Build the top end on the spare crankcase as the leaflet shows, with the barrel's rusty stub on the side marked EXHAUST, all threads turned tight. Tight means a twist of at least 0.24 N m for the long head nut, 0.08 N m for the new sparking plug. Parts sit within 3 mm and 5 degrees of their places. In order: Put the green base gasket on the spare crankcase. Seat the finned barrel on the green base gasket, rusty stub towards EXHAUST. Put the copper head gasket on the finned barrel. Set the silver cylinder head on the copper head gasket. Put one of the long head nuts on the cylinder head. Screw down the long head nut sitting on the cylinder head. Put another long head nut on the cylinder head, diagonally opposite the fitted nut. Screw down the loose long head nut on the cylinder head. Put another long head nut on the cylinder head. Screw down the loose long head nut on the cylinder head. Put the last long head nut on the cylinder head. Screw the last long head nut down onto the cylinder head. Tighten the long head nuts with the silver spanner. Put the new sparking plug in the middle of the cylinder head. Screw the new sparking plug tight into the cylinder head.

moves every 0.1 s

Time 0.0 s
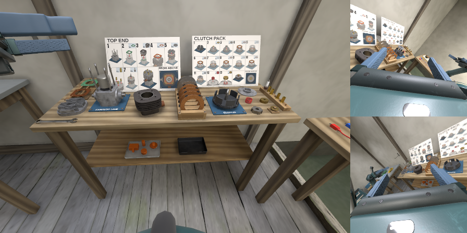C538 R572494289436506577574535558110e626562261 L455505319575506566564468430110e376563262

hold
R500498500 L500499500
R500494500e500494500 L500495500e500494500
R500489500e499489501 L500489500e500488500
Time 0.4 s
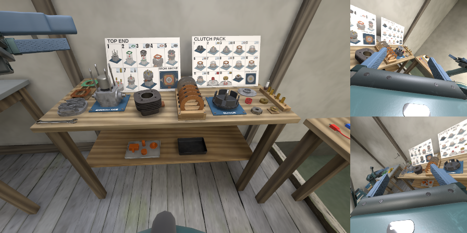C538 R572493289436506577573535558110e626562261 L455505319575506566564468430110e376564262

R500484500e499484501 L500483500e500483499
R500480500e500480500 L500479500e500479500
R500475500e502475498 L500475500e500476502
R500474500e503474498 L500474500e500475503
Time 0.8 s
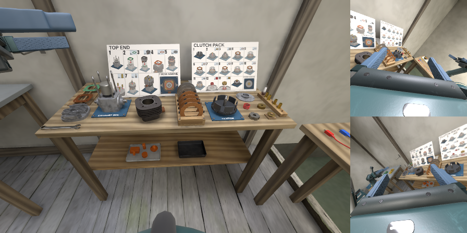C538 R572492289436506577574535558110e626562260 L455504319575506566564468430110e376564262

R500477500e501477499 L500477500e500477502
R500480500e500480500 L500479500e500480500
R500480500e500480500 L500480500e500480499
R500479500e500479500 L500479500e500479500
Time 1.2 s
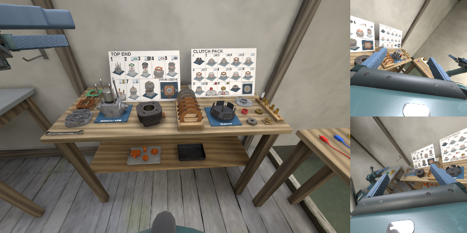C538 R572492289436506577574535558110e627560260 L455504319575506566564468430110e376562263

R500480500e500480500 L500480500e500480499
R500480500e500480500 L500480500e500480500
R500481500e500481501 L500481500e500481500
R500481500e500481501 L500482500e500482500
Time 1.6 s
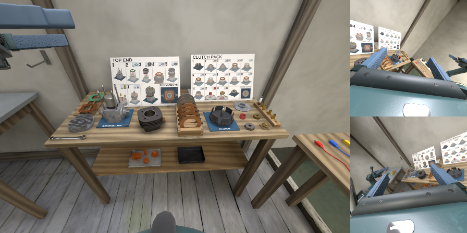C538 R572492289436506577574535558110e627560260 L455503319575506566564468430110e376562263

R500482500e499482500 L500482500e500482499
R500480500e500480500 L500480500e500480500
R500480500e500480500 L500479500e500480501
R500481500e500481500 L500480500e500481500
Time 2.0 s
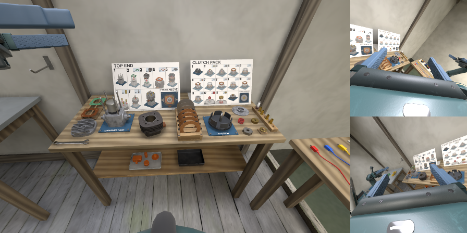C538 R572492289436506577574535558110e627560260 L455503319575506566564468430110e376562263

R500481500e499481500 L500481500e500481499
R500479500e500479500 L500480500e500480499
R500479500e500480500 L500480500e500480500
R500482500e499482501 L500481500e500481499
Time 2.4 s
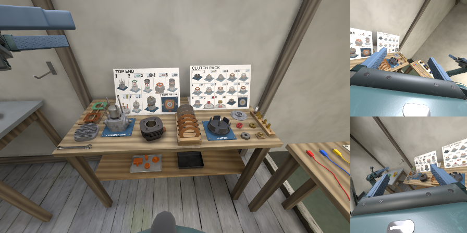C538 R572492289436506577573535558110e627561260 L455504319575506566564468430110e376563263

R500486500e497487503 L500486500e500485497
R500491500e497492503 L500491500e500490497
hold
hold
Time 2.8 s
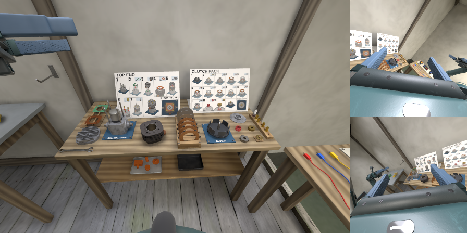C538 R572494289436506577573535558110e625562261 L455506319575506566564468430110e376564261

hold
hold
hold
B503502500
B510506500
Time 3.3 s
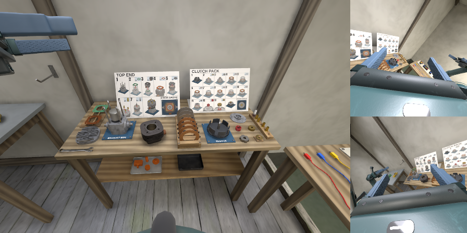C538 R572494289436506577573535558110e625562261 L455505319575506566564468430110e376563262

B519512499
B528518499
B537523499
B544527499
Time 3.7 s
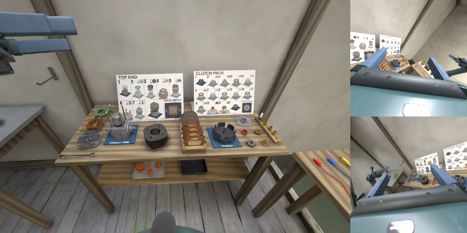C538 R572494289436506577573535558110e625562261 L455505319575506566564468430110e376563262

B550530498
B554533498
B556534498
B556535499
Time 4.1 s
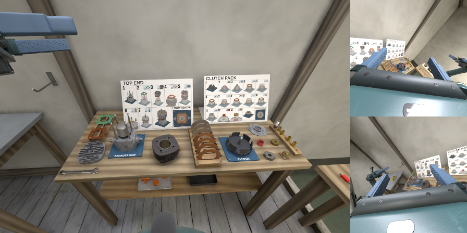C538 R572494289436506577573535558110e626562261 L455505319575506566564468430110e376563262

B555534499
B553532498
B548529498
B542526499
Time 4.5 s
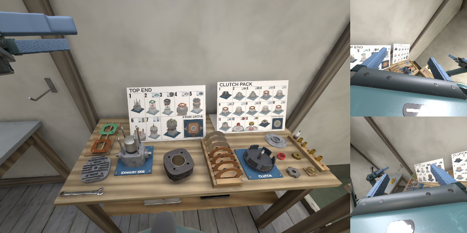C538 R572494289436506577574535558110e624562263 L455505319575506566564467430110e374563264

B535522499
B527517499
B517511499
B508505500
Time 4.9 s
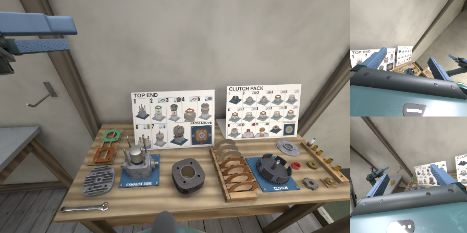C538 R572494289436507577574535558110e626562260 L455505319575506566564467430110e376563261

hold
hold
hold
hold
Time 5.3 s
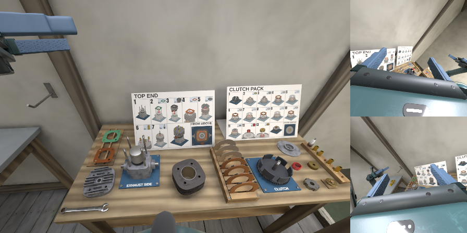C538 R572494289436506577573535558110e626562261 L455505319575506566564468430110e376563262

hold
L501500500
L503500500500502500500
L507501500500504500500e501499503
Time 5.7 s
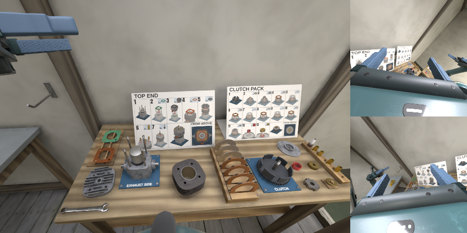C538 R572494289436506577573535558110e626562261 L455505319576506565563468430110e376563262

L511502499500506500500e500498502
L514502499500509499500e501497503
L517501499501511499500e501497504
L520502500501512498500e502496506
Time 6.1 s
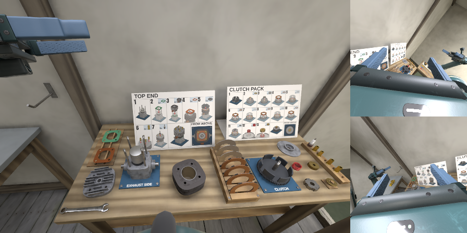C538 R572494289436506577574535558110e626562261 L463506318584505553552468421110e376562263

L521502500500513497500e502496507
L522501500500513496500e502496508
L522500502500513494500e502495508
L522501505499512493500e502494508
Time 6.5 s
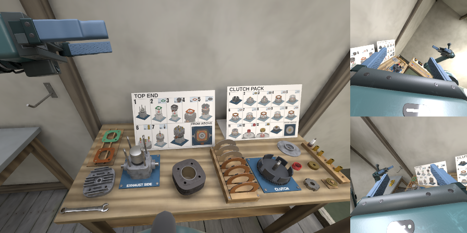C538 R572494289436506577574535558110e626562261 L472507319593499536533464413110e377560267

L521501509499511492500e503493509
L519502514498508491500e503493509
L517505520497505490500e503492509
L514509526496502490500e503492509
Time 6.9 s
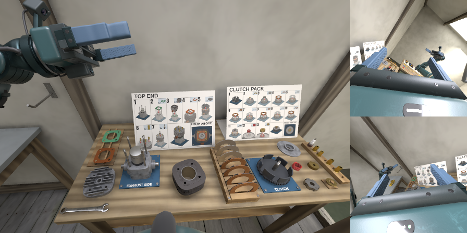C538 R572494289436506577574535558110e626562261 L480508326596487526518458411110e379557271

L511513533495498491500e503491509
L509519539494494492500e503489509
L505526544493490495500e503489508
L500535549492486498500e503488508
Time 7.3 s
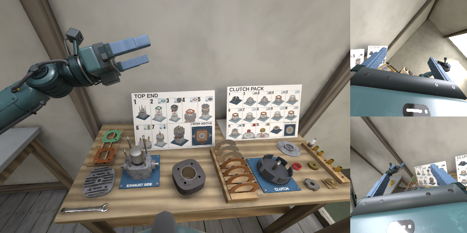C538 R572494289436506577573535558110e626562261 L483518344591481537522447418110e380553275

L495544552491484501500e502487507
L489552553491481505500e502486507
L482559551491480509500e502487506
L474565547490479512500
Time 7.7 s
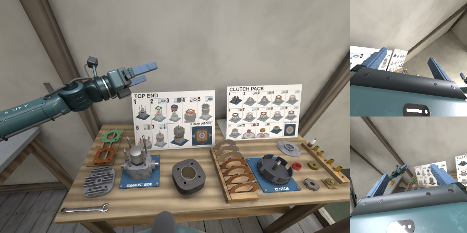C538 R572494289436506577574535558110e626562261 L479538364580492560544441433110e382548278

L467569542490479515500
L460570536490479518500e502486505
L454569529490480520500e501487503
L449567521489482522500e502487504
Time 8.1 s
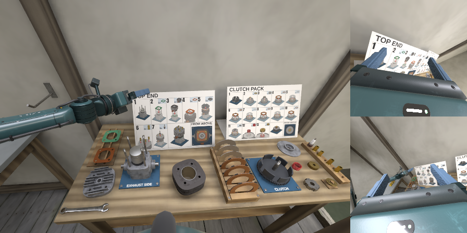C538 R572494289436506577573535558110e626562261 L459571381553524582579451463110e383544280

L445561515489483522500e502487504
L444555508489485521500e500489501
L445548503489487520500e501490502
L447541499489488519500e501490502
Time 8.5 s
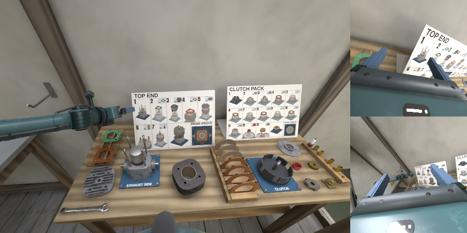C538 R572493289436506577573535558110e626562261 L435594385523549584596474489110e383539281

L451534496490490517500
L456528494492492515500
L463521493493493512500
L470515494494494510500
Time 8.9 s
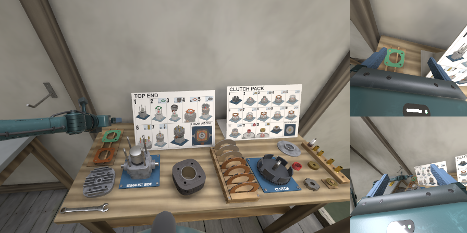C538 R572493289436506577574535558110e626562261 L417605382502561579600494502110e383536281

L479510495495496507500
L487507497497498504500
L494503499
hold
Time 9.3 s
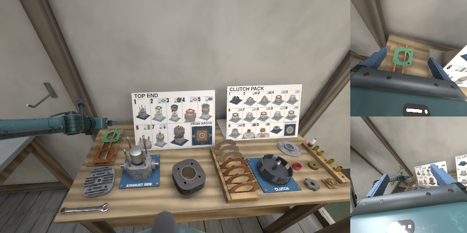C538 R572493289436506577573535558110e626562261 L412607381496564577600500505110e383534282

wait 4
L501500499
hold
hold
L498509506500499500494
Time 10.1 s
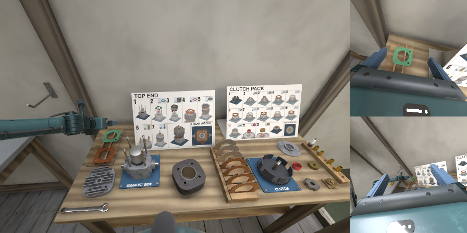C538 R572493289436506577573535558110e626562261 L412607381496564577600500505110e383534282

L497520512
L495532519501500500500
L494539522
L495539518501499500500
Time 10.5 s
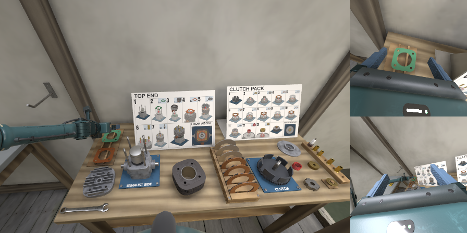C538 R572493289436506577574535558110e626562261 L410622389496563577600500506110e389543287

L497532511
L498522505
L499513501
L500507500
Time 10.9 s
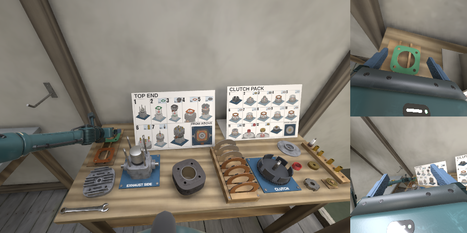C538 R572493289436506577574535558110e626562261 L409630391495563577600500507104e394552290

L500503500
hold
L500501500
hold
hold
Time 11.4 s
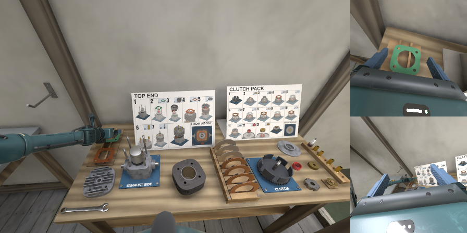C538 R572493289436506577574535558110e626562261 L409631391495563577600500507104e395553290

hold
L499506503500500501494
L498512505
L499515505500501500500
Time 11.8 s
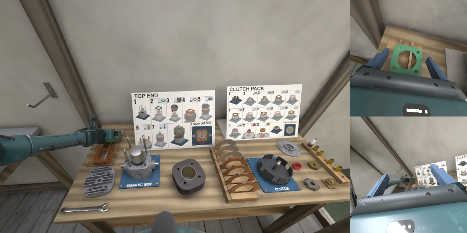C538 R572493289436506577573535558110e626562261 L409634392494563577600501507098e397555291

L499514505
L500512503
L500509501
L500505500
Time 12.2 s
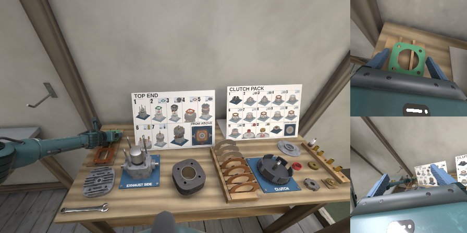C538 R572493289436506577573535558110e626562261 L409639394495563578600500506098e400559292

hold
hold
hold
L500500500500500500497
hold
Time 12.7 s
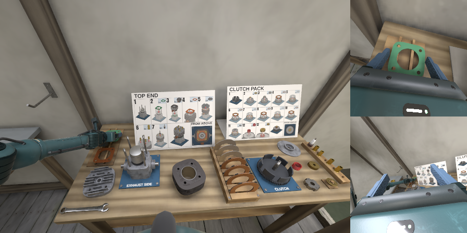C538 R572493289436506577574535558110e626562261 L409639394495563578600500506095e400560292

L500500500500500500497
hold
L500500500500500500497
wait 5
L500490501
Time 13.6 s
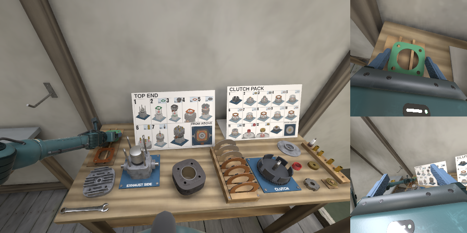C538 R572493289436506577573535558110e626562261 L409639394495563578600500506092e400560292

L502478499
L508467492
L516462483
L523458478
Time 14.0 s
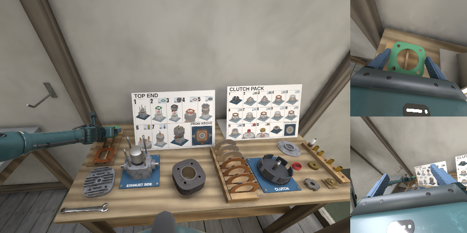C538 R572493289436506577573535558110e626562261 L412627390495563578600500506092e393549290

L526458475
L527458474
L527458474
L528458474
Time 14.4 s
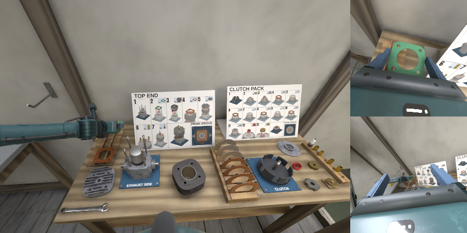C538 R572493289436506577573535558110e626562261 L424608379495563578600500506092e386538284

L529459473
L530462471
L533468468
L536477465500499500500
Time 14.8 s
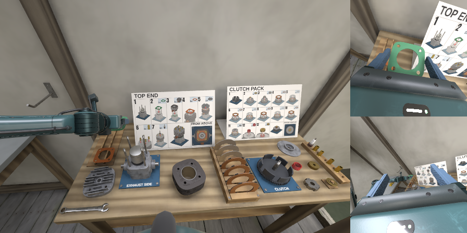C538 R572493289436506577573535558110e626562261 L437592366495563578600500506092e383530281

L539484463e509490509
L540492462
L539498463
L532504469
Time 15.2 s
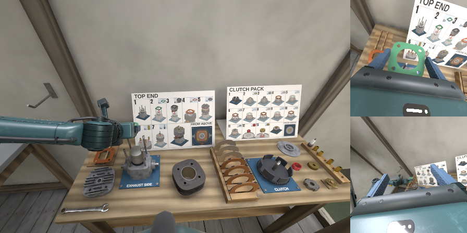C538 R572494289436506577573535558110e625562261 L453589350494563578600500507092e389529287

L523507477
L513510487
L506509495
L501507499
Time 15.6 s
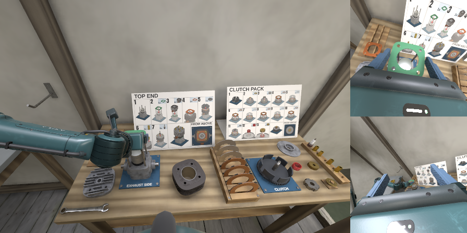C538 R572494289436506577573535558110e625562261 L460592343494562578600500507092e393531291

L500504500
hold
hold
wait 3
L500505500
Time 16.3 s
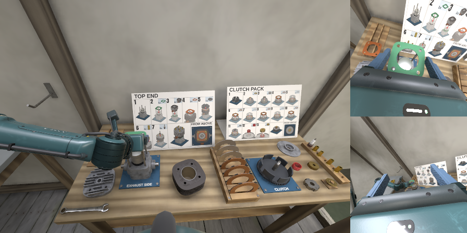C538 R572494289436506577574535558110e626562261 L460593343495563578600500507092e393532291

L500510500
L500513500
L500515500
L500523499
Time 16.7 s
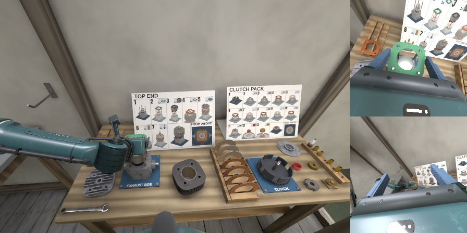C538 R572494289436506577573535558110e626562261 L460598343495563578600500507092e394535292

L500530499
L499533500e508516505
L500534500e508516505
L500531500e507518503
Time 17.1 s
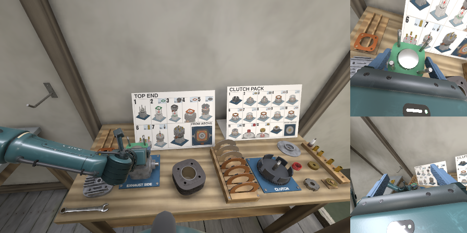C538 R572494289436506577574535558110e626562261 L460612343495563578600500507092e397542294

L500528499e504518501
L500523499
L500517500
L500509500
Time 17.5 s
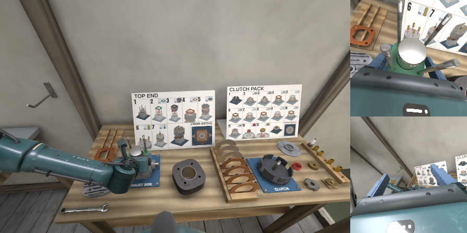C538 R572494289436506577574535558110e626562261 L460622343495563578600500507092e399549294

hold
hold
L500500500499500501505
hold
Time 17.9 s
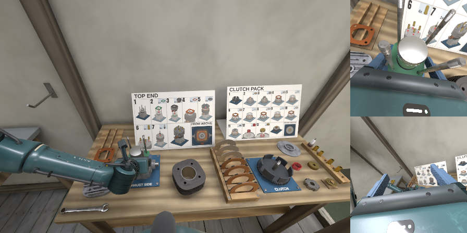C538 R572494289436506577574535558110e626562261 L460622343494563577600501507097e399549294

L500501500500500500500
L500500500
hold
hold
hold
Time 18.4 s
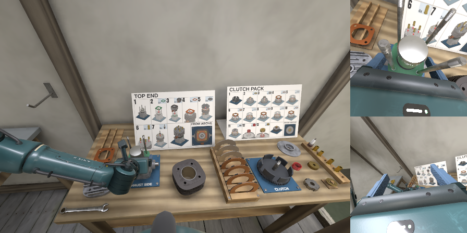C538 R572494289436506577573535558110e626562261 L460623343494563578600501507097e399549294

L500493494500500500479
L501486486
L502478478
L503473474
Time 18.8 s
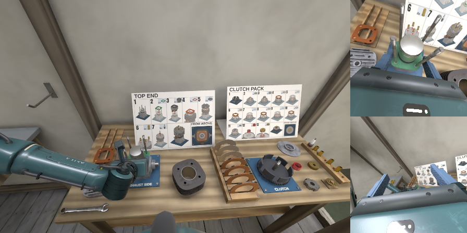C538 R572494289436506577573535558110e626562261 L460615336495563578600500507076e397547293

L507471472498497496500
L512472474495492491500
L522479483491484483500
L532487493487477476500e520505512
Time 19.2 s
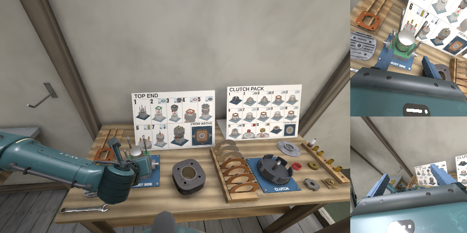C538 R572494289436506577573535558110e626562261 L466606327495569572597487519076e398545294

L536493499484472474500e524511513
L536495501483470475500e527515512
L536499501483468478500e528518512
L536502500484467480500e531519511
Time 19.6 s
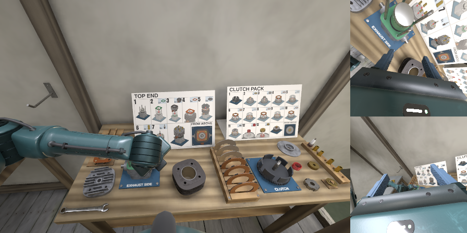C538 R572494289436506577574535558110e626562261 L483604327496588548564465569076e409551299

L536505500484466482500
L535507500484465484500
L535510500484464487500
L535512500484463489500
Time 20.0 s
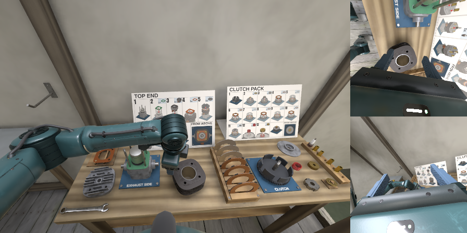C538 R572494289436506577574535558110e626562261 L497606327497596526518475595076e424560303

L536513500483463491500
L534514499484465494500
L525517499488473497500
L515518500493483498500
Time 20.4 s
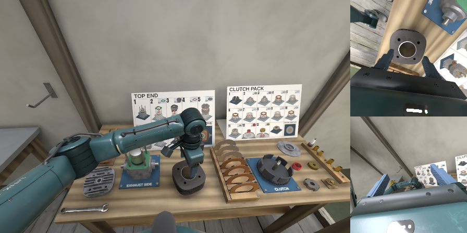C538 R572494289436506577574535558110e626562261 L511613326499600503468497595076e440567302

L506514501497492499500
L502509501
L501506500
L500503500
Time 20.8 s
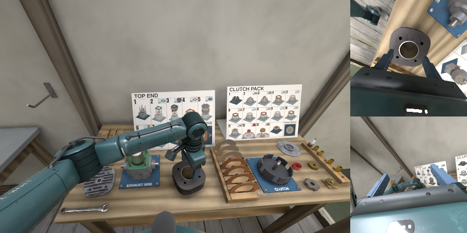C538 R572494289436506577574535558110e626562261 L513617326500600500461500592076e442569301

L499501500
hold
L500500500
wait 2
L500502500500500500460
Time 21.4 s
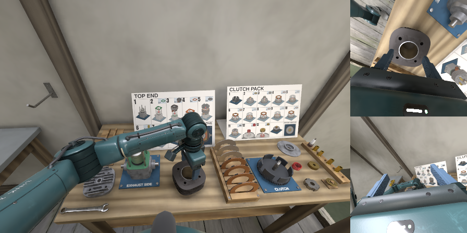C538 R572494289436506577573535558110e626562261 L512618327500600500461500592076e442569301

L500505500500500500460
L500507500500500500460
L500506500500500500460
L500506500500500500466
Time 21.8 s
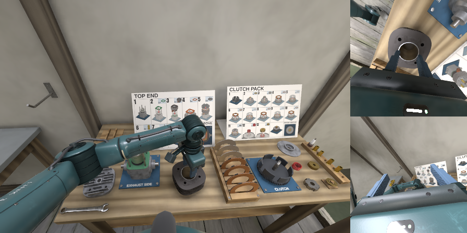C538 R572494289436506577573535558110e626562261 L512620327500600500461500592041e442570300

L500506500
L500507500
L500506500
L500506500
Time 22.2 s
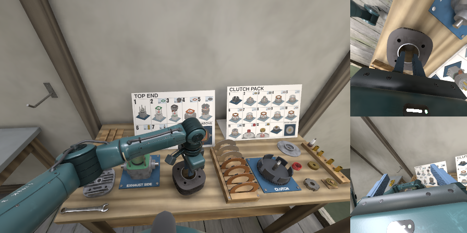C538 R572494289436506577573535558110e626562261 L512623327500600500461500592020e442571300

L500507500
L500509500
L500512500
L500514500
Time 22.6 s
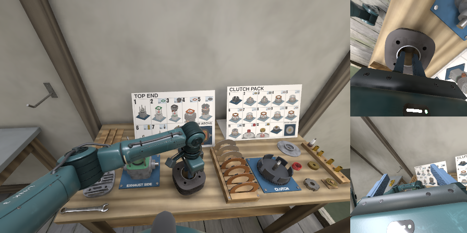C538 R572494289436506577574535558110e626562261 L512627327500600500461500592020e442573299

L500513500
L500508500
hold
hold
hold
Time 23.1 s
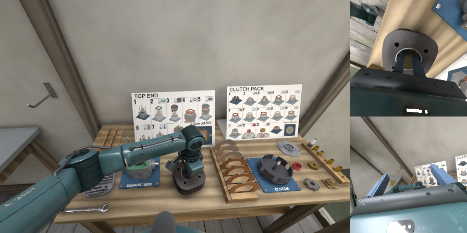C538 R572494289436506577574535558110e626562261 L512630327500600500461500592020e443575298

hold
L500500500500500500532
hold
hold
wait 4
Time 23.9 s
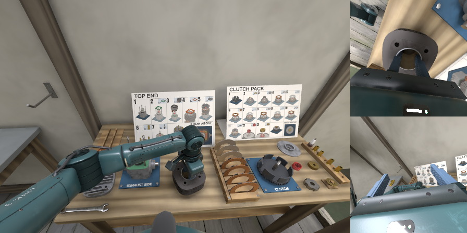C538 R572494289436506577573535558110e626562261 L512630327500600500461500592034e443575298

hold
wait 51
L500491500e498493503
L500482500
L501473501
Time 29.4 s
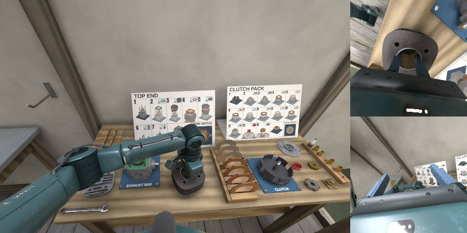C538 R572494289436507577573535558110e626562260 L512629326499600499461500592035e442573298

L502466500501501499500
L497463499500505499500
L490460499500512499500
L480456498501522500500
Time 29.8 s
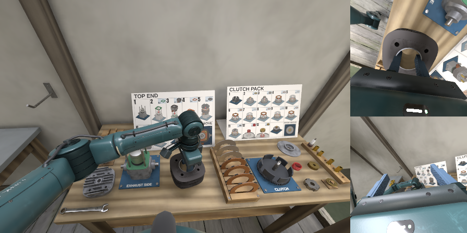C538 R572494289436506577573535558110e625562261 L509614326500600499473500596035e439568301

L472452496501531500500
L468450495501535500500e467466508
L468451495500536499500e466458507
L468451495500535499500e465454503
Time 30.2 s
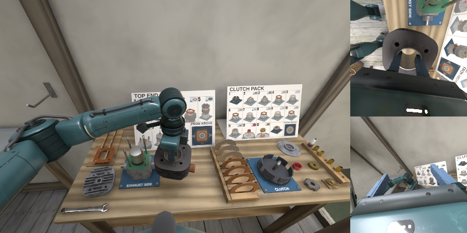C538 R572494289436506577573535558110e626562261 L497597324500600500519500598035e426555304

L468451495501535500500e468456499
L466452498501537500500e469457495
L464455504501538500500e470464492
L460464514501539500500e468468487
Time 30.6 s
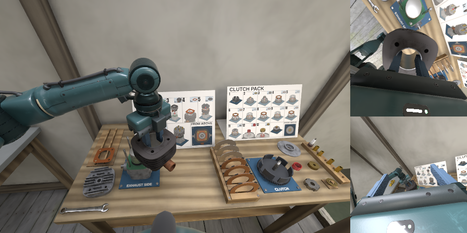C538 R572494289436506577573535558110e626562261 L483579323500600500568500574035e412539302

L458473523500540500500e471476486
L459483532500538500500e478486488
L463491535501534500500
L471498529501527500500
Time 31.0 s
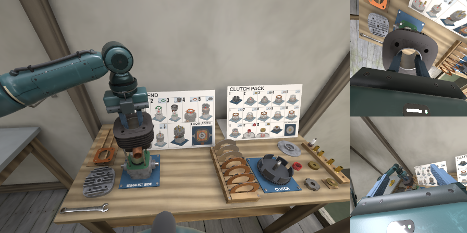C538 R572493289436507577574535558110e626562260 L466574335499600500597501525035e403533297

L480502520501518499500
L490504510500509500500
L496502504500503500500
L501499500
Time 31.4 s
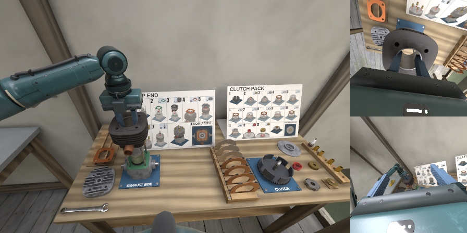C538 R572493289436507577574535558110e626562260 L460577341500600500600500507035e401535296

L501497499
hold
hold
hold
L500494499
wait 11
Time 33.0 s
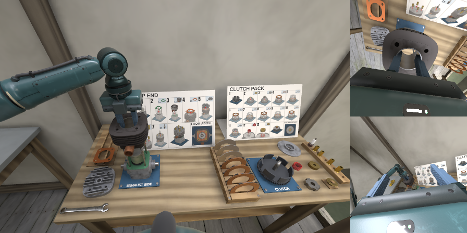C538 R572493289436507577574535558110e626562260 L460578341500600500600500507035e401535296

L501499498498500500500
L501503497497500500500
L501505498497500500500
L501502499
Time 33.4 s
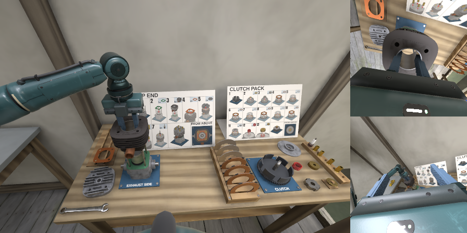C538 R572493289436507577574535558110e626562260 L460581341500600497600500507035e401537296

hold
L500496498
hold
L501494498
hold
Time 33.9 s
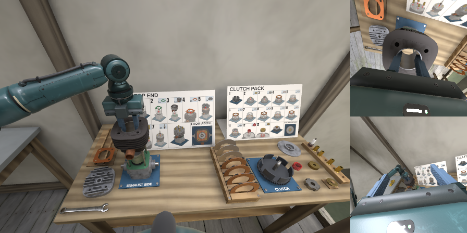C538 R572493289436507577574535558110e626562260 L460582341500600497600500507035e401538296

L501501498
L500510498
L500517498
L500519498
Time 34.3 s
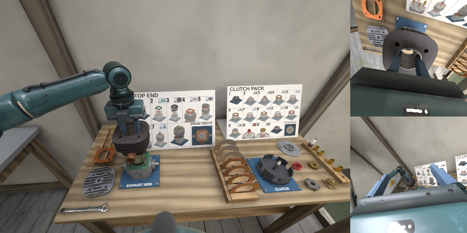C538 R572493289436507577574535558110e626562260 L460588341500600497600500507035e401540296

L500519498
L500518498
L500520498
L500522498
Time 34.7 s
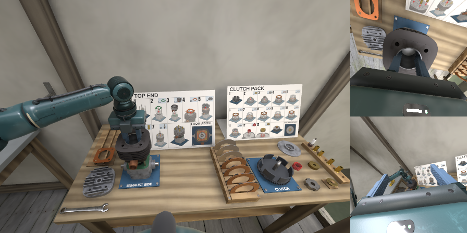C538 R572493289436507577574535558110e626562260 L460597341500600497600500507035e401546295

L500520498e503506501
L500515498
L501508498
L500504499
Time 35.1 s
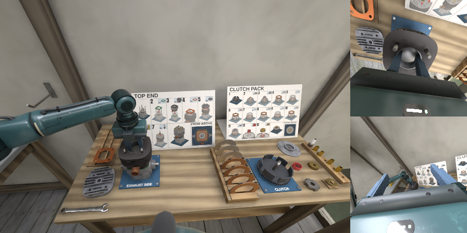C538 R572494289436507577574535558110e626562261 L460607341500600498600500507035e401549295

L501500498
hold
hold
L500500499498500500490
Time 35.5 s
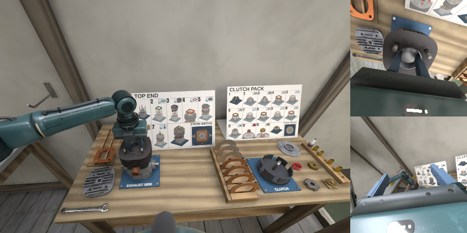C538 R572494289436506577574535558110e626562261 L460608341500600498600500507035e401549295

L500500499498500500490
L500500499498500500490
L500501499499500500495
hold
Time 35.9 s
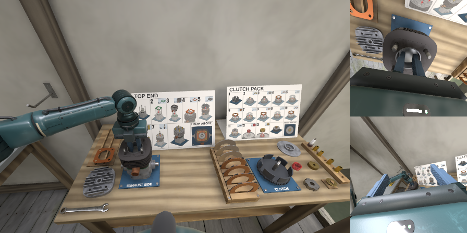C538 R572494289436506577573535558110e626562261 L460608341500600497600500507020e401549296

hold
L500499500
L500494500
L500486500
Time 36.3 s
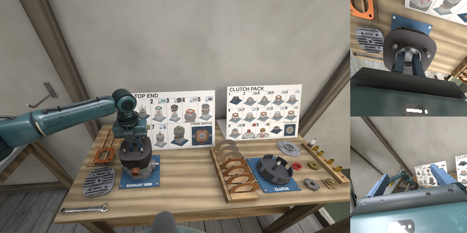C538 R572494289436506577573535558110e626562261 L460606341500600497600500507020e402549296

L499479500
L499475500
L500475500
L500481500
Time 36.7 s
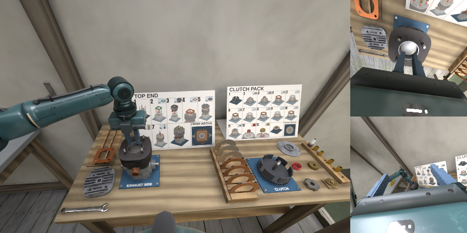C538 R572494289436506577573535558110e626562261 L460596341500600497600500507020e401545296

L500489500
hold
hold
L500499500500500500540
L498490501500500500540
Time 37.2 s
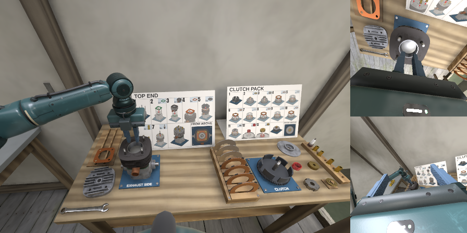C538 R572494289436506577573535558110e626562261 L460594341500600497600500507020e401544296

L492482503502500500540
L475486509508500501540
L458495514514500501540e468494477
L448500517518500501540e463497470
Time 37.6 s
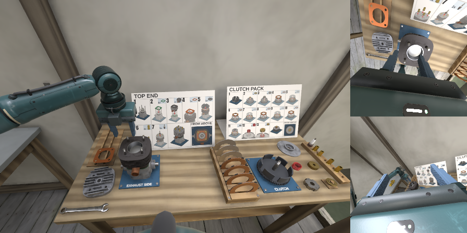C538 R572494289436506577573535558110e625562261 L453589343499600505600501507053e393541291

L447503518519500502540e465502467
L452510517519500502538e469504467
L457517515519500501500e474508468
L463526513519500501500
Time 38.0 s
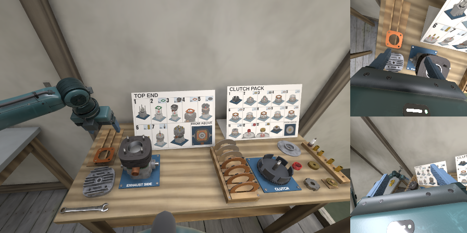C538 R572493289436506577573535558110e626561261 L429593352497593535600500507093e380542277

L468534512519499502500
L474543511518499502500
L479546510518500501500
L480547508518500501500
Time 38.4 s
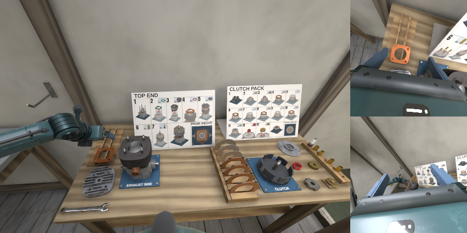C538 R572493289436506577573535558110e626561261 L417610357495580559600500508104e374550266

L482546506517500501500
L488540504512500501500
L494531503506500500500
L498520502503500500500
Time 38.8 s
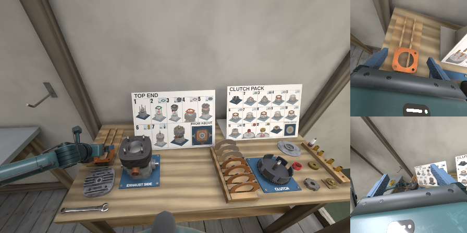C538 R572493289436506577573535558110e626561261 L412627359495568573600500507104e375559263

L499512500
L499506500
L500503500
hold
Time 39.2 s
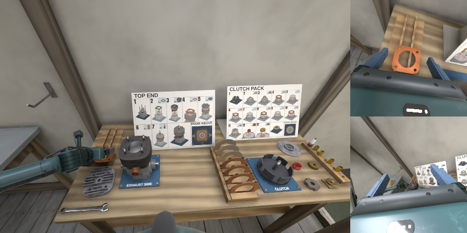C538 R572493289436506577574535558110e626561261 L411630359494567574600500507104e375561263

hold
L500500500
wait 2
L500507502500500500491
L500513505
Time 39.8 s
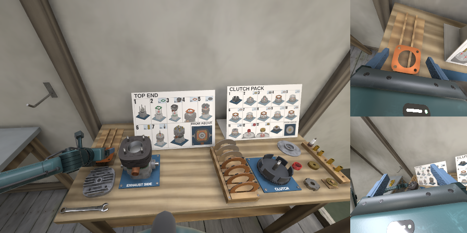C538 R572493289436506577573535558110e626561261 L411631359494567574600500508099e376562263

L500516506
L500515505
L500513502
L500510501
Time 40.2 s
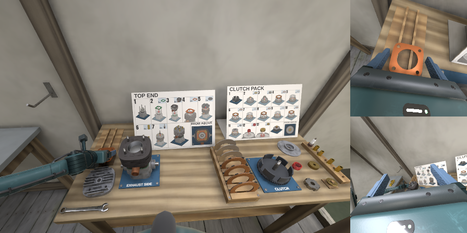C538 R572493289436506577573535558110e626561261 L412638361494568574600500507095e378565265

hold
L500502500
hold
hold
L500500500500500500497
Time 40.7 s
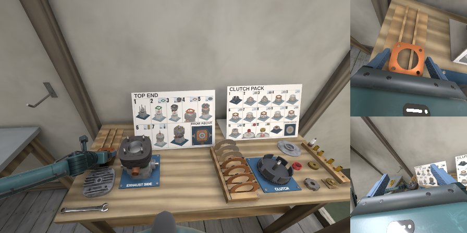C538 R572493289436506577574535558110e626561261 L412639361494567574600500508095e379566265

hold
L500500500500500500497
hold
L500500500500500500497
hold
L500500500500500500497
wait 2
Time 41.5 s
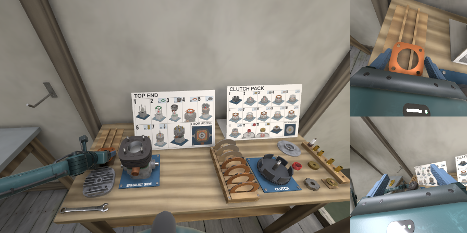C538 R572493289436506577574535558110e626561261 L412639361494567574600500508088e379566265

L500490500
L500480500
L504468499
L509460497
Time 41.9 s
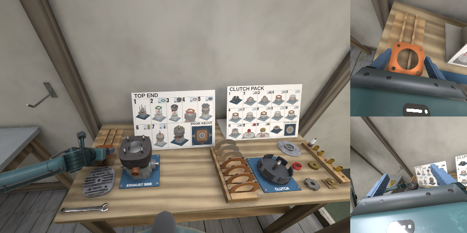C538 R572493289436506577574535558110e626561261 L412634361494568574600500508088e377562264

L513454496
L515452495
L516451495
L517451494
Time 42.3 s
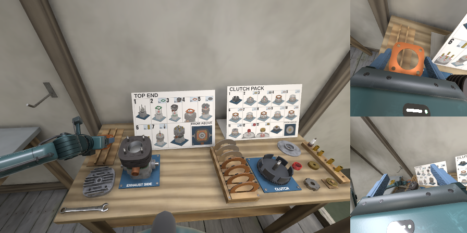C538 R572493289436506577573535558110e626561261 L417614359494568574600500508088e374554263

L521454493e499483505
L525457492
L532464489
L540473486500501500500
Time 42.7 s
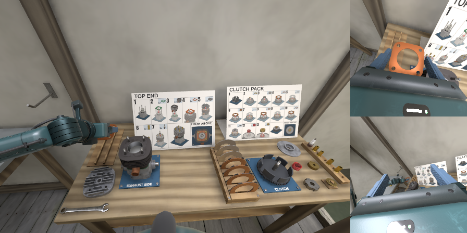C538 R572494289436506577573535558110e626562261 L427595355494567574600500508088e374549267

L545484484
L547492483
L547497483
L544500484
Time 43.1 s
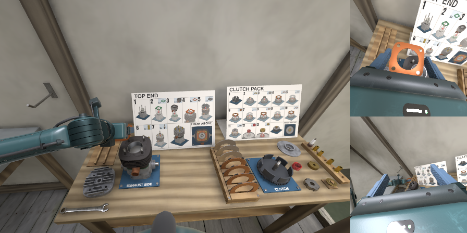C538 R572494289436506577574535558110e626562261 L449588347495567574600500507088e382552278

L534505487
L523509491
L511510496
L504508499
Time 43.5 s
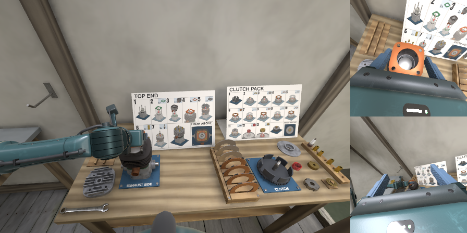C538 R572494289436506577574535558110e626562261 L460591343495567574600500507088e390555285

L501505500
L500503500
L500502500
hold
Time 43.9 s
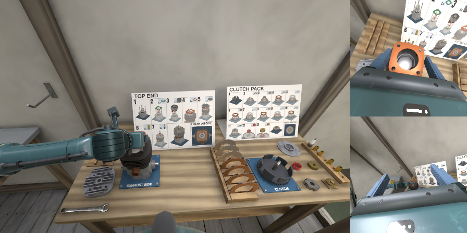C538 R572494289436506577574535558110e626562261 L460593343495567574600500507088e390556285

hold
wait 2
L500504499
L500508499
L500509499
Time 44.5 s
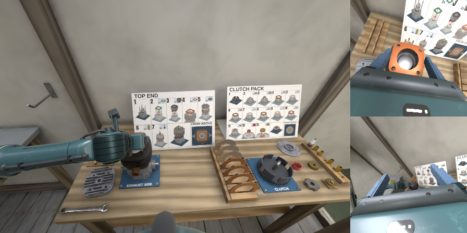C538 R572494289436506577573535558110e626562261 L460595343495567574600500507088e390557284

L500508499
L500509500
L500511500
L500512500
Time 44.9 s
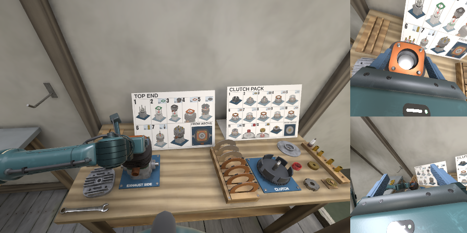C538 R572494289436506577573535558110e626562261 L460598343495567574600500507088e390559284

L500512500
hold
L500502500
hold
hold
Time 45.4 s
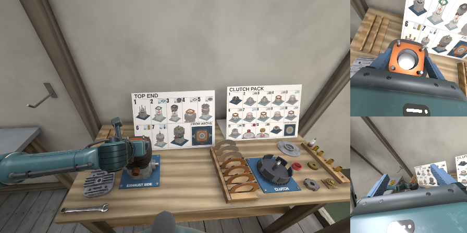C538 R572494289436506577574535558110e626562261 L460602343495567574600500507088e390560284

L500502500500500500506
hold
hold
hold
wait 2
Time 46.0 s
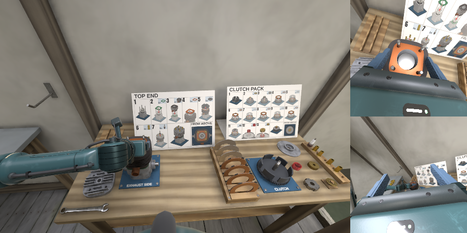C538 R572494289436506577573535558110e626562261 L460602343495567574600500507094e390561284

L500492496499500500482
L499482492499499498500
L494476491499491487500
L488479490497483474500
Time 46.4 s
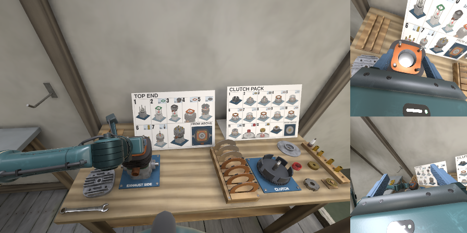C538 R572494289436506577573535558110e626562261 L459596340496568573599492512076e388559282

L484488491496477465500e477499473
L481496494495473462500e477502469
L480500496493471461500e479501468
L481501496491470461500
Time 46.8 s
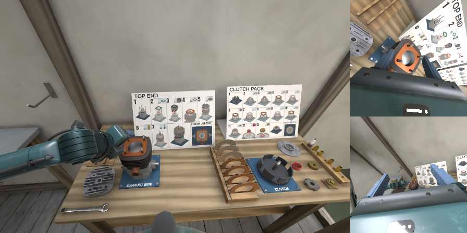C538 R572494289436506577573535558110e626562261 L451593337508572569569447548076e378559269

L481501495490470462500
L480501495488470463500
L480500495487469464500
L480500496485469464500
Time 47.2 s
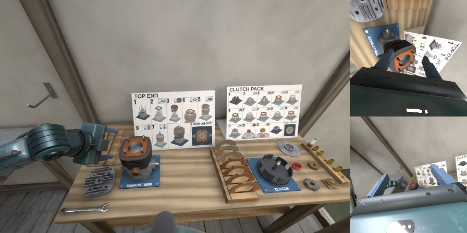C538 R572494289436506577573535558110e626562261 L443593335520576562505436577076e371557256

L481502496484469465500
L482503495483468466500
L483505495481468468500
L484506496479469468500
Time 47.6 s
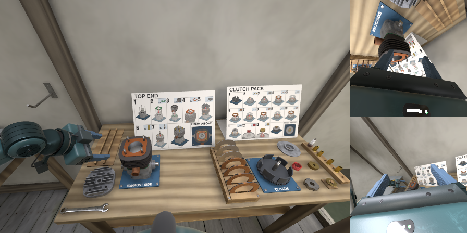C538 R572494289436506577573535558110e626562261 L435594333532577555441471576076e367553247

L486509497478468469500
L488511496477468470500
L489514496476468472500
L490515497474469473500
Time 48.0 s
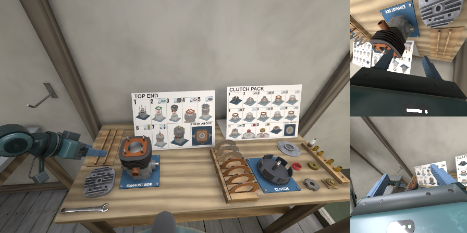C538 R572494289436506577573535558110e626562261 L429599331543578546412526539076e366551242

L491518497473469474500
L492519496472469475500
L493520496471469476500
L493520496469469477500e501504503
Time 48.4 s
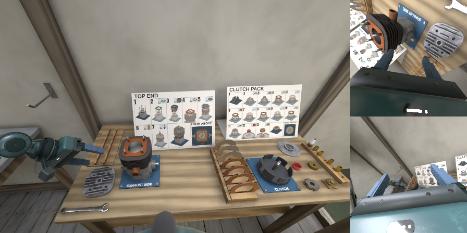C538 R572494289436506577573535558110e626562261 L426606330553576537422561487076e367553242

L493520497468469478500
L493519497467469480500
L493520496466470481500
L493520497465471482500
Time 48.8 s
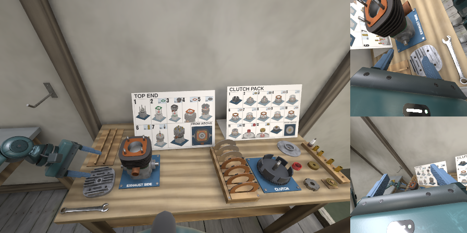C538 R572494289436506577573535558110e626562261 L423615329563573526469554422076e368556244

L493520497464471484500
L493521497464473485500
L494523497471479489500
L496523498480485493500
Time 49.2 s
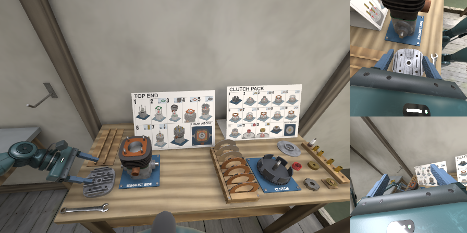C538 R572494289436506577574535558110e626562261 L420624327571569515512510401076e370562248

L498518499489492497500
L499511499
L500506500500500500500
L500504500
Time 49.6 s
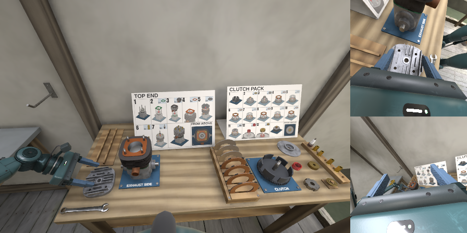C538 R572494289436506577574535558110e626562261 L419630327572568514519500402076e372564250

hold
hold
hold
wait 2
L500502500500500500491
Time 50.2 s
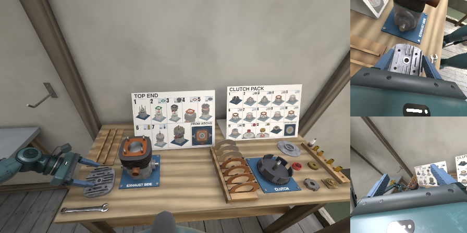C538 R572494289436506577573535558110e626562261 L419630327572568514519500402076e372565250

L501505500
L502506500
L502506500
L501506500
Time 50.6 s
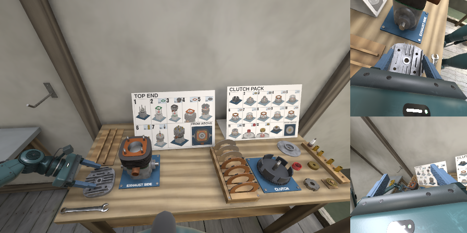C538 R572494289436506577573535558110e626562261 L420633327572568514519500402076e373566250

L501506500
L501506501
L502507501
L501508500
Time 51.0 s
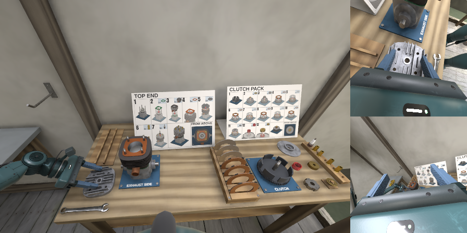C538 R572494289436506577573535558110e626562261 L421635327572568514519500402067e373568251

L500509500
L500509500
L500508500
L500505500
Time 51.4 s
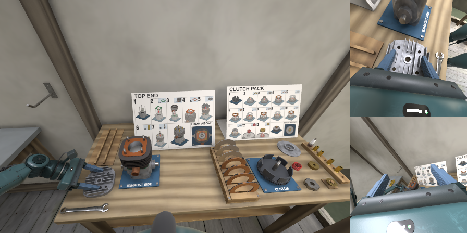C538 R572494289436506577573535558110e626562261 L421639327572568514519500402067e375570252

hold
hold
L500500500500500500483
hold
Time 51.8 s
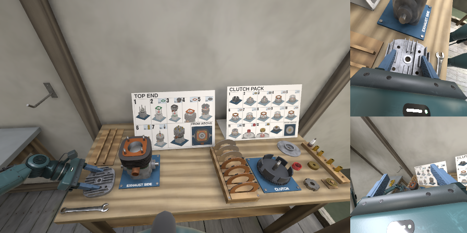C538 R572494289436506577574535558110e626562261 L421640327572568514519500402065e375570252

hold
hold
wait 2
L500489500
L500478500503502501500e492485497
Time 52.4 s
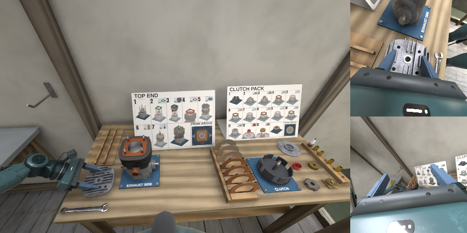C538 R572494289436506577574535558110e626562261 L421638327572568514519500402065e374569251

L501468502515511505500
L501464502527520510500
L501464503534526513500
L501467502537529515500
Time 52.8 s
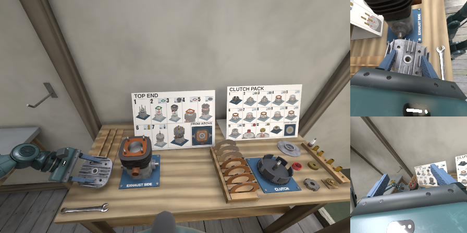C538 R572493289436506577574535558110e626562261 L421625328567572520491534406065e370561247

L501469502537531517500
L501469503536531519500
L501468503535532520500
L501468503534532521500
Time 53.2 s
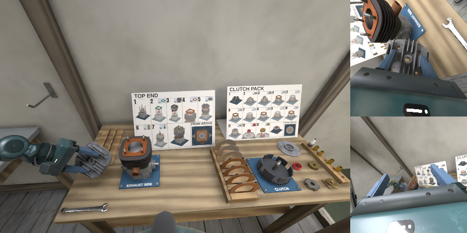C538 R572494289436506577574535558110e626562261 L422610329557576532436565459065e367554242

L501469503533532523500
L502469502531533524500
L502469502530533525500
L502470503529533526500
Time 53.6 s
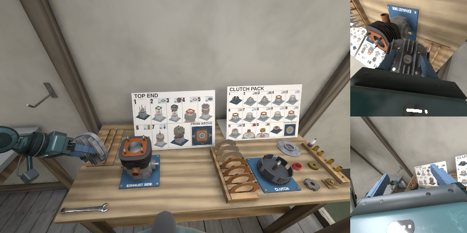C538 R572494289436506577574535558110e626562261 L422597330546578543411539525065e365548239

L505473504527533528500
L508475504526533529500
L512480504524534530500
L514483505523534531500
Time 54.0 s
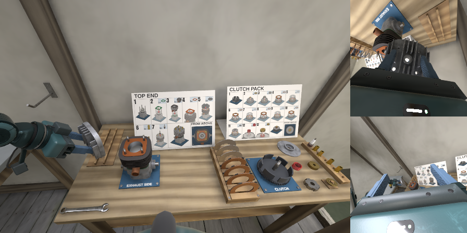C538 R572494289436506577574535558110e626562261 L426588332534579551432483571065e365547240

L517486507522533532500e503507515
L520490507520533533500e505510520
L523493507518533534500e509512527
L525496507517533535500e511514529
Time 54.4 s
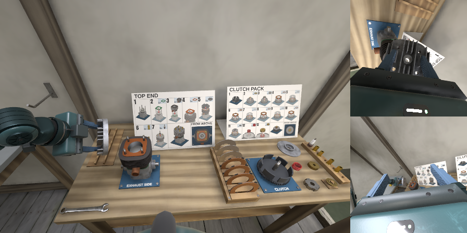C538 R572494289436506577574535558110e626562261 L433585335524577559484443581065e368552249

L527497508515533536500e514514534
L528498508514532537500e518512537
L528498509512532538500e520509538
L528498508510531538500e522505538
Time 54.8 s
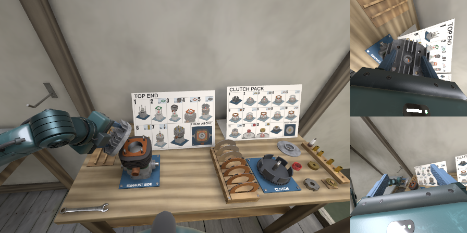C538 R572494289436506577574535558110e626562261 L447584339509574567562444554065e375557265

L527498508509531539500e524500538
L527499508507530539500e525496537
L524502507505527536500
L521505505504522531500
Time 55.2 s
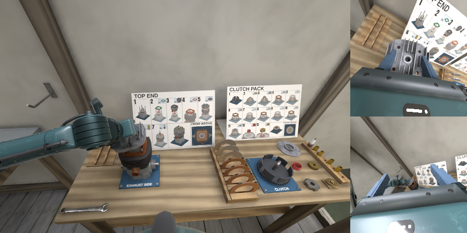C538 R572494289436506577574535558110e626562261 L458585342498569572598487515065e386556281

L513507503502514519500
L505507501501506508500
L500505499
L500503499
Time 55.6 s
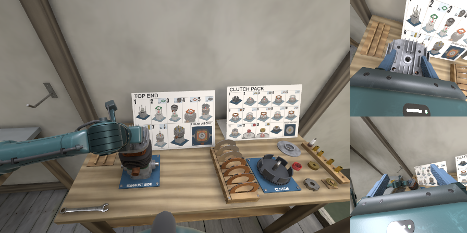C538 R572494289436506577574535558110e626562261 L460588343495568573600500507065e390556285

hold
hold
L500498499500500500500
hold
hold
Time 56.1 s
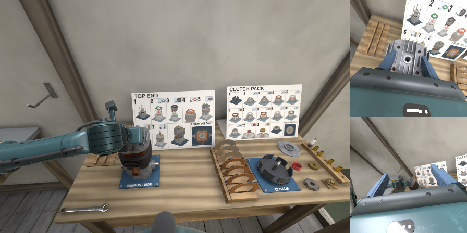C538 R572494289436506577574535558110e626562261 L460588343495568573600500507065e390557284

L500499500
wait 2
L500503499
L500507499501500500500
L500508499
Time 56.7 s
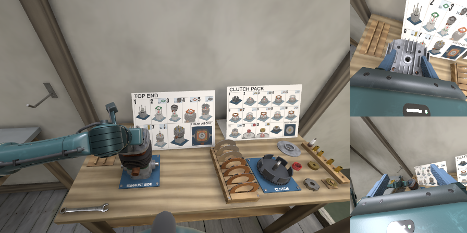C538 R572494289436506577573535558110e626562261 L460590343495568573600500507065e390558284

L500506500
L500503500
hold
L501499499
hold
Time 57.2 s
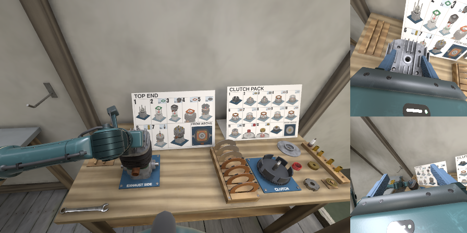C538 R572494289436506577574535558110e626562261 L460592343495568573600500507065e390559284

L500500499
L500505499
L500510499
L500511500
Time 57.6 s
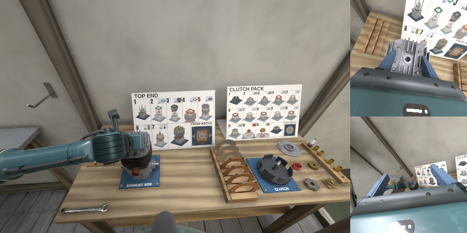C538 R572494289436506577574535558110e626562261 L460595343495568574600500507065e390560283

L500509500
L500504499
L500501499
hold
hold
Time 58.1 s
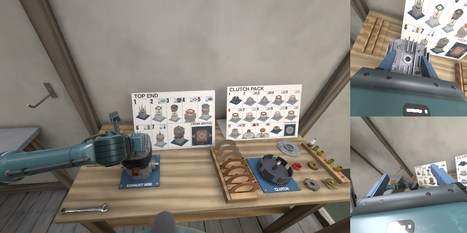C538 R572494289436506577574535558110e626562261 L460597343495568574600500506065e390561283

L500502500500500500510
L500502500500500500503
hold
L500500500
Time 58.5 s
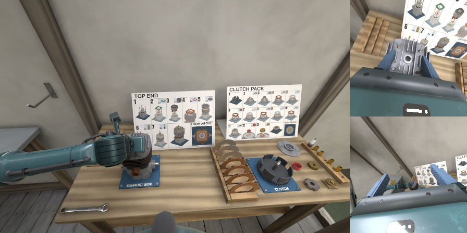C538 R572494289436506577573535558110e626562261 L460597343495568573600500506068e390561283

L500500500
hold
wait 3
L500492498
L500484496
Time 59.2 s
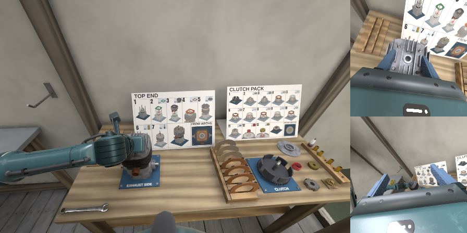C538 R572494289436506577573535558110e626562261 L460597343495568573600500507068e390561283

L500480495
L499479494
L489481495500501500500
L477485497501503500500
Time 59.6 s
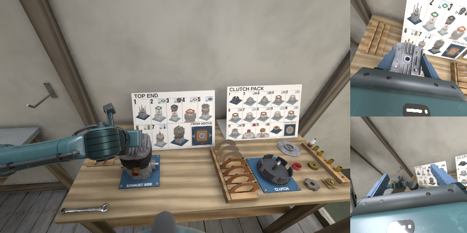C538 R572494289436506577573535558110e625562261 L458588340496568574600500506068e387557282

L466490499502505500500
L458494501502506500500
L456497501502506500500
L458497501502506500500
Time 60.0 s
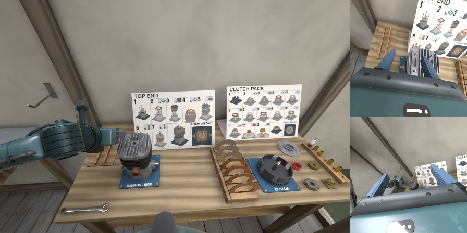C538 R572494289436506577573535558110e626562261 L442585340502566576600500498068e374550265

L466498500501505500500
L475499500501503500500
L487499501
L495500501
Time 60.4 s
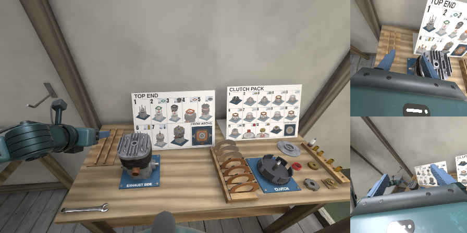C538 R572494289436506577573535558110e626562261 L431584340505564576600500493068e368546253

L500500501500500500500
L500500500
hold
B499497506
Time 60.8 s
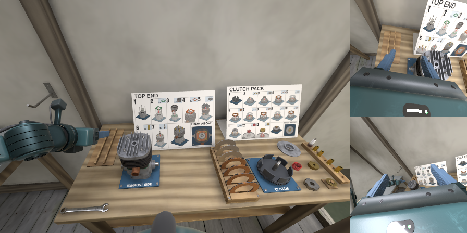C538 R572494289436506577574535558110e626562261 L430584341506564576600500492068e368546252

B498492517
B496486530
B495480542
B495475552
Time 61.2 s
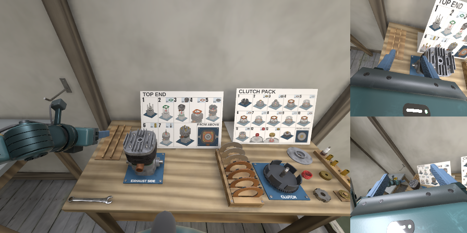C538 R572494289436506577574535558110e625562259 L430584341506564576600500493068e367546255

B495472560
B494469567
B494466573
B494464577
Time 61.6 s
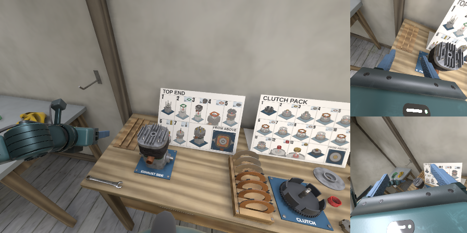C538 R572494289436506577574535558110e625562258 L430584341506564576600500493068e367546257

B493464578
B493464576
B494466573
B494468569
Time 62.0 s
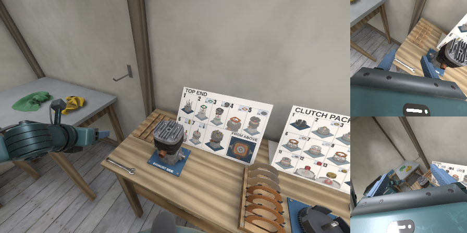C538 R572494289436506577573535558110e626562261 L430584341506564576600500493068e368546253

B495471562
B495475553
B496480543
B497486533
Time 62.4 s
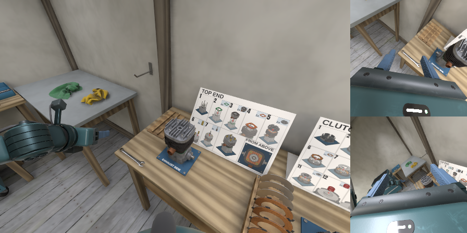C538 R572494289436506577573535558110e625562260 L430584341506564576600500493068e367546254

B498491521
hold
hold
hold
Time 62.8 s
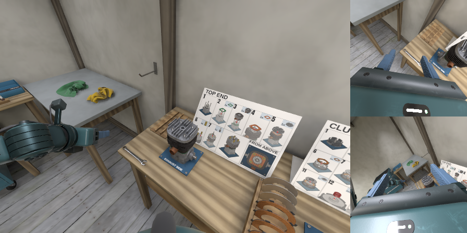C538 R572494289436506577573535558110e626562261 L430584341506564576600500493068e368546252

hold
hold
hold
R508509499492504505460
R517519498484509511460
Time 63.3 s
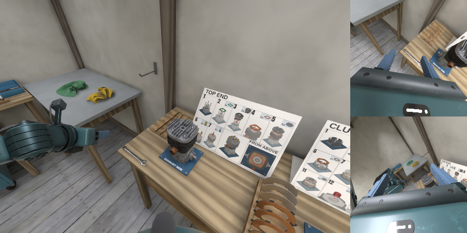C538 R572494289437507577574536557110e625563261 L430584341506564576600500493068e368546252

R526526499480513513460
R531530502480516512460
R534532504481517511460e497517483
R536533504483517510460e498520471
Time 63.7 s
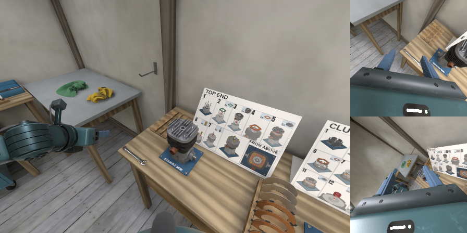C538 R585508290453521586572565524070e624569257 L430584341506564576600500492068e368546252

R537534502484518509460e497521465
R537535501485519509461e495521463
R537537499486519508500e492521460
R538538496487520508500e489520456
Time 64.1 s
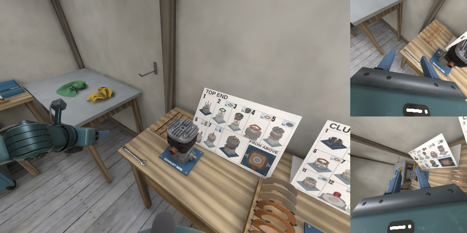C538 R602523290473536589564576489034e621579241 L430584341506564576600500493068e368546252

R538539492487520508500e485518451
R538541489487521508500e482515447
R538542485488521508500e478511444
R537542482489522508500e475506442
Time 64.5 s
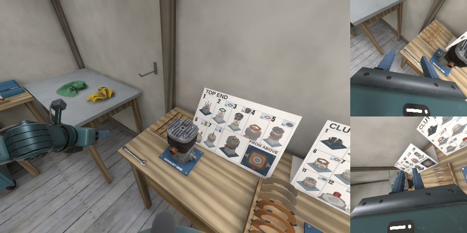C538 R618541286494550586545579458022e613586219 L430584341506564576600500493068e368546252

R536542479489522509500e472499441
R535542476489522509500e471493444
R534541473490522508500e473496458
R533541471490522508500
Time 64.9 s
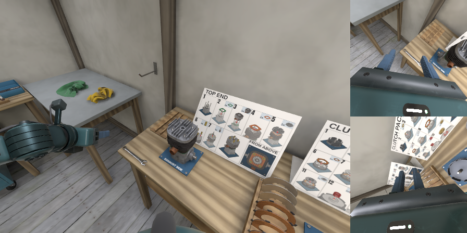C538 R633559276513564576517574435022e601584197 L430584341506564576600500493068e368546252

R532541469491522508500
R530541467491522508500
R528540465491523509500
R527539464491523509500
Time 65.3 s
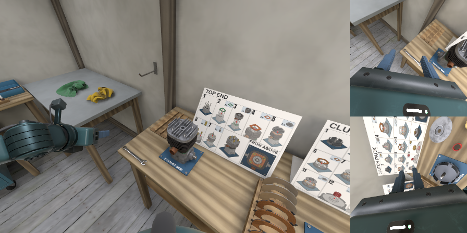C538 R645575264525574562488566426022e592586190 L430584341506564576600500493068e368546252

R527538463492524509500
R526538462493525509500
R525537461493526509500
R524537460493526509500
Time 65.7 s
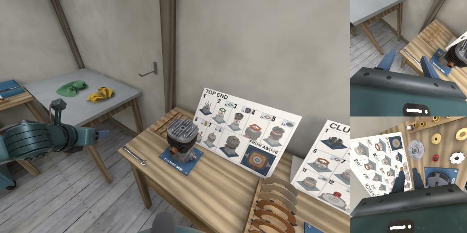C538 R658594246533586539448551432022e587586187 L430584341506564576600500493068e368546252

R523537460493528510500e499502502
R522537459493530512500
R520537460494533513500
R518537461495535514500
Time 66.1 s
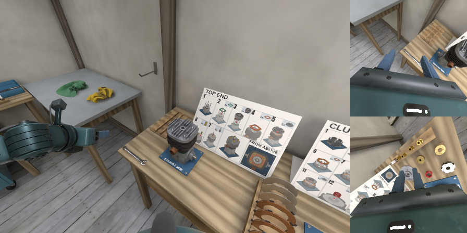C538 R667611228529594516415533458022e589587188 L430584341506564576600500493068e368546252

R515534467496537515500
R511529474497538516500
R505523483499536516500
R501518491500531515500
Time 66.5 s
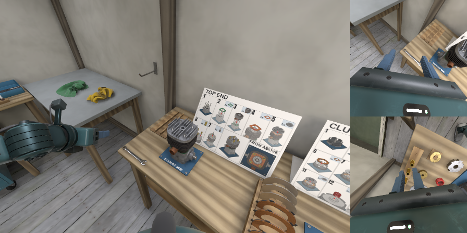C538 R672624217508600500401508509022e597586194 L430584341506564576600500493068e368546252

R500513497501518509500
R500509499500506503500
R500505500
R500503500
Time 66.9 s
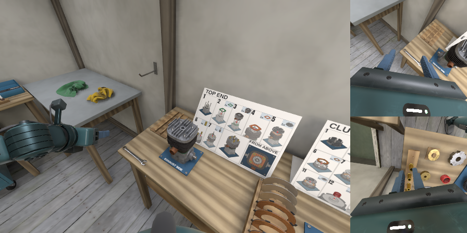C538 R672628216500600500403500526022e600586197 L430584341506564576600500493068e368546252

hold
hold
hold
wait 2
R498505502500499500500
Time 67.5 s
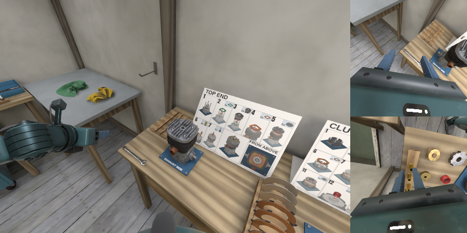C538 R672629216500600500403500525022e600587197 L430584341506564576600500493068e368546252

R497510504500498500500e496507504
R497513505500498500500
R497513504500498500500
R498513501
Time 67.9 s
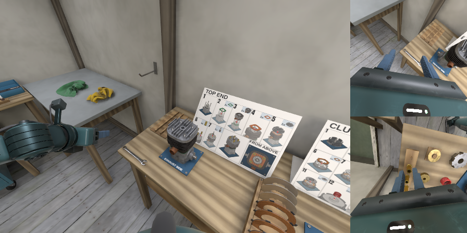C538 R670634217500600500403500522022e598589198 L430584341506564576600500493068e368546252

R500512500
R500507500
hold
R500500500
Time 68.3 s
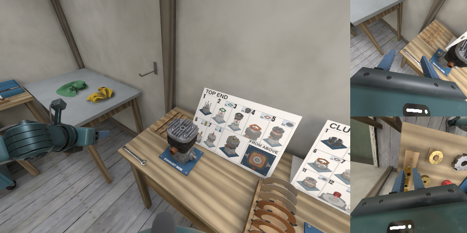C538 R670637217500600500402500522022e597590199 L430584341506564576600500493068e368546252

hold
R500500500500500500478
hold
hold
hold
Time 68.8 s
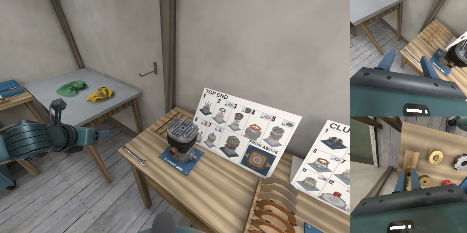C538 R670637218500600500402500522012e597590199 L430584341506564576600500493068e368546252

hold
hold
R500489500
R500479501501500499500
R501476504502497493500
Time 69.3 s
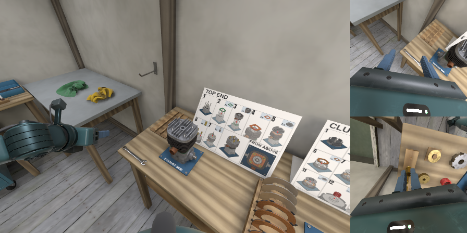C538 R670632218501600500402501522012e598589198 L430584341506564576600500493068e368546252

R502478507503495487500
R500478515505493483500
R497478525506492483500
R492477537506490485500
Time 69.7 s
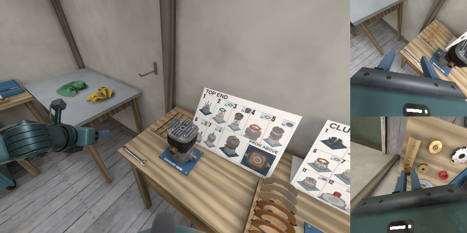C538 R670624223520598507403519515012e590592195 L430584341506564576600500493068e368546252

R488477546506488488500
R484479550506488491500
R481481551505488493500e496510512
R479483552505488495500
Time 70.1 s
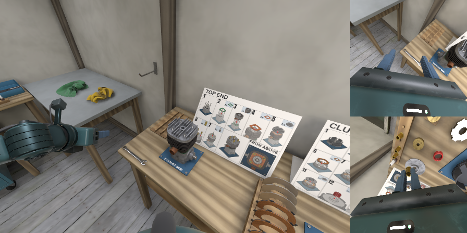C538 R664613245535591521407536500012e586597199 L430584341506564576600500493068e368546252

R477484551504488496500
R475485550503488497500
R474486550503488498500
R473487549503488498500
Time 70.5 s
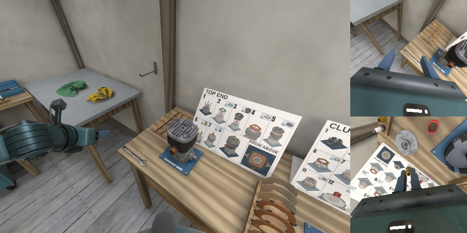C538 R653606267536588532410542485012e589599204 L430584341506564576600500493068e368546252

R472487548502488498500e511504519
R470487547502488498500
R468487547502487499500
R467488546502487499500
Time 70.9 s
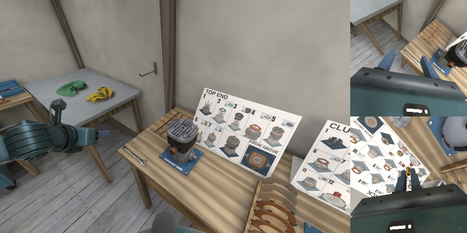C538 R640600287532586540416545471012e594599212 L430584341506564576600500493068e368546252

R466488546501487498500
R465488545501487497500
R464488543501486497500
R462489542501485497500e516494531
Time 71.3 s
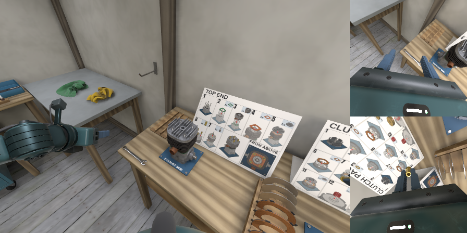C538 R625595306527584547425549455012e602597223 L430584341506564576600500493068e368546252

R461488542500485497500e522487530
R460488541500485496500e528478529
R459489539500485496500
R457490538499484496500
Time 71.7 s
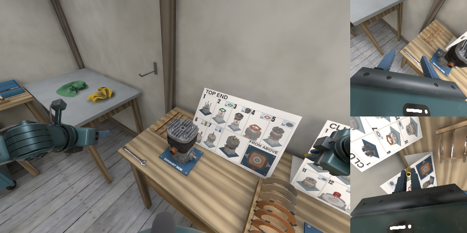C538 R610590322523583551438553442012e613590237 L430584341506564576600500493068e368546252

R457490537499484495500
R456490536499484494500e505484548
R455490535498483493500e496489551
R454490534497482492500e487493553
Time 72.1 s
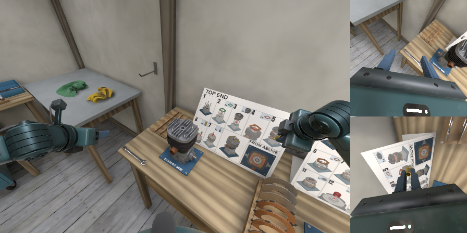C538 R591586337519582554458556429012e615583258 L430584341505564576600500493068e368546252

R453491532497481492500e480495551
R451491531497481492500
R451492530496480491500
R450492528495479489500e473486545
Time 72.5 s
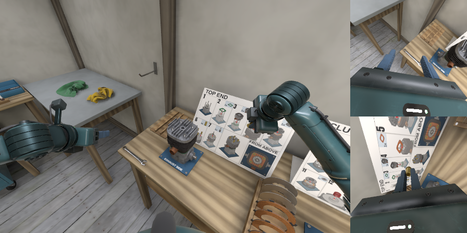C538 R569581353514583554492555417012e605580280 L430584341505564576600500493068e368546252

R450493526495478489500e474480542
R449494524494477488500
R449495523492475488500
R447497521490472487500e465475534
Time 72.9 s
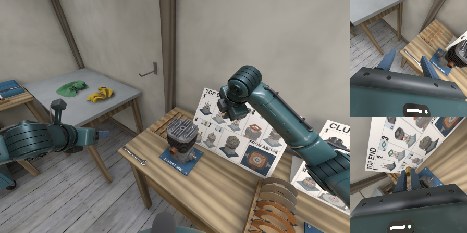C538 R547578363513586549530544416012e591571297 L430584341505564576600500493068e368546252

R447498519489469486500e466470531
R447500518487465486500e461471528
R447503516485461486500
R450506512483458487500
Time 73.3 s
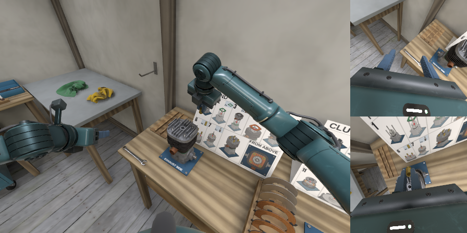C538 R525578371511592537576516437012e574559310 L430584341505564576600500493068e368546252

R456509508482455489500
R464513505481453493500
R473516502480453497500
R482517499482457501500
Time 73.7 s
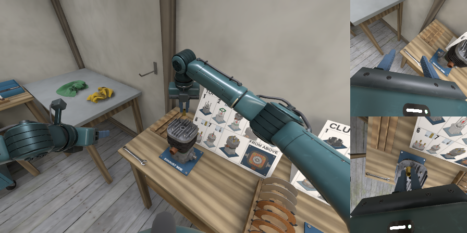C538 R509583374506599514600494498012e556550314 L430584341506564576600500493068e368546252

R489516498485463504500
R495513498491477503500
R499509499
R500506500
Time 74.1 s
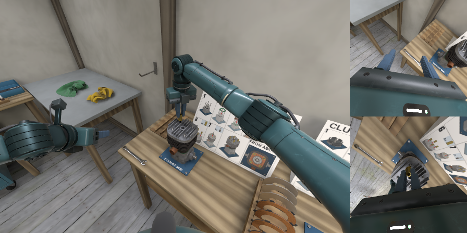C538 R506589373500600500594500534012e550549314 L430584341506564576600500493068e368546252

R501504500500500500500
hold
hold
hold
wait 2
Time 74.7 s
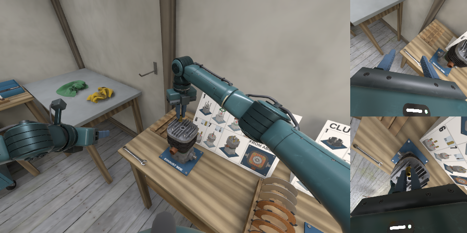C538 R506590373500600500594500534012e551549314 L430584341506564576600500493068e368546252

R501499502
R502499504501500499500
R501501504
R501505501
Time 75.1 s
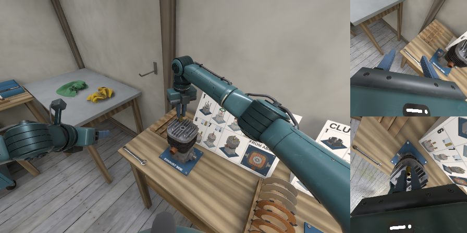C538 R507589375501600501594499534012e550549314 L430584341506564576600500493068e368546252

R501507500
R501507499
R500504499
hold
hold
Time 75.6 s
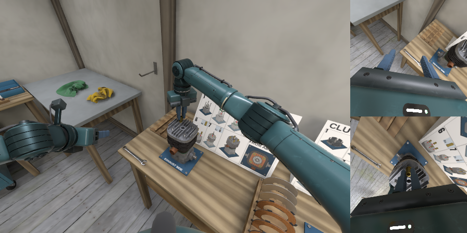C538 R507592374501600501594499534012e551550314 L430584341506564576600500493068e368546252

R500501500500522500500
R500501500500545500500
R500501500500554500500
R500501500500554500500
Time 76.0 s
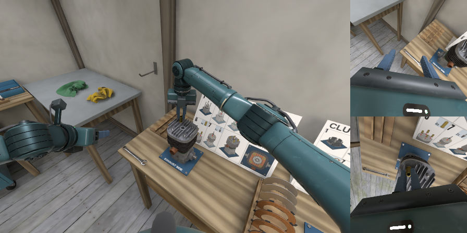C538 R507592375501600501600499492012e550551314 L430584341506564576600500493068e368546252

R500501500500554500500
R500501500499554500500
R500501500499554500500
R500501500500554500500
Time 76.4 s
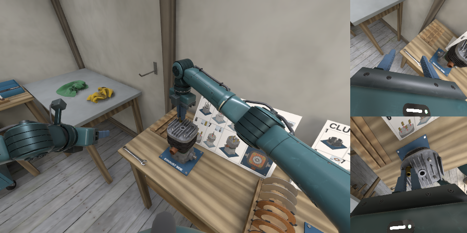C538 R507592374501600501555500417012e549553313 L430584341506564576600500493068e368546252

R500501500500554500500
R500501500500554500500e499503499
R500501501500555500500
R500501501500555500500
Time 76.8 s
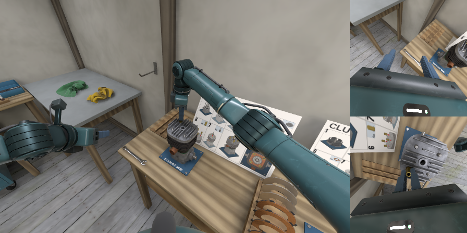C538 R507592374501600501478502402012e548555313 L430584341506564576600500493068e368546253

R500501501500554500500
R500501501500554500500
R500501501500554500500
R500501501500554500500
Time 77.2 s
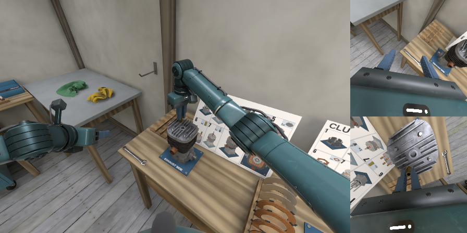C538 R507592374501600501414502448012e546557312 L430584341506564576600500493068e368546253

R500501502500554500500
R500501502500555500500
R501501502500555500500e497502499
R501501502500554500500
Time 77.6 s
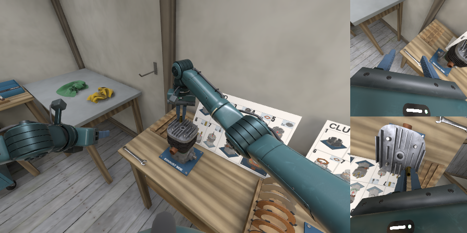C538 R507592374501600501403501526012e544559311 L430584341506564576600500493068e368546253

R501501502500554500500
R501501502500555500500
R501501502500555500500
R502501502500554500500
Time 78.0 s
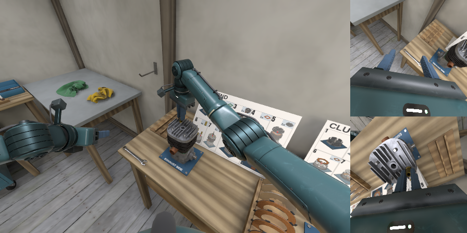C538 R507592374501600501444500583012e541560310 L430584341506564576600500493068e368546253

R502501502500554500500
R502501502500555500500
R502501501500555499500
R502501501500551499500e497501499
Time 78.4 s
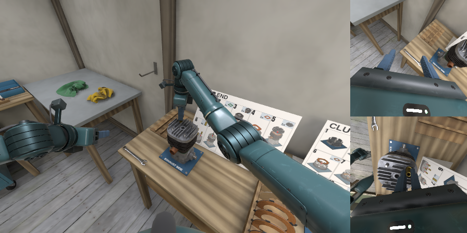C538 R507592374501600501530499595012e538561309 L430584341506564576600500493068e368546253

R502501501500532500500
hold
hold
R502501501500500499500
hold
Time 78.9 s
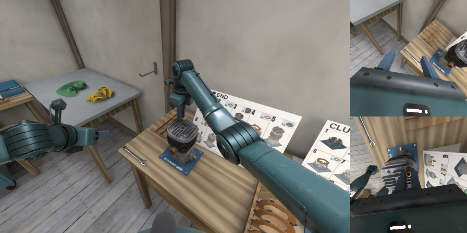C538 R507592374501600501556499583012e538561309 L430584341506564576600500493068e368546253

R502501501500500499510
R502501501500500499508
R501501501500499500500
hold
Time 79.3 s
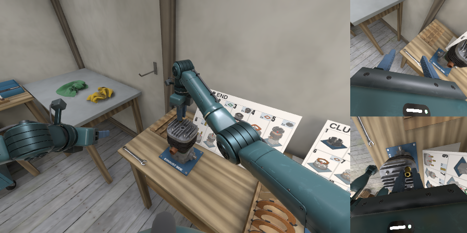C538 R507593374501600501556498583020e538561309 L430584341506564576600500493068e368546252

R500499500500496500500
R500500500500478500500
R500500500500457500500
R500499500500448500500
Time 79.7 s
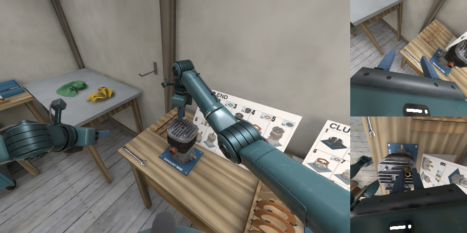C538 R507593374501600501526499596020e539561309 L430584341506564576600500493068e368546252

R500499500500446500500
R499500500500446500500
R499500500500446500500
R500500500500446500500
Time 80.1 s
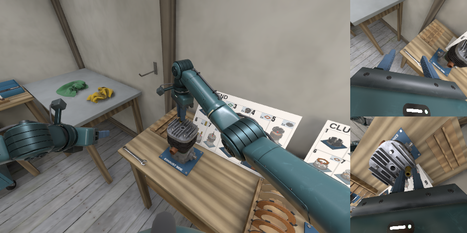C538 R507592374502600501449500586020e541560310 L430584341506564576600500493068e368546252

R500500500500446500500
R500500500500446500500
R500499500500446500500
R500500500500446500500
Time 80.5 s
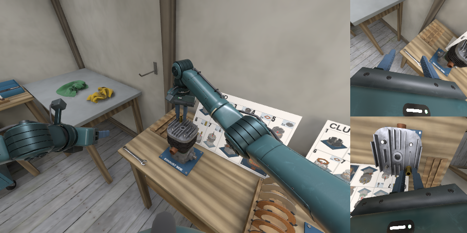C538 R507592374502600501405501533020e543558311 L430584341506564576600500493068e368546252

R500500499500446500500e508494504
R500500499500446500500
R500499500500446500500
R499500500499446500500
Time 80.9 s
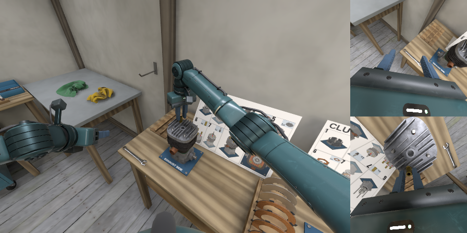C538 R507592374502600502416502446020e546557312 L430584341506564576600500493068e368546252

R500500500499446500500
R500500500500446500500
R500500500500446500500
R500500500500446500500
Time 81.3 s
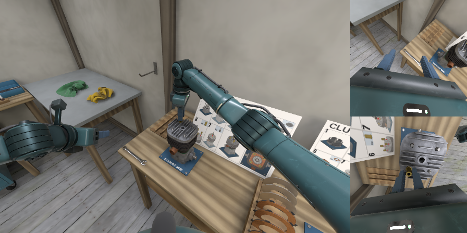C538 R507592374502600501471502404020e547555313 L430584341506564576600500493068e368546252

R500500500500446501500
R500499500500446501500
R500499500500446500500
R500500500500446500500
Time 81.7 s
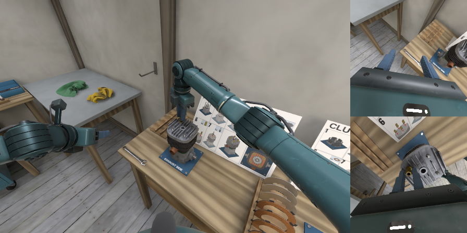C538 R507592374501600501558500418020e549553313 L430584341506564576600500493068e368546252

R500500500500446500500
R500500500501446500500
R500500500500450500500
R500500500500468500500
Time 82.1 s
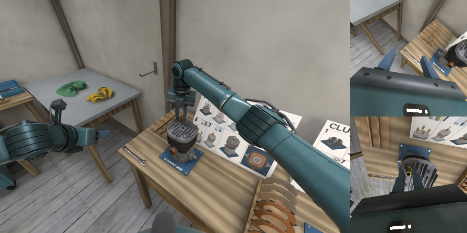C538 R507592374501600501597499474020e550552314 L430584341506564576600500493068e368546252

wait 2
R500500500500500500500
hold
R500500500500500500480
hold
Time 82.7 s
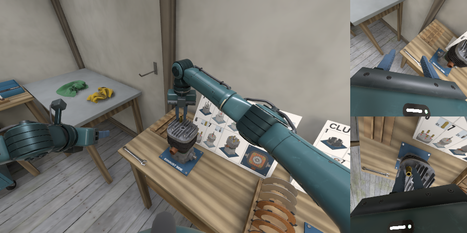C538 R507592374501600501600499493020e550552314 L430584341506564576600500493068e368546252

hold
hold
R500500500500504500500
R500500500500523500500
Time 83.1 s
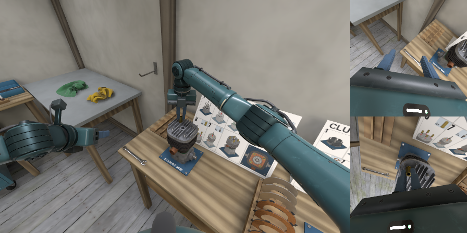C538 R507592374501600501600499491012e550552314 L430584341506564576600500493068e368546252

R500500500500543500500e500500500
R500500500500552500500
R500500500500553500500
R500500500500554500500
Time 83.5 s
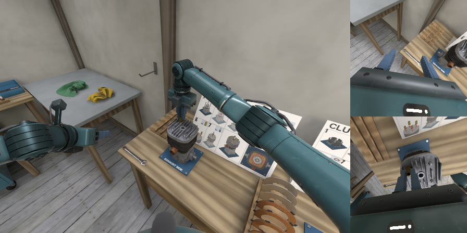C538 R507592374501600501570500429012e549553313 L430584341506564576600500493068e368546252

R500500500500554500500
R500500500500554500500
R500500501500555500500
R500500501500555500500
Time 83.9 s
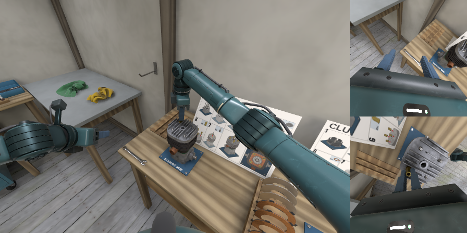C538 R507592374501600501497501400012e548555313 L430584341506564576600500493068e368546252

R500500501500554500500
R500500501500554500500
R500500501500554500500
R500500501500554500500
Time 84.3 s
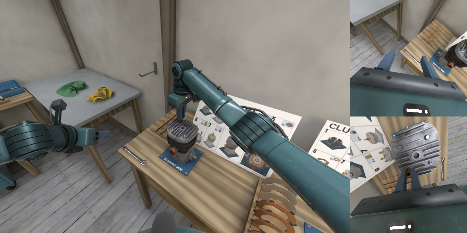C538 R507592374501600501426502433012e546557312 L430584341506564576600500493068e368546252

R500500501500554500500e498502499
R500500501500555500500
R501500501500555500500
R501500501500554500500
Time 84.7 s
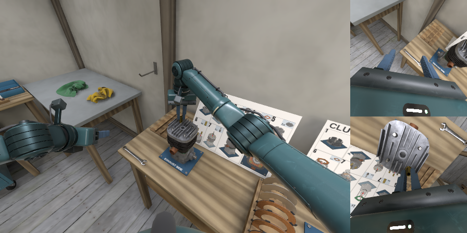C538 R507592374501600501400501508012e544558312 L430584341506564576600500493068e368546253

R501500501500554500500
R501500501500554500500
R501500501500554500500
R501500501500555500500
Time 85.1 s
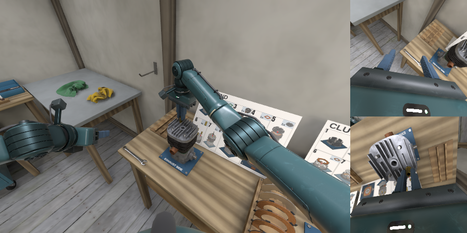C538 R507592374501600501436500577012e542560311 L430584341506564576600500493068e368546252

R501500501500555500500
R501500501500554500500e496501499
R502500501500554499500
R502500501500554499500
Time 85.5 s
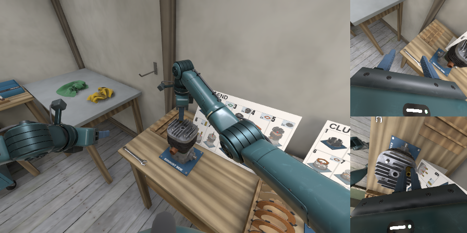C538 R507593374501600501512499599012e539561310 L430584341506564576600500493068e368546252

R502500501500551500500
R502500501500532500500
R502500501500512499500
hold
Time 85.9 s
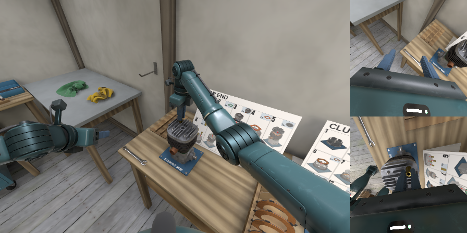C538 R507593374501600501557499582012e537562309 L430584341506564576600500493068e368546252

hold
R502500501500500500510
R502500501500500500508
hold
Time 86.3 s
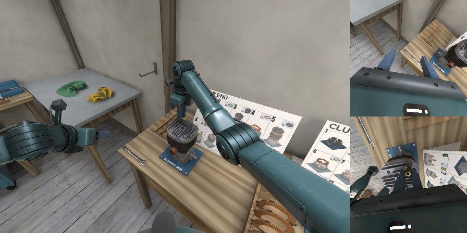C538 R507593374501600501558499582020e537562309 L430584341506564576600500493068e368546252

hold
R499500500500495499500
R499500500500477500500
R499500500500457500500
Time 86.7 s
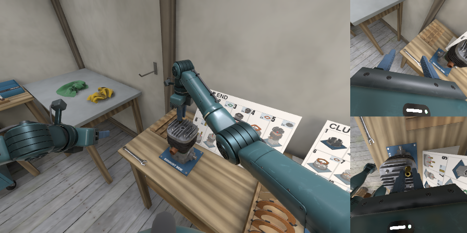C538 R507593374501600501545499589020e538561309 L430584341506564576600500493068e368546252

R500500500500448500500
R500500500500446500500
R500500500500446500500
R500500500500446500500e510496503
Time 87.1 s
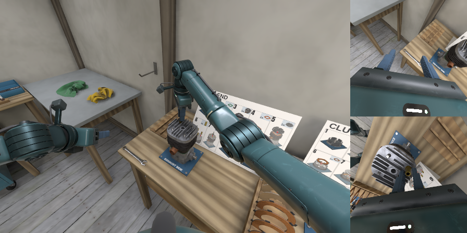C538 R507593374502600501469499595020e540560310 L430584341506564576600500493068e368546252

R500500500500446500500
R501500500500446500500
R500499500500446501500
R500500500500446500500
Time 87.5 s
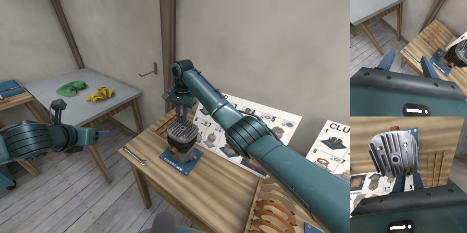C538 R507592374501600501410501543020e544559311 L430584341506564576600500493068e368546252

R499500500500446500500
R500500500500446500500
R500500500500446500500
R500500500500446500500
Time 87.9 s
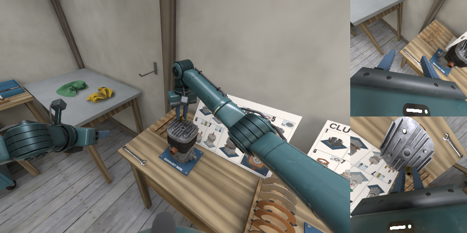C538 R507592374501600501406502465020e545557312 L430584341506564576600500493068e368546252

R500500500500446500500
R500500500500446500500
R500499500500446500500
R500499500500446500500
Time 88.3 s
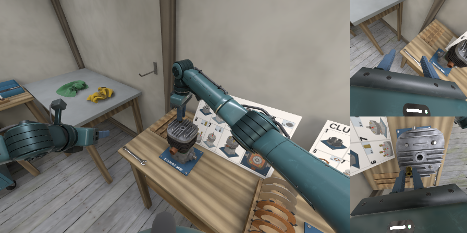C538 R507592374501600501461502408020e547555313 L430584341506564576600500493068e368546252

R500500500500446500500
R499501499500446500500
R499500499500446500500
R500500500500446500500e505493502
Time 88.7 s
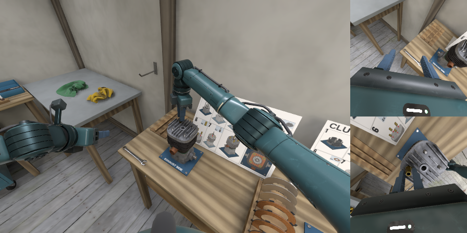C538 R507592374501600501530501404020e548554313 L430584341506564576600500493068e368546252

R501500501500446500500
R500500500500446500500
R499500500500446500500
R500499500500450500500
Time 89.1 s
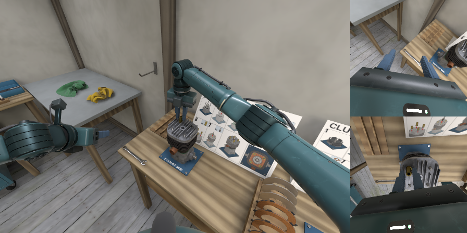C538 R507592374502600501593499464020e549551314 L430584341506564576600500493068e368546252

R500500500500468500500
hold
hold
R500500500
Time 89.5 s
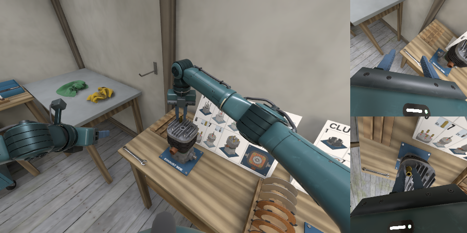C538 R507592374502600501600498492020e550551314 L430584341506564576600500493068e368546252

R500500500500500500480
hold
hold
hold
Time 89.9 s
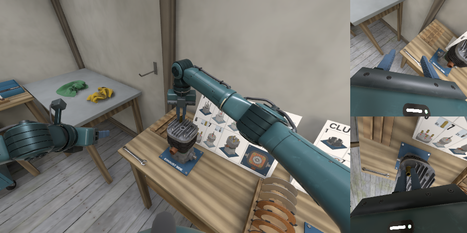C538 R507592374502600501600498492012e550551314 L430584341506564576600500493068e368546252

R500500500500504501500
R500500500500522501500
R500500500500542500500
R500500500500552500500
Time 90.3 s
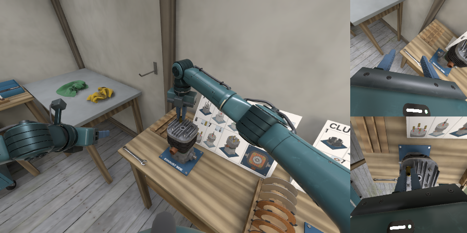C538 R507592374501600501588500452012e550552314 L430584341506564576600500493068e368546252

R500500500500554500500
R500500500500554500500
R500500500500554500500
R500500500500554500500
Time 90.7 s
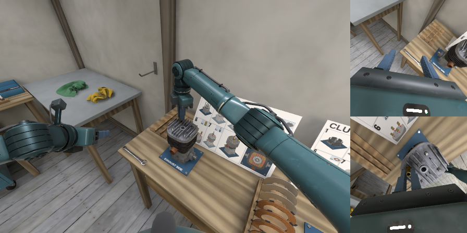C538 R507592374501600501526501403012e548554313 L430584341506564576600500493068e368546252

R500500500500554500500e498501500
R500500501500554500500
R500500501500555500500
R500500501500555500500
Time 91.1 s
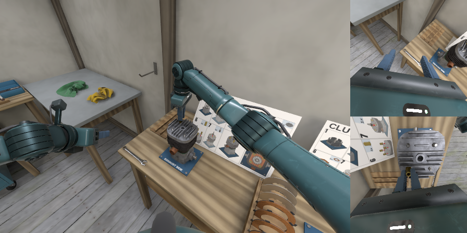C538 R507593374501600502448502415012e547556313 L430584341506564576600500493068e368546253

R500500501500554500500
R500500501500554500500
R500500501500554500500
R500500501500554500500
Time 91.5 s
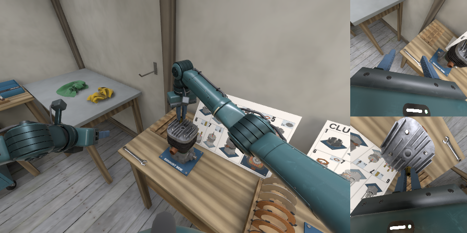C538 R507593374502600501403502478012e545558312 L430584341506564576600500493068e368546252

R500500501500554500500
R501500502500554500500e497502498
R501500502500554500500
R501500502500555500500
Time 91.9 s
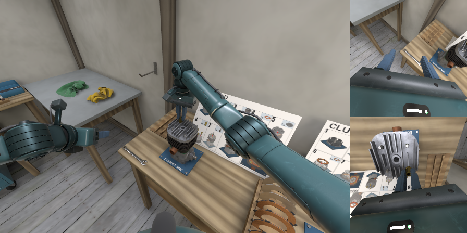C538 R507593374502600501416501555012e543559311 L430584341506564576600500493068e368546253

R501500502500555500500
R501500502501554500500
R502500502501554500500
R502500502500554500500
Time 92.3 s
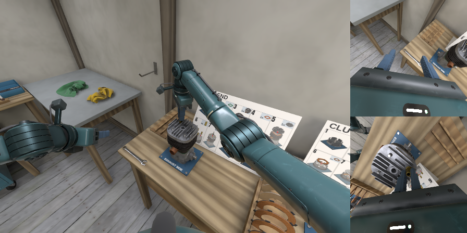C538 R507593374501600501482499598012e540561310 L430584341506564576600500493068e368546252

R502500502500554500500e497501499
R502500501500554499500
R502500501500551499500
R502500501500532499500
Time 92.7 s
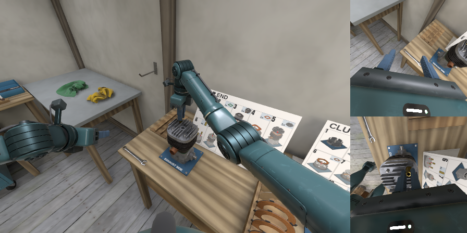C538 R507593374501600501548499588012e538561309 L430584341506564576600500493068e368546252

R502500501501512499500
hold
hold
R502500501500500500510
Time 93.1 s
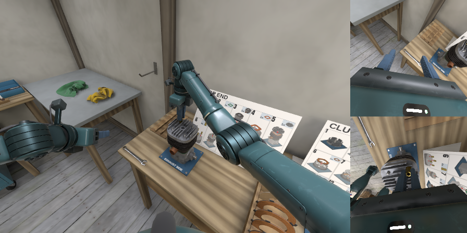C538 R507593374501600501557499582012e538562309 L430584341506564576600500493068e368546252

R502500501500500500508
hold
hold
R500500500500496499500
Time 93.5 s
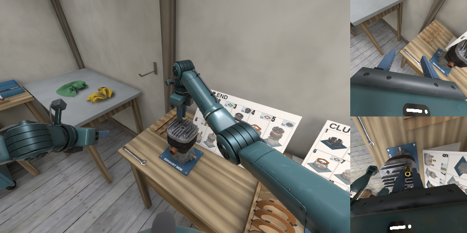C538 R507593374501600501557499582020e538562309 L430584341506564576600500493068e368546252

R500500500500477499500
R500500500500457500500
R500500500500448501500
R500500500500446501500
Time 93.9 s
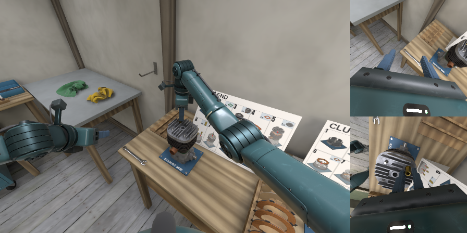C538 R507593374501600501498499600020e539561310 L430584341506564576600500493068e368546252

R499500500500446500500
R499500500500446500500
R500500500500446500500
R501500500500446500500e509496503
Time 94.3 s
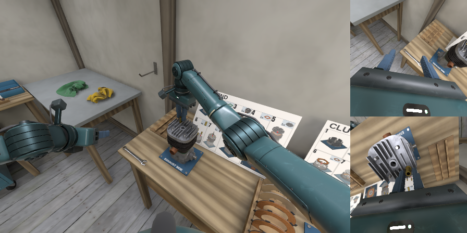C538 R507593374501600501427500568020e542560310 L430584341506564576600500493068e368546252

R500499500500446500500
R500500500500446500500
R499500500500446500500
R500500500500446500500
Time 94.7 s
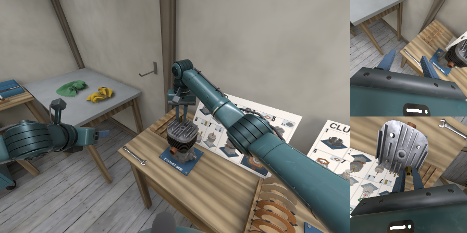C538 R507592374502600501400502504020e544558312 L430584341506564576600500493068e368546252

R500500500500446500500
R500500500500446500500
R499500500500446500500
R500500500500446500500
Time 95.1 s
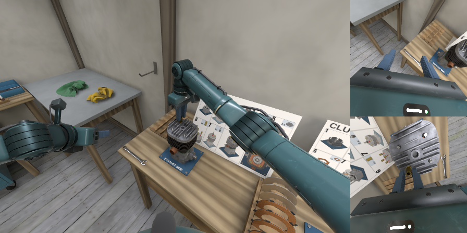C538 R507592374502600502435502424020e546556312 L430584341506564576600500493068e368546252

R500500500500446500500
R500499500500446500500
R500500499500446500500
R500500500500446500500e505493502
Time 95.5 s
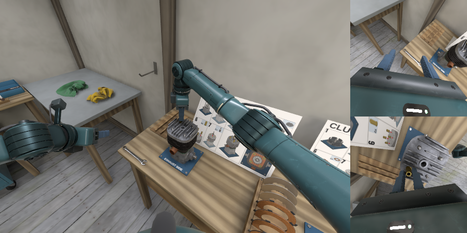C538 R507592374501600502510501401020e548555313 L430584341506564576600500493068e368546252

R500500500500446500500
R500500500500446500500
R500500500500446500500
R500500500500446500500
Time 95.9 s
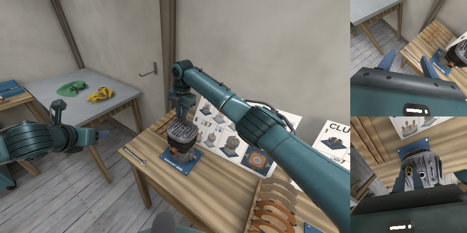C538 R507593374501600501579500438020e549553313 L430584341506564576600500493068e368546252

R500500500500446500500
R500500500500450500500
R500500500500468500500
hold
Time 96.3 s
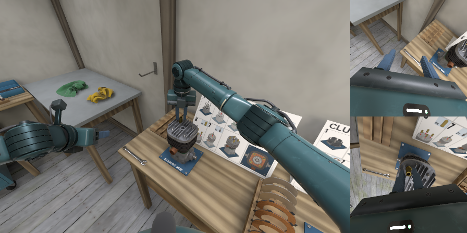C538 R507593374501600501600499492020e550551314 L430584341506564576600500493068e368546252

hold
hold
R500500500500500500480
hold
hold
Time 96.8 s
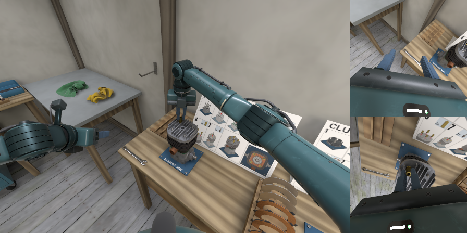C538 R507593374501600501600499492012e550551314 L430584341506564576600500493068e368546252

hold
hold
hold
R500500500500512500500
R500500500500534500500
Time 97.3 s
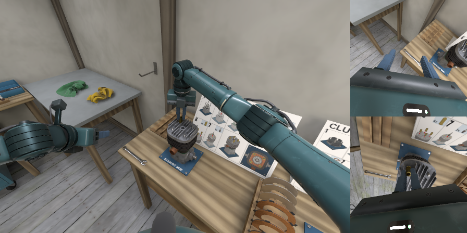C538 R507593374501600501598499478012e550552314 L430584341506564576600500493068e368546252

R500500500500549500500
R500500500500553500500
R500500500500553500500
R500500500500554500500e499501500
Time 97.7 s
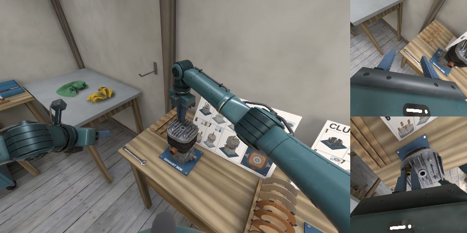C538 R507593374501600501554500416012e549554313 L430584341506564576600500493068e368546252

R500500500500554500500
R500500500500554500500
R500500501500554500500
R500500501500554500500
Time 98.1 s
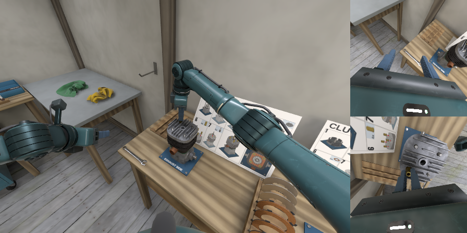C538 R507593374502600501477502403012e548555313 L430584341506564576600500493068e368546253

R500500501500554500500
R500500501500555500500
R500500501500555500500
R500500501500554500500
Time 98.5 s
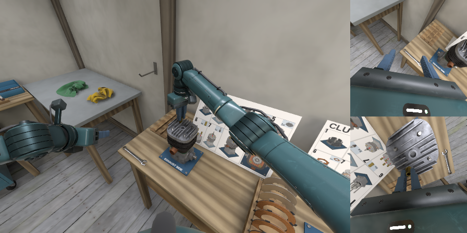C538 R507593374502600501413502450012e546557312 L430584341506564576600500493068e368546252

R500500501500554500500
R500500501500554500500
R501500501500554500500e498502499
R501500501500554500500
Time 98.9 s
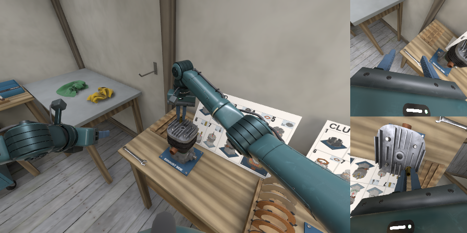C538 R507593374501600501404501527012e544558311 L430584341506564576600500493068e368546252

R501500502500554500500
R501500502500554500500
R501500502500555500500
R501500502500555499500
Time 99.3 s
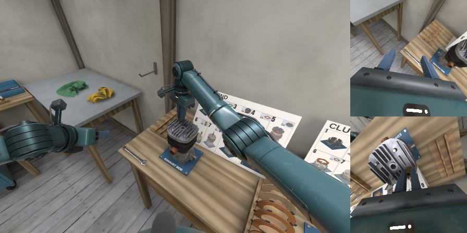C538 R507593374501600501454500589012e542560311 L430584341506564576600500493068e368546253

R502500501500554499500
R502500501501554499500
R502500501501554499500
R502500501500554500500e496502499
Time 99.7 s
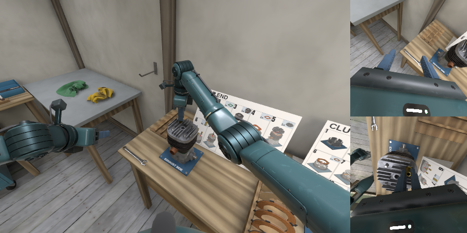C538 R507593374501600501531499595012e539562309 L430584341506564576600500493068e368546252

R502500501500542500500
R502500501500521499500
R502500501500506499500
hold
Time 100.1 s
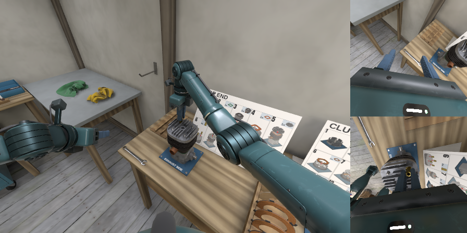C538 R507593374501600501557499582012e538562309 L430584341506564576600500493068e368546252

hold
R502500501500500500510
R502500501500500500508
hold
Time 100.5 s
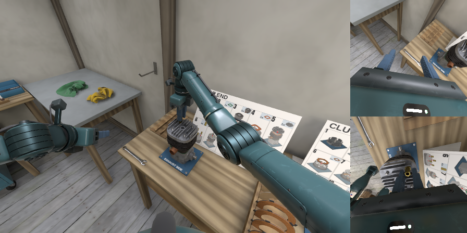C538 R507593374501600501557499582020e538562309 L430584341506564576600500493068e368546252

hold
R499500500500488499500
R500500500500468499500
R500500500500454500500
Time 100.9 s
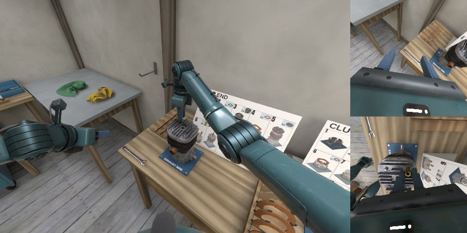C538 R507593374502600501530499596020e538561309 L430584341506564576600500493068e368546252

R500500500500449501500
R500500500500449501500
R500500500500449500500
R500500500500449500500
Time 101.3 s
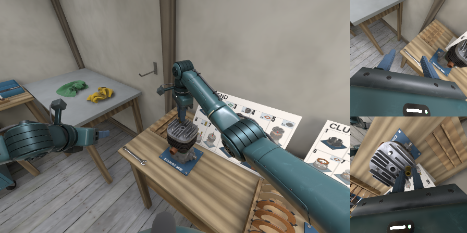C538 R507593374501600501455500590020e541560310 L430584341506564576600500493068e368546252

R500500500500449500500
R500500500500449500500e508495503
R499499500500449500500
R500500500500449500500
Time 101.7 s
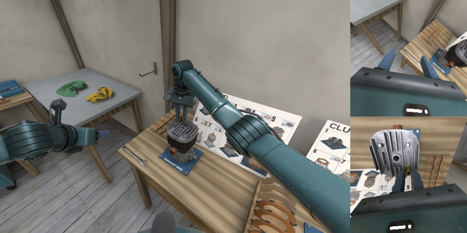C538 R507593374502600501406501534020e544558311 L430584341506564576600500493068e368546252

R500500499500449500500
R500500500500449500500
R500500500500449500500
R500500500500449500500
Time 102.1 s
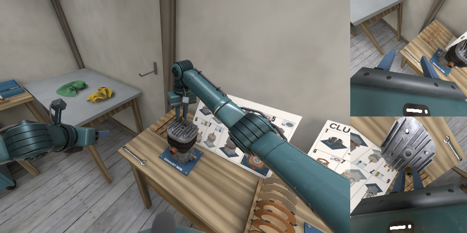C538 R507593374502600501408502460020e546557312 L430584341506564576600500493068e368546252

R499500500500449501500
R499500500500449500500
R500500500500449500500
R500499500500449500500
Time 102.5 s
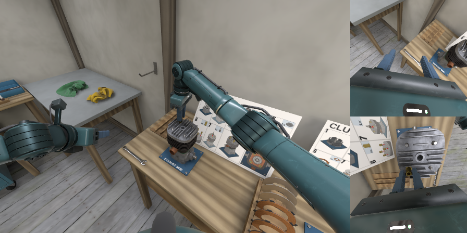C538 R507593374501600501461502408020e547556312 L430584341506564576600500493068e368546252

R500500500500449500500
R500500500500449500500
R500500500500449500500
R500500500500460500500
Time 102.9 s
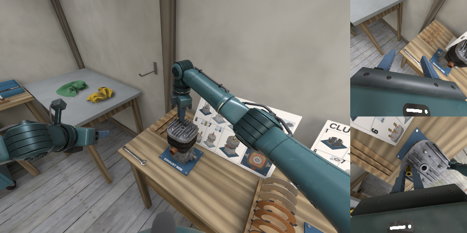C538 R507593374501600501534501406020e548554313 L430584341506564576600500493068e368546252

R500500500500480500500
hold
hold
R500500500500501500480
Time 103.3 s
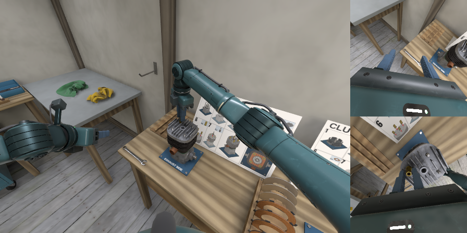C538 R507593374501600501543500410020e548554313 L430584341506564576600500493068e368546252

hold
hold
hold
R500500500500504500500
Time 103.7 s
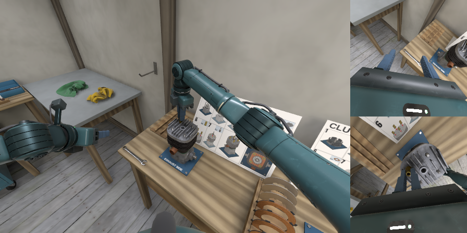C538 R507593374501600501542500409012e548554313 L430584341506564576600500493068e368546252

R500500500500522500500e502499500
R500500501500543500500
R500500501500553500500
R500500501500555500500
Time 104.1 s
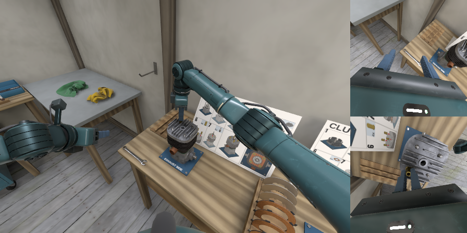C538 R507593374501600501491501400012e548554313 L430584341506564576600500493068e368546253

R500500501500555500500
R500500501500555500500
R500500501500555500500
R500500501500555500500
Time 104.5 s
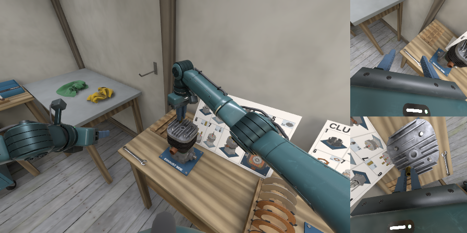C538 R507593374501600501416502446012e546557312 L430584341506564576600500493068e368546252

R501500501500555500500
R501500501500555500500
R501500501500555500500
R501500501500555500500e497502499
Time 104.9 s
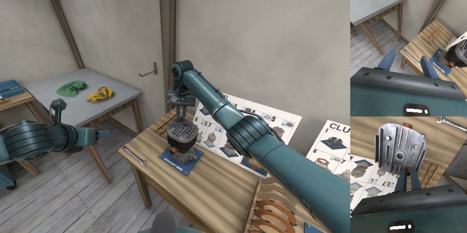C538 R507593374501600501403501525012e544559311 L430584341506564576600500493068e368546252

R501500501500555500500
R501500501500555500500
R501500501500555500500
R501500501500555500500
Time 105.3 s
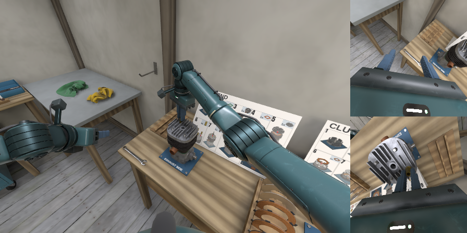C538 R507593374501600501443500582012e542560311 L430584341506564576600500493068e368546252

R501500501500555500500
R501500501500552500500
R501500501500533500500
R501500501500513500500
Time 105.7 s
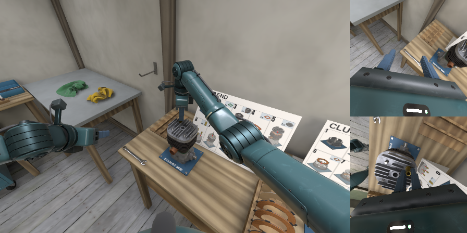C538 R507593374501600501507499600013e540561310 L430584341506564576600500493068e368546253

hold
hold
R500500501500493500500
R500500501500487500500
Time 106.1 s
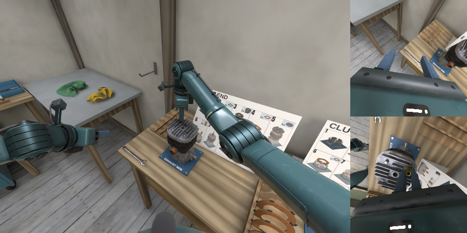C538 R507593374501600501505499600013e540561310 L430584341506564576600500493068e368546252

R500500501500489500500
hold
hold
R500500501501502500500
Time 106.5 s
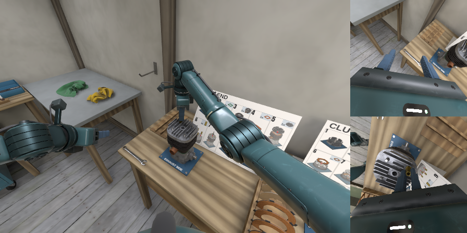C538 R507593374501600501496499600012e540561310 L430584341506564576600500493068e368546252

R500500501501504500500
hold
R500500501500502500500
hold
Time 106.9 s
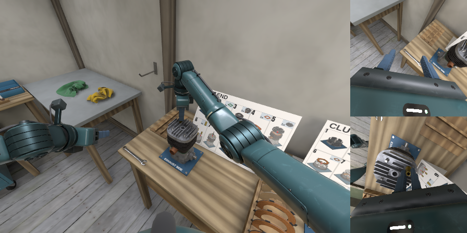C538 R507593374501600501499499600012e540561310 L430584341506564576600500493068e368546253

hold
R500500501500503500500
R500500501500505500500
hold
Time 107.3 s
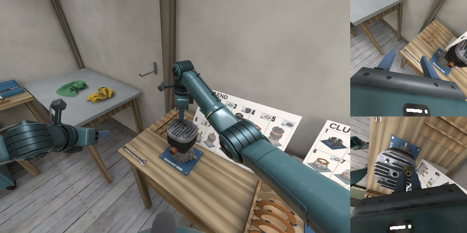C538 R507593374501600501502499600013e539561310 L430584341506564576600500493068e368546252

R500500501501502500500
hold
hold
R500500501500501500510
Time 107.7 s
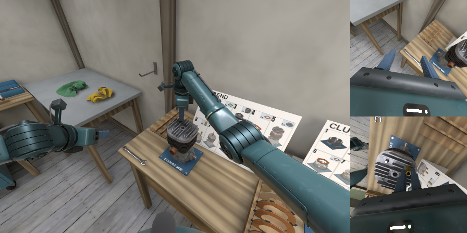C538 R507593374501600501503499600013e540561310 L430584341506564576600500493068e368546252

R500500501500501500509
hold
hold
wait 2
R500491500501498499500
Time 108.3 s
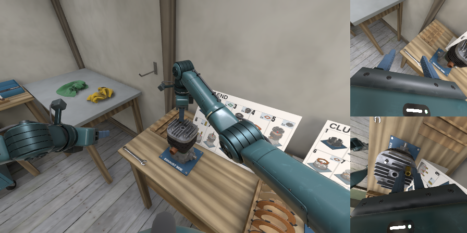C538 R507593374501600501504499600022e539561310 L430584341506564576600500493068e368546252

R501482501502493498500e503491504
R504480502506480493500e509495502
R509484502510468488500
R513485502510461484500
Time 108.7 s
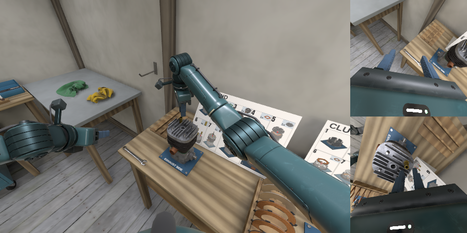C538 R508586375508599509483493598022e543560311 L430584341506564576600500493068e368546252

R518485501509459481500
R524485500507459479500
R531486498505460477500
R538486495502460474500e548493502
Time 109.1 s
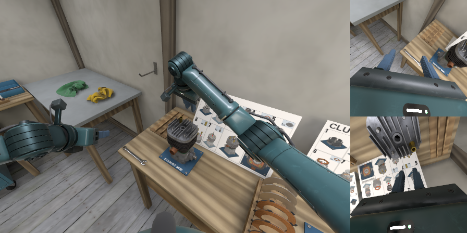C538 R519579375527590533423499564022e555562311 L430584341506564576600500493068e368546252

R545487493500461472500e555488500
R551487491497465473500e556488495
R553489488496469474500e556487490
R553491486495473475500e558479486
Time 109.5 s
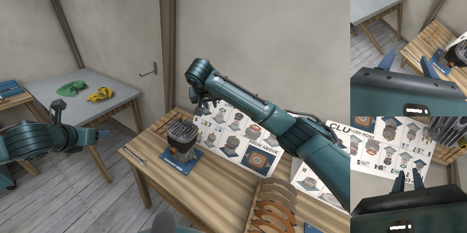C538 R540574371540578548409536517022e579557309 L430584341506564576600500492068e368546252

R554492485494476478500e556479481
R553494483493480481500e551485476
R552496482493483482500
R552497481493485484500
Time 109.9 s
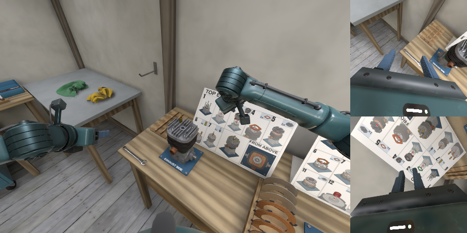C538 R560571364546570555421560489022e602550299 L430584341506564576600500492068e368546252

R552498479492487486500
R551499477492488488500
R549500476492490489500
R549501475492491490500
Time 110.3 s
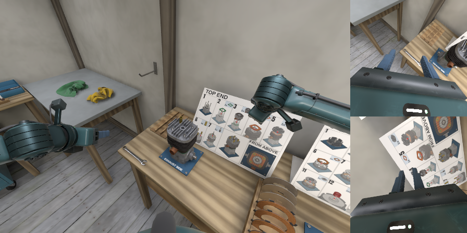C538 R582571355549567556439572467022e619546281 L430584341506564576600500492068e368546252

R548502473491492492500
R547504471491493494500
R546504470491494495500
R545505469491495496500
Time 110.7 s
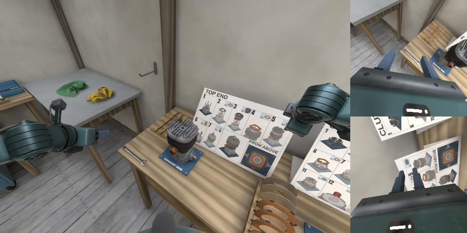C538 R603572343550569553452573451022e631540259 L430584341506564576600500492068e368546252

R544506467491495497500
R543507465491496498500
R542508464491497499500
R540509463491498501500
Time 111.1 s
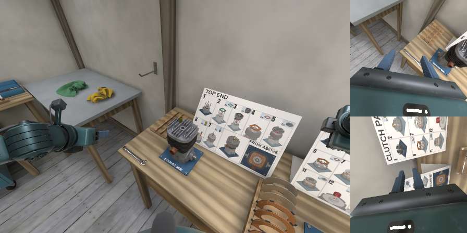C538 R624576326549574546459566437022e633532235 L430584341506564576600500493068e368546252

R539510461490499502500e494485454
R537511459490500502500
R535512458491501503500
R534513457490501503500
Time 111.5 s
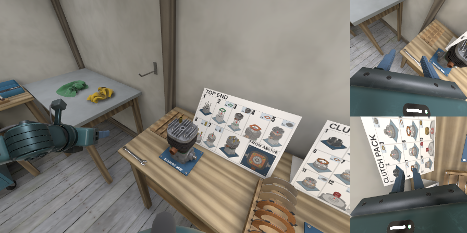C538 R639580310546581536458556429022e630525216 L430584341506564576600500493068e368546252

R532514456490502504500
R531515455491503505500e487490473
R529516454491503505500e488494476
R527517453491504506500e489494480
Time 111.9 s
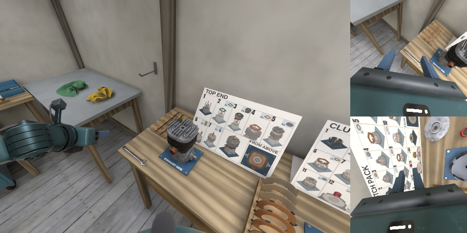C538 R654588288541589521451541423022e624521204 L430584341506564576600500493068e368546252

R525518452491505506500e490493485
R523519452491505506500e491493487
R522519452491505506500e493496490
R520521452491506506500e495498492
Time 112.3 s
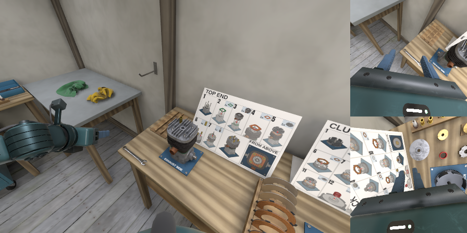C538 R663595270534594508444527422022e620518198 L430584341506564576600500493068e368546252

R519522451492507507500e496500494
R517523452493507507500e498500497
R516525452493507507500e499503497
R514527453495506507500e500509496
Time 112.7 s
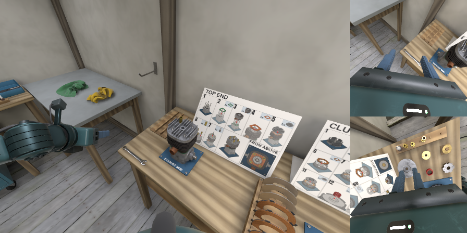C538 R670605249524597495434512426022e619519197 L430584341506564576600500493068e368546252

R513529455497506508500
R511532458499506509500
R509533464502505510500
R505530477507503509500
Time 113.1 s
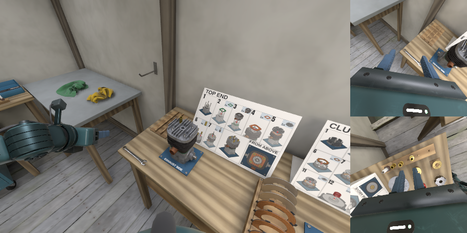C538 R676621228508599491426499432022e620526195 L430584341506564576600500493068e368546252

R502524488509501508500
R500516495506500505500
R500510499
R500506501
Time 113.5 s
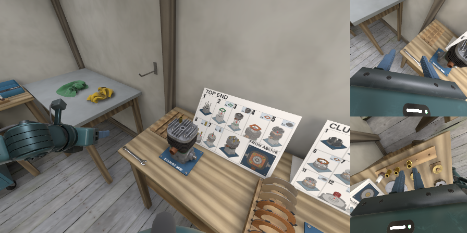C538 R676629225499600500426500433022e620534194 L430584341506564576600500493068e368546252

R500503501
R500501500
hold
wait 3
R501498497500499500500
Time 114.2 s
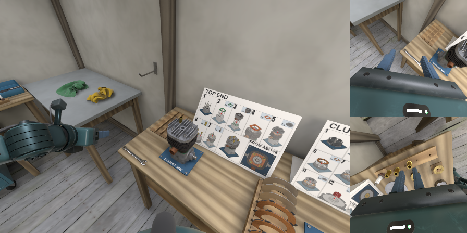C538 R676630225500600500426500433022e621534195 L430584341506564576600500493068e368546252

R501496495500498500500
R501497495
R500500497500499500500
hold
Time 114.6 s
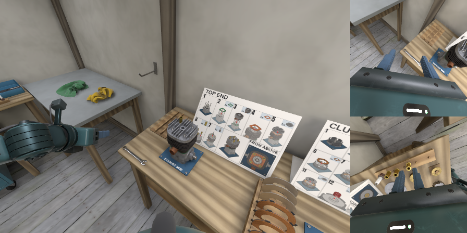C538 R676629224500600500427500431022e620534194 L430584341506564576600500493068e368546252

R500501500
R500501500
hold
hold
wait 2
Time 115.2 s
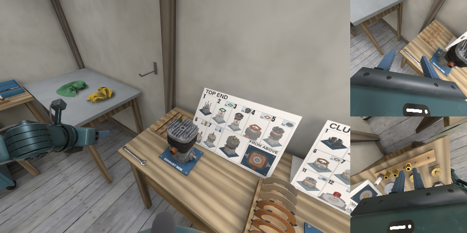C538 R676629223500600500428500431022e620534194 L430584341506564576600500493068e368546252

R501508500
R501516500
R500518500
R500515499
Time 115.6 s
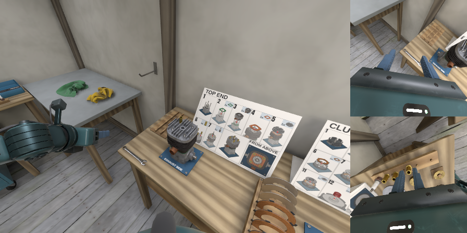C538 R676635223500600500428500431022e621537195 L430584341506564576600500493068e368546252

R500509499
hold
hold
hold
R500500500501500500478
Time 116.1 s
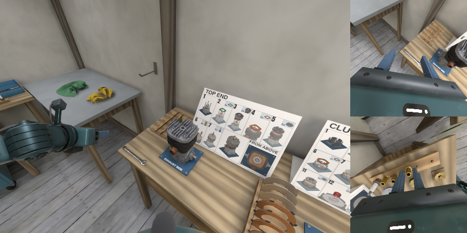C538 R676637223500600500428500431022e621539196 L430584341506564576600500493068e368546252

hold
hold
hold
hold
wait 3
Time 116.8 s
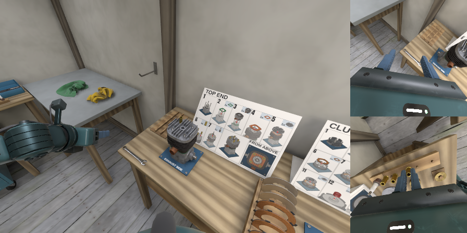C538 R676637223500600501428500431012e621539195 L430584341506564576600500493068e368546252

R500489500
R500478502499498499500
R498472509496488494500
R497471520494477489500
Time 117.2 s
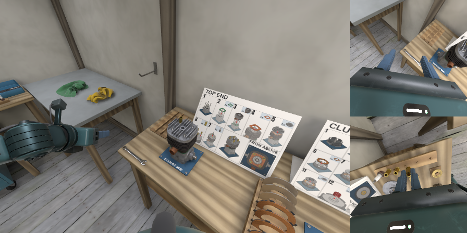C538 R676629225504600498433501426012e620533194 L430584341506564576600500493068e368546253

R493476535497474487500
R489482547502476487500e497485499
R485487553506479488500e498493499
R482490554507481489500e499497499
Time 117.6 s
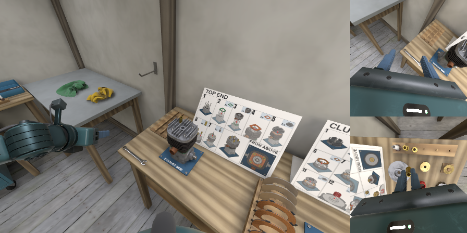C538 R671620246526597506468514406012e619525193 L430584341506564576600500493068e368546252

R479491553508484490500
R477491552508485491500
R475491550507486492500e504506504
R473491550507487493500e506511507
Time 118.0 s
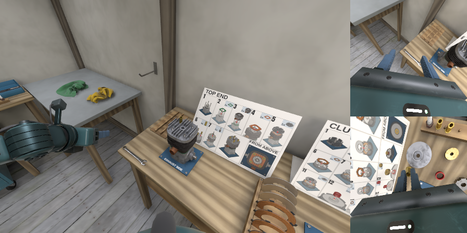C538 R661615268535591523492527404012e620526195 L430584341506564576600500493068e368546252

R471491549507487493500e507512508
R470491547507488493500e508511510
R468490546506489493500e510513515
R466490544505489494500e511513519
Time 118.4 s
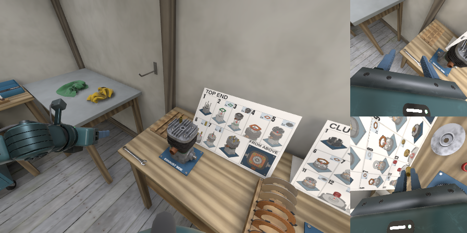C538 R648611289540584537512536407012e624531200 L430584341506564576600500493068e368546252

R465490543504488494500e512511522
R464489541504489494500e512511527
R462489540503489495500e513509530
R460489539503489496500
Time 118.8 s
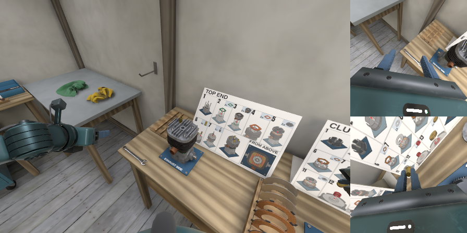C538 R632606307539578548531539413012e629536211 L430584341506564576600500493068e368546252

R459488537502489496500
R458489535501489496500
R457488534500489496500
R456488532499489496500
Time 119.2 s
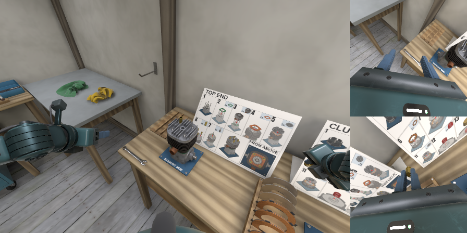C538 R616601321536575555545537419012e633537230 L430584341506564576600500493068e368546252

R454488530498489496500
R453488529498489497500
R452488527497488497500
R452488525496488497500
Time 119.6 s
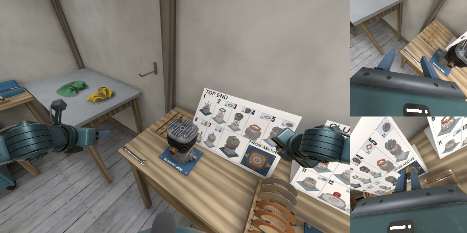C538 R593595335530576558562531428012e632538252 L430584341506564576600500493068e368546252

R451489524495487497500e486497553
R450489523495486497500e482494552
R449488520494486497500e478492548
R448489518492486498500
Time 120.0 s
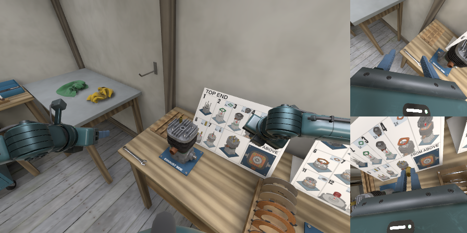C538 R574590343523579557575523438012e625536274 L430584341506564576600500493068e368546252

R447490517491484498500
R447490515491483497500
R446491513490481497500
R445491511489479498500
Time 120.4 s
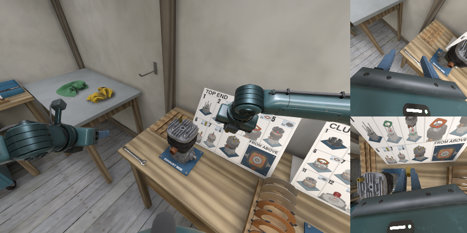C538 R548586351512587548591509459012e611533292 L430584341505564576600500493068e368546252

R445492509487477498500e463490531
R445494507486474497500e460490529
R446496505485470496500e459494526
R448498503484466496500e458498523
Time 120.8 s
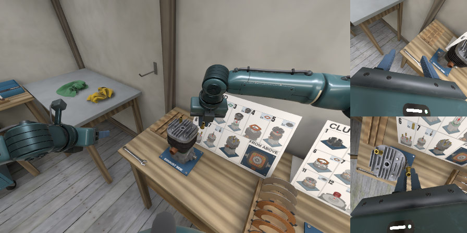C538 R524583354502595530600499498012e594529305 L430584341505564576600500493068e368546252

R455501500483463496500e460502519
R465504498483461496500e462502515
R477506497485461496500e469506511
R488508497488465496500e475506508
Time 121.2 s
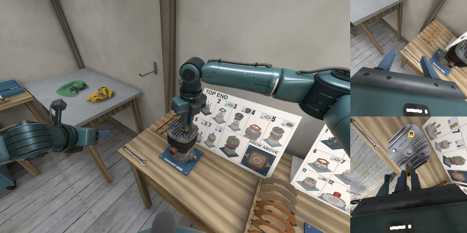C538 R511585353499600505585499553012e577531312 L430584341506564576600500493068e368546252

R496509497493479498500e487505504
R499508499e497506501
R501505500500499500500e499505501
R501503500e500500500
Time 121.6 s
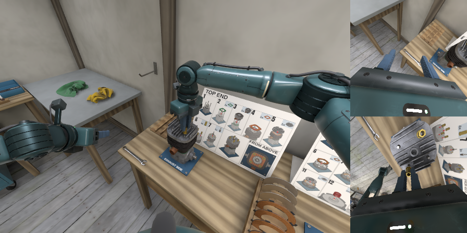C538 R510588353500600500578500563012e574532313 L430584341506564576600500493068e368546252

R500502500500500500500e500499500
R500500500e500499500
Re500500500
hold
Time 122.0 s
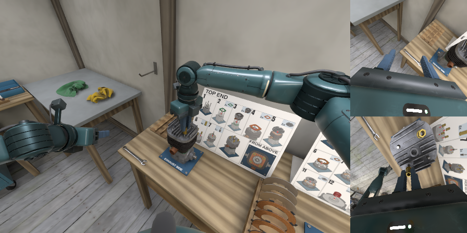C538 R510588353500600500578500563012e574532313 L430584341506564576600500493068e368546252

hold
hold
R500504501501500499500
R500507502
R500508501
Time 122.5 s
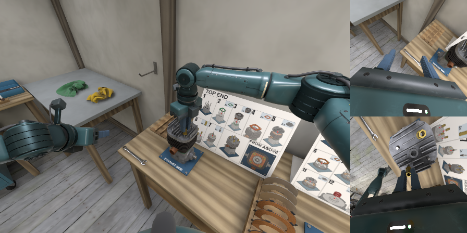C538 R510590353501600501578499563012e574533313 L430584341506564576600500493068e368546252

R500506500
R500506500
R500506499
hold
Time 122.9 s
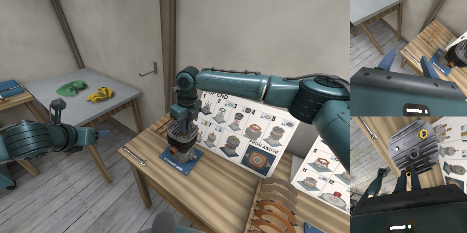C538 R510592353501600502578499563012e574534313 L430584341506564576600500493068e368546252

R501502499
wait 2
R501502499500522500500
R501502499500544500500
R501502499500553500500e501500500
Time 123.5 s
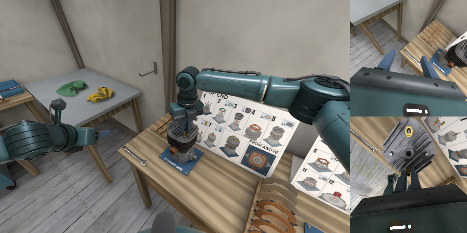C538 R510592353500600502596499526012e574534313 L430584341506564576600500493068e368546252

R501502499499554500500
R501502499499555500500e500499500
R500502499499555500500
R500502499499554500500e499497500
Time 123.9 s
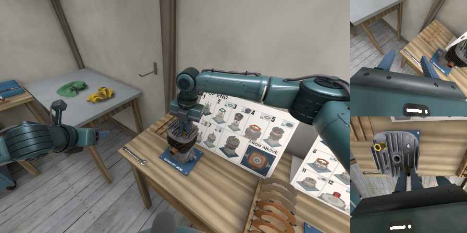C538 R510593353501600502586501449012e574534313 L430584341506564576600500493068e368546252

R500502499499554500500
R500502499499554500500
R500502499499554500500
R499502499499554500500e499498500
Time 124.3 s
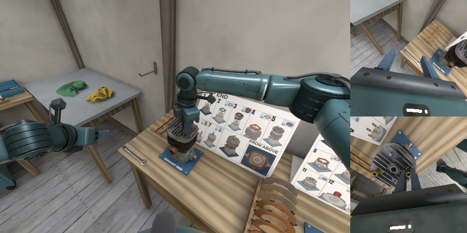C538 R510592353501600502533502406012e574533313 L430583341506564576600500493068e368546252

R499502499499555500500
R499502500499555500500
R499502500499554500500e499499500
R499502500500554500500
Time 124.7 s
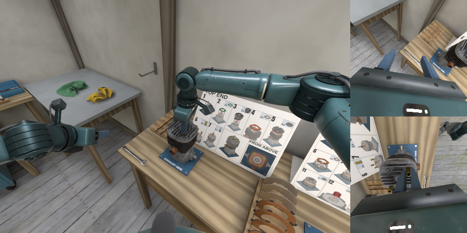C538 R510592353501600502447502415012e573532313 L430584341506564576600500493068e368546253

R499502500500554500500
R499502501500554501500e500498500
R500502501500554500500
R500502501500554500500
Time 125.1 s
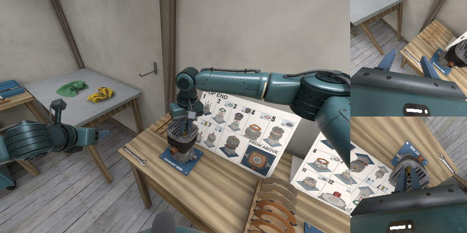C538 R510592353501600502405502469012e573532313 L430584341506564576600500493068e368546253

R500502501500555500500
R500502501500555500500e499496500
R500502501500554500500
R500502501500554500500
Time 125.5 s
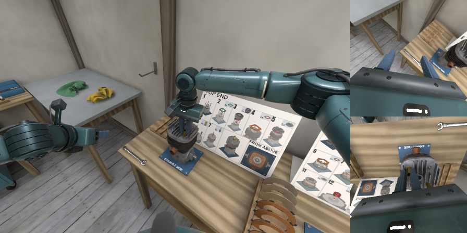C538 R510592353501600502417500556012e573531313 L430584341506564576600500493068e368546253

R501502501500554500500
R501502501500554500500e499496500
R501502500500554500500
R501502500500554500500
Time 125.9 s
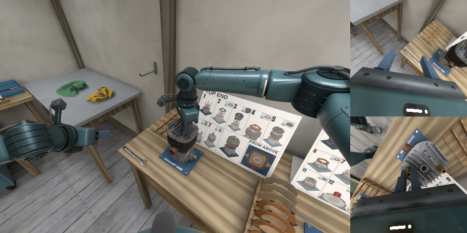C538 R510592353501600502472498596012e573529313 L430584341506564576600500493068e368546253

R501502500499550500500
R501502500500532500500
R501502500500512500500
hold
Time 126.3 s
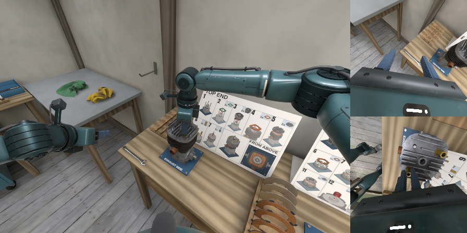C538 R510592353501600502520498598012e573529313 L430584341506564576600500493068e368546252

hold
R501502500500500500510
R501502500500500500508
hold
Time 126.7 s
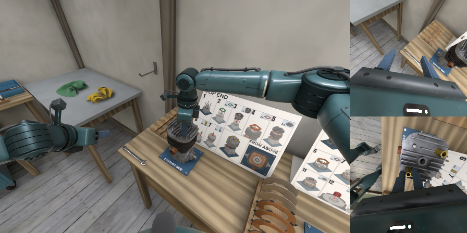C538 R510593353501600502520498598020e573530313 L430584341506564576600500493068e368546252

hold
R500500499500488500500e500498500
R500500500500467500500
R500499500500452500500
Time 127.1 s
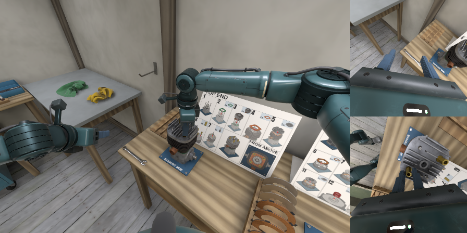C538 R510593353501600502498498600020e573530313 L430584341506564576600500493068e368546252

R500500500500447500500e498501501
R500500500500446500500
R500499500500445500500
R500500500500446500500
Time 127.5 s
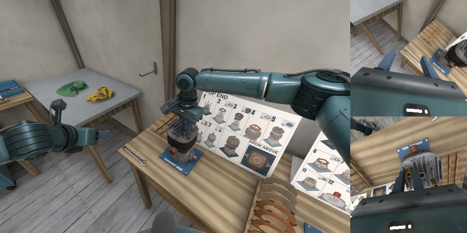C538 R510593353501600501420500560020e573531313 L430584341506564576600500493068e368546252

R500500500500446500500e500501500
R500500500500446500500
R500500500501446500500
R500500500501446500500e500500500
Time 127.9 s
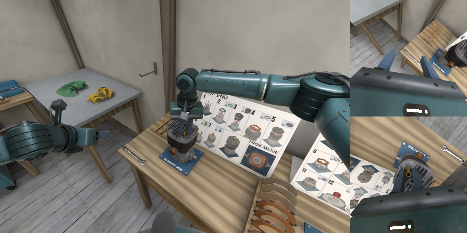C538 R510593353501600502401501484020e573532313 L430584341506564576600500493068e368546252

R500500500500446500500
R500499500500446500500
R500499500500446500500e500501500
R501500500500446500500
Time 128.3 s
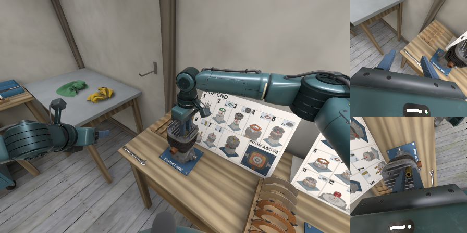C538 R510592353501600502443502418020e574532313 L430584341506564576600500493068e368546252

R500500500500446500500
R500501500500446500500e500501500
R500500501501446500500
R500499501501446500500
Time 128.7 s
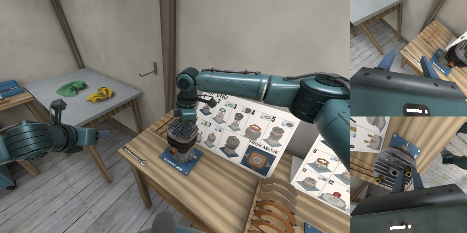C538 R510593353501600502510502400020e574533313 L430584341506564576600500493068e368546252

R500500500500446500500e500502500
R500500500500446500500
R500500500500446500500e500500500
R500500500500446500500
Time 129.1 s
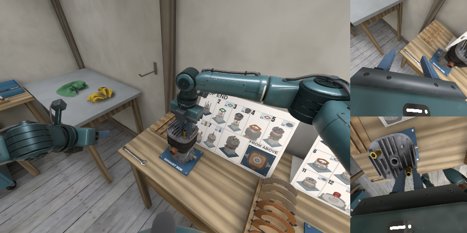C538 R510593353501600501578500438020e574534313 L430584341506564576600500493068e368546252

R500500500500446500500
R500500499500446500500e500501500
R500500500501446500500
R500500500501458500500
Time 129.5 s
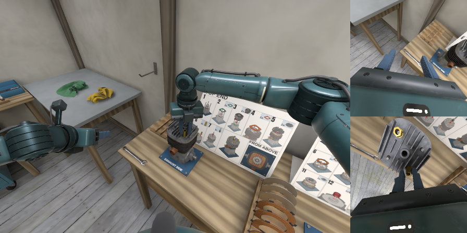C538 R510593353501600502598498521020e574535313 L430584341506564576600500493068e368546252

R500500500500479500500
hold
hold
R500500500500500500480
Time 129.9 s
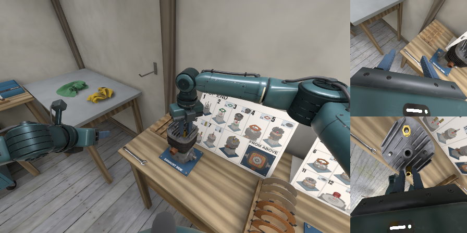C538 R510593353501600502595498532020e574535313 L430584341506564576600500493068e368546252

hold
hold
hold
R500500500500504500500
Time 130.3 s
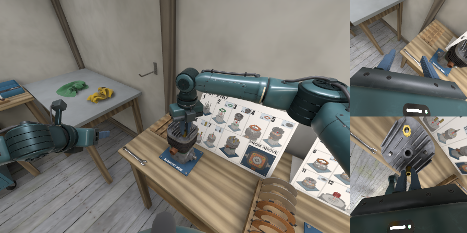C538 R510593353501600502595498532012e574535313 L430584341506564576600500493068e368546252

R500500500500523500500e499495500
R500500500500543500500
R500500500500552500500
R500500500500553500500
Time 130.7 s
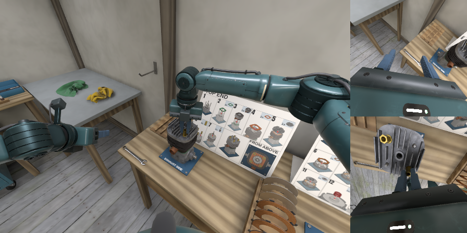C538 R510592353501600502595499470012e574534313 L430583341506564576600500493068e368546252

R500500500500554500500e500499500
R500500500500554500500
R500500500500554500500e500498500
R500500500500554500500
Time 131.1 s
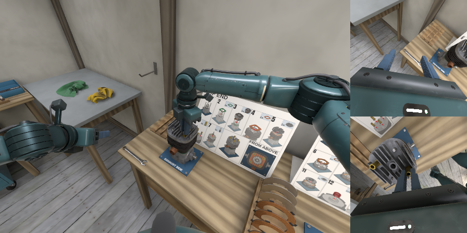C538 R510593353501600502554501416012e573534313 L430584341506564576600500493068e368546252

R500500500500554500500e499496500
R500500500500554500500
R500500500500554500500
R500500500500554500500
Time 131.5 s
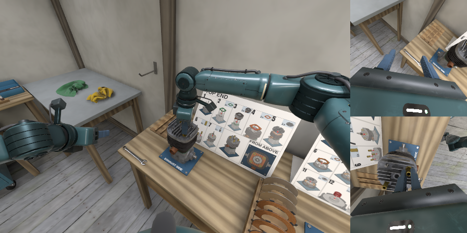C538 R510592353501600502467502406012e573533313 L430583341506564576600500493068e368546252

R500500500500554500500e500498500
R500500500500554500500
R500500500500554500500e499496500
R500500500500554500500
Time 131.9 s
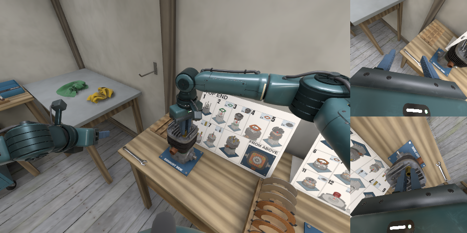C538 R510593353501600502409502458012e573532313 L430584341506564576600500493068e368546252

R500500500500554500500
R500500500500554501500e500496500
R500500500500554500500
R500500500500554500500
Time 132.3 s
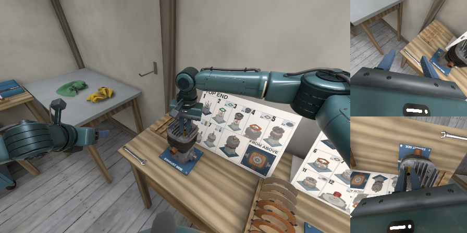C538 R510592353501600502407501537012e573531313 L430584341506564576600500493068e368546252

R500500500500554500500
R500500500500554500500e499496500
R500500500500555500500
R500500500500554500500
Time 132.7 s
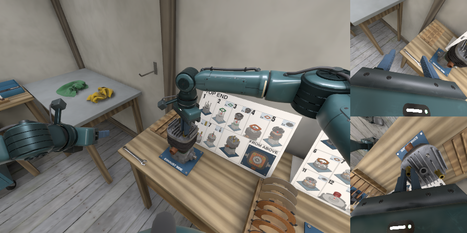C538 R510593353501600502463499593012e573530313 L430584341506564576600500493068e368546252

R500500500500554500500e499496500
R500500500500551500500
R500500500500532500500
hold
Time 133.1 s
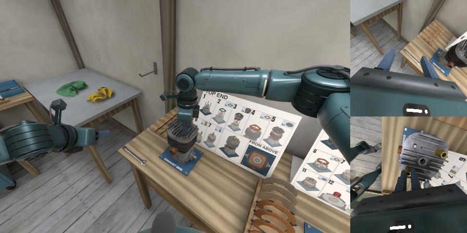C538 R510593353501600502519498598012e573529313 L430584341506564576600500493068e368546252

hold
R500500500500500500500
hold
R500500500500500500510
R500500500500500500508
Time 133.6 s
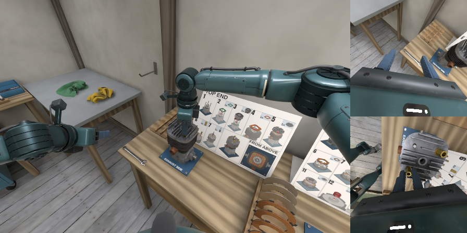C538 R510593353501600502520498598022e573529313 L430584341506564576600500493068e368546252

hold
hold
R500500500500496500500
R500500500500478500500
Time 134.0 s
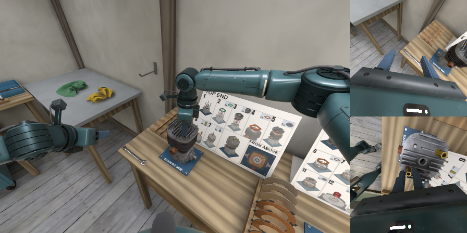C538 R510593353501600502518498598020e573529313 L430584341506564576600500493068e368546252

R500500500500458500500
R500500500500448500500e500501500
R500500500500446500500
R500500500500446500500
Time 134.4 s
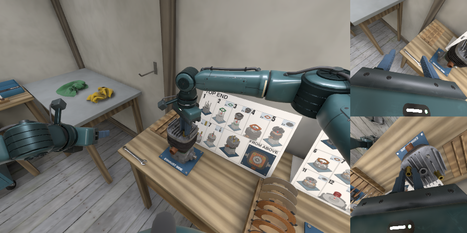C538 R510592353501600502442499581020e573530313 L430584341506564576600500493068e368546252

R500500500500446500500e501503500
R500500500500446500500
R500500500500446500500e500501500
R500501500500446500500
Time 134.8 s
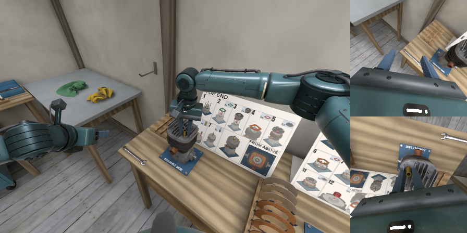C538 R510593353501600502401501514020e573531313 L430584341506564576600500493068e368546252

R500500500500446500500
R500500500500446500500e500501500
R501500500500446500500
R500500500500446500500
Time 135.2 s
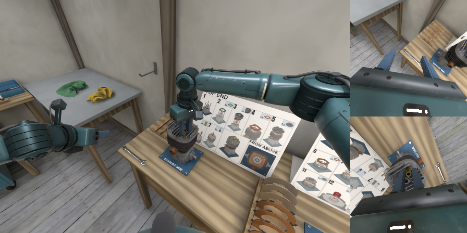C538 R510593353501600502421502438020e573532313 L430584341506564576600500493068e368546252

R500500500500446500500e500501500
R500500500500446500500
R500500500501446500500
R500500500500446500500e500501500
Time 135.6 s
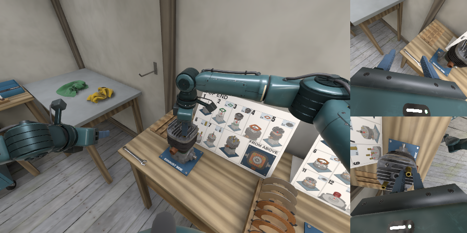C538 R510593353501600502480502402020e574534313 L430584341506564576600500493068e368546252

R500500500500446500500
R500500500500446500500
R500500500500446500500e500501500
R500500500500446500500
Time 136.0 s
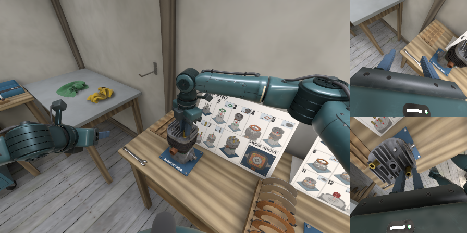C538 R510593353501600501557500418020e574535313 L430584341506564576600500493068e368546252

R500500500501446500500
R500500500501446500500e500500500
R500500500500446500500
R500500500500446500500
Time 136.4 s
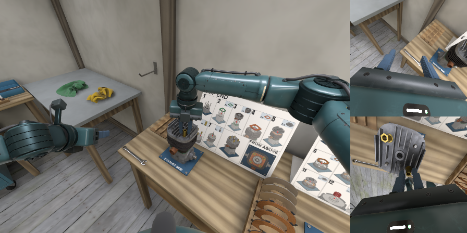C538 R510593353501600502600499494020e574534313 L430584341506564576600500493068e368546252

R500500500500449500500e500500500
R500500500500468500500
hold
R500500500500498500500
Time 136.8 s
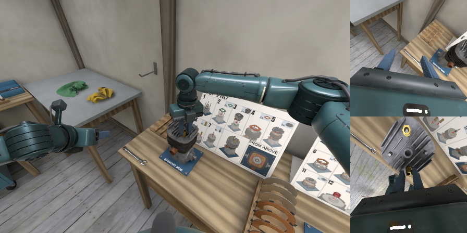C538 R510593353501600502595498532020e574535313 L430584341506564576600500493068e368546252

hold
hold
R500500500500501500480
hold
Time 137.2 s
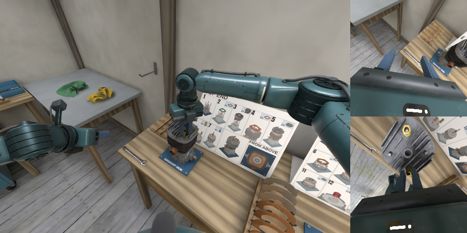C538 R510593353501600502595498532017e574535313 L430584341506564576600500493068e368546252

hold
hold
R500500500500503500500
R500500500500522500500
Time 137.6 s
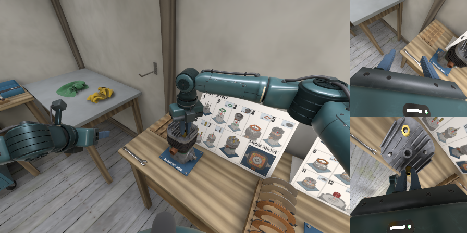C538 R510593353501600502596498526012e574535313 L430584341506564576600500493068e368546252

R500500500500542500500e500499500
R500500500500552500500
R500500500500554500500e499496500
R500500500500554500500
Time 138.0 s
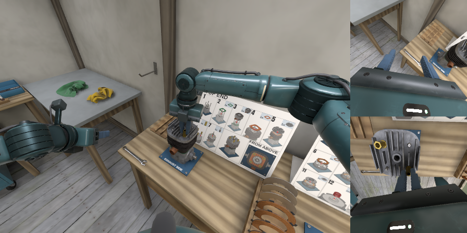C538 R510592353501600502588500452012e573533313 L430584341506564576600500493068e368545252

R500500500500554500500
R500500500500554500500
R501500500500554500500e500497500
R501500500500554500500
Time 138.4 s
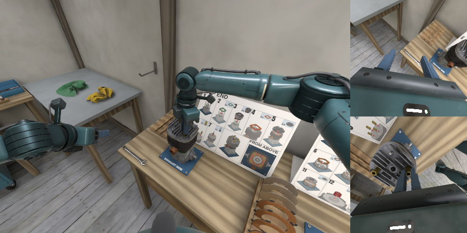C538 R510592353501600502527501404012e574533313 L430583341506564576600500493068e368546252

R501500500500555500500
R500500500500555500500e499497500
R500500500500554500500
R500500500500554500500
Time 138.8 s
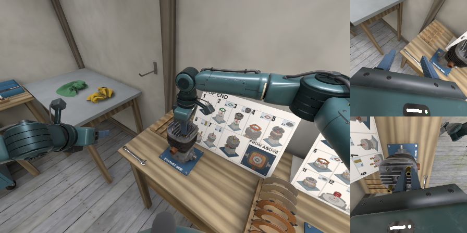C538 R510592353501600502449502414012e573532313 L430584341506564576600500493068e368546252

R501500500500554500500
R501500500500554500500e500497500
R500500500500554500500
R500500500500554500500
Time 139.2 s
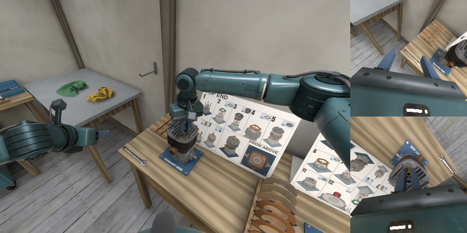C538 R510593353501600502403502478012e573532313 L430584341506564576600500493068e368546252

R500500500500554500500e499497500
R500500499500554500500
R500501499500554500500
R500501500500554500500e499497500
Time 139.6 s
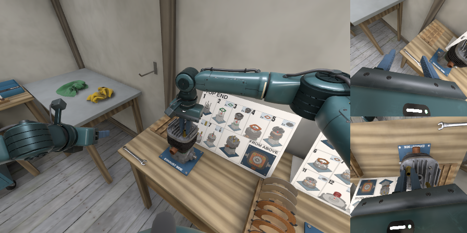C538 R510593353501600502416500555012e573531313 L430584341506564576600500493068e368546252

R500501500500554500500
R500501500500554500500
R500501500500554500500e501496499
R500501500500554500500
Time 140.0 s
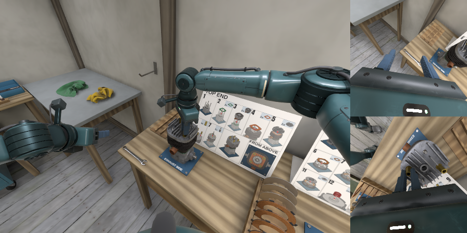C538 R510593353501600502482499598012e573530313 L430584341506564576600500493068e368546252

R500501500500551500500
R500501500500532500500
R500500500500512500500
hold
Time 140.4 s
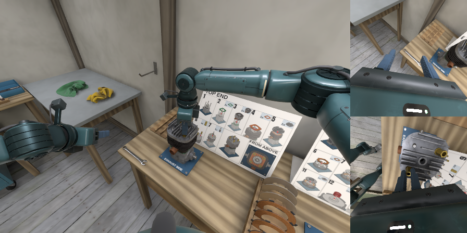C538 R510593353501600502521498598012e573529313 L430584341506564576600500493068e368546252

hold
R500500500500499500510
R500500500500499500508
hold
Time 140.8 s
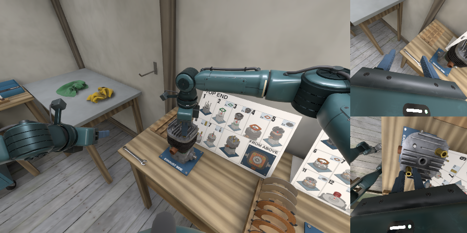C538 R510593353501600502520498598020e573529313 L430584341506564576600500493068e368546252

hold
R500500500500497500500
R500500500500478500500
R500500500500457500500e500500500
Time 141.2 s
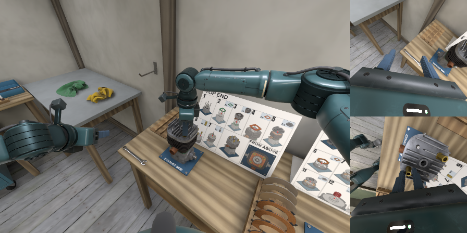C538 R510593353501600502498498600020e573530313 L430584341506564576600500493068e368546252

R500500500500448500500
R500500500500446501500
R500501500500446500500e501504500
R500500500500446500500
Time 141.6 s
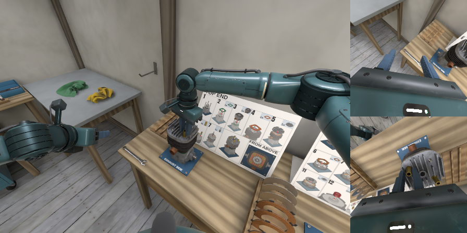C538 R510593353501600502434499575020e573531313 L430584341506564576600500493068e368546252

R500500500500446500500e500501500
R500500500500446500500
R500500500500446500500
R500500500500446500500e500501500
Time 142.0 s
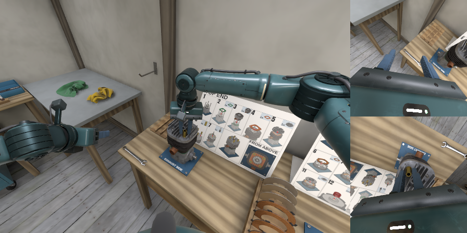C538 R510593353501600501400501494020e573532313 L430584341506564576600500493068e368546252

R500500500500446500500
R500500500500446500500
R500500500500446500500e500501500
R500500501500446500500
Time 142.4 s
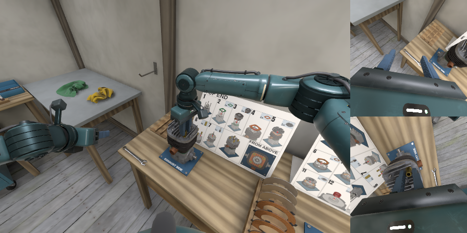C538 R510593353501600501435502424020e573533313 L430584341506564576600500493068e368546252

R500500500500446500500
R500501500500446500500e500502500
R500500500500446501500
R500499500500446501500e500498500
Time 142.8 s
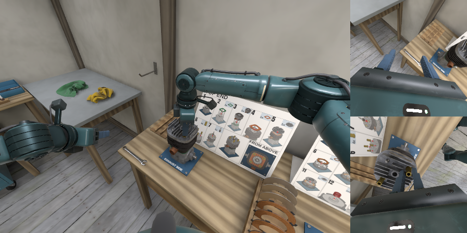C538 R510593353501600501510501400020e573534313 L430584341506564576600500493068e368546252

R500500500501446500500
R500500500501446500500
R500500500500446500500
R500500500500446500500e500500500
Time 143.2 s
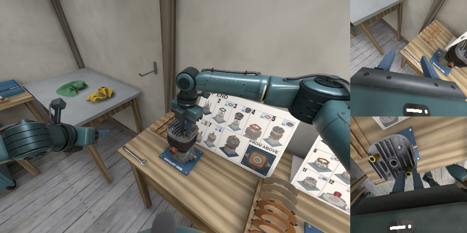C538 R510593353501600501579500438020e574534313 L430583341506564576600500493068e368546252

R500500500500446500500
R500500500500446500500
R500501500500446500500e500501500
R500500500501449500500
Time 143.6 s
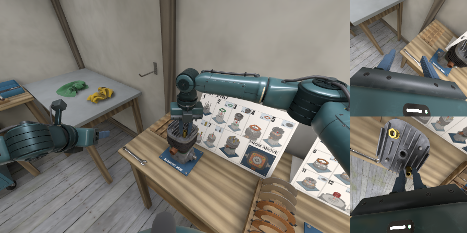C538 R510594353501600501600499504020e573535313 L430584341506564576600500493068e368546252

R500500500501468500500
R500500500500489500500
hold
hold
R500500500500500500480
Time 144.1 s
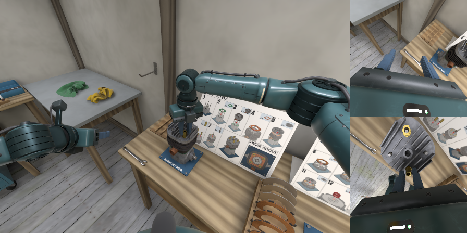C538 R510594353501600502595498532020e574536313 L430585341506564576600500493068e368546252

hold
hold
hold
R500500500500504500500
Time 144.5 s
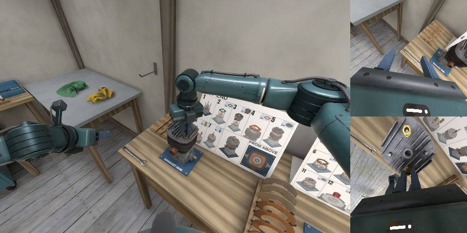C538 R510594353501600502595498532012e574536313 L430585341506564576600500493068e368546252

R500500500500522500500
R500500500500542500500e500497500 Le500500501
R500500500500552500500
R500500500500554500500
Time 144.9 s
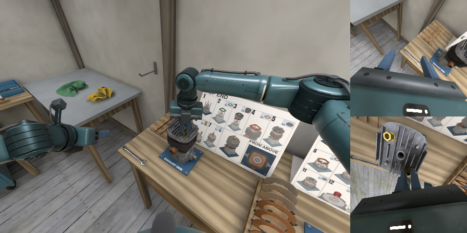C538 R510593353501600502598499480012e573534313 L430583341506564576600500493068e368545253

R500500500500554500500e500498500
R500500500500554500500
R500500500500554500500
R500500500500554500500e500499500
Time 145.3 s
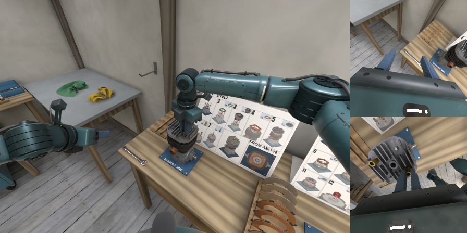C538 R510593353501600502554501416012e573534313 L430584341506564576600500493068e368545253

R500500500500554500500 Le501505500
R500500500500554500500e499496500
R500500500500554500500
R500500500500554500500
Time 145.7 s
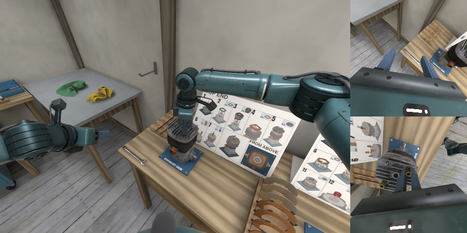C538 R510593353501600502487502401012e573533313 L430584341506564576600500493068e368546252

R500500500500554500500
R500500500500554500500e500498500
R500500500500555500500
R500500500500554500500e499496500
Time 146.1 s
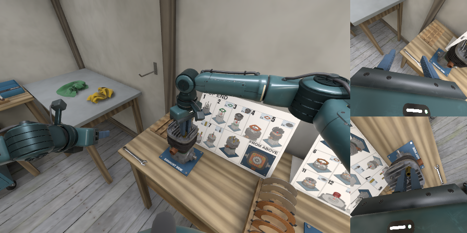C538 R510594353501600502414502450012e573533313 L430584341506564576600500493068e368546252

R500500500500554500500
R500500500500554500500
R500500500500554500500e501496499
R500500500500554500500
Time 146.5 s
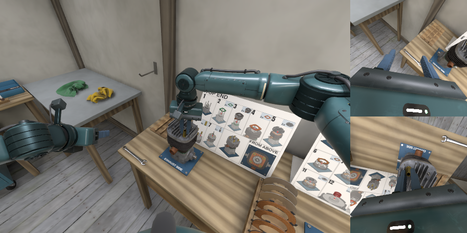C538 R510593353501600502404501527012e573531313 L430584341506564576600500493068e368546252

R500500500500554500500
R500500500500554500500
R500500500500554500500e499495500
R500500500500554500500
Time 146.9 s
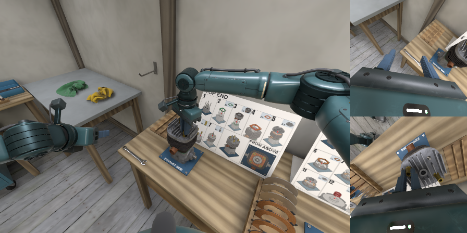C538 R510593353501600502444499583012e573530313 L430583341506564576600500493068e368546252

R500500500500554500500
R500500500500551500500
R500500500500532500500
hold
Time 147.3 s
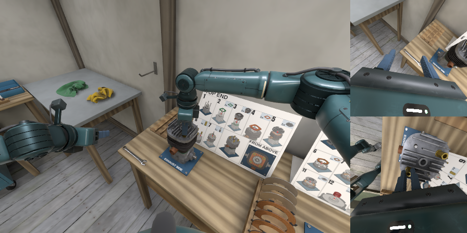C538 R510593353501600502518498598012e573530313 L430584341506564576600500493068e368546252

R500500500500502500500
hold
hold
R500500500500500500510
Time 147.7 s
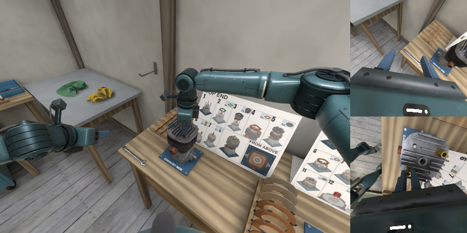C538 R510593353501600502520498598012e573530313 L430584341506564576600500493068e368546252

R500500500500500500508
hold
hold
R500500500500496500500
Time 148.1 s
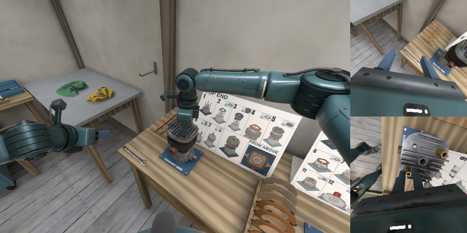C538 R510593353501600502520498598020e573530313 L430584341506564576600500493068e368546252

R500500500500478500500e499497500
R500500500500460500500
R500500500500451500500
R500500500500449500500
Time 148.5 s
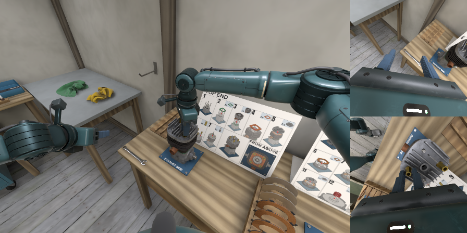C538 R510593353501600502480499598020e573530313 L430584341506564576600500493068e368546252

R500500500500449500500e500501500
R500500500500449500500
R500500500500449500500
R500500500500449500500e500500500
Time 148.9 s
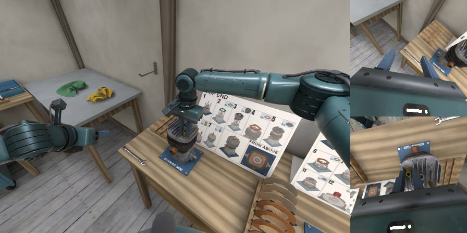C538 R510593353501600502413500549020e573532313 L430584341506564576600500493068e368546252

R500500500500449501500
R500500500500449501500
R501500500500449500500
R500500500500449500500e499499500
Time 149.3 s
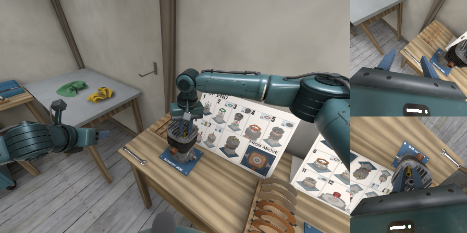C538 R510594353500600502401501485020e574533313 L430584341506564576600500493068e368546252

R500500500500449500500
R500499500501449500500
R500499500501449500500
R500501500500449500500e500501500
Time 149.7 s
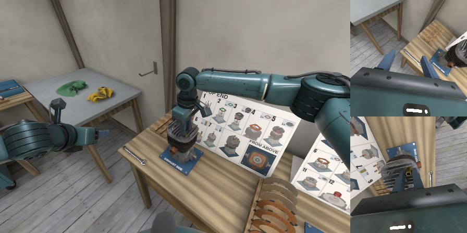C538 R510593353501600502447502415020e574533313 L430583341506564576600500493068e368546252

R500501500500449500500
R500500500500449500500
R500500500500449500500e499499500
R500500501501449500500
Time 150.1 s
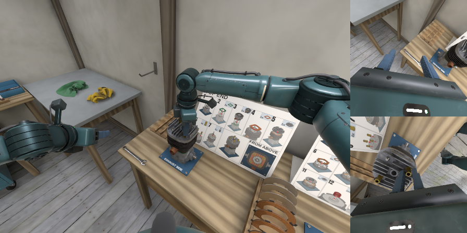C538 R510593353501600501520501402020e573533313 L430584341506564576600500493068e368546252

R500500500501449500500
R500500500500452500500
R500500500500470500500
R500500500500489500500
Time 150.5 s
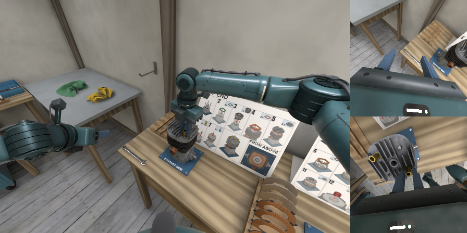C538 R510593353501600502574500433020e574534313 L430584341506564576600500493068e368546252

hold
hold
R500500500500501500480
hold
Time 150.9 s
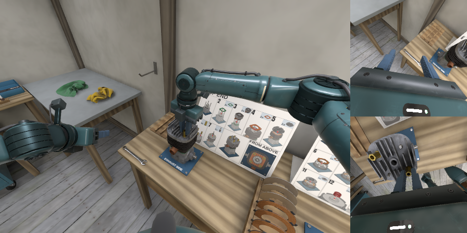C538 R510593353501600501575500434013e574534313 L430584341506564576600500493068e368546252

hold
hold
R500500500500503500500
R500500500500523500500e500497500
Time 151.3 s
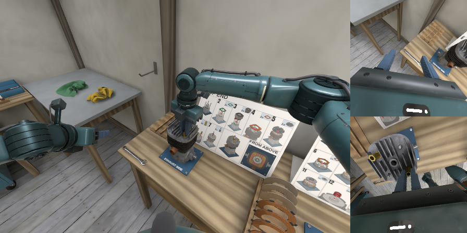C538 R510593353501600501571501429012e574534313 L430584341506564576600500493068e368546252

R500500500500544500500
R500500500500554500500
R500500500500556500500e500498500
R500500500500556500500
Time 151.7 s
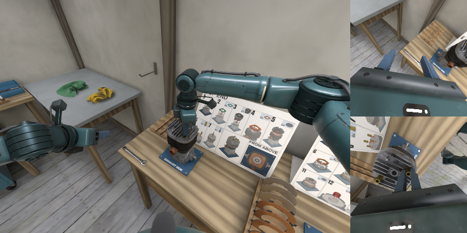C538 R510594353501600502510502400012e574534313 L430584341506564576600500493068e368546252

R500500500499556500500
R500500500499556500500e499498500
R500500500500556500500
R500500500500556500500e499495500
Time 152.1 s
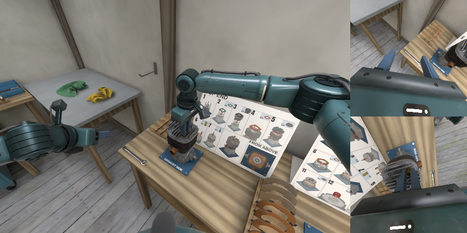C538 R510594353501600502426502433012e574533313 L430584341506564576600500493068e368546252

R500500500499556500500
R500500500499556500500
R500500500500556500500
R500500500500556500500e500498500
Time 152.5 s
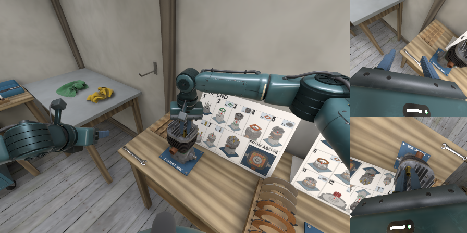C538 R510593353501600502401501510012e573532313 L430584341506564576600500493068e368546252

R500500500500556500500
R500500500500556500500e499496500
R500500500499556500500
R500500500499556500500
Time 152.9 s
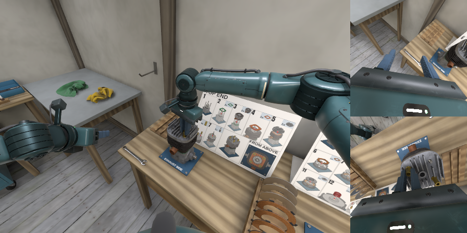C538 R510593353501600501440499580012e573531313 L430584341506564576600500493068e368546252

R500500500500552500500e499495500
R500500500500534500500
hold
R500500500500503500500
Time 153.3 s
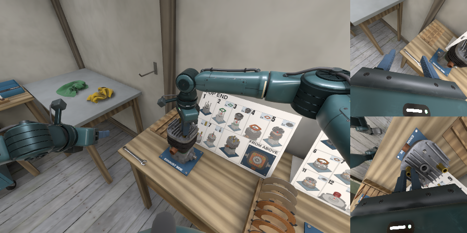C538 R510593353501600502475499597013e573530313 L430584341506564576600500493068e368546252

hold
R500500500500501500510
R500500500500501500509
hold
hold
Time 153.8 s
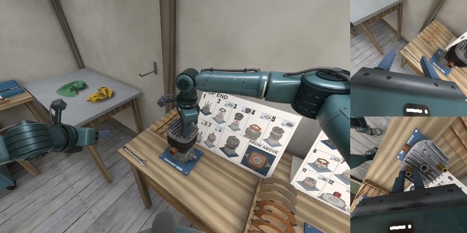C538 R510593353501600502476499597022e573530313 L430584341506564576600500493068e368546252

hold
hold
R501491500501500500500
R503484500503499500500
R512486500508496499500
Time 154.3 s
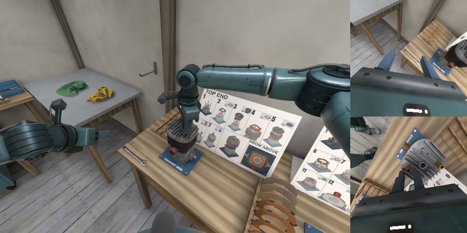C538 R511589353501600505475495597022e574528313 L430584341506564576600500493068e368546252

R524493498513494497500
R539498494515494494500
R549501491514495492500
R553503490512495491500e541493479
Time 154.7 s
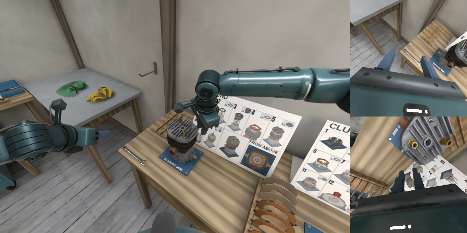C538 R529589350509596526466478591022e589525307 L430584341506564576600500492068e368546252

R554505489510496491500e538494477
R554506487508497491500
R554506486506498490500
R553506485505498491500
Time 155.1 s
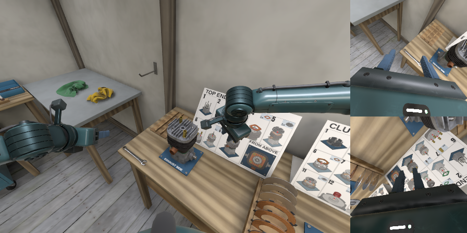C538 R552591344520590538458473587022e606524296 L430584341506564576600500492068e368546252

R552506484504498491500e534504468
R552507483503498491500e531504466
R552507483503498492500e531508461
R552507482502498492500e529512458
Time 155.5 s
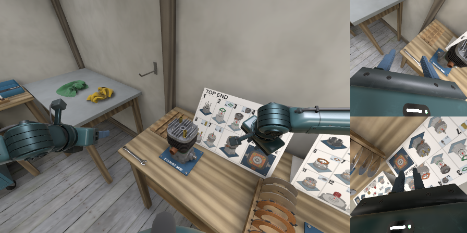C538 R575594337529585543452474584022e620527280 L430584341506564576600500492068e368546252

R551507480501498493500e526515454
R550508479501499493500
R550508479500499494500
R550508478499499494500
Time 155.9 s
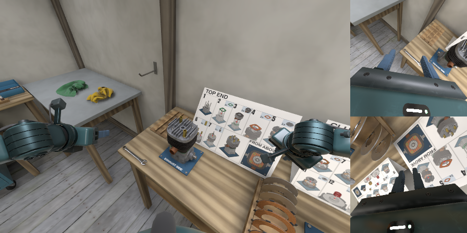C538 R597597327536582544448479583022e631534258 L430583341506564576600500493068e368546252

R549508476499499494500
R548508474498498495500
R547509473497498496500e500513442
R547509472497499496500
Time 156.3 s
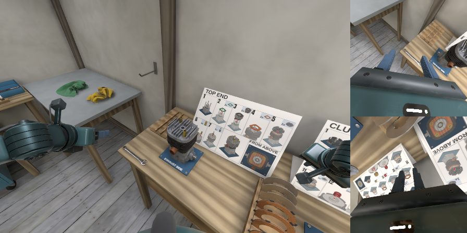C538 R617602316540581542445485582022e633542233 L430584341506564576600500493068e368546252

R546509471496499497500
R545509470496499498500
R544509469495499498500
R543510467494499499500e487501463
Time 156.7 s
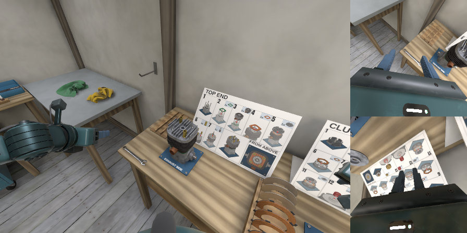C538 R636606302542583537443493582022e629544212 L430584341506564576600500493068e368546252

R541510465493498500500e486501467
R540510464493498501500
R539510463493498501500
R537511461492498502500
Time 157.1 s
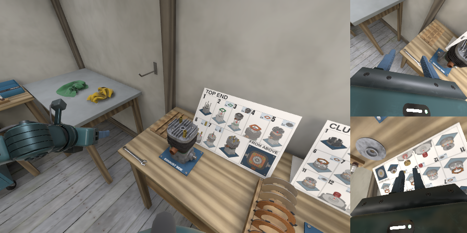C538 R653611286539587529440500580022e623542200 L430584341506564576600500493068e368546252

R535511460491498503500e492490485
R534511458491498504500e493492488
R533511457490497505500e496491493
R530511456490497506500e498492496
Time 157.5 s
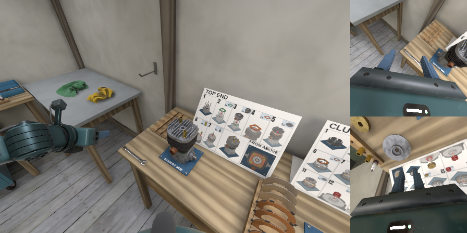C538 R666616270533592519438506578022e621538195 L430584341506564576600500493068e368546252

R528511455490497507500e499495498
R526511452489497509500e500498499
R524512452489496510500
R521513452490495511500
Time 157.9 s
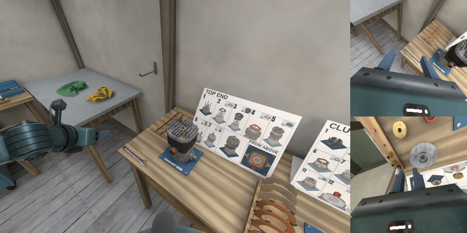C538 R678621247517598505432509573022e621537195 L430584341506564576600500493068e368546252

R517513454492494512500
R511513465495493512500
R506512477498494511500
R503510489500496506500
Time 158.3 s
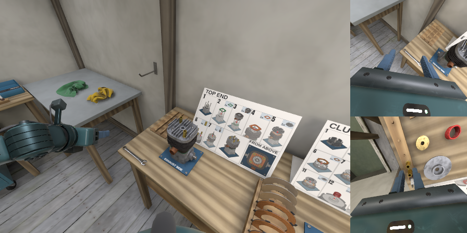C538 R682626234502600500425501567022e623540198 L430584341506564576600500493068e368546252

R501508497
R500506500
R500503500
hold
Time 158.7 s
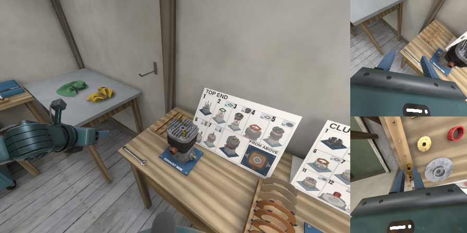C538 R683629233500600500424500565022e623542199 L430584341506564576600500493068e368546252

hold
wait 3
R499509500
R499516500500501501500
R499518500
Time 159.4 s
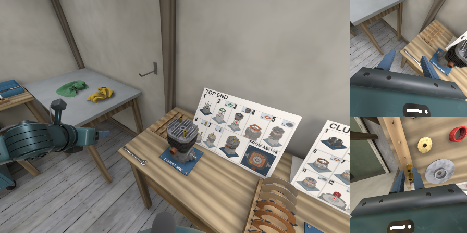C538 R682632233500600500424500566022e624544200 L430584341506564576600500493068e368546252

R500515500
R500508500
hold
R500500500
hold
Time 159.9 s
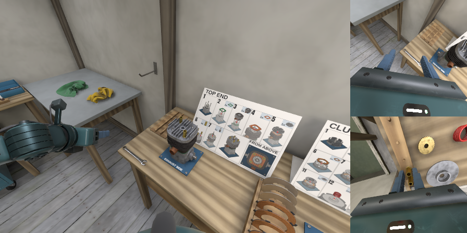C538 R682637233500600500425500566022e624546201 L430584341506564576600500493068e368546252

R500500500500500499478
hold
R500500500500500500500
hold
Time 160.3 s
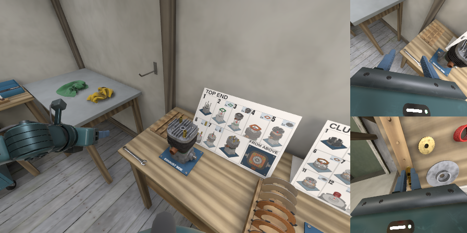C538 R682637233500600500425500566012e624546201 L430584341506564576600500493068e368546252

hold
hold
R500489500
R499479502500498499500
R496473514501486494500
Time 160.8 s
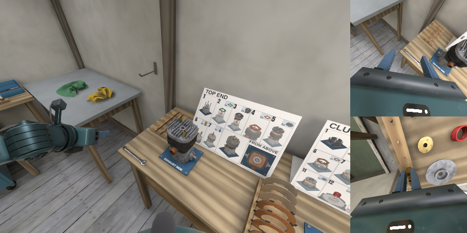C538 R682632234501600500424500565012e623543200 L430584341506564576600500493068e368546252

R492472529503474488500e491484483
R486476542505470486500e489489482
R481482549507470487500
R477486551508471488500
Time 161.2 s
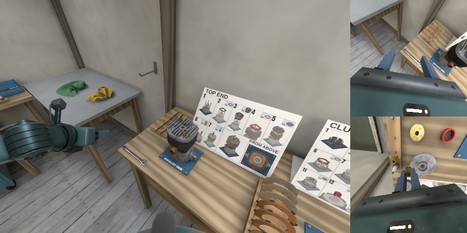C538 R678622247516598508407512535012e620537194 L430583341506564576600500493068e368546252

R474488551508473488500
R471489549506475488500e500499499
R470488549505475489500e503500502
R468488547505476489500e505500505
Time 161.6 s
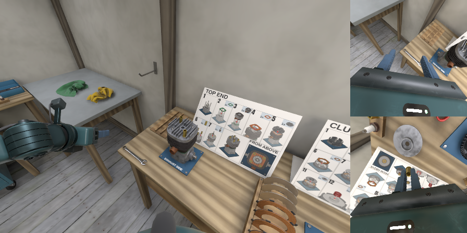C538 R665616272528592529405530494012e620537193 L430583341506564576600500493068e368546252

R466489545504477489500e504503508
R464488544502478488500e506503512
R463488543501478488500e509503514
R462488541501478488500
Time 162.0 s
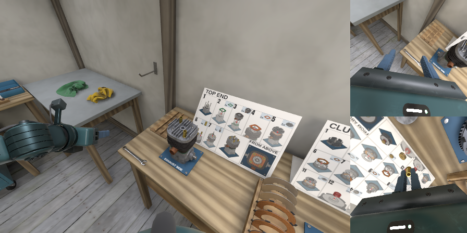C538 R652611289531586541417545469012e623538198 L430584341506564576600500493068e368546252

R461488539500479489500
R460487538499480489500
R459488537499480488500e513502529
R457488535498480488500e513503534
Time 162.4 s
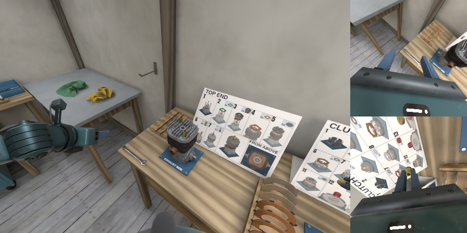C538 R633605308532580551443559443012e628538209 L430584341506564576600500493068e368546252

R456487534497480488500e513500540
R456487533497480489500e510500545
R455488532496480489500e509500547
R454488531496481489500e506500552
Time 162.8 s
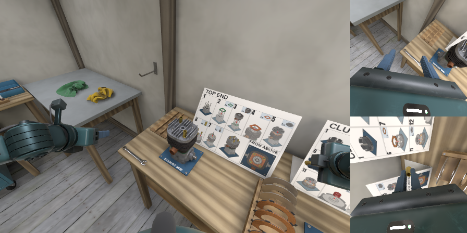C538 R616600321530577556470564429012e633538228 L430584341506564576600500493068e368546252

R454488529495481489500
R453488528494480489500
R452488527494480489500
R451489526494480489500
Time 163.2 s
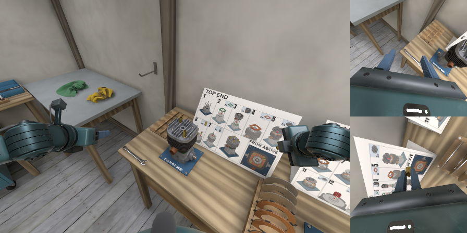C538 R593594335526577558507559419012e632538252 L430584341506564576600500493068e368546252

R450489525493480489500e483493557 Le500499500
R450489523492479490500e478490555
R450489522492479490500e474489552
R449490521492478491500
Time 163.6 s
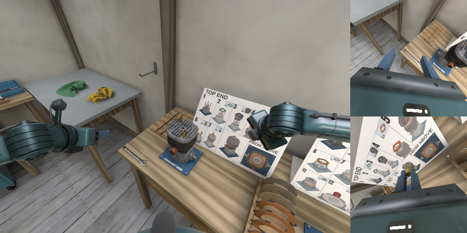C538 R571589345521580556541545421012e623535276 L430584341506564576600500493068e368546252

R448490520491478491500
R447490518490477491500
R446491517490476492500
R446492516490475493500e459486534
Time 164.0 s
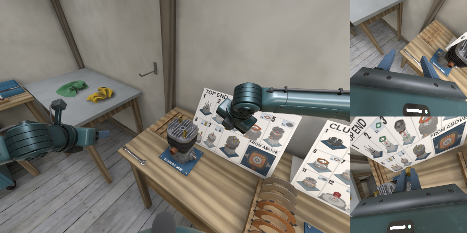C538 R549585354515585550571526435012e608530295 L430584341505564576600500493068e368546252

R446493515489474493500e457488531
R446494513488472493500e457491527
R445496511487470494500
R444497510487467494500
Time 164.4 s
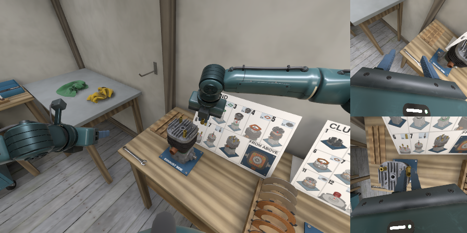C538 R528582359507592539592509461012e589526307 L430584341505564576600500493068e368546252

R445499509485464495500
R449503506484461496500
R456506503484459496500
R469510501485460496500
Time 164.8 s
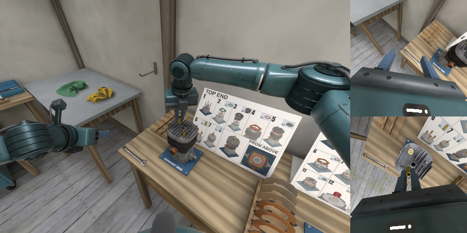C538 R503583362499599515598498522012e567529314 L430584341505564576600500493068e368546252

R482513499486465497500
R492512499491479499500
R498509500497492500500
R501505501
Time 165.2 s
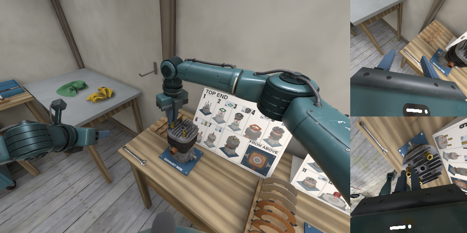C538 R498587362499600500585501552012e557533315 L430584341506564576600500493068e368546252

R501503501
hold
R500501500500500499500
hold
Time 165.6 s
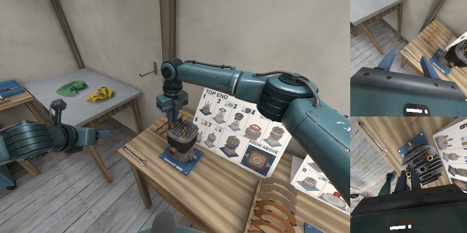C538 R498588362500600500585500553012e556534315 L430584341506564576600500493068e368546252

hold
hold
R500504501501500499500
R500508501502500498500e498500500
R500509500e499501500
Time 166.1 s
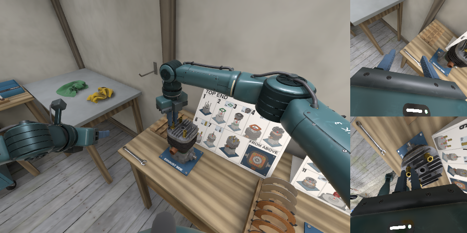C538 R498590363501600501585499553012e556534315 L430584341506564576600500493068e368546252

R500508499e500501500
hold
R501502499
hold
hold
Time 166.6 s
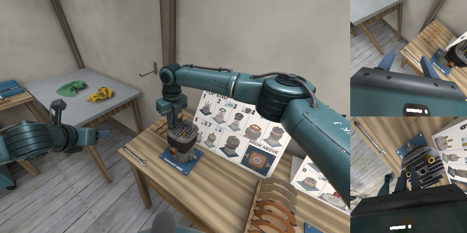C538 R498592363502600502585497553012e556534315 L430584341506564576600500493068e368546252

R501502499500522500500
R501502499500544500500
R501502499500553500500
R500502499500554500500e499497500
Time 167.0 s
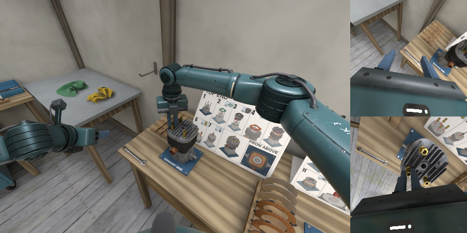C538 R498592363502600502600498505012e556535315 L430584341506564576600500493068e368546252

R500502499500554500500
R500502499500554500500
R500502499500555500500
R500502499500555500500e500499500
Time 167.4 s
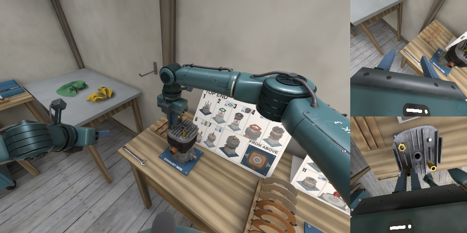C538 R498592363502600502573500432012e556534315 L430584341506564576600500493068e368546252

R500502499500554500500
R499502499500554500500
R499502499500554500500e499498500
R499502499500554500500
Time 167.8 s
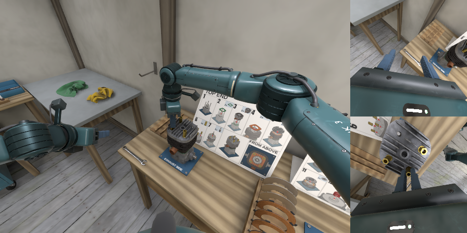C538 R498592363502600502502502400012e556533315 L430584341506564576600500493068e368546252

R499502500500554500500
R499502500500554500500e499499500
R499502500500554500500
R499502500500555500500e499498500
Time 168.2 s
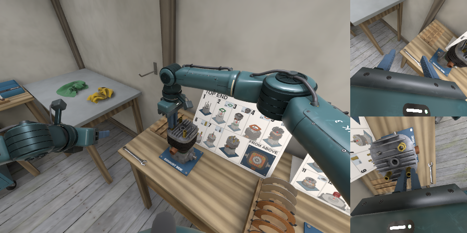C538 R498592362502600501430502429012e556533315 L430584341506564576600500493068e368546252

R499502500501554500500
R500502501501554499500e498497500
R500502501500554500500
R500502501500554500500
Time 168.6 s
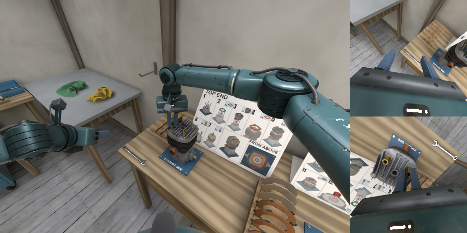C538 R498592362502600502400502501012e555531315 L430584341506564576600500493068e368546253

R500502501500554500500e499498500
R500502501500554500500
R500502501500554499500e498496499
R501502500501554499500
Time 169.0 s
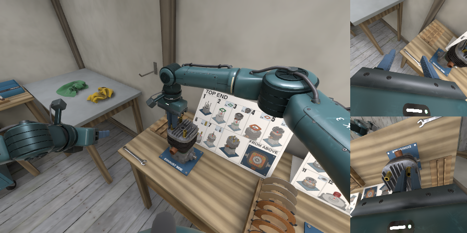C538 R498592362502600501431500572012e555530315 L430584341506564576600500493068e368546253

R501502500501554499500
R501502500500554500500e500497500
R501502500500554500500
R501503500500550499500
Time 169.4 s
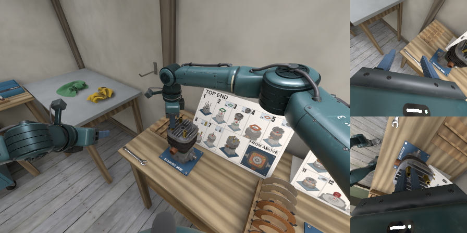C538 R498592363501600502493498600012e555529315 L430584341506564576600500493068e368546252

R501502500500532500500
R501502499500512500500
hold
hold
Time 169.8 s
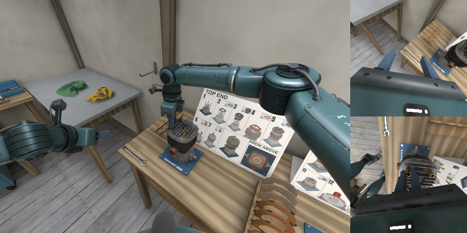C538 R498592363501600502531498595012e555529315 L430584341506564576600500493068e368546252

R501502499500500499510
R501502499500500499508
hold
hold
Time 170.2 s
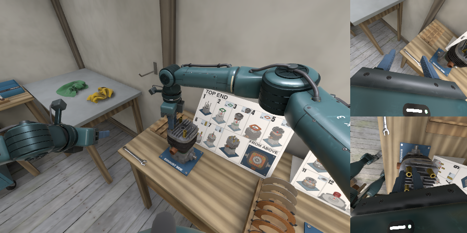C538 R498593362502600502531497595020e555529315 L430584341506564576600500493068e368546252

R500500500500496500500
R500500500499478500500e500499499
R500500500499458501500
R500499501500448501500
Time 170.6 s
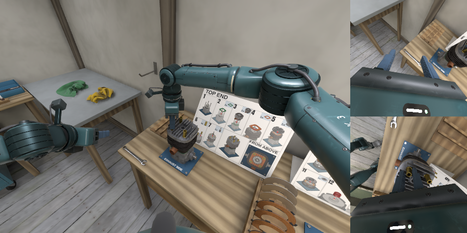C538 R498593362501600501490499599020e555529315 L430584341506564576600500493068e368546252

R501500500500446500500e502502500
R500500500500446500500
R499499500500446500500
R500500500499446500500e499502500
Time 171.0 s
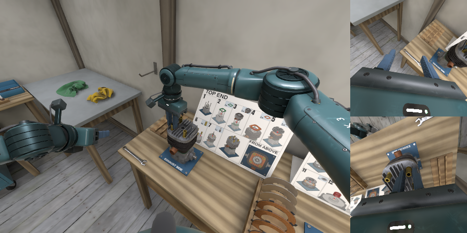C538 R498592362502600502421500561020e555530315 L430584341506564576600500493068e368546252

R501500500499446500500
R500500501500446500500
R500500500500446500500e499502501
R500500500500446500500
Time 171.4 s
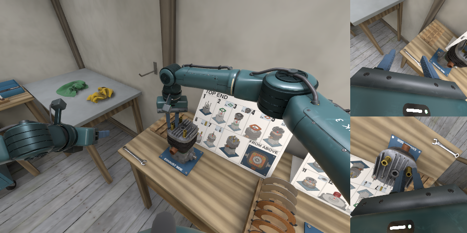C538 R498592362502600502401502486020e555531315 L430584341506564576600500493068e368546252

R500499500500446500500
R500500500499446500500e499502500
R500500500499446500500
R500500500500446500500
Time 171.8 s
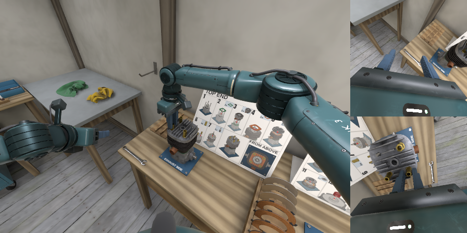C538 R498592362502600501434502425020e555532315 L430584341506564576600500493068e368546252

R500500500500446500500e500500500
R500500500500446500500
R499499500500446500500
R500500500499446500500e499501500
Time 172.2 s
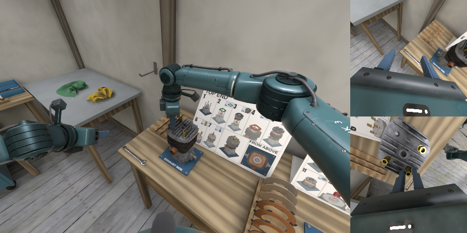C538 R498592362502600502518501402020e556533315 L430584341506564576600500493068e368546252

R500500500499446500500
R500500500500446500500
R500500500500445500500e501502500
R500500500500446500500
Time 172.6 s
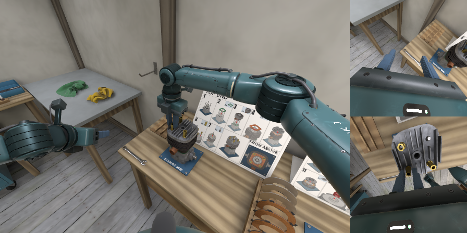C538 R498592362502600502584499445020e556534315 L430584341506564576600500493068e368546252

R500500500499446501500
R500500500499446500500e501501499
R500500501500450500500
R500499500500468500500
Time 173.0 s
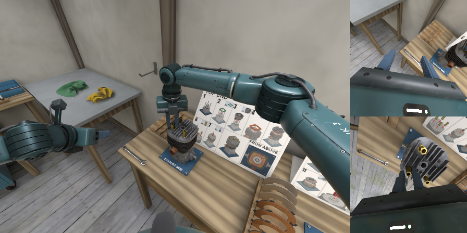C538 R498592362502600502599498516020e556534315 L430584341506564576600500493068e368546252

R500500500500488500500
R500500500
hold
R500500500500500500480
hold
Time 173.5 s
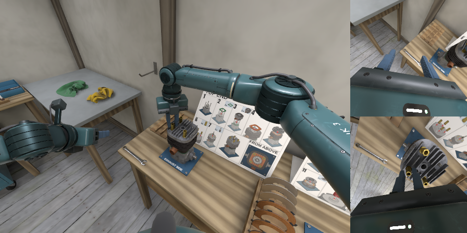C538 R498592362502600502598498521019e556535315 L430584341506564576600500493068e368546252

hold
hold
R500500500500504500500
R500500500500523500500e501496499
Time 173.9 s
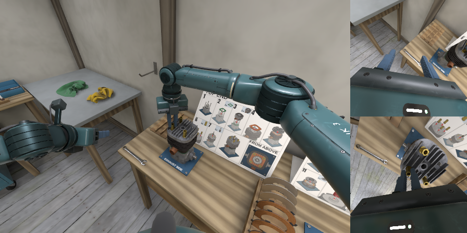C538 R498592362502600502598498519012e556535315 L430584341506564576600500493068e368546252

R500500500500543500500
R500500500500552500500
R500500500501554500500e501499500
R500500500501554500500
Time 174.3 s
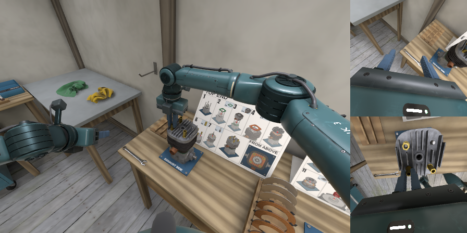C538 R498592362502600502581500442012e556534315 L430584341506564576600500493068e368546252

R500500500500554500500e499496500
R500500500500554500500
R500500500500554500500
R500500500500554500500
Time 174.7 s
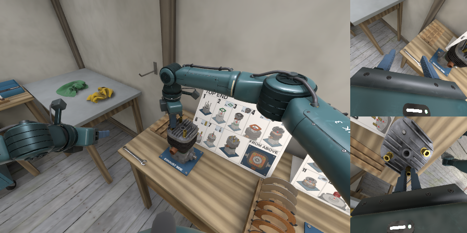C538 R498592362501600502515501401012e556533315 L430584341506564576600500493068e368546252

R500500500500554499500e499496499
R500500500500554499500
R500500500500554500500
R500500500501554500500
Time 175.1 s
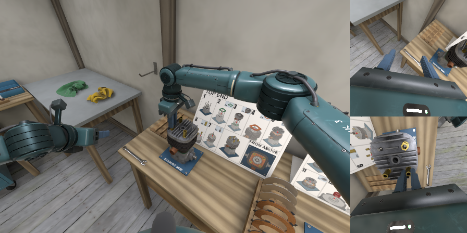C538 R498592362502600501447502415012e556533315 L430584341506564576600500493068e368546252

R500500500500554500500e499496500
R500500500500555500500
R500500500500555499500
R500500500500554500500
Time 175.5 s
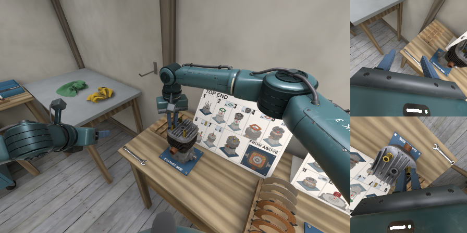C538 R498592362502600501401502490012e555531315 L430584341506564576600500493068e368546252

R500500500501554500500e500495500
R500500500501554499500
R500500500500554499500
R500500500500554500500
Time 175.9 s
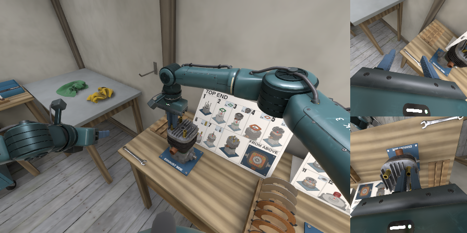C538 R498592362502600501424501564012e555530315 L430584341506564576600500493068e368546252

R500501500501554500500e499495500
R500501500501554500500
R500501500500554500500
R500501500500554500500
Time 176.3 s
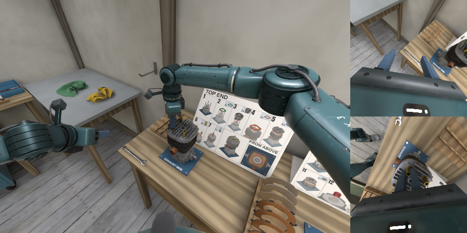C538 R498592363501600501493499600012e555529315 L430584341506564576600500493068e368546252

R500501500500551499500e499494498
R500501500500532500500
hold
R500500500500502499500
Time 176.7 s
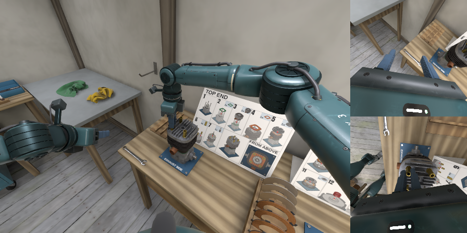C538 R498592363501600501531498595012e554528315 L430584341506564576600500493068e368546252

hold
R500500499500500500500
hold
hold
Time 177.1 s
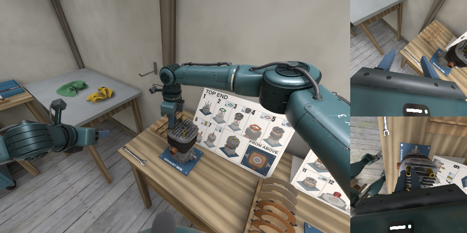C538 R498592362502600502532498595012e554528315 L430584341506564576600500493068e368546252

R500500500500500500510
R500500500500500500508
hold
hold
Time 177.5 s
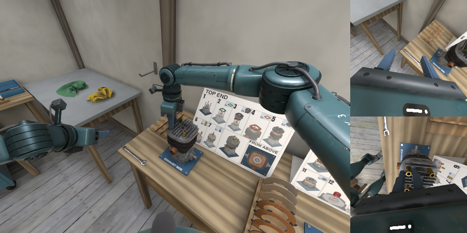C538 R498592362502600501532498595020e554528315 L430584341506564576600500493068e368546252

R500500500500496500500
R500500500500477500500
R500500500500457500500
R500500500500448500500
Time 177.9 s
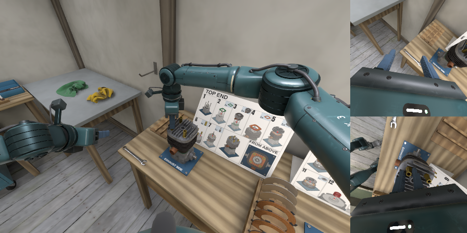C538 R498592362502600502490498599020e555529315 L430584341506564576600500493068e368546252

R501500500500447500500e502501500
R501500500499446500500
R500500500499446500500
R499500500500446500500e501503500
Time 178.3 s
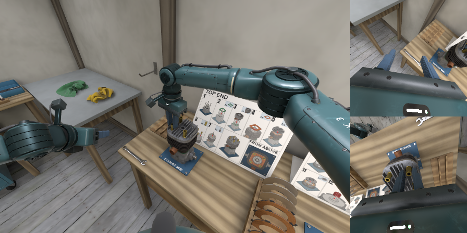C538 R498592362502600502421501562020e555530315 L430584341506564576600500493068e368546252

R500500500500446501500
R500500500499446500500
R500501500499446500500e499502500
R500500500500446500500
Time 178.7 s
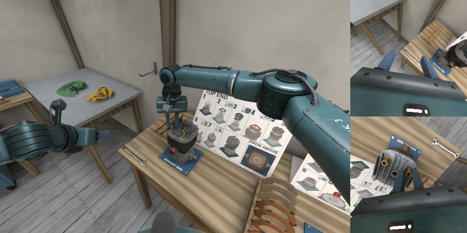C538 R498593362502600501400502496020e555532315 L430584341506564576600500493068e368546252

R500499500500446500500
R500500500500446500500e500501500
R500501500500446500500
R500500500500446500500
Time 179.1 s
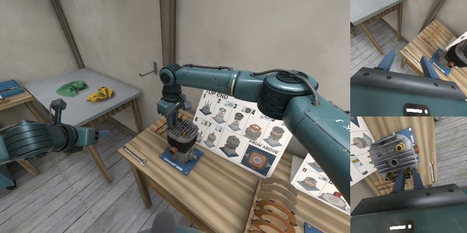C538 R498592362502600502441503419020e556532315 L430584341506564576600500493068e368546252

R500500500499446500500e499501500
R500500500499446500500
R499499500500446500500
R500500500500446500500e501502500
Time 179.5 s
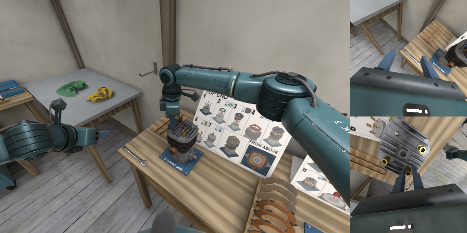C538 R498592362502600502518501402020e556533315 L430584341506564576600500493068e368546252

R501500500500446500500
R500500500500446500500e500499500
R500500500499446500500
R500500500499446500500
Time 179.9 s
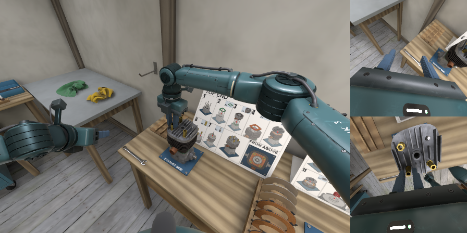C538 R498592362502600501583499445020e556533315 L430584341506564576600500493068e368546252

R500500500500446500500
R500500500500446501500e501498500
R500500500500449500500
R500500501500468500500
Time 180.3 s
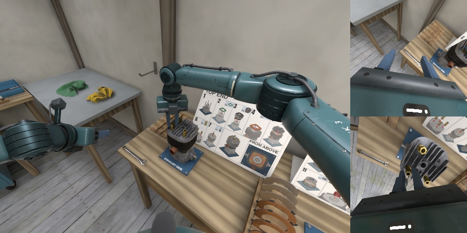C538 R498592362502600502599498516020e556533315 L430583341506564576600500493068e368546252

R500500500500488500500
R500500500
hold
R500500500500501500480
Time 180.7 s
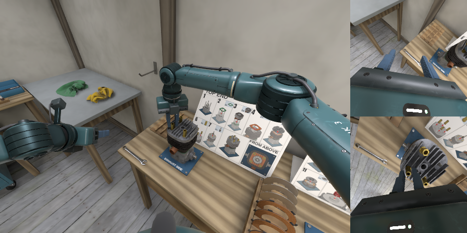C538 R498592362502600502598498521020e556534315 L430583341506564576600500493068e368546252

hold
R500500500
hold
R500500500500504500500
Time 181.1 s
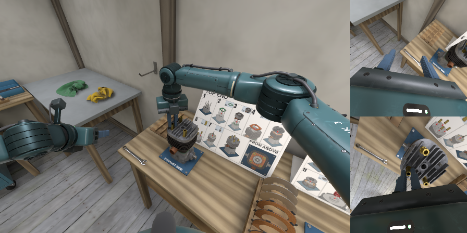C538 R498592362502600502598498519012e556534315 L430583341506564576600500493068e368546252

R500500500500522500500
R500500500500542500500
R500500500500552500500e500499500
R500500500500554500500
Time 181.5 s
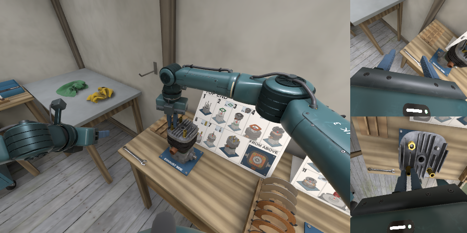C538 R498593362502600501591499459012e556535315 L430584341506564576600500493068e368547252

R500500500500554500500e499495500
R500500500500554500500
R500500500501554499500
R500500500501554499500
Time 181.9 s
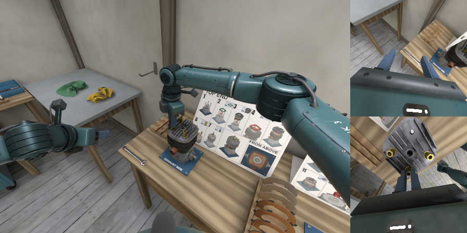C538 R498592362502600502543501410012e556533315 L430584341506564576600500493068e368546252

R500500500500554500500e499497500
R500500500500554500500
R500500500500554500500
R500500500500554500500
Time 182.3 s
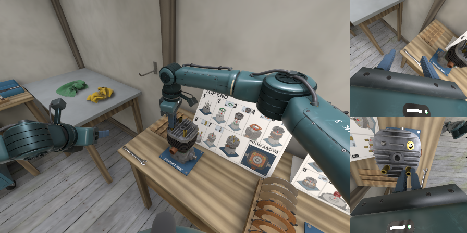C538 R498592362502600501456502410012e555532315 L430583341506564576600500493068e368546252

R500500500500554500500e500498500
R500500500501554500500
R500500500501554499500
R500500500500554499500e499497499
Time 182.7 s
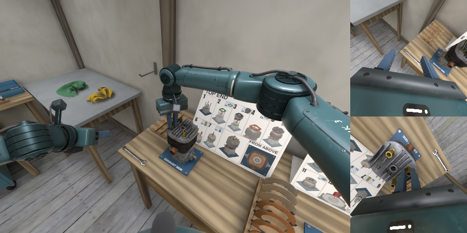C538 R498593363502600502408502460012e555533315 L430584341506564576600500493068e368546252

R500500499500554500500
R500500499500554500500e499495500
R500500499500555500500
R500500499500555500500
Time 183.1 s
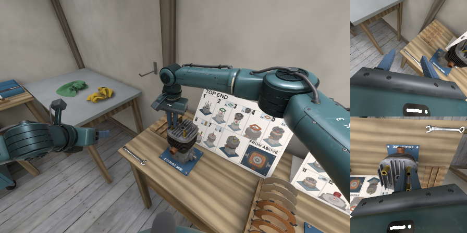C538 R498592362502600502408501539012e555531315 L430584341506564576600500493068e368546252

R500500499500554500500
R500500499500554499500e499496499
R500500500500554499500
R500501500500554499500
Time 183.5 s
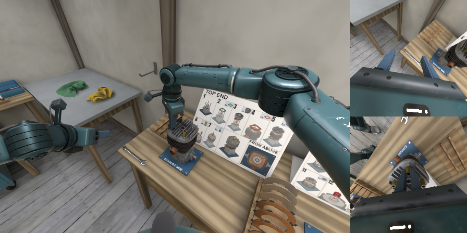C538 R498592362502600501464499593012e555530315 L430584341506564576600500493068e368546252

R500500500501554500500e499495500
R500500499501550500500
R500500500500532500500
hold
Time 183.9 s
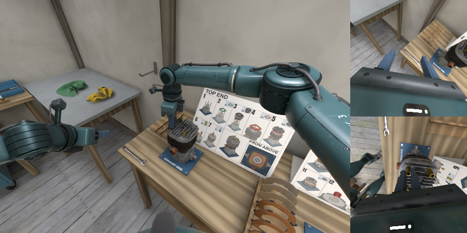C538 R498592362501600502531498595012e555528315 L430584341506564576600500493068e368546252

R500500500500502500500
hold
hold
R500500500500500500510
R500500500500500500508
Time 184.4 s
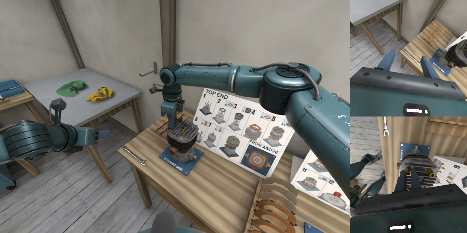C538 R498592362501600502532498595017e555528315 L430584341506564576600500493068e368546252

hold
hold
R500500500500496500500
R500500500500477500500
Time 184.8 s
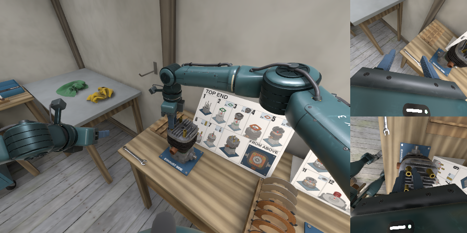C538 R498592362501600502530498595020e555528315 L430584341506564576600500493068e368546252

R500500500500457500500e500500500
R500500500500448500500
R500500500500447500500
R500501500499446500500
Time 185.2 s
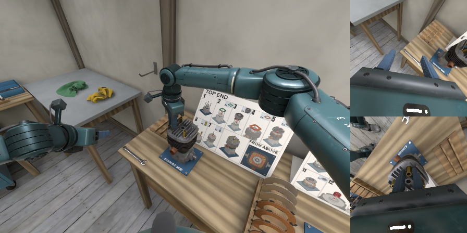C538 R498592362502600502452499588020e555530315 L430584341506564576600500493068e368546252

R500500500499446500500e499501500
R500500500500446500500
R500499500500446500500
R501500500500446500500
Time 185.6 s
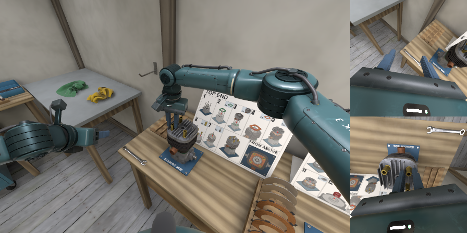C538 R498593362502600502404501526020e555531315 L430584341506564576600500493068e368546252

R500500500500446500500e501501500
R500500500499446500500
R499500500499446500500
R500500500500446500500e501502500
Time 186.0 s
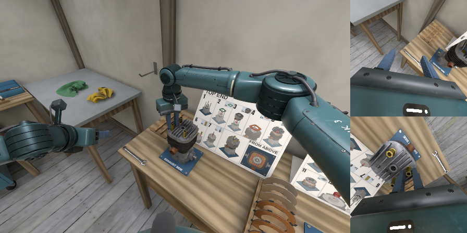C538 R498593362502600501409502458020e555533315 L430584341506564576600500493068e368546252

R500500500500446500500
R500500500500446500500
R500501500499446500500e499501500
R500500500499446500500
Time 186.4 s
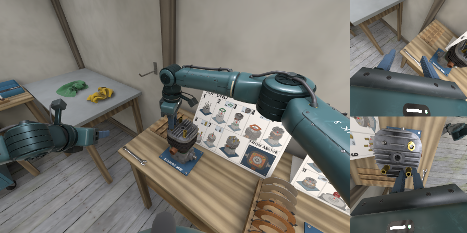C538 R498593362502600501477502403020e556533315 L430584341506564576600500493068e368546252

R500499500500446500500
R500500500500446500500e500500500
R500500500500446500500
R500500500500446500500
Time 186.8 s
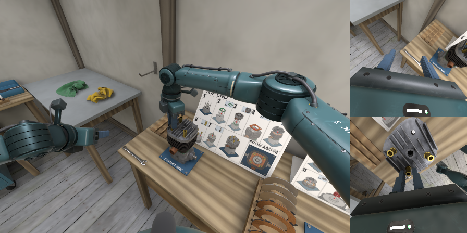C538 R498592362502600502555501416020e556533315 L430584341506564576600500493068e368546252

R500500500499446500500e501501499
R500500500499446500500
R500500500500446501500
R500500500500445501500e502500500
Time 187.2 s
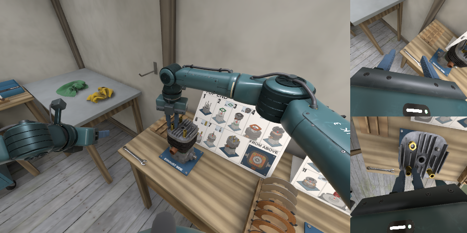C538 R498592362502600502596499472020e556534315 L430584341506564576600500493068e368546252

R500500500500449500500
R500500500500468500500
hold
hold
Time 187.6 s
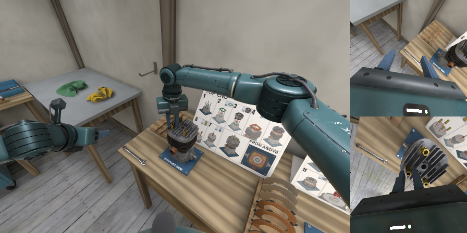C538 R498592362501600502598498520020e556534315 L430583341506564576600500493068e368546252

hold
R500500500500500500480
hold
hold
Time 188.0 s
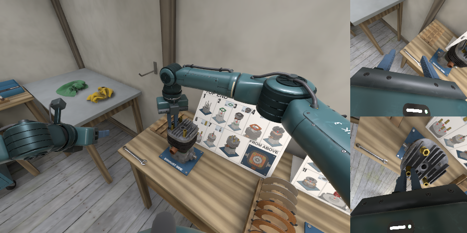C538 R498592362501600502598498520012e556534315 L430583341506564576600500493068e368546252

hold
R500500500500512499500
R500500500500534499500
R500500500500549500500e500498500
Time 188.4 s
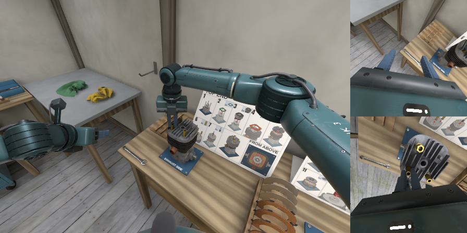C538 R498592362502600501599498488012e556534315 L430583341506564576600500493068e368546252

R500500500500553500500
R500500500500554500500
R500500500500554500500e499496500
R501500500501554499500
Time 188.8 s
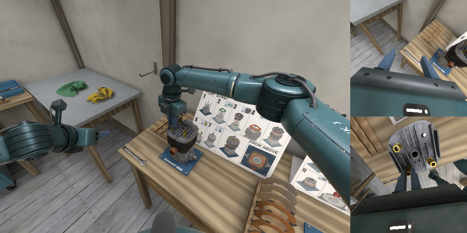C538 R498592362501600501560500420012e556534315 L430584341506564576600500493068e368546252

R501500500501554499500
R501500500500554500500
R501500500500554500500e500499500
R501500500500554500500
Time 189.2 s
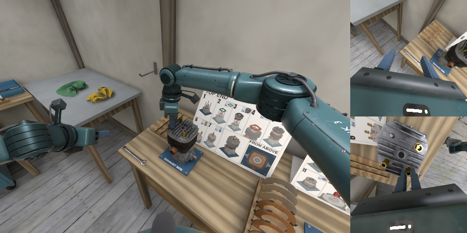C538 R498593362502600502484502401012e556533315 L430584341506564576600500493068e368546252

R501500500500554500500e500497500
R501500500500554499500
R501500500500554499500
R501500499500554500500e499497501
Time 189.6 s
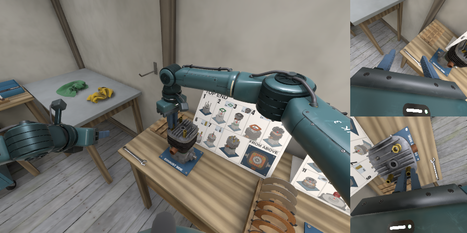C538 R498593363502600501418502443012e555533315 L430584341506564576600500493068e368546252

R501500499500554500500
R500500499500554499500
R500500499500554499500e499496499
R500500499501554499500
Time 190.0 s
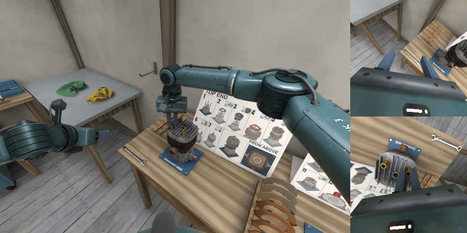C538 R498593363502600501400501509012e555531315 L430584341506564576600500493068e368546252

R500500499501554499500
R500500499500554500500
R500500499500554500500e499497500
R500500499500554500500
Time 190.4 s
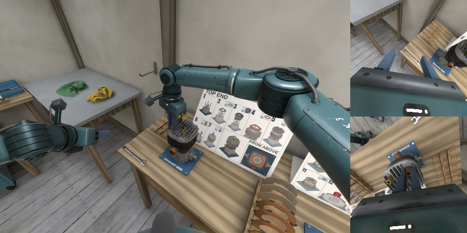C538 R498593362502600502438500578012e555531315 L430584341506564576600500493068e368546252

R500501499500554500500e498494500
R500501499500554500500
R500501499501554500500
R500500500501542499500
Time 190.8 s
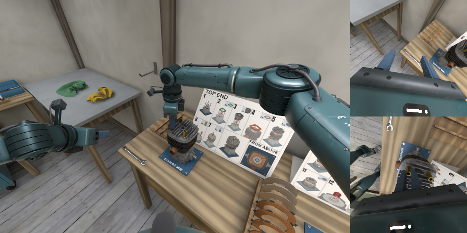C538 R498593362501600502521498598012e555529315 L430584341506564576600500493068e368546252

R500500500500521500500
hold
hold
R500500500500500500510
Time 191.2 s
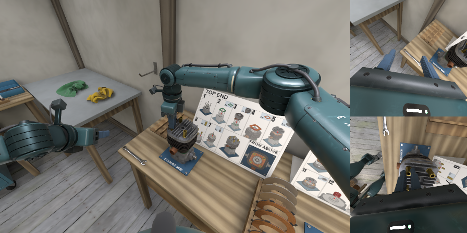C538 R498593362502600502532498595012e555529315 L430584341506564576600500493068e368546252

R500500500500500500508
hold
hold
R500500500500496500500
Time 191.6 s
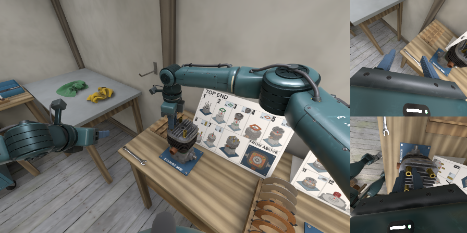C538 R498593362502600502531498595020e555529315 L430584341506564576600500493068e368546252

R500500500500479500500
R500500500500460500500e501501500
R500500500499451500500
R500500500499449500500
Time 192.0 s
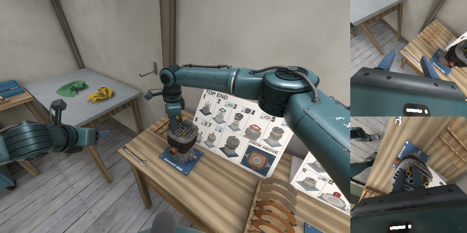C538 R498593362502600501474499596020e555530315 L430584341506564576600500493068e368546252

R500501500500449500500e501502500
R500500500500449500500
R500499500500449500500
R500500500499449500500e499501500
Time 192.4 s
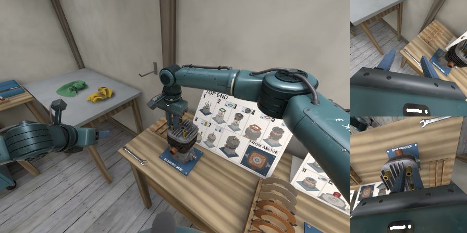C538 R498593362502600502414501552020e555531315 L430584341506564576600500493068e368546252

R500500500499449500500
R499500500500449500500
R500500500500449501500
R501500500499449500500e500502500
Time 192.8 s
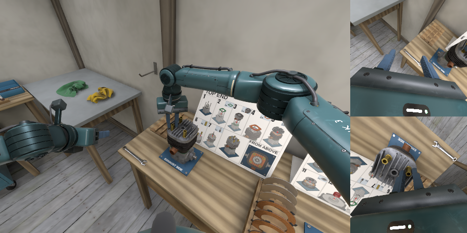C538 R498593362501600502402502478020e556532315 L430584341506564576600500493068e368546252

R500500500500449500500
R499500500500449500500
R500500500500449500500e500499500
R500500500499449500500
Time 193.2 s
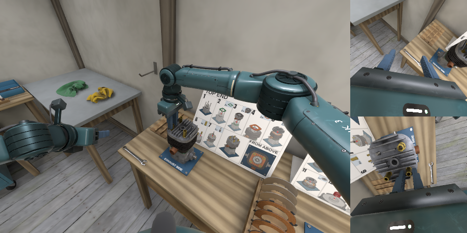C538 R498592362502600502444503417020e556532315 L430584341506564576600500493068e368546252

R500500500500448500500
R500501500500449500500
R500500500500449500500e500499500
R500500500500449500500
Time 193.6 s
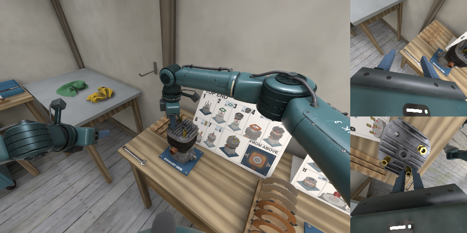C538 R498592362502600502517502402020e556533315 L430584341506564576600500493068e368546252

R500499500500449500500
R500500500499452500500
R500500500499470500500
R500500500500489500500
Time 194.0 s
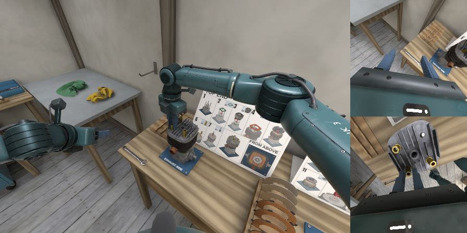C538 R498592362502600501566500425020e556534315 L430583341506564576600500493068e368546252

R500500500
hold
R500500500500501500480
hold
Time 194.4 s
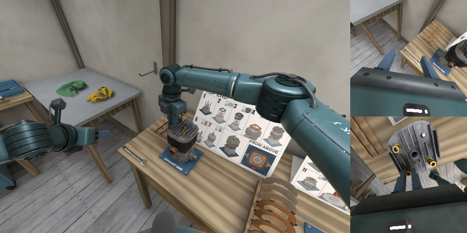C538 R498592362502600502566500425013e556534315 L430583341506564576600500493068e368546252

R500500500500500500500
hold
R500500500500504500500
R500500500500523500500e501496499
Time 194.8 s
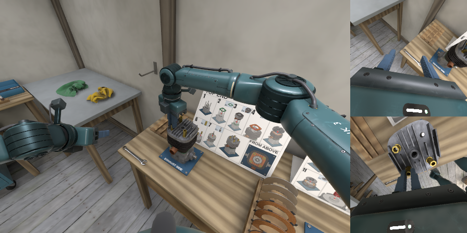C538 R498592362502600502562500421012e556534315 L430583341506564576600500493068e368546252

R500500500500544500500
R500500500500554500500
R500500500500555500500e499496500
R500500500500556500500
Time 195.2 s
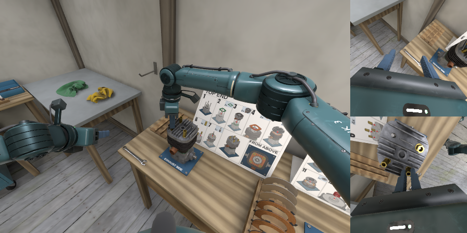C538 R498593362501600501488502401012e556533315 L430584341506564576600500493068e368546252

R500500500500556499500
R500500500501556499500
R500500500501556500500e499497501
R500500500500556500500
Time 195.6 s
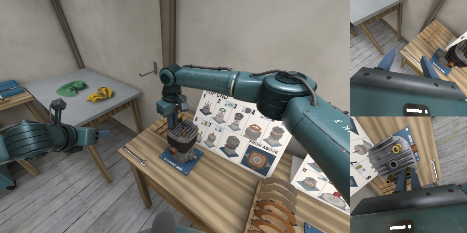C538 R498593362502600502418502442012e555533315 L430584341506564576600500493068e368546252

R500500500500556500500
R500500500500556500500e499496500
R500500500501556500500
R500501500501556499500
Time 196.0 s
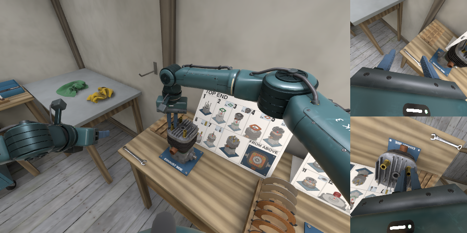C538 R498593362502600502401501512012e555531315 L430584341506564576600500493068e368546252

R500501500500556500500
R500501500500556500500e499498500
R500501500500556500500
R500501500500556500500
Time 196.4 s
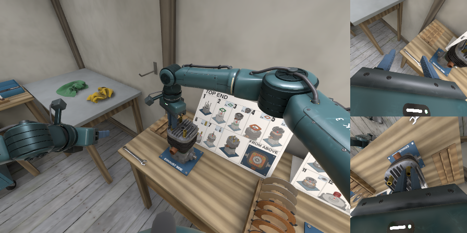C538 R498593363501600501450499587012e555531315 L430584341506564576600500493068e368546252

R500501500500552499500e498495499
R500501500500533499500
hold
R501500500500503500500
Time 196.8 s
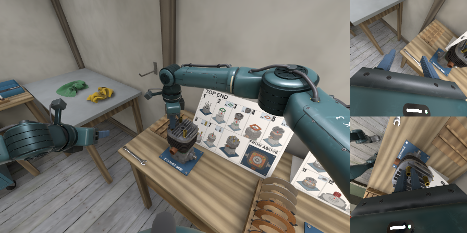C538 R498593363502600502487499599012e554529315 L430584341506564576600500493068e368546252

hold
hold
R501500500500501500510
hold
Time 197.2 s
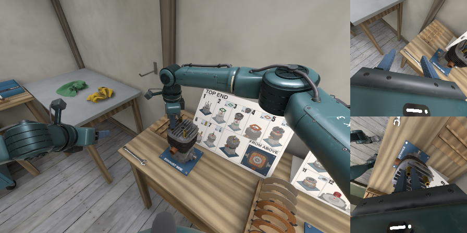C538 R498593362502600502487499599013e555529315 L430584341506564576600500493068e368546252

hold
hold
R499500500
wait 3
R500491500
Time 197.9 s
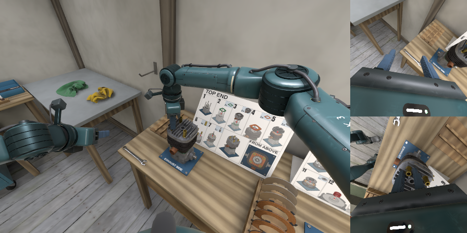C538 R498593362502600502488499599022e555529315 L430584341506564576600500493068e368546252

R502482500502498502500
R509480501508494504500
R519485500513490506500
R533489497516489504500
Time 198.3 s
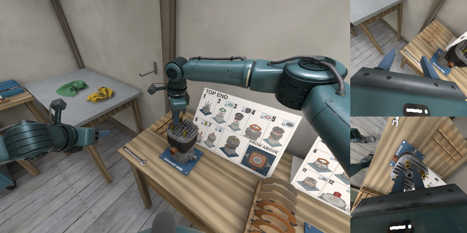C538 R502586362496599512480487597022e566524314 L430584341506564576600500493068e368546252

R545493494517489500500
R551497491516490497500e556488480
R552500489514491495500e551491477
R552502487512492493500e546495475
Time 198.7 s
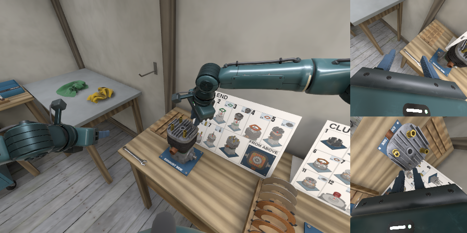C538 R523584359496594535465466587022e590520305 L430584341506564576600500492068e368546252

R553503487510493492500e543499473
R553504486508494492500e541502471
R552505485508495492500e540504468
R552506484507495492500e538507465
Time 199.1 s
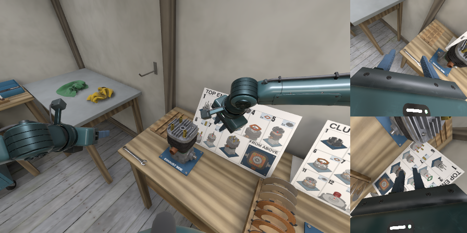C538 R543585354502589546454460579022e609521292 L430584341506564576600500492068e368546252

R552506483506495492500e537510461
R551507482505495491500e534512459
R551508481504496491500e530515457
R550508480503496492500
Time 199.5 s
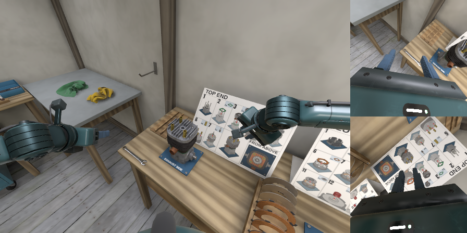C538 R568589345509583555442460571022e624526274 L430584341506564576600500492068e368546252

R550508479502496492500
R550508478501496491500
R550509478501496491500
R549509476500496492500
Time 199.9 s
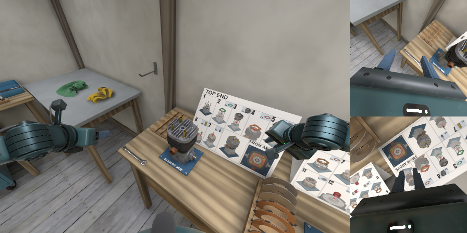C538 R589593335516580557433466566022e633536251 L430584341506564576600500492068e368546252

R548510475499496493500
R548510474498497493500
R548510473498497492500
R547510472497496492500
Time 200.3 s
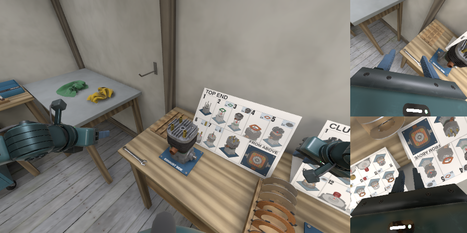C538 R610598323521580556426475563022e632545226 L430584341506564576600500493068e368546252

R546510471496496493500
R545510470495496494500e488503460
R544510468494495494500e487501464
R543510467493495495500e487498469
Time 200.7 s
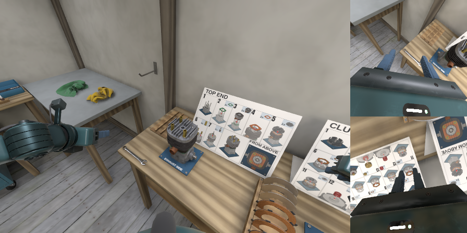C538 R627601312524581553421485560022e627546208 L430584341506564576600500493068e368546252

R543510467493496495500e488495473
R542511466492495495500
R541511464491495496500
R540511463491495497500
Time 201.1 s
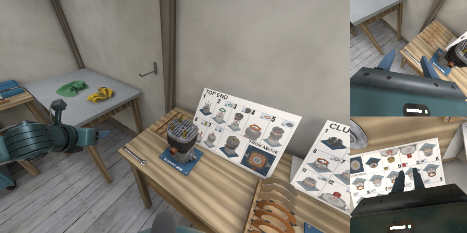C538 R645607297526585545416497555022e623543198 L430584341506564576600500493068e368546252

R539511462490495497500e494491489
R538510460489494498500e495492491
R536510460488494499500e498491496
R535510458487493499500e499492498
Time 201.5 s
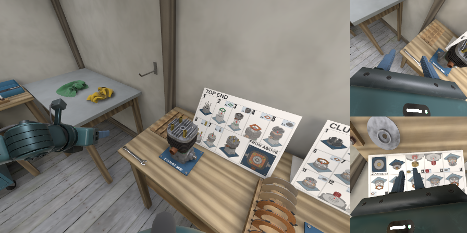C538 R662611280525591534412507547022e621538195 L430584341506564576600500493068e368546252

R534510457487493500500e501495501
R533511455487492502500e502497503
R532511455486491503500e505498507
R530510454485490505500e507499511
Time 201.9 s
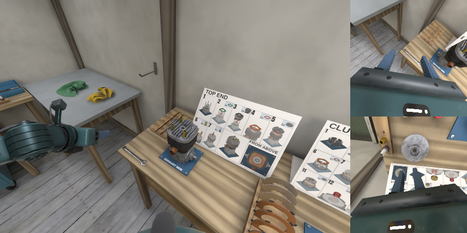C538 R678617258520597516407513533022e621537196 L430584341506564576600500493068e368546252

R527510454485488507500e508502514
R521511459488486510500e509506517
R514513467491485512500e511509521
R508517481495490509500e507512517
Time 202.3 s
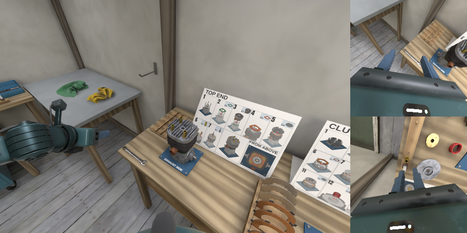C538 R687621242506600503401505515022e625540203 L430584341506564576600500493068e368546252

R503520494498495504500e504516511
R500516499e500511504
R500510499e499505501
R500506499
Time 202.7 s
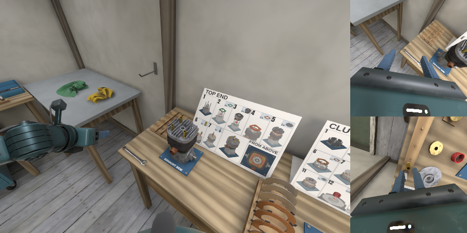C538 R688629239500600500400500507022e627545206 L430584341506564576600500493068e368546252

hold
R501501501
hold
R500500500
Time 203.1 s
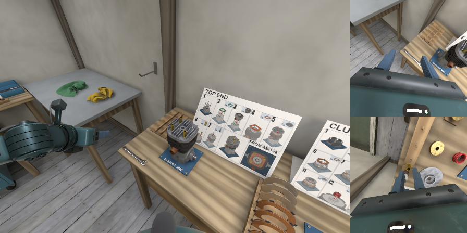C538 R688629239500600500400500507022e627545207 L430584341506564576600500493068e368546252

hold
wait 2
R500508500
R500516500
R500517500
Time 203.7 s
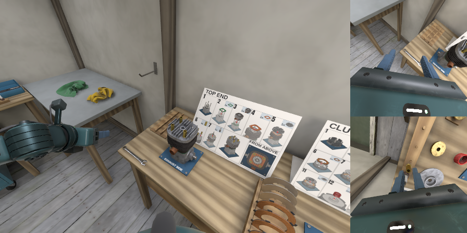C538 R688633239500600500400500507022e627546208 L430584341506564576600500493068e368546252

R500514500
R500509500
hold
hold
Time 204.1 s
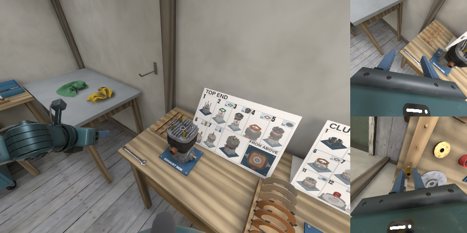C538 R688637239500600500400500507022e627549209 L430584341506564576600500493068e368546252

hold
R500500500500500500477
hold
hold
hold
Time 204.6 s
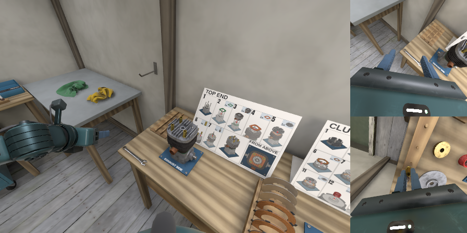C538 R688637239500600500400500507012e627548209 L430584341506564576600500493068e368546252

hold
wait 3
R500489500
R499478500500499499500
R498471501500494497500
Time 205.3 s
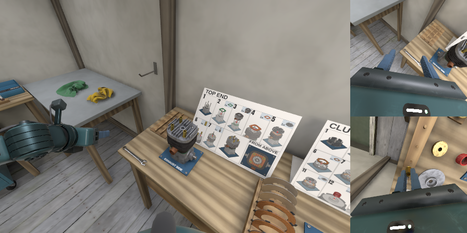C538 R688633239500600500400500507012e627546207 L430584341506564576600500493068e368546252

R497468506501488495500
R490473520503478491500
R482480533505469486500
R475485542506468485500
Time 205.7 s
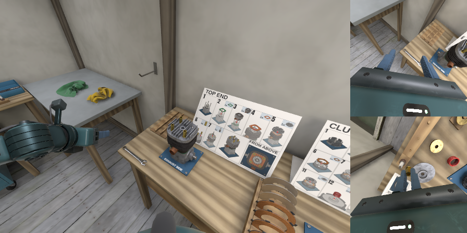C538 R684621247514599506404515477012e623539198 L430584341506564576600500493068e368546252

R470487545507471486500e490496484
R468489546507473487500e492499488
R466490544505475487500e496498493
R465490543504477488500e499498498
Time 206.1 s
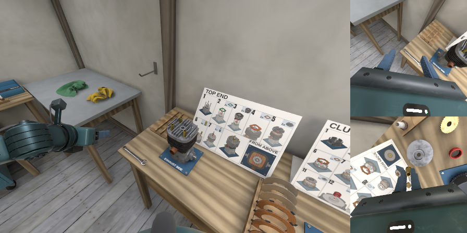C538 R670615266529593523426537443012e619537193 L430584341506564576600500493068e368546252

R464490543504478488500e502500502
R463491542503478488500e505501506
R462491541501479488500e508502510
R462491540500480489500e509504514 Le500500500
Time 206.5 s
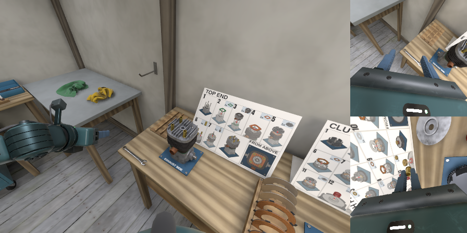C538 R655610285536586537456550425012e621537195 L430584341506564576600500493068e368546252

R461491539500481489500e511503519
R460491538499481489500e513502524
R460491537498481490500e514502529
R459491536497482490500e515502534
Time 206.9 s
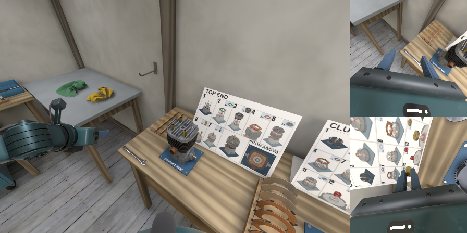C538 R638606301538580546488554416012e627538205 L430583341506564576600500493068e368546252

R458491535497482490500e514502541
R457491534496483490500e514500545
R457491534495483491500e512500550
R456492533495482491500
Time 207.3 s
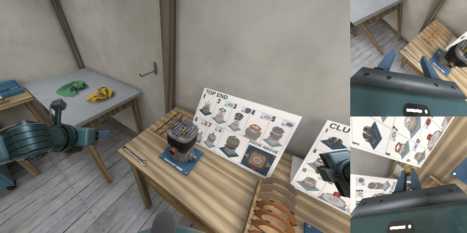C538 R619602317537578551518548414012e633538225 L430584341506564576600500493068e368546252

R456492532494482491500
R455491530493482492500
R454491530492482493500
R454491529492482493500
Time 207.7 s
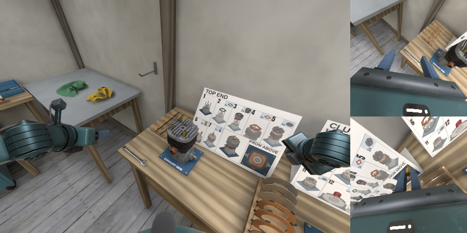C538 R600598330533579552546535419012e633538249 L430584341506564576600500493068e368546252

R453492528492482493500e486495558
R452492527491482494500e482492557
R452492526490481494500e477490553 Le500500500
R452492525490480495500
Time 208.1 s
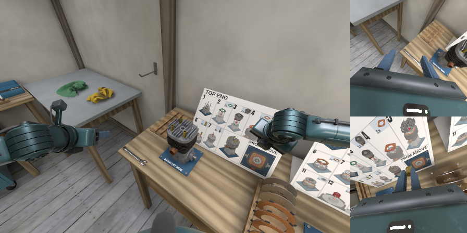C538 R579595342527583549570518431012e625536273 L430584341506564576600500493068e368546252

R451491524489480496500
R450491523488479497500
R450492523488478497500
R449492522488477498500
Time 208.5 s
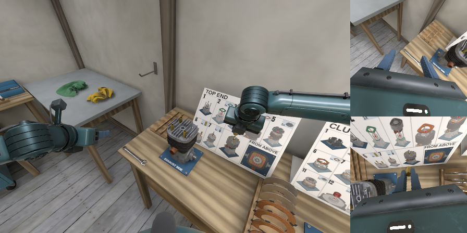C538 R558590353519589541589503454012e611532292 L430584341506564576600500493068e368546252

R449492520487475499500
R448492519486473500500e459493530
R449493518485472500500e457494527
R451494516484469501500e454498525
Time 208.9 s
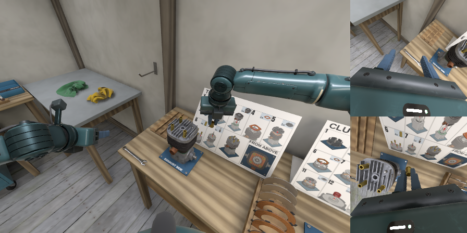C538 R536587361507597525600495492012e593529305 L430584341505564576600500493068e368546252

R455496513483467501500
R466499509484467501500
R478502504487469500500
R490505502493481500500
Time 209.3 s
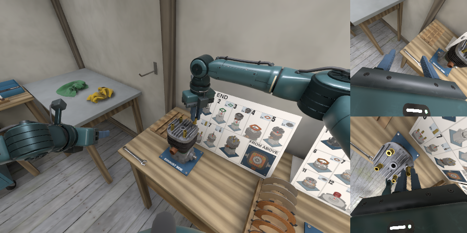C538 R521586365500600504594499534012e575531313 L430584341506564576600500493068e368546252

R498506501498493500500
R501505500
R501503500
hold
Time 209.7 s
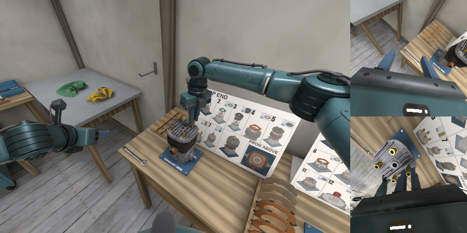C538 R520588365500600500589500545012e574532313 L430584341506564576600500493068e368546252

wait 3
R500500500
hold
hold
R500504500500500499500
R500508500501500499500
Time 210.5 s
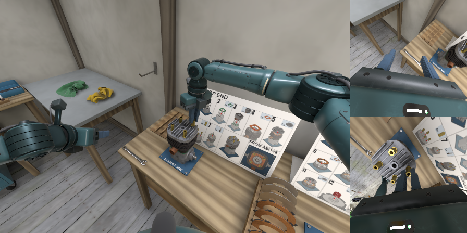C538 R520589365501600501589499545012e574533313 L430584341506564576600500493068e368546252

R500510500
R500509500
hold
hold
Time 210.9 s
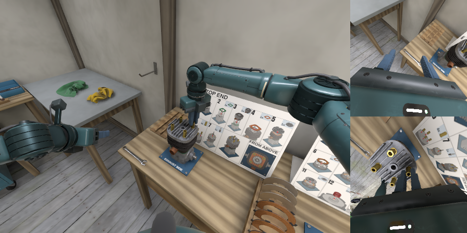C538 R520592365501600501589499545012e574534313 L430584341506564576600500493068e368546252

R501502500500522500500e500496500
R501502500500544500500
R501502500500553500500
R500502500500554500500
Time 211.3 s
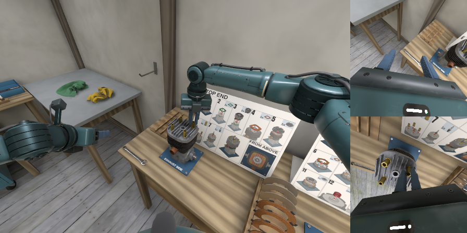C538 R520592365501600502599500486012e574533313 L430584341506564576600500493068e368546252

R500502499500555500500e499499501
R500502499500555500500
R500502500499554500500
R500502500499554500500e500498499
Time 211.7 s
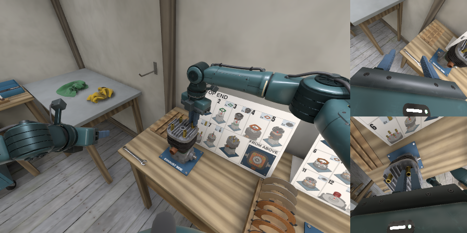C538 R520592365501600502559501419012e574533313 L430584341506564576600500493068e368546253

R500502500500554500500
R500502500500554500500
R500502500499554500500e499498500
R500502500499554500500
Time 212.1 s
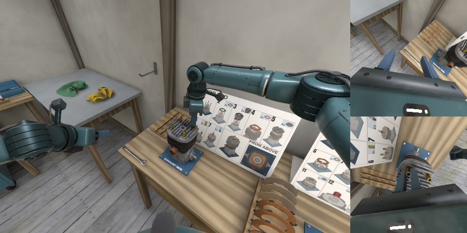C538 R520592365501600502483502401012e574532313 L430584341506564576600500493068e368546253

R500502500500554500500
R500502500500554500500e500499500
R500502500500554500500
R500502500500554500500e499496500
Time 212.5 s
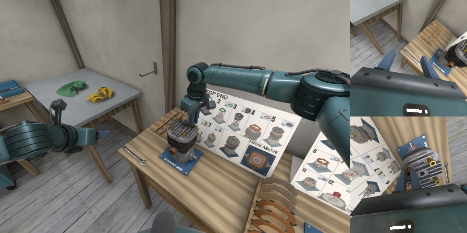C538 R520592365501600502418502443012e574531313 L430584341506564576600500493068e368546253

R500502500500555500500
R500502500500555500500
R500502500500554500500
R500502500500554500500e499497500
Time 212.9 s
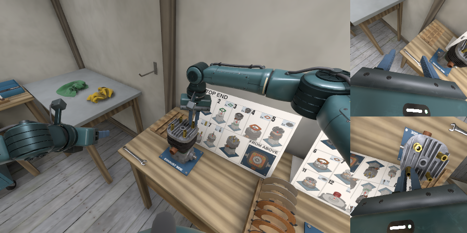C538 R520592365501600502402501520012e573531313 L430584341506564576600500493068e368546252

R500502500500554500500
R500502500500554500500
R500502500500554500500e500497499
R501502500500554501500
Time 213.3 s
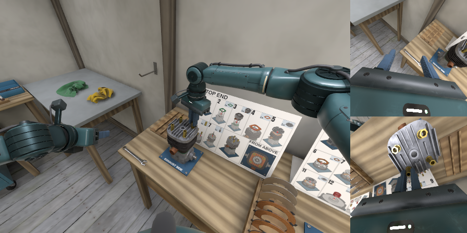C538 R520592365501600502446499584012e573529313 L430584341506564576600500493068e368546252

R501502500500554500500
R501502500500554500500e499496500
R501502500500554500500
R501502500499550500500
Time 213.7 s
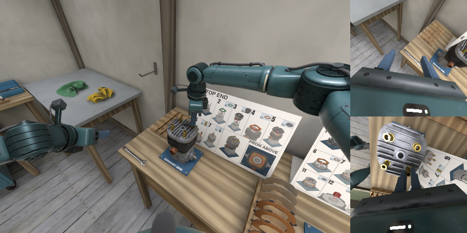C538 R520592365501600502521498598012e573528313 L430584341506564576600500493068e368546252

R501502500499532500500
R501502499500512500500
hold
hold
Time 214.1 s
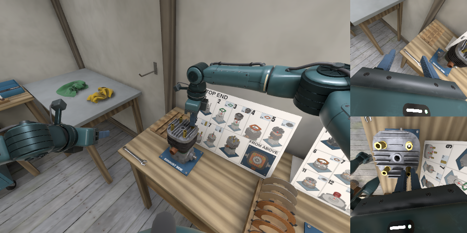C538 R520592365501600502540498592012e573528313 L430584341506564576600500493068e368546252

R501502500500500500510
R501502500499500500508
R500501500
hold
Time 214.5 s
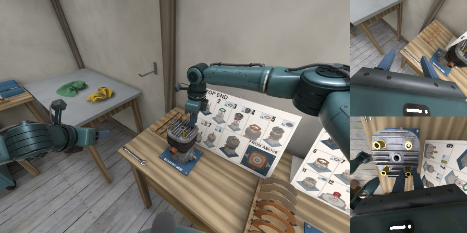C538 R520593365501600501540499592020e573528313 L430584341506564576600500493068e368546252

R499500499501496500500e499495500
R500500500501478500500
R500499500500458500500
R500499500500448500500
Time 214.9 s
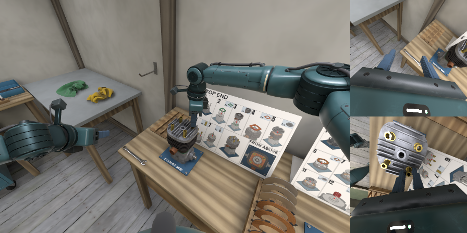C538 R520592365501600502499498600020e573528313 L430584341506564576600500493068e368546252

R500500500500446500500e499502501
R500500500500446500500
R500500500500446500500
R501500500500446500500
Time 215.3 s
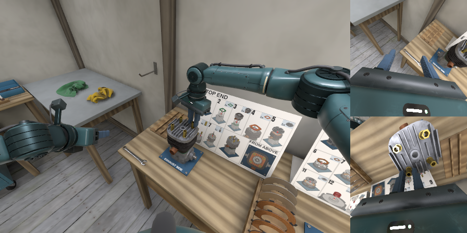C538 R520593365501600501427500568020e573529313 L430584341506564576600500493068e368546252

R500500500500446500500e500501500
R500500500500446500500
R499500500501446500500
R500500500500446500500e500502500
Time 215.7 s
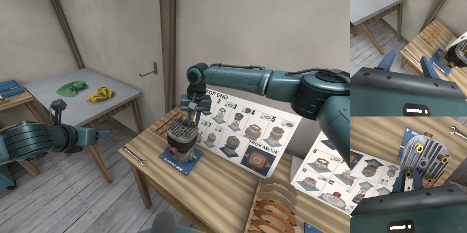C538 R520593365501600502400501495020e573531313 L430584341506564576600500493068e368546252

R500500500500446500500
R500499501500446500500
R500500500500446500500e500501500
R500500500500446500500
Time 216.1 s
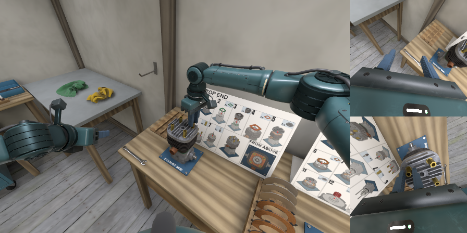C538 R520592365501600501434502425020e573532313 L430584341506564576600500493068e368546252

R500500500501446500500
R500500500500446500500e500501500
R501500500500446500500
R500500500500446500500
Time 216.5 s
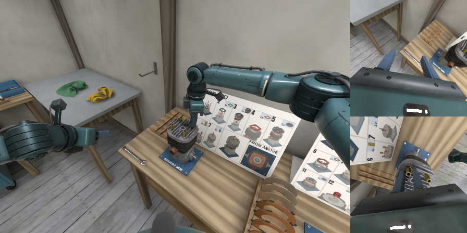C538 R520592365501600501509501400020e574532313 L430584341506564576600500493068e368546252

R500500500500446500500e500502500
R500500500501446500500
R500499500501446500500e501500500
R500500500500446500500
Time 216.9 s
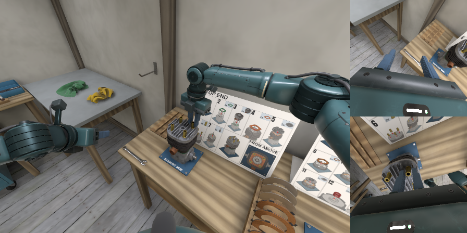C538 R520592365501600502578500438020e574534313 L430584341506564576600500493068e368546252

R500500501500446500500
R500500500500446500500e501500499
R500500500500449500500
R500499500500468500500
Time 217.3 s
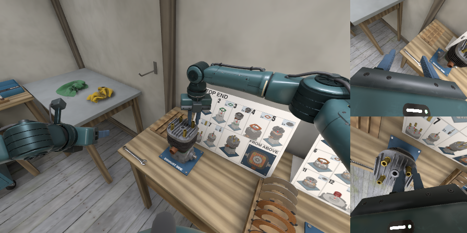C538 R520592365501600502600499501020e574533313 L430583341506564576600500493068e368546252

R500500500500488500500
hold
R500500500
R500500500500501500480
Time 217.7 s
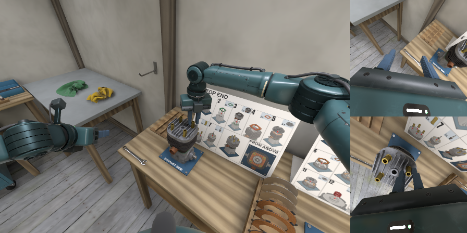C538 R520592365501600501599499512019e574534313 L430583341506564576600500493068e368546252

hold
hold
hold
R500500500500504500500
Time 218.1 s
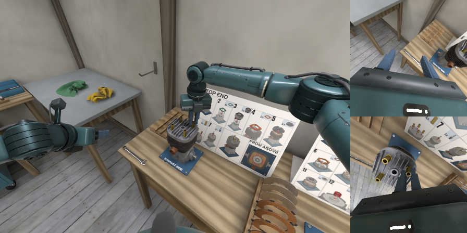C538 R520592365501600501599499511012e574534313 L430583341506564576600500493068e368546252

R500500500500522500500
R500500500500542500500e500497500
R500500500500552500500
R500500500500554500500
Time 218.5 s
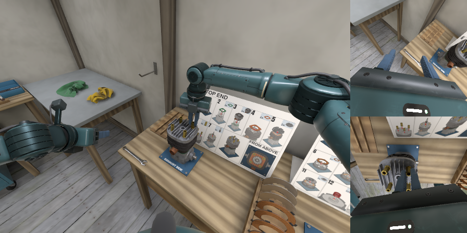C538 R520593365501600502587500451012e574534313 L430584341506564576600500493068e368546252

R500500500500554500500e501497499
R500500500500554500500
R500500500500554500500
R500500500500554500500e499496500
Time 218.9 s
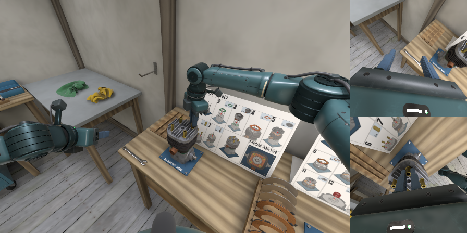C538 R520593365501600502526502403012e574533313 L430584341506564576600500493068e368546252

R500500500500554500500
R500500500500554500500
R500500500500554500500
R500500500500554500500e499497500
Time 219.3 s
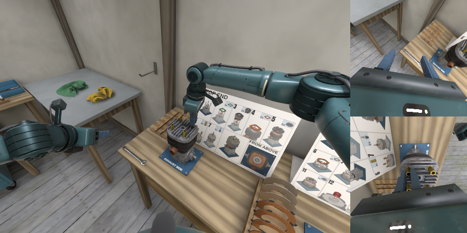C538 R520592365501600502448502415012e573532313 L430584341506564576600500493068e368546252

R500500500500554500500
R500500500500555500500
R500500500500555501500e500496500
R500500500500554501500
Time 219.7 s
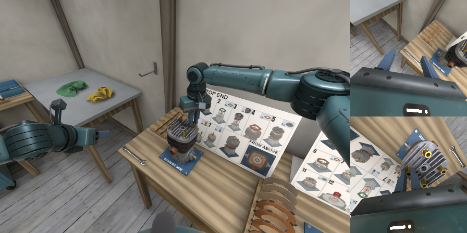C538 R520592365501600502402501479012e573531313 L430584341506564576600500493068e368546252

R500500500500554500500
R500500500500554500500
R500500500500554500500e500496499
R500500500500554500500
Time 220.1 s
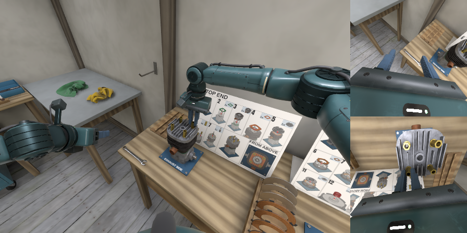C538 R520592365501600502417500556012e573530313 L430584341506564576600500493068e368546252

R500500500500554500500
R500500500500554500500e499497500
R500500500500554500500
R500500500500554500500e500496499
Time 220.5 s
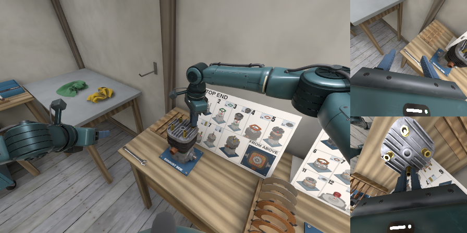C538 R520592365501600502482499598012e573529313 L430584341506564576600500493068e368546252

R500500500500554501500
R500500500500551500500e500496499
R500500500500532500500
hold
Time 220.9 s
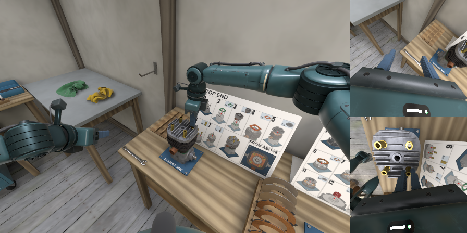C538 R520592365501600502540498592012e572527313 L430584341506564576600500493068e368546252

R500500500500502500500
hold
hold
R500500500500500500510
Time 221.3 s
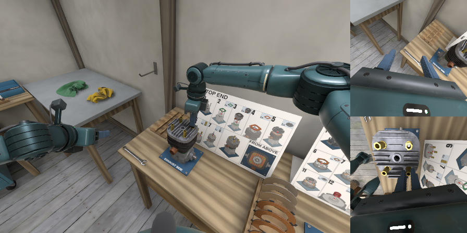C538 R520592365501600502540498591012e572527313 L430584341506564576600500493068e368546252

R500500500500500500508
hold
hold
R500500500500496500500
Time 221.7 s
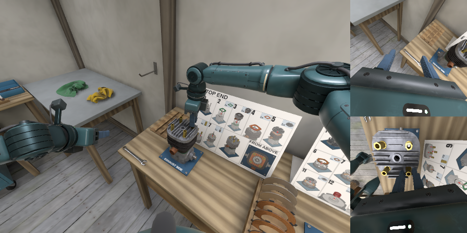C538 R520592365501600502540498591020e572527313 L430584341506564576600500493068e368546252

R500500500500477500500
R500500500500457500500e502501499
R500500500500448500500
R500500500500447500500
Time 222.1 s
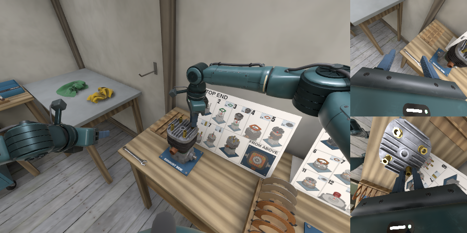C538 R520592365501600502489498599020e573528313 L430584341506564576600500493068e368546252

R500501500500446500500e501504500
R500500500500446500500
R500499500500446500500e500500500
R500500500500446500500
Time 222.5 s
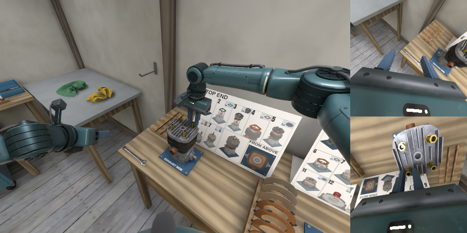C538 R520593365501600502415500553020e573530313 L430584341506564576600500493068e368546252

R500500500500446500500
R500500500500446500500
R500500500500446500500e500501500
R500500500500446500500
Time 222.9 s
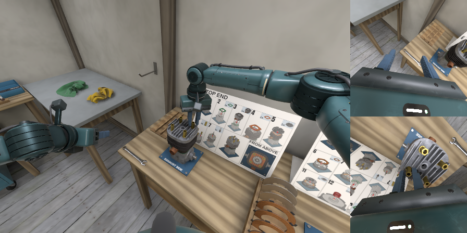C538 R520593365501600502403501475020e573531313 L430584341506564576600500493068e368546252

R500500500500446500500
R501501500500446500500e500500500
R500500500500446500500
R499499500501446500500
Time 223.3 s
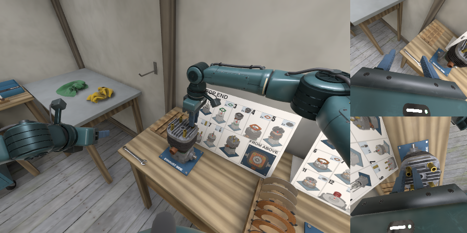C538 R520592365501600501442502419020e573531313 L430584341506564576600500493068e368546252

R500500500500446500500
R501500500500446500500e501502500
R500500500500446500500
R500500500500446500500e501500499
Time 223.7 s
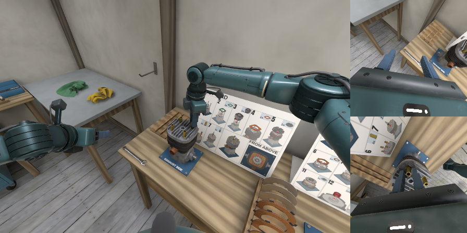C538 R520593365501600501528501404020e574533313 L430584341506564576600500493068e368546252

R500501500500446500500
R500500501501446500500
R500500500500446500500e500501500
R500500500500446500500
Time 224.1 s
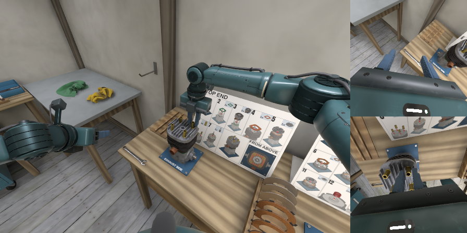C538 R520593365501600501589500454020e574534313 L430584341506564576600500493068e368546252

R500500500500446500500
R500500500500449500500e501499499
R500500500500468500500
R500500500500488500500
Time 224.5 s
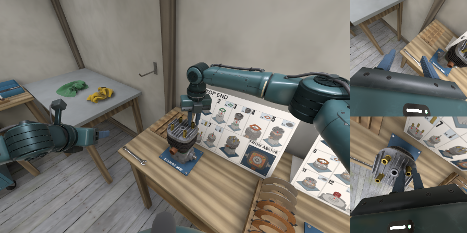C538 R520593365501600501599499511020e574534313 L430584341506564576600500493068e368546252

R500500500
hold
R500500500500501500480
hold
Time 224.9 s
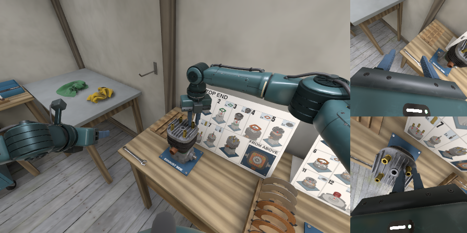C538 R520593365501600501599499511020e573534313 L430584341506564576600500493068e368546252

hold
hold
R500500500500504500500
R500500500500522500500
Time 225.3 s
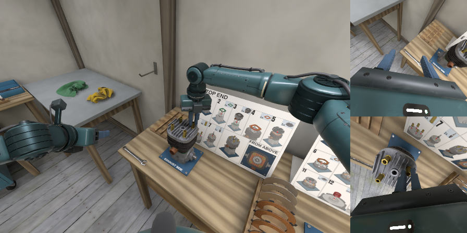C538 R520593365501600501600499505012e573534313 L430584341506564576600500493068e368546252

R500500500500542500500
R500500500500552500500e500498500
R500500500500554500500
R500500500500554500500
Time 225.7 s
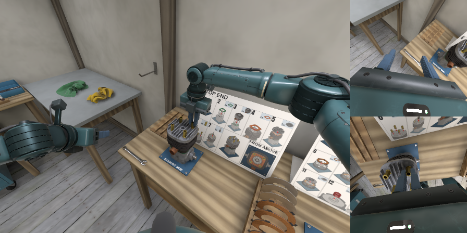C538 R520593365501600502576500435012e574533313 L430584341506564576600500493068e368546252

R500500500500554500500e501497499
R500500500500554500500
R500500500500554500500
R500500500500554500500e501497499
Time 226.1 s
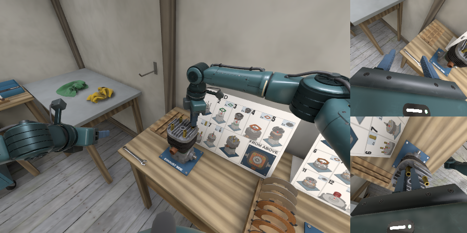C538 R520592365501600502505502400012e574533313 L430584341506564576600500493068e368546252

R500500500500554500500
R500500500500554500500
R500500500500554500500e499496500
R500500500500554500500
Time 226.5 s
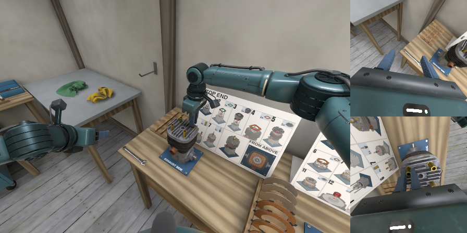C538 R520593365501600502432502427012e573532313 L430584341506564576600500493068e368546252

R500500500500554500500
R500500500500555500500
R500500500500555500500e499498500
R500500500500554500500
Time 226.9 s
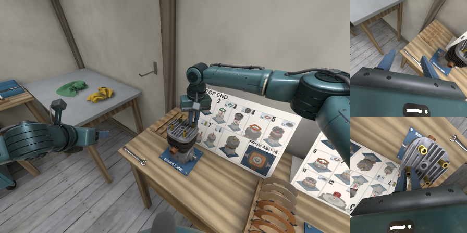C538 R520593365501600502401502489012e573531313 L430584341506564576600500493068e368546252

R500500500500554500500e499497500
R500500500500554501500
R500500500500554501500e501495499
R500500500500554500500
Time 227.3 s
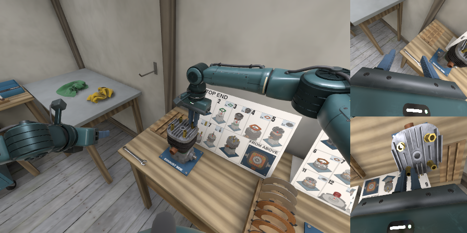C538 R520593365501600502430499571012e573530313 L430584341506564576600500493068e368546252

R500500500500554500500
R500500500500554500500e499497500
R500500500500554500500
R500500500500554500500
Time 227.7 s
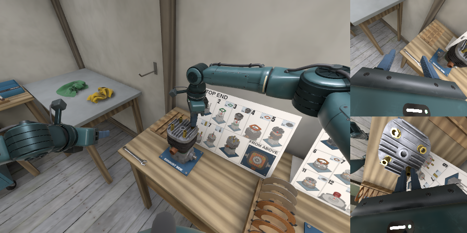C538 R520593365501600502503498600012e573529313 L430584341506564576600500493068e368546252

R500500500500551500500e498495500
R500500500500532500500
hold
R500500500500502500500
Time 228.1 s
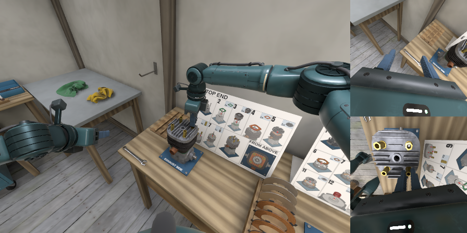C538 R520593365501600502540498592012e572527313 L430584341506564576600500493068e368546252

hold
hold
R500500500500500500510
R500500500500500500508
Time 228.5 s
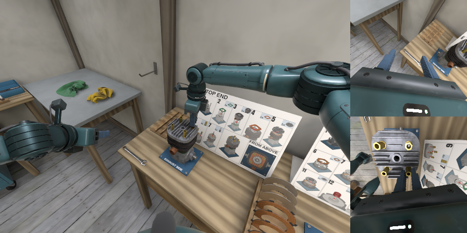C538 R520593365501600502541498591019e572527313 L430584341506564576600500493068e368546252

hold
hold
R500500500500496500500
R500500500500477500500
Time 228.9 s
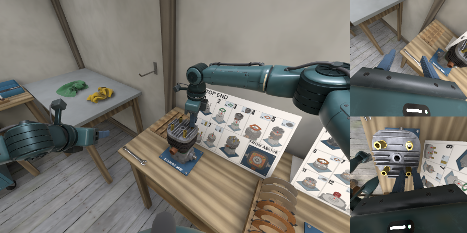C538 R520593365501600502535498594020e572527313 L430584341506564576600500493068e368546252

R500500500500457500500
R501500500500448500500e502504500
R500500500500446500500
R500500500500446500500e500500500
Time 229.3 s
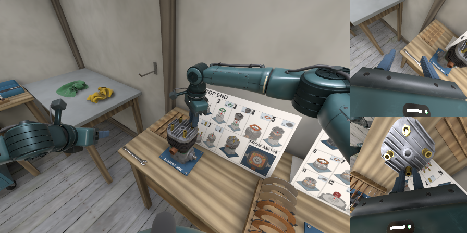C538 R520593365501600502469498595020e573529313 L430584341506564576600500493068e368546252

R500500500500446500500
R500500500500446500500
R500501500500446500500
R500500500500446500500e500501500
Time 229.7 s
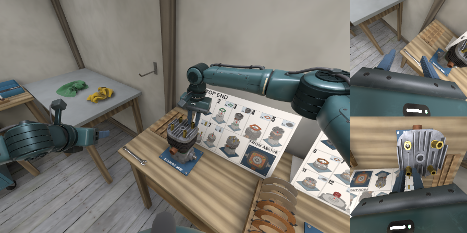C538 R520593365501600502406500535020e573531313 L430584341506564576600500493068e368546252

R500500500500446500500
R500499500500446500500
R500500500500446500500e500501500
R500500500500446500500
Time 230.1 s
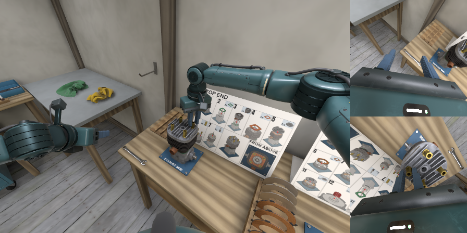C538 R520593365501600502410501457020e573531313 L430584341506564576600500493068e368546252

R500500500500446500500
R500501500500446500500
R500500500501446500500e501501500
R500500500501446500500
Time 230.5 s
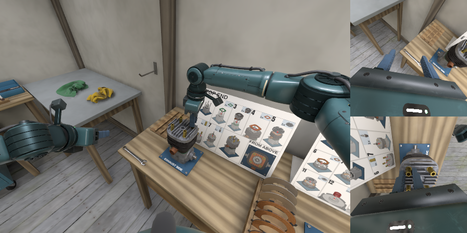C538 R520593365501600502469502405020e574532313 L430584341506564576600500493068e368546252

R500500500500446500500
R501500500500446499500e498500501
R500500500500446500500
R499499500500446500500
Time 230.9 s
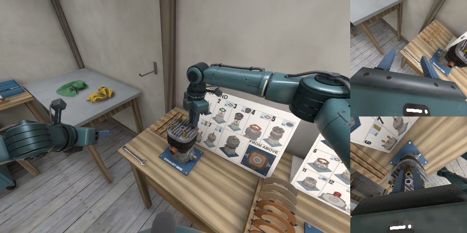C538 R520592365501600501547501412020e574533313 L430584341506564576600500493068e368546252

R500500500500446500500e500501500
R500500500500446500500
R500500500501446500500
R500501500500446500500e501500499
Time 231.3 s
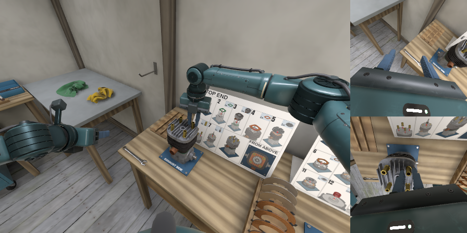C538 R520593365501600502596499473020e574534313 L430584341506564576600500493068e368546252

R500500500500450500500
R500499500500468500500
hold
hold
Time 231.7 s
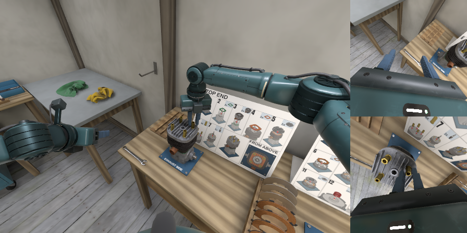C538 R520592365501600502599499511020e574534313 L430584341506564576600500493068e368546252

R500500501500500500500
hold
hold
R500500499500500500480
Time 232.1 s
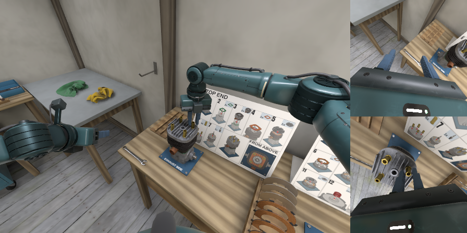C538 R520592365501600501599499511020e573534313 L430584341506564576600500493068e368546252

hold
R500500500
hold
R500500501500504500500
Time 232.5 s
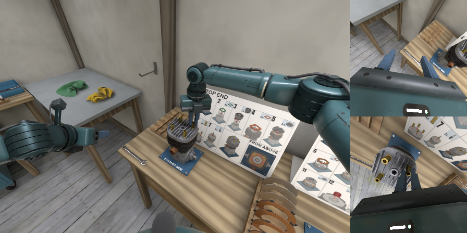C538 R520592365501600501599499511012e574534313 L430584341506564576600500493068e368546252

R500500500500523500500
R500500500500543500500e500498500
R500500500500552500500
R500500500500553500500
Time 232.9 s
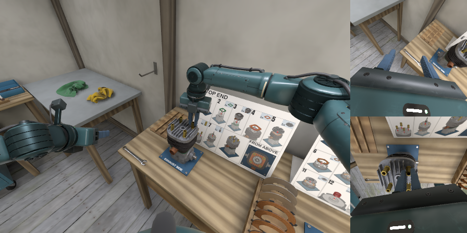C538 R520593365501600502587500451012e574534313 L430584341506564576600500493068e368546252

R501500500500554500500e500496500
R501500500500554500500
R501500500500554500500
R501500500500554500500
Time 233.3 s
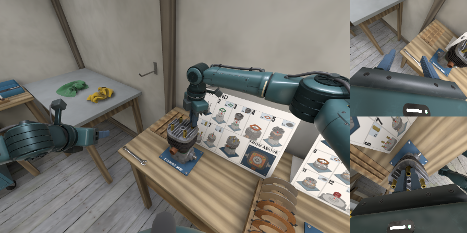C538 R520593365501600502525501403012e574533313 L430584341506564576600500493068e368546252

R501500500500554500500e500498500
R501500500500554500500
R501500500500554500500e498496501
R501500500500554500500
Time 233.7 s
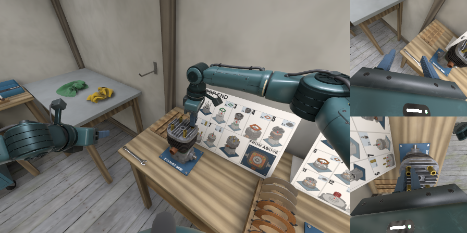C538 R520592365501600502448502415012e573532313 L430584341506564576600500493068e368546252

R501501500500554500500
R501501500500554500500e500498500
R501501500500554500500
R501500499500554500500
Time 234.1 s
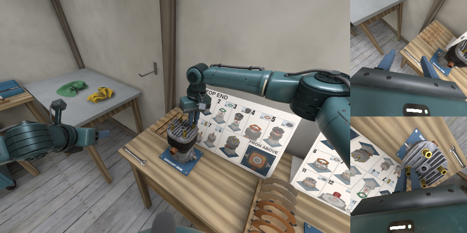C538 R520593365501600502402502478012e573532313 L430584341506564576600500493068e368546252

R500501499500555500500e499496500
R500501499500554500500
R500501499500554500500
R500501499500554501500e499497501
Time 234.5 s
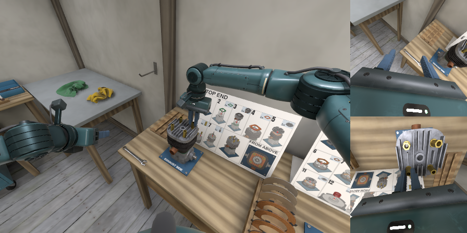C538 R520593365501600502412500547012e573530313 L430584341506564576600500493068e368546252

R500501499500554501500
R500501499500554500500
R500501499500554500500e499497500
R500501500500554500500
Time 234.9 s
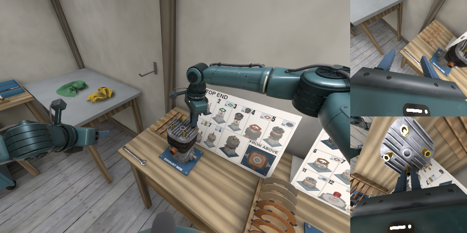C538 R520593365501600502473498596012e573529313 L430584341506564576600500493068e368546252

R500501500500554500500
R500501500500550500500e498495500
R500501500500532500500
hold
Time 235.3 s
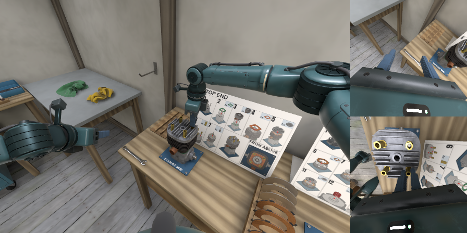C538 R520593365501600502540498592012e572527313 L430584341506564576600500493068e368546252

hold
hold
R500501500500500500510
R500501500500500500508
hold
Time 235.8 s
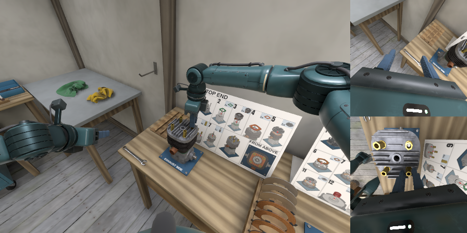C538 R520593365501600502541498591019e572527313 L430584341506564576600500493068e368546252

hold
R500499500500488501500
R500499500500468501500
R500500500500454500500
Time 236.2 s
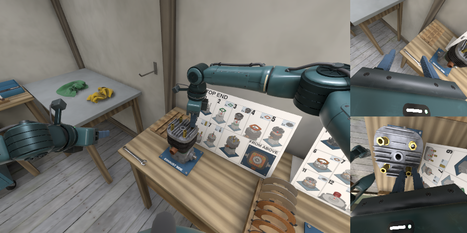C538 R520593365501600502520498598020e573528313 L430584341506564576600500493068e368546252

R500500500500449499500
R500500500500449500500e500501500
R499500500500449500500
R500500500500449500500
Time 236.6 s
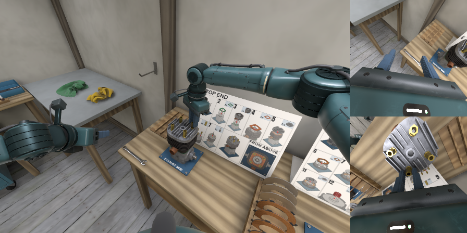C538 R520593365501600502447499585020e573529313 L430584341506564576600500493068e368546252

R500500500500449500500e502502499
R501500500500449500500
R500500500500449500500
R500500500500449500500e500501500
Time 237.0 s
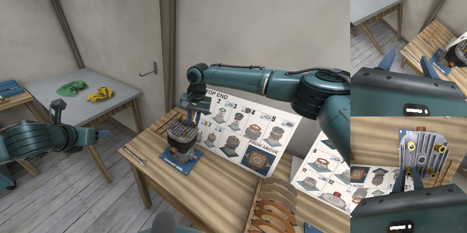C538 R520593365501600502403501525020e573531313 L430584341506564576600500493068e368546252

R500500501500449500500
R500500500500449500500
R500500500500449500500e499502501
R500500500500449500500
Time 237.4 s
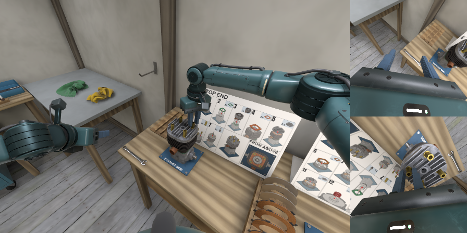C538 R520593365501600501413502451020e573532313 L430584341506564576600500493068e368546252

R499500500500449500500
R500500500500449500500e500501500
R501500500500449500500
R500500500500449500500
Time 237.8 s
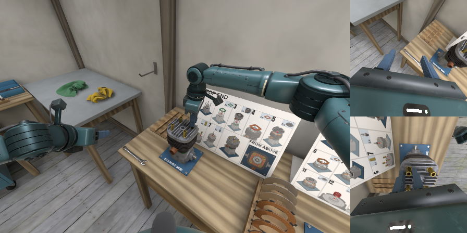C538 R520593365501600501462502408020e573532313 L430584341506564576600500493068e368546252

R500501500500449500500e500502500
R500500500501449500500
R500499500501449500500
R500500500500460500500e500500500
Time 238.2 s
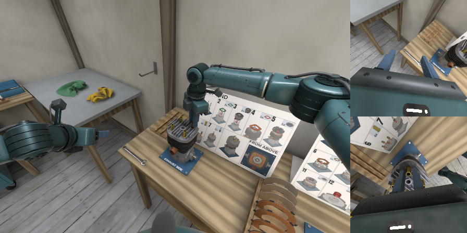C538 R520593365501600502536501407020e574534313 L430584341506564576600500493068e368546252

R500500500500480500500
hold
R500500500
hold
R500500500500500500480
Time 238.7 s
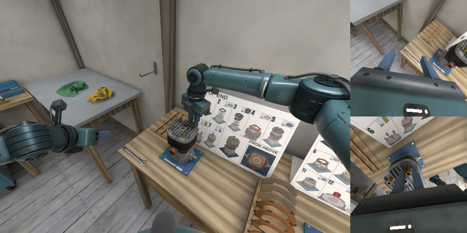C538 R520593365501600502560501420020e574534313 L430584341506564576600500493068e368546252

R500500500
hold
hold
hold
hold
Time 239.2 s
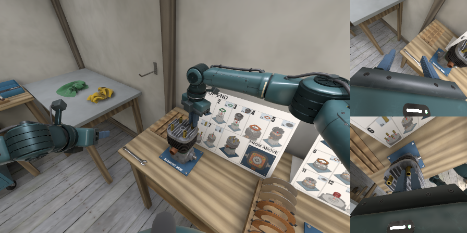C538 R520593365501600502560501420012e574534313 L430584341506564576600500493068e368546252

R500500500500513500500
R500500500500535500500
R500500500500550500500e499497500
R500500500499555500500
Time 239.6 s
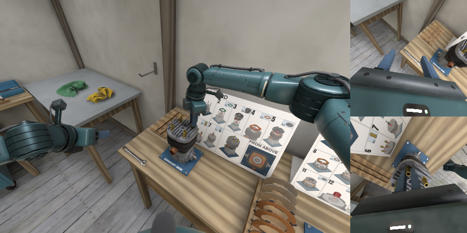C538 R520593365501600502520502402012e574533313 L430584341506564576600500493068e368546252

R500500500499556500500
R500500500500556500500e501497499
R500500500500556500500
R500500500500556500500
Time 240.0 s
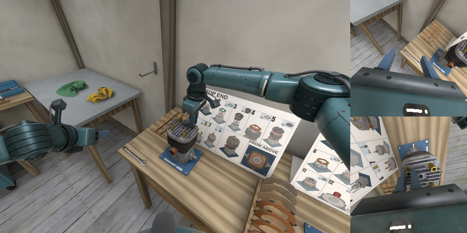C538 R520593365501600502433502426012e573532313 L430584341506564576600500493068e368546252

R500500500500556500500e499496500
R500500500500556500500
R500500500500556500500
R500500500500556500500
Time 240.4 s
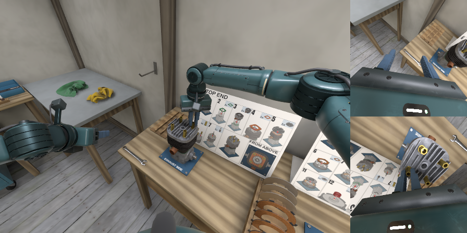C538 R520593365501600502400501500012e573531313 L430584341506564576600500493068e368546252

R500500500500556500500e499496500
R500500500500556500500
R500501500500556500500
R500501500500556500500e499497500
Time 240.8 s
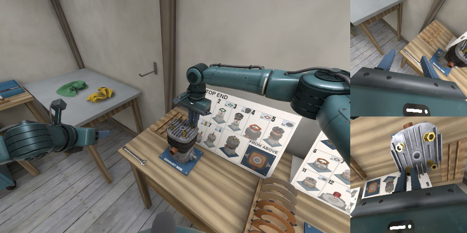C538 R520593365501600502433500574012e573530313 L430584341506564576600500493068e368546252

R500501500500556500500
R500501500500556500500
R500501500500544500500e500496499
R500501500500522500500
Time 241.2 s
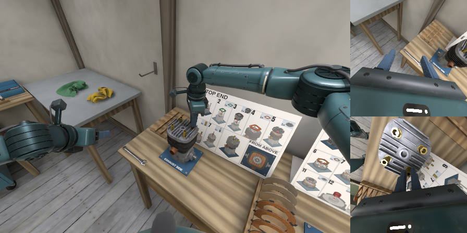C538 R520593365501600502495498600013e573529313 L430584341506564576600500493068e368546252

hold
hold
R500500500500501500510
R500500500500501500509
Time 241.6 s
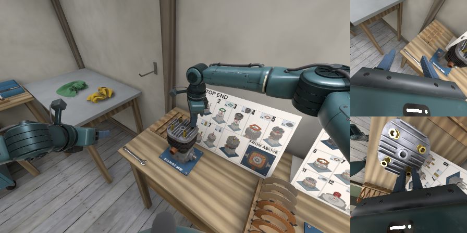C538 R520593365501600502496498600021e572528313 L430584341506564576600500493068e368546252

hold
hold
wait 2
R501490500501497501500
R504482500503492500500
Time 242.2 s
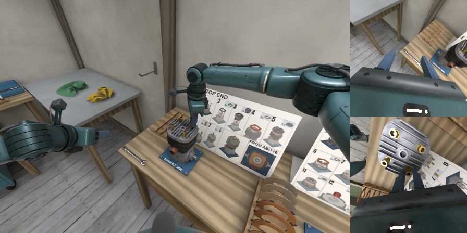C538 R520593365501600502496498600022e573528313 L430584341506564576600500493068e368546252

R517483498510479498500
R532489494515467496500
R545494490516463493500e554489476
R552497487516464489500e554491471
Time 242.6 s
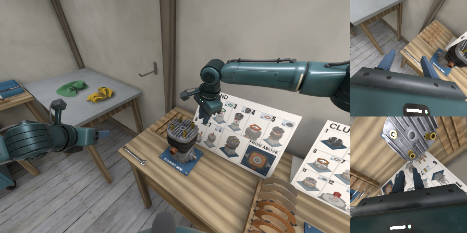C538 R532586363503598521455482587022e589523306 L430584341506564576600500492068e368546252

R554499484514467486500e551494467
R553501482511469485500e546498465
R553502481509471483500e542501463
R553502480507473482500e539504461
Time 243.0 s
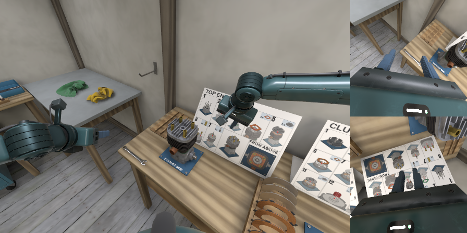C538 R555586355509590541416485553022e610522291 L430584341506564576600500492068e368546252

R553502478505475481500e535508459
R553502477503476479500e533510456
R552503476502476478500e529513453
R551503475500476478500e527522449
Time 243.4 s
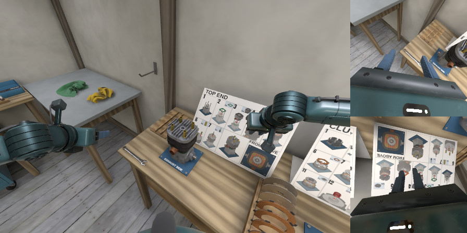C538 R578588345519584552402511518022e625526271 L430584341506564576600500492068e368546252

R551504474498477478500e523527445
R552504473496478477500
R551504472494478476500
R550504471492478475500
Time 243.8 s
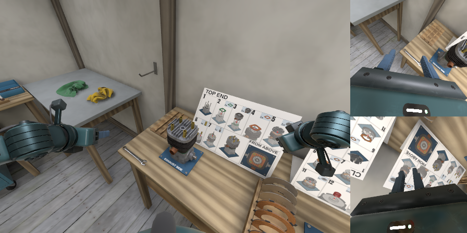C538 R600590333528579555411543484022e633538247 L430584341506564576600500492068e368546252

R549505469490479475500
R549505467488479476500
R548505467486479476500e492515449
R547506466484479476500e490508453
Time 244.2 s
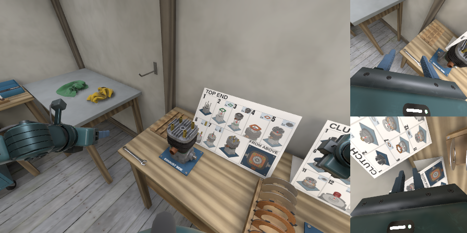C538 R621592319539576552441564451022e632546223 L430584341506564576600500493068e368546252

R546506464481480476500e489501461
R546506463479480477500e489494464
R545507462477480478500e489489469
R544507462475479479500e490485474
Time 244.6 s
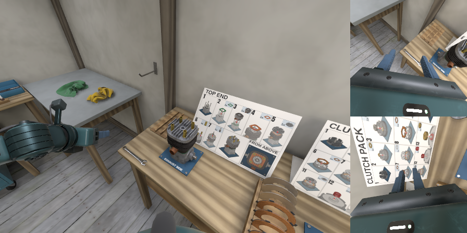C538 R641595303551576542482557420022e627545207 L430584341506564576600500493068e368546252

R543507461473479480500
R543508460472480482500
R543507462472480484500
R542507464473481487500e495478493
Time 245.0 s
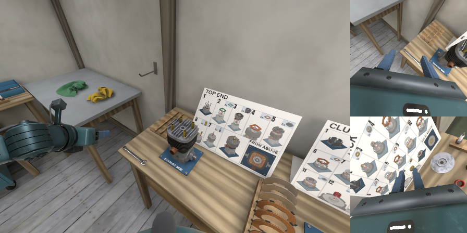C538 R660598286560575528520519404022e623534199 L430584341506564576600500493068e368546252

R535506471480485491500e495485493
R526505481488490495500e497489496
R514503490494495497500e499495500
R505501497
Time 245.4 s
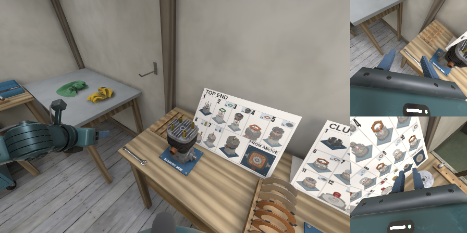C538 R671601276563574522537496407022e622529198 L430584341506564576600500493068e368546252

hold
hold
B500500499
B502501489
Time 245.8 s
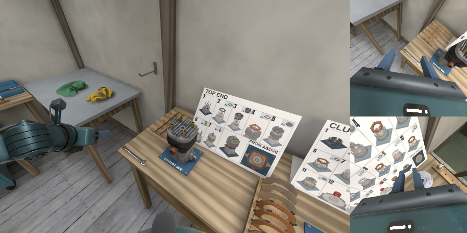C538 R671600276564574522537496407022e622529198 L430584341506564576600500493068e368546252

B505502471
B509503455
B510503447
B510503450
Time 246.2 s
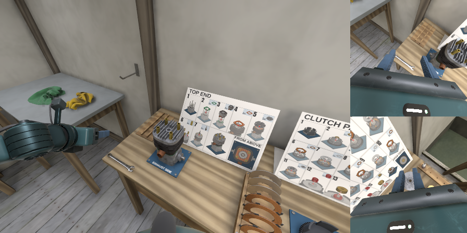C538 R671600276564574521536496407022e623529199 L430584341506564576600500493068e367546249

B507502462
B503501481
hold
hold
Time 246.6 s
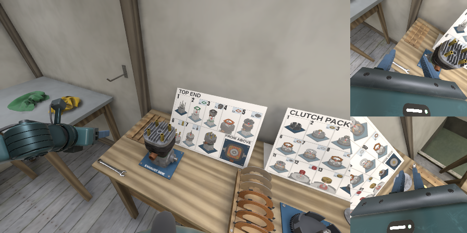C538 R671600276564574522537496407022e622529197 L430584341505564576600500493068e368546252

hold
hold
hold
hold
L500505500497492491460
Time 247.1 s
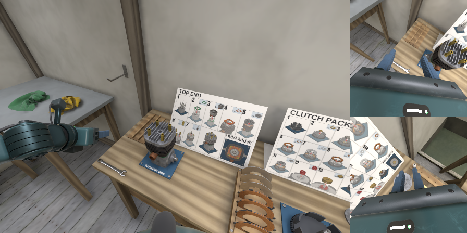C538 R671600276564574522536496407022e622529198 L430584341506564576600500493068e368546252

L499511501493483481460
L499515502491475474460
L499518502489469470500
L499519501488465468500
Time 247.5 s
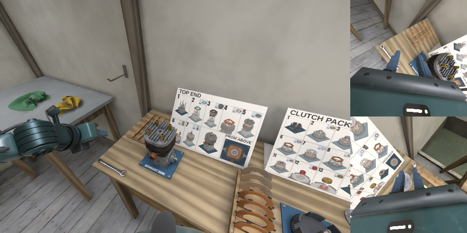C538 R671600276564574521536496407022e622529198 L430590341505572570590467528039e369549255

L498519501488464469500
L498519502488463470500
L498519502489462471500
L499519501489461473500
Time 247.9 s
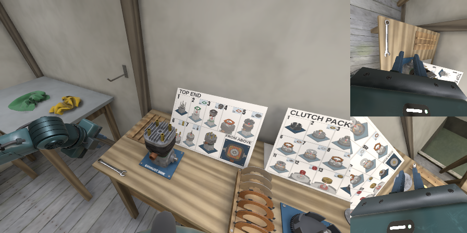C538 R671600276564574521536496407022e622529197 L429598342504581558539445574026e371554259

L499519501488460475500
L499519501489459476500
L498519501489458478500e507510509
L498519501489457479500e508509510
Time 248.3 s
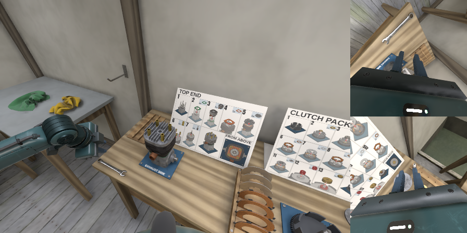C538 R671600276564574522536496407022e622529197 L429606342503589546470457585026e375559263

L498518502489457481500
L499518501489456482500
L499518501489455484500
L498518501490454486500
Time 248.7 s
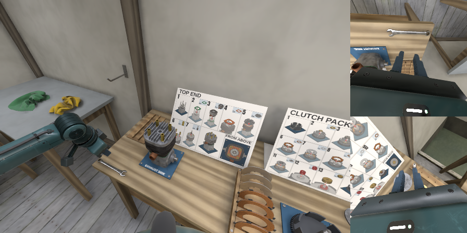C538 R671600276564574521536496407022e622529198 L428614343502595532415485550026e379565267

L498519500490454487500
L498518501490454489500
L499518501490453490500
L499518501490453492500
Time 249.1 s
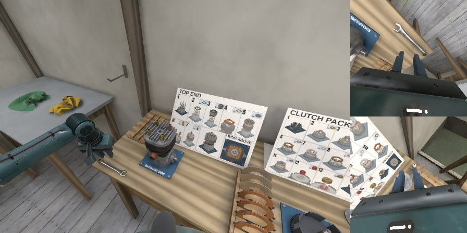C538 R671600276564574521536496407022e622529197 L427622343501598519401504484026e385571270

L498518501490453494500e514511509
L498518501491452496500e514509510
L499519501491454497500
L499522500493464499500
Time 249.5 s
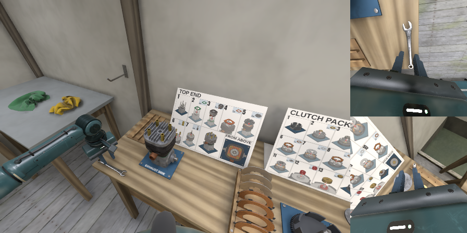C538 R671600276564574522536496407022e622529198 L426630344500600505436504423026e391576275

L499523500495476500500
L500517500498487500500
L500510501500495500500
L500505500
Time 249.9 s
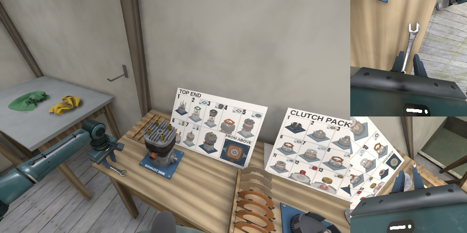C538 R671600276564574521536496407022e622529197 L426638344500600500456500410026e395580275

L500503500
hold
hold
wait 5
L499500500
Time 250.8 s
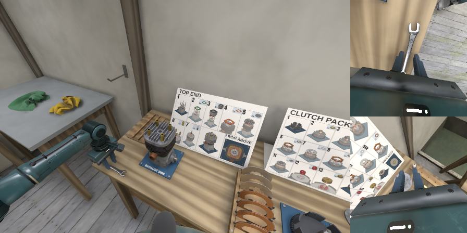C538 R671600276564574521536496407022e622529197 L426638344500600500456500410026e395580275

hold
hold
hold
L499509500
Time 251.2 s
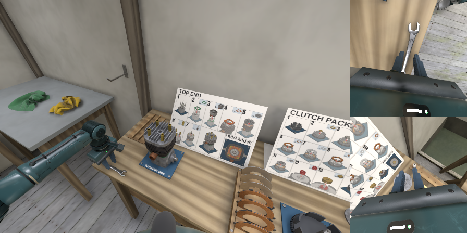C538 R671600276564574521536496407022e622529197 L426638344500600500456500410026e395580275

L499517500
L499518500
L500513500
L500507500
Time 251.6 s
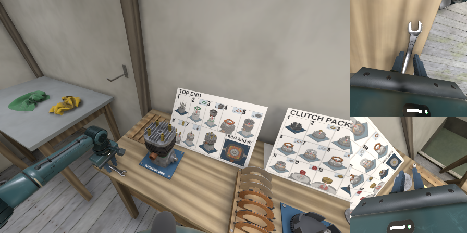C538 R671600276564574521536496407022e622529198 L426645344500600500456500410026e397582275

hold
L500501500
hold
L500501500500500500474
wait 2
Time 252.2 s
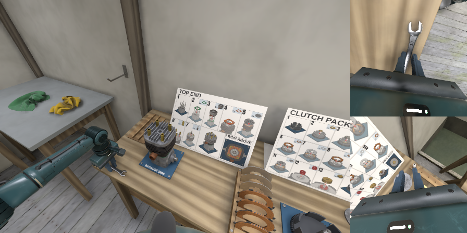C538 R671600276564574522536496407022e622529198 L426645344500600500456500410014e397582275

hold
hold
hold
L500491500
L501479501500499500500
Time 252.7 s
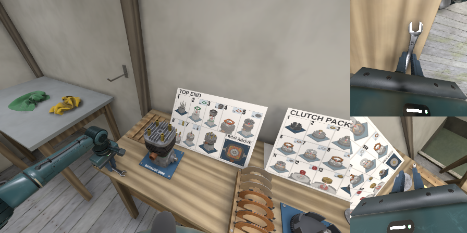C538 R671600276564574521536496407022e622529197 L426644344500600500456500410013e396582275

L506464505500496500500
L511456507500493500500
L515452510500491500500e503485516
L517451511499490500500
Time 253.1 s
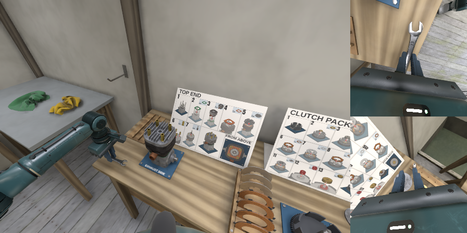C538 R671600276564574521536496407022e622529198 L430627347500600501464500407013e396577279

L517451511499490500500
L517451511500490500500
L518452511500490500500e508474521
L518452512500489500500e504463522
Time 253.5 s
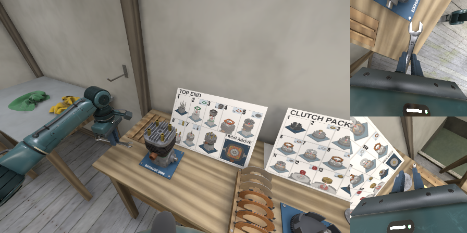C538 R671600276564574521536496407022e622529197 L438606351500600500479500402013e401569288

L519454513500489500500e506458523
L524459515500489500500e513461522
L531471520500489500500e526471523
L536486523500490500500e536483522
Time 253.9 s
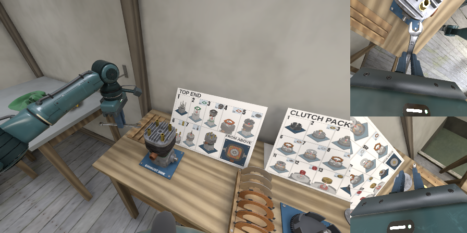C538 R671600276564574521536496407022e622529198 L448589358499600500496500400013e407553298

L532498520500492500500
L523504514501495500500
L512507508501497499500
L504508503
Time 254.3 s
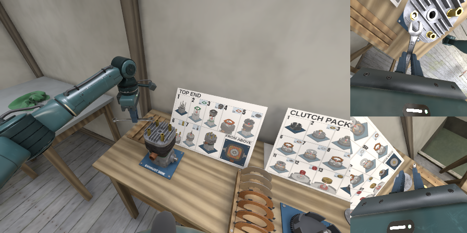C538 R671600276564574521536496407022e622529198 L458589365500600500505500400013e418551303

L501506501
L500503500
hold
hold
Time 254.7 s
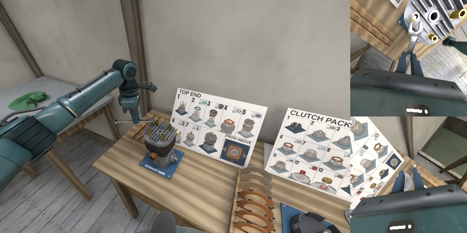C538 R671600276564574521536496407022e622529198 L459591365500600500505500400013e418552303

L499500500
hold
L500500500
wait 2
L501506499
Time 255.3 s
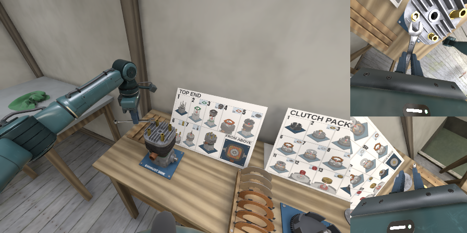C538 R671600276564574521536496407022e622529198 L458591365500600500505500400013e418552303

L502511498
L503508499
L503502500
L503500501
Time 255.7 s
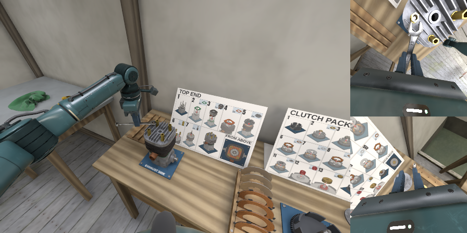C538 R671600276564574521536496407022e622529197 L460594364500600500505500400013e419554303

L502500501
L501499501
L501499502
hold
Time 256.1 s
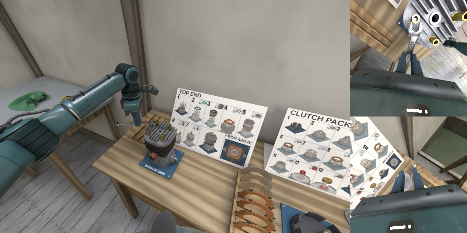C538 R671600276564574521536496407022e622529197 L460594365500600500505500400013e419554303

L501500502
L501500502
L502500501
hold
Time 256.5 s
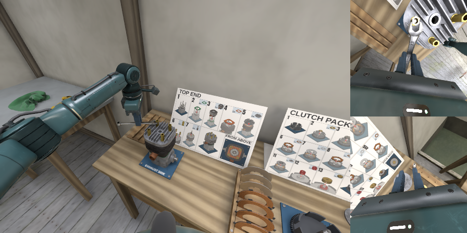C538 R671600276564574522536496407022e622529198 L461594365500600500504500400013e420553303

hold
hold
L503500501
L506500502
L506499502
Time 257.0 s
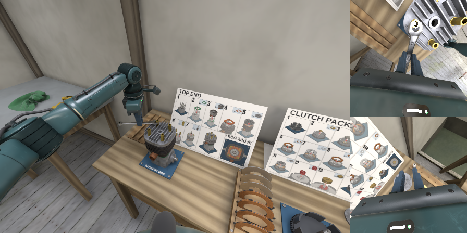C538 R671600276564574521536496407022e622529198 L462594366500600500505500400013e422553304

L503499501
L501500501500501500500
L500500502500504500500
L500500505500507500500
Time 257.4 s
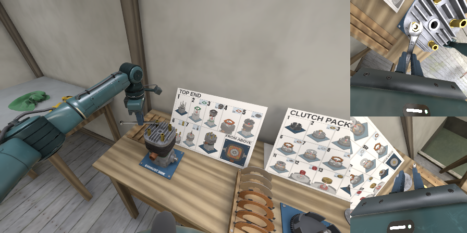C538 R671600276564574521536496407022e622529198 L463594366500600500503500400013e423553304

L500500506500510500500
L501500508500512500500
L501500509500513500500
L501500507501511500500
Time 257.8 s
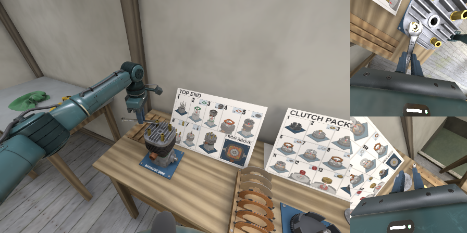C538 R671600277564574522536496407022e622529198 L463594369500600499486499401013e426551305

L501500505501507500500
L500500501501500500500
L500500498501494500500
L498500497500494500500
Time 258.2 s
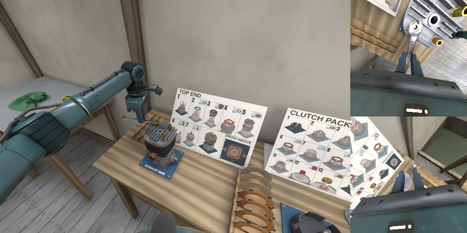C538 R671600276564574522536496407022e622529198 L463594370500600500482500402013e426551305

L497500499
L494500499
L491500499
L490500499
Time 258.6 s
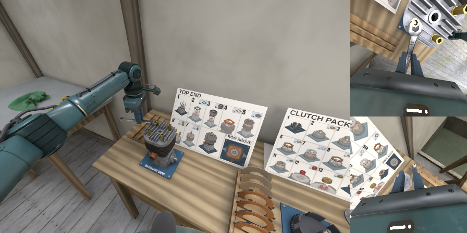C538 R671600276564574521536496407022e622529198 L461594369500600500486500401013e423552304

L491500499
L494500500
L497500500
hold
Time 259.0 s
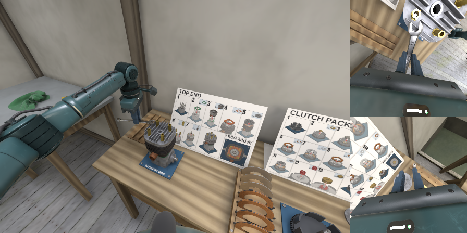C538 R671600276564574521536496407022e622529197 L458594368500600500486500401013e421552304

hold
hold
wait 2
L501489499500503500500
L503479497500509500500e498487502
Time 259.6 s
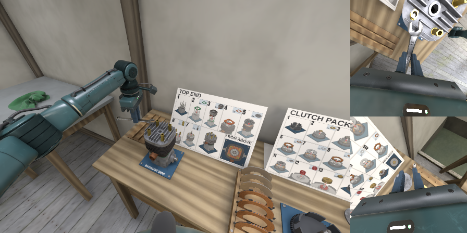C538 R671600276564574521536496407022e622529197 L458591368500600500483500401013e421551304

L509476493500525500500
L515480489500540500500
L520485487500548499500
L521490485500549499500
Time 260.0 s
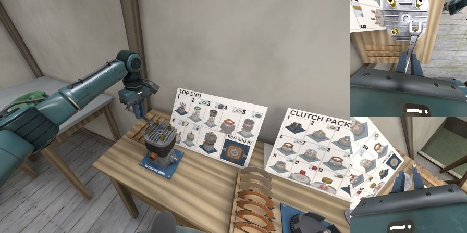C538 R671601276564574521536496407022e622529198 L465584363500600500431500428013e421547305

L522495484500548500500
L523499484500548500500e504497502
L524500484500549500500e503496501
L524500483500549499500
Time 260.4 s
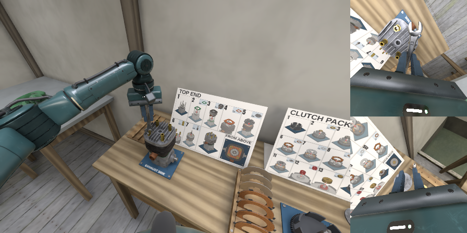C538 R671600276564574521536496407022e622529197 L475583356500600500400500492013e422546305

L524500483500549499500
L524500483500548500500
L524500483500548500500
L524499483500549500500
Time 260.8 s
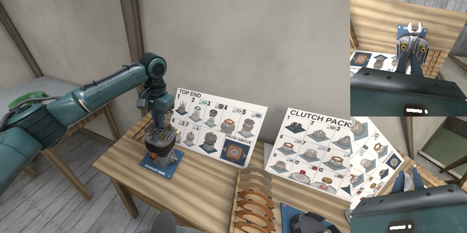C538 R671600276564574521536496407022e622529197 L484583350500600500415500553013e426546306

L524499483500549499500
L524500484500548499500e509495502
L523501484500548500500
L523501484500549500500
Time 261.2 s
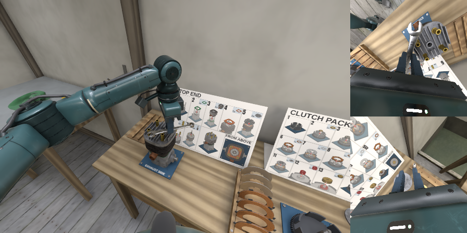C538 R671600276564574521536496407022e622529197 L494583343500600500472500596013e430545307

L522505484500549499500
L520510486501547499500
L516513488501542499500
L513513491500535500500
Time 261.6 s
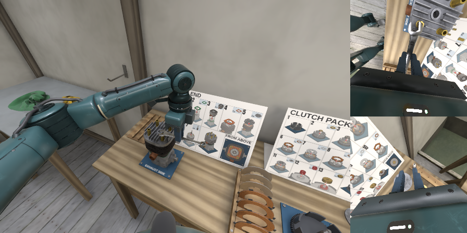C538 R671600276564574521536496407022e622529197 L503587336500600500546500589013e435546307

L508510495500523500500
L504507497500512500500
L501505499500505500500
L500503500500502500500
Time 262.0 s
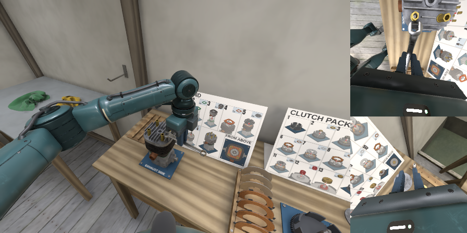C538 R671600276564574521536496407022e622529197 L505590335500600500560500580013e436548307

L500501500
hold
hold
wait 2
L499506502
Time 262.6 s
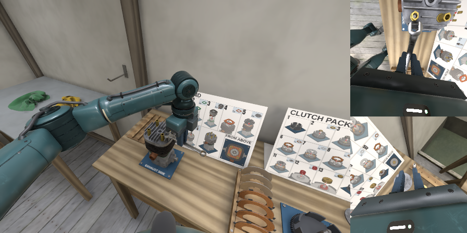C538 R671600276564574521536496407022e622529197 L505591335500600500561500580013e436548307

L499511503500499500500
L498508503
L497502502
L497500501
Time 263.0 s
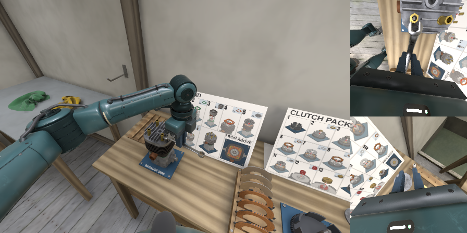C538 R671600276564574521536496407022e622529197 L504594336500600500560500580013e436550307

L497500500
hold
L497500500
L497500500
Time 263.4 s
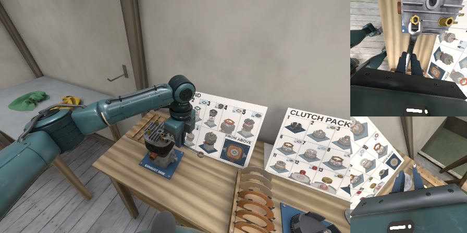C538 R671600276564574521536496407022e622529197 L503594336500600500560500580013e435550307

L498500499
L498500499500499500500
L498500500
L498499500
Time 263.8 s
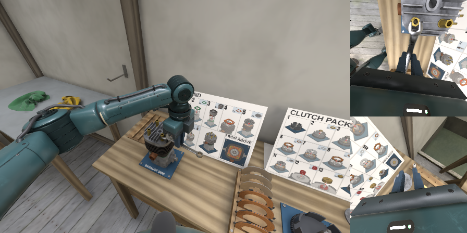C538 R671600276564574521536496407022e622529197 L503594336500600500560500580013e434550307

hold
hold
hold
L497500501
L494500502
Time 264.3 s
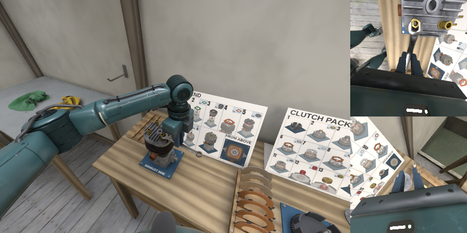C538 R671600276564574521536496407022e622529197 L502594336501600500560500580013e434550307

L495500502
L494500502
L497499500500502500500e496496500
L498499498500504500500
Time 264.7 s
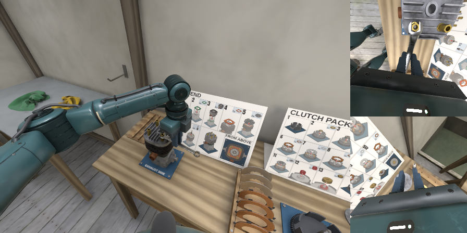C538 R671600276564574521536496407022e622529197 L500594337501600500561500579013e432549306

L496500497500507501500
L495500496500510501500
L494500495500512500500
L494499494500513500500
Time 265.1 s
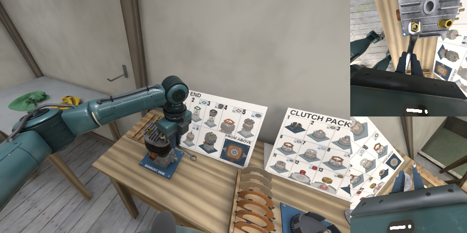C538 R671600276564574521536496407022e622529197 L499594335501600500572500569013e430549306

L494499495500511500500
L496499497500507501500
L499499500500499501500
L501499502500494501500
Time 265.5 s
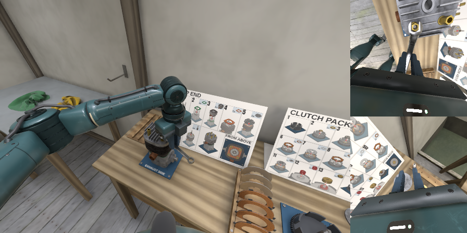C538 R671600276564574521536496407022e622529197 L498594334500600500576500565013e429549306

L502499501
L503500499500497500500
L505500497
L508500495
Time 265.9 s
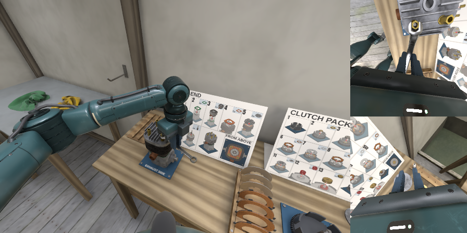C538 R671600276564574521536496407022e622529197 L500594334500600500573500568013e430549306

L508499494
L507500495
L505500496
L503500498
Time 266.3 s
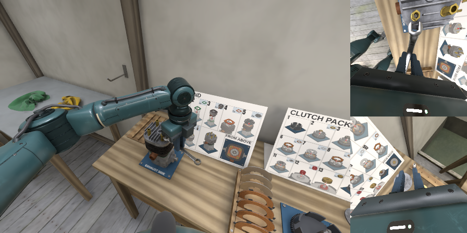C538 R671600276564574521536496407022e622529198 L503594332500600500573500568013e433550307

hold
L501500500
hold
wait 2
L498490500500502500500
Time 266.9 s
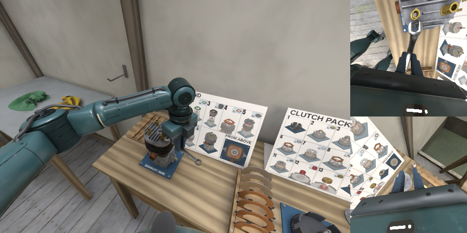C538 R671600276564574521536496407022e622529197 L503594332500600500573500568013e433550307

L493483500500506500500
L478486501500519500500
L462494501500533500500
L453499501500540500500
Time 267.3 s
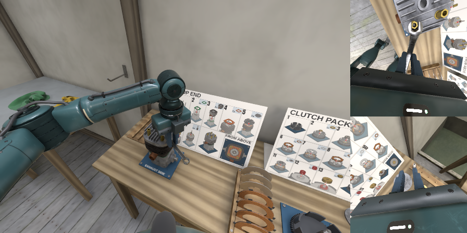C538 R671600276564574522536496407022e622529197 L494589332500600500589500546013e425547306

L452501501500542500500e456496487
L454501501500541500500
L458500501500538500500
L468500501500529500500
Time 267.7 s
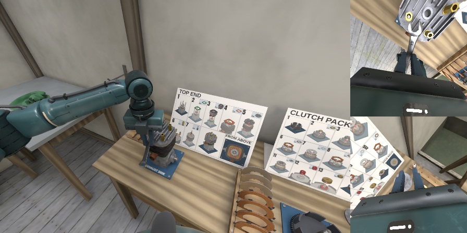C538 R671600276564574521536496407022e622529197 L474589332500600500599500487013e408546300

L478501501500520500500
L488502500500512500500
L494503500500507500500
L497503500
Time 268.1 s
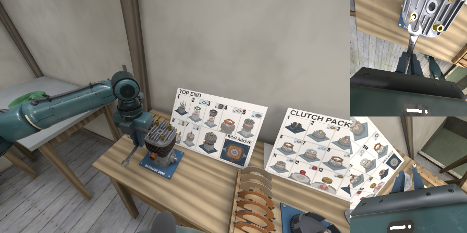C538 R671600276564574522536496407022e622529197 L468590332500600500595500467013e402546297

L499502500
L500501500
hold
hold
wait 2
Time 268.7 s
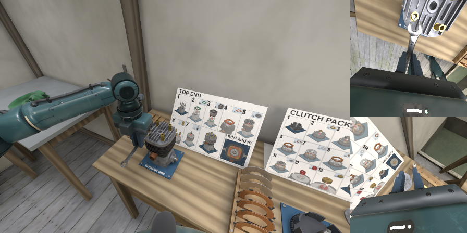C538 R671600276564574521536496407022e622529197 L467591333500600500594500466013e402547297

L501506501
L502511502
L501509502
L501503503
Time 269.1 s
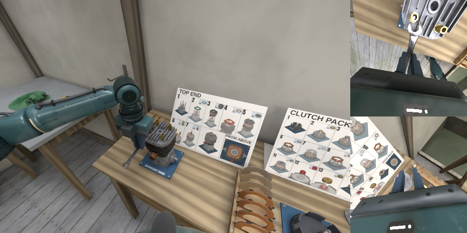C538 R671600276564574521536496407022e622529197 L468594333500600500594500466013e403548297

L500500503
hold
L500500503
L499500503
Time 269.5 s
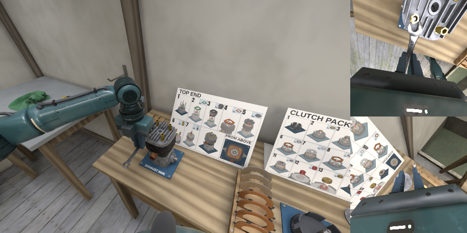C538 R671600277564574522536496407022e622529198 L468594334500600499594500466013e403548297

hold
L498499502
L499499502
L500499503
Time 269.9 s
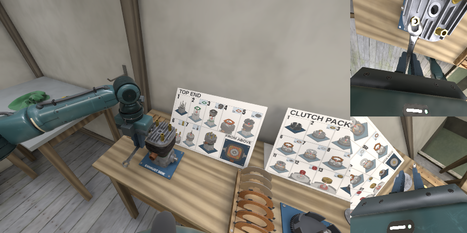C538 R671600276564574521536496407022e622529198 L467594335500600500594500466013e403548297

L500500502
hold
hold
L500500503
L500500505
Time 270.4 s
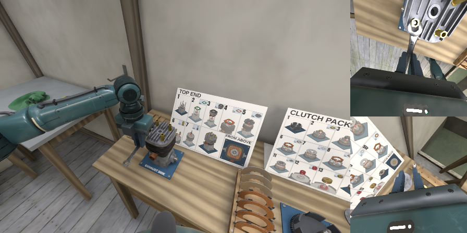C538 R671600276564574521536496407022e622529198 L468594336500600500594500466013e403548297

L501500505
L500500504
L499499502500501500500
L498499502500504500500
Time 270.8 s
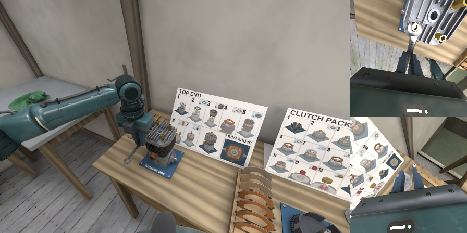C538 R671600276564574521536496407022e622529198 L468594337500600499594500465013e404548298

L496500502500507500500
L494500503501510500500
L493500504501512500500
L493500505501513500500
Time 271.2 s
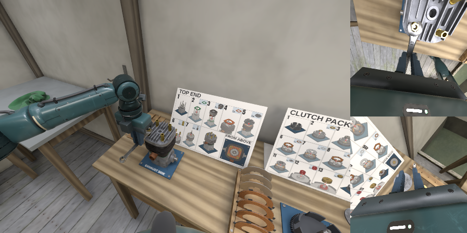C538 R671600276564574522536496407022e622529198 L466594338500600499588500453013e403548297

L494500504500511500500
L496500503500507500500
L499500501500500500500
L502500500500495500500
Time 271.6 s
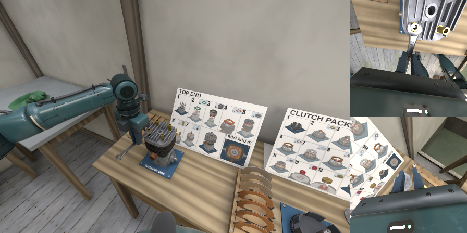C538 R671600276564574522536496407022e622529198 L464594339500600499584499445013e403548297

L502500498501495500500
L500500497
L499500494500499500500
L498500492
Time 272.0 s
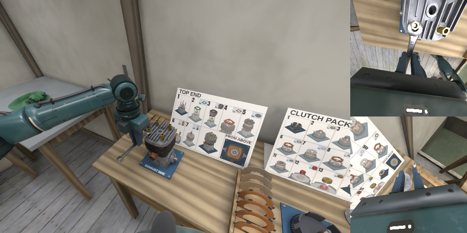C538 R671600276564574521536496407022e622529197 L465594337500600500586500449013e402548296

L497500491
L497500492
L498499494
L499499496
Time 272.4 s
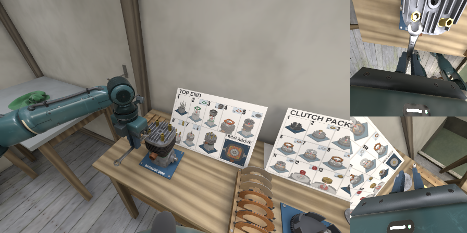C538 R671600276564574521536496407022e622529198 L464594334500600500586500450013e400548295

L500500498
hold
hold
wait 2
L502490500500499500500
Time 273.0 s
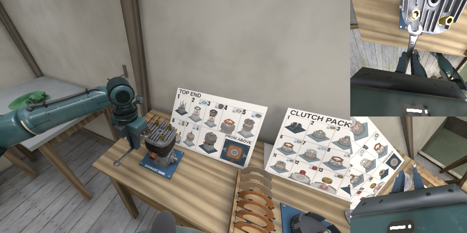C538 R671600276564574521536496407022e622529197 L464594333500600500586500450013e400548295

L507483502500495500500e507490506
L523486506500483500500e519490513
L538493509499472501500
L546497511499466501500
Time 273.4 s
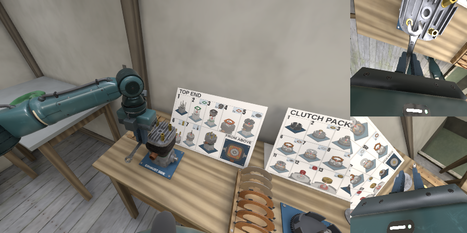C538 R671600276564574521536496407022e622529197 L473589336500600499596500471013e408545300

L548498512500464500500
L549499512501463500500
L548499512501463500500
L546499511500465500500
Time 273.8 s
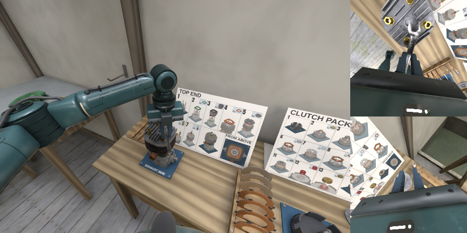C538 R671600276564574521536496407022e622529197 L494588341500600499597501525013e428545306

L541499510500469500500
L531501508501476500500
L520503505501485500500
L509505502500493499500
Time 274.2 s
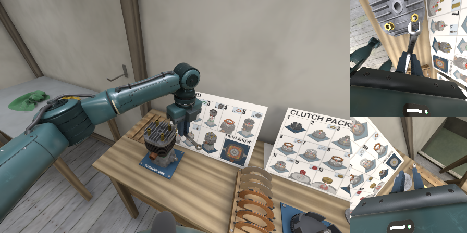C538 R671600276564574521536496407022e622529197 L507588344500600500581500558013e443544308

L502505500
L499504500500499500500
hold
L500501500
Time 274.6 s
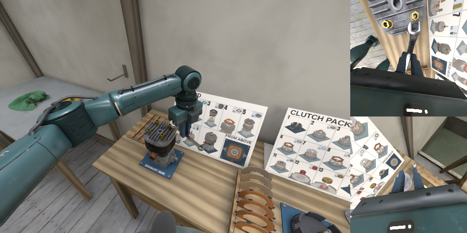C538 R671600276564574521536496407022e622529197 L508590344500600500580500560013e443545308

hold
hold
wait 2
L500506501
L500512503
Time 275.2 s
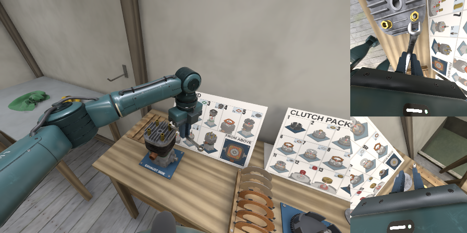C538 R671600276564574522536496407022e622529197 L508592345500600499580500560013e443546308

L499509503
L498503502
L497500501
L498500501
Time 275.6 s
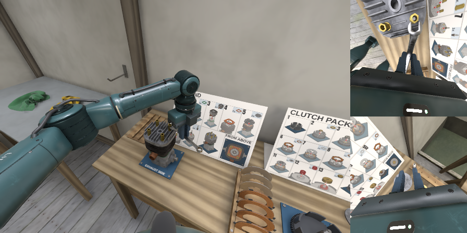C538 R671600276564574522536496407022e622529198 L507594345500600499580500560013e443547307

L498499501
L497500501
L497500500
L497500500
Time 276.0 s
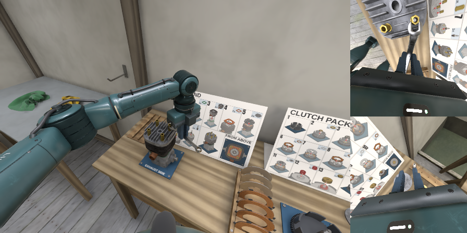C538 R671600276564574521536496407022e622529197 L507594345500600500580500560013e442547307

L498500500
L497500501
hold
L499499501
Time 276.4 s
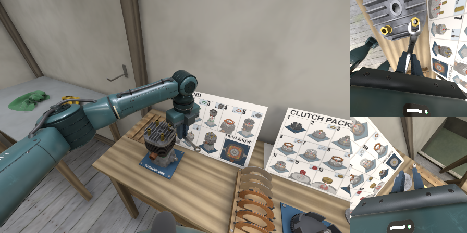C538 R671600276564574521536496407022e622529197 L506594346500600500580500560013e442547307

hold
hold
L498500501
L496500503
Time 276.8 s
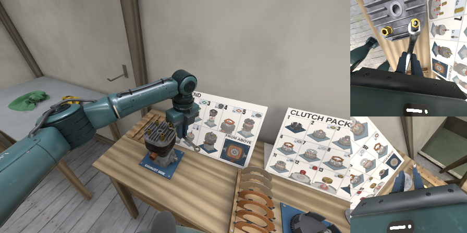C538 R671600276564574521536496407022e622529197 L505594346500600499580500560013e442547307

L496500504
L495500504e497497500
L495500504501501501500e497496500
L494500503501503501500e496497500
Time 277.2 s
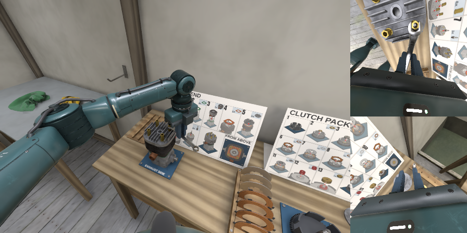C538 R671601276564574522536496407022e622529198 L504594347500600500581500559013e441547308

L494500500500507500500
L495500497500511500500
L493500496500513500500
L492500496500514500500
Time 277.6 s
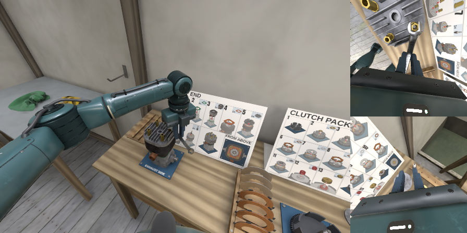C538 R671601276564574522536496407022e622529198 L502594346500600500588500548013e438547307

L493499497500511500500
L496499498500507500500
L499499500500500500500
L502499501500495500500
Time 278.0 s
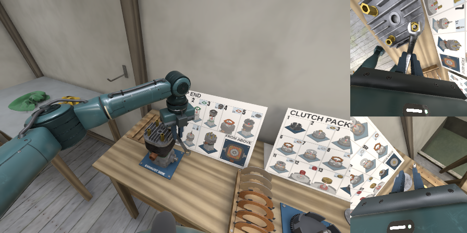C538 R671601276564574521536496407022e622529198 L501594345500600500592500540013e436547307

L503499501500495501500
L503500499500497501500
L504500495
L506500493
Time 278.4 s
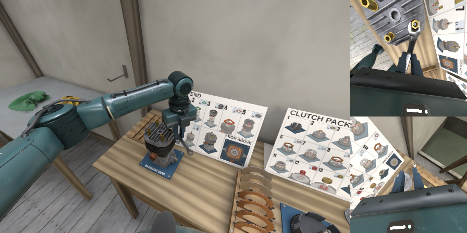C538 R671601276564574521536496407022e622529197 L503594345500600500590501544013e438547307

L506500493
L506500493
L505500495
L503499497
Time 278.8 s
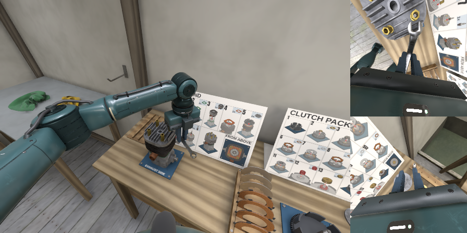C538 R671601276564574521536496407022e622529198 L505594342500600500590501544013e439547307

hold
hold
L500500500
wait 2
L500489500
L496478500500497500500
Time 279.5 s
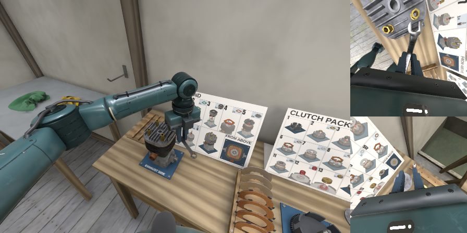C538 R671601276564574521536496407022e622529197 L505593342500600499590501544013e439547307

L480478501500481500500
L461484502500463500500e464494497
L449490502500453500500
L446492501499450501500
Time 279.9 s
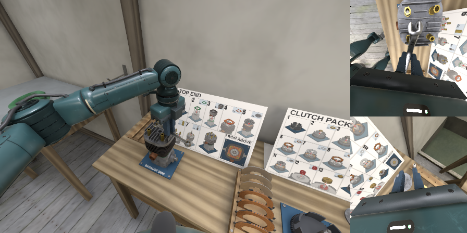C538 R671600276564574522536496407022e622529197 L491585342500600500560500580013e426544306

L446493501499449501500e457499488
L446494502499449501500e456491485
L446496502500449500500e458491483
L448498502500448500500e463497482
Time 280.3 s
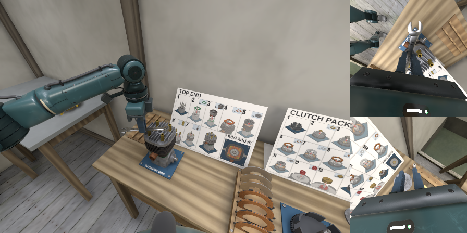C538 R671600276564574521536496407022e622529197 L470582343500600500498500600013e407542300

L452505501499448501500e469503482
L457513501499449501500
L463523501500449501500
L468532501500449500500
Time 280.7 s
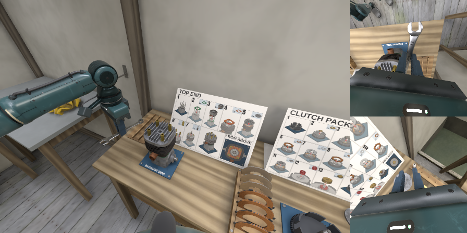C538 R671600276564574522536496407022e622529198 L449588343500600500422500563013e395545292

L472540501500449500500
L476546501500449501500e489517487
L478549501500448501500e492521487
L478549501500448500500e494526486
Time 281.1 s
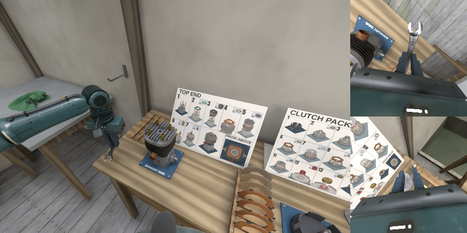C538 R671600276564574522536496407022e622529198 L438607344499600500400499491013e390554286

L479550500500449500500e496525487
L478550500500450501500
L480549500501453501500
L483548500501458500500
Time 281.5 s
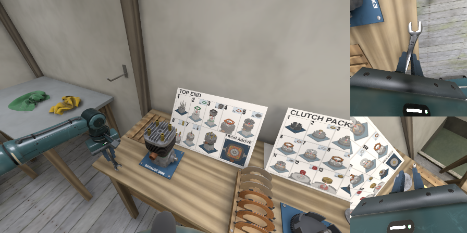C538 R671600276564574521536496407022e622529197 L428629344499600500433499426013e389564281

L489541500501473500500
L494533500500487500500
L499521500500495500500
L500511500
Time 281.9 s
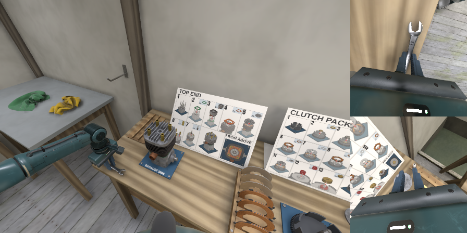C538 R671600276564574521536496407022e622529197 L425643344500600500455500411013e392570279

L500505500
L500503500
hold
hold
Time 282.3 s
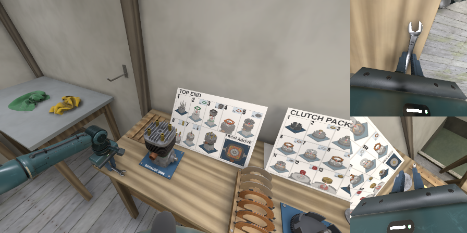C538 R671600276564574521536496407022e622529197 L425645344500600500455500411013e392571279

L500500500
hold
L500500500500500500510
L500500500500500500509
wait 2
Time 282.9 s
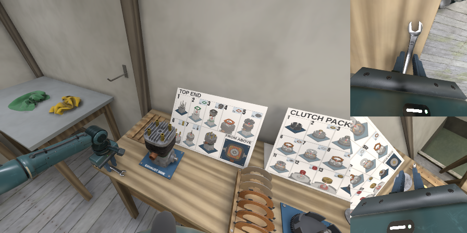C538 R671600276564574521536496407022e622529197 L425645344500600500455500411022e392571279

hold
hold
L500491500
L500480500
L500471500503502500500e489485498
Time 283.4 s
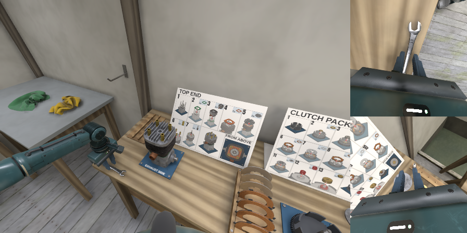C538 R671600276564574521536496407022e622529197 L425640344500600501455500411022e391570279

L500468500507505501500
L500470501512508502500
L500476501515509503500
L500479501517510505500
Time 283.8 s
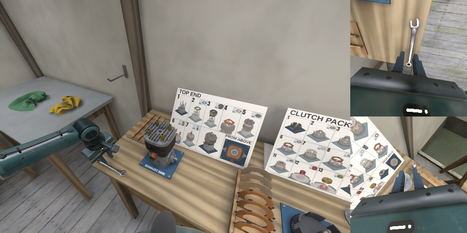C538 R671600276564574521536496407022e622529198 L425628345497598520444515418022e384564274

L500480501517511505500
L500480501516511506500
L500479501516510506500
L500479500517510507500
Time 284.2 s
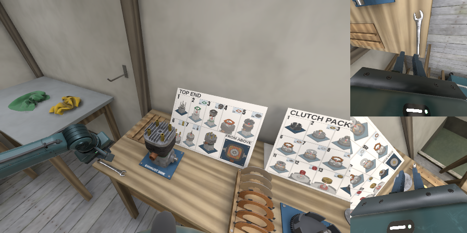C538 R671600276564574522536496407022e622529198 L425619345493589544430528434022e378561267

L500479500517510508500
L500479500516509508500
L500478501516509509500
L500480500515508509500
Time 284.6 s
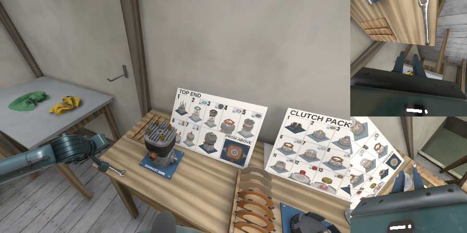C538 R671600276564574522536496407022e622529198 L425609345490575566418532452022e374559261

L500482500514506508500
L500489500508504505500
hold
hold
hold
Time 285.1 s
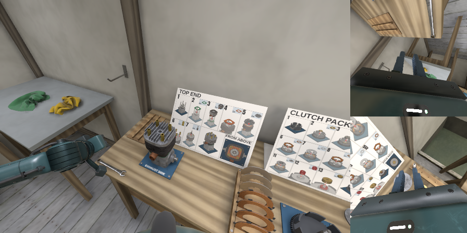C538 R671600276564574521536496407022e622529197 L425605345490567573414531459022e372558258

R505505500500502506500
R509510500499504512500
R512512500499506516500
R513513500498507518500e509502517
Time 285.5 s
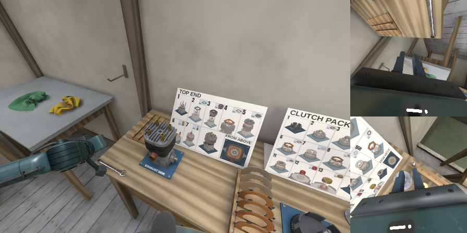C538 R675604276553583518532500405022e624528201 L425605345490567573414531459022e372558258

R514513500498508519500e510507519 Le499497501
R514514500497508519500e511510522
R513513500497508518500
R513513500497508518500
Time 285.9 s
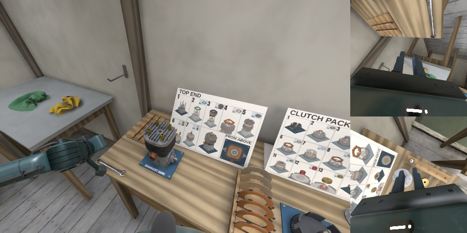C538 R680609276532594510522503402022e629531211 L425605345490567573414531459022e372557259

R513514500496508518500
R512515500495508517500
R510518500496507514500
R508520499497505510500
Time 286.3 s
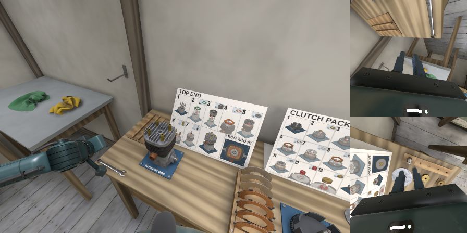C538 R685616276505600502508501400022e633536226 L425606345490567573414531459022e372557259

R505515499498503505500
R502509500
R501506499500501500500
R500504499
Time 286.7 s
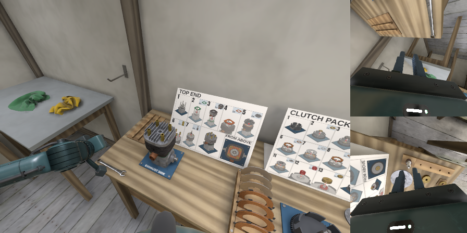C538 R687621276500600500506500400022e633537232 L425606345490567573414531459022e372557259

hold
hold
hold
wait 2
R502507500500494500500
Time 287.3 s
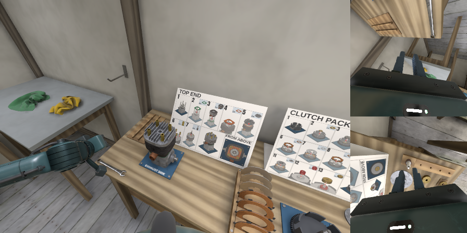C538 R687622276500600500505500400022e633537232 L425606345490567573414531459022e372557259

R503515499500490500500
R503516500500492500500
R502515499
R500514499500499500500
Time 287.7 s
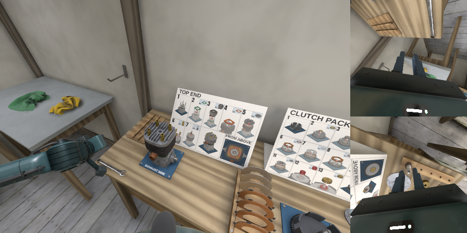C538 R688628276500600500516500401022e634539237 L425606345490567573414531459022e372557259

R500514500
R500514500
R500513500
R500508499
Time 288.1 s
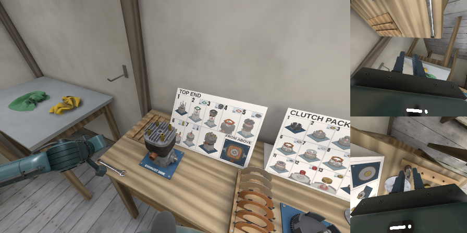C538 R688633276500600500516500401022e633540242 L425606345490567573414531459022e372557259

R500503500
hold
hold
R500500500500500500478
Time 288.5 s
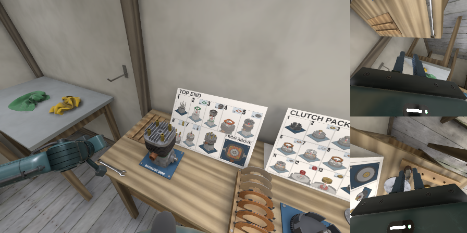C538 R688635276500600500516500401022e633540242 L425606345490567573414531459022e372557259

hold
hold
hold
hold
hold
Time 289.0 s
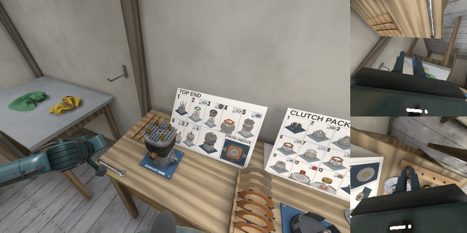C538 R688635276500600500516500401011e633540242 L425606345490567573414531459022e372557259

R500489500
R499479501501499500500
R497475505506494496500
R493477510511488491500
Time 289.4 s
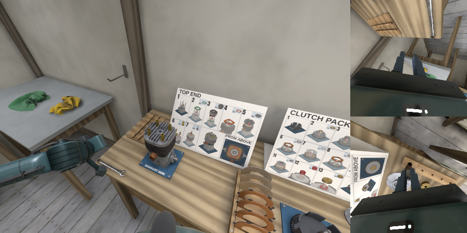C538 R687627277504600506522505403011e633538234 L425606345490567573414531459022e372557259

R485479517514486489500
R475480524515486489500
R466481530515486490500
R460482532515486490500
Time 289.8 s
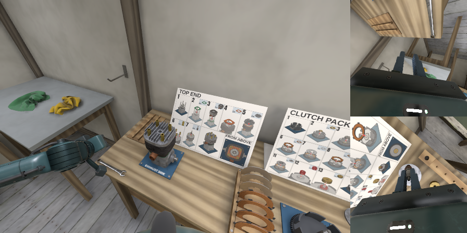C538 R675618288517594529544519412011e631534216 L425606345490567573414531459022e372557259

R456483533513488491500
R454484533512489492500
R454485533510489493500
R454485532509490494500
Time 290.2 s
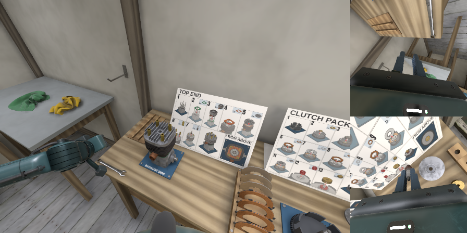C538 R656611302522585548560526425011e629531211 L425606345490567573414531459022e372557259

R454486530507491494500e501505501
R454485529506492494500e502511503
R453485529506492494500
R453486529505492494500
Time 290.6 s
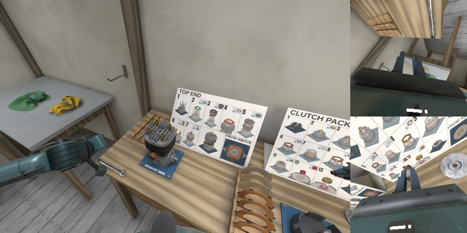C538 R638605314523579557570527434011e629533213 L425605345490567573414531459022e372557259

R453486528504492494500
R453486527503493494500
R452485525502493495500
R451485525502493495500
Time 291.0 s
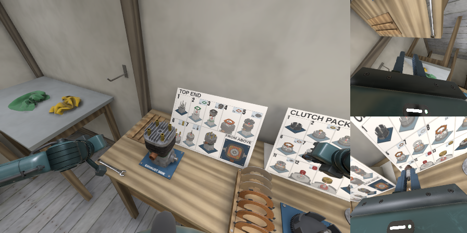C538 R615597327524573564580522444011e632536225 L425605345490567573414531459022e372557259

R451486524501493495500
R451487524501493495500
R451487523500493496500
R451486522499493496500
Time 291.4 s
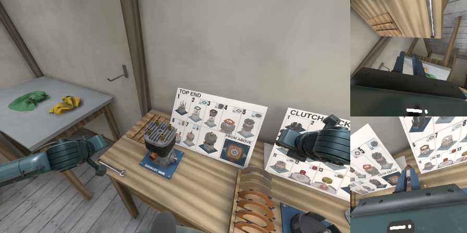C538 R597592336523571566586517452011e633538245 L425605345490567573414531459022e372557259

R450487521498493495500e490500558
R449487520497493495500e484497560
R449487519497492496500e479495557
R449488518496492496500e474495555
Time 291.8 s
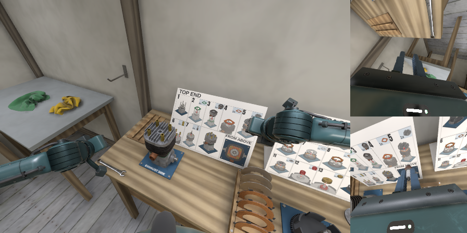C538 R572586346520573566592508462011e627537270 L425606345490567573414531459022e372558259

R448488517496492496500e469492552 L500499500501500500500
R448488516495492496500
R448488515494492495500 L499500500
R447489514493492496500
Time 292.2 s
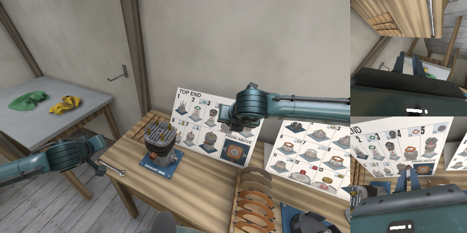C538 R550580353518577562596499473011e612533291 L425605345490567574414531459022e372557258

R446490512493491496500
R446490511492490496500
R445491509491489496500
R445492508490489496500
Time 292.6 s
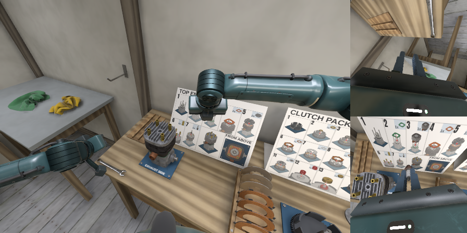C538 R526576358515583553599490488011e592529306 L425605345489567574414531459022e372557258

R445493506489488495500
R445495504487487495500
R444497502486485496500
R444499500484482495500e444495508
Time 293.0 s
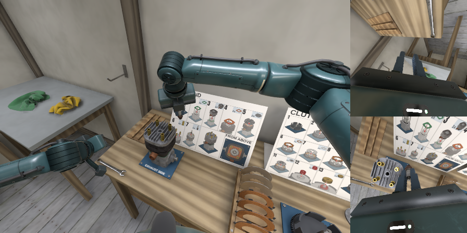C538 R502574359513592538598482511011e569527314 L425605345489567574414531459022e372557258

R447503497482479495500
R452507495481477494500
R466513494481476494500
R480516495484477494500
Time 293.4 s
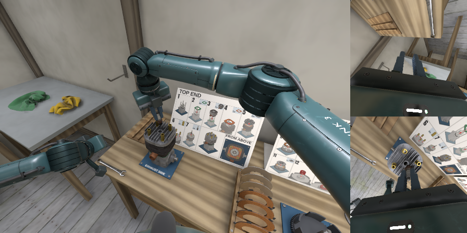C538 R484578357513598514586482548011e545529314 L425605345490567574414531459022e373557258

R492514498490485497500
R499510500
R501506500
R501504500
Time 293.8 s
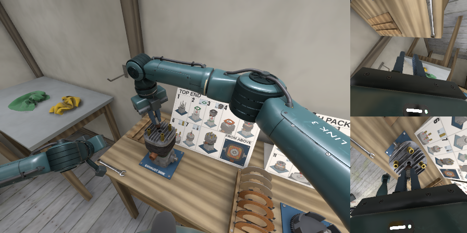C538 R483582357514599510581483557011e540532313 L425605345490567574414531459022e372557258

hold
hold
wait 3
R501504501501500499500
R502508502
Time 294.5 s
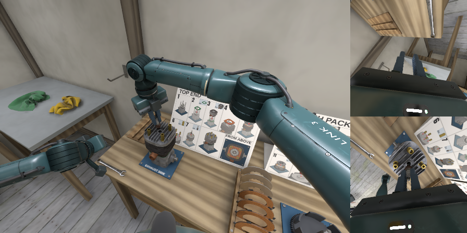C538 R483583357514598510581482557011e540532314 L425605345490567574414531459022e372557258

R502511503501500499500
R503510503
R502508501501500500500
R501505500
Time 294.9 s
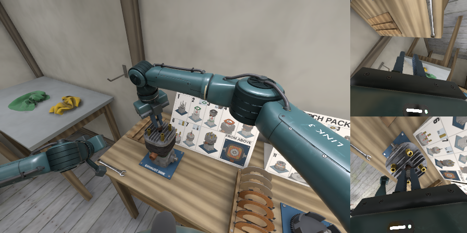C538 R484587358515598512580481556011e541535314 L425605345490567574414531459022e372557258

R499503499499500502500
R499502500498500503500
R501502501496500506500
R503502502494500508500
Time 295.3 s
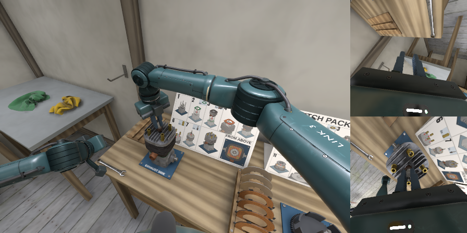C538 R484588358510599509581487557011e542536314 L425605345490567574414531459022e372557258

R503502502494500508500
R502502502496500506500
R501500500498500503500
hold
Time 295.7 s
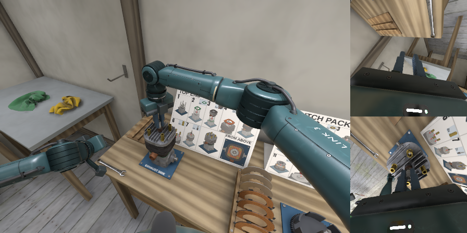C538 R485589358501600502582498558011e546538315 L425605345490567574414531459022e372557258

hold
hold
R501501500500522500500e501499500
R501501500500544500500
R501501500500553500500
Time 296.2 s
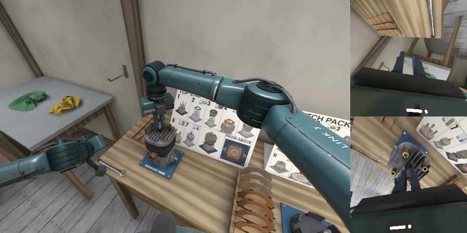C538 R485589359501600502592498539011e546538315 L425605345490567574414531459022e372557258

R501501500500554500500e501498500
R501501500500554500500
R501501500500554500500
R501501500500555500500
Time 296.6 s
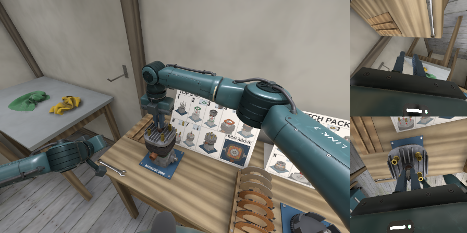C538 R485589359501600502588500453011e546538315 L425605345490567574414531459022e372557258

R501501500500554501500
R501501500500554501500e502498501
R501501500500554500500
R501501500500554500500
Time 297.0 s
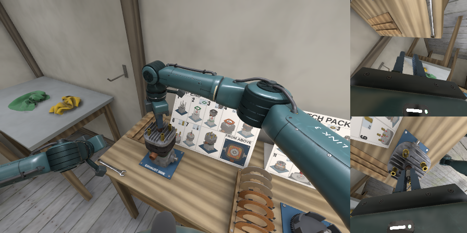C538 R485589359501600502527502404011e546537315 L425605345490567574414531459022e372557258

R501501500500554500500
R501501500500554500500
R501501500500553500500e501498500
R501501500500553500500
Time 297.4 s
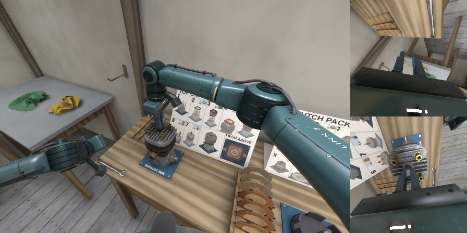C538 R485589358501600502450503413011e546538315 L425605345490567574414531459022e372557258

R501500500500554500500
R501500500500554500500
R501500500500553500500
R501500500500553501500e501500501
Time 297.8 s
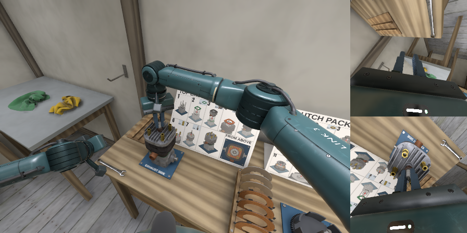C538 R485589358501600502406502466011e546539315 L425605345490567574414531459022e372557258

R501500500500554501500
R501500500500554500500
R501500500500554500500
R501500501500554500500e499499500
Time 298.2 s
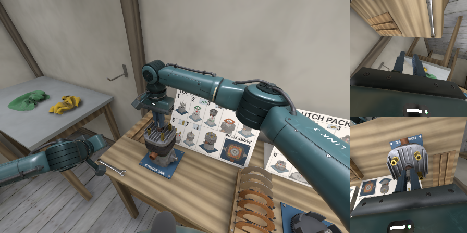C538 R485589358501600502410500543011e546539315 L425605345490567574414531459022e372557258

R501500501500553500500
R501500500500553500500
R501500501500554500500
R501500500500554500500e501500500
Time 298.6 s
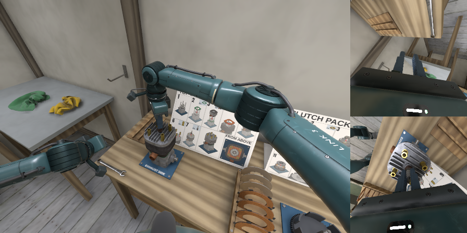C538 R485590358501600502468499595011e546540315 L425606345490567574414531459022e372558258

R501500501500550500500
R501500501500531500500
R501500501500512500500
hold
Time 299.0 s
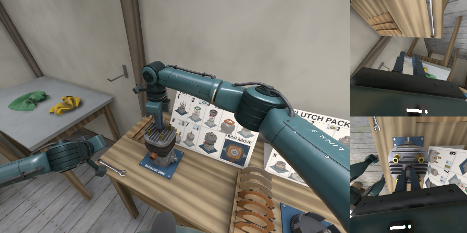C538 R485589358501600502525498597011e545540315 L425605345490567574414531459022e372557258

hold
R501500501500499501510
R501500501500499501507
hold
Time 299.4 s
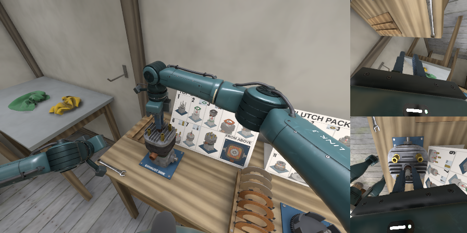C538 R485589359501600502526498597020e546540315 L425605345490567574414531459022e372557258

R499500499
R499500499500496499500
R500501499500477499500
R500500500500457500500e500498500
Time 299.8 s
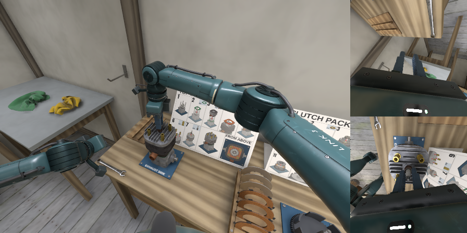C538 R485590358501600502511498599018e546540315 L425605345490567574414531459022e372557258

R500500500500448501500
R500500500500446500500
R500500500500445500500e500498500
R499500500500445500500
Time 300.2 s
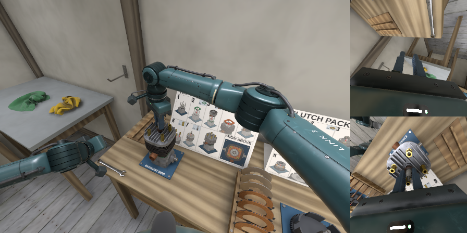C538 R485590358501600502437499578018e546540315 L425606345490567574414531459022e372558258

R500500500501445500500
R500500500501445500500e502498500
R500500500500445500500
R500499500500446500500
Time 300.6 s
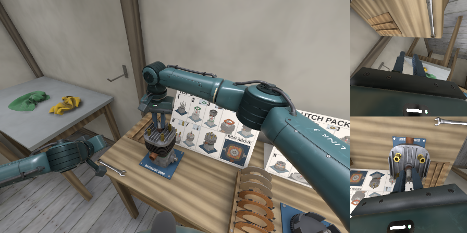C538 R485590359501600502400501507018e546539315 L425605345490567574414531459022e372557258

R500500500500446500500e499496501
R500500500500445500500
R500500500500445500500
R500500500500445500500
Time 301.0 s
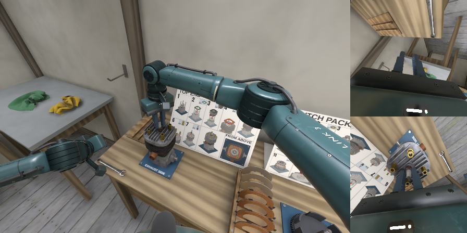C538 R485589358501600502426502433018e546538315 L425605345490567574414531459022e372557258

R500500500501445500500
R500500500501445500500e499498501
R500500500500446499500
R500500500500446499500
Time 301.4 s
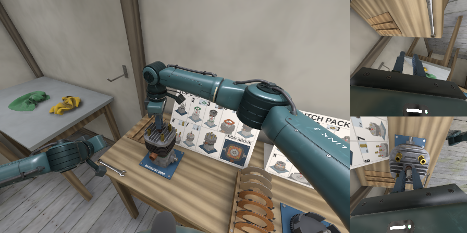C538 R485590359501600502498502400018e546539315 L425606345490567574414531459022e372558258

R500501500500445500500
R500500500500445500500e501497500
R500500500500445500500
R500499500500445500500
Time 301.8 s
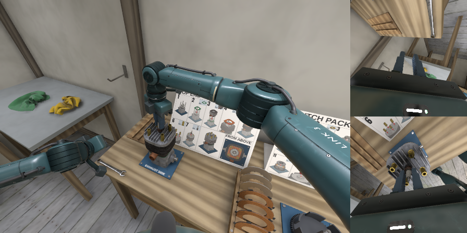C538 R485590359501600502572500430018e546538315 L425606345490567574414531459022e372558258

R500499500500446500500
R500500500500446500500e500499500
R500501500500445500500
R500500500501445500500
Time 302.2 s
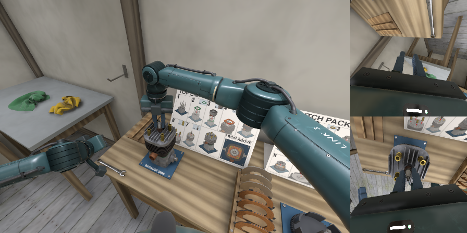C538 R485589359501600502600499504018e546538315 L425605345490567574414531459022e372557258

R500499500500445501500e501497501
R500500500500449500500
R500500500500468500500
R500500500500488500500
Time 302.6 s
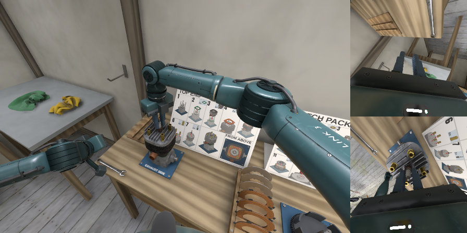C538 R485589358501600502577498564018e546537315 L425605345490567574414531459022e372557258

hold
hold
R500500500500501500482
hold
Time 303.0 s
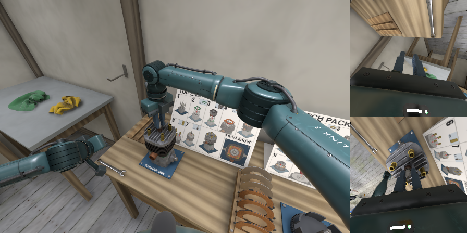C538 R485589359501600502574498567015e546537315 L425605345490567574414531459022e372557258

R500500500500500500500
hold
R500500501500504500500
R500500501500523500500
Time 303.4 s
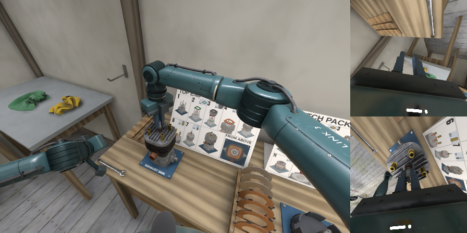C538 R485589358501600502578498563011e546537315 L425605345490567574414531459022e372557258

R500500501500543500500
R501500501500553500500e502498500
R501500501500555500500
R501500501500556500500
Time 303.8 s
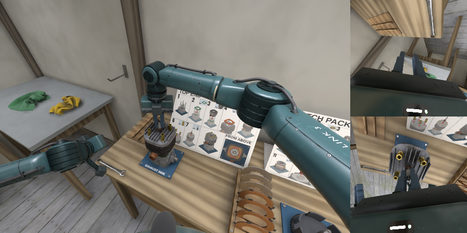C538 R485589358501600502600499501011e546537315 L425605345490567574414531459022e372557258

R501500501500556500500
R501500501500556500500
R501500501500556500500e501497500
R501500501500555500500
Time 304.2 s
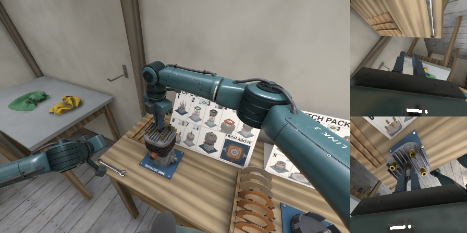C538 R485589358501600502562501421011e546538315 L425605345490567574414531459022e372557258

R501500501500555500500
R501500501500556500500
R501500501500556500500
R501500501500556500500e500498500
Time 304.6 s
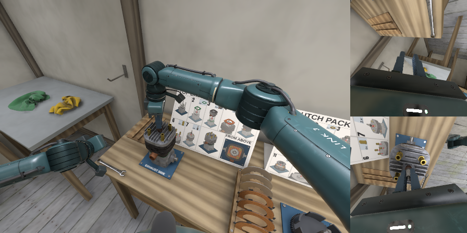C538 R485589358501600502485502401011e546539315 L425605345490567574414531459022e372557258

R501500500500556500500
R501500500500556501500
R501500500500555501500
R501500500500555500500
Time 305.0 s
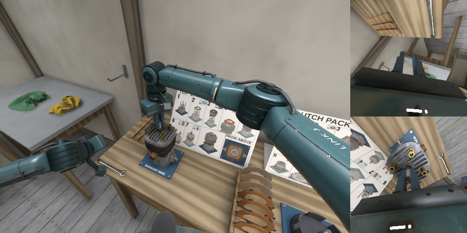C538 R485590358501600502418502443011e546539315 L425605345490567574414531459022e372557258

R501500500499556500500e499499500
R501500500500556501500
R501500500500555500500
R501500500499555500500
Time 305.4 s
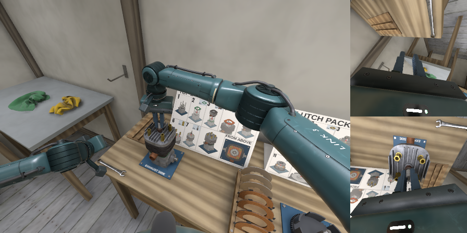C538 R485590359501600502402501522011e546539315 L425606345490567574414531459022e372558258

R501500500500555500500e501498500
R501500500500555500500
R501500500500555500500
R500500500500555500500
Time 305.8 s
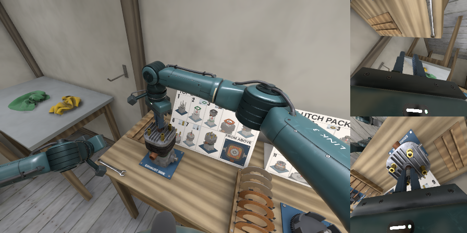C538 R485589358501600502449499586011e546539315 L425605345490567574414531459022e372557258

R500500500500554501500
R500500500500554501500e500499501
R500500500500551500500
R500500501500533500500
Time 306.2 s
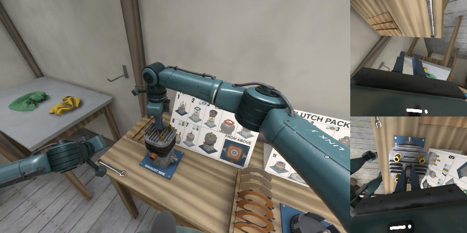C538 R485590358501600502516498599011e546540315 L425606345490567574414531459022e372558258

hold
hold
hold
R500500501500500500510
R500500501500500500507
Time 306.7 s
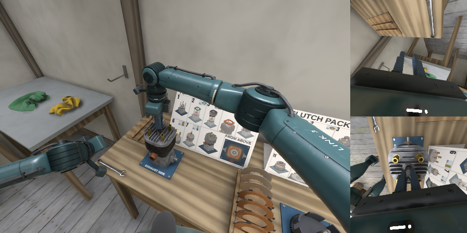C538 R485590359501600502527498596011e545540315 L425606345490567574414531459022e372558258

hold
hold
R500500499500487500500
R500500499500466500500
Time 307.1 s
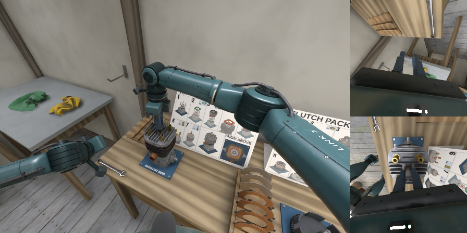C538 R485590359501600502520498598018e545540315 L425606345490567574414531459022e372558258

R500500500500451500500
R500500500500446500500e501498500
R500500500500445500500
R500500500500445500500
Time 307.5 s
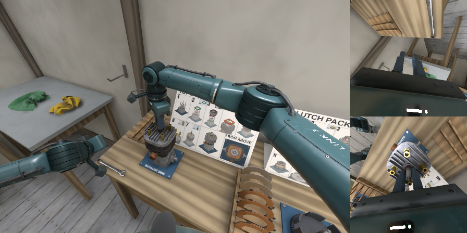C538 R485590359501600502446499584018e546540315 L425605345490567574414531459022e372557258

R500500500500445500500e500498500
R500500500500445500500
R500499500500445500500
R500500500500446500500e501497500
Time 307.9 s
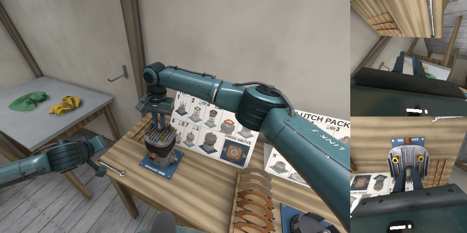C538 R485590359501600502402501518018e546540315 L425606345490567574414531459022e372558258

R500500500500446500500
R500500500500445500500
R500500500500445500500
R500501500500445500500e500497500
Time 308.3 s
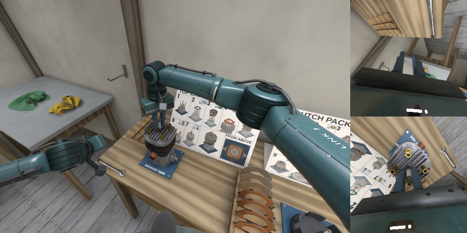C538 R485589359501600502419502441018e546539315 L425605345490567574414531459022e372557258

R500500500500445500500
R500500500501445500500
R500500500500446500500
R500500500500446500500
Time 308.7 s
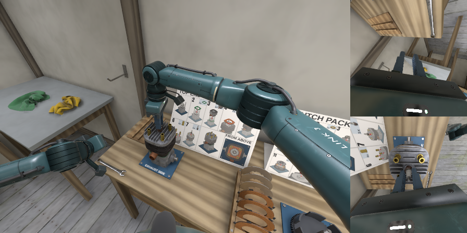C538 R485589359501600502487502401018e546538315 L425605345490567574414531459022e372557258

R500500500500445500500e500497500
R500500500501445500500
R500500500501445500500
R500500500500445500500
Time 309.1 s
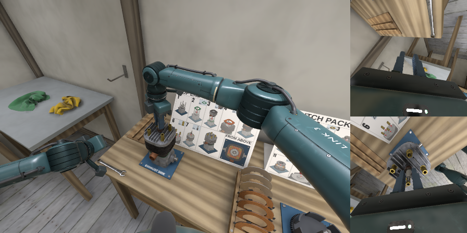C538 R485590359501600502564501423018e546538315 L425605345490567574414531459022e372558258

R500500500500445500500
R500500500500445500500e500497500
R500500500500445500500
R500500500501446500500
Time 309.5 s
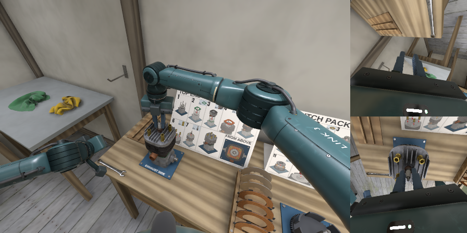C538 R485590359501600502600499494018e546538315 L425606345490567574414531459022e372558258

R500500500500446500500
R500500500500445500500e500498500
R500500500500457500500
R500500500501479500500
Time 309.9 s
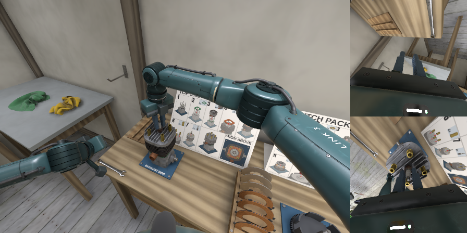C538 R485590359501600502577498563018e546538315 L425606345490567574414531459022e372558258

hold
R500500500500500500500
hold
hold
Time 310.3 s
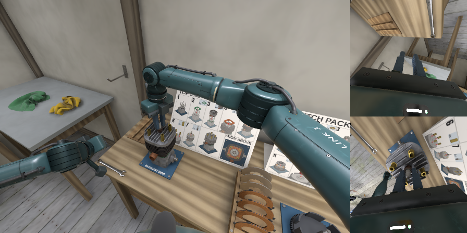C538 R485590359501600502574498567018e546538315 L425606345490567574414531459022e372558258

R500500500500500500482
hold
hold
hold
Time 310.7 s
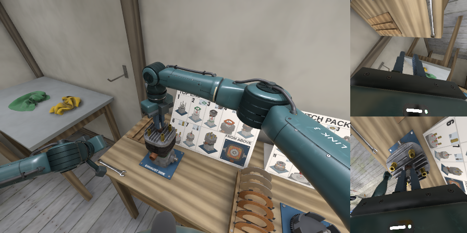C538 R485590358501600502574498567011e546538315 L425606345490567574414531459022e372558258

R501500501500512500500
R501500501500534500500
R501500501500549500500
R501500501500554500500e499498501
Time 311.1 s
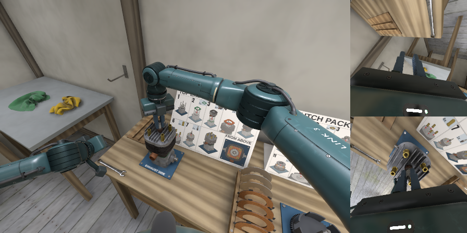C538 R485590358501600502595498531011e546539315 L425606345490567574414531459022e372558258

R501500501500555500500
R501500501500556500500
R501500501500556500500
R501500501500555500500e500498500
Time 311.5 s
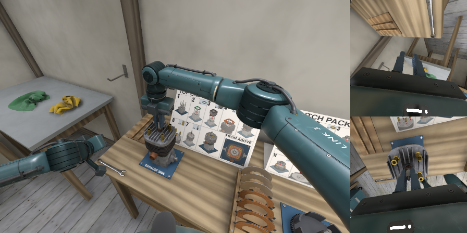C538 R485589358501600502592500461011e546538315 L425605345490567574414531459022e372557258

R501500501500555500500
R501500501500555500500
R501500501500555501500
R501500501500555501500e501499501
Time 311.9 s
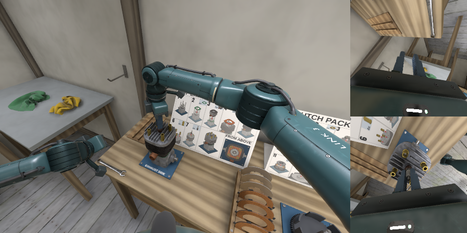C538 R485590358501600502525502403011e546539315 L425605345490567574414531459022e372557258

R501500501500555500500
R501500500500555500500
R501500500500555500500
R501500500500555500500e500501500
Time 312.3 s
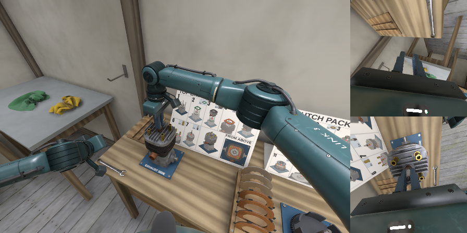C538 R485590358501600502456503410011e546539315 L425605345490567574414531459022e372557258

R501500500500555500500
R501500500499555500500e499500500
R501500500500555500500
R501500500500555500500
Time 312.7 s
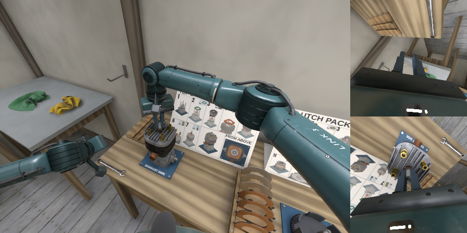C538 R485590359501600502404502471011e546539315 L425606345490567574414531459022e372558258

R501500500500555501500e501500501
R501500500500555501500
R501500500500555500500
R501500500500555500500e501498500
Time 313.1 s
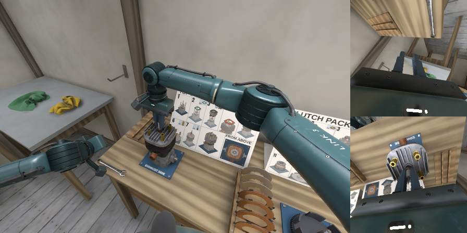C538 R485590358501600502419500559011e546540315 L425605345490567574414531459022e372557258

R501500500500554500500
R501500500500554500500
R501500500500555500500
R501500500500555500500
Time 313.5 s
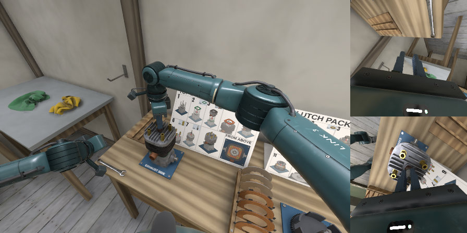C538 R485590358501600502487498599011e546540315 L425605345490567574414531459022e372557258

R501500501500543500500e500498500
R501500501500521500500
hold
hold
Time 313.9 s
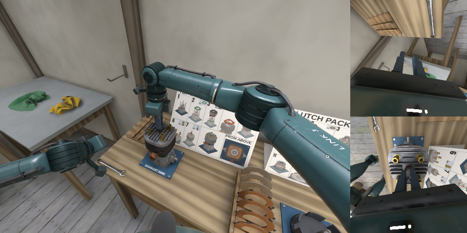C538 R485590359501600502526498597011e546540315 L425605345490567574414531459022e372557258

hold
R501500501500500500510
R501500501500500500507
hold
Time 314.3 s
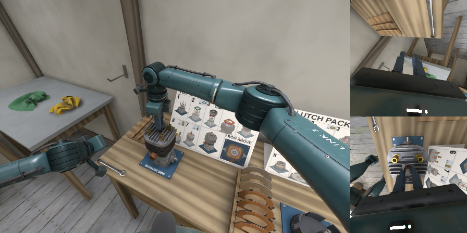C538 R485590359501600502526498597018e546540315 L425605345490567574414531459022e372557258

hold
R499500499500487500500
R499500499500466500500
R500500500500451500500
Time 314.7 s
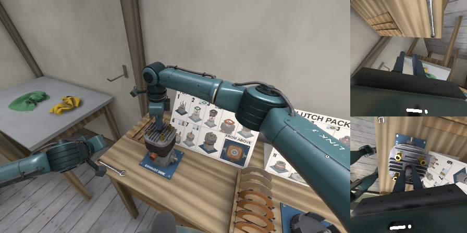C538 R485590359501600502493498600018e546540315 L425605345490567574414531459022e372557258

R500500500500446500500
R500500500500445500500e501497500
R500500500500445500500
R500499500500445500500
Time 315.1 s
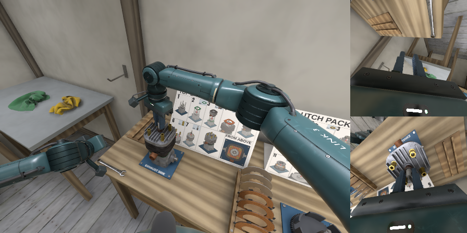C538 R485590359501600502423500564018e546539315 L425605345490567574414531459022e372557258

R499500500500445500500
R500500500500445500500e500499500
R500500500500446500500
R500500500500446500500
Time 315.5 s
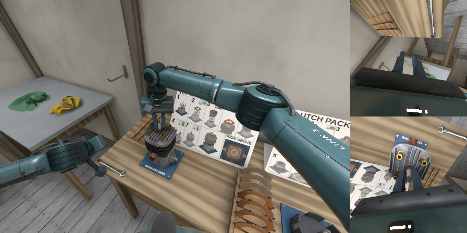C538 R485590359501600502400501498018e546540315 L425606345490567574414531459022e372558258

R500501500500445500500e501497500
R500500500500445500500
R500499500500445500500
R500499500500445500500
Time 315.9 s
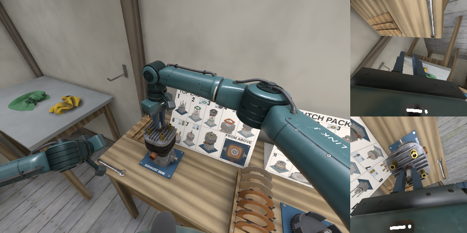C538 R485589359501600502441502419018e546538315 L425605345490567574414531459022e372557258

R500501500501446500500
R500501500501446500500e500496501
R500500500500445500500
R500499500500445500500
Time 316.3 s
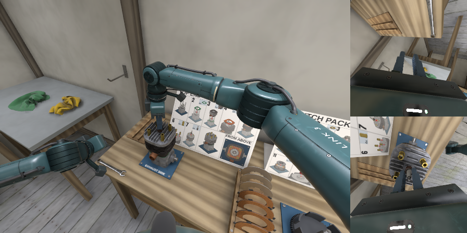C538 R485590359501600502518502402018e546538315 L425605345490567574414531459022e372557258

R500500499500445500500
R500500500500445500500
R500501500501446500500e499499501
R500501500501446500500
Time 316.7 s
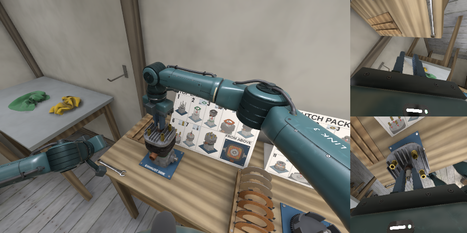C538 R485590358501600502584501446018e546539315 L425606345490567574414531459022e372558258

R500500500501445500500
R500500500500445500500e500498500
R500500500500445499500
R500499500500445500500
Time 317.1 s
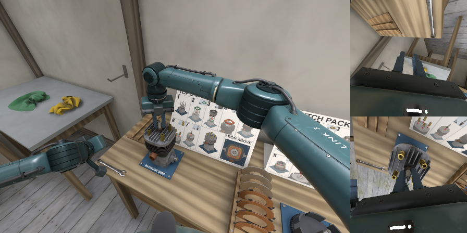C538 R485590359501600502599499514018e546538315 L425606345490567574414531459022e372558258

R500500500500445500500
R500500500500458500500
R500500500500479500500
hold
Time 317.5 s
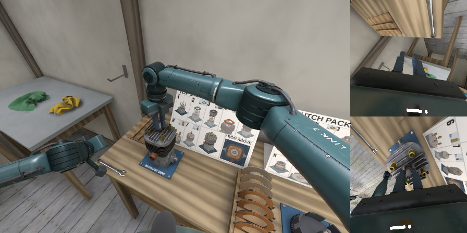C538 R485590359501600502574498567018e546539315 L425606345490567574414531459022e372558258

hold
hold
R500500500500501500482
hold
hold
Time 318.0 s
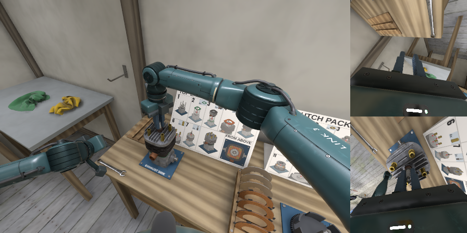C538 R485590358501600502574498567012e546539315 L425606345490567574414531459022e372558258

hold
R500500501500512500500e500496500
R500500501500534500500
R500500501500549500500
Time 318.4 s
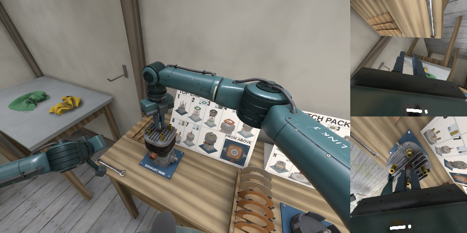C538 R485590359501600502587498548011e546538315 L425605345490567574414531459022e372557259

R501500501500554500500
R501500501500555500500e502498500
R501500501500555500500
R501500501500555500500
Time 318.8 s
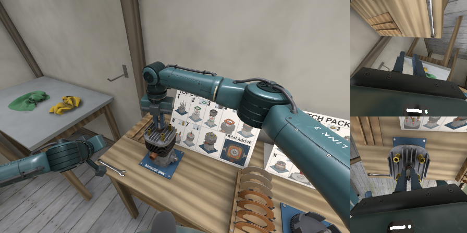C538 R485590358501600502598500480011e546538315 L425605345490567574414531459022e372557258

R501500501500556500500
R501500501500556500500
R501500501500555500500e501497500
R501500501500555500500
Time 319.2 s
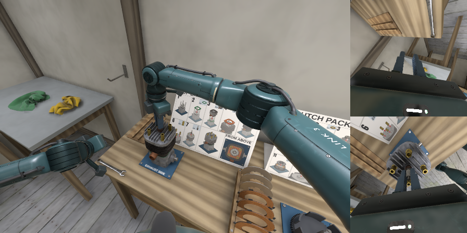C538 R485590358501600502544502410011e546538315 L425605345490567574414531459022e372557258

R501500501499555500500
R501500501500555500500
R501500500500555500500
R501500500500555500500e501499500
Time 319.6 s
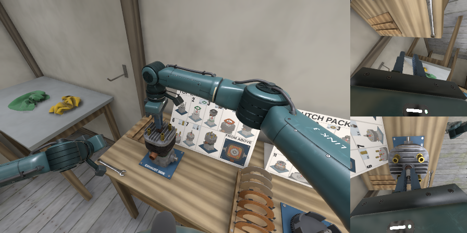C538 R485590358501600502465502407011e546539315 L425605345490567574414531459022e372557258

R501500500500555500500
R501500500500555500500
R501500500500555500500
R501500500500555501500e501500501
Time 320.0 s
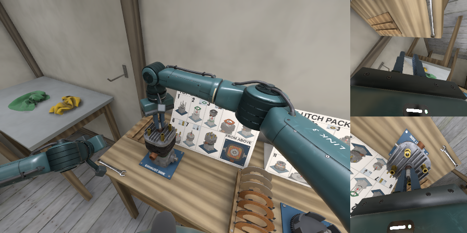C538 R485590359501600502408502462011e546539315 L425605345490567574414531459022e372557258

R501500500500555501500
R501500500500555500500
R501500500500555500500e501499500
R501500500500555500500
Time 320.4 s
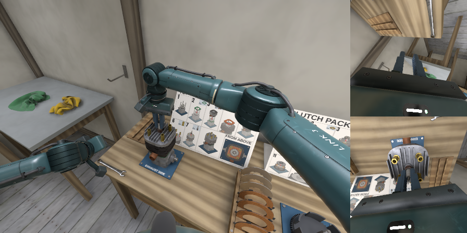C538 R485591359501600502405501532011e546540315 L425606345490567574414531459022e372558258

R501500500500555500500
R501500500500555500500
R500500500500555500500e499500500
R500500500500555501500
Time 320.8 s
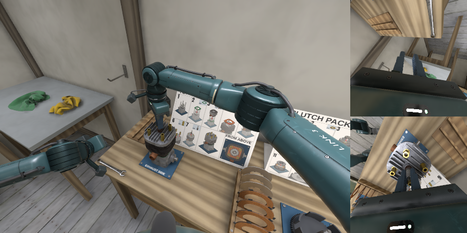C538 R485590359501600502468499595011e546540315 L425605345490567574414531459022e372557258

R500500500500555501500
R500500501500542500500
R500500501500521500500
hold
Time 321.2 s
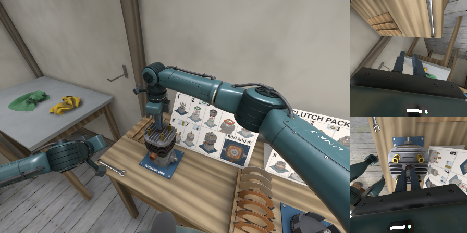C538 R485590359501600502526498596011e546541315 L425605345490567574414531459022e372557258

hold
R500500501500500500510
R500500501500500500507
R500500500
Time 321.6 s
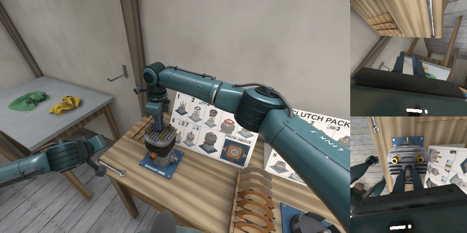C538 R485590359501600502527498596018e545541315 L425605345490567574414531459022e372557258

hold
R500500500500496500500
R500500500500477500500e501496500
R500500500500456500500
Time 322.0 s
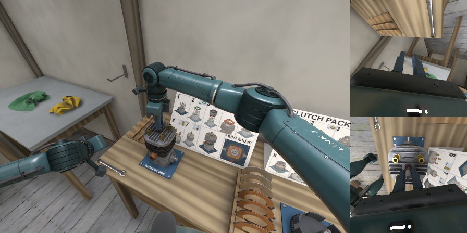C538 R485590359501600502521498598018e546540315 L425605345490567574414531459022e372557258

R500500500500447500500
R500500500500446500500
R500500500500445500500e501496500
R500500499500445500500
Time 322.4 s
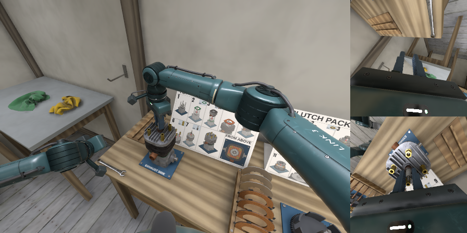C538 R485590359501600502438499579018e546539315 L425605345490567574414531459022e372557258

R500500500500445500500
R500500500500445500500
R500500500500445500500
R500500500500445500500e500498500
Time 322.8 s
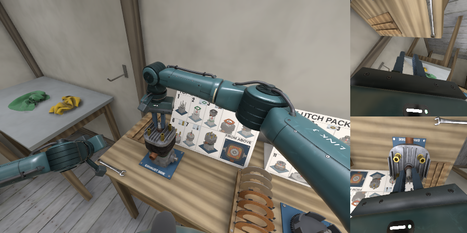C538 R485590359501600502400501508018e546540315 L425605345490567574414531459022e372557258

R500500500500445500500
R500500500500445500500
R500500500500445500500e500498500
R499500500501446500500
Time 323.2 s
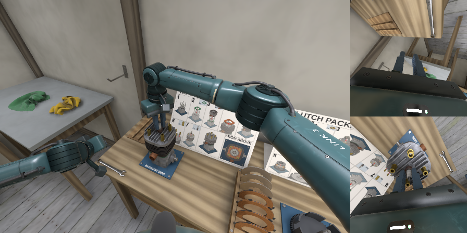C538 R485591358501600502419502441018e546539315 L425606345490567574414531459022e372558258

R500500500501446500500
R500500500500445500500
R500500500500445500500e499496501
R500500500500445500500
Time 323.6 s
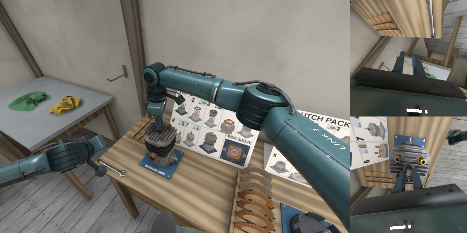C538 R485590359501600502498502400018e546538315 L425605345490567574414531459022e372557258

R500500500500445500500
R500500500500445500500
R500500500501445500500
R500500500501445500500e501498500
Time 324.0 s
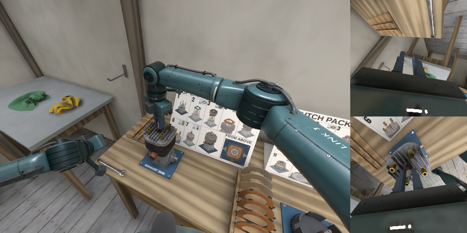C538 R485590359501600502571501430018e546538315 L425605345490567574414531459022e372557258

R500500500500445500500
R500500500500445500500
R500501500500446500500
R500500500501446500500e500496501
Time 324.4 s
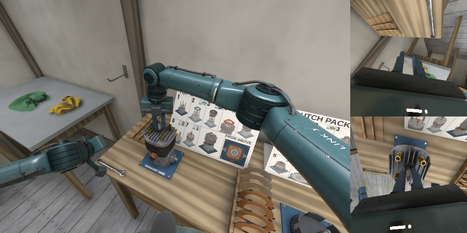C538 R485591359501600502600499504018e546539315 L425606345490567574414531459022e372558258

R500500500501445500500
R500499500500449500500
R500500500500468500500
R500500500500488500500
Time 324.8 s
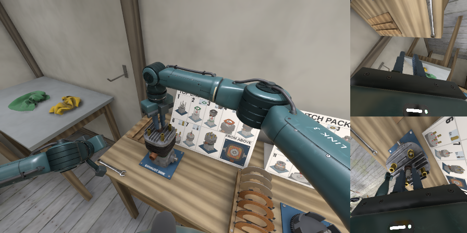C538 R485590359501600502575498566018e546538315 L425605345490567574414531459022e372557258

hold
hold
R500500500500500500482
hold
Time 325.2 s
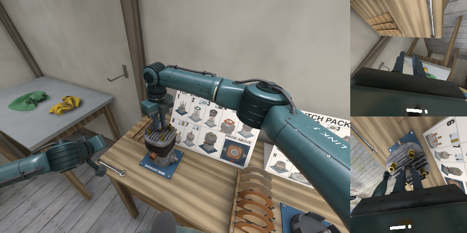C538 R485590359501600502574498567018e546538315 L425605345490567574414531459022e372557258

hold
hold
R501500500500504500500
R501500500500523500500
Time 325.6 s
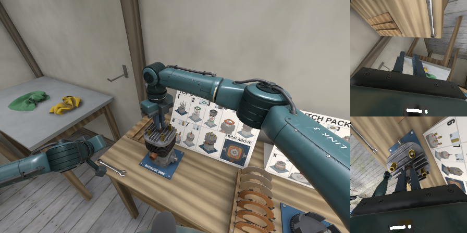C538 R485590358501600502575498566011e546538315 L425605345490567574414531459022e372557258

R501500500500543500500
R501500501500553500500e500498500 Le500500500
R501500501500555500500
R501500501500555500500
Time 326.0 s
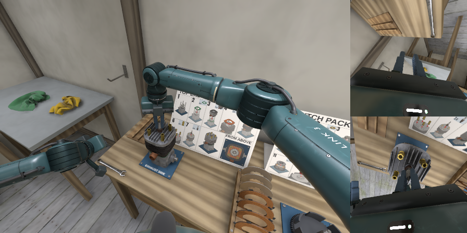C538 R485590359501600502600499500011e546538315 L425605345490567574414531459022e372557258

R501500501500555500500
R501500501500555500500e501498500
R501500501500555500500
R501500501500555500500
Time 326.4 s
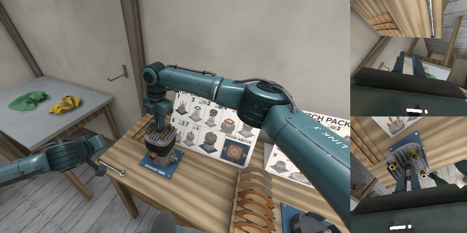C538 R485590359501600502569501427011e546538315 L425605345490567574414531459022e372557258

R501500501500555500500
R501500501500555500500e500498500
R501500500500555500500
R501500500500555500500
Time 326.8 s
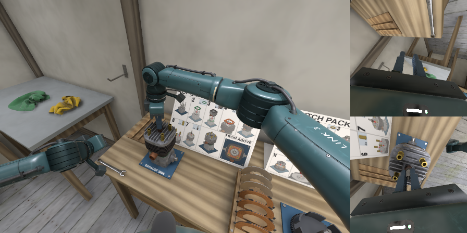C538 R485590359501600502494502400011e546538315 L425605345490567574414531459022e372557258

R501500500500555501500
R501500500500555501500
R501500500499555500500e499498500
R501500500499555500500
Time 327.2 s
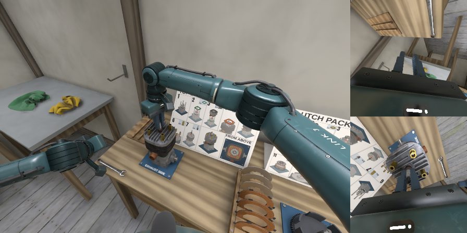C538 R485590358501600502430502429011e546539315 L425605345490567574414531459022e372557258

R501500500500555500500
R501500500500555500500
R501500500500554500500
R501500500500554500500e501498500
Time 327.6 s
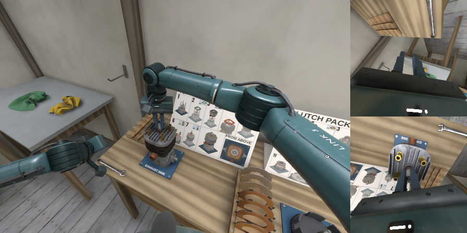C538 R485591358501600502401501512011e546540315 L425606345490567574414531459022e372558258

R501500500500555501500
R501500500500555501500
R501500500500555500500
R501500500500555500500
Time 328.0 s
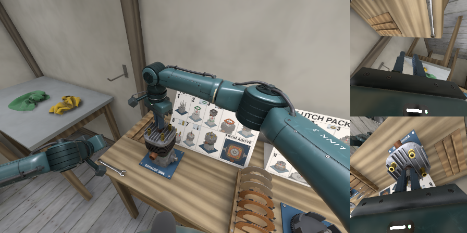C538 R485590358501600502441499580011e546540315 L425605345490567574414531459022e372557258

R501500500500555500500e500500500
R501500500500555500500
R501500501500551501500
R501500501500532501500
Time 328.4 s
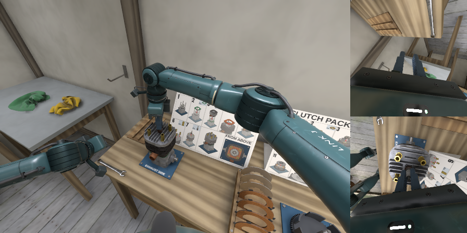C538 R485591358501600502516498599011e546541315 L425606345490567574414531459022e372558258

R501500501500512500500
hold
hold
R501500501500500500510
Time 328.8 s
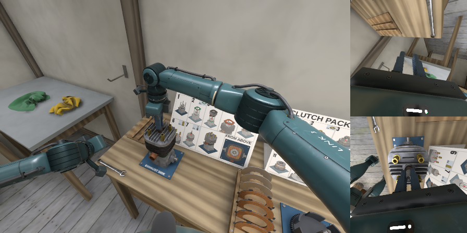C538 R485591359501600502527498596011e546541315 L425606345490567574414531459022e372558258

R501500501500500500507
hold
R499500499500499500500
R499500499500496500500e501495500
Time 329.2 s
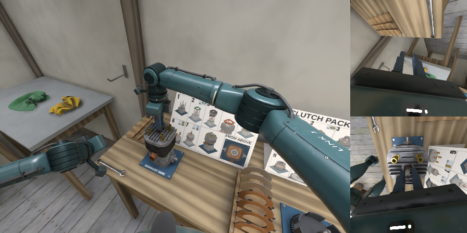C538 R485591359501600502527498596018e546541315 L425606345490567574414531459022e372558258

R500500500500478500500
R500499500500459500500
R500500500500450500500
R499500500500448500500
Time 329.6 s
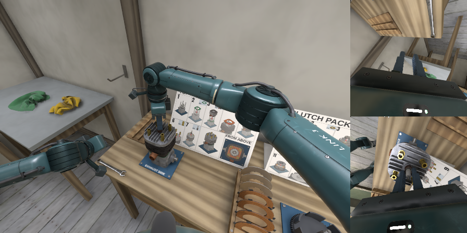C538 R485591359501600502477498597018e546540315 L425605345490567574414531459022e372557258

R500500500500448500500e500498500
R500500500500448500500
R500500500501448500500
R500500500501448500500
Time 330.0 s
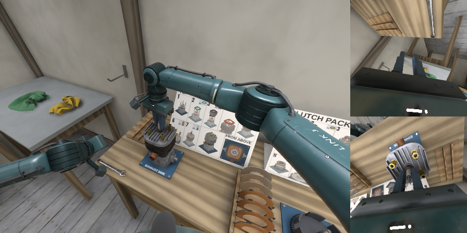C538 R485591359501600502421500561018e546540315 L425605345490567574414531459022e372557258

R500500500500448500500e500498500
R500500500500448500500
R500500500500448500500
R500500500500448500500e498498501
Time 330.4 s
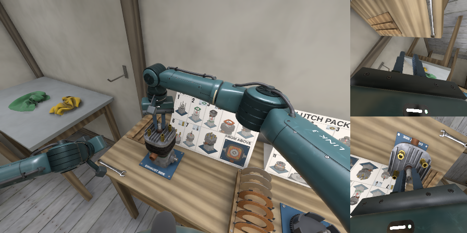C538 R485591359501600502402501479018e546540315 L425606345490567574414531459022e372558258

R500500500500448500500
R500500500501448500500
R500500500500448500500
R500500500500448499500e500497499
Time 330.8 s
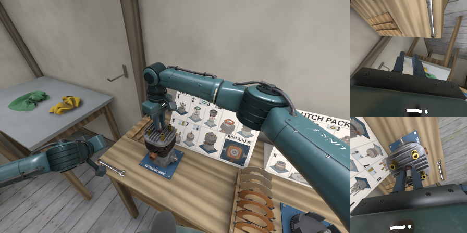C538 R485591359501600502445502416018e546539315 L425605345490567574414531459022e372557258

R500500500500448500500
R500500500500448500500
R500500500500448500500
R500500500501448500500e501498500
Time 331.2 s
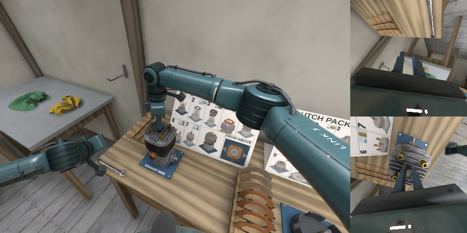C538 R485590359501600502519501402018e546539315 L425605345490567574414531459022e372557258

R500500500501448500500 L500500500
R500500500500451500500
R500501500500469500500
R500500500
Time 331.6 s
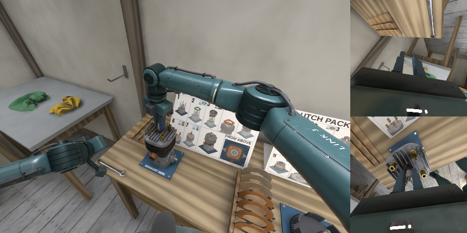C538 R485591359501600502575501434018e546539315 L425606345490567574414531459022e372558258

hold
R500500500500500500500
R500500500
R500500500500500500482
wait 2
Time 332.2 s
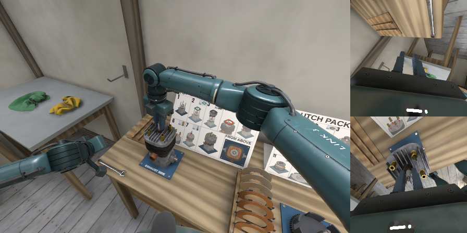C538 R485591359501600502576501435018e546539315 L425606345490567574414531459022e372558258

hold
hold
hold
R500500500500504500500
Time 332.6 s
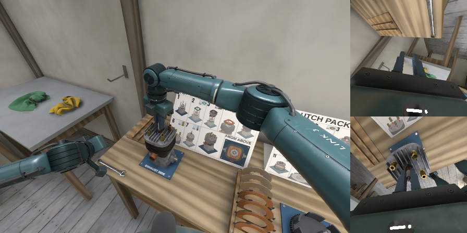C538 R485591359501600502576501435011e546539315 L425606345490567574414531459022e372558258

R500500500500522500500e499496501
R500500500500540500500
R500500500500549500500
R500500500499552500500
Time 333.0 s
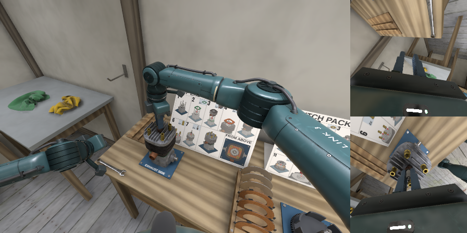C538 R485590359501600502535502406011e546538315 L425605345490567574414531459022e372557258

R500500500499552500500
R500500500500552500500e500500500
R500500500500552500500
R500500501500552500500
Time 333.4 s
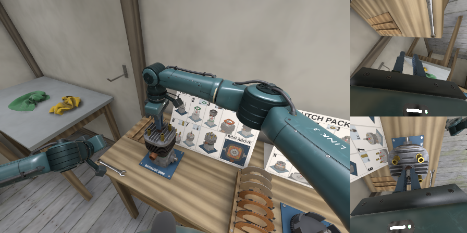C538 R485591358501600502460502408011e546539315 L425605345490567574414531459022e372557258

R500500501500552500500e499500500
R500500501500552500500
R500500501500552500500
R500500501500552501500e500499501
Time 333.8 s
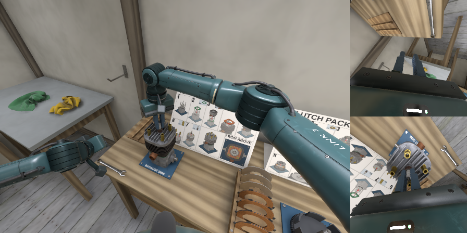C538 R485591358501600502411502454011e546540315 L425605345490567574414531459022e372557259

R500500501500552501500
R501500502500552500500
R501500502500552500500
R501500502500552501500e500499501
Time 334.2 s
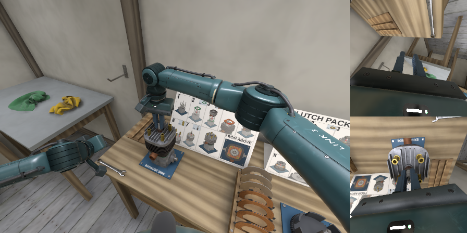C538 R485591358501600502407501537011e546540315 L425605345490567574414531459022e372557259

R501500501500552500500
R501500501500549500500
R501500500500531500500
R500500500500512500500
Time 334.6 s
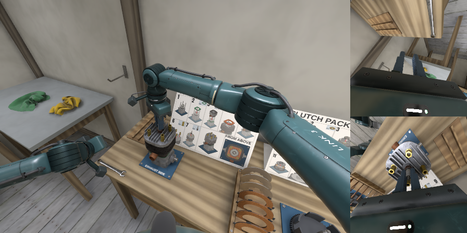C538 R485591359501600502446499584011e546541315 L425606345490567574414531459022e372558258

hold
hold
R500500500500501500510
R500500500500501500509
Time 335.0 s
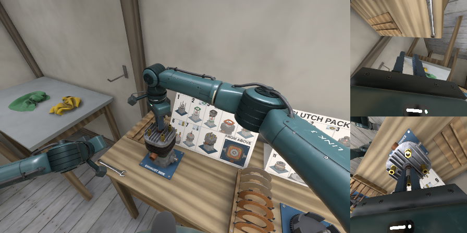C538 R485591359501600502450499586015e546541315 L425606345490567574414531459022e372558258

hold
hold
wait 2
R500491500
R500481500
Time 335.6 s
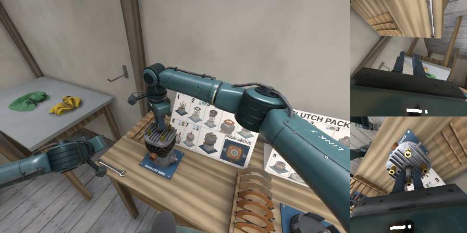C538 R485590359501600502450499587020e546540315 L425606345490567574414531459022e372558258

R501471499501499501500
R504467497502499503500e514484501
R511475493506500507500e536490502
R517487488509501512500e554500501
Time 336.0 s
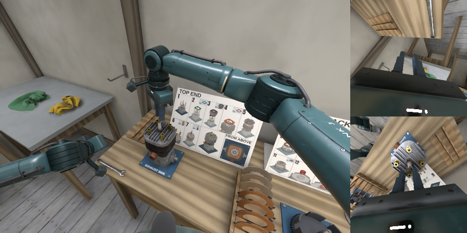C538 R487577357496600507450492586020e553534315 L425605345490567574414531459022e373557258

R520494485510500514500
R519497484510500514500
R518496484510500514500
R519496483510500513500
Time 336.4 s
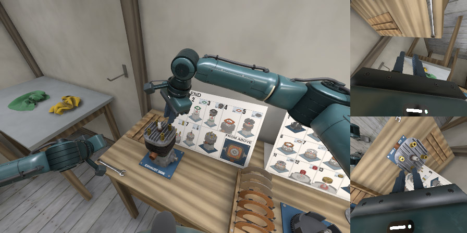C538 R494575351478595520453471584020e578537312 L425605345490567574414531459022e372557258

R519496484510500513500
R519496484510499514500
R519496484510499514500
R519496484510500513500
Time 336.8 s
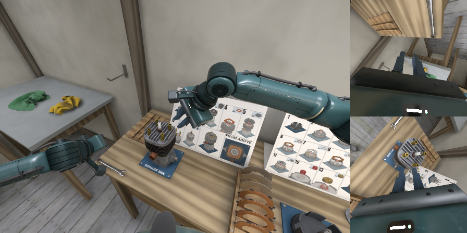C538 R503573343457583536462447576020e598543303 L425605345490567574414531459022e372557258

R518496485510500512500
R515496487508500510500
R509497492505500506500
hold
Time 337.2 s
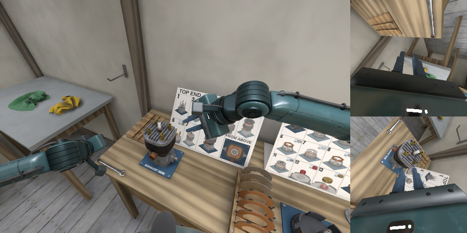C538 R510572338446571545470433568020e610547292 L425605345490567574414531459022e372557258

hold
hold
hold
hold
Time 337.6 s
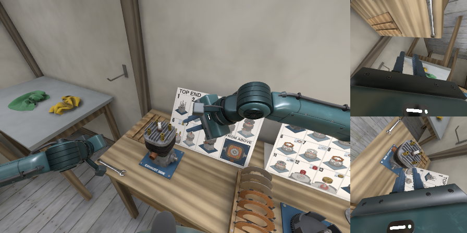C538 R510572338446571545470433568020e610547292 L425605345490567574414531459022e372557258

hold
hold
hold
hold
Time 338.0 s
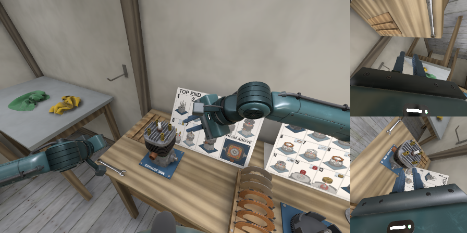C538 R510572338446571545470433568020e610547292 L425605345490567574414531459022e372557258

hold
hold
hold
hold
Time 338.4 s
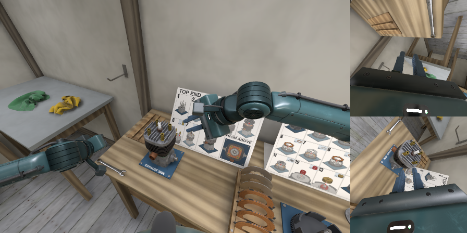C538 R510572338446571545470433568020e610547292 L425605345490567574414531459022e372557258

done
